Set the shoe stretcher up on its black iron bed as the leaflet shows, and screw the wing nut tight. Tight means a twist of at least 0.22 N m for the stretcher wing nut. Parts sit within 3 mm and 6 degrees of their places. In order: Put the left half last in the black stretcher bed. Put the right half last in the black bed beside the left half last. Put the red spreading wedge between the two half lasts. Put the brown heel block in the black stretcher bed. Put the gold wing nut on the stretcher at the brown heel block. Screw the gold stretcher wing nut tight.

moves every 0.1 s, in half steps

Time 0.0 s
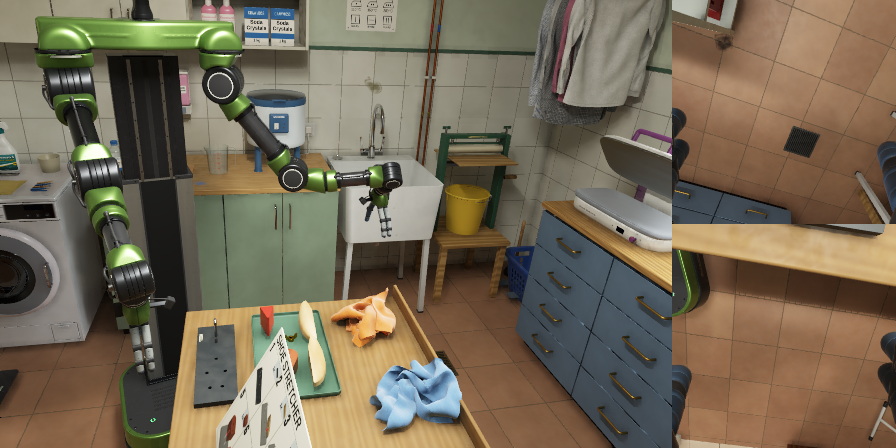C525 R393696484500600500543500410126t500425646i512574647m488574647e357610537 L548697674500600500457500590126t500575645i512426647m488426647e469642657

R495496504 L497498500
R500492497498496494500
R506486485497490487500
R517472463493478469500 L497498502
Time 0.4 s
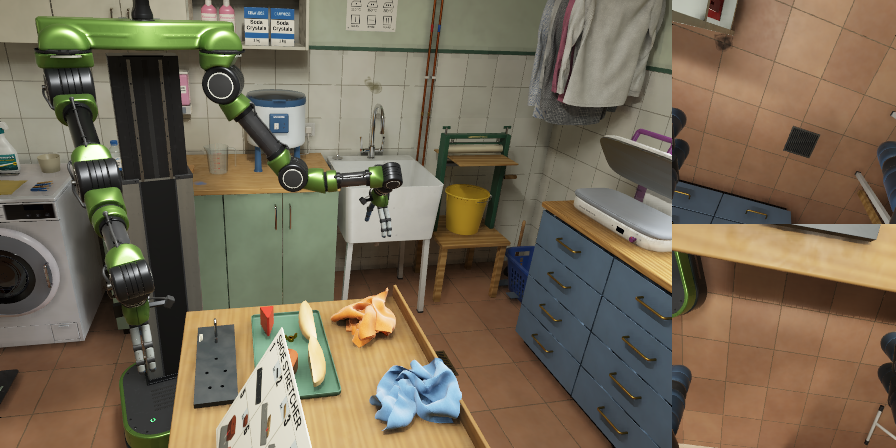C525 R394695483503600499545498411126t500425646i512574647m488574647e356610537 L548697674500600500457500590126t500575645i512426647m488426647e469642657

R531452437490462452500
R537432419484448438500
R540416406476436432500
R531402404472430433500
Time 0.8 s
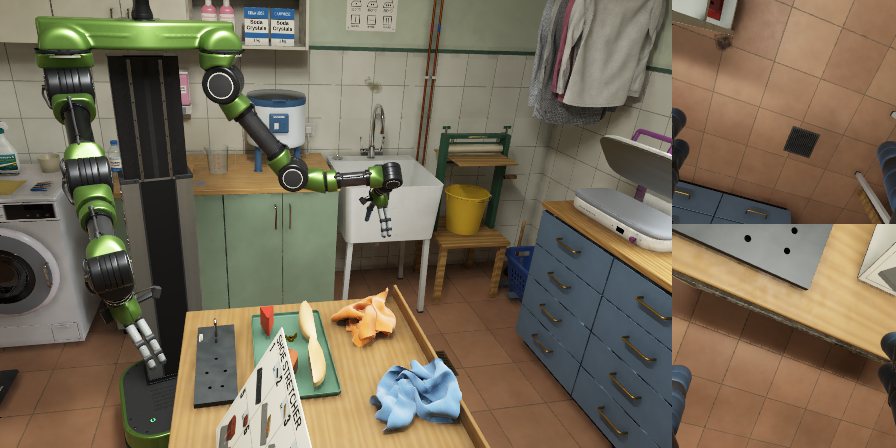C525 R401686470535594497563474427126t500425646i512574647m488574647e353608534 L548697674500600500457500590126t500575645i512426647m488426647e469642657

R522390406466424435500
R509382408460420440500
R495380414455416447500
R480378421451416455500
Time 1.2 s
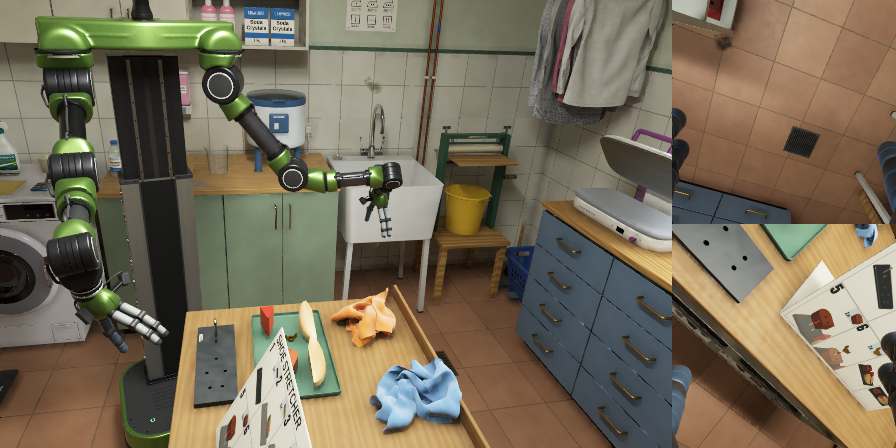C525 R404670457561579499572444460126t500425646i512574647m488574647e347604529 L548697674500600500457500590126t500575645i512426647m488426647e469642657

R465382428449416462500
R461398442452426472500
R462422456461442480500
R472450474473462488500
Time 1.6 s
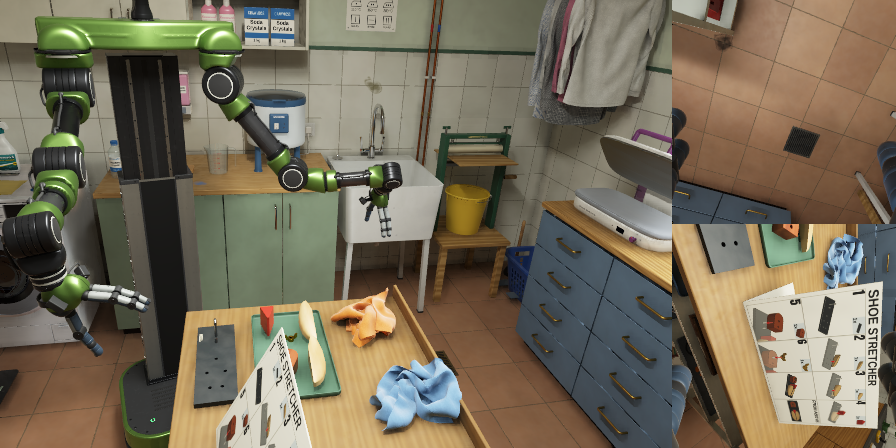C525 R399652446573568510567426510126t500425646i512574647m488574647e342599525 L548697674500600500457500590126t500575645i512426647m488426647e469642657

hold
hold
R496494501
hold
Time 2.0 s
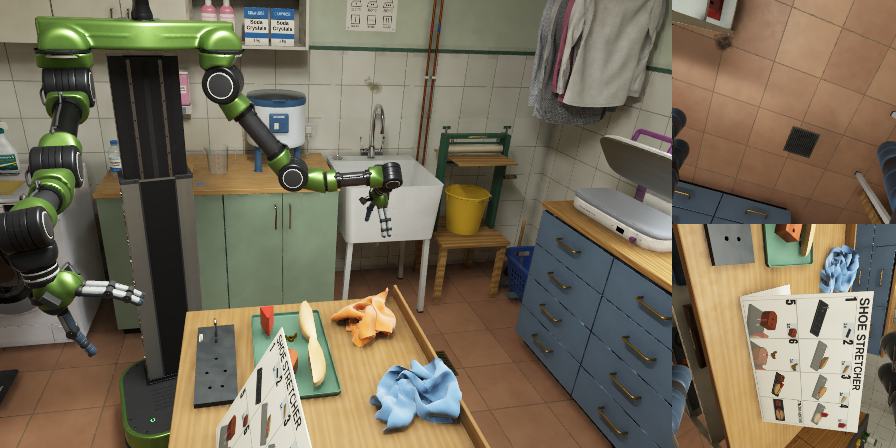C525 R398650445573567511565426517126t500425646i512574647m488574647e340599524 L548697674500600500457500590126t500575645i512426647m488426647e469642657

hold
R493500503t500501500i500499500m500499500
R484510503500502503500t500509500i500491500m500491500
R468522502501504507500t500512500i500488500m500488500
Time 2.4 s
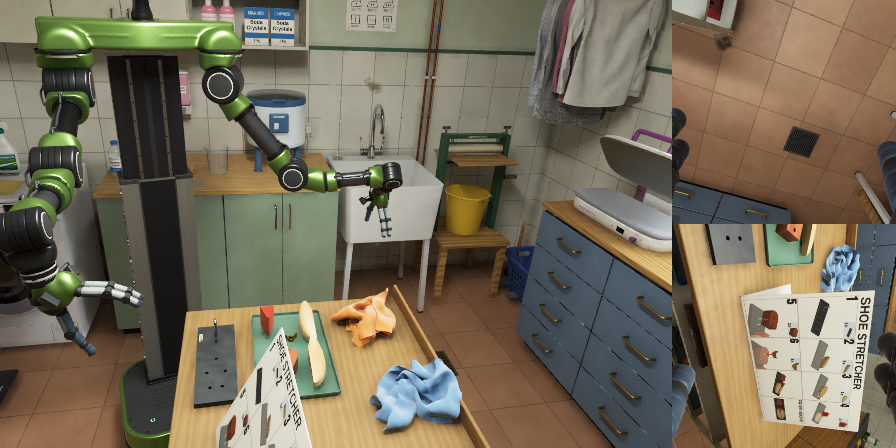C525 R397651445573568510566426516121t500430646i512568647m488568647e340599524 L548697674500600500457500590126t500575645i512426647m488426647e469642657

R440544502501508514500t500511500i500489500m500489500
R413564503501512520500t500511499i500490499m500490499
R390580506501514527500t500511500i500489500m500489500
R377586509501516530500t500511500i500489500m500489500
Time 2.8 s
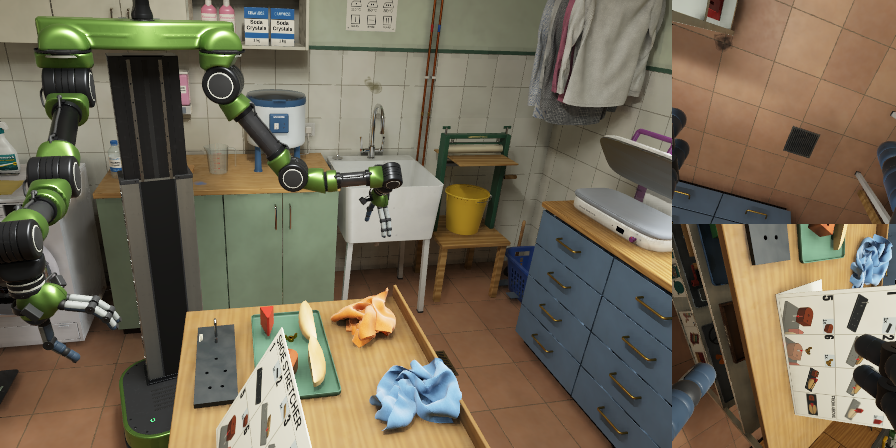C525 R384661445566575507574434512093t500444646i512554647m488554647e337606526 L548697674500600500457500590126t500575645i512426647m488426647e469642657

R372586513502518532500t500512500i500488500m500488500
R370584517502518532500t500511500i500489500m500489500
R368582521502518532500t500511500i500489500m500489500
R368580527505518532500t500502500i500498500m500498500
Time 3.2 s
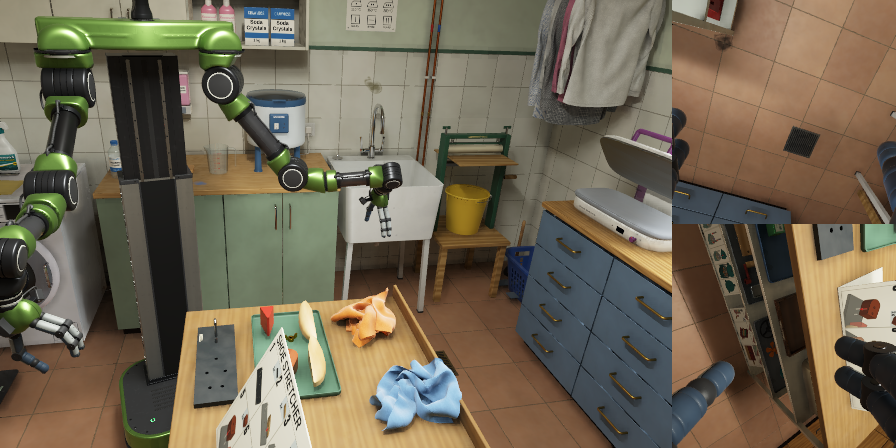C525 R367673446555584503584445505070t500456646i512543647m488543647e331616530 L548697674500600500457500590126t500575645i512426647m488426647e469642657

R365576533505520532500t500512498i500491499m500491499
R366572538505522532500t500505500i500495500m500495500
R364570545503522533500t500504500
R365566549503522533500t500510499i500492499m500492499
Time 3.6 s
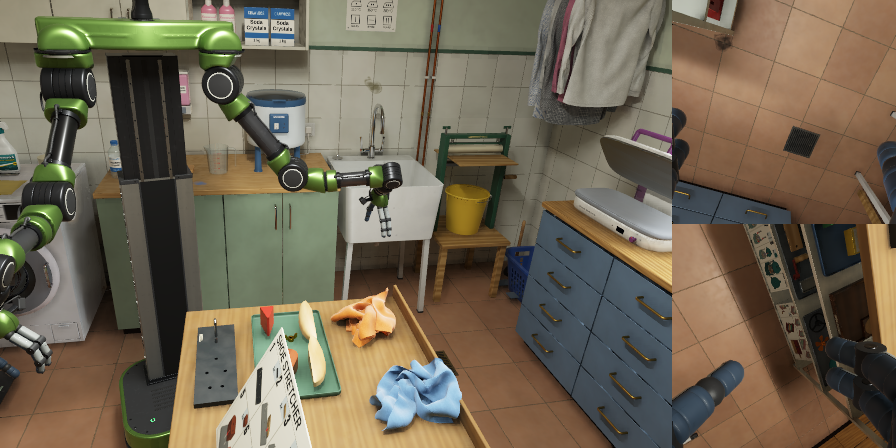C525 R343686452538593499592462492056t500463645i512536647m488536647e325626536 L548697674500600500457500590126t500575645i512426647m488426647e469642657

R366562556505522535500t500499500i500499500m500499500
R368556559506522533500t500498500
R369552567506522533500
R370548571506524533500
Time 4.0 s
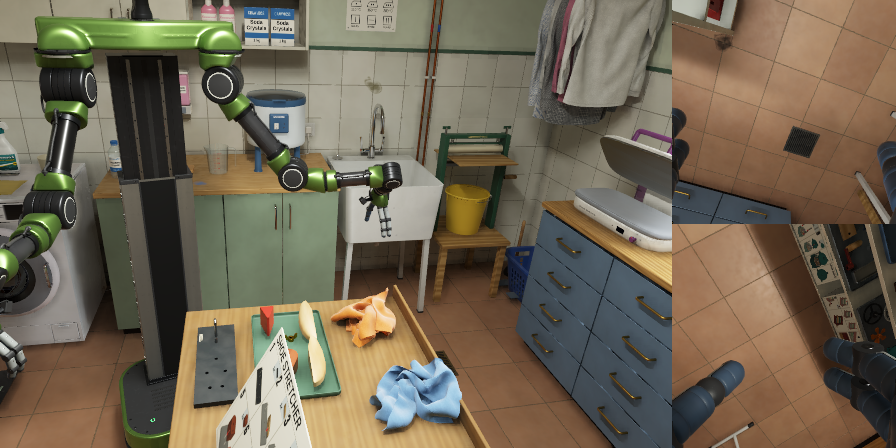C525 R323695461521598498596480480055t500463645i512535647m488535647e320635544 L548697674500600500457500590126t500575645i512426647m488426647e469642657

R373544578506524533500i500501500m500501500
R380538578505524532500
R403528567504520527500
R429518552503514520500
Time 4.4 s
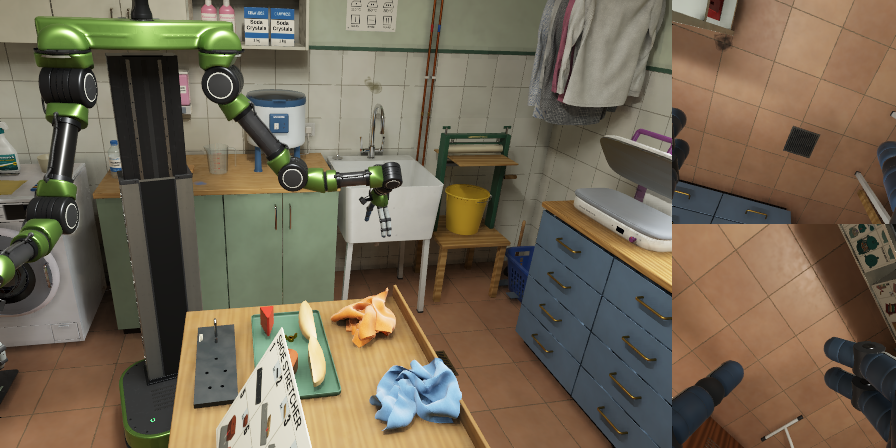C525 R305701472504600499595496468056t500463645i512536647m488536647e315643553 L548697674500600500457500590126t500575645i512426647m488426647e469642657

R458510534503508513500
hold
R491502507
hold
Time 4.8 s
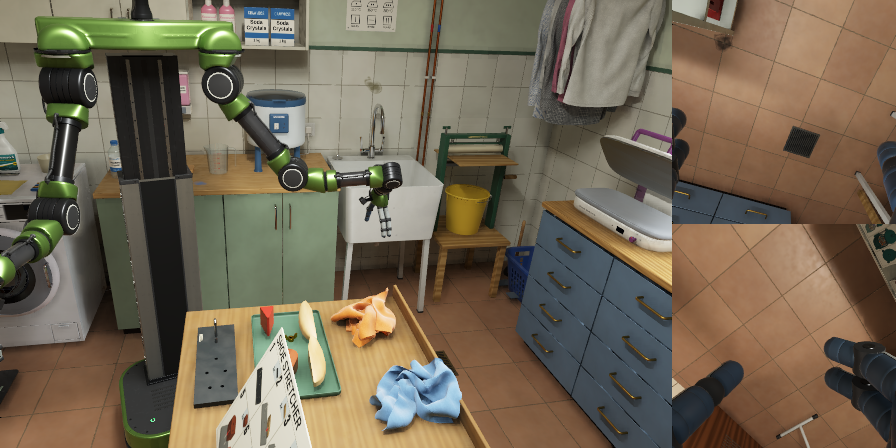C525 R301702475500600500594500466056t500463645i512536647m488536647e314645556 L548697674500600500457500590126t500575645i512426647m488426647e469642657

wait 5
R497500502
hold
hold
hold
hold
B499506504
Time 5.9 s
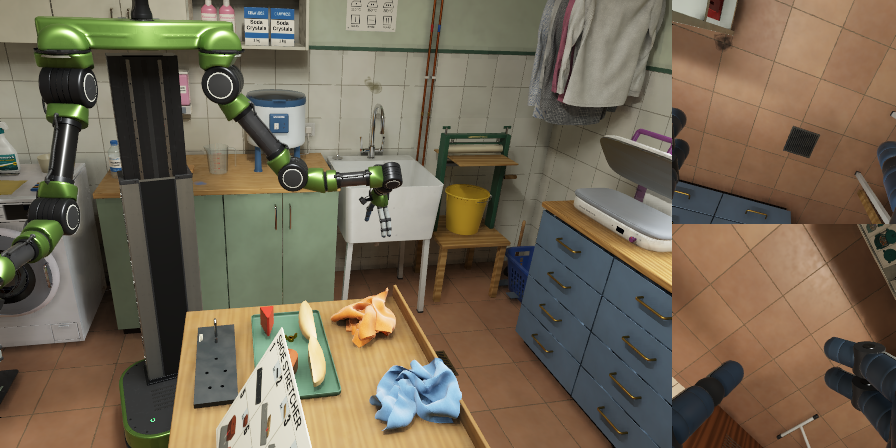C525 R301702475500600500594500466056t500463645i512536647m488536647e314645556 L548697674500600500457500590126t500575645i512426647m488426647e469642657

B497516510
B494529518
R506492508 B492539524
B489549530
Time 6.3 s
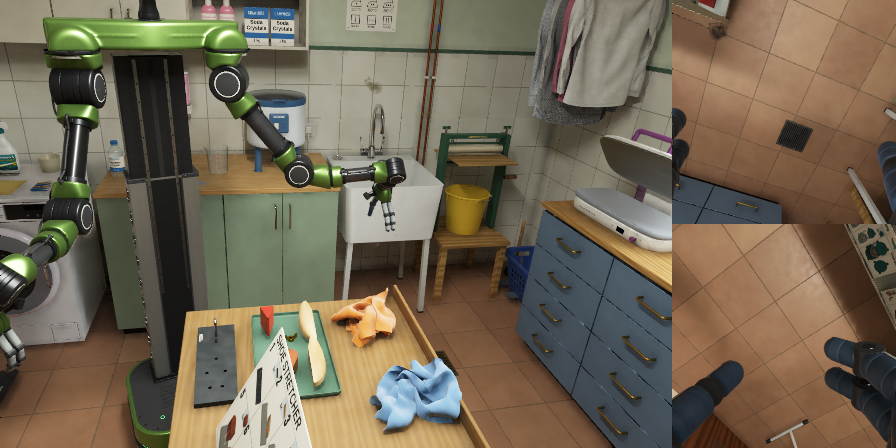C525 R312703478501600501595499469056t500463645i512536647m488536647e327645561 L552695685500600501454500589126t500575645i512426647m488426647e477642668

B488555535
B486560538
B486561538
B486560537
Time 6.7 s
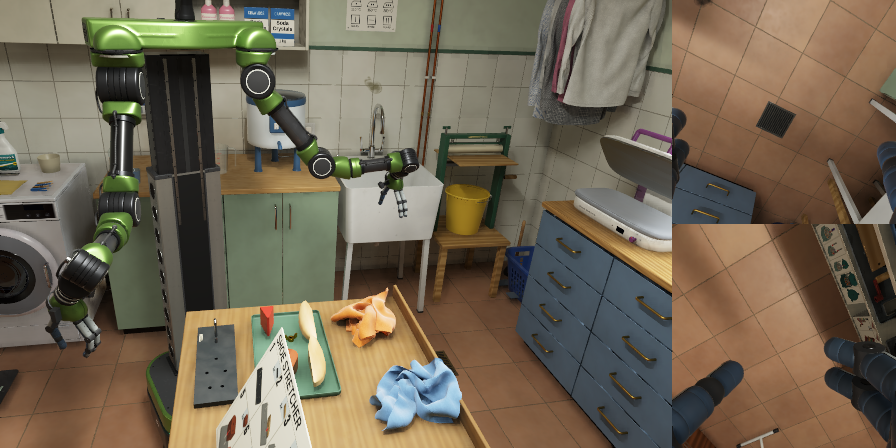C525 R355702492500600500598500480056t500463645i512536647m488536647e355645574 L569697725500600500444500583126t500575645i512426647m488426647e494642697

B488555536
B489550533
B491542527
B493532520
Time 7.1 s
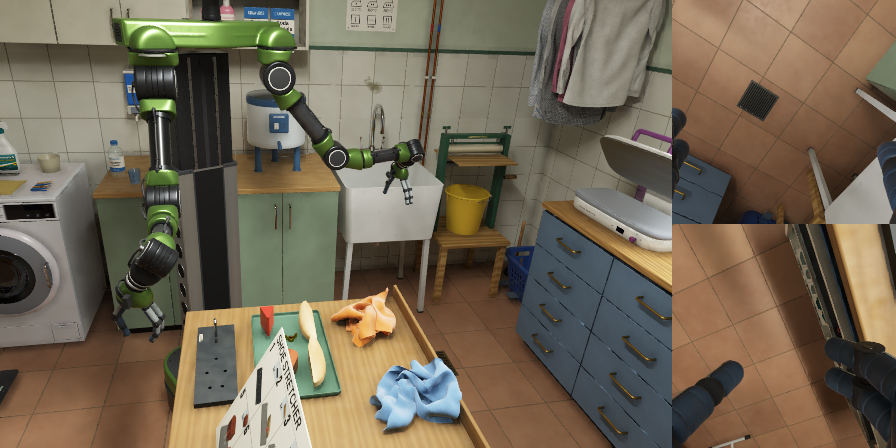C525 R386701507500600500599500490056t500463645i512536647m488536647e379645588 L578697759499600500437500577126t500575645i512426647m488426647e505642723

B496521513
B499510507
B506506507
B516510513
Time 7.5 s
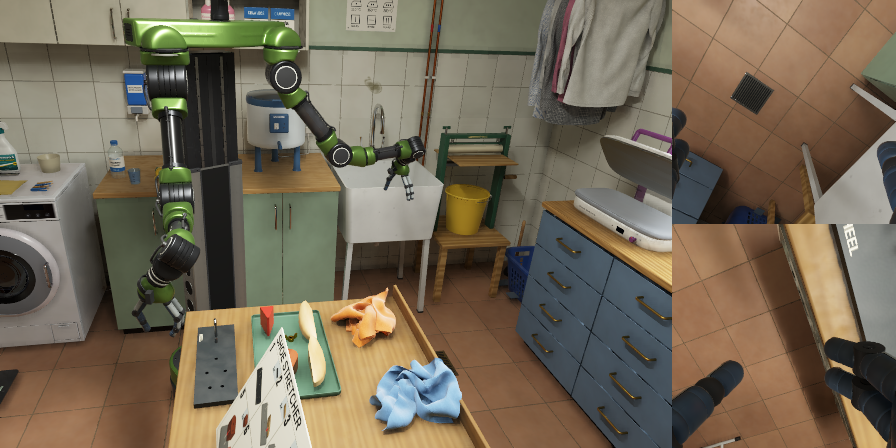C525 R395701511500600500600500492056t500463645i512536647m488536647e387645591 L580697768500600500435500576126t500575645i512426647m488426647e508642730

B528519523
B538527532
B546534540
B550538544
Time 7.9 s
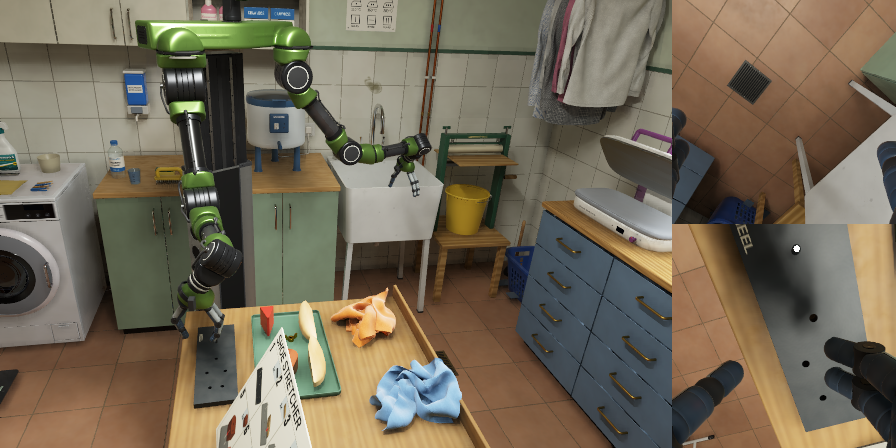C525 R428702506501600500600499501056t500463645i512536647m488536647e413645587 L589696779500600500428500570126t500575645i512426647m488426647e523642736

B551539545
B549537544
B545534541
B538528534
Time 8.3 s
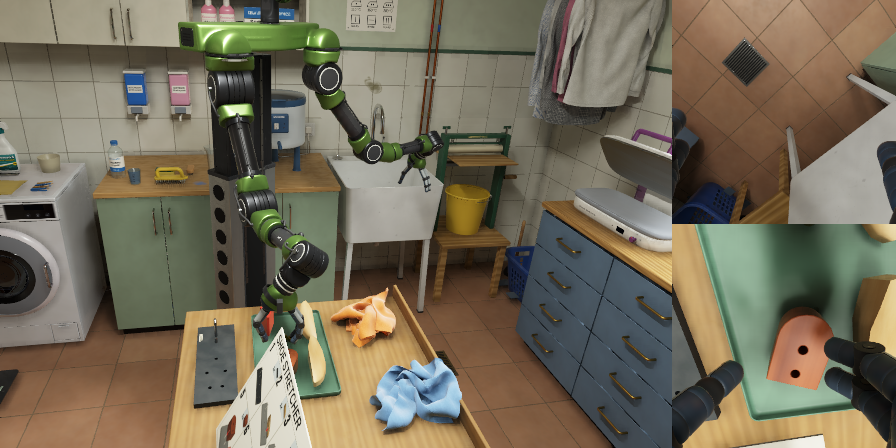C525 R477702507500600500599500514056t500463645i512536647m488536647e451645585 L603697798499600500420500560126t500575645i512426647m488426647e541642746

B529521526
B518513516
hold
hold
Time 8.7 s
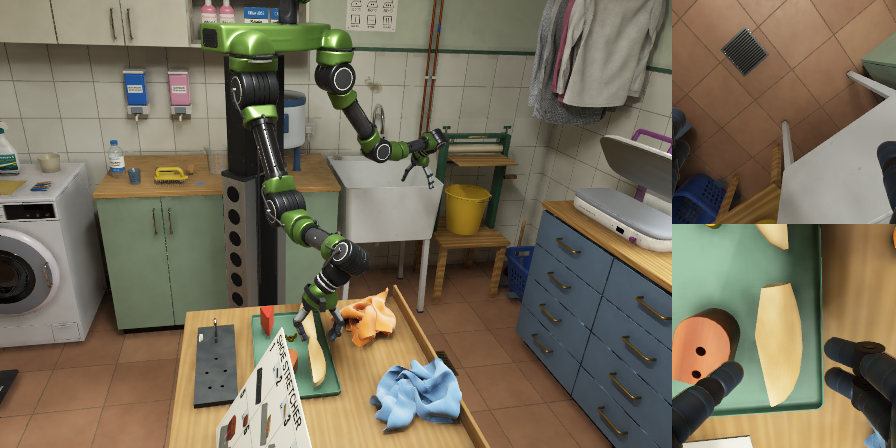C525 R497702509499600500598501519056t500463645i512536647m488536647e466645585 L608697806499600500417500556126t500575645i512426647m488426647e548642751

L490492498
hold
hold
hold
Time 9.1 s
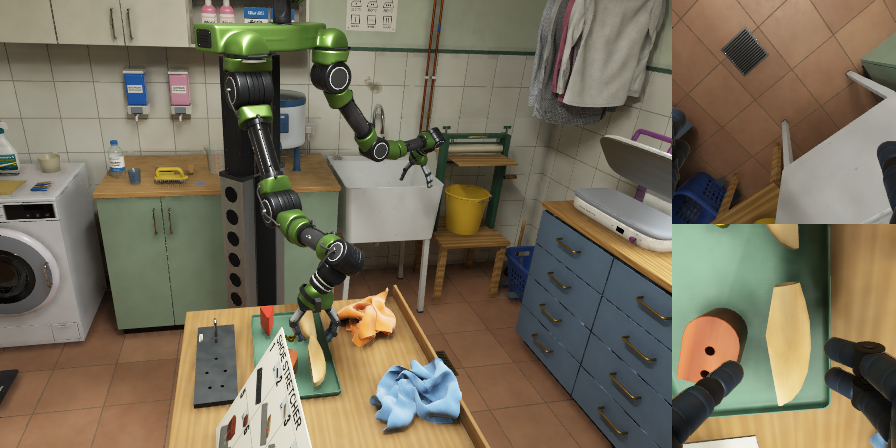C525 R495702509500600500598500519056t500463645i512536647m488536647e466645585 L606696806500600500417500556126t500575645i512426647m488426647e548642751

hold
hold
hold
hold
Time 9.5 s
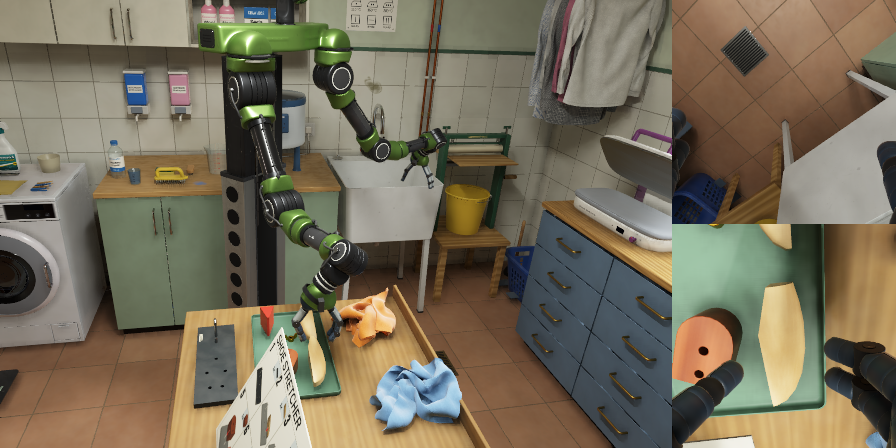C525 R496702509500600500598500519056t500463645i512536647m488536647e466645585 L607697806500600500417500556126t500575645i512426647m488426647e548642751

hold
hold
hold
R502508490
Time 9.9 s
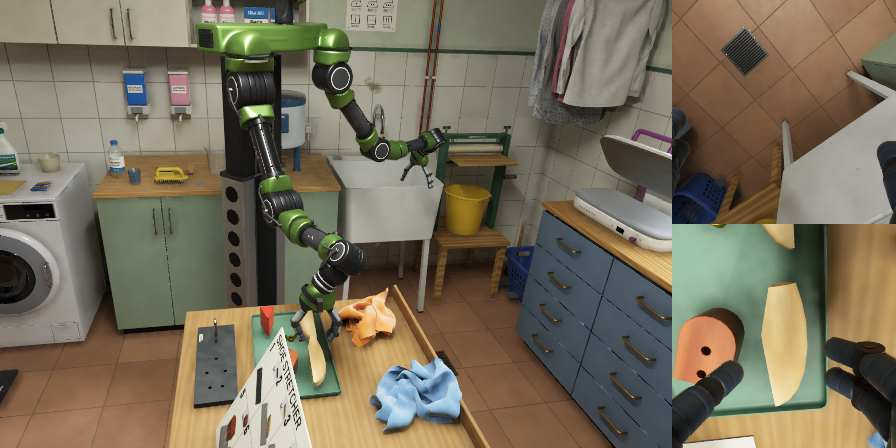C525 R496702509500600500598500519056t500463645i512536647m488536647e466645585 L607697806500600500417500556126t500575645i512426647m488426647e548642751

R502518480
R505534471
R506550469
R504560476
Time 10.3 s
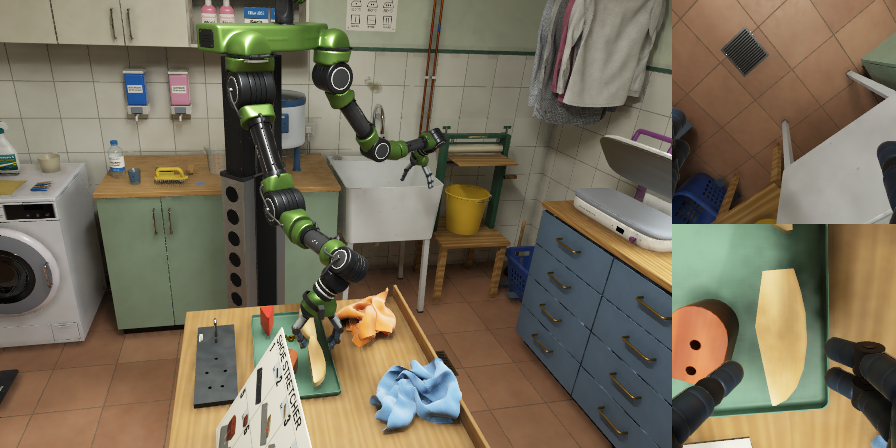C525 R497706505500600500598500519056t500463645i512536647m488536647e468642581 L607697806500600500417500556126t500575645i512426647m488426647e548642751

R502564486
R499558496
R499548498
R497532500
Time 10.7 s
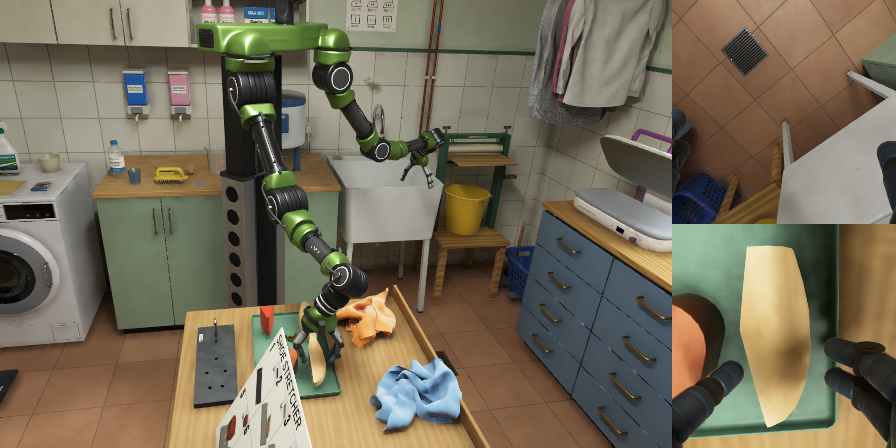C525 R498716504500600500598500519056t500463645i512536647m488536647e470639578 L607697806500600500417500556126t500575645i512426647m488426647e548642751

hold
hold
hold
hold
Rt500504500i500496500m500496500
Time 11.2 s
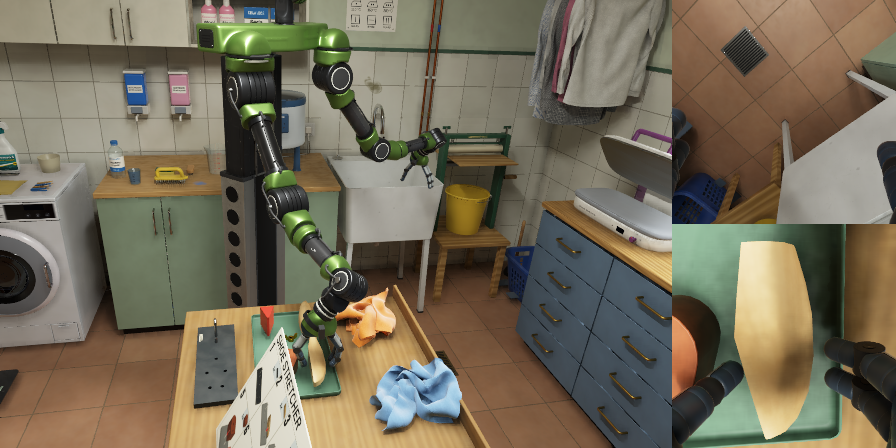C525 R498718504500600500598500519056t500463645i512536647m488536647e470639577 L607697806500600500417500556126t500575645i512426647m488426647e548642751

Rt500505500i500495500m500495500
Ri500495500m500495500
Rt500505500i500495500m500495500
Rt500505500i500495500m500495500
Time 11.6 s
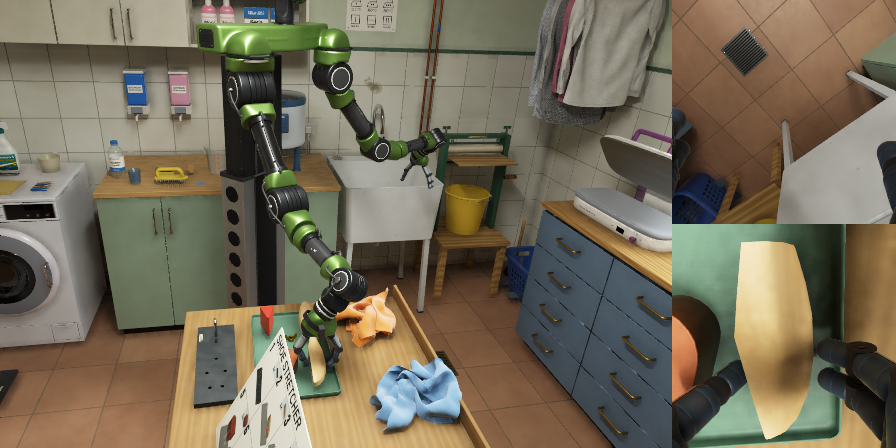C525 R498718504500600500598500519044t500469645i512530647m488530647e470639577 L607697806500600500417500556126t500575645i512426647m488426647e548642751

Rt500505500i500495500m500495500
Rt500505500i500495500m500495500
Rt500499500i500499500m500495500
R498500501t500499500m500495500
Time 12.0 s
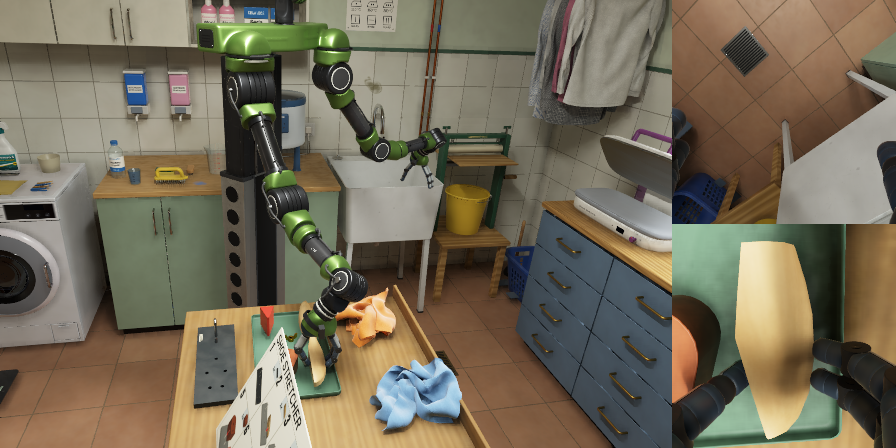C525 R498718504500600500598500519038t500471646i512527647m488525647e470639577 L607697806500600500417500556126t500575645i512426647m488426647e548642751

Rt500501500m500499500
R498498501t500513497i500492498m500494498
R497494500t500523492i500484495m500486495
R497486500t500529488i500478492m500480492
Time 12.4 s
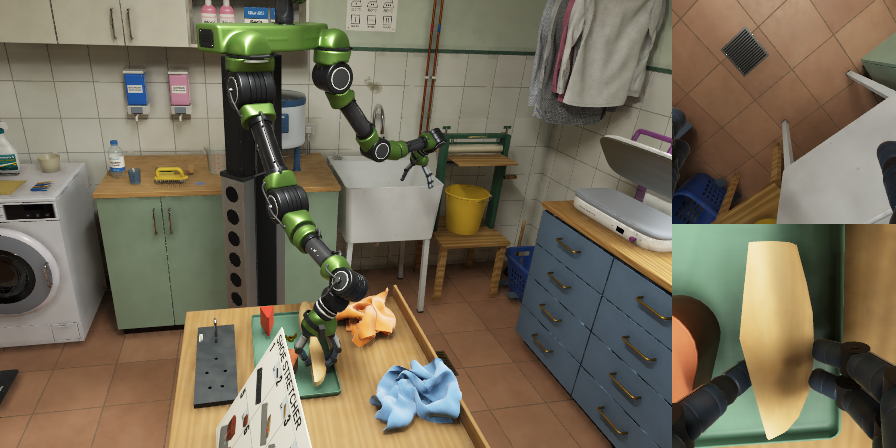C525 R498718504500600500598500519034t500474644i512527646m488524646e470639577 L607697806500600500417500556126t500575645i512426647m488426647e548642751

R497472500t500526489i500477492m500479492
R498460501t500525490i500476492
R497458502m500478492
R497466502
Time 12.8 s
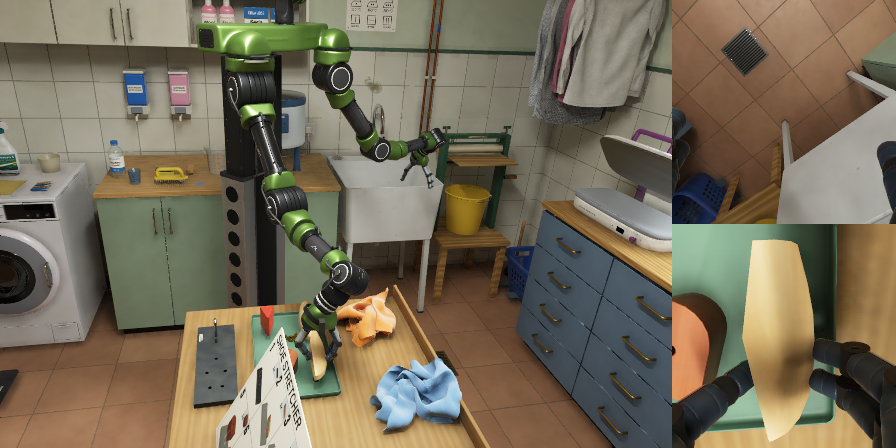C525 R498712504500600500598500519033t500475644i512526646m488524646e470640579 L607697806500600500417500556126t500575645i512426647m488426647e548642751

R497478500
R497488500
hold
hold
hold
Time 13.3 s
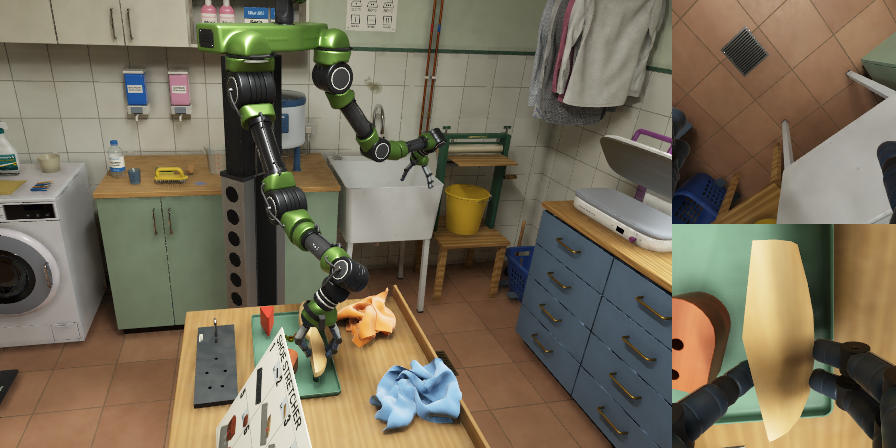C525 R498711504500600500598500519033t500475644i512526646m488524646e469640579 L607697806500600500417500556126t500575645i512426647m488426647e548642751

R497480500
R492464496
R458456483502500499500
R417464469503500495500
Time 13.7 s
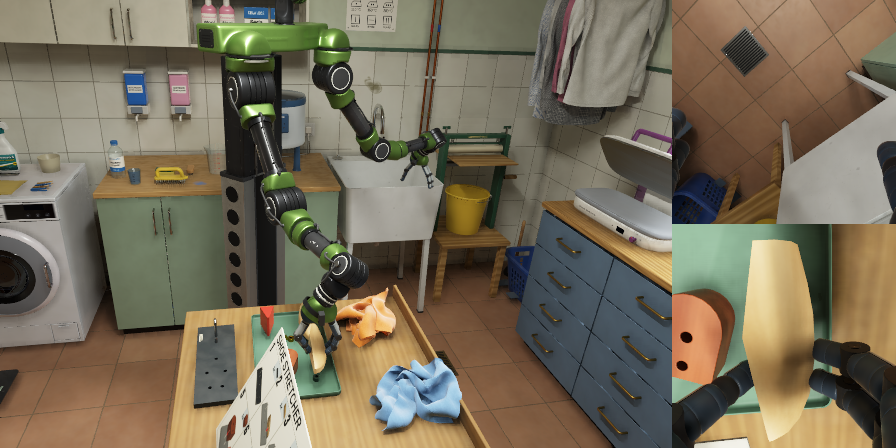C525 R497707503500600500598500519033t500475644i512526646m488524646e468641579 L607697806500600500417500556126t500575645i512426647m488426647e548642751

R379480458505500493500
R358494454504498492500
R347502456502498493500
R342506463502498493500
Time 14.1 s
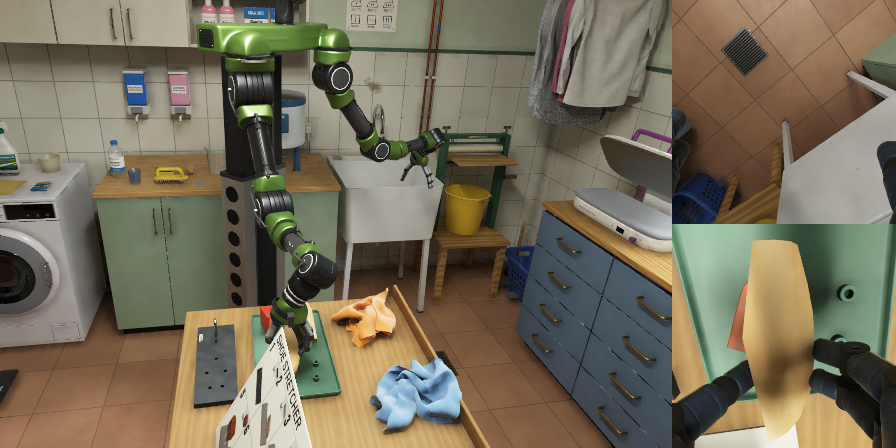C525 R477705496504600502598495519033t500475644i512526646m488524646e459643578 L607696806500600500417500556126t500575645i512426647m488426647e548642751

R340506469501498494500
R340506477
R342510485500498497500
R350514492
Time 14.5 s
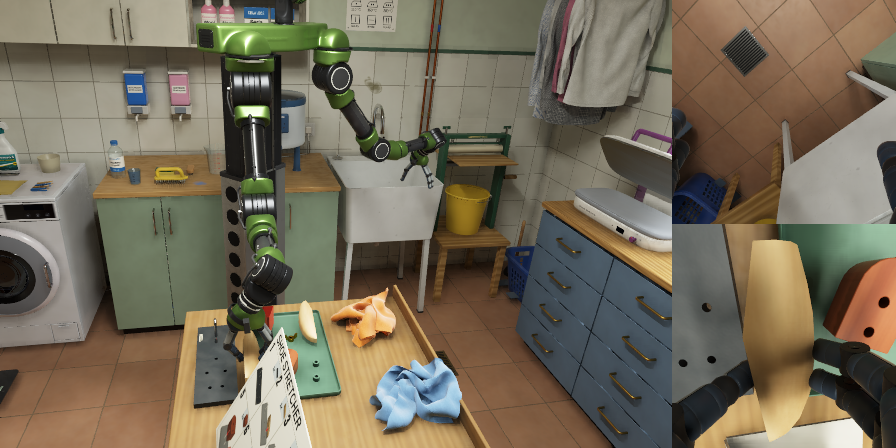C525 R453706492507600503598492520033t500475644i512526646m488524646e448645578 L607696806500600500417500556126t500575645i512426647m488426647e548642751

R388524498499498498500
R430534499
R468530502t500524491
hold
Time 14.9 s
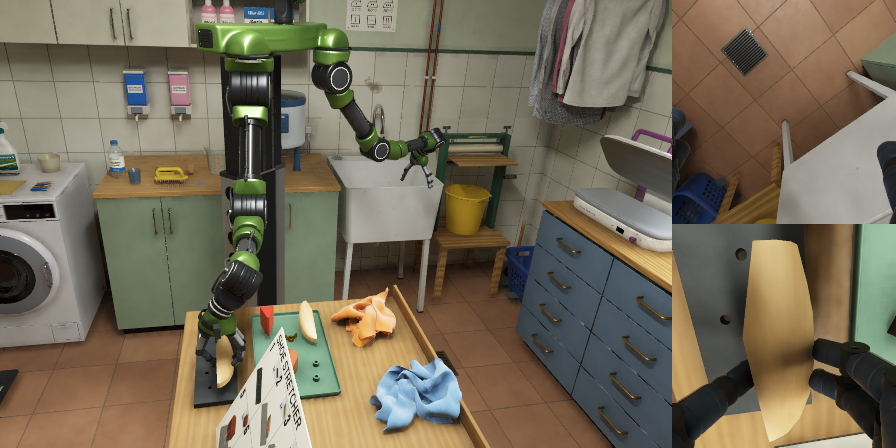C525 R439710491508600503597491521033t500475644i512526646m488524646e443646579 L607696806500600500417500556126t500575645i512426647m488426647e548642751

hold
hold
hold
hold
R498504504499504498500
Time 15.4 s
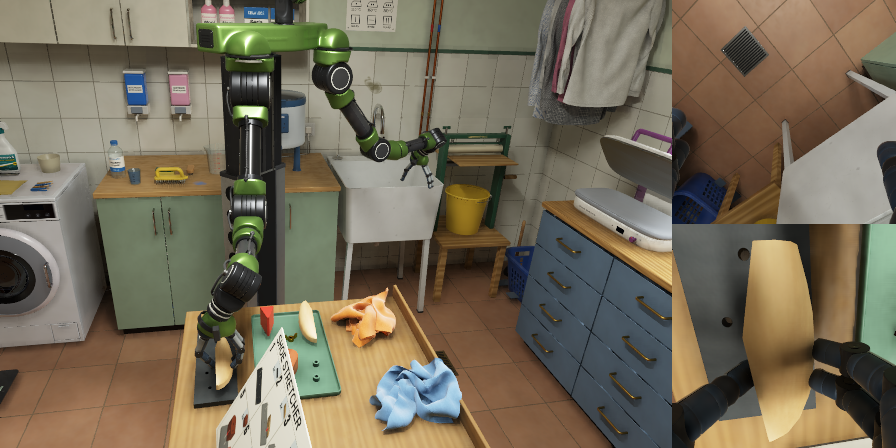C525 R439711491508600503597492521033t500475644i512526646m488524646e443647579 L607696806500600500417500556126t500575645i512426647m488426647e548642751

R499512506499506498500
R499518506
R498520504499504498500
R497520502
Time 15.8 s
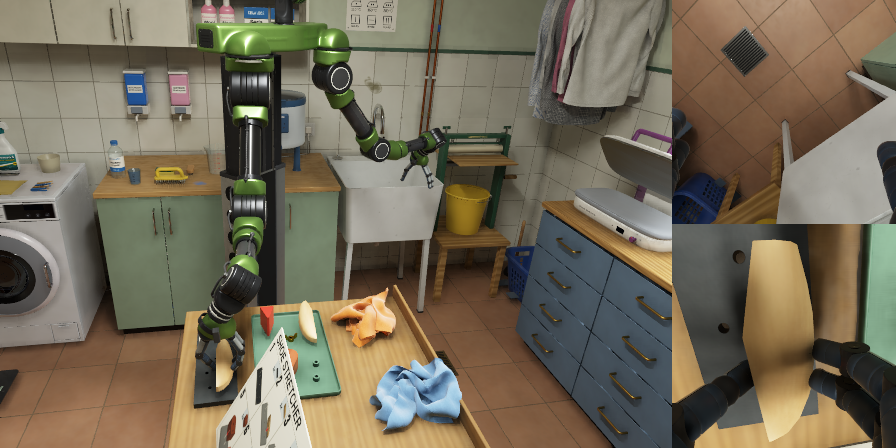C525 R439714492508600502598491519033t500475644i512526646m488524646e443647580 L607696806500600500417500556126t500575645i512426647m488426647e548642751

R498520501
R498520501
R498518501
hold
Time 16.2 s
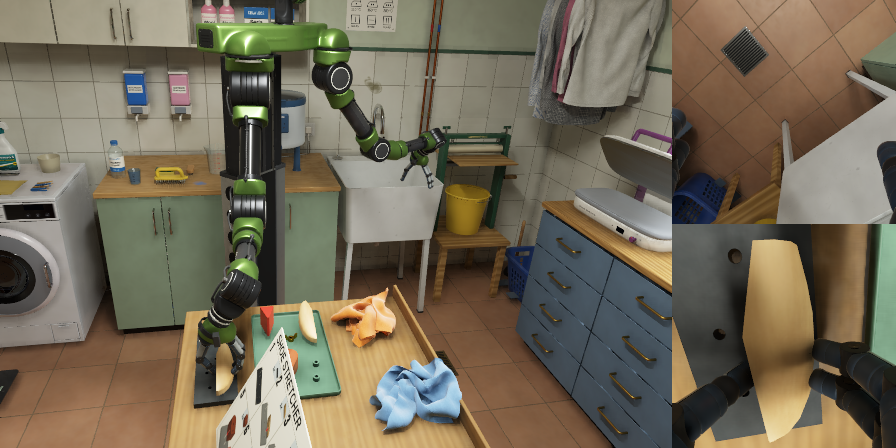C525 R439717492509600502598491518033t500475644i512526646m488524646e443647579 L607696806500600500417500556126t500575645i512426647m488426647e548642751

R498506501
hold
hold
hold
Rt500512497i500487497m500488497
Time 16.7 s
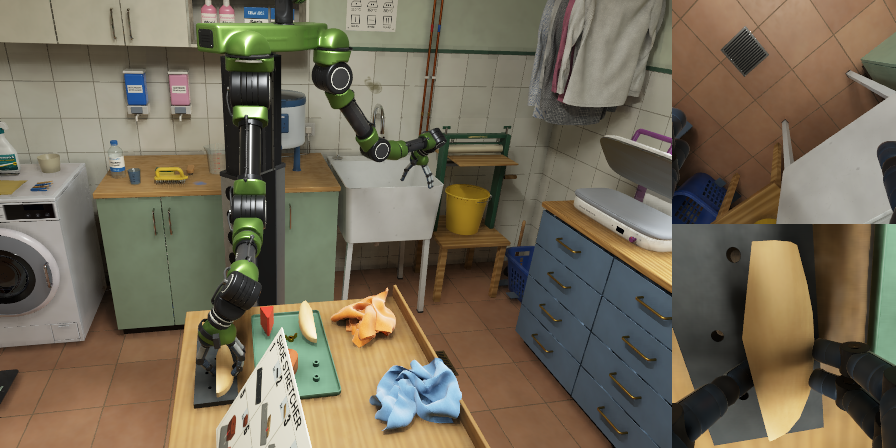C525 R439718492509600502598491518033t500475644i512526646m488524646e443647579 L607696806500600500417500556126t500575645i512426647m488426647e548642751

Rt500501500i500499500m500499500
Rt500499500i500501500m500501500
Rt500498500i500503500m500503500
R498502501t500497500i500504500m500504500
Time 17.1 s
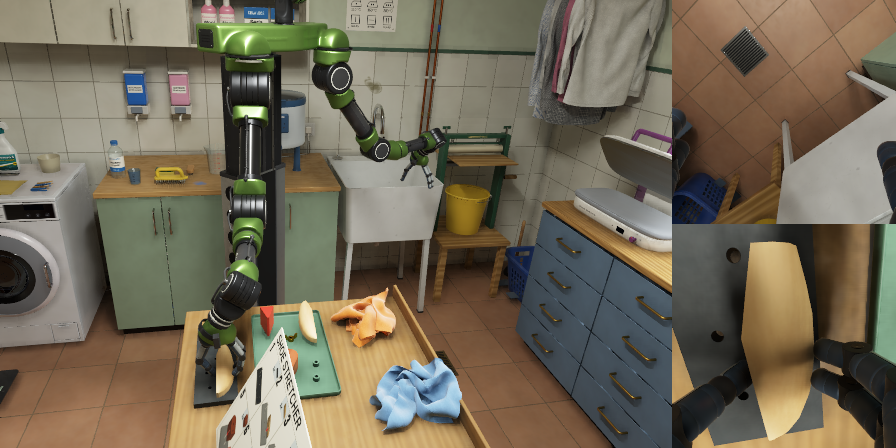C525 R439718492509600502598491518038t500472645i512529647m488526647e443647579 L607696806500600500417500556126t500575645i512426647m488426647e548642751

Rt500492500i500508500m500510500
Rt500488501i500509500m500512500
Rt500491501m500509500
hold
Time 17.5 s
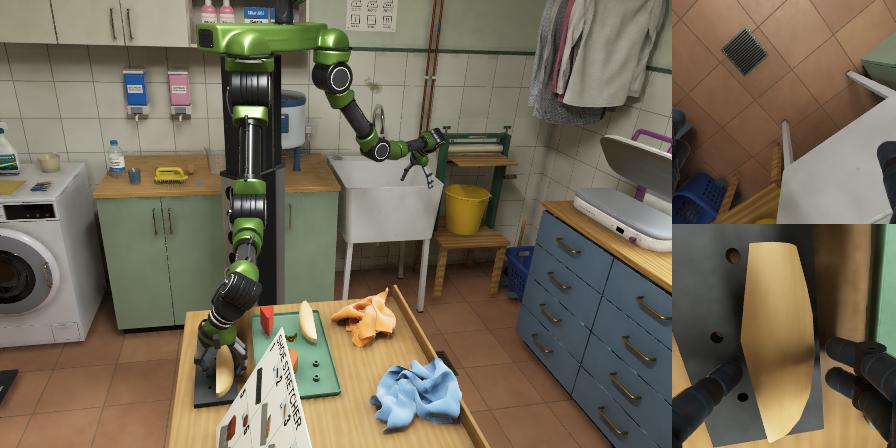C525 R439718492509600502598491518058t500462645i512537647m488537647e443647579 L607696806500600500417500556126t500575645i512426647m488426647e548642751

hold
R497492500
R498482501
R498464501
R498444501
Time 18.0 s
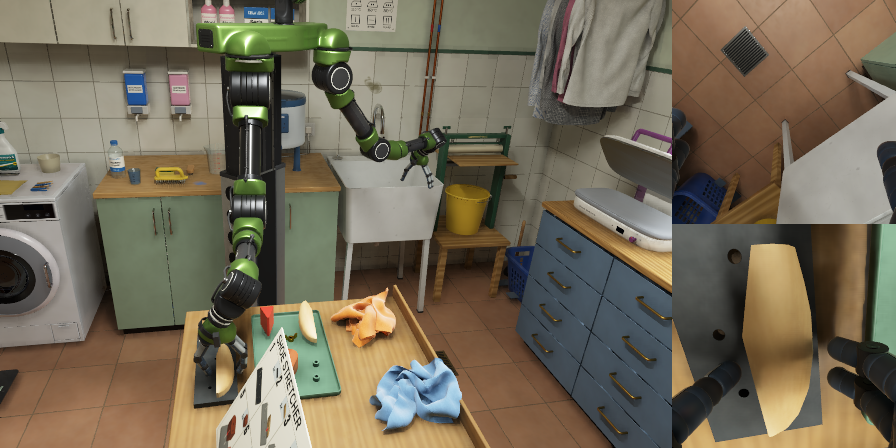C525 R439717492509600502598491518059t500461646i512538647m488538647e443647580 L607696806500600500417500556126t500575645i512426647m488426647e548642751

R498434501
R497440500
R498456501
R498474501502500499500
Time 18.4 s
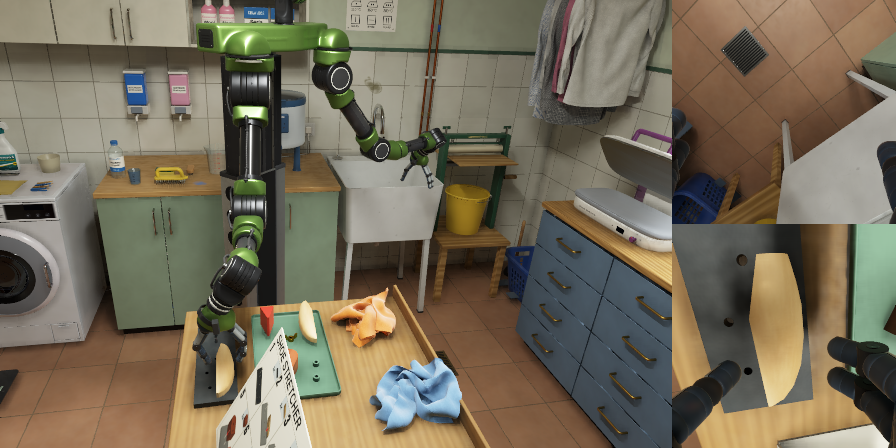C525 R439708492509600501598491518059t500461646i512538647m488538647e443647580 L607696806500600500417500556126t500575645i512426647m488426647e548642751

R498488501
hold
hold
R497498500
R497488500e502488499 L498488501e500490500
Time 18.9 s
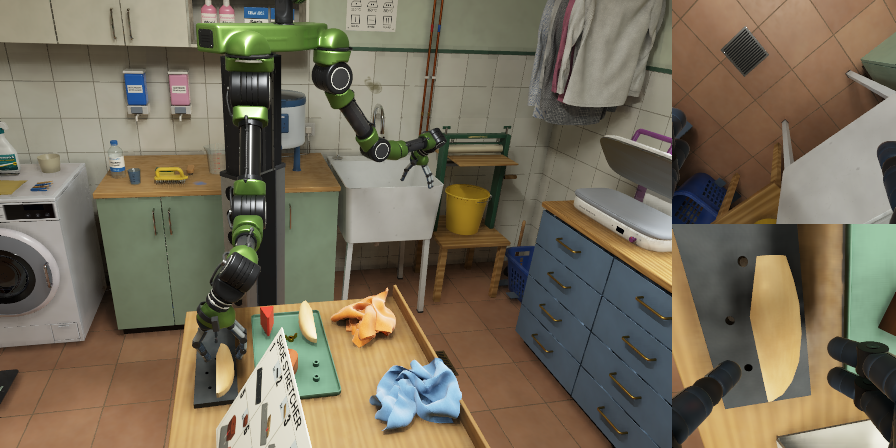C525 R439705492509600502598491518059t500461646i512538647m488538647e443647580 L607696806500600500417500556126t500575645i512426647m488426647e548642751

R497472500e502472499 L498472501e500472500
R497454500e502456499 L498452501e500456500
R498442501e500446500 L497440500e500446500
R498440501e500442500 L496440501e500442500
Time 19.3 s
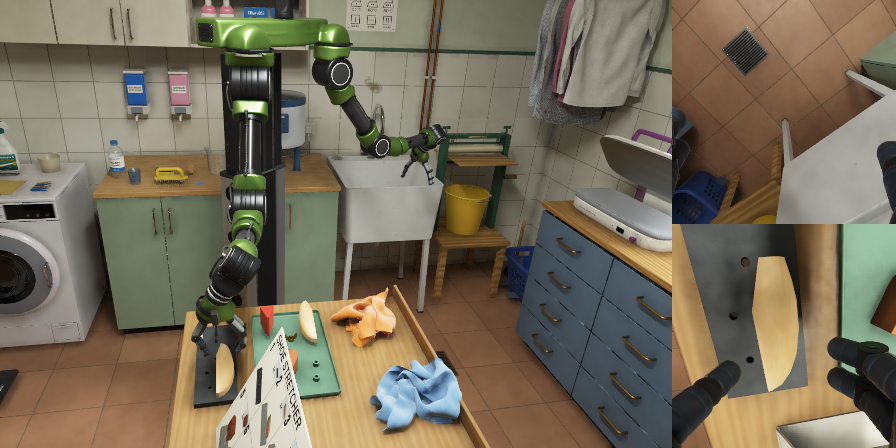C525 R439700492509600502598491518059t500461646i512538647m488538647e442642580 L607691806500600500417500556126t500575645i512426647m488426647e548637751

R498450501e502446499 L497450500e500446500
R498468501e502462499 L498468501e500462500
hold
hold
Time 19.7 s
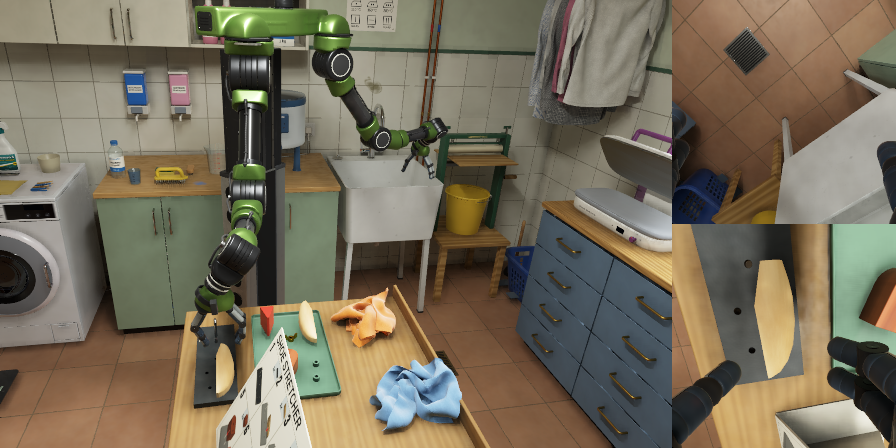C525 R439694492509600502598491518059t500461646i512538647m488538647e443635580 L607685806500600500417500556126t500575645i512426647m488426647e548630751

hold
hold
R511502507t500499500i500501500m500501500
R525504516
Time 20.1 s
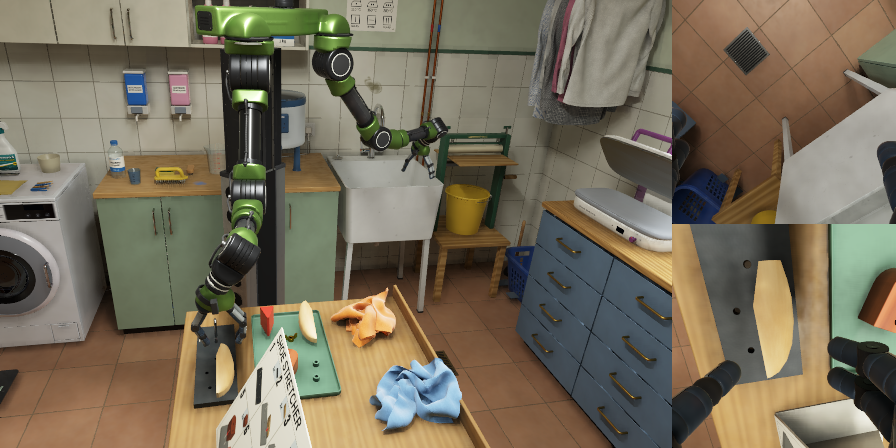C525 R439694493509600502598491518060t500461646i512538647m488538647e443635580 L607684806500600500417500556126t500575645i512426647m488426647e548630751

R555512533497498500500
R580516552t500499500m500501500
R599520569497496500500
R608520580
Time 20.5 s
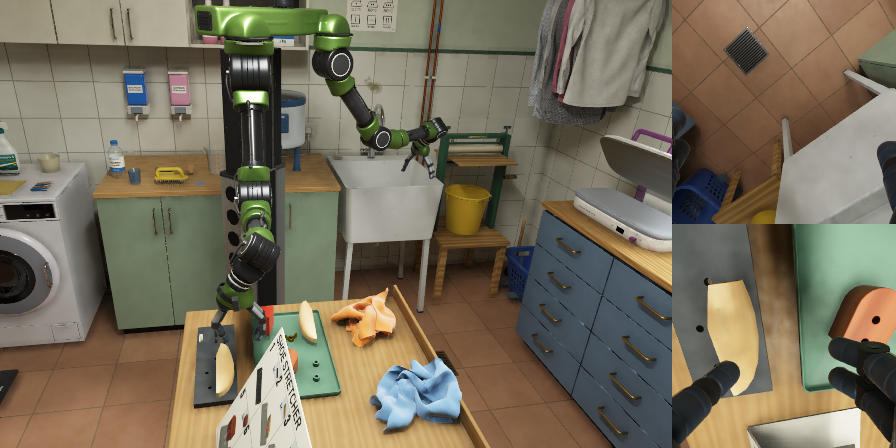C525 R452696500509600500598491520061t500460646i512539647m488538647e446639587 L607684806500600500417500556126t500575645i512426647m488426647e548630751

R607520589496496501500
R603520597
R597518605496496501500
R592516611496496501500
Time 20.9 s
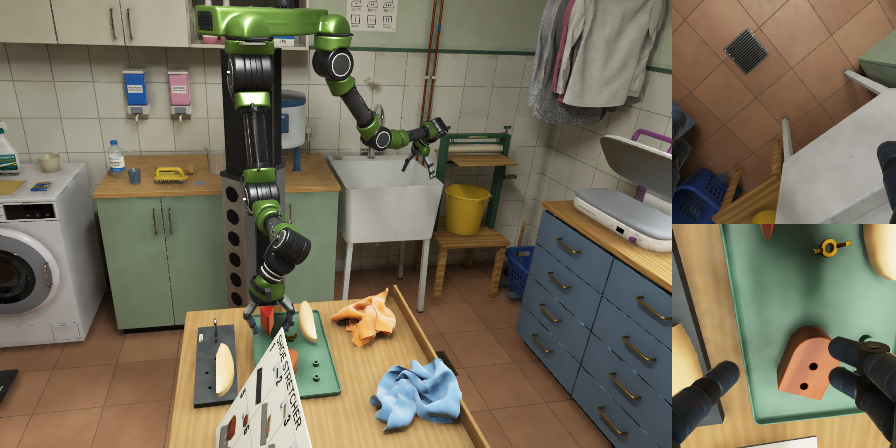C525 R468699515508600498597493522061t500460646i512539647m488539647e449643599 L607685806500600500417500556126t500575645i512426647m488426647e548630751

R585512616496496501500
R577510622496496501500
R568508627496496501500
R558506630496496501500
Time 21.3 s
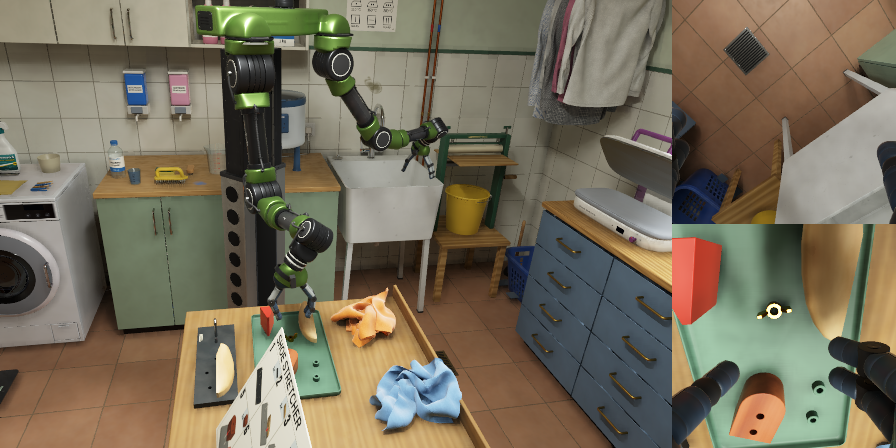C525 R480701534507600495597495524061t500460646i512539647m488539647e448647612 L607685806500600500417500556126t500575645i512426647m488426647e548630751

R547506629496496501500
R536510622497498502500
R523520589501502504500
R511530552504504505500
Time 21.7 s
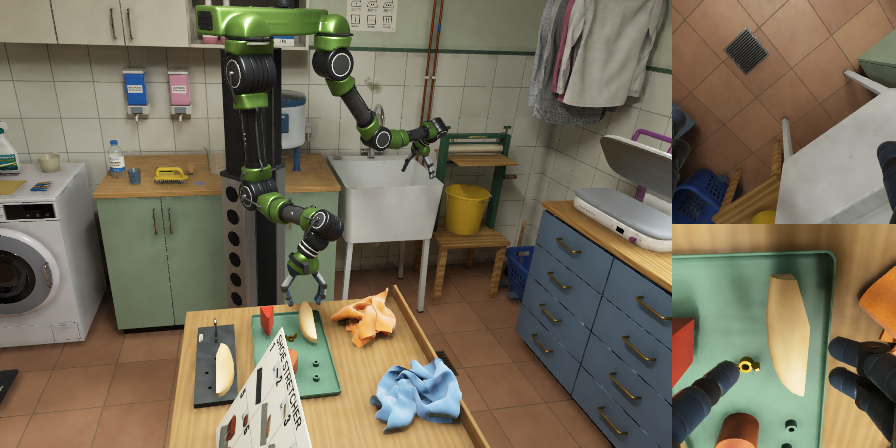C525 R486703552505600493597497525061t500460646i512539647m488539647e443649623 L607685806500600500417500556126t500575645i512426647m488426647e548630751

R503526520505504503500
R499518506
hold
hold
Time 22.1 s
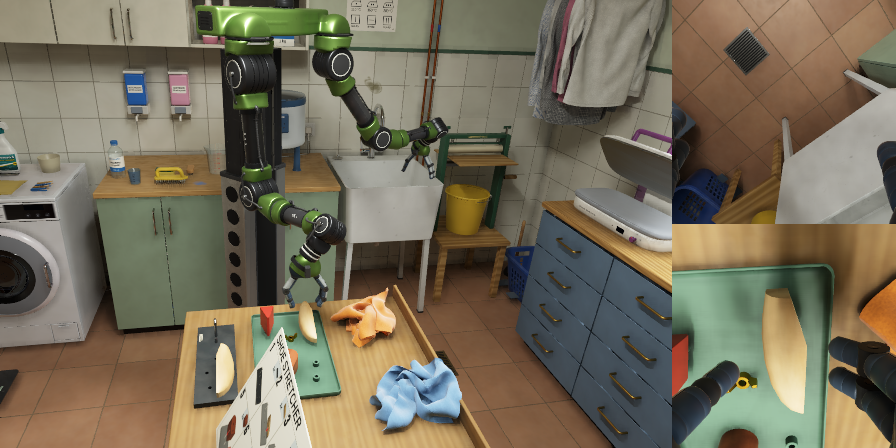C525 R487706553503600495597498523061t500460646i512539647m488539647e443649623 L607685806500600500417500556126t500575645i512426647m488426647e548630751

L496498501
hold
R497502500
R498512497504504502500
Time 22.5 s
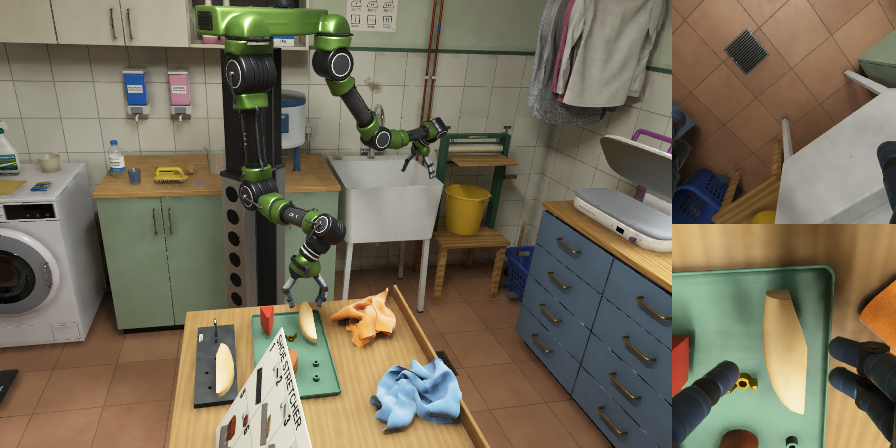C525 R487706553503600495597498523061t500460646i512539647m488539647e443649623 L607685806500600500417500556126t500575645i512426647m488426647e548630751

R498526497508506504500
R496542495509508505500
R496554498508506504500
R496554498505504503500
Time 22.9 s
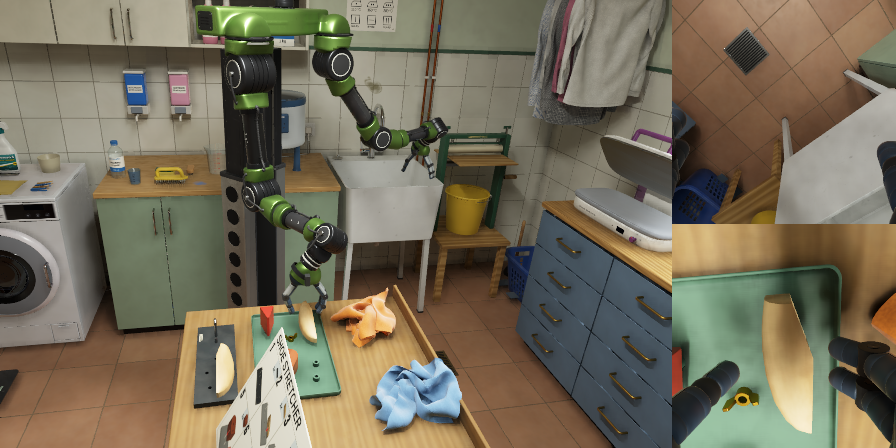C525 R487712553501600500598499520061t500460646i512539647m488539647e446649621 L607685806500600500417500556126t500575645i512426647m488426647e548630751

R497546500
R497530500
hold
R497506500
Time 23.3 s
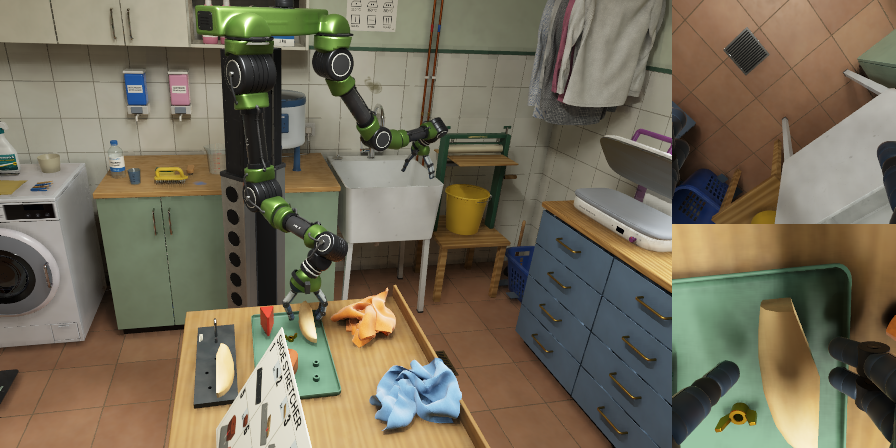C525 R487717553500600500598500519061t500460646i512539647m488539647e447648620 L607685806500600500417500556126t500575645i512426647m488426647e548630751

hold
hold
Rt500504500i500496500m500496500
Rt500505500i500495500m500495500
Rt500505500i500495500m500495500
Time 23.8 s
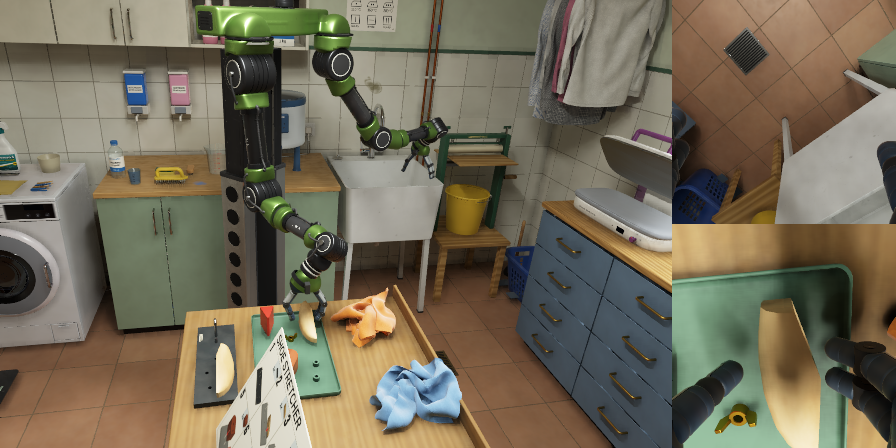C525 R486717553500600500598500519055t500463646i512535647m488535647e447648620 L607685806500600500417500556126t500575645i512426647m488426647e548630751

Rt500505500i500495500m500495500
Rt500505500i500495500m500495500
Rt500505500i500495500m500495500
Rt500505500i500495500m500495500
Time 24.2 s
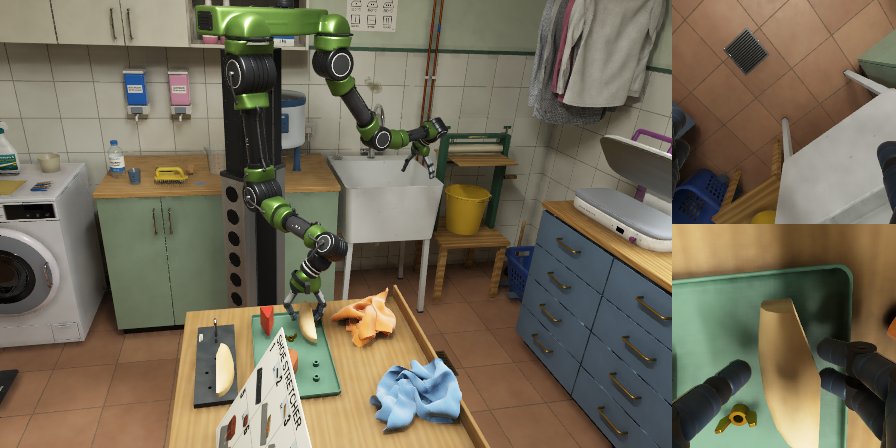C525 R486717553500600500598500519044t500469646i512530647m488530647e447648620 L607685806500600500417500556126t500575645i512426647m488426647e548630751

Rt500505500i500495500m500495500
Rt500505500i500495500m500495500
Rt500505500i500495500m500495500
Rt500505500i500495500m500499500
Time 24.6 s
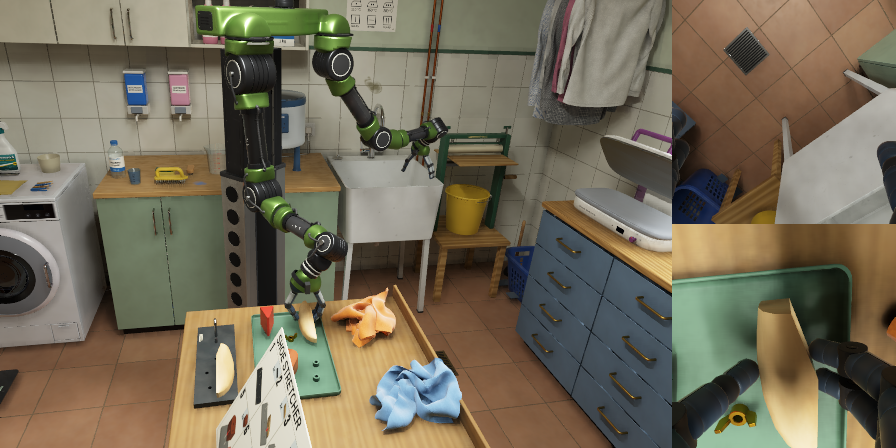C525 R487717553500600500598500519034t500474646i512525647m488527647e447648620 L607685806500600500417500556126t500575645i512426647m488426647e548630751

Rt500503500i500498500
R497500500t500510497i500492498m500491498
Rt500520492i500484495m500482495
Rt500527487i500478491m500476491
Rt500526488i500478492m500477492
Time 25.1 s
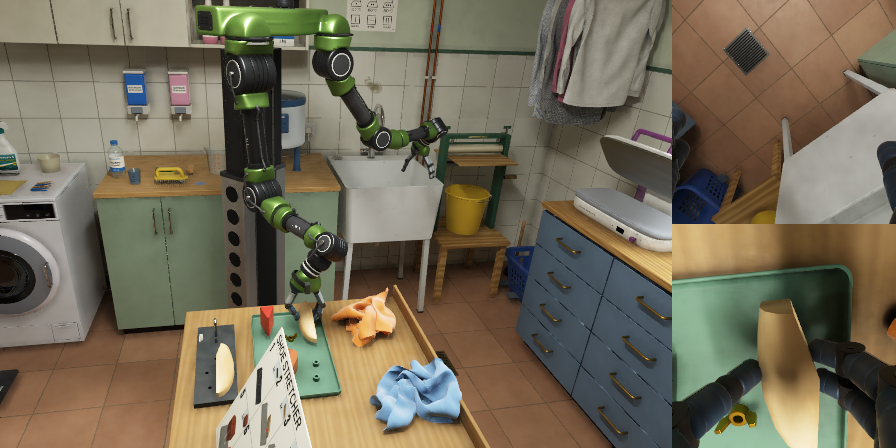C525 R486717553500600500598500519030t500478645i512524646m488526647e447648620 L607685806500600500417500556126t500575645i512426647m488426647e548630751

R497498500i500477492m500476492
R497492500
R497484500
R497472500
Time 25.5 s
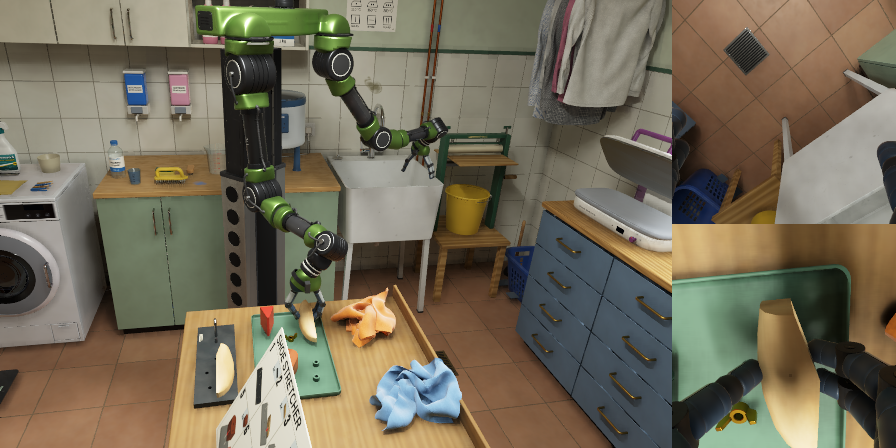C525 R486716553500600500598500519030t500478644i512524646m488525647e447648620 L607685806500600500417500556126t500575645i512426647m488426647e548630751

R497462500
R497460500
R497466500
hold
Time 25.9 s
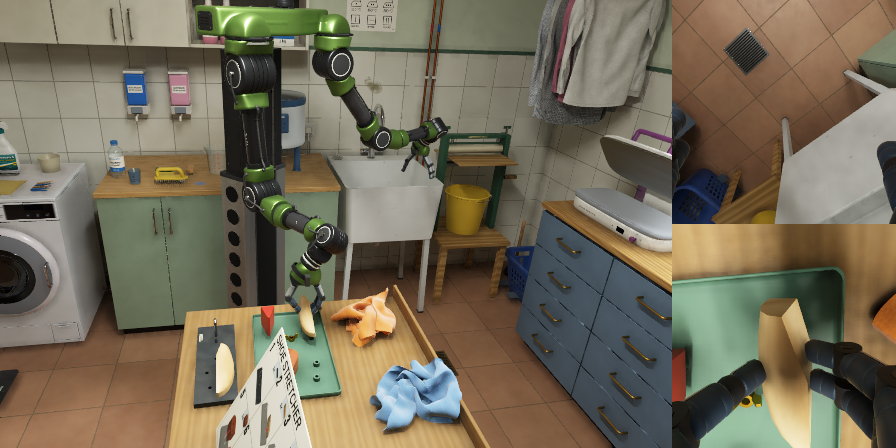C525 R486710553500600500598500519025t500480644i512522646m488523646e446648620 L607685806500600500417500556126t500575645i512426647m488426647e548630751

hold
hold
hold
R497482500495498497500
R495468494492494493500
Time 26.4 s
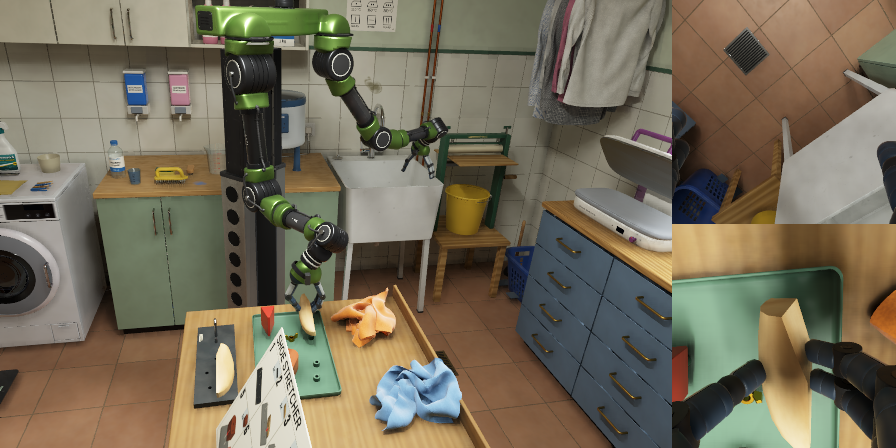C525 R486709553500600500598500519025t500480644i512522646m488523646e446648620 L607685806500600500417500556126t500575645i512426647m488426647e548630751

R484460467494490487500
R468460431499490483500
R449472398505492481500
R434484379508496481500t500522491i500479492
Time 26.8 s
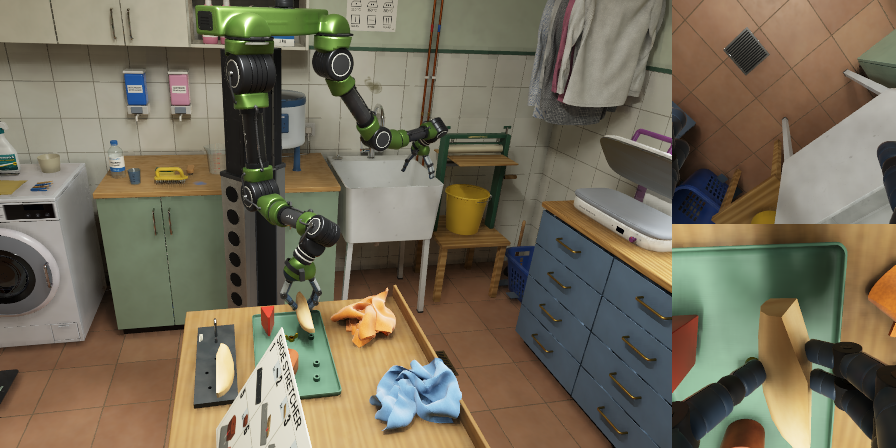C525 R484704547507600498597494523025t500480644i512522646m488523646e445648620 L607685806500600500417500556126t500575645i512426647m488426647e548630751

R420492374509498483500
R410496378507500484500
R399492384506500485500
R390490391504500486500
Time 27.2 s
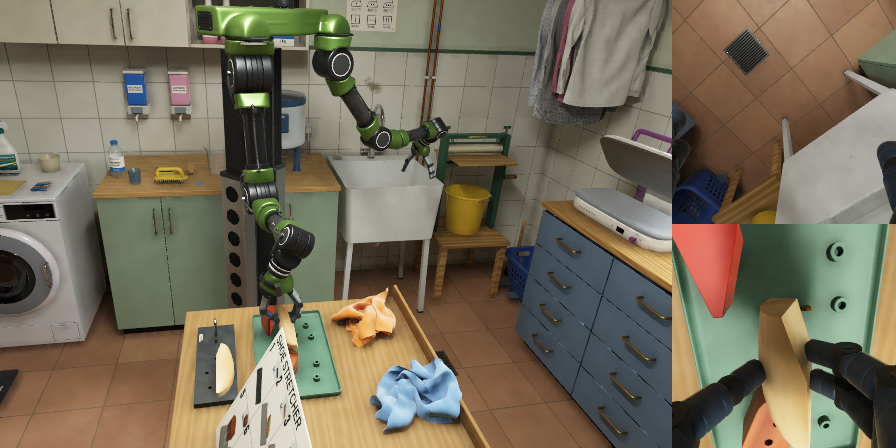C525 R471703526517598504595482524025t500480644i512522646m488523646e446646608 L607685806500600500417500556126t500575645i512426647m488426647e548630751

R382488400502500486500
R378486408500500487500
R373484415498500488500
R369482423497500490500
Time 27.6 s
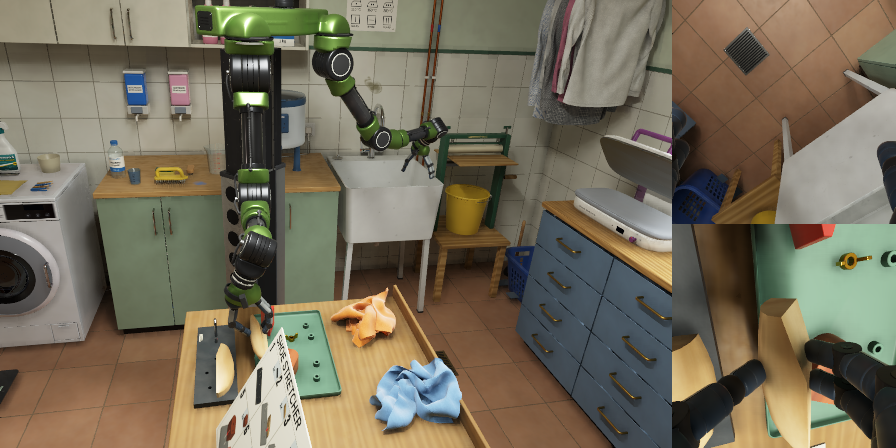C525 R456701513524597506594475524025t500480644i512521646m488523646e443643597 L607685806500600500417500556126t500575645i512426647m488426647e548630751

R364482429495500491500
R362484439494500492500
R366494448495500494500
R377510458495502494500
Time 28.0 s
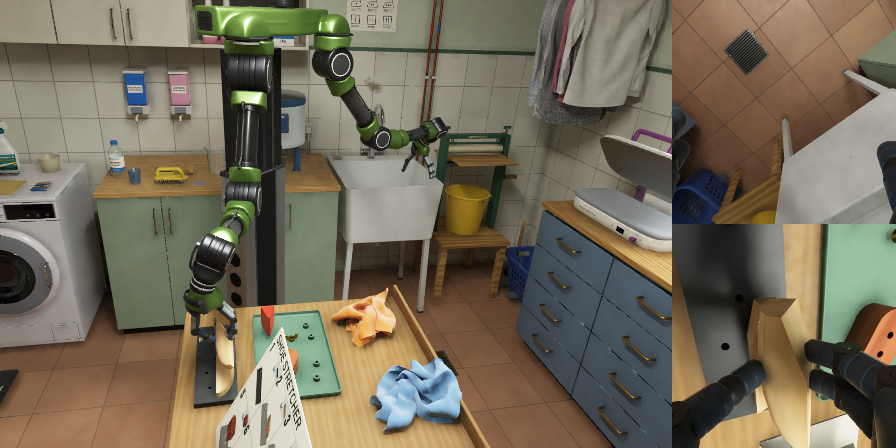C525 R433699500530595504592470525025t500480644i512521646m488522646e436640589 L607684806500600500417500556126t500575645i512426647m488426647e548630751

R412526473
R450536486
R479530496
R494516499498500501500
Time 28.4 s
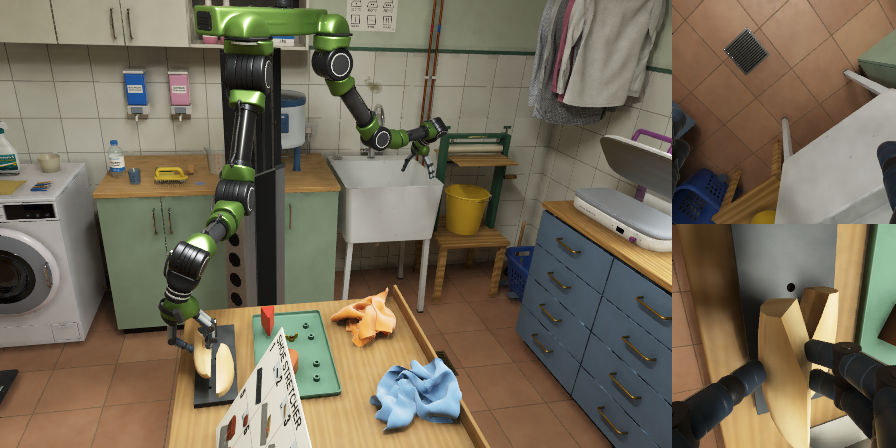C525 R422703497532595503592469524025t500480644i512521646m488522646e432638585 L607684806500600500417500556126t500575645i512426647m488426647e548630751

hold
hold
hold
hold
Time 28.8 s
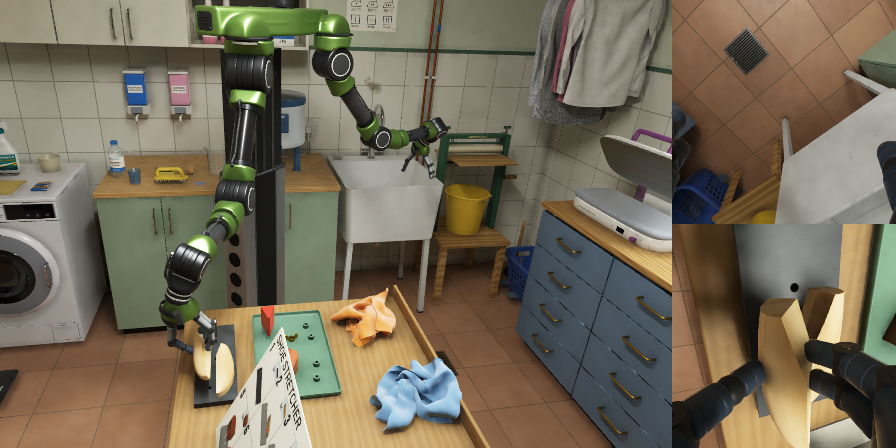C525 R422704497531595502592469524025t500480644i512521646m488522646e432638585 L607684806500600500417500556126t500575645i512426647m488426647e548630751

R498508501
R498518501497500500500
R498532501
R498540501496498501500
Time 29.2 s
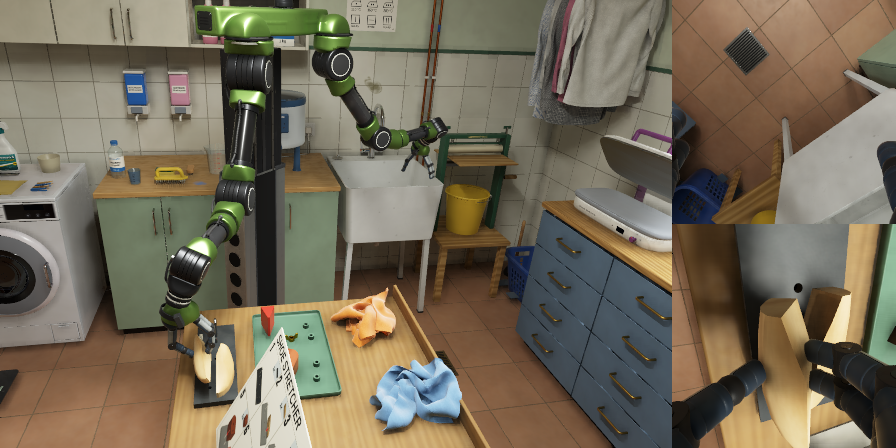C525 R422708497531595502592469525025t500480644i512521646m488522646e432638585 L607684806500600500417500556126t500575645i512426647m488426647e548630751

R498540501
R498536501
R498528501
R498524501
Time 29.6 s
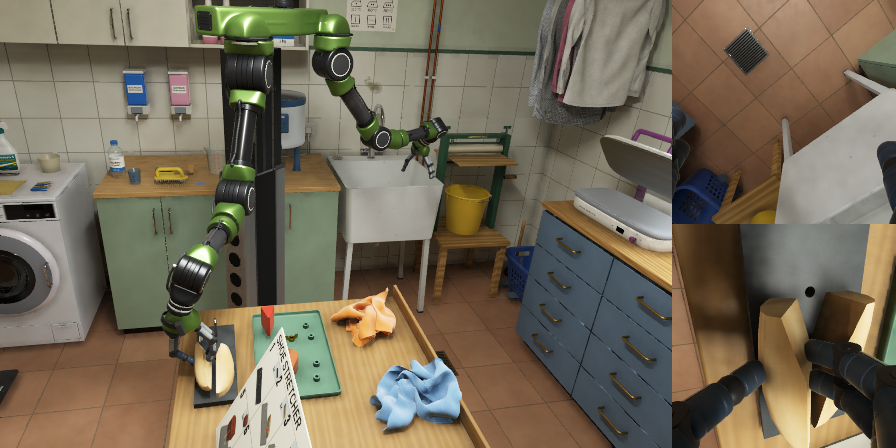C525 R422713497531595501592470526025t500480644i512521646m488522646e432638585 L607684806500600500417500556126t500575645i512426647m488426647e548630751

hold
hold
Rt500521492i500479491m500479491
hold
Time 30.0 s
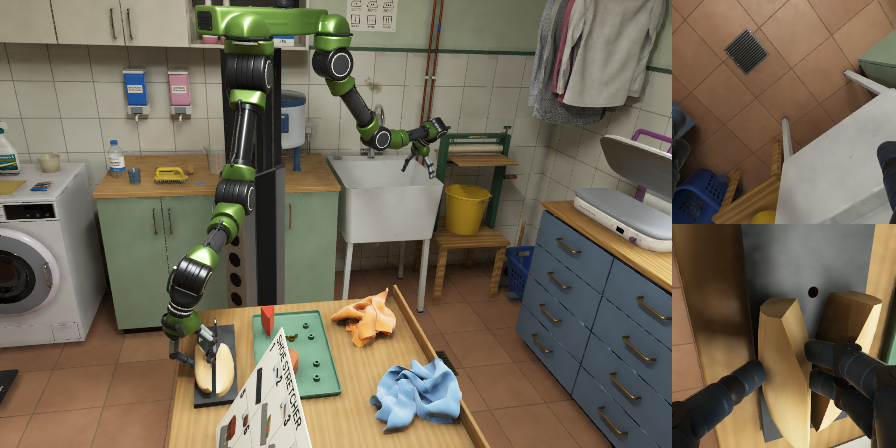C525 R422714497531595501592470526025t500479644i512521646m488522646e432638584 L607685806500600500417500556126t500575645i512426647m488426647e548630751

hold
R498504501t500511497i500489497m500489497
Rt500501500i500500501m500500501
Rt500499500i500502501m500502501
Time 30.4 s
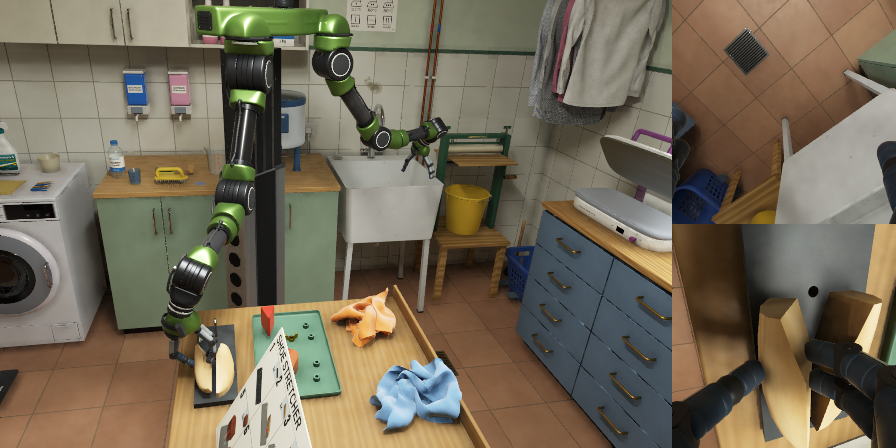C525 R422714497530595501592470526028t500478644i512523647m488524647e432638584 L607685806500600500417500556126t500575645i512426647m488426647e548630751

Rt500498500i500503500m500503500
Rt500496499i500503499m500503499
Ri500503499m500503499
Rt500497500
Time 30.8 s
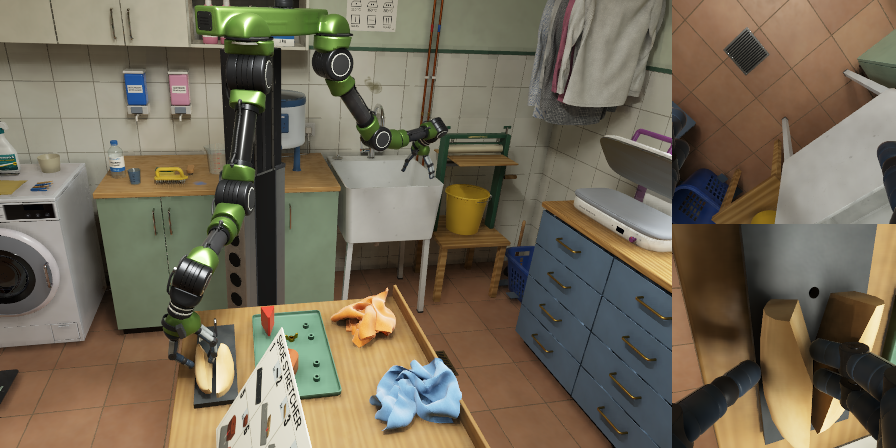C525 R422715497531595501592470526035t500475643i512526646m488527646e432638585 L607684806500600500417500556126t500575645i512426647m488426647e548630751

Rt500499500
R496498501
R493494501
R492488499
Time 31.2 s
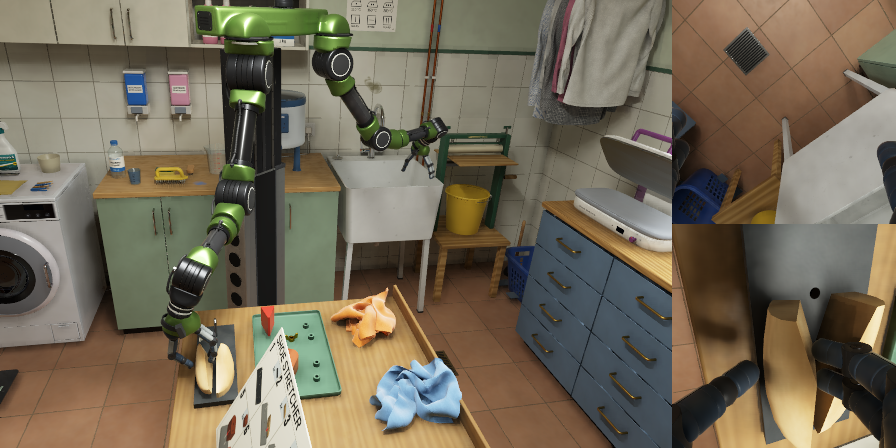C525 R422714497531595501592470526036t500474644i512527646m488528646e432638585 L607684806500600500417500556126t500575645i512426647m488426647e548630751

R494480499
R496476501
R498474501
R496468501
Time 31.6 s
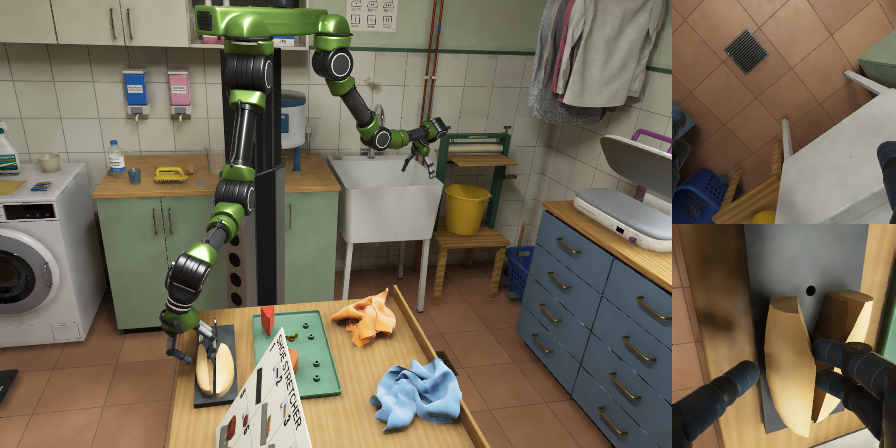C525 R421711497531595501592470526036t500474644i512527646m488528646e432638585 L607684806500600500417500556126t500575645i512426647m488426647e548630751

R494460499
R492454499
R492454499t500499500i500501500
R492464499t500497501
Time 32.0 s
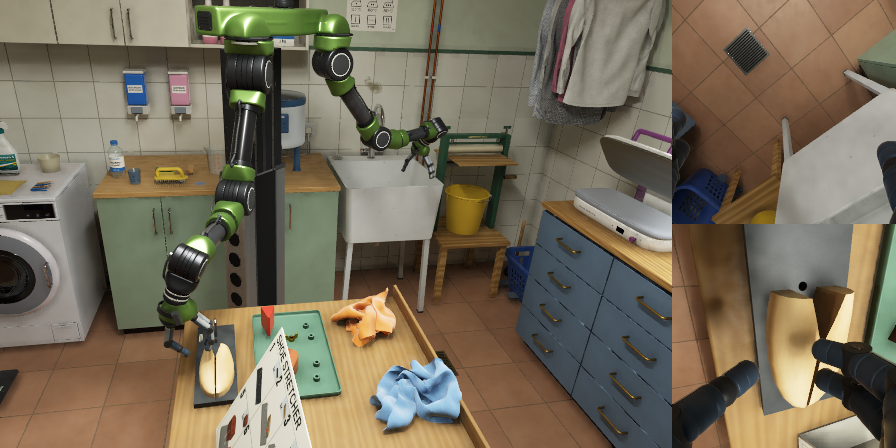C525 R421704497530595500592470526037t500474644i512528646m488528646e432638586 L607684806500600500417500556126t500575645i512426647m488426647e548630751

R494476499i500501501
Rt500497502i500501501
Rt500498501m500501500
R498498501
hold
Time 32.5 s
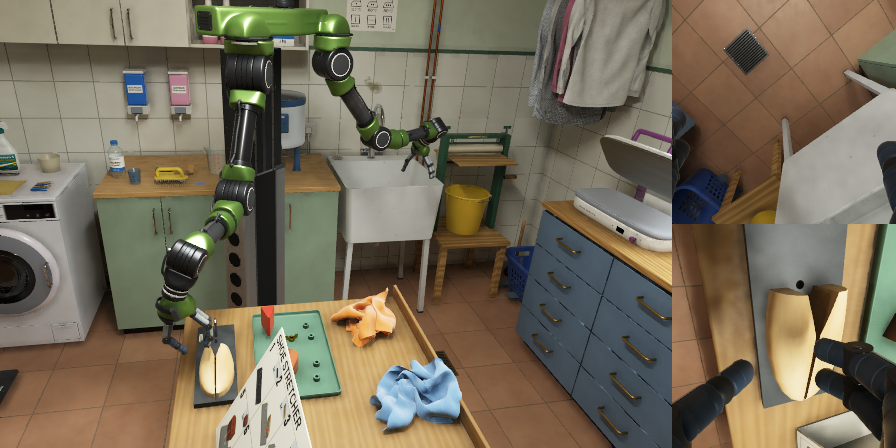C525 R420702496531595501592470526041t500470645i512529647m488529646e432638586 L607684806500600500417500556126t500575645i512426647m488426647e548630751

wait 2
R512500508501500502500t500496500i500503500m500503501
R531502519502500503500
R562502540505500509500t500497500
R590502561507500512500m500501500
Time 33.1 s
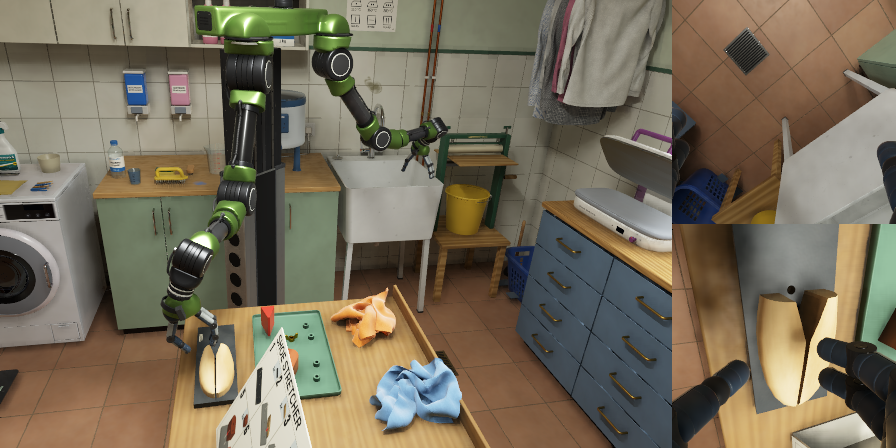C525 R423702498530595501592471526047t500467645i512531647m488531647e433640588 L607684806500600500417500556126t500575645i512426647m488426647e548630751

R606498582508500517500
R613494596507502518500
R610490609503502520500
R604484617502504522500
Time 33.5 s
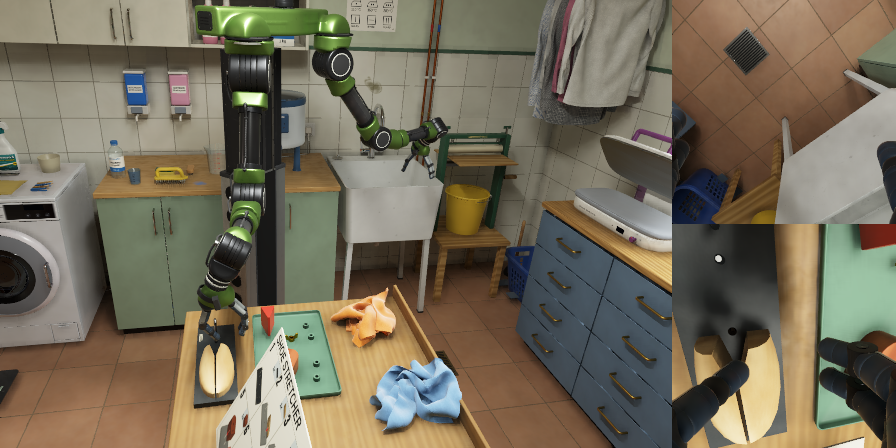C525 R441702512520598505595480524048t500467645i512532647m488532647e440644600 L607685806500600500417500556126t500575645i512426647m488426647e548630751

R592478624500504523500
R582472629498506522500
R569470631495506522500
R557472629493508521500
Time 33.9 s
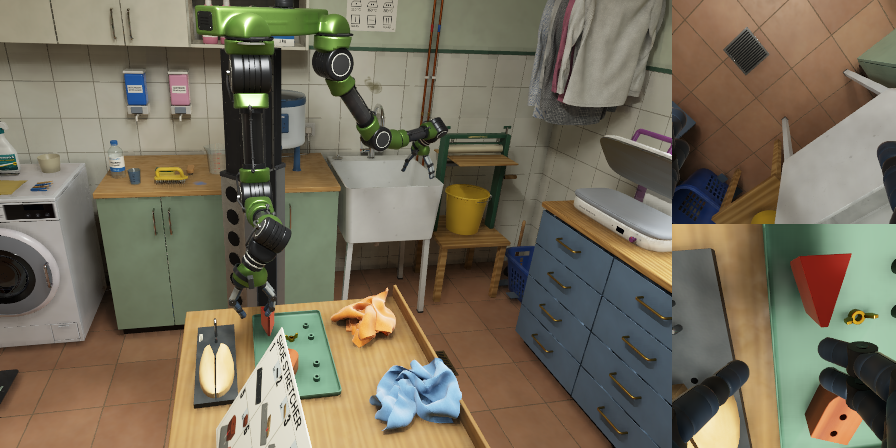C525 R455698532507600502597493522048t500467645i512532647m488532647e442648616 L607685806500600500417500556126t500575645i512426647m488426647e548630751

R536492599494506515500
R519514562
R506522526
hold
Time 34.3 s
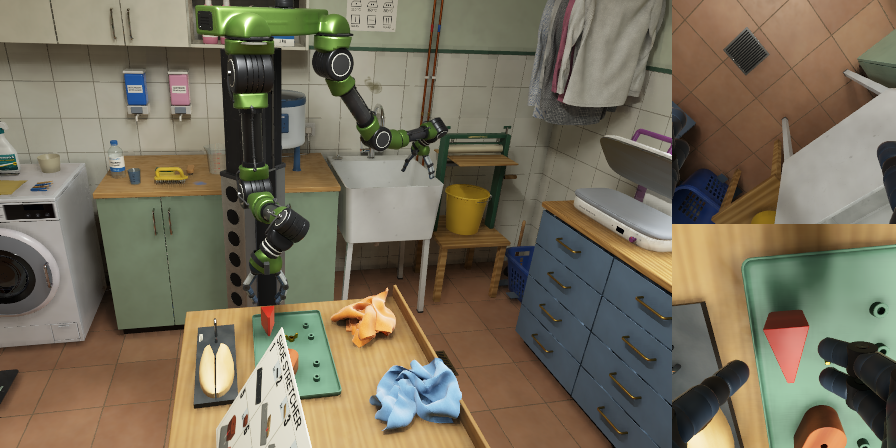C525 R459698544500600499598500519048t500467645i512532647m488532647e440649626 L607685806500600500417500556126t500575645i512426647m488426647e548630751

R498508501
hold
R498500501500500500500
hold
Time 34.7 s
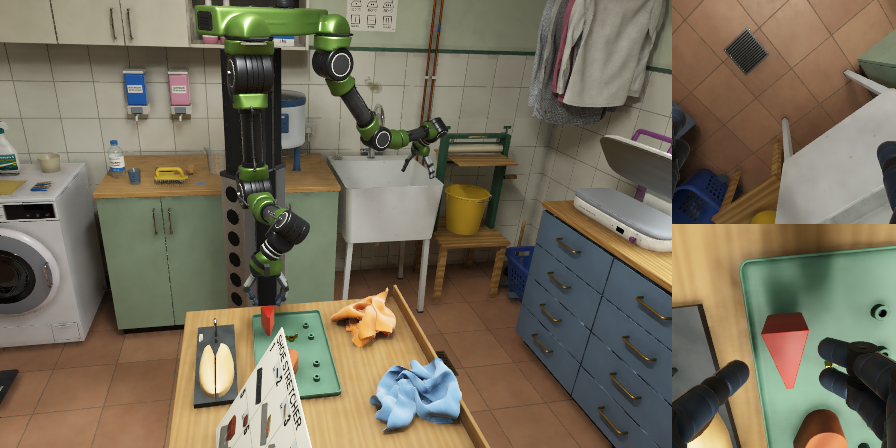C525 R459699544500600500598500519048t500467645i512532647m488532647e440649626 L607685806500600500417500556126t500575645i512426647m488426647e548630751

R497502500
R499516496
R501532494
R501544494500502500500
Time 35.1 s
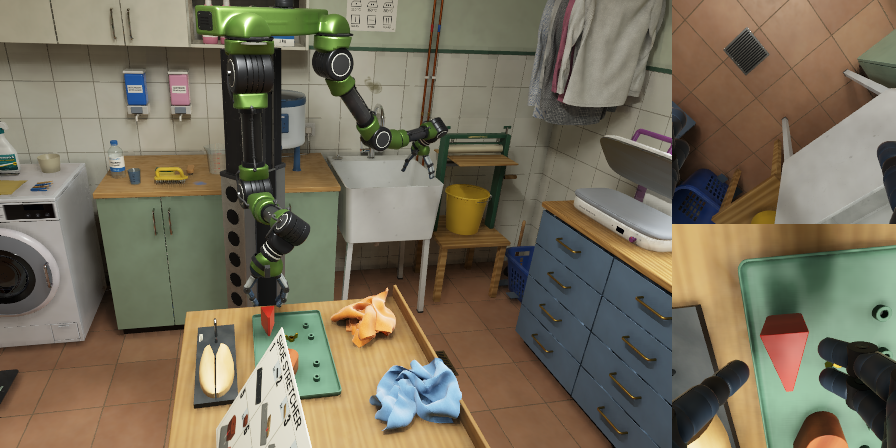C525 R460701544500600500598500519048t500467645i512532647m488532647e440649625 L607685806500600500417500556126t500575645i512426647m488426647e548630751

R500546497
R499534498
R499518498500500500500
hold
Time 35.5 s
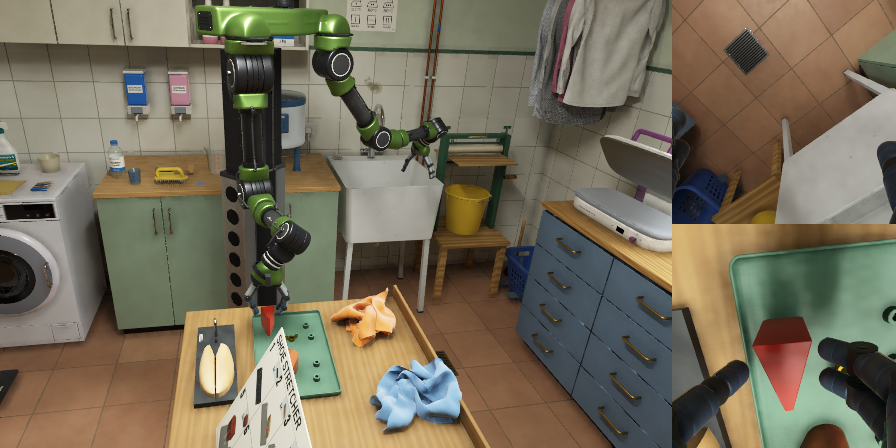C525 R460707544500600500598500518048t500467645i512532647m488532647e440649625 L607685806500600500417500556126t500575645i512426647m488426647e548630751

hold
hold
Rt500505500i500495500m500495500
hold
R497500500i500495500m500495500
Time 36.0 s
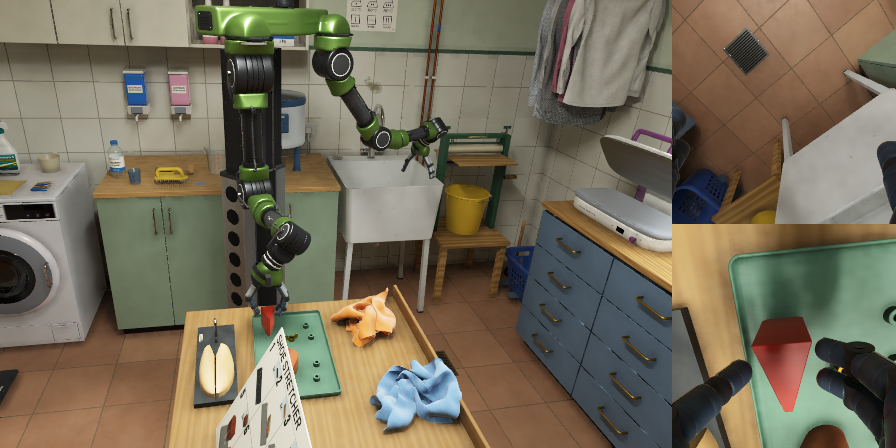C525 R460707544500600500598500518041t500470645i512529647m488529647e440649625 L607685806500600500417500556126t500575645i512426647m488426647e548630751

Rt500505500i500495500m500494500
Rt500505500i500495500m500494500
Ri500495500m500494500
Rt500505500i500495500m500494500
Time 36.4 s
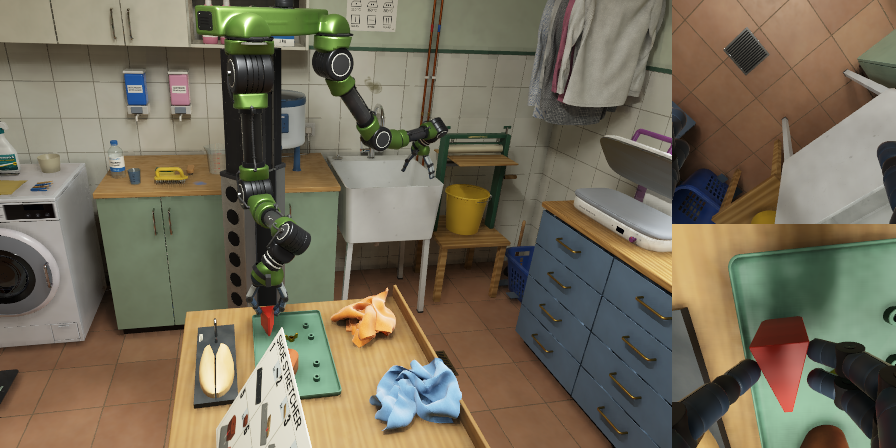C525 R460707544500600500598500518030t500475645i512523647m488522647e440649625 L607685806500600500417500556126t500575645i512426647m488426647e548630751

Rt500505500i500495500m500494500
Rt500499500i500499500m500494500
Rt500499500m500494500
Rm500494500
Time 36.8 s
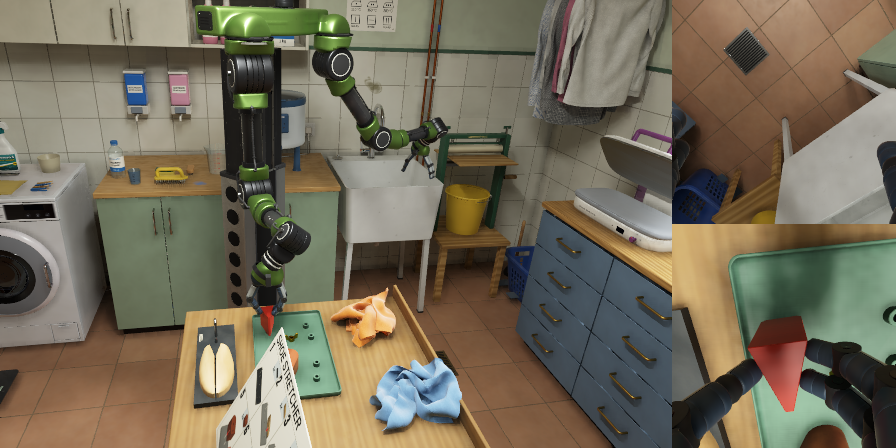C525 R460707544500600500598500518026t500476646i512522647m488516647e440649625 L607685806500600500417500556126t500575645i512426647m488426647e548630751

Rt500506499i500495499m500497499
R497498500t500513496i500490497m500493497
R497492500t500519493i500486495m500489495
R497480500t500520492i500484494m500486494
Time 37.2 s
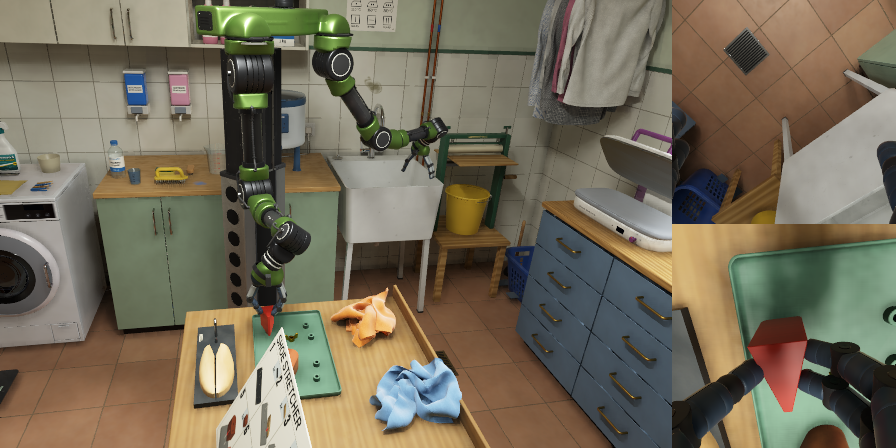C525 R460707544500600500598500518023t500478645i512521647m488515647e440649625 L607685806500600500417500556126t500575645i512426647m488426647e548630751

R497466500m500486494
R497460500t500519493i500483494m500485494
R497462500t500520492i500482493m500484493
R497474500t500522490i500480492m500482492
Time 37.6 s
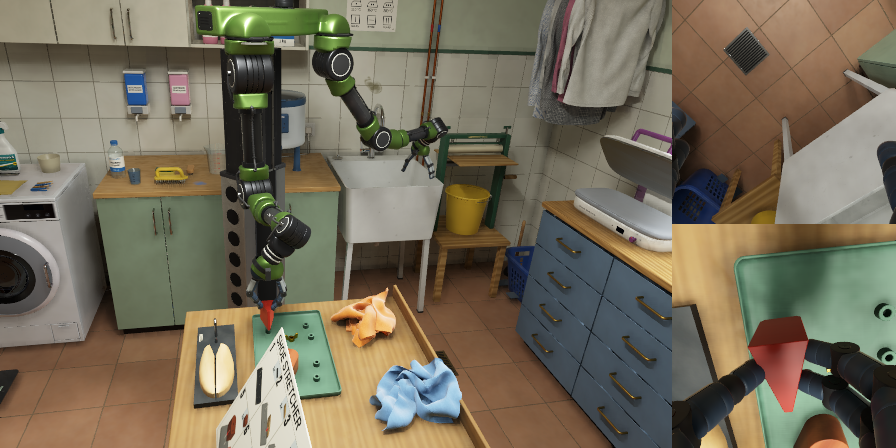C525 R460701544500600500598500518021t500479645i512521647m488515647e440649625 L607685806500600500417500556126t500575645i512426647m488426647e548630751

R497484500t500525489i500478491m500480491
Rt500526488i500477491
Rt500525489
hold
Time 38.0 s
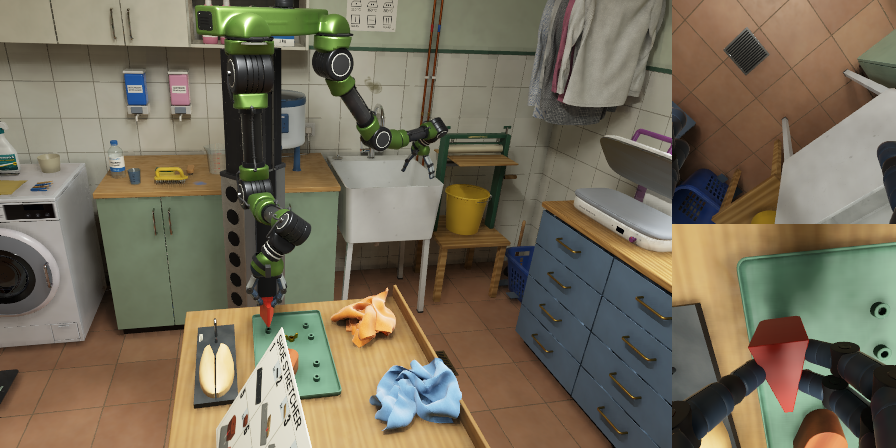C525 R460700544500600500598500518021t500480644i512520647m488515646e440649625 L607685806500600500417500556126t500575645i512426647m488426647e548630751

hold
R490496488
R483494473502500499500
R465486446
R447478424500502497500
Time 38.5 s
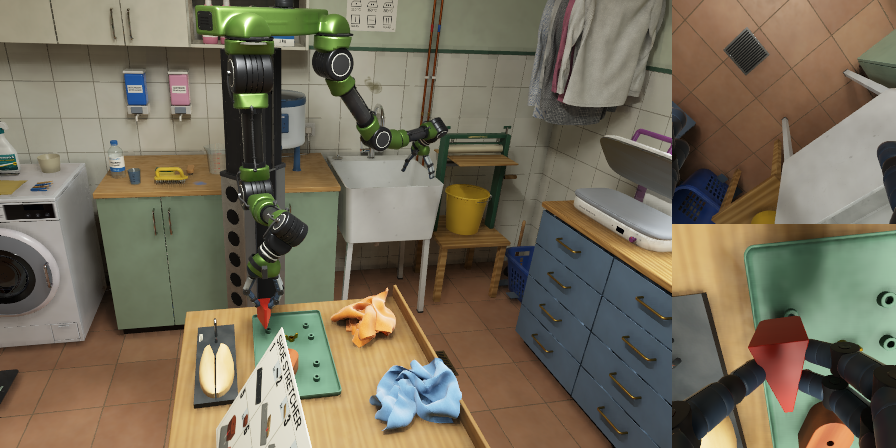C525 R458699541500600500598500519021t500480644i512520647m488515646e441649622 L607685806500600500417500556126t500575645i512426647m488426647e548630751

R426472408
R414466402
R404464403500502500500
R398462408
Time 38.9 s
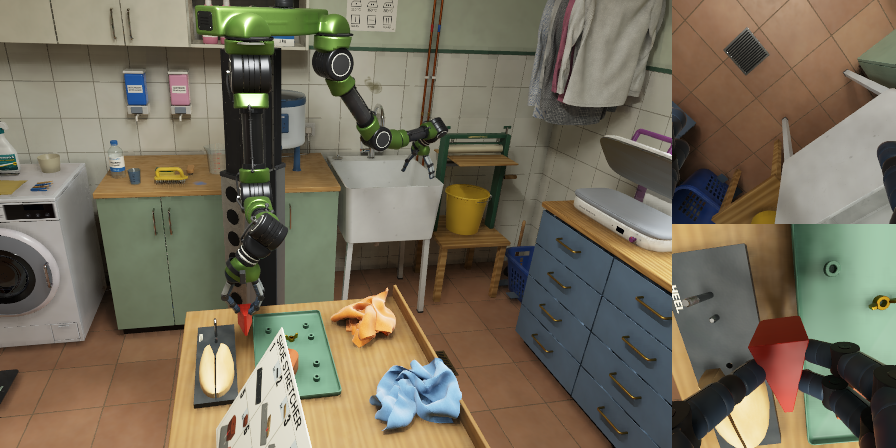C525 R445693524501600501598499517021t500480644i512520647m488515646e442648612 L607685806500600500417500556126t500575645i512426647m488426647e548630751

R394466416
R398474428500502503500
R423494449
R453514471
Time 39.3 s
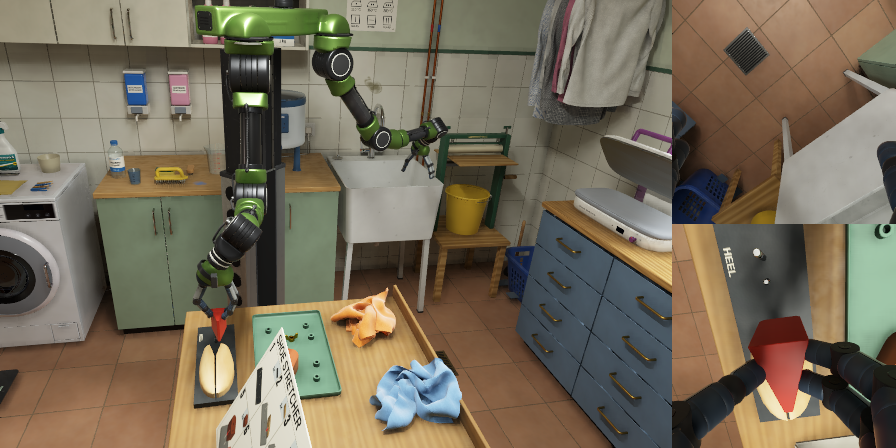C525 R431690514501600501599499516021t500480644i512520647m488515646e441645602 L607684806500600500417500556126t500575645i512426647m488426647e548630751

R478520489
hold
hold
hold
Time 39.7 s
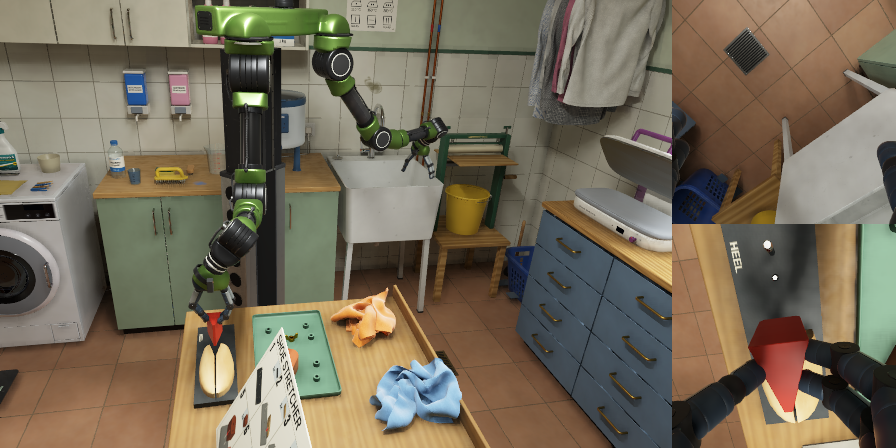C525 R429692513500600501599500516021t500480644i512520647m488515646e440645601 L607684806500600500417500556126t500575645i512426647m488426647e548630751

R498500501
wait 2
R497508500
R498520497
R498538494499500498500
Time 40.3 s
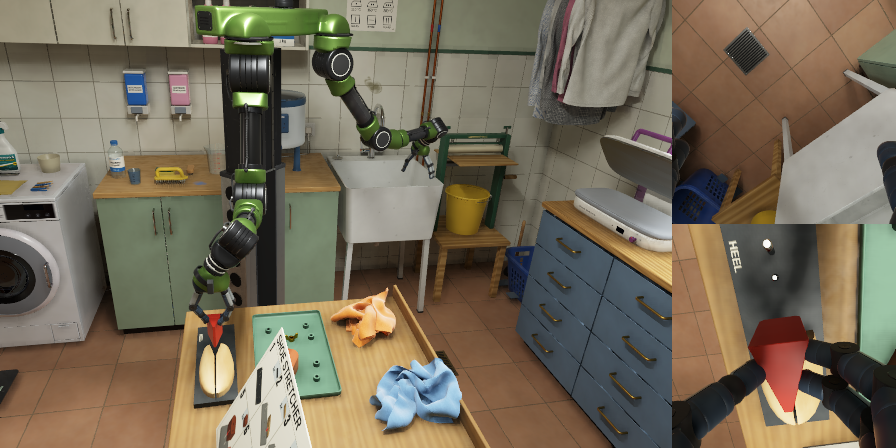C525 R429694512500600500599500516021t500480644i512520647m488515646e440645601 L607685806500600500417500556126t500575645i512426647m488426647e548630751

R498548488500498497500
R499546486
R500538484
R500528487
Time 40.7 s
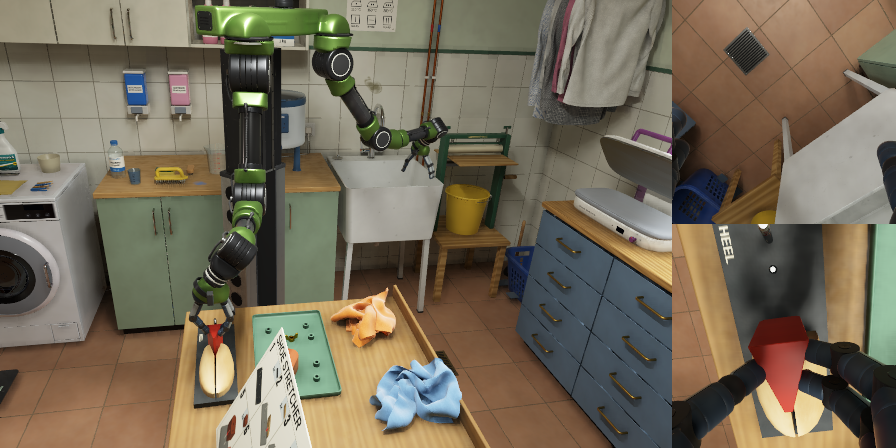C525 R430700511501600501599499517021t500480644i512520647m488515646e440644599 L607685806500600500417500556126t500575645i512426647m488426647e548630751

R499520493m500479490
R500518497
R499518498
R498520501
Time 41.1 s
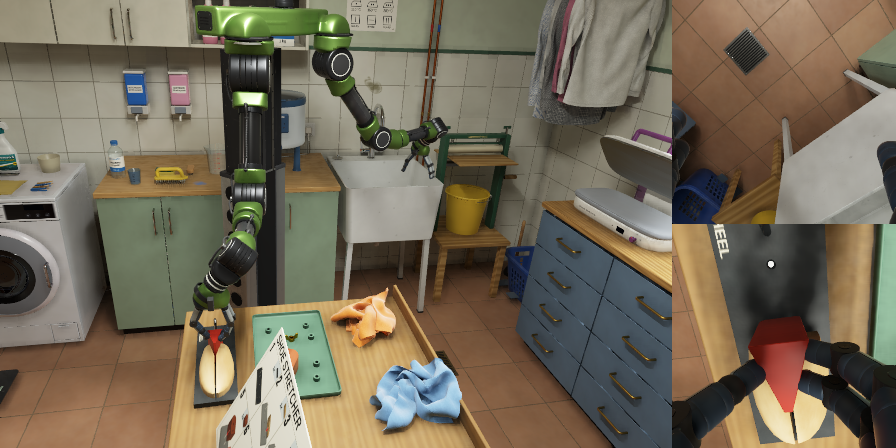C525 R430704510501600501599499517021t500480644i512520647m488514646e440644598 L607684806500600500417500556126t500575645i512426647m488426647e548630751

R498520501
R498518501
R498516501
hold
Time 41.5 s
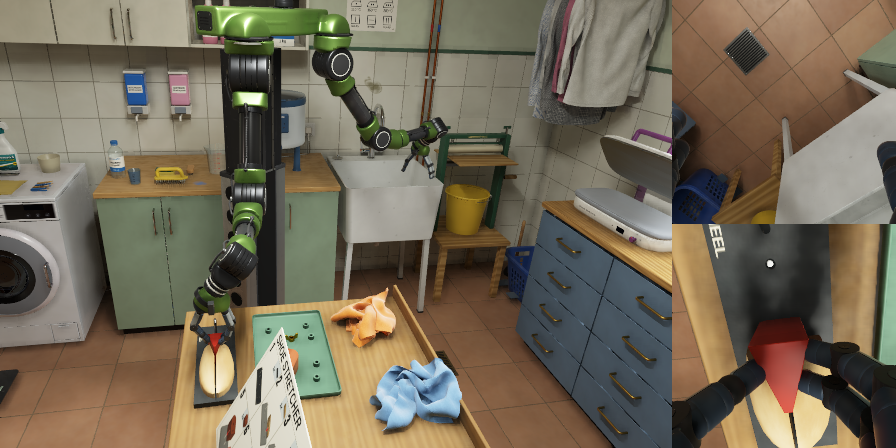C525 R430707510501600501598499517021t500480644i512520647m488514646e440644598 L607684806500600500417500556126t500575645i512426647m488426647e548630751

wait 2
Rt500518493i500482493m500484493
Rt500506498i500494498m500494498
Rt500499500i500501500m500501500
Rt500498500i500502500m500502500
Rt500497500i500503500m500503500
Rt500497500i500504500m500504500
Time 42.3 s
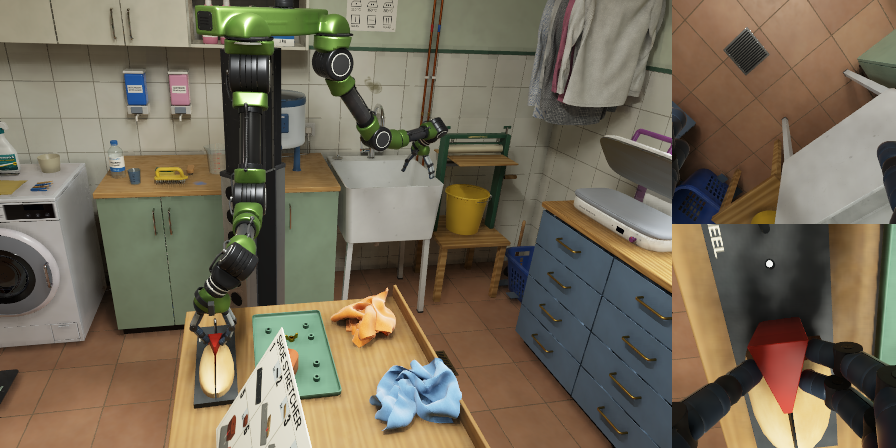C525 R430707510501600501599499517026t500476644i512523647m488517646e440644598 L607685806500600500417500556126t500575645i512426647m488426647e548630751

R497502500t500488501i500510500m500515500
Ri500508500
Rt500494501
hold
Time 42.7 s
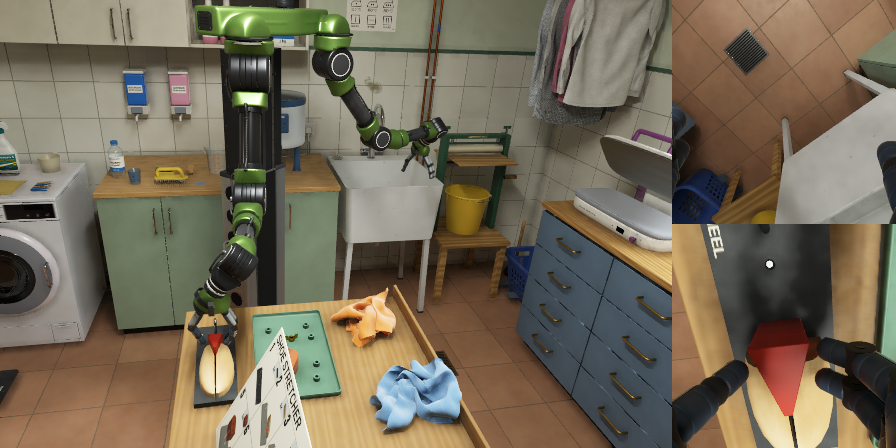C525 R430708510501600501599499517047t500466645i512531647m488530647e440644598 L607684806500600500417500556126t500575645i512426647m488426647e548630751

R497496500
R497484500
R497470500
R498460501
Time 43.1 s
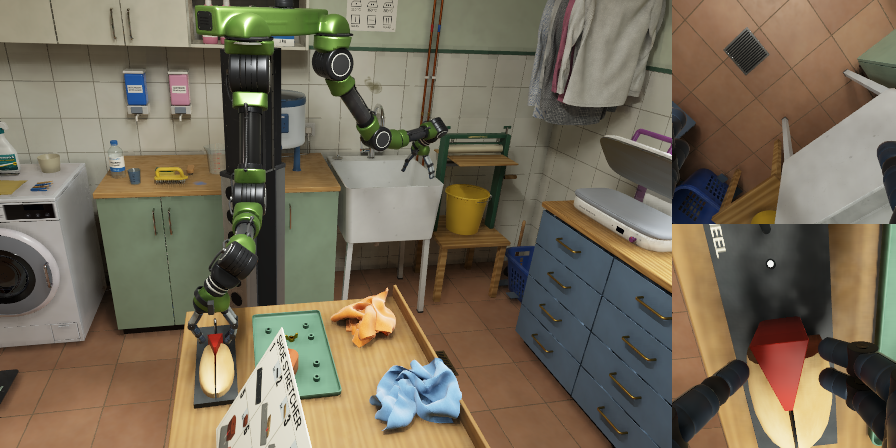C525 R430706510501600501599499517048t500467646i512532647m488532647e440644598 L607684806500600500417500556126t500575645i512426647m488426647e548630751

R498456501
R498466501
hold
hold
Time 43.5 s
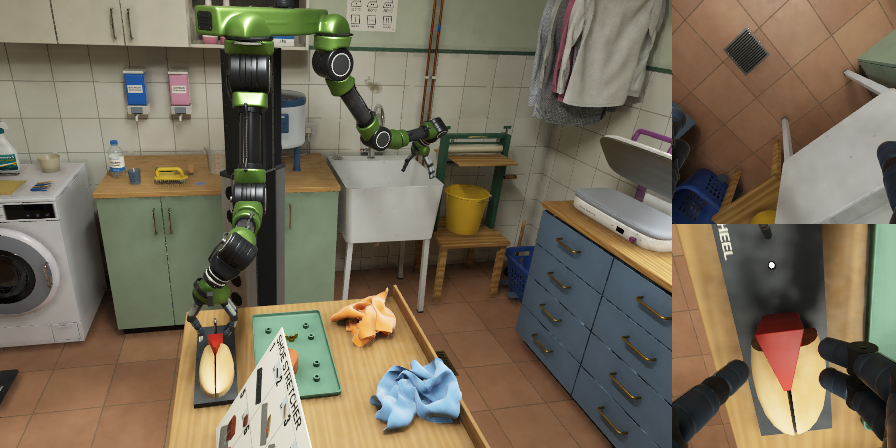C525 R430700510501600500599499517048t500467646i512532647m488532647e440644598 L607685806500600500417500556126t500575645i512426647m488426647e548630751

hold
hold
R497482500t500496500i500504500m500504500
R505468496500502500500t500488500i500512500m500513500
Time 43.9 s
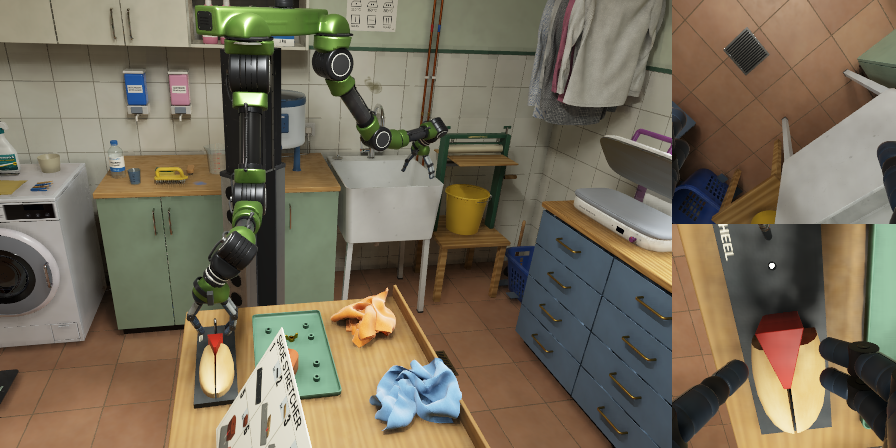C525 R430700510501600501599499517049t500466646i512532647m488532647e440644598 L607684806500600500417500556126t500575645i512426647m488426647e548630751

R538468487499510496500t500485500i500515500m500515500
R581484476499518493500
R617506470501528492500
R638522471502532493500
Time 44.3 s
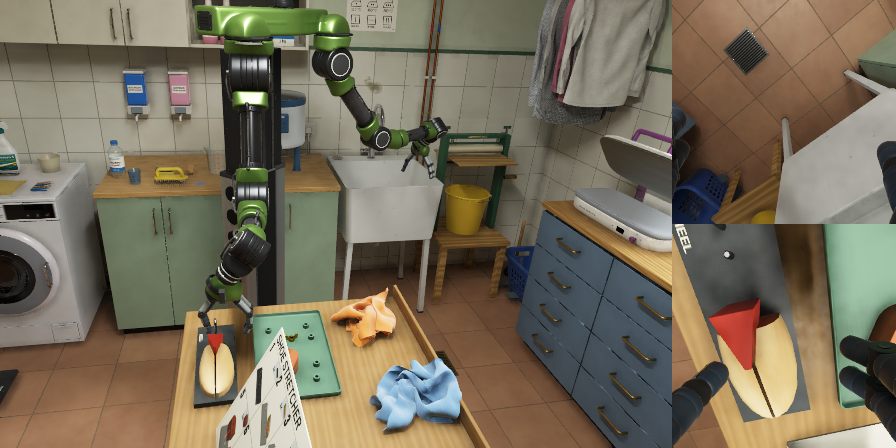C525 R442697506504600500600496507077t500452646i512547647m488546647e443642594 L607685806500600500417500556126t500575645i512426647m488426647e548630751

R648530477502536496500
R652532486500538500500
R650532498501538504500
R640532508502538509500
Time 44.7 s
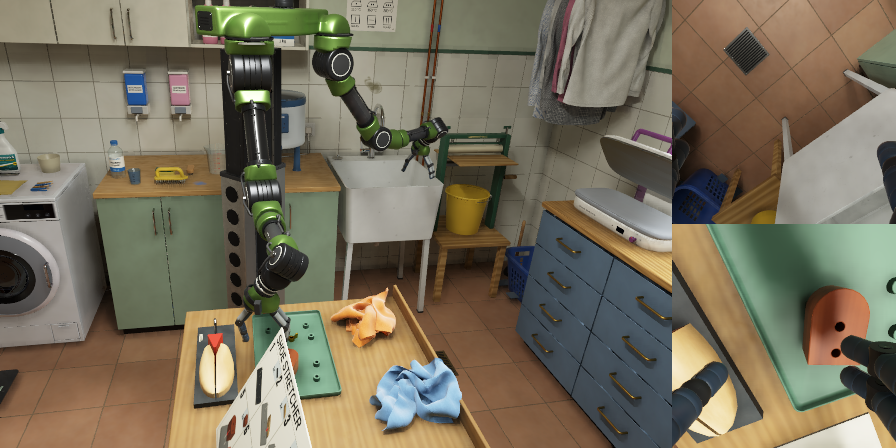C525 R466702504504600500599496487078t500452646i512547647m488547647e452637584 L607684806500600500417500556126t500575645i512426647m488426647e548630751

R604536512501528507500
R562540510499518506500
R525532506
R507520502
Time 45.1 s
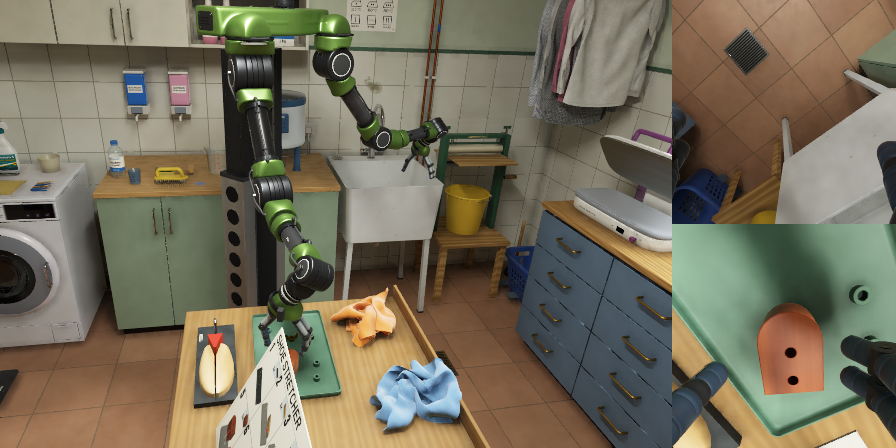C525 R476708505500600500597500477078t500452646i512547647m488547647e460632579 L607685806500600500417500556126t500575645i512426647m488426647e548630751

hold
hold
hold
hold
R500506500493500501500
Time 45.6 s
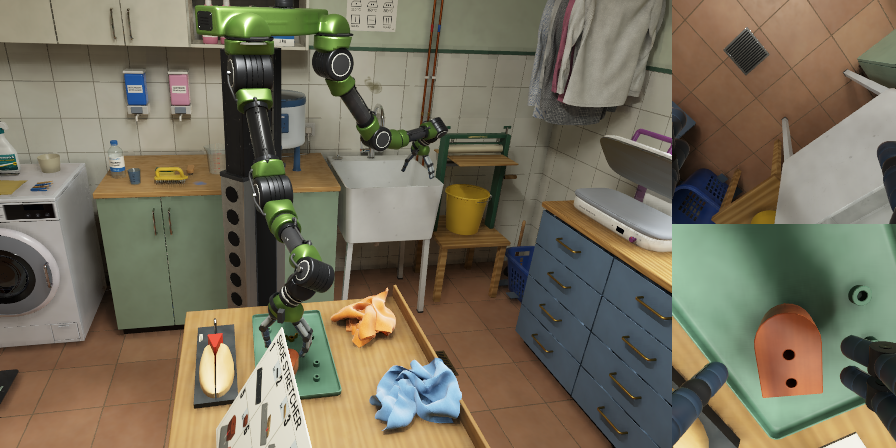C525 R477708505500600499597500477078t500452646i512547647m488547647e460631578 L607685806500600500417500556126t500575645i512426647m488426647e548630751

R502512499483500504500
R502528499472500507500
R502538496465500508500
R500546497472500507500
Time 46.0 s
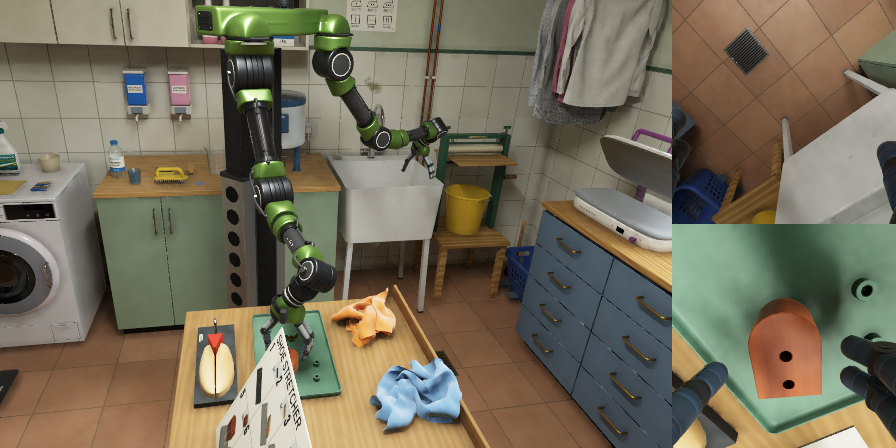C525 R477712505497599488597500477078t500452646i512547647m488547647e460634583 L607684806500600500417500556126t500575645i512426647m488426647e548630751

R500542497
R500530500491500502500
hold
hold
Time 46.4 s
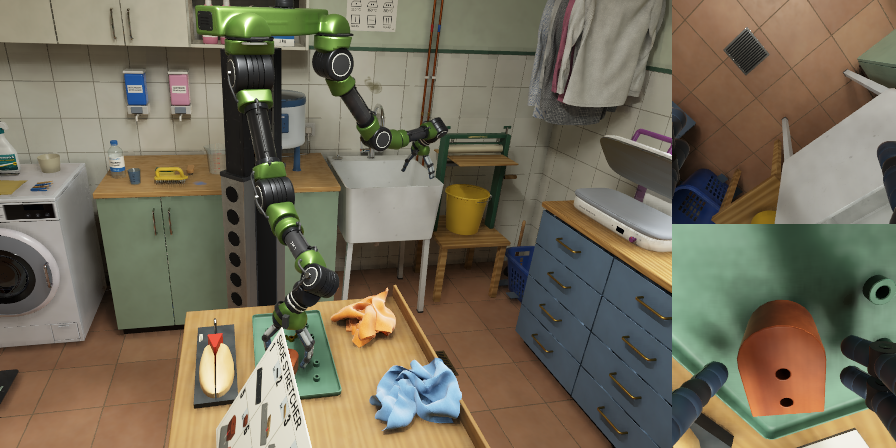C525 R477717504495598480597500477078t500452646i512547647m488547647e460635584 L607685806500600500417500556126t500575645i512426647m488426647e548630751

hold
hold
Rt500504500i500496500m500496500
Ri500495500m500495500
Rt500505500m500495500
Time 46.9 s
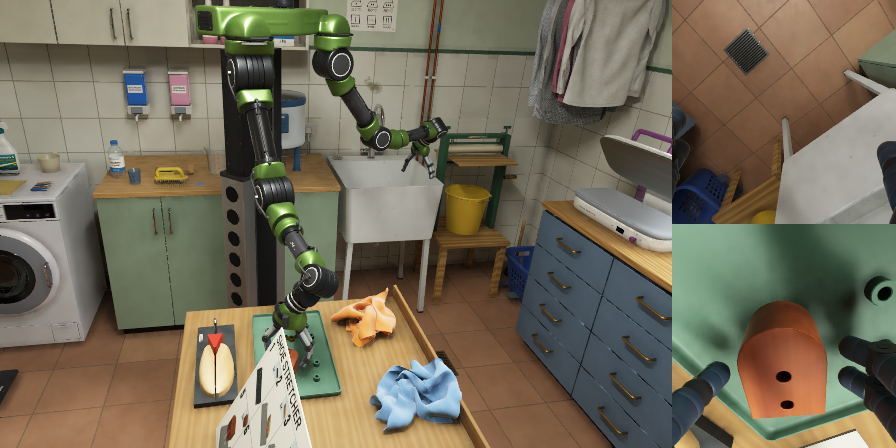C525 R477717504495598480597500477073t500454646i512544647m488544646e460635585 L607685806500600500417500556126t500575645i512426647m488426647e548630751

Rt500505500i500495500m500495500
Rt500505500i500495500m500495500
Rt500505500i500495500m500495500
Rt500505500i500495500m500495500
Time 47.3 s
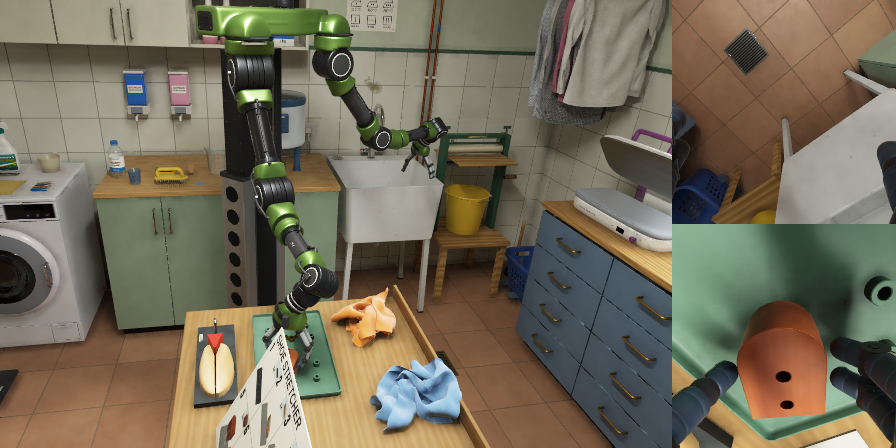C525 R477717504495598480597500477062t500460646i512539647m488539647e460635585 L607685806500600500417500556126t500575645i512426647m488426647e548630751

Rt500505500i500495500m500495500
Rt500505500i500495500m500495500
Rt500505500i500495500m500495500
Rt500500499i500495500m500499500
Rt500506499i500496499m500496499
Rt500517496i500488498m500487498
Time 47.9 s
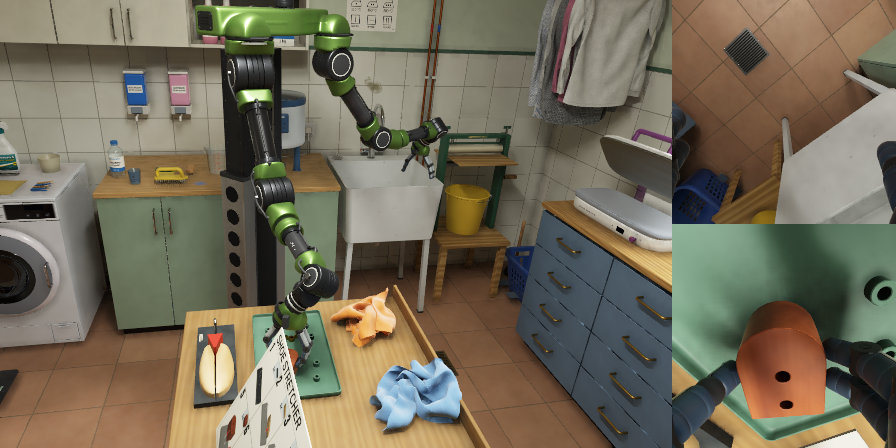C525 R477717504495598480597500477054t500463646i512534647m488534647e460635585 L607685806500600500417500556126t500575645i512426647m488426647e548630751

Rt500528492i500481495m500480495
Rt500529490i500478494m500478494
Rt500529491i500477494m500477494
R497496500t500528491
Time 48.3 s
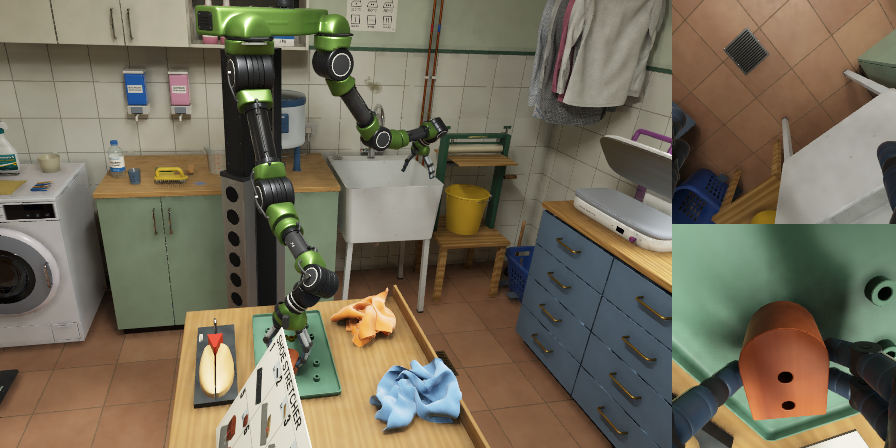C525 R477717504495598480597500477050t500467645i512534647m488534646e460635585 L607685806500600500417500556126t500575645i512426647m488426647e548630751

R497486500i500476493m500476494
R497474500
R497466500
R497462500
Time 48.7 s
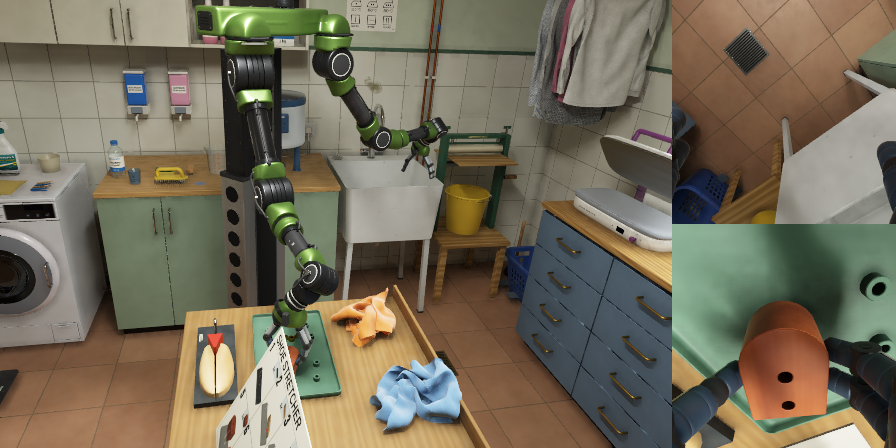C525 R477715504496598480597500477049t500467645i512533647m488534646e460636586 L607685806500600500417500556126t500575645i512426647m488426647e548630751

R498472501
R498482501
hold
R497496500
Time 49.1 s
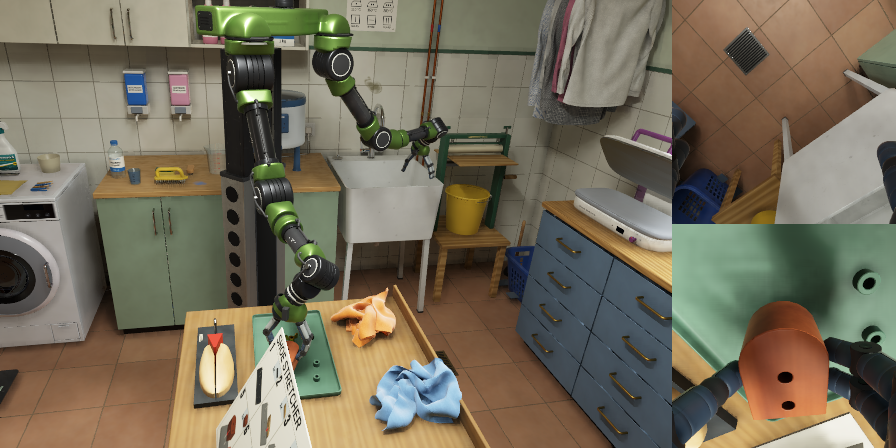C525 R477711504495598480597500477049t500467645i512533647m488534646e459636586 L607685806500600500417500556126t500575645i512426647m488426647e548630751

hold
hold
R497484500
R503470500500498500500
R530454509502486499500
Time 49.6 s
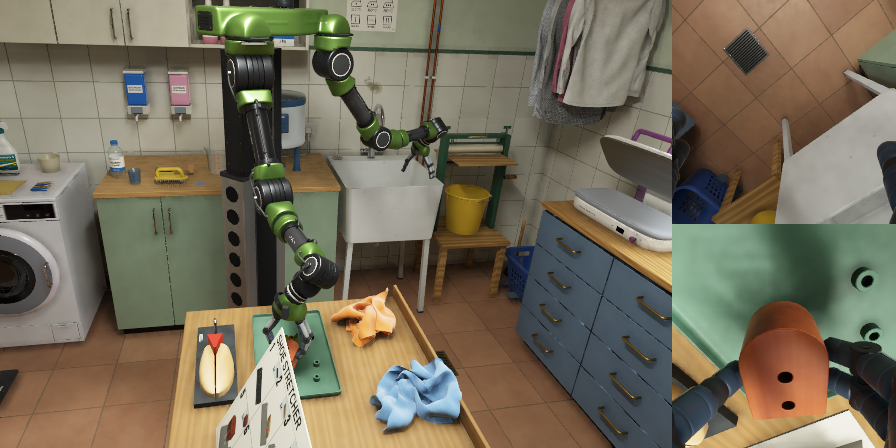C525 R477710504495598480597500477049t500467645i512533647m488534646e459636587 L607685806500600500417500556126t500575645i512426647m488426647e548630751

R562448520500472497500
R596454533501458494500
R616464543501450494500
R627472552502444496500
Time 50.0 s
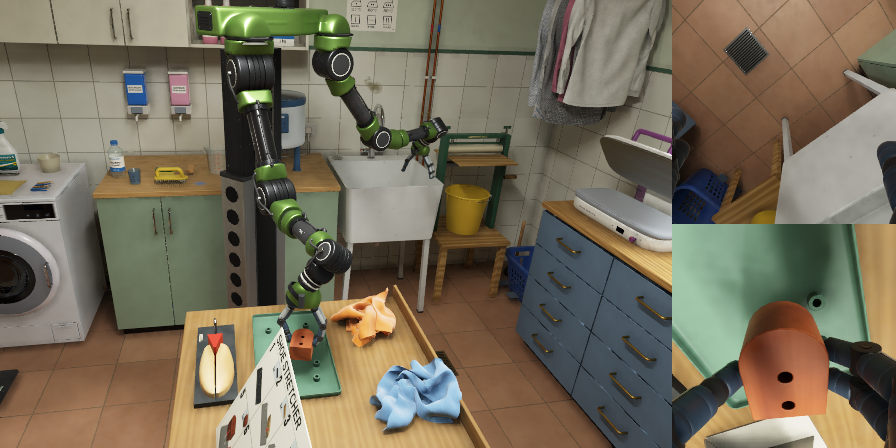C525 R487703507500598480600498492049t500467645i512533647m488534646e461638591 L607684806500600500417500556126t500575645i512426647m488426647e548630751

R629474558502440496500
R625476567502440496500
R622476572502440496500
R618476580500438497500
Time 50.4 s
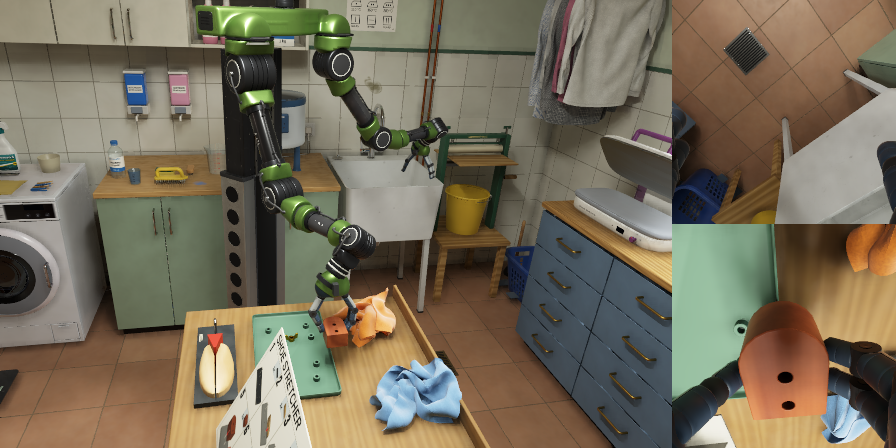C525 R510699518508598483596497527049t500467645i512533647m488534646e465639598 L607685806500600500417500556126t500575645i512426647m488426647e548630751

R616474584499438496500
R611474591499438498500
R606474594499438498500
R600472599497438500500
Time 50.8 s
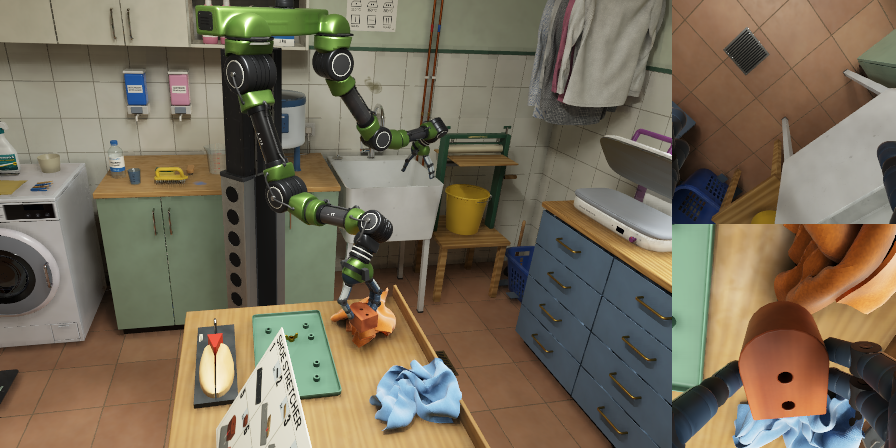C525 R528695531514598486582496557049t500467645i512533647m488534646e468641604 L607685806500600500417500556126t500575645i512426647m488426647e548630751

R594474601497438500500
R584486602497440500500
R572502593497446500500
R548522567497462500500
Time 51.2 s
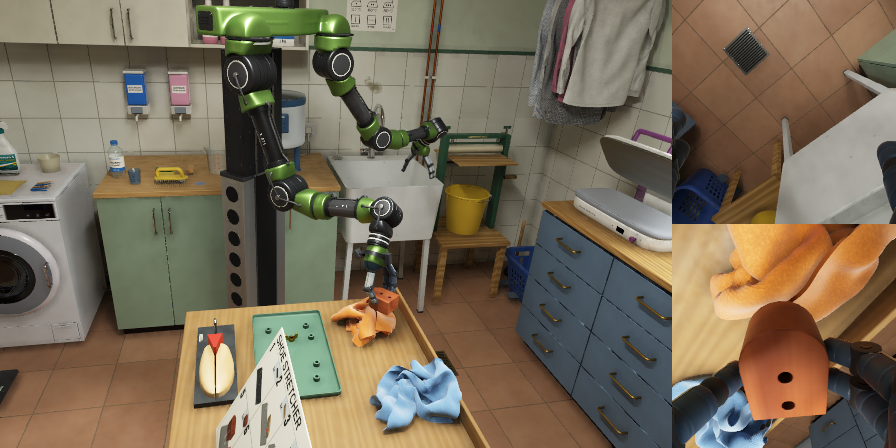C525 R542692547518598489560498580049t500467645i512533647m488534646e468642611 L607685806500600500417500556126t500575645i512426647m488426647e548630751

R526532538
R507530515
hold
hold
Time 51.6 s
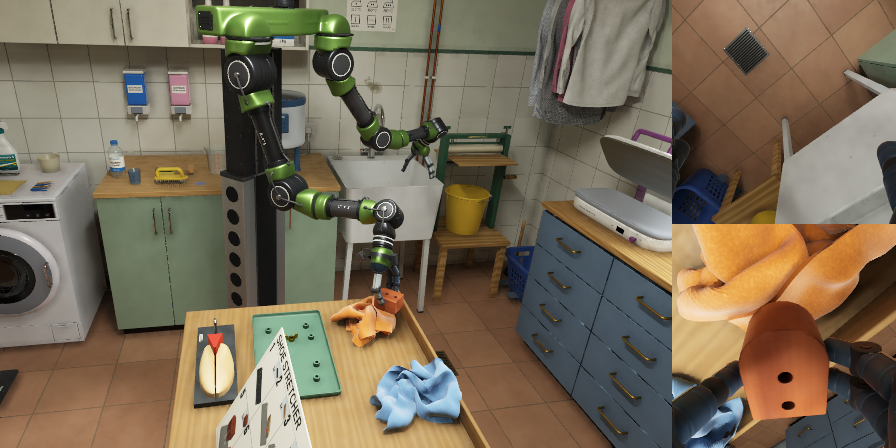C525 R546697552518598490553499585049t500467645i512533647m488534646e468643613 L607685806500600500417500556126t500575645i512426647m488426647e548630751

R497500500502500499500
hold
hold
hold
B500500494
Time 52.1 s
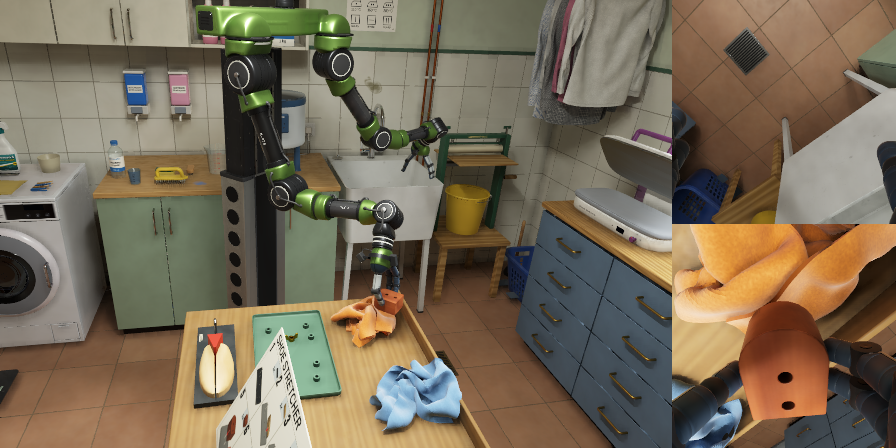C525 R546697552519598491552498585049t500467645i512533647m488534646e468643613 L607685806500600500417500556126t500575645i512426647m488426647e548630751

Rt500527492 B499501484
B499502472
B498503461
B498503451
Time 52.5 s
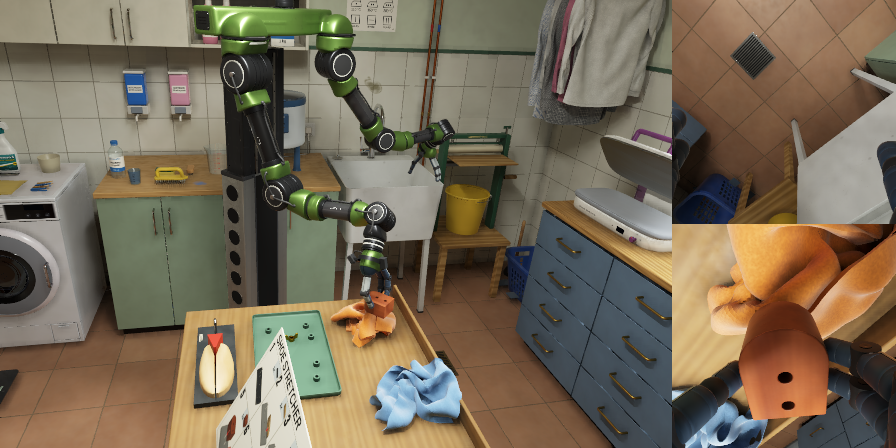C525 R538697548518598490557498582049t500467645i512533647m488534646e463643613 L614685798500600500420500560126t500575645i512426647m488426647e553630744

B497504442
R497498500 B497504434
B497505427
B497505422
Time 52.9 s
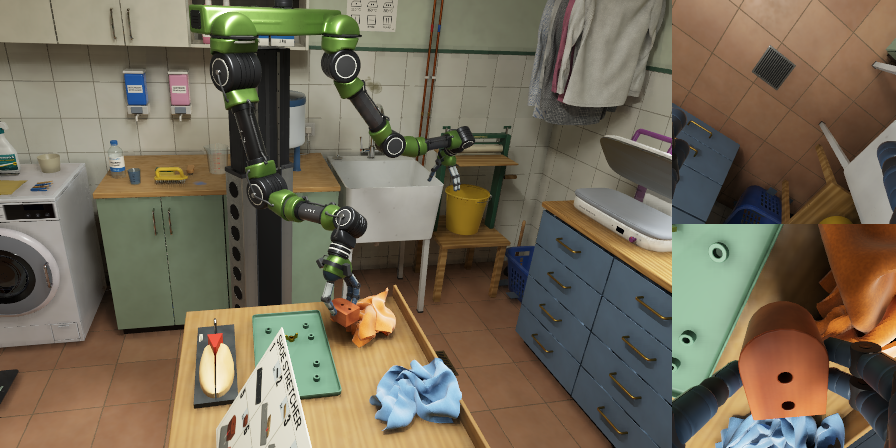C525 R509697536516598486572498569049t500467645i512533647m488534646e449643614 L633685766500600500434500575126t500575645i512426647m488426647e562630727

B496505418
B496505417
B497505418
B497505420
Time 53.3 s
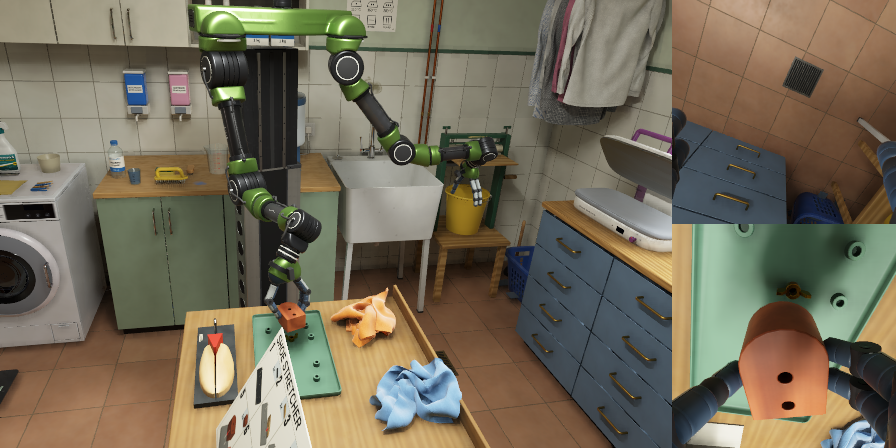C525 R472697529512598483587498550049t500467645i512533647m488534646e433643620 L646685724500600500453500588126t500575645i512426647m488426647e568630703

B497505424
B497505429
B497504437
B497503445
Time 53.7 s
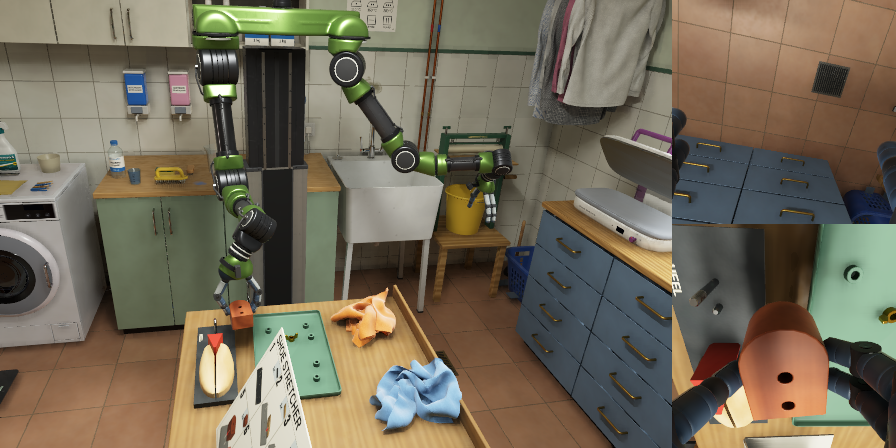C525 R443697530509598481594498533049t500467645i512533647m488534646e419643627 L650685689500600500471500596126t500575645i512426647m488426647e569630681

B498503455
B499502466
B499501477
B499501489
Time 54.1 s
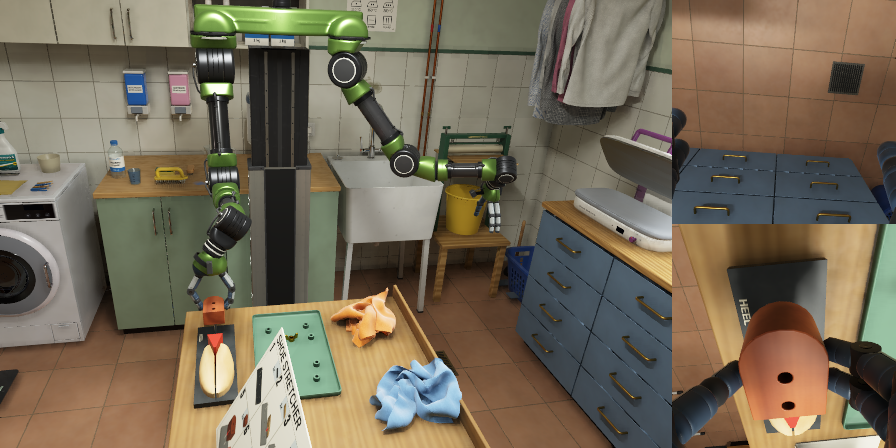C525 R423697534507598480598498521049t500467645i512533647m488534646e413643632 L649685666500600500483500599126t500575645i512426647m488426647e568630670

hold
hold
hold
hold
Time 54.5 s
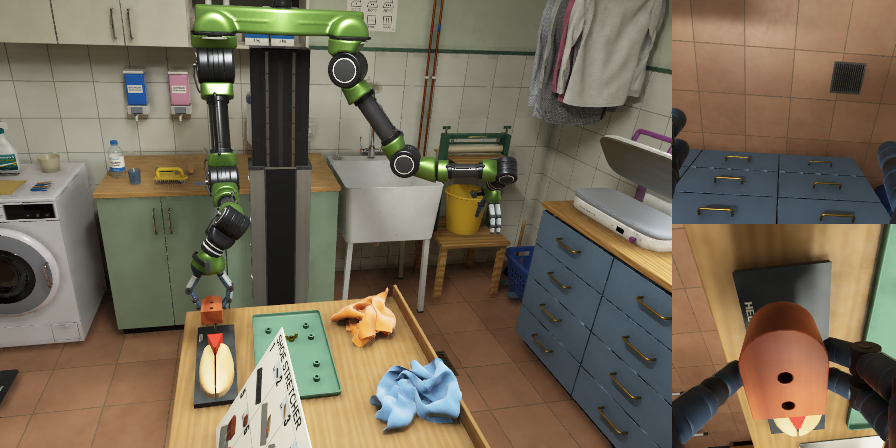C525 R423697534506598480598498521049t500467645i512533647m488534646e413643633 L649685665500600500483500599126t500575645i512426647m488426647e568630670

hold
R500500500
R504500499
R509502498500498500500
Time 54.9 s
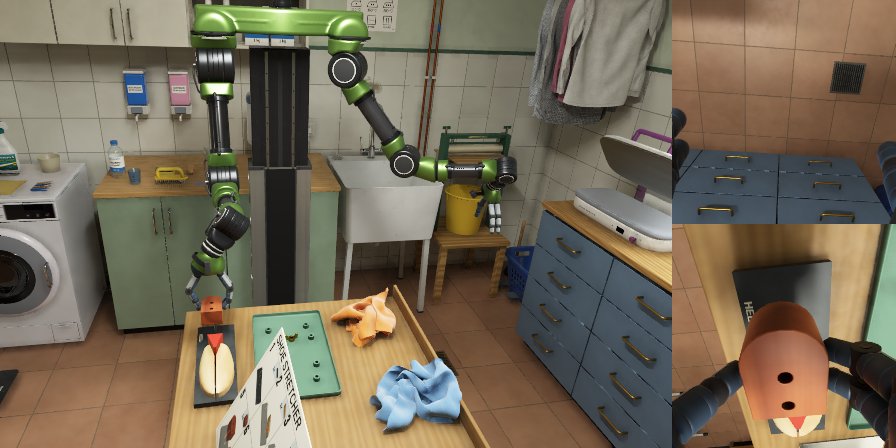C525 R423697534506598480598498521049t500467645i512533647m488534646e413643633 L649685665500600500483500599126t500575645i512426647m488426647e568630670

R509502498
R506506498
R502510499
R498514501
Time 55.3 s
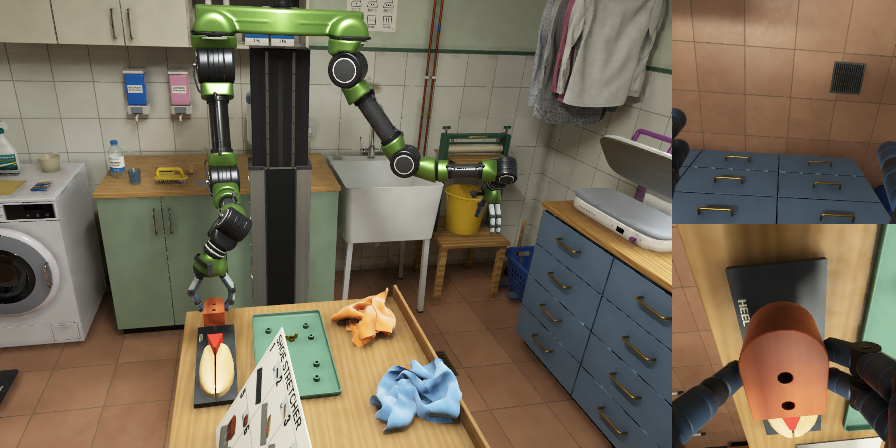C525 R424698534506598480598498521049t500467645i512533647m488534646e414642632 L649685665500600500483500599126t500575645i512426647m488426647e568630670

R497516502
R497514502
R497514502
hold
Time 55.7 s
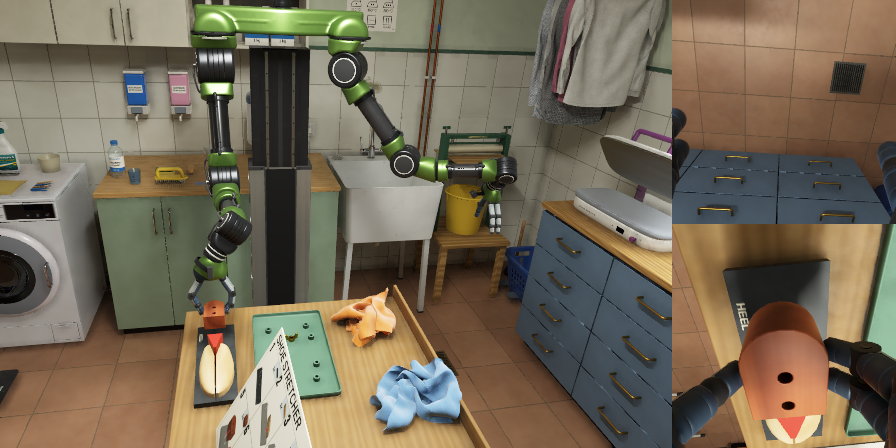C525 R424701534506598480598498521049t500467645i512533647m488534646e414642632 L649685665500600500483500599126t500575645i512426647m488426647e568630670

R498504501
hold
hold
R497508502
R498518504
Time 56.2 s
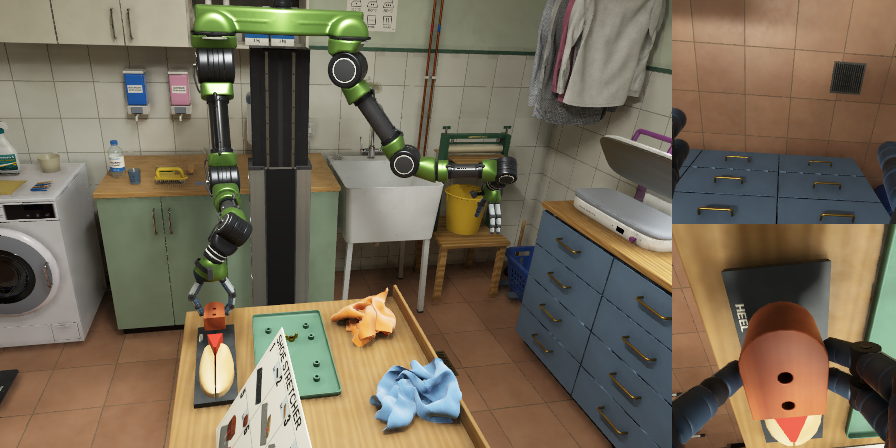C525 R424702533506598480598498521049t500467645i512533647m488534646e414642632 L649685665500600500483500599126t500575645i512426647m488426647e568630670

R498534504499500498500
R500544503
R498544501
R498540501
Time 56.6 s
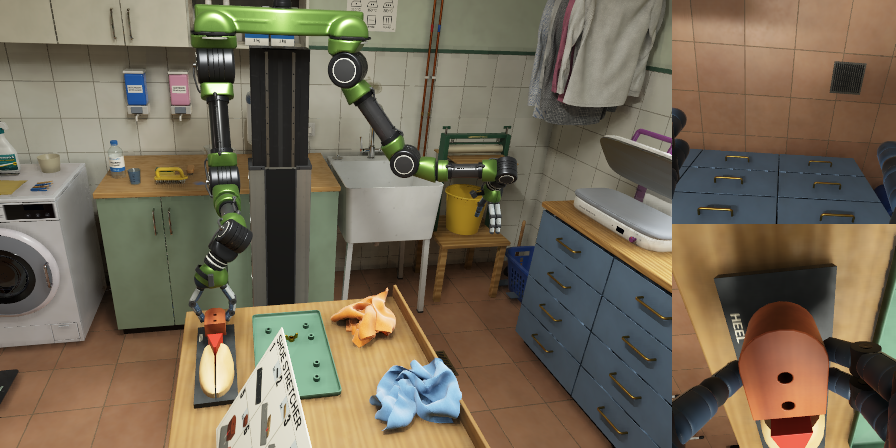C525 R424708534507598480598498521049t500467645i512533647m488534646e414642631 L649685665500600500483500599126t500575645i512426647m488426647e568630670

R498534501
R498530501
R497526502
R497522502
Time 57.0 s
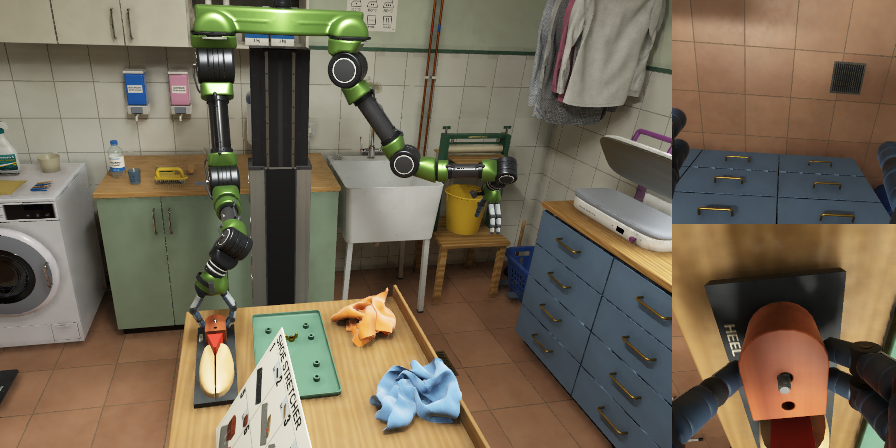C525 R424713534507598480598498521049t500467645i512533647m488534646e414642631 L649685665500600500483500599126t500575645i512426647m488426647e568630670

hold
hold
R498502501
hold
R498502501500498500500
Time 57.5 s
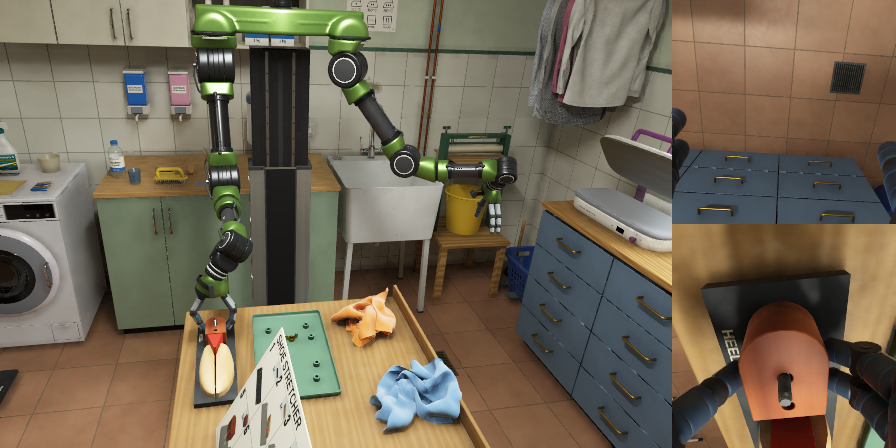C525 R424715534507598480598498521049t500467645i512533647m488534646e414642630 L649685665500600500483500599126t500575645i512426647m488426647e568630670

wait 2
Rt500520495i500481495m500481495
Rt500507499i500494499m500494499
Rt500499500i500501500m500501500
Rt500498500i500502500m500502500
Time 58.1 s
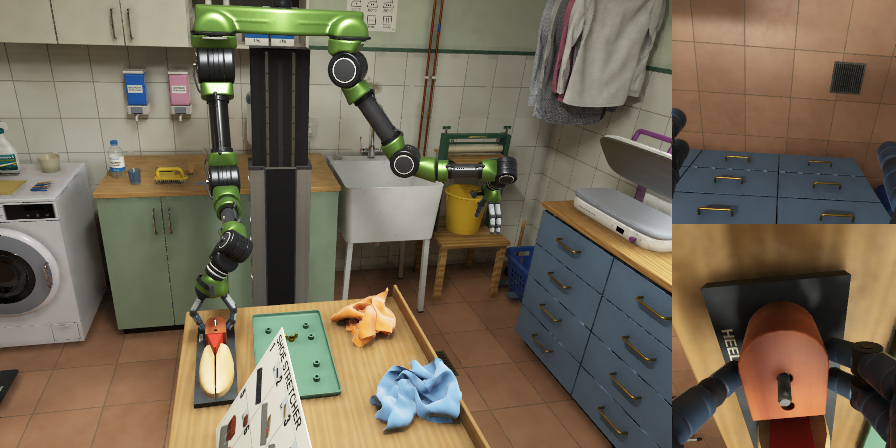C525 R424715534507598480597498522053t500465645i512535647m488535646e414642630 L649685665500600500483500599126t500575645i512426647m488426647e568630670

Rt500497500i500503500m500503500
Rt500497500i500504500m500504500
Rt500489500i500510500m500510500
hold
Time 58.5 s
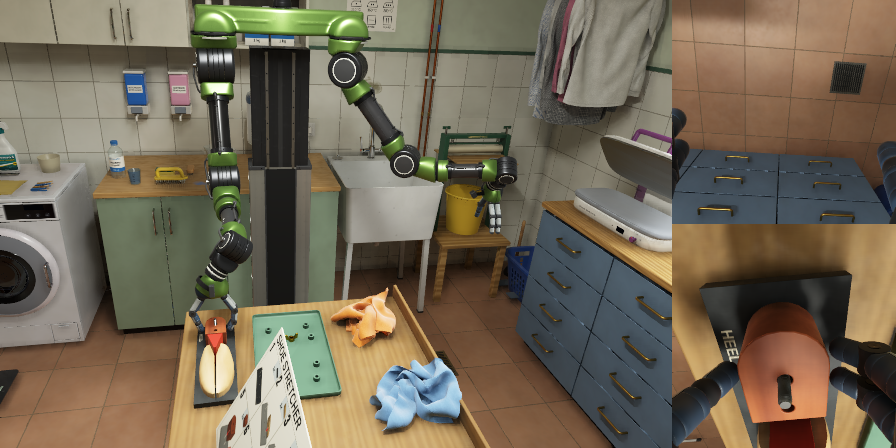C525 R424715533507598480597498522066t500458645i512541647m488541646e414642630 L649685665500600500483500599126t500575645i512426647m488426647e568630670

Rt500493501m500506500
hold
R497498502i500501500
R497490502
R497476502
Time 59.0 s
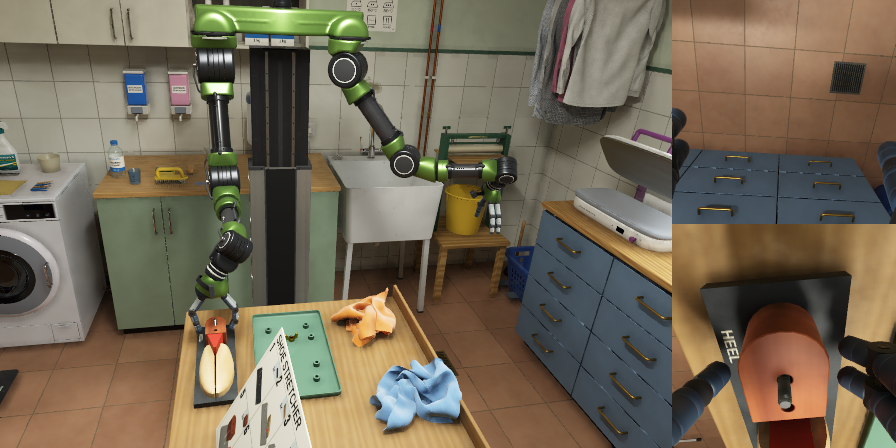C525 R424715534507598480597498522074t500454646i512545647m488545646e414642630 L649685665500600500483500599126t500575645i512426647m488426647e568630670

R497458502
R497442502
R498442501
R497452502
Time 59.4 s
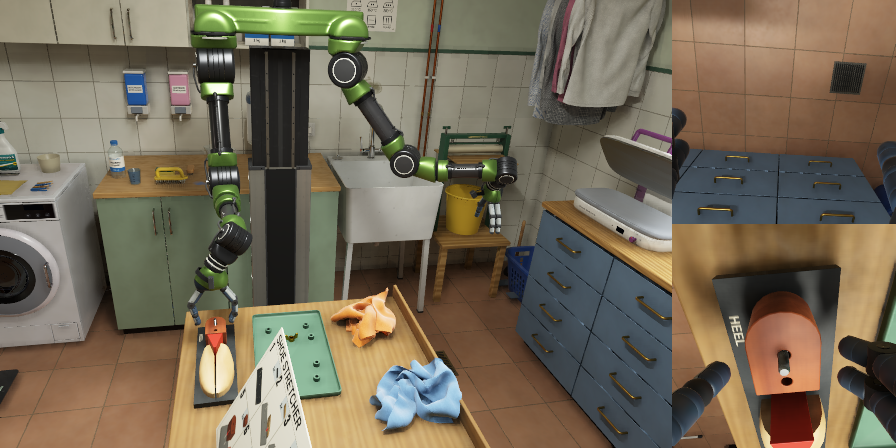C525 R424709534507598480597498522074t500454646i512545647m488545646e414642632 L649685665500600500483500599126t500575645i512426647m488426647e568630670

R497470502
hold
hold
hold
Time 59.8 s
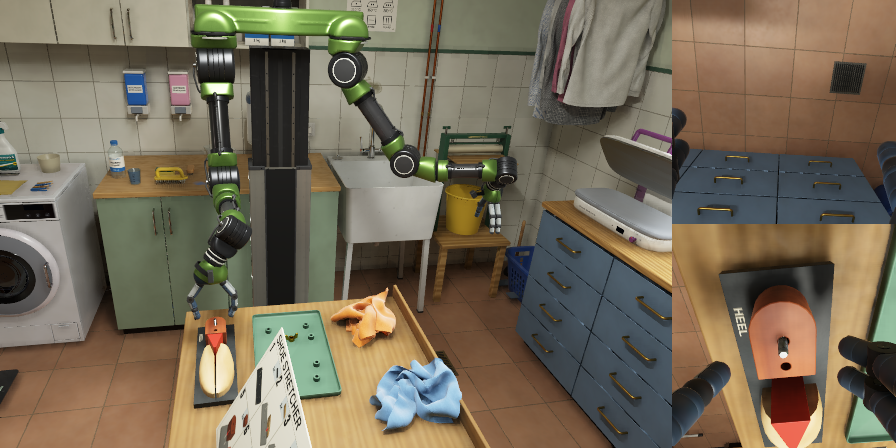C525 R424704534507598480597498522074t500454646i512545647m488545646e414643632 L649685665500600500483500599126t500575645i512426647m488426647e568630670

R498498501
hold
R498496501t500504500i500496500m500496500
R498484501t500512500i500488500m500488500
R504470502500496500500i500488500m500488500
R531470503507472499500t500512500i500488500m500488500
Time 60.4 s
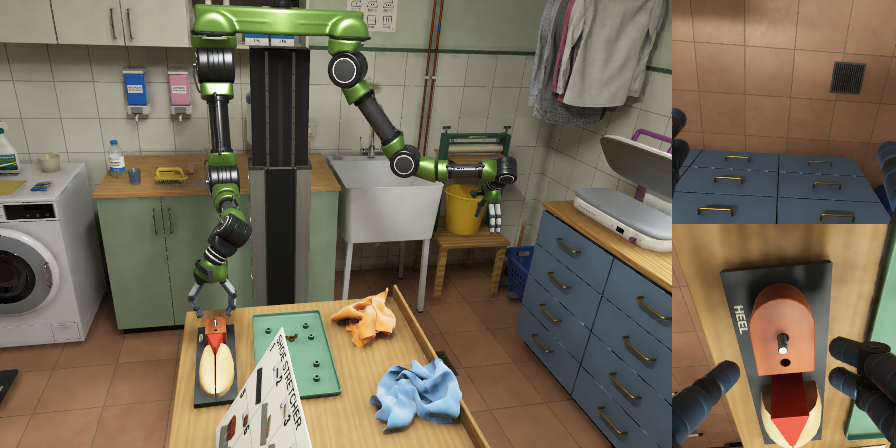C525 R424702534507598480597498523057t500462646i512537647m488536646e414642632 L649685665500600500483500599126t500575645i512426647m488426647e568630670

R566480506516444497500t500512500i500488500m500488500
R596498508522418498500t500512500i500488500m500488500
R610514509523402500500t500504499i500497500m500498500
R613524510520394499500t500512496i500491498m500491498
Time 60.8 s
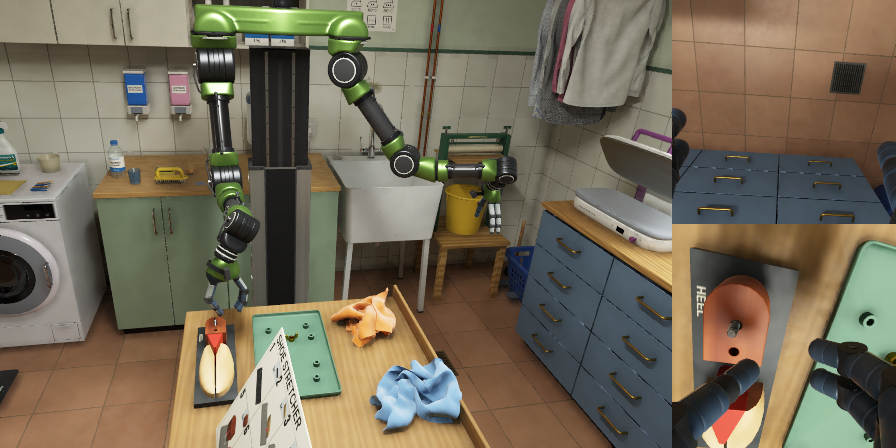C525 R437701535512599493584494554033t500475646i512525647m488525647e416641630 L649685665500600500483500599126t500575645i512426647m488426647e568630670

R613526510516392500500t500503500i500498500m500499500
R610526509510392502500t500512497i500491498m500491498
R609524508504390505500t500498502i500499501m500499501
R609522505498390507500t500505499i500495499m500495499
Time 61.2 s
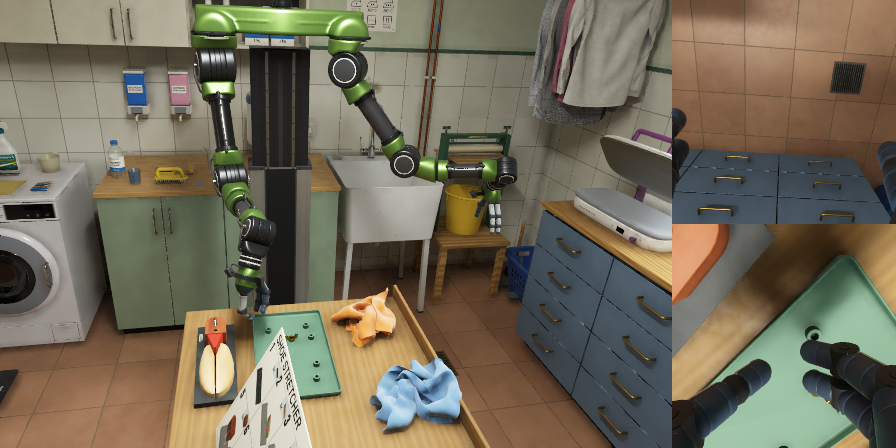C525 R452705536511599507547489588020t500483644i512520646m488520645e421639627 L649685665500600500483500599126t500575645i512426647m488426647e568630670

R610520499492390506500t500495502i500502501m500502501
R610520494485394507500
R605524490482402507500
R578532492483428504500
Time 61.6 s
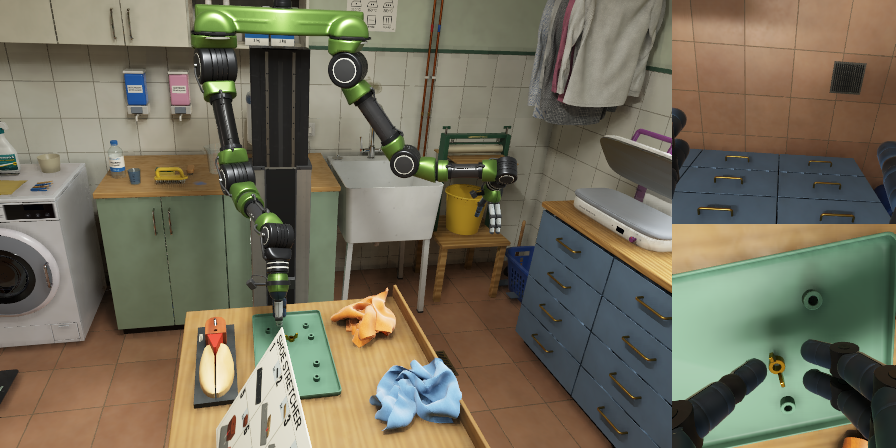C525 R471709536501600506484494599024t500479645i512520646m488520646e427637625 L649685665500600500483500599126t500575645i512426647m488426647e568630670

R546538497488456502500
R520530499
R504518502
hold
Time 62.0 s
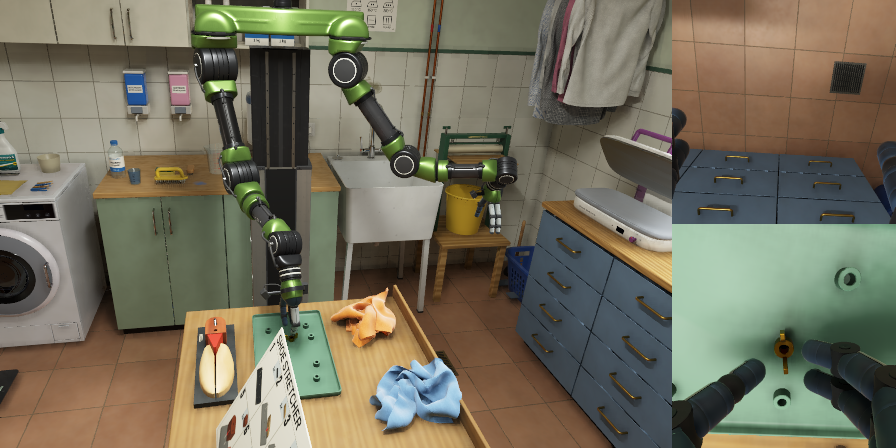C525 R478714535499600502466498594025t500478646i512521646m488521646e429635623 L649685665500600500483500599126t500575645i512426647m488426647e568630670

hold
hold
hold
R498510501
R500520500500502500500
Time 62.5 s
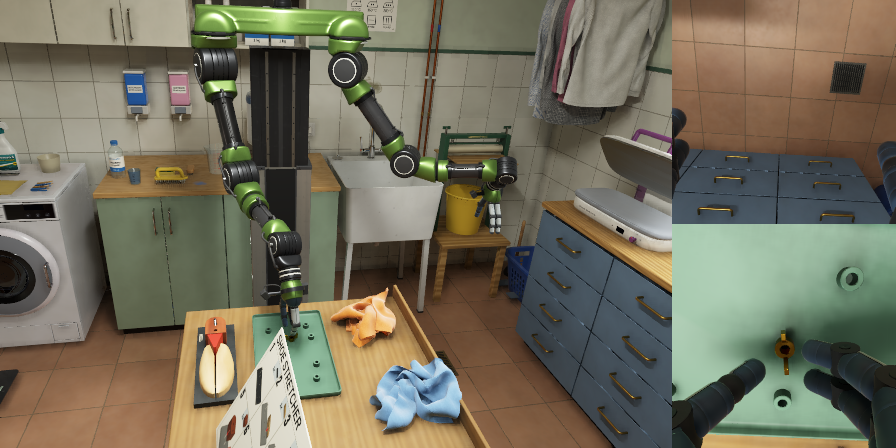C525 R478714535499600501466499594025t500478646i512521646m488521646e429635623 L649685665500600500483500599126t500575645i512426647m488426647e568630670

R499534498
R500540497500504500500
R498542501
R498538501
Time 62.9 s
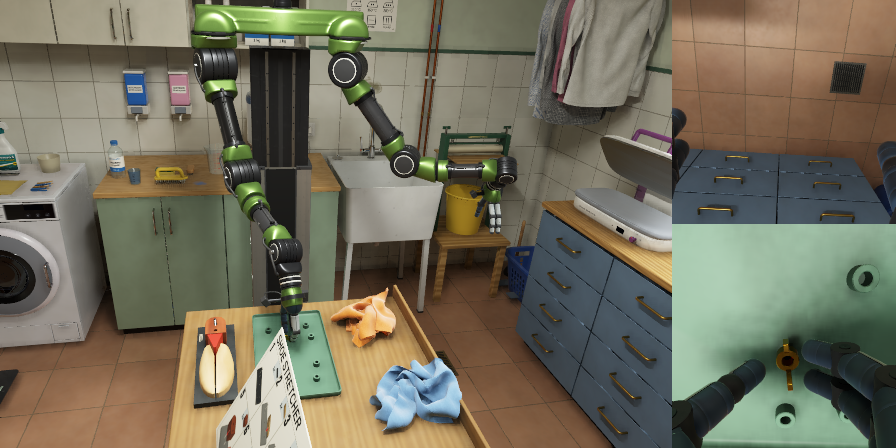C525 R478720534499600502467498594025t500478646i512521646m488521646e431633620 L649685665500600500483500599126t500575645i512426647m488426647e568630670

hold
hold
hold
R497502502
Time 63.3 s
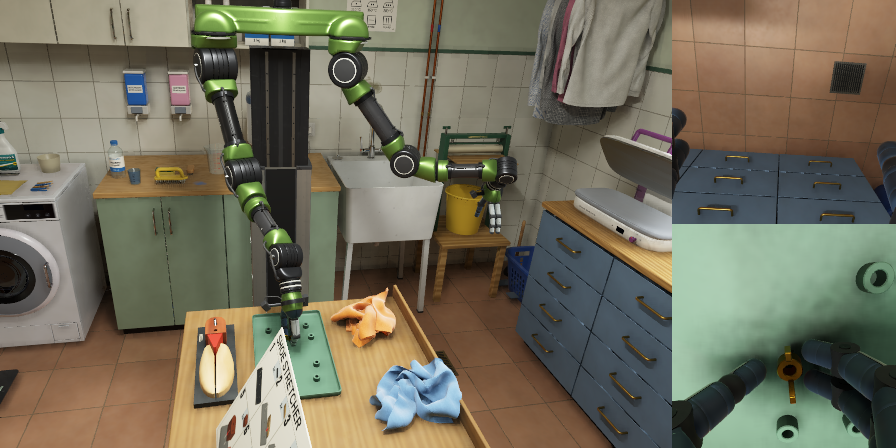C525 R478723534499600501468498595025t500479645i512521646m488521646e432632618 L649685665500600500483500599126t500575645i512426647m488426647e568630670

Rt500499500
Rt500498500
hold
R497500502
R497498502t500497501
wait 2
R497498502t500498501
Rt500498501
hold
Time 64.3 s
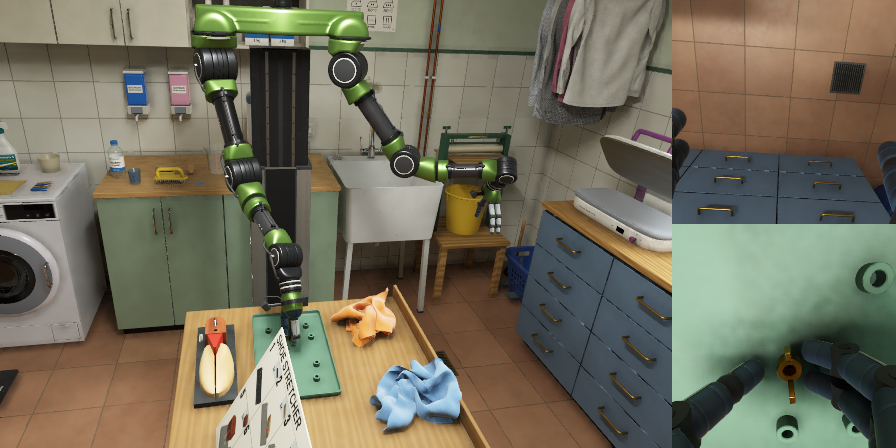C525 R478723534499600501467498595026t500478645i512521646m488521646e432632618 L649685665500600500483500599126t500575645i512426647m488426647e568630670

Rt500498501
Rt500503500i500496500m500497500
Rt500505500i500495500m500496500
Rt500506500m500496500
Rt500506500i500495500m500496500
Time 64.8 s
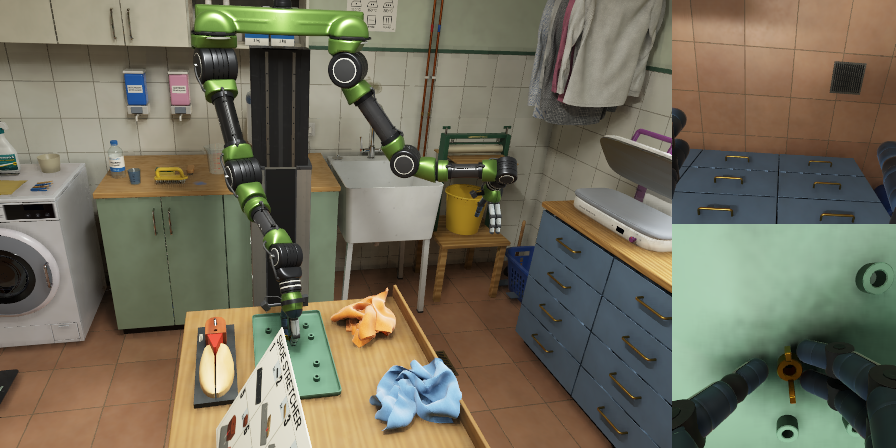C525 R478723534499600501467498595019t500481646i512517646m488518646e432632618 L649685665500600500483500599126t500575645i512426647m488426647e568630670

Rt500505500i500495500m500496500
Rt500506500i500495500m500496500
Rt500505500i500495500m500495500
Rt500501500i500495500m500501500
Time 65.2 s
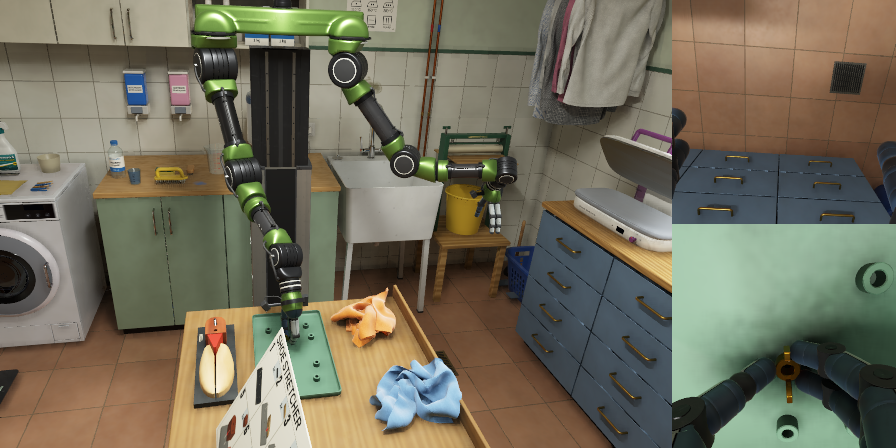C525 R478723534499600501468498595010t500486646i512512647m488515647e432632618 L649685665500600500483500599126t500575645i512426647m488426647e568630670

Rt500502499i500499500m500499500
Rt500506497i500497498m500496498
Rt500509496i500495497m500493497
Rt500510496i500494497m500492497
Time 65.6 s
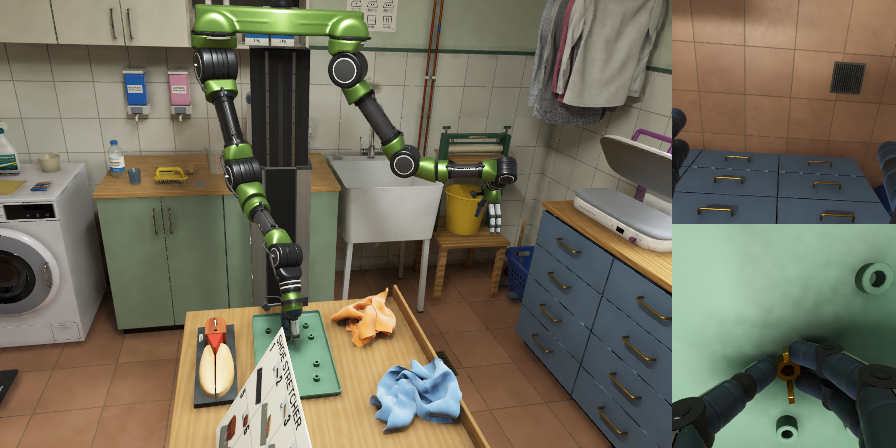C525 R478723534499600502468498595009t500487645i512511646m488514646e432632618 L649685665500600500483500599126t500575645i512426647m488426647e568630670

R498496501t500508497i500495498m500494498
R498486501
R498474501t500507498
R497464502m500493498
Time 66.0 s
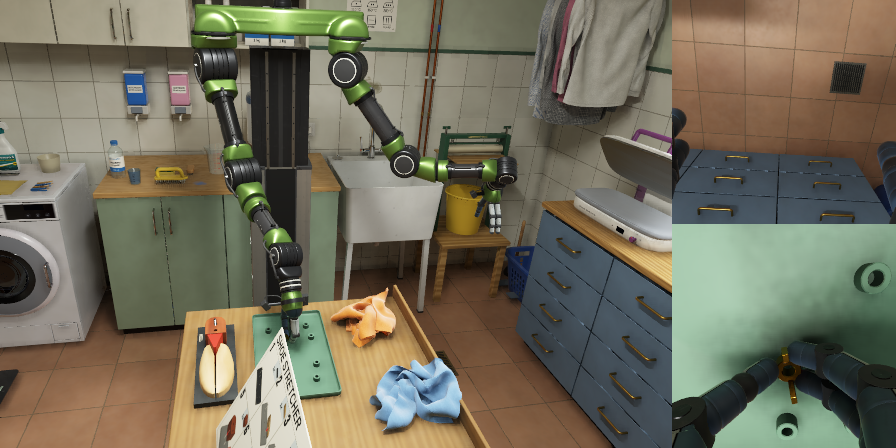C525 R478722534499600502468498595008t500488645i512511646m488514646e432632619 L649685665500600500483500599126t500575645i512426647m488426647e568630670

R497460502
R497470502t500505498i500497499m500494498
hold
hold
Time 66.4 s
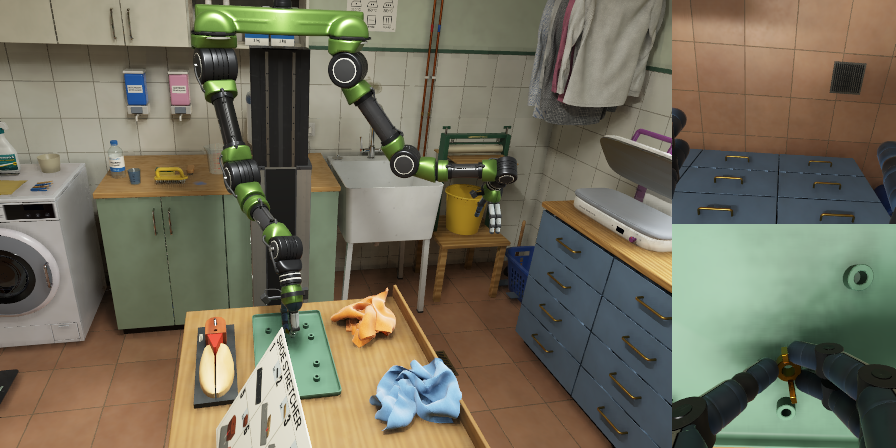C525 R478717534499600501467498595008t500488645i512511646m488514647e430634621 L649685665500600500483500599126t500575645i512426647m488426647e568630670

hold
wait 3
R497496502
hold
hold
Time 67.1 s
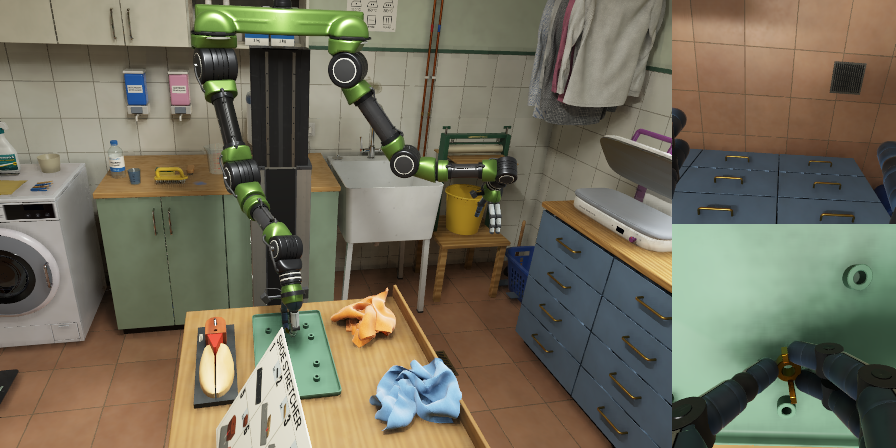C525 R478717534499600502467498595008t500488645i512511646m488514647e430634621 L649685665500600500483500599126t500575645i512426647m488426647e568630670

hold
R484494500500502500500
R468490495500508500500
R436480487502516499500
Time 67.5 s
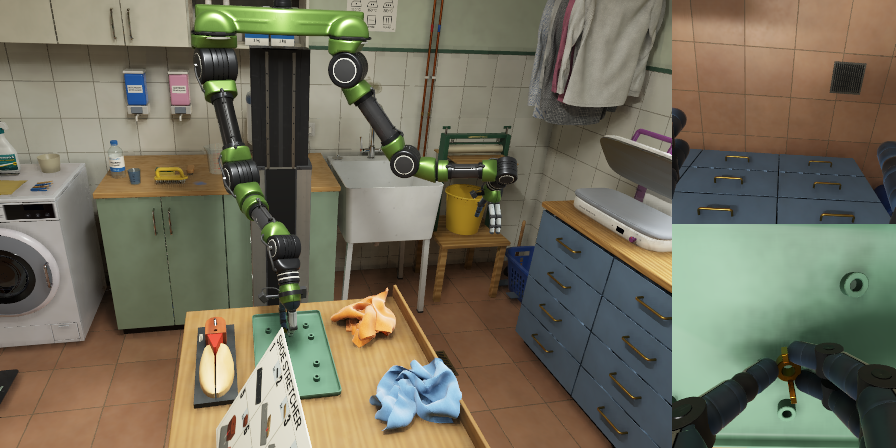C525 R476716534499600502468498595008t500488645i512511646m488514647e430634622 L649685665500600500483500599126t500575645i512426647m488426647e568630670

R408472481502524499500
R385462482502530499500
R372458484502532499500
R364454491502534499500
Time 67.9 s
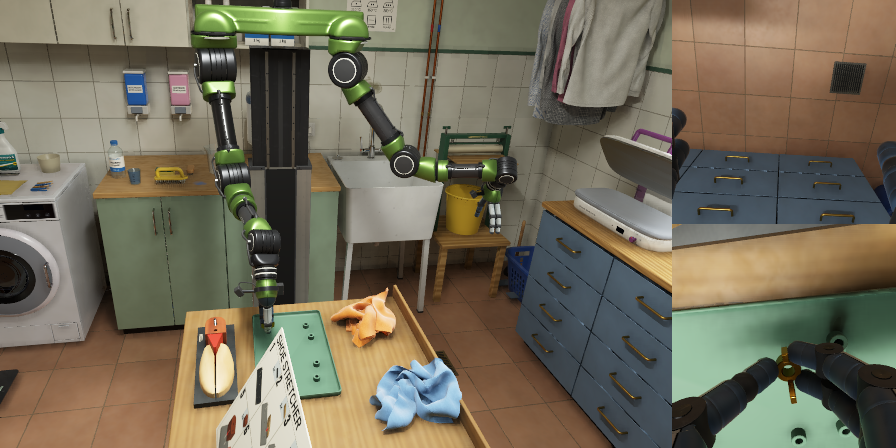C525 R461711531500600502482498598008t500488645i512511646m488514647e423638624 L649685665500600500483500599126t500575645i512426647m488426647e568630670

R362454498502536499500t500506498i500496499m500493498
R363450505503536500500t500507497m500492497
R365450513503536500500t500508497i500495498
R368454521503536500500
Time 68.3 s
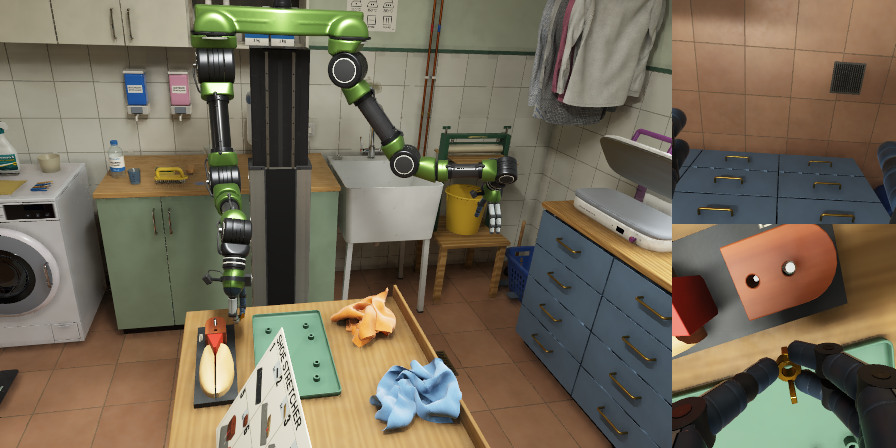C525 R438703531502600503503497600007t500488645i512511646m488514647e415641629 L649685665500600500483500599126t500575645i512426647m488426647e568630670

R379466525502534499500
R411488520500526500500m500492497
R447512514
R477518506501506502500
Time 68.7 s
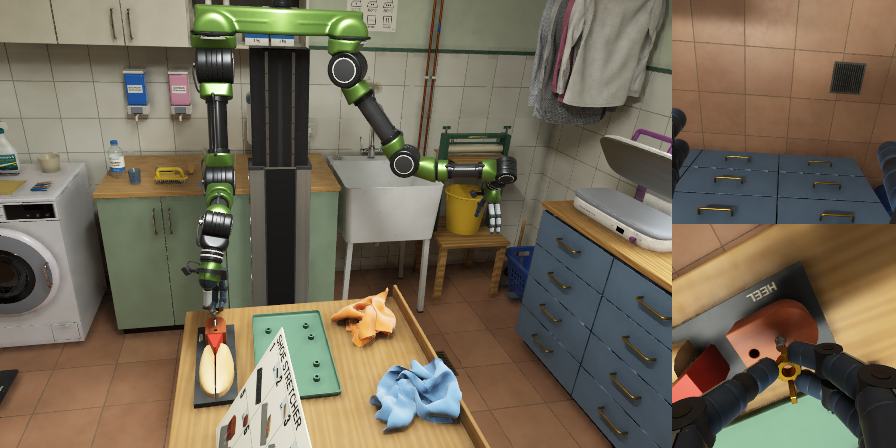C525 R425701534503600503516496599007t500488645i512510646m488514647e410644634 L649684665500600500483500599126t500575645i512426647m488426647e568630670

hold
hold
hold
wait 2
R496504501501502502500
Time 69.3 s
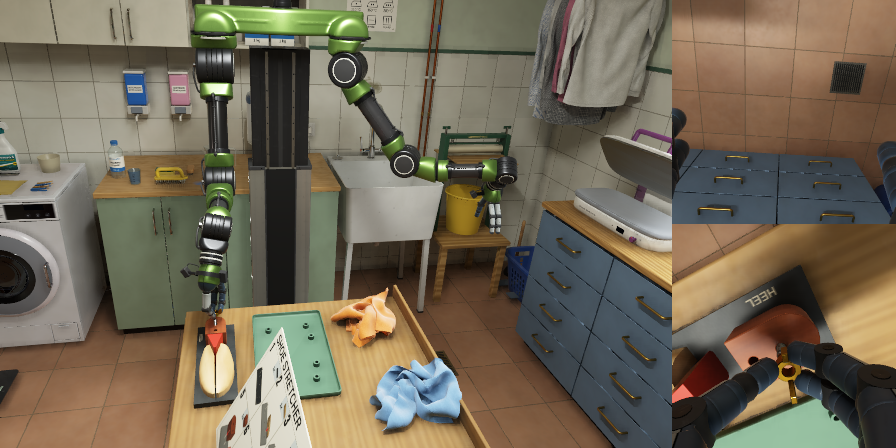C525 R424703534502600504517496598007t500488645i512510646m488514647e410644634 L649685665500600500483500599126t500575645i512426647m488426647e568630670

R494508499500502503500
R493514498
R494518499
R497518500
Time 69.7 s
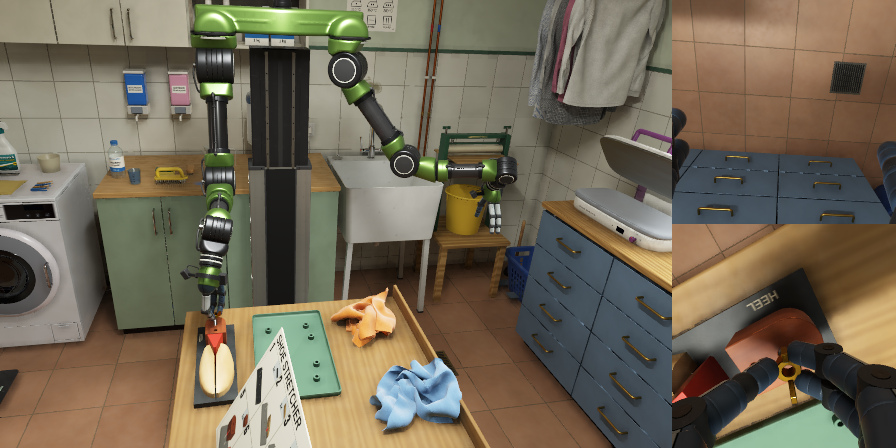C525 R424705533501600504518496598007t500488645i512510646m488514647e410643634 L649685665500600500483500599126t500575645i512426647m488426647e568630670

R498516501
R498512501500500500500
hold
hold
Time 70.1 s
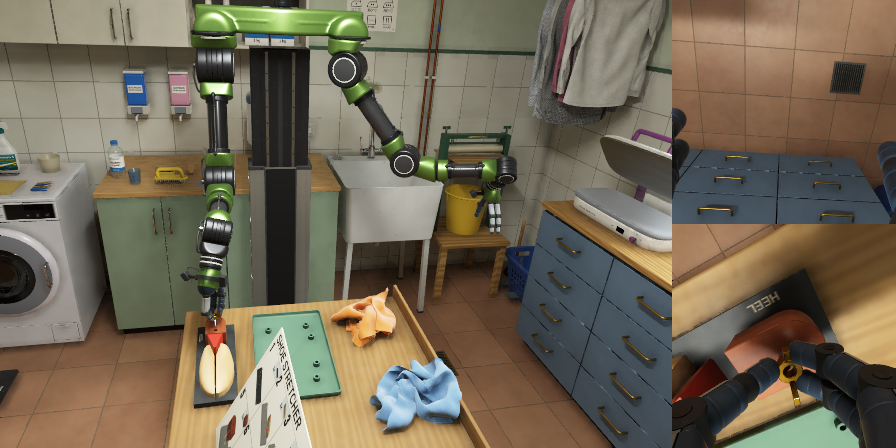C525 R424706533501600504518496598007t500489645i512511646m488514646e410643633 L649685665500600500483500599126t500575645i512426647m488426647e568630670

Rt500506498i500494498m500491496
hold
hold
R498502504
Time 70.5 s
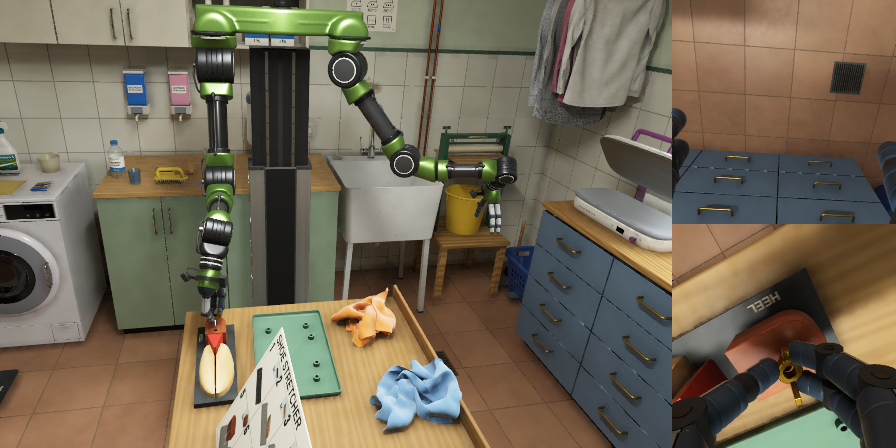C525 R424706533501600504518496598007t500488645i512510646m488514646e410643633 L649685665500600500483500599126t500575645i512426647m488426647e568630670

R498496504
R498486504
R498484504
Ri500497499m500492498
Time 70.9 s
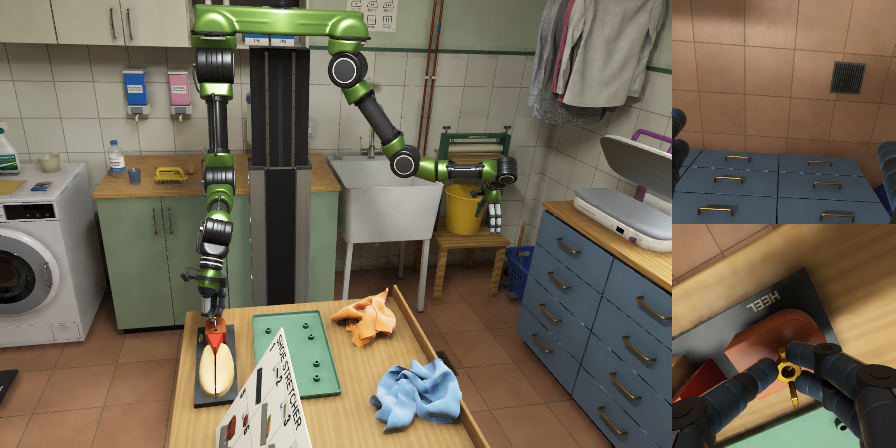C525 R424705533501600504518496598007t500488645i512510646m488514646e410643633 L649685665500600500483500599126t500575645i512426647m488426647e568630670

hold
hold
R497498500
hold
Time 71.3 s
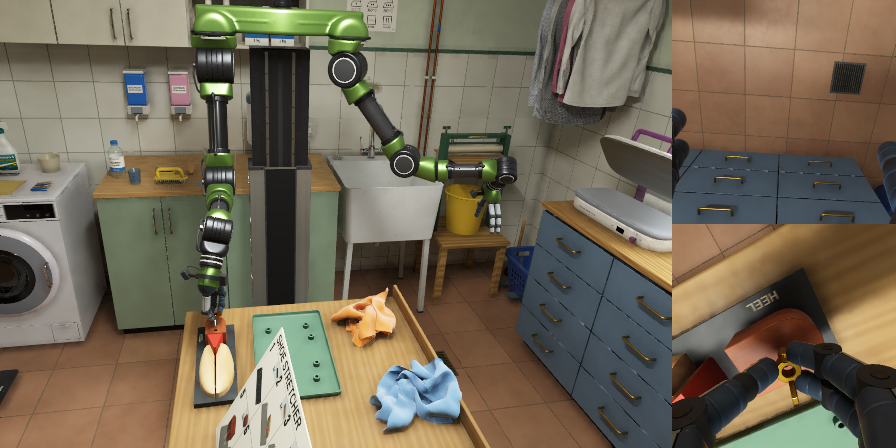C525 R424705533501600504518496598007t500488645i512510646m488514646e410643633 L649685665500600500483500599126t500575645i512426647m488426647e568630670

hold
R498498501501504502500
R498500501502506503500
R499500498502508503500
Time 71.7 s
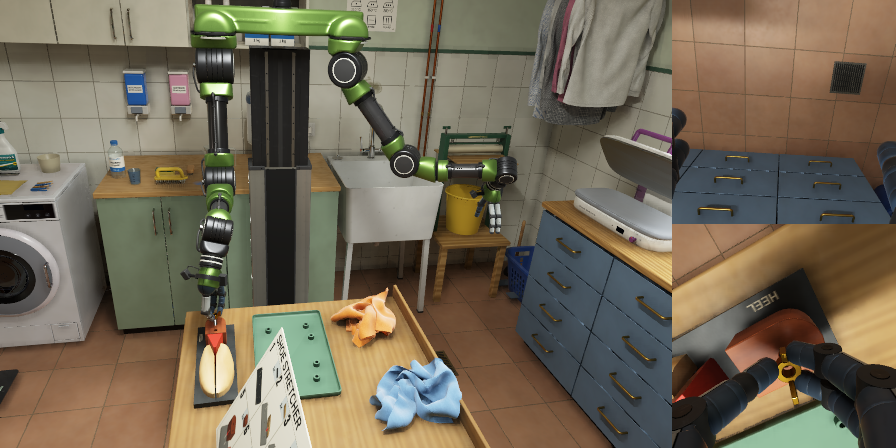C525 R424705533501600504519496598007t500488645i512510646m488514646e410643633 L649685665500600500483500599126t500575645i512426647m488426647e568630670

R499500498502508503500
hold
R499500498501504502500
R498504501
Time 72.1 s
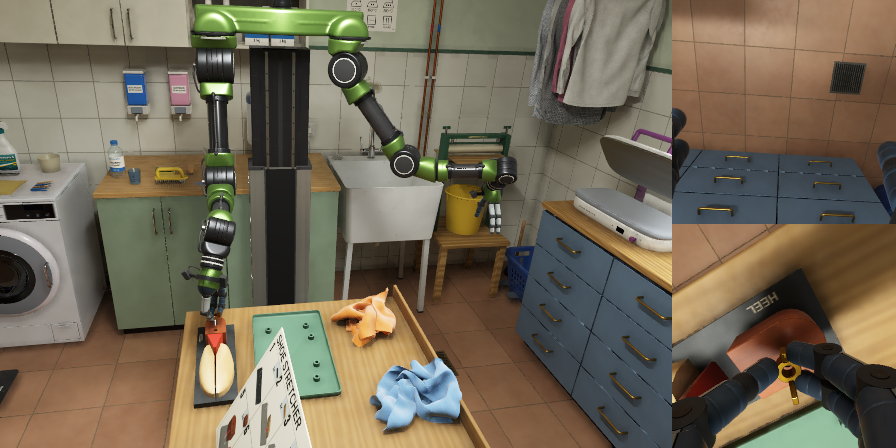C525 R424705533499600506523495597007t500488645i512510646m488514646e411643632 L649685665500600500483500599126t500575645i512426647m488426647e568630670

R498508501
R497510502
R497512502
hold
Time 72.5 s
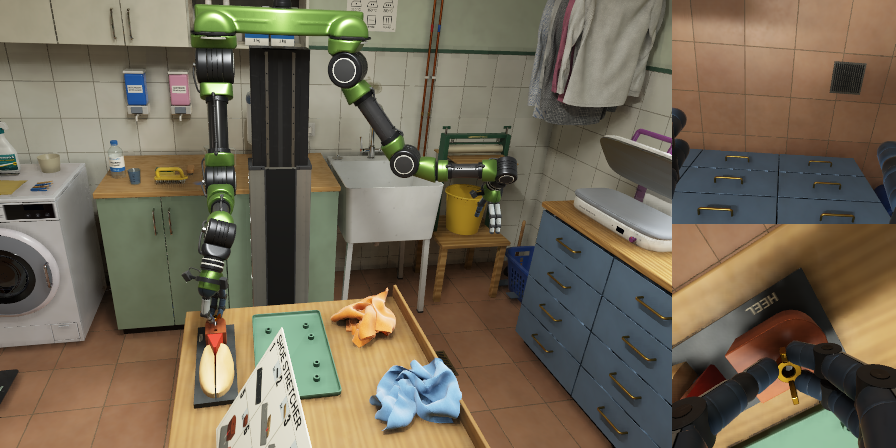C525 R424706533499600506523494597007t500488645i512510646m488514646e411642631 L649685665500600500483500599126t500575645i512426647m488426647e568630670

hold
hold
hold
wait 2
R498502501
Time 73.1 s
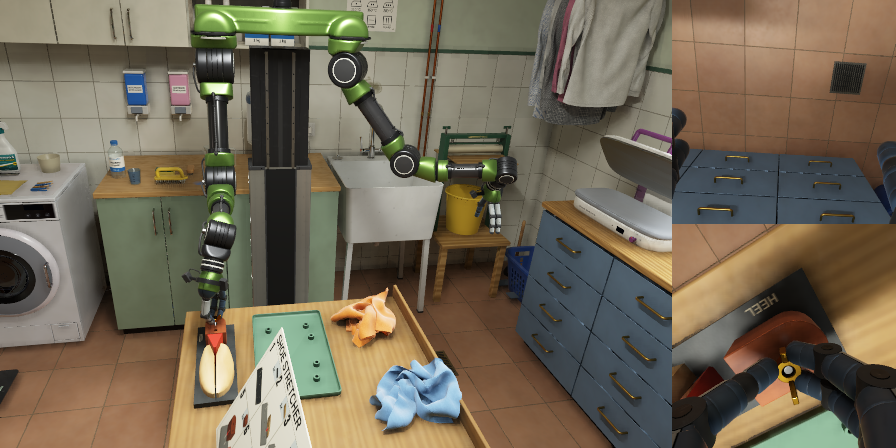C525 R424707533499600506523494597007t500488645i512510646m488514646e411642631 L649685665500600500483500599126t500575645i512426647m488426647e568630670

R498506501
R498510501
R498512501500502497500
R498508501500510497500
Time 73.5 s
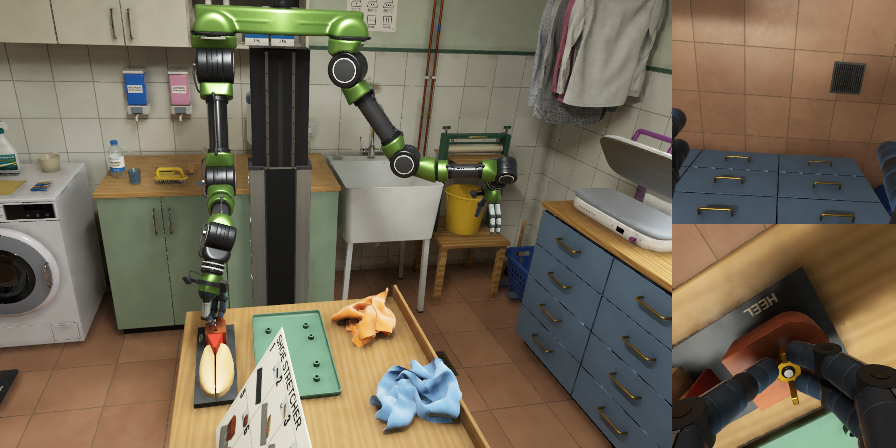C525 R424709533499600506524494597007t500488645i512510646m488514646e411642631 L649685665500600500483500599126t500575645i512426647m488426647e568630670

R497504502499520498500
R497502502500538500500
R496502501500550500500
R496502501500552500500
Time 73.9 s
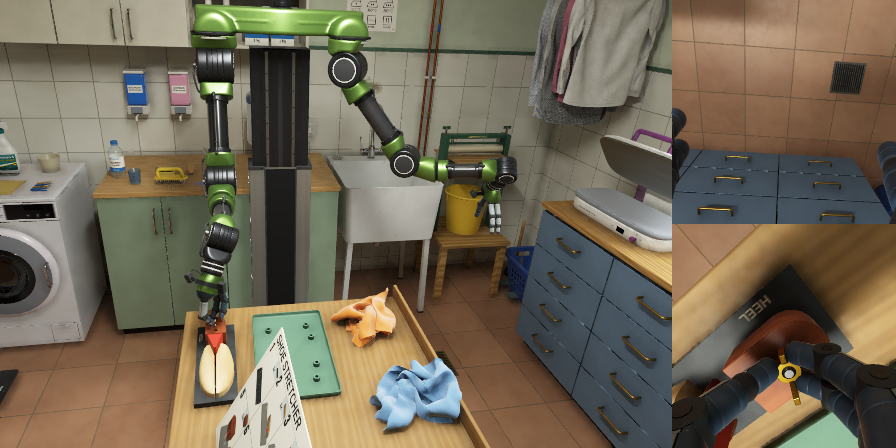C525 R424709533501600506538494592006t500488645i512509646m488514646e412642630 L649685665500600500483500599126t500575645i512426647m488426647e568630670

R496502501500544500500
R496502501500528500500m500491496
hold
hold
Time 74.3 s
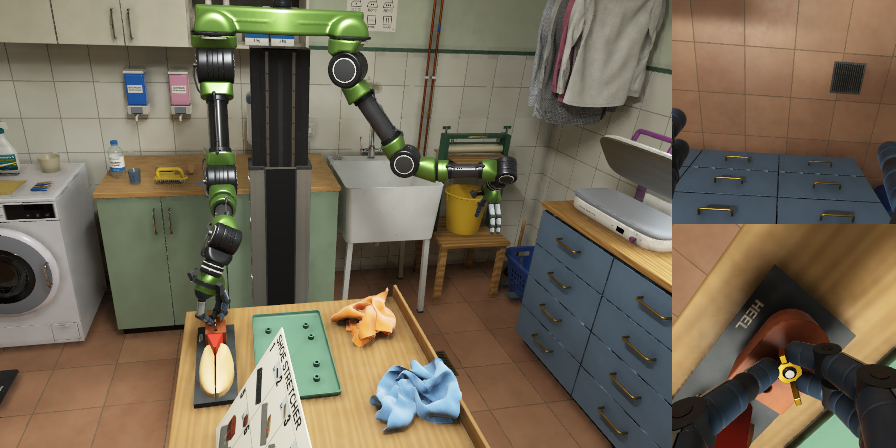C525 R424709533502600506554494584006t500488645i512510646m488514646e413641628 L649685665500600500483500599126t500575645i512426647m488426647e568630670

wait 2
Rt500505498m500493497
Rt500501500i500499500m500497500
Rt500499500i500501500m500501500
Rt500498500i500502500m500502500
Rt500496500i500504500m500503500
Rt500495500i500505500m500504500
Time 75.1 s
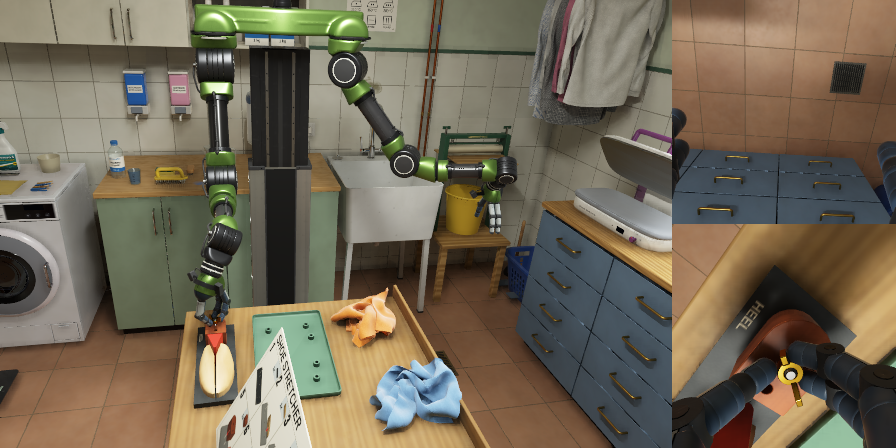C525 R423709533502600506555494583012t500485645i512512646m488517646e413641628 L649685665500600500483500599126t500575645i512426647m488426647e568630670

R498500501t500487500i500516500m500513500
Rt500484500i500523500m500518500
Rt500486500i500517500m500512500
Rt500489500i500508500m500504500
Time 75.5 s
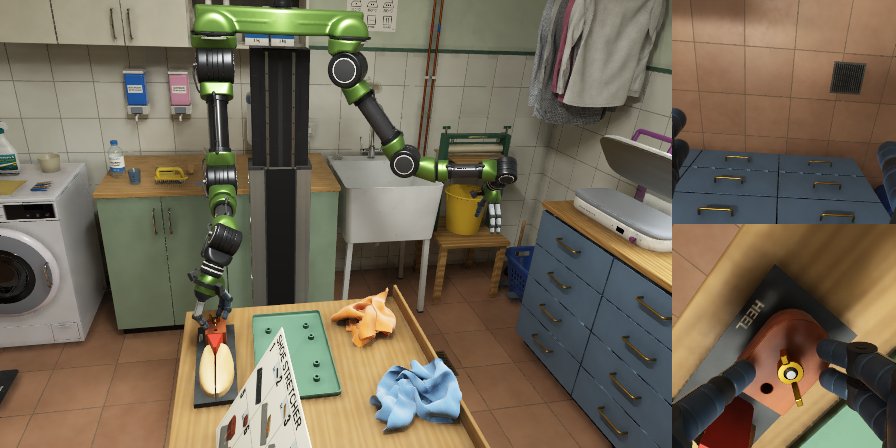C525 R423709533502600506555494583043t500472645i512531646m488532647e413641628 L649685665500600500483500599126t500575645i512426647m488426647e568630670

Rt500493500
Rt500495500i500499501
R498498501
R500494503496492501500
R502488506493484501500t500500501
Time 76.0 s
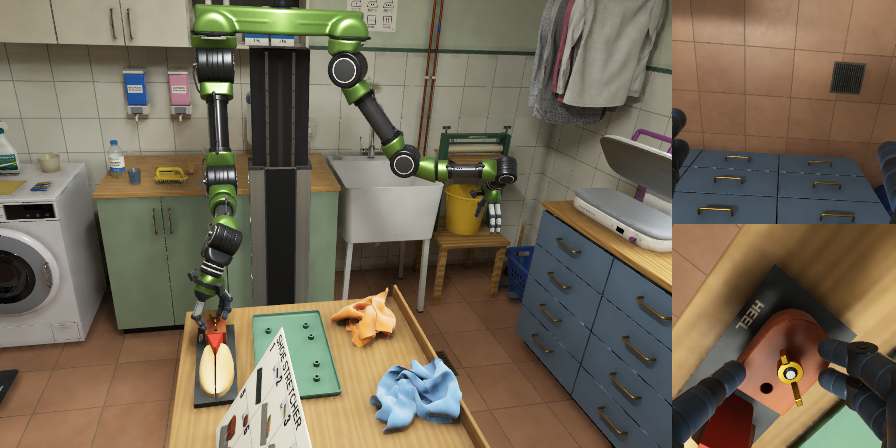C525 R423709533502600506555494583050t500465645i512532647m488531647e413641628 L649685665500600500483500599126t500575645i512426647m488426647e568630670

R502484509491478502500t500502501
R503482510490476500500t500503500
R501486507493482501500t500503500
R499492506
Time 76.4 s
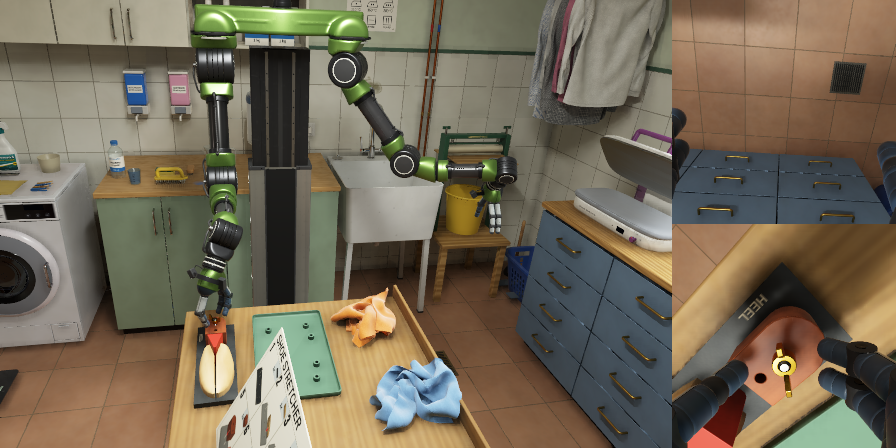C525 R424707534501600501544499590047t500467646i512531647m488531647e412643633 L649685665500600500483500599126t500575645i512426647m488426647e568630670

R500496503497496500500
hold
hold
hold
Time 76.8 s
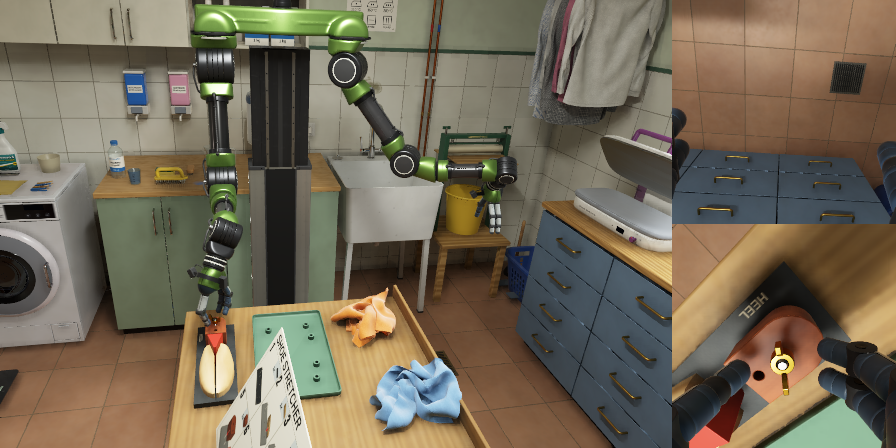C525 R424706534500600500543500590046t500468646i512531647m488531647e412643634 L649685665500600500483500599126t500575645i512426647m488426647e568630670

R492500525
R486500547
R489500560
R498500561
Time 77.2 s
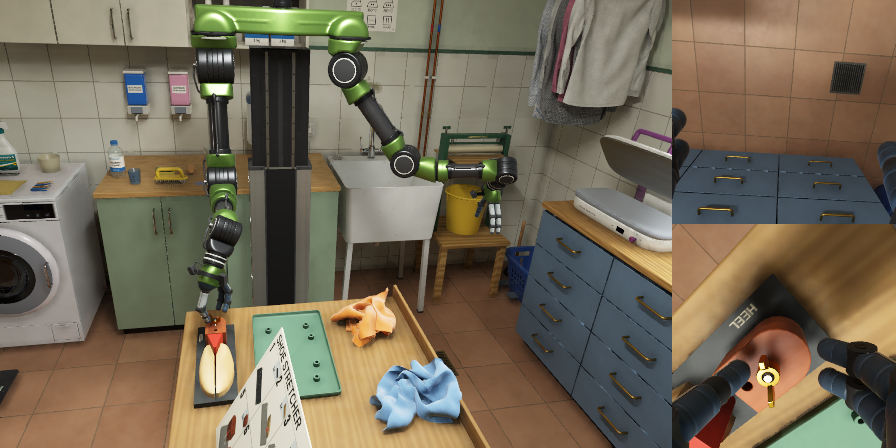C525 R424706537500600500543500590046t500468646i512531647m488531647e410645639 L649685665500600500483500599126t500575645i512426647m488426647e568630670

R514500550
R530502540501500502500
R540500522t500503499
R547500504t500504499
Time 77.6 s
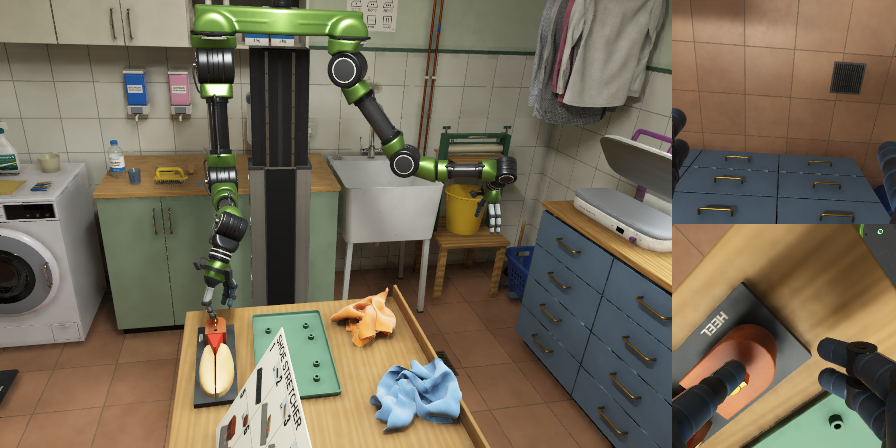C525 R426707545500600500543500590049t500465646i512531647m488531647e410647644 L649685665500600500483500599126t500575645i512426647m488426647e568630670

R542500482t500505499
R532498464
R512498452t500503500
R493498449
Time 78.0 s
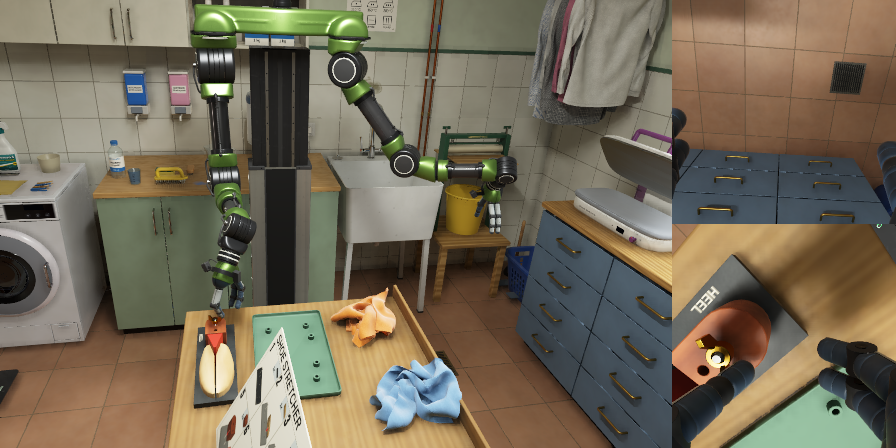C525 R432707543500600500543500590043t500471645i512531647m488531647e413645639 L649685665500600500483500599126t500575645i512426647m488426647e568630670

R470500460
R456500474t500496501
R448500496t500494501
R448500516t500493501
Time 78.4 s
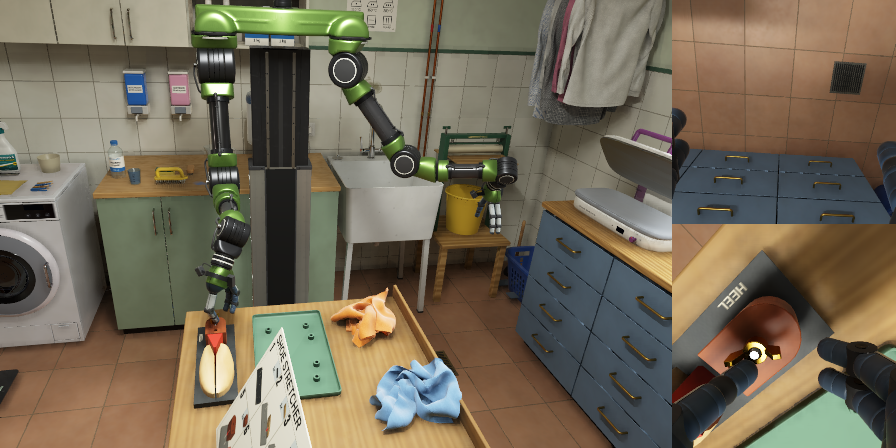C525 R428707537500600500543500590042t500472645i512531647m488531647e412644636 L649685665500600500483500599126t500575645i512426647m488426647e568630670

R459500535t500493501
R476500547
R500500551
R521500545
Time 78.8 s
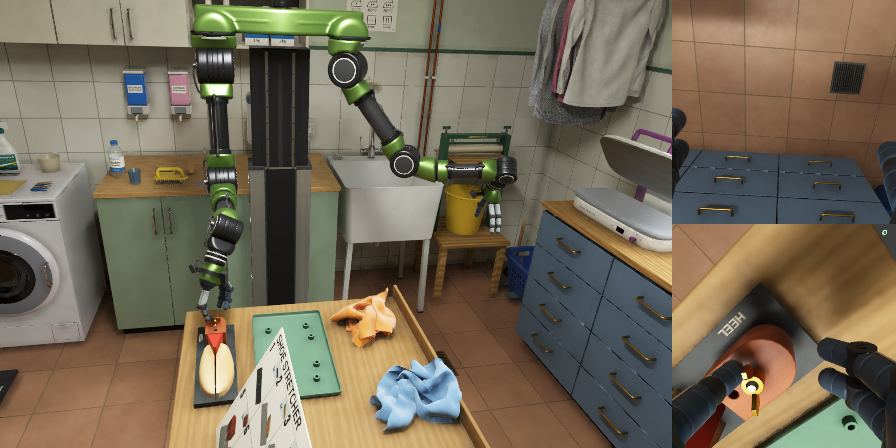C525 R424707542500600500543500590051t500463646i512531647m488531647e410646642 L649685665500600500483500599126t500575645i512426647m488426647e568630670

R537500530t500503500
R544500511t500505499
R545500489t500506499
R542500469t500507499
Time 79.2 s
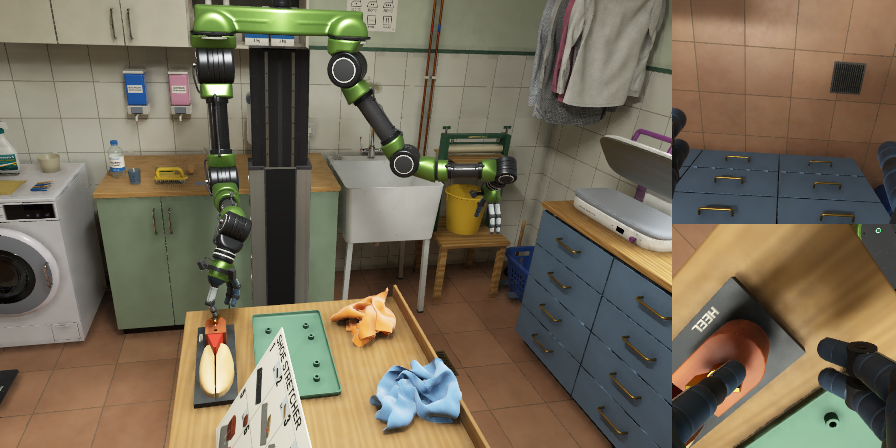C525 R429707545499600500543500590049t500465646i512531647m488531647e411646644 L649684665500600500483500599126t500575645i512426647m488426647e568630670

R522500454
R501500450
R479498455
R461498467t500497501
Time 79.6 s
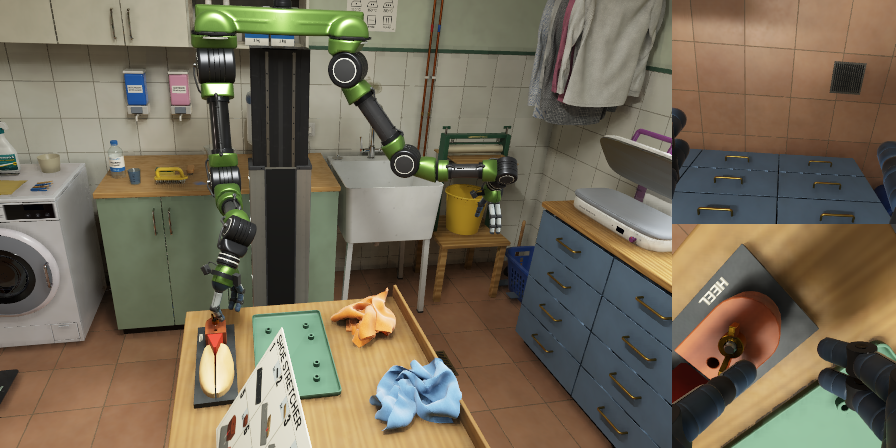C525 R432707540500600500543500590042t500472645i512531647m488531647e413644637 L649685665500600500483500599126t500575645i512426647m488426647e568630670

R449498487t500496501
R447500507t500495501
R454500526t500494501
R468500543
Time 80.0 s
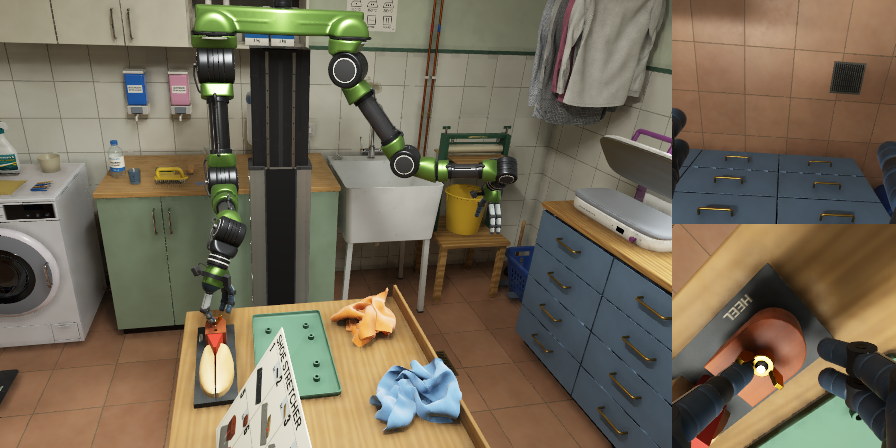C525 R425707538500600500542500591046t500468646i512531647m488531647e411645638 L649685665500600500483500599126t500575645i512426647m488426647e568630670

R490500549t500497500
R510500548
R532500536t500502500
R542500520t500504500
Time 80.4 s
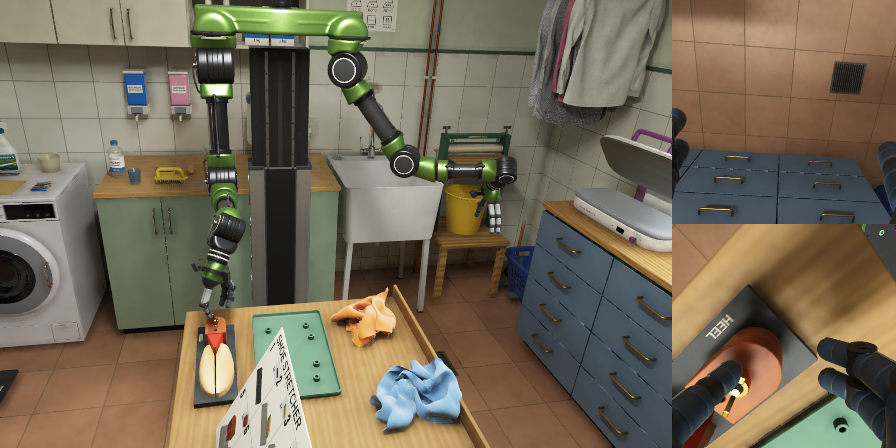C525 R425707545500600500543500590052t500462646i512531647m488531647e410646644 L649685665500600500483500599126t500575645i512426647m488426647e568630670

R547500498t500506499
R544500478t500507499
R530500461t500505499
R511498450
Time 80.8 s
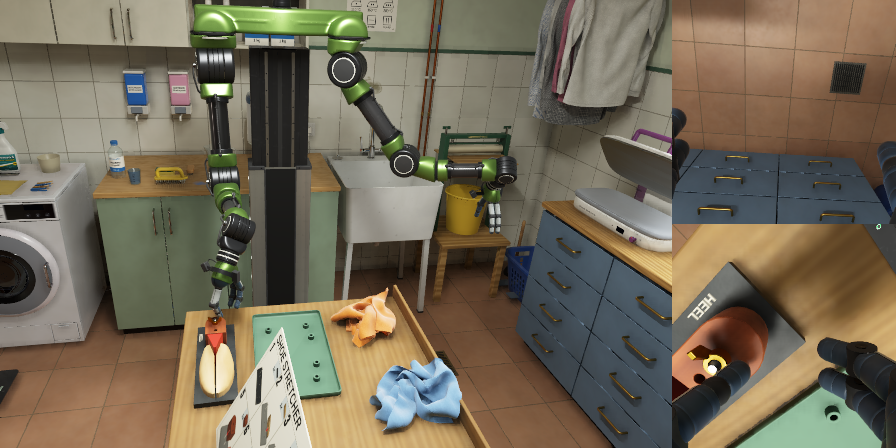C525 R431708543499600500543500590045t500469645i512531647m488531647e412646641 L649685665500600500483500599126t500575645i512426647m488426647e568630670

R490498452
R468498459
R453500479t500496501
R448500498
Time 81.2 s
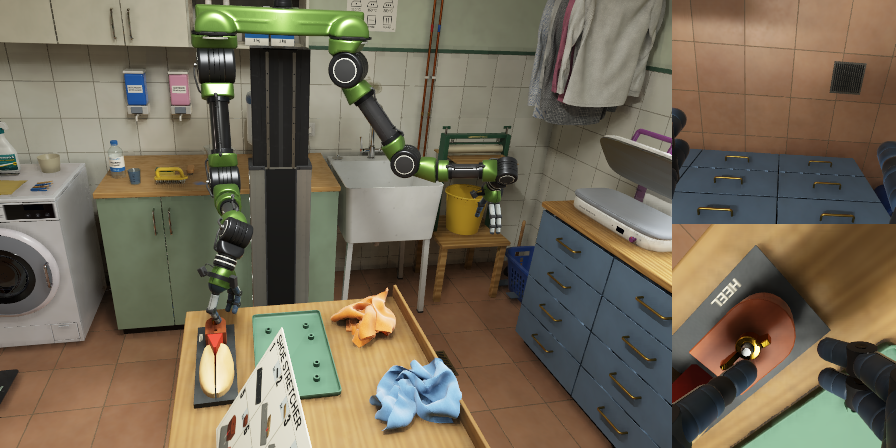C525 R429707537500600500543500590042t500472644i512531647m488531647e413644636 L649685665500600500483500599126t500575645i512426647m488426647e568630670

R452500520t500494501
R460500537t500494501
R480500549t500496501
R502500550
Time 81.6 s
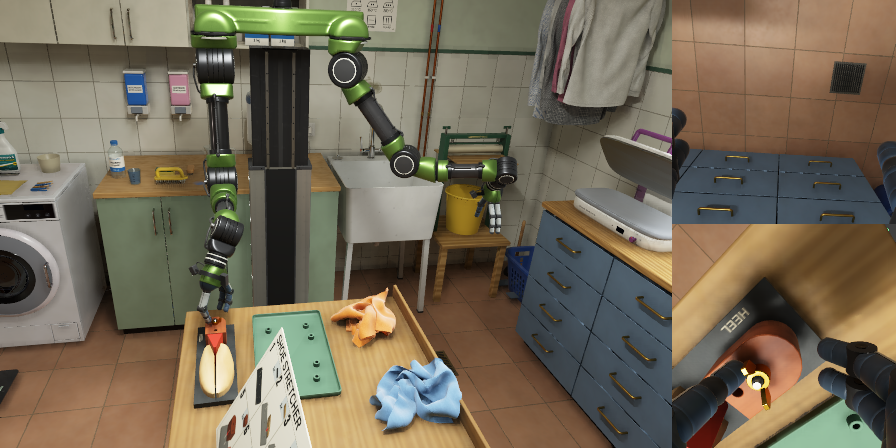C525 R423707540500600500543500590050t500465646i512531647m488531647e410646641 L649685665500600500483500599126t500575645i512426647m488426647e568630670

R524500542
R538500528t500503500
R546500507t500505499
R546500487t500506499
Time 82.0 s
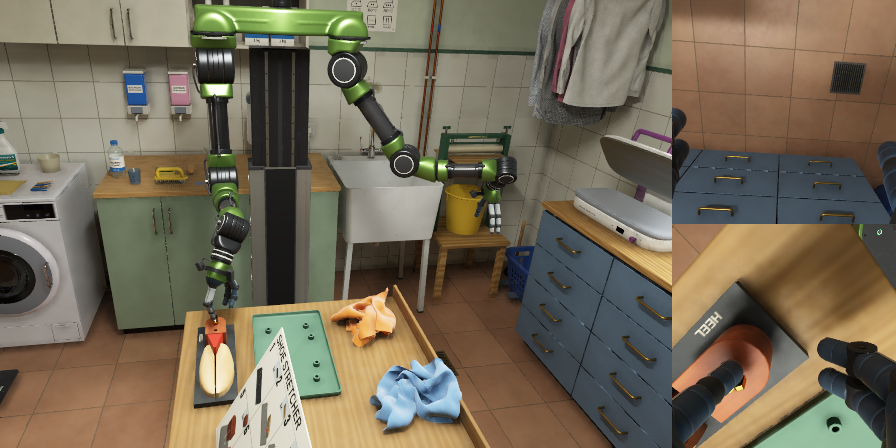C525 R427708546499600500543500590051t500463646i512531647m488531647e411647644 L649684665500600500483500599126t500575645i512426647m488426647e568630670

R539500466t500507499
R519500454
R497498451
R477498455
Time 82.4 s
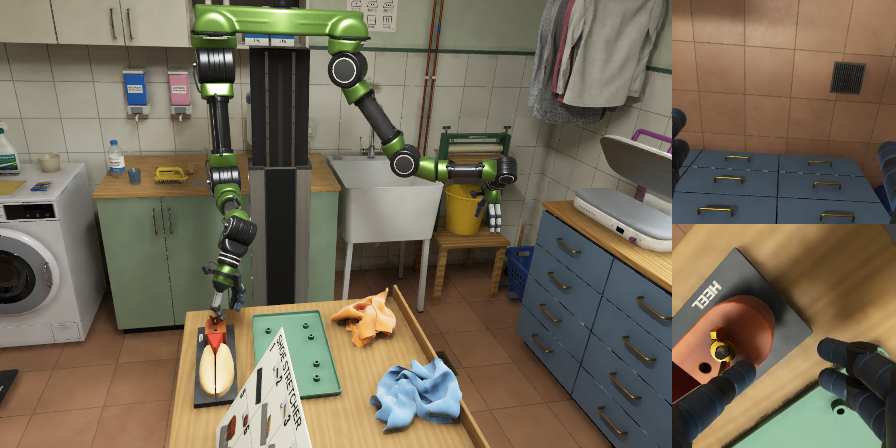C525 R432708540500600500543500590042t500472645i512531647m488531647e413645638 L649685665500600500483500599126t500575645i512426647m488426647e568630670

R459498471t500497501
R447500488t500495501
R449500510t500494501
R454500526t500493501
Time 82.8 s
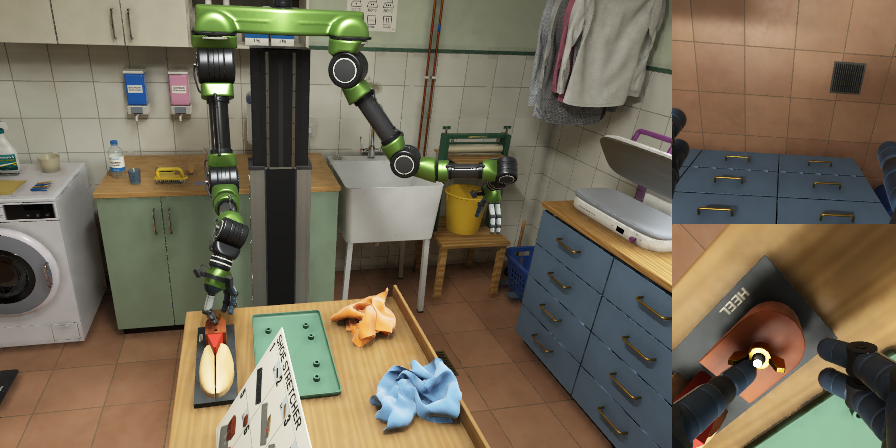C525 R427708537500600500542500591043t500471645i512531647m488531647e412644636 L649685665500600500483500599126t500575645i512426647m488426647e568630670

R467500529
Rt500497500
Rt500500499
Rt500502500
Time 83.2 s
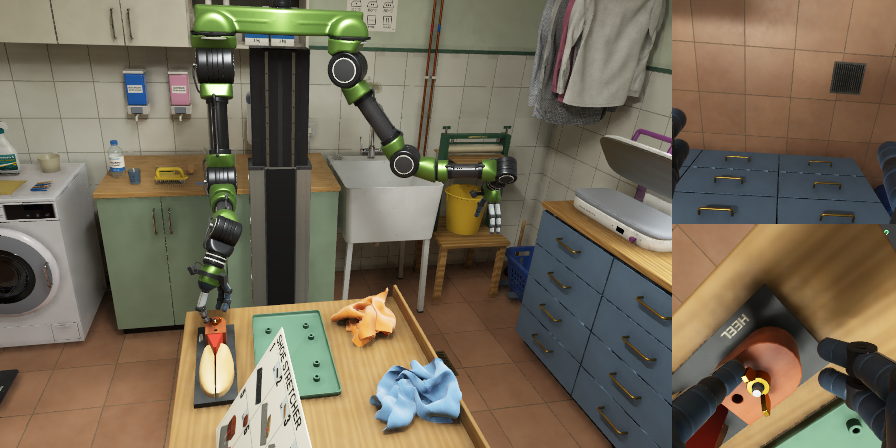C525 R423708540500600500543500590051t500464646i512531647m488531647e410646640 L649685665500600500483500599126t500575645i512426647m488426647e568630670

Rt500504500
Rt500505500
R500500500t500505499
R501502489t500506499
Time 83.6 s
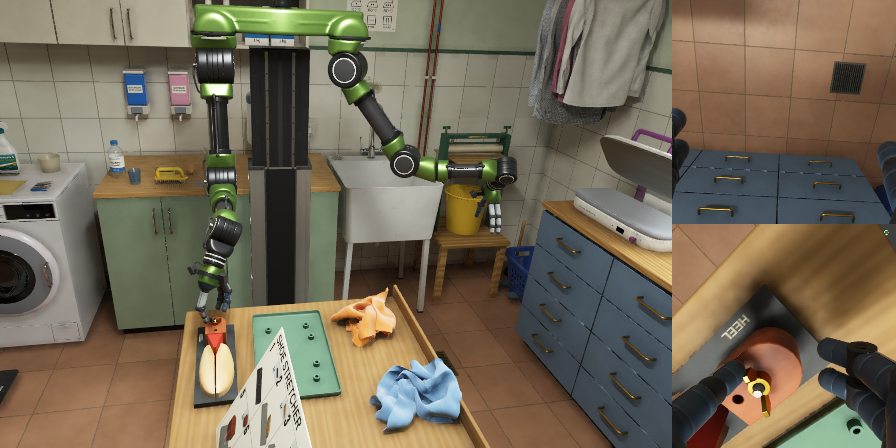C525 R423708540500600500543500590049t500465646i512531647m488531647e410646640 L649685665500600500483500599126t500575645i512426647m488426647e568630670

R504504476
R507504464t500505499
R506504459
R504502466t500499500
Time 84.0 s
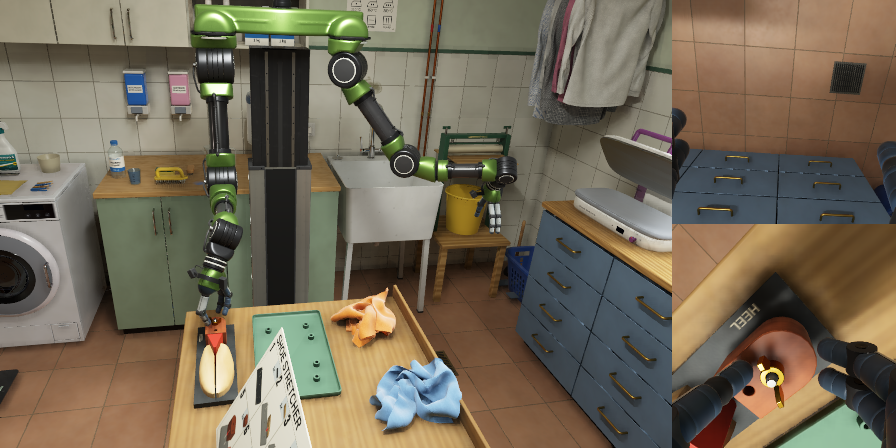C525 R424709536500600500543500590044t500470645i512531647m488531647e411644635 L649685665500600500483500599126t500575645i512426647m488426647e568630670

hold
hold
hold
hold
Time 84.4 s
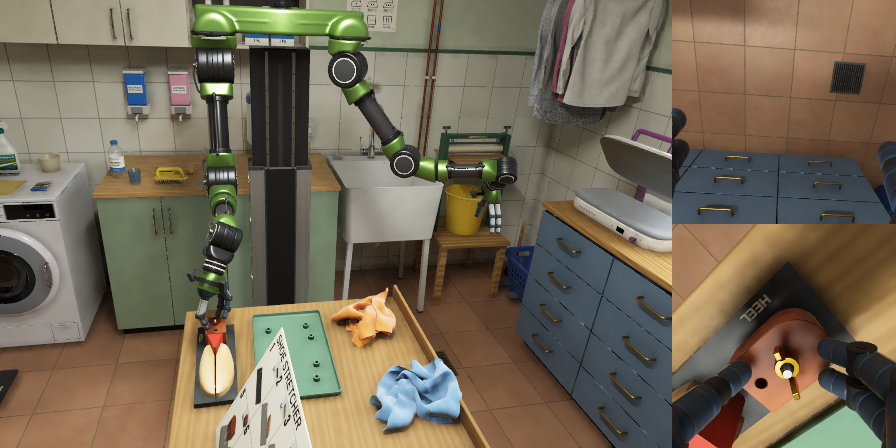C525 R424709533500600500543500590045t500469645i512531647m488531647e412643633 L649685665500600500483500599126t500575645i512426647m488426647e568630670

hold
Rt500503500i500495499m500496500
Rt500504500i500494500m500495500
Rt500504500m500495500
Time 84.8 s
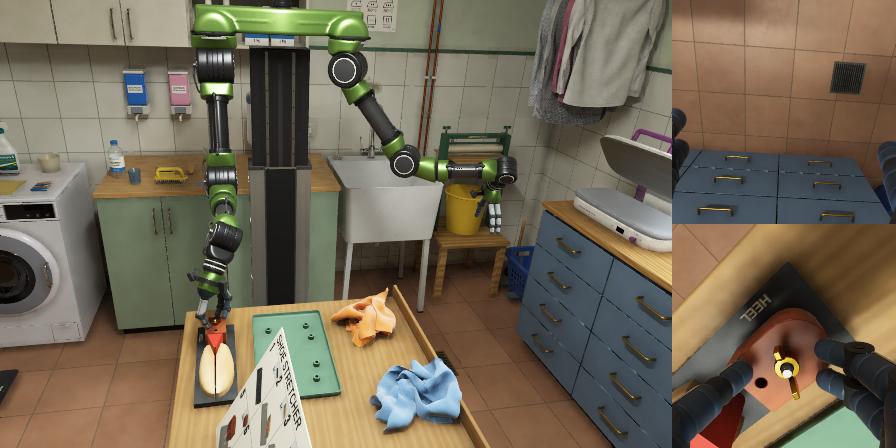C525 R424709533500600500543500590041t500471645i512528646m488529647e412643633 L649685665500600500483500599126t500575645i512426647m488426647e568630670

Rt500504500i500495500m500495500
Rt500504500i500495500m500495500
Rt500504500i500495500m500495500
Rt500504500i500495500m500495500
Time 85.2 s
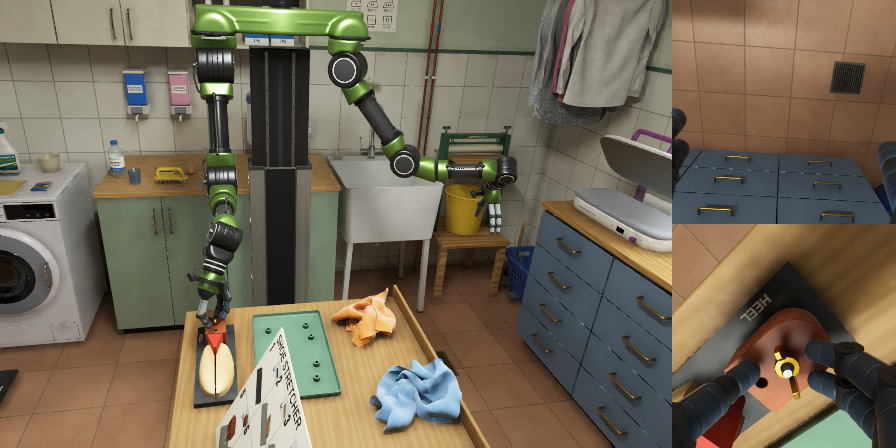C525 R424709533500600500543500590030t500475645i512522647m488523646e412643633 L649685665500600500483500599126t500575645i512426647m488426647e568630670

Rt500504500i500495500m500495500
Rt500504500i500495500m500495500
Rt500504500i500495500m500495500
Rt500504500i500495500m500495500
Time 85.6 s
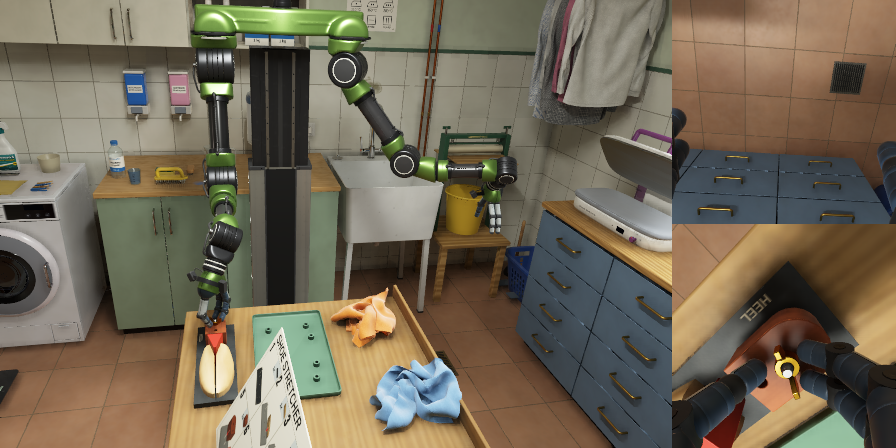C525 R424709533500600500543500590021t500479645i512518647m488518646e412643633 L649685665500600500483500599126t500575645i512426647m488426647e568630670

Rt500504500i500495500m500495500
Rt500504500i500495500m500495500
Rt500504501i500495500m500500499
Rt500504501i500495500m500501500
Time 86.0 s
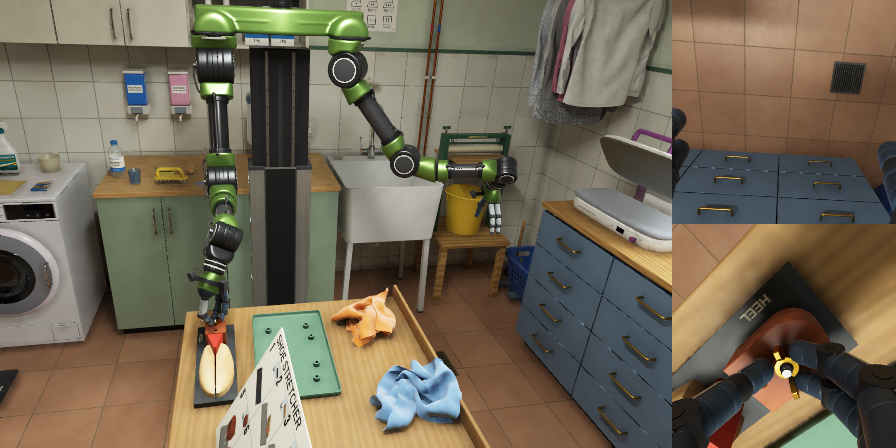C525 R424709533500600500543500590011t500485645i512512647m488514647e412643633 L649685665500600500483500599126t500575645i512426647m488426647e568630670

Rt500504501i500499500
Rt500504498i500496498m500496499
Rt500512494i500489495m500489496
Rt500519489i500481491m500482493
Rt500521488i500480490m500481492
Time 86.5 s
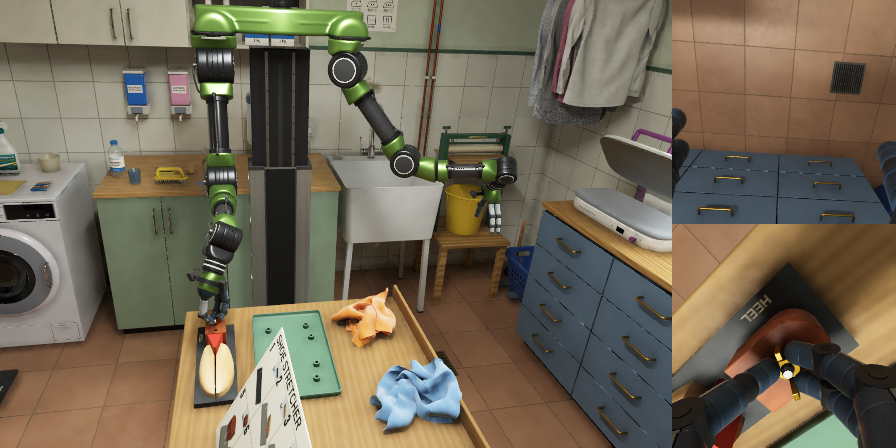C525 R424709533500600500543500590006t500489644i512509646m488514646e412643633 L649685665500600500483500599126t500575645i512426647m488426647e568630670

Rt500521489m500481492
Rt500516491m500481491
R498504501t500515492i500485492m500482491
Rt500517490i500483491m500480490
R498506501
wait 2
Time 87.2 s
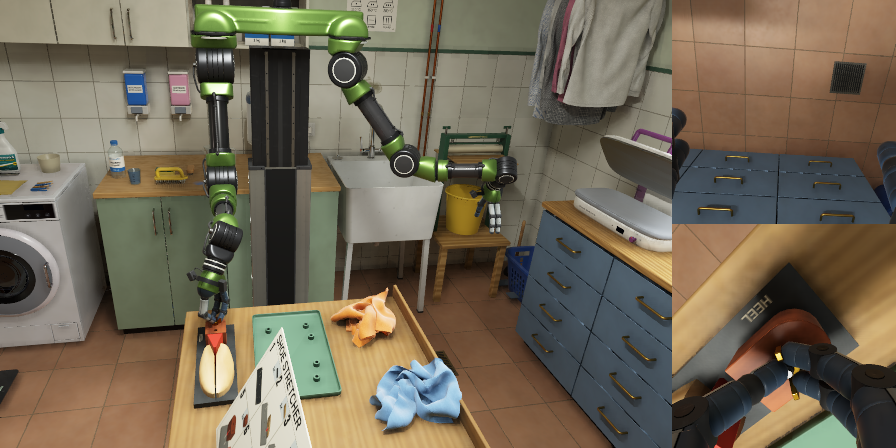C525 R424709533500600500543501590000t500494641i512506645m488513646e412643633 L649685665500600500483500599126t500575645i512426647m488426647e568630670

R498506501502506499500
R498506501502516499500
R498506501502534499500
R498506501500550500500
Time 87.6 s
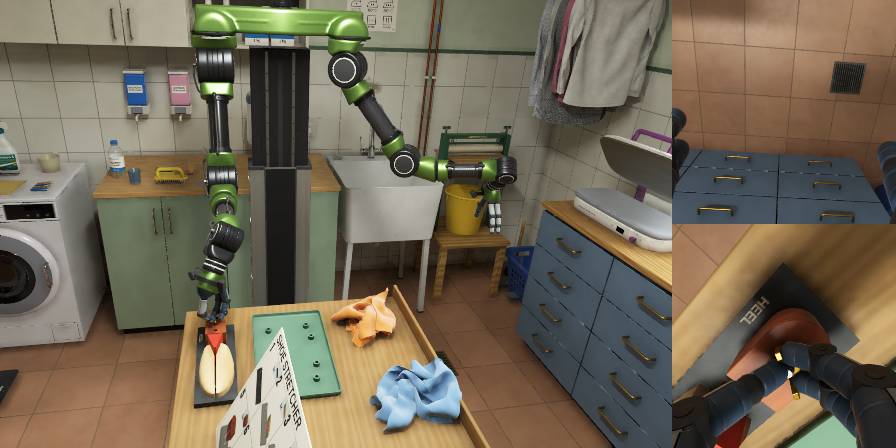C525 R424709533500600500549500587000t500494641i512506645m488513646e412643632 L649685665500600500483500599126t500575645i512426647m488426647e568630670

R498506501500566500500
R497506502500578500500
R497506502502586499500
R497506502502590499500
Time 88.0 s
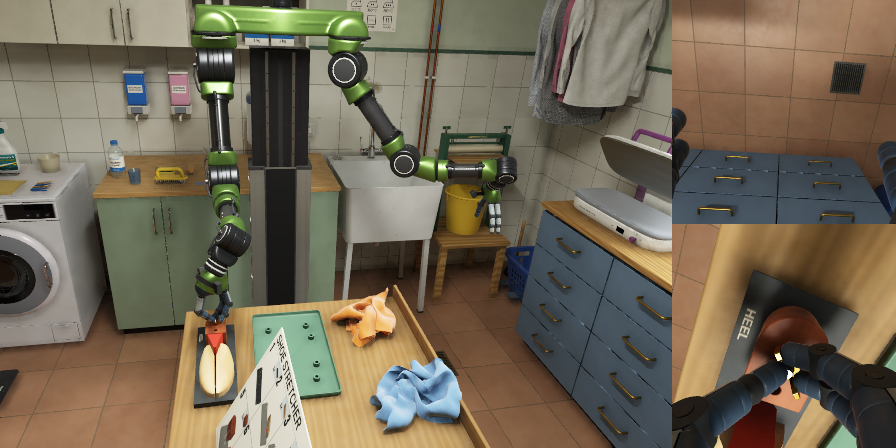C525 R424709534500600500581500559000t500494641i512506645m488513646e415640627 L649685665500600500483500599126t500575645i512426647m488426647e568630670

R497506502502590499500
R497506502500590500500
R497506502500590500500
R497506502500590500500
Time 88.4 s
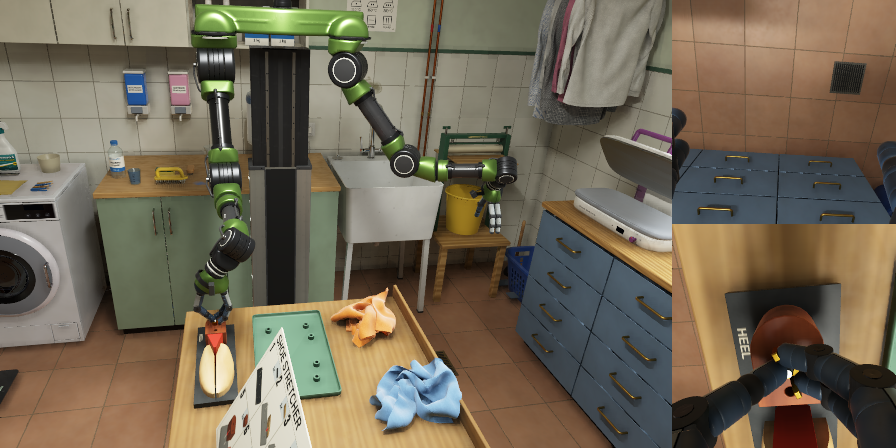C525 R424709534500600500598500522000t500494641i512504644m488514646e418636619 L649685665500600500483500599126t500575645i512426647m488426647e568630670

R497506502502592499500
R497506502502592499500
R497506502502592499500
R497506502500592500500
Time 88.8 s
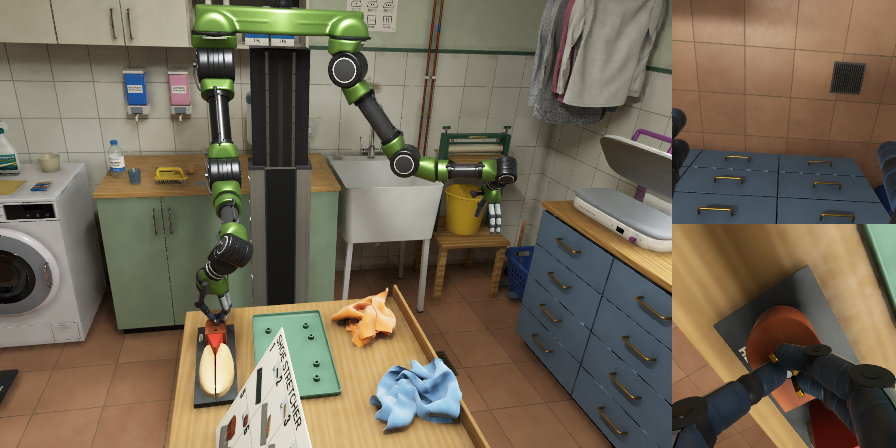C525 R424709534500600500595500470000t500493641i512502643m488516647e419629610 L649685665500600500483500599126t500575645i512426647m488426647e568630670

R497506502500586500500
R495506504500580500500
R494506502502564499500i500490495
R494506502502548499500
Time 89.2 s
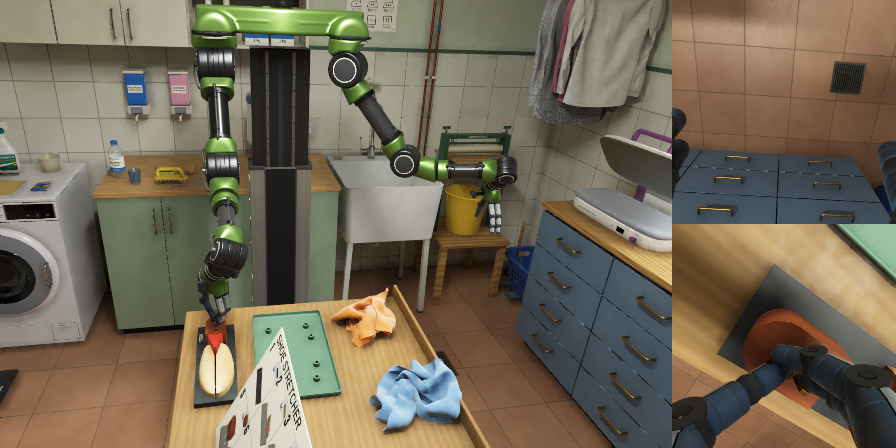C525 R424709534499600500578501437000t500493641i512500643m488518647e419623602 L649685665500600500483500599126t500575645i512426647m488426647e568630670

hold
R494506502499518498500
hold
hold
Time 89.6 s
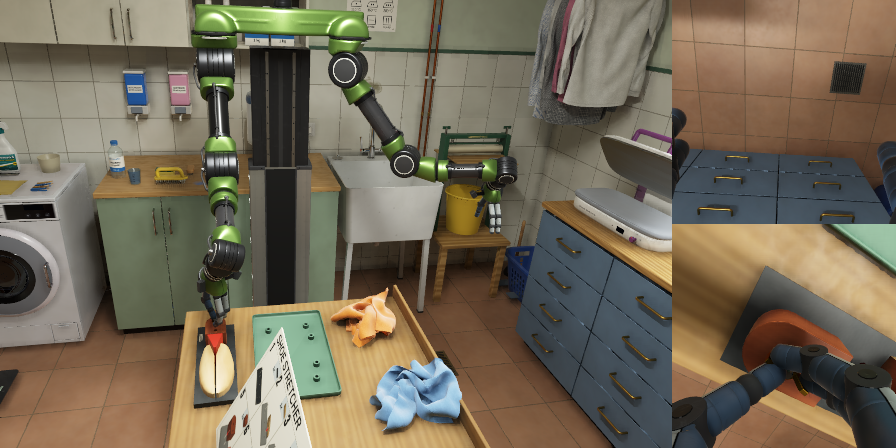C525 R424709534499600500573501431000t500493641i512500643m488518647e419622601 L649685665500600500483500599126t500575645i512426647m488426647e568630670

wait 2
Rt500509496i500496498m500487496
Rt500501500i500499500m500499500
Rt500498500i500501500m500501500
Rt500497500i500503500m500502500
Rt500495501i500504500m500503500
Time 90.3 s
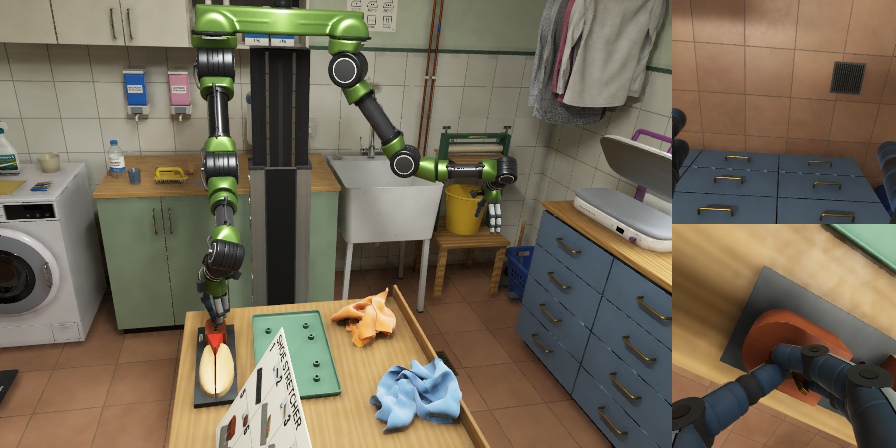C525 R424709534499600499572500430001t500492641i512501643m488520648e419622601 L649685665500600500483500599126t500575645i512426647m488426647e568630670

R493506503502504499500t500488503i500516502m500506499
Rt500474504i500526503m500515498
R494504502t500461504i500539504m500523498
Rt500476502i500541504m500516499
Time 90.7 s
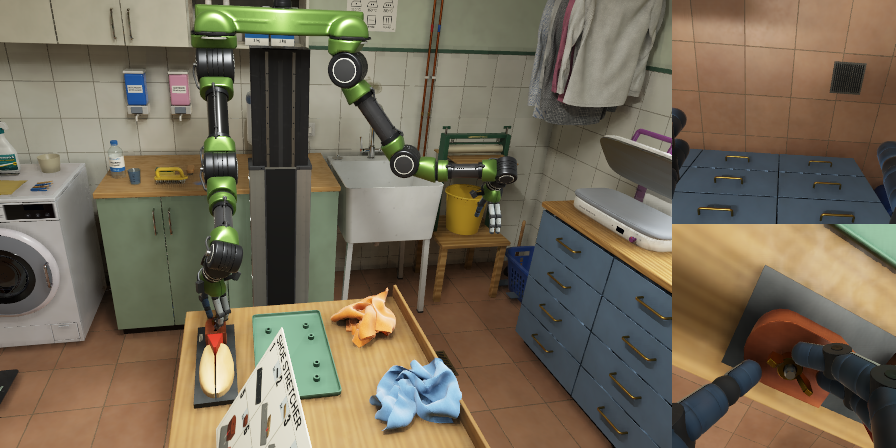C525 R424709534500600500571500429029t500476644i512514643m488530647e419621600 L649685665500600500483500599126t500575645i512426647m488426647e568630670

Rt500491501i500522501m500505500
Ri500505500m500498500
Ri500497501
Ri500496501
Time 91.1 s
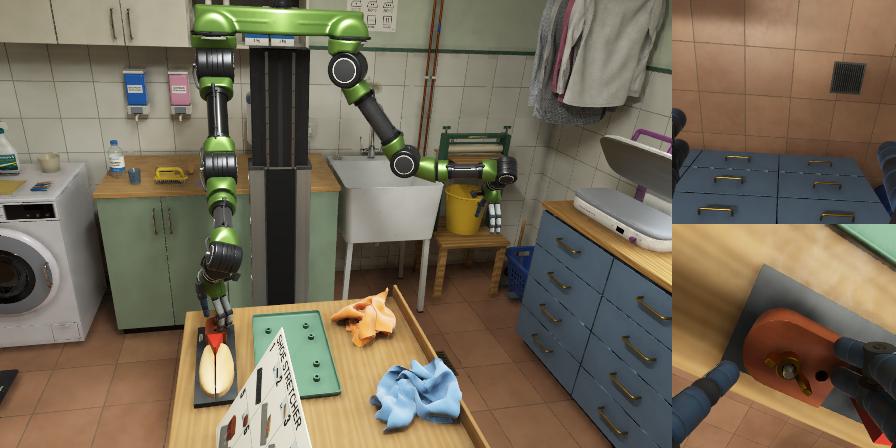C525 R424710534500600500570500429063t500460646i512541646m488539646e419621600 L649685665500600500483500599126t500575645i512426647m488426647e568630670

Rt500501500
R497492502497496500500
R497480500496488498500i500499500
R498462501493476498500
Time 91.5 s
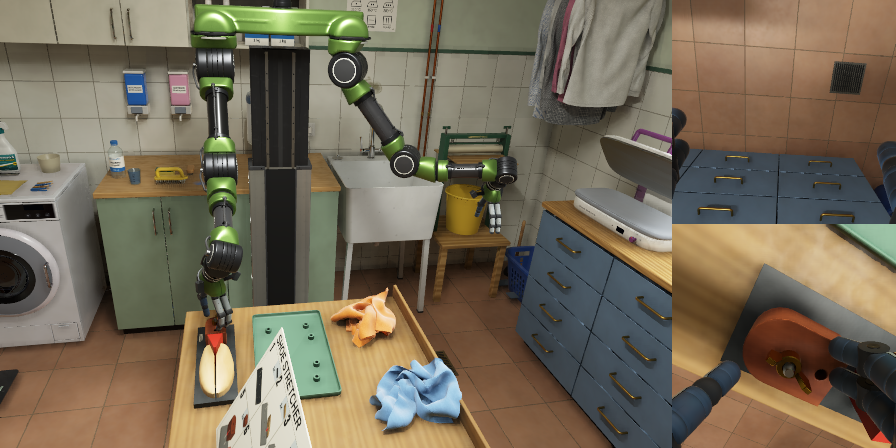C525 R424709534500600499572500430061t500461646i512539647m488539646e418623602 L649685665500600500483500599126t500575645i512426647m488426647e568630670

R501444504489466499500
R506432511483456498500
R511426520479450499500
R514420530474446500500
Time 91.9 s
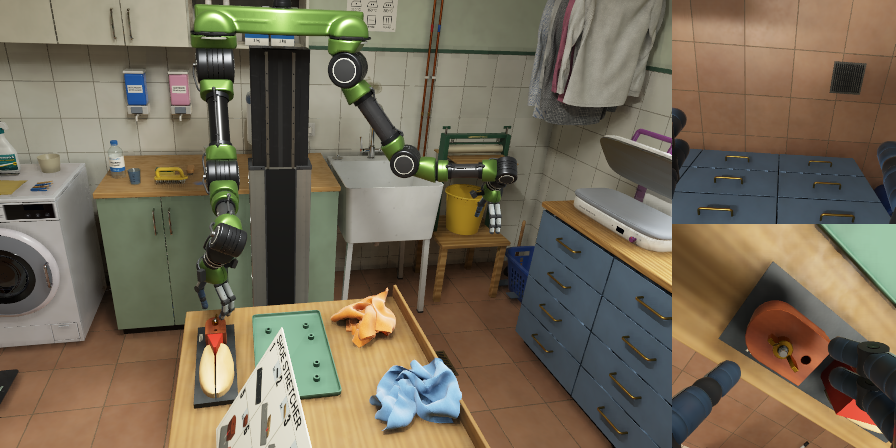C525 R425700535502600492584494447061t500461646i512538647m488539646e417632613 L649685665500600500483500599126t500575645i512426647m488426647e568630670

R513416546473444504500
R511410558471446505500
R504408569472450507500
R500414567476458509500
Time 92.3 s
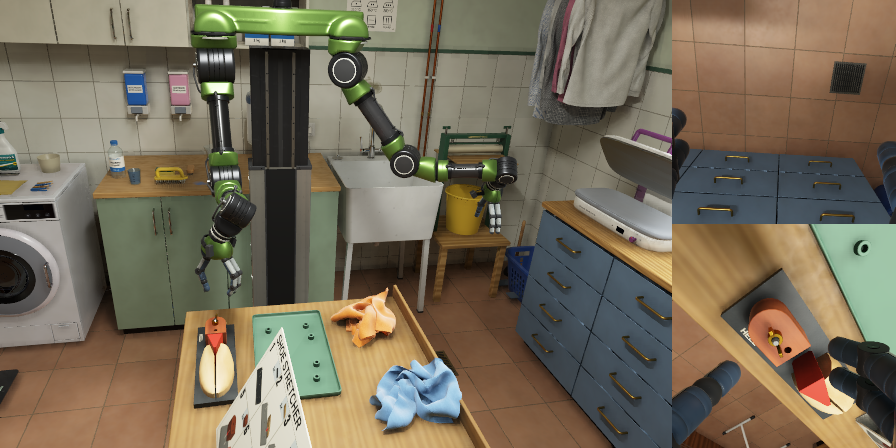C525 R427686542504598478596490474061t500461646i512538647m488539646e415642631 L649685665500600500483500599126t500575645i512426647m488426647e568630670

R495432555482468507500
R494454538489480506500
R496476521
hold
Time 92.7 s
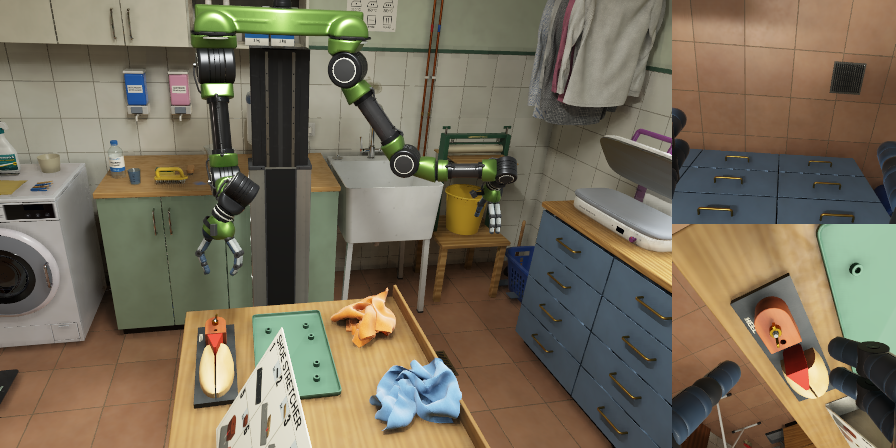C525 R427677548505596471599492489061t500461646i512538647m488539646e413645641 L649685665500600500483500599126t500575645i512426647m488426647e568630670

R498496504
hold
hold
hold
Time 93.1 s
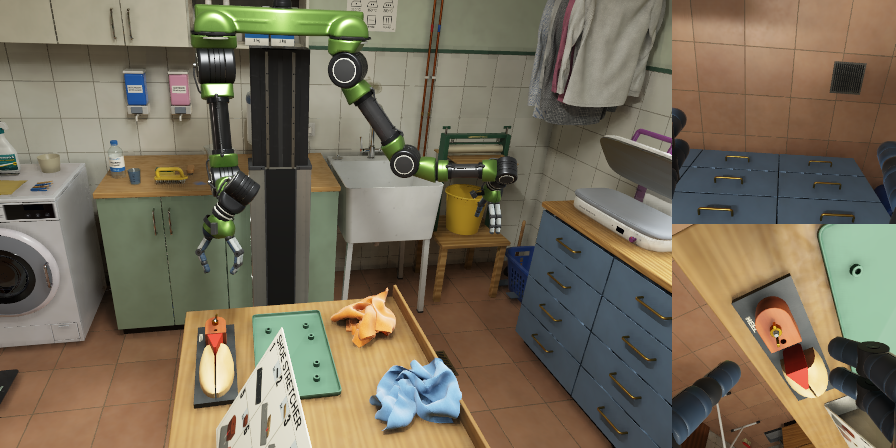C525 R427677549504596471599492489061t500461646i512538647m488539646e413646641 L649685665500600500483500599126t500575645i512426647m488426647e568630670

hold
hold
hold
hold
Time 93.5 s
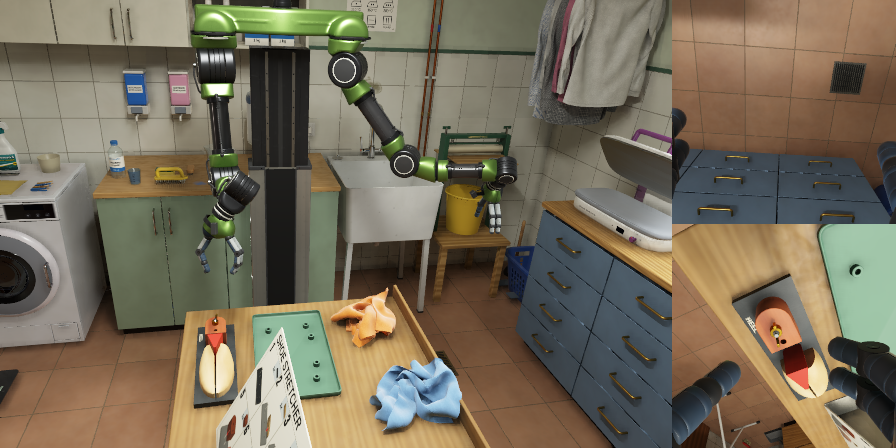C525 R427677549504596471599492489061t500461646i512538647m488539646e413646641 L649685665500600500483500599126t500575645i512426647m488426647e568630670

hold
hold
hold
hold
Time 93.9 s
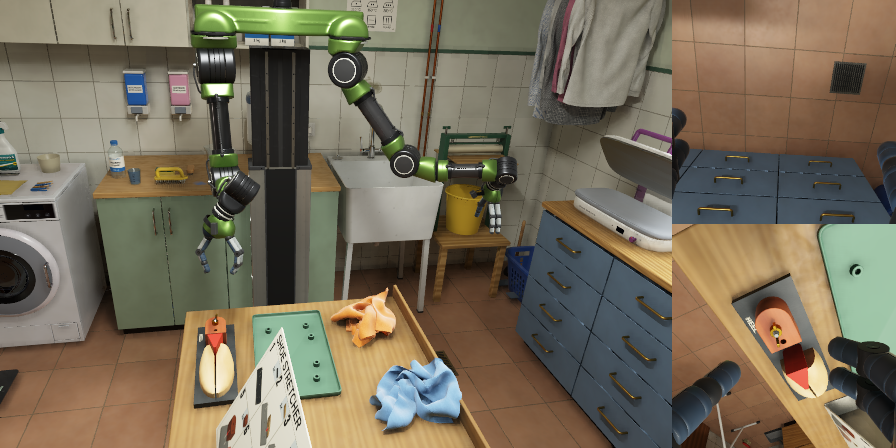C525 R427677549504596471599492489061t500461646i512538647m488539646e413646641 L649685665500600500483500599126t500575645i512426647m488426647e568630670

done
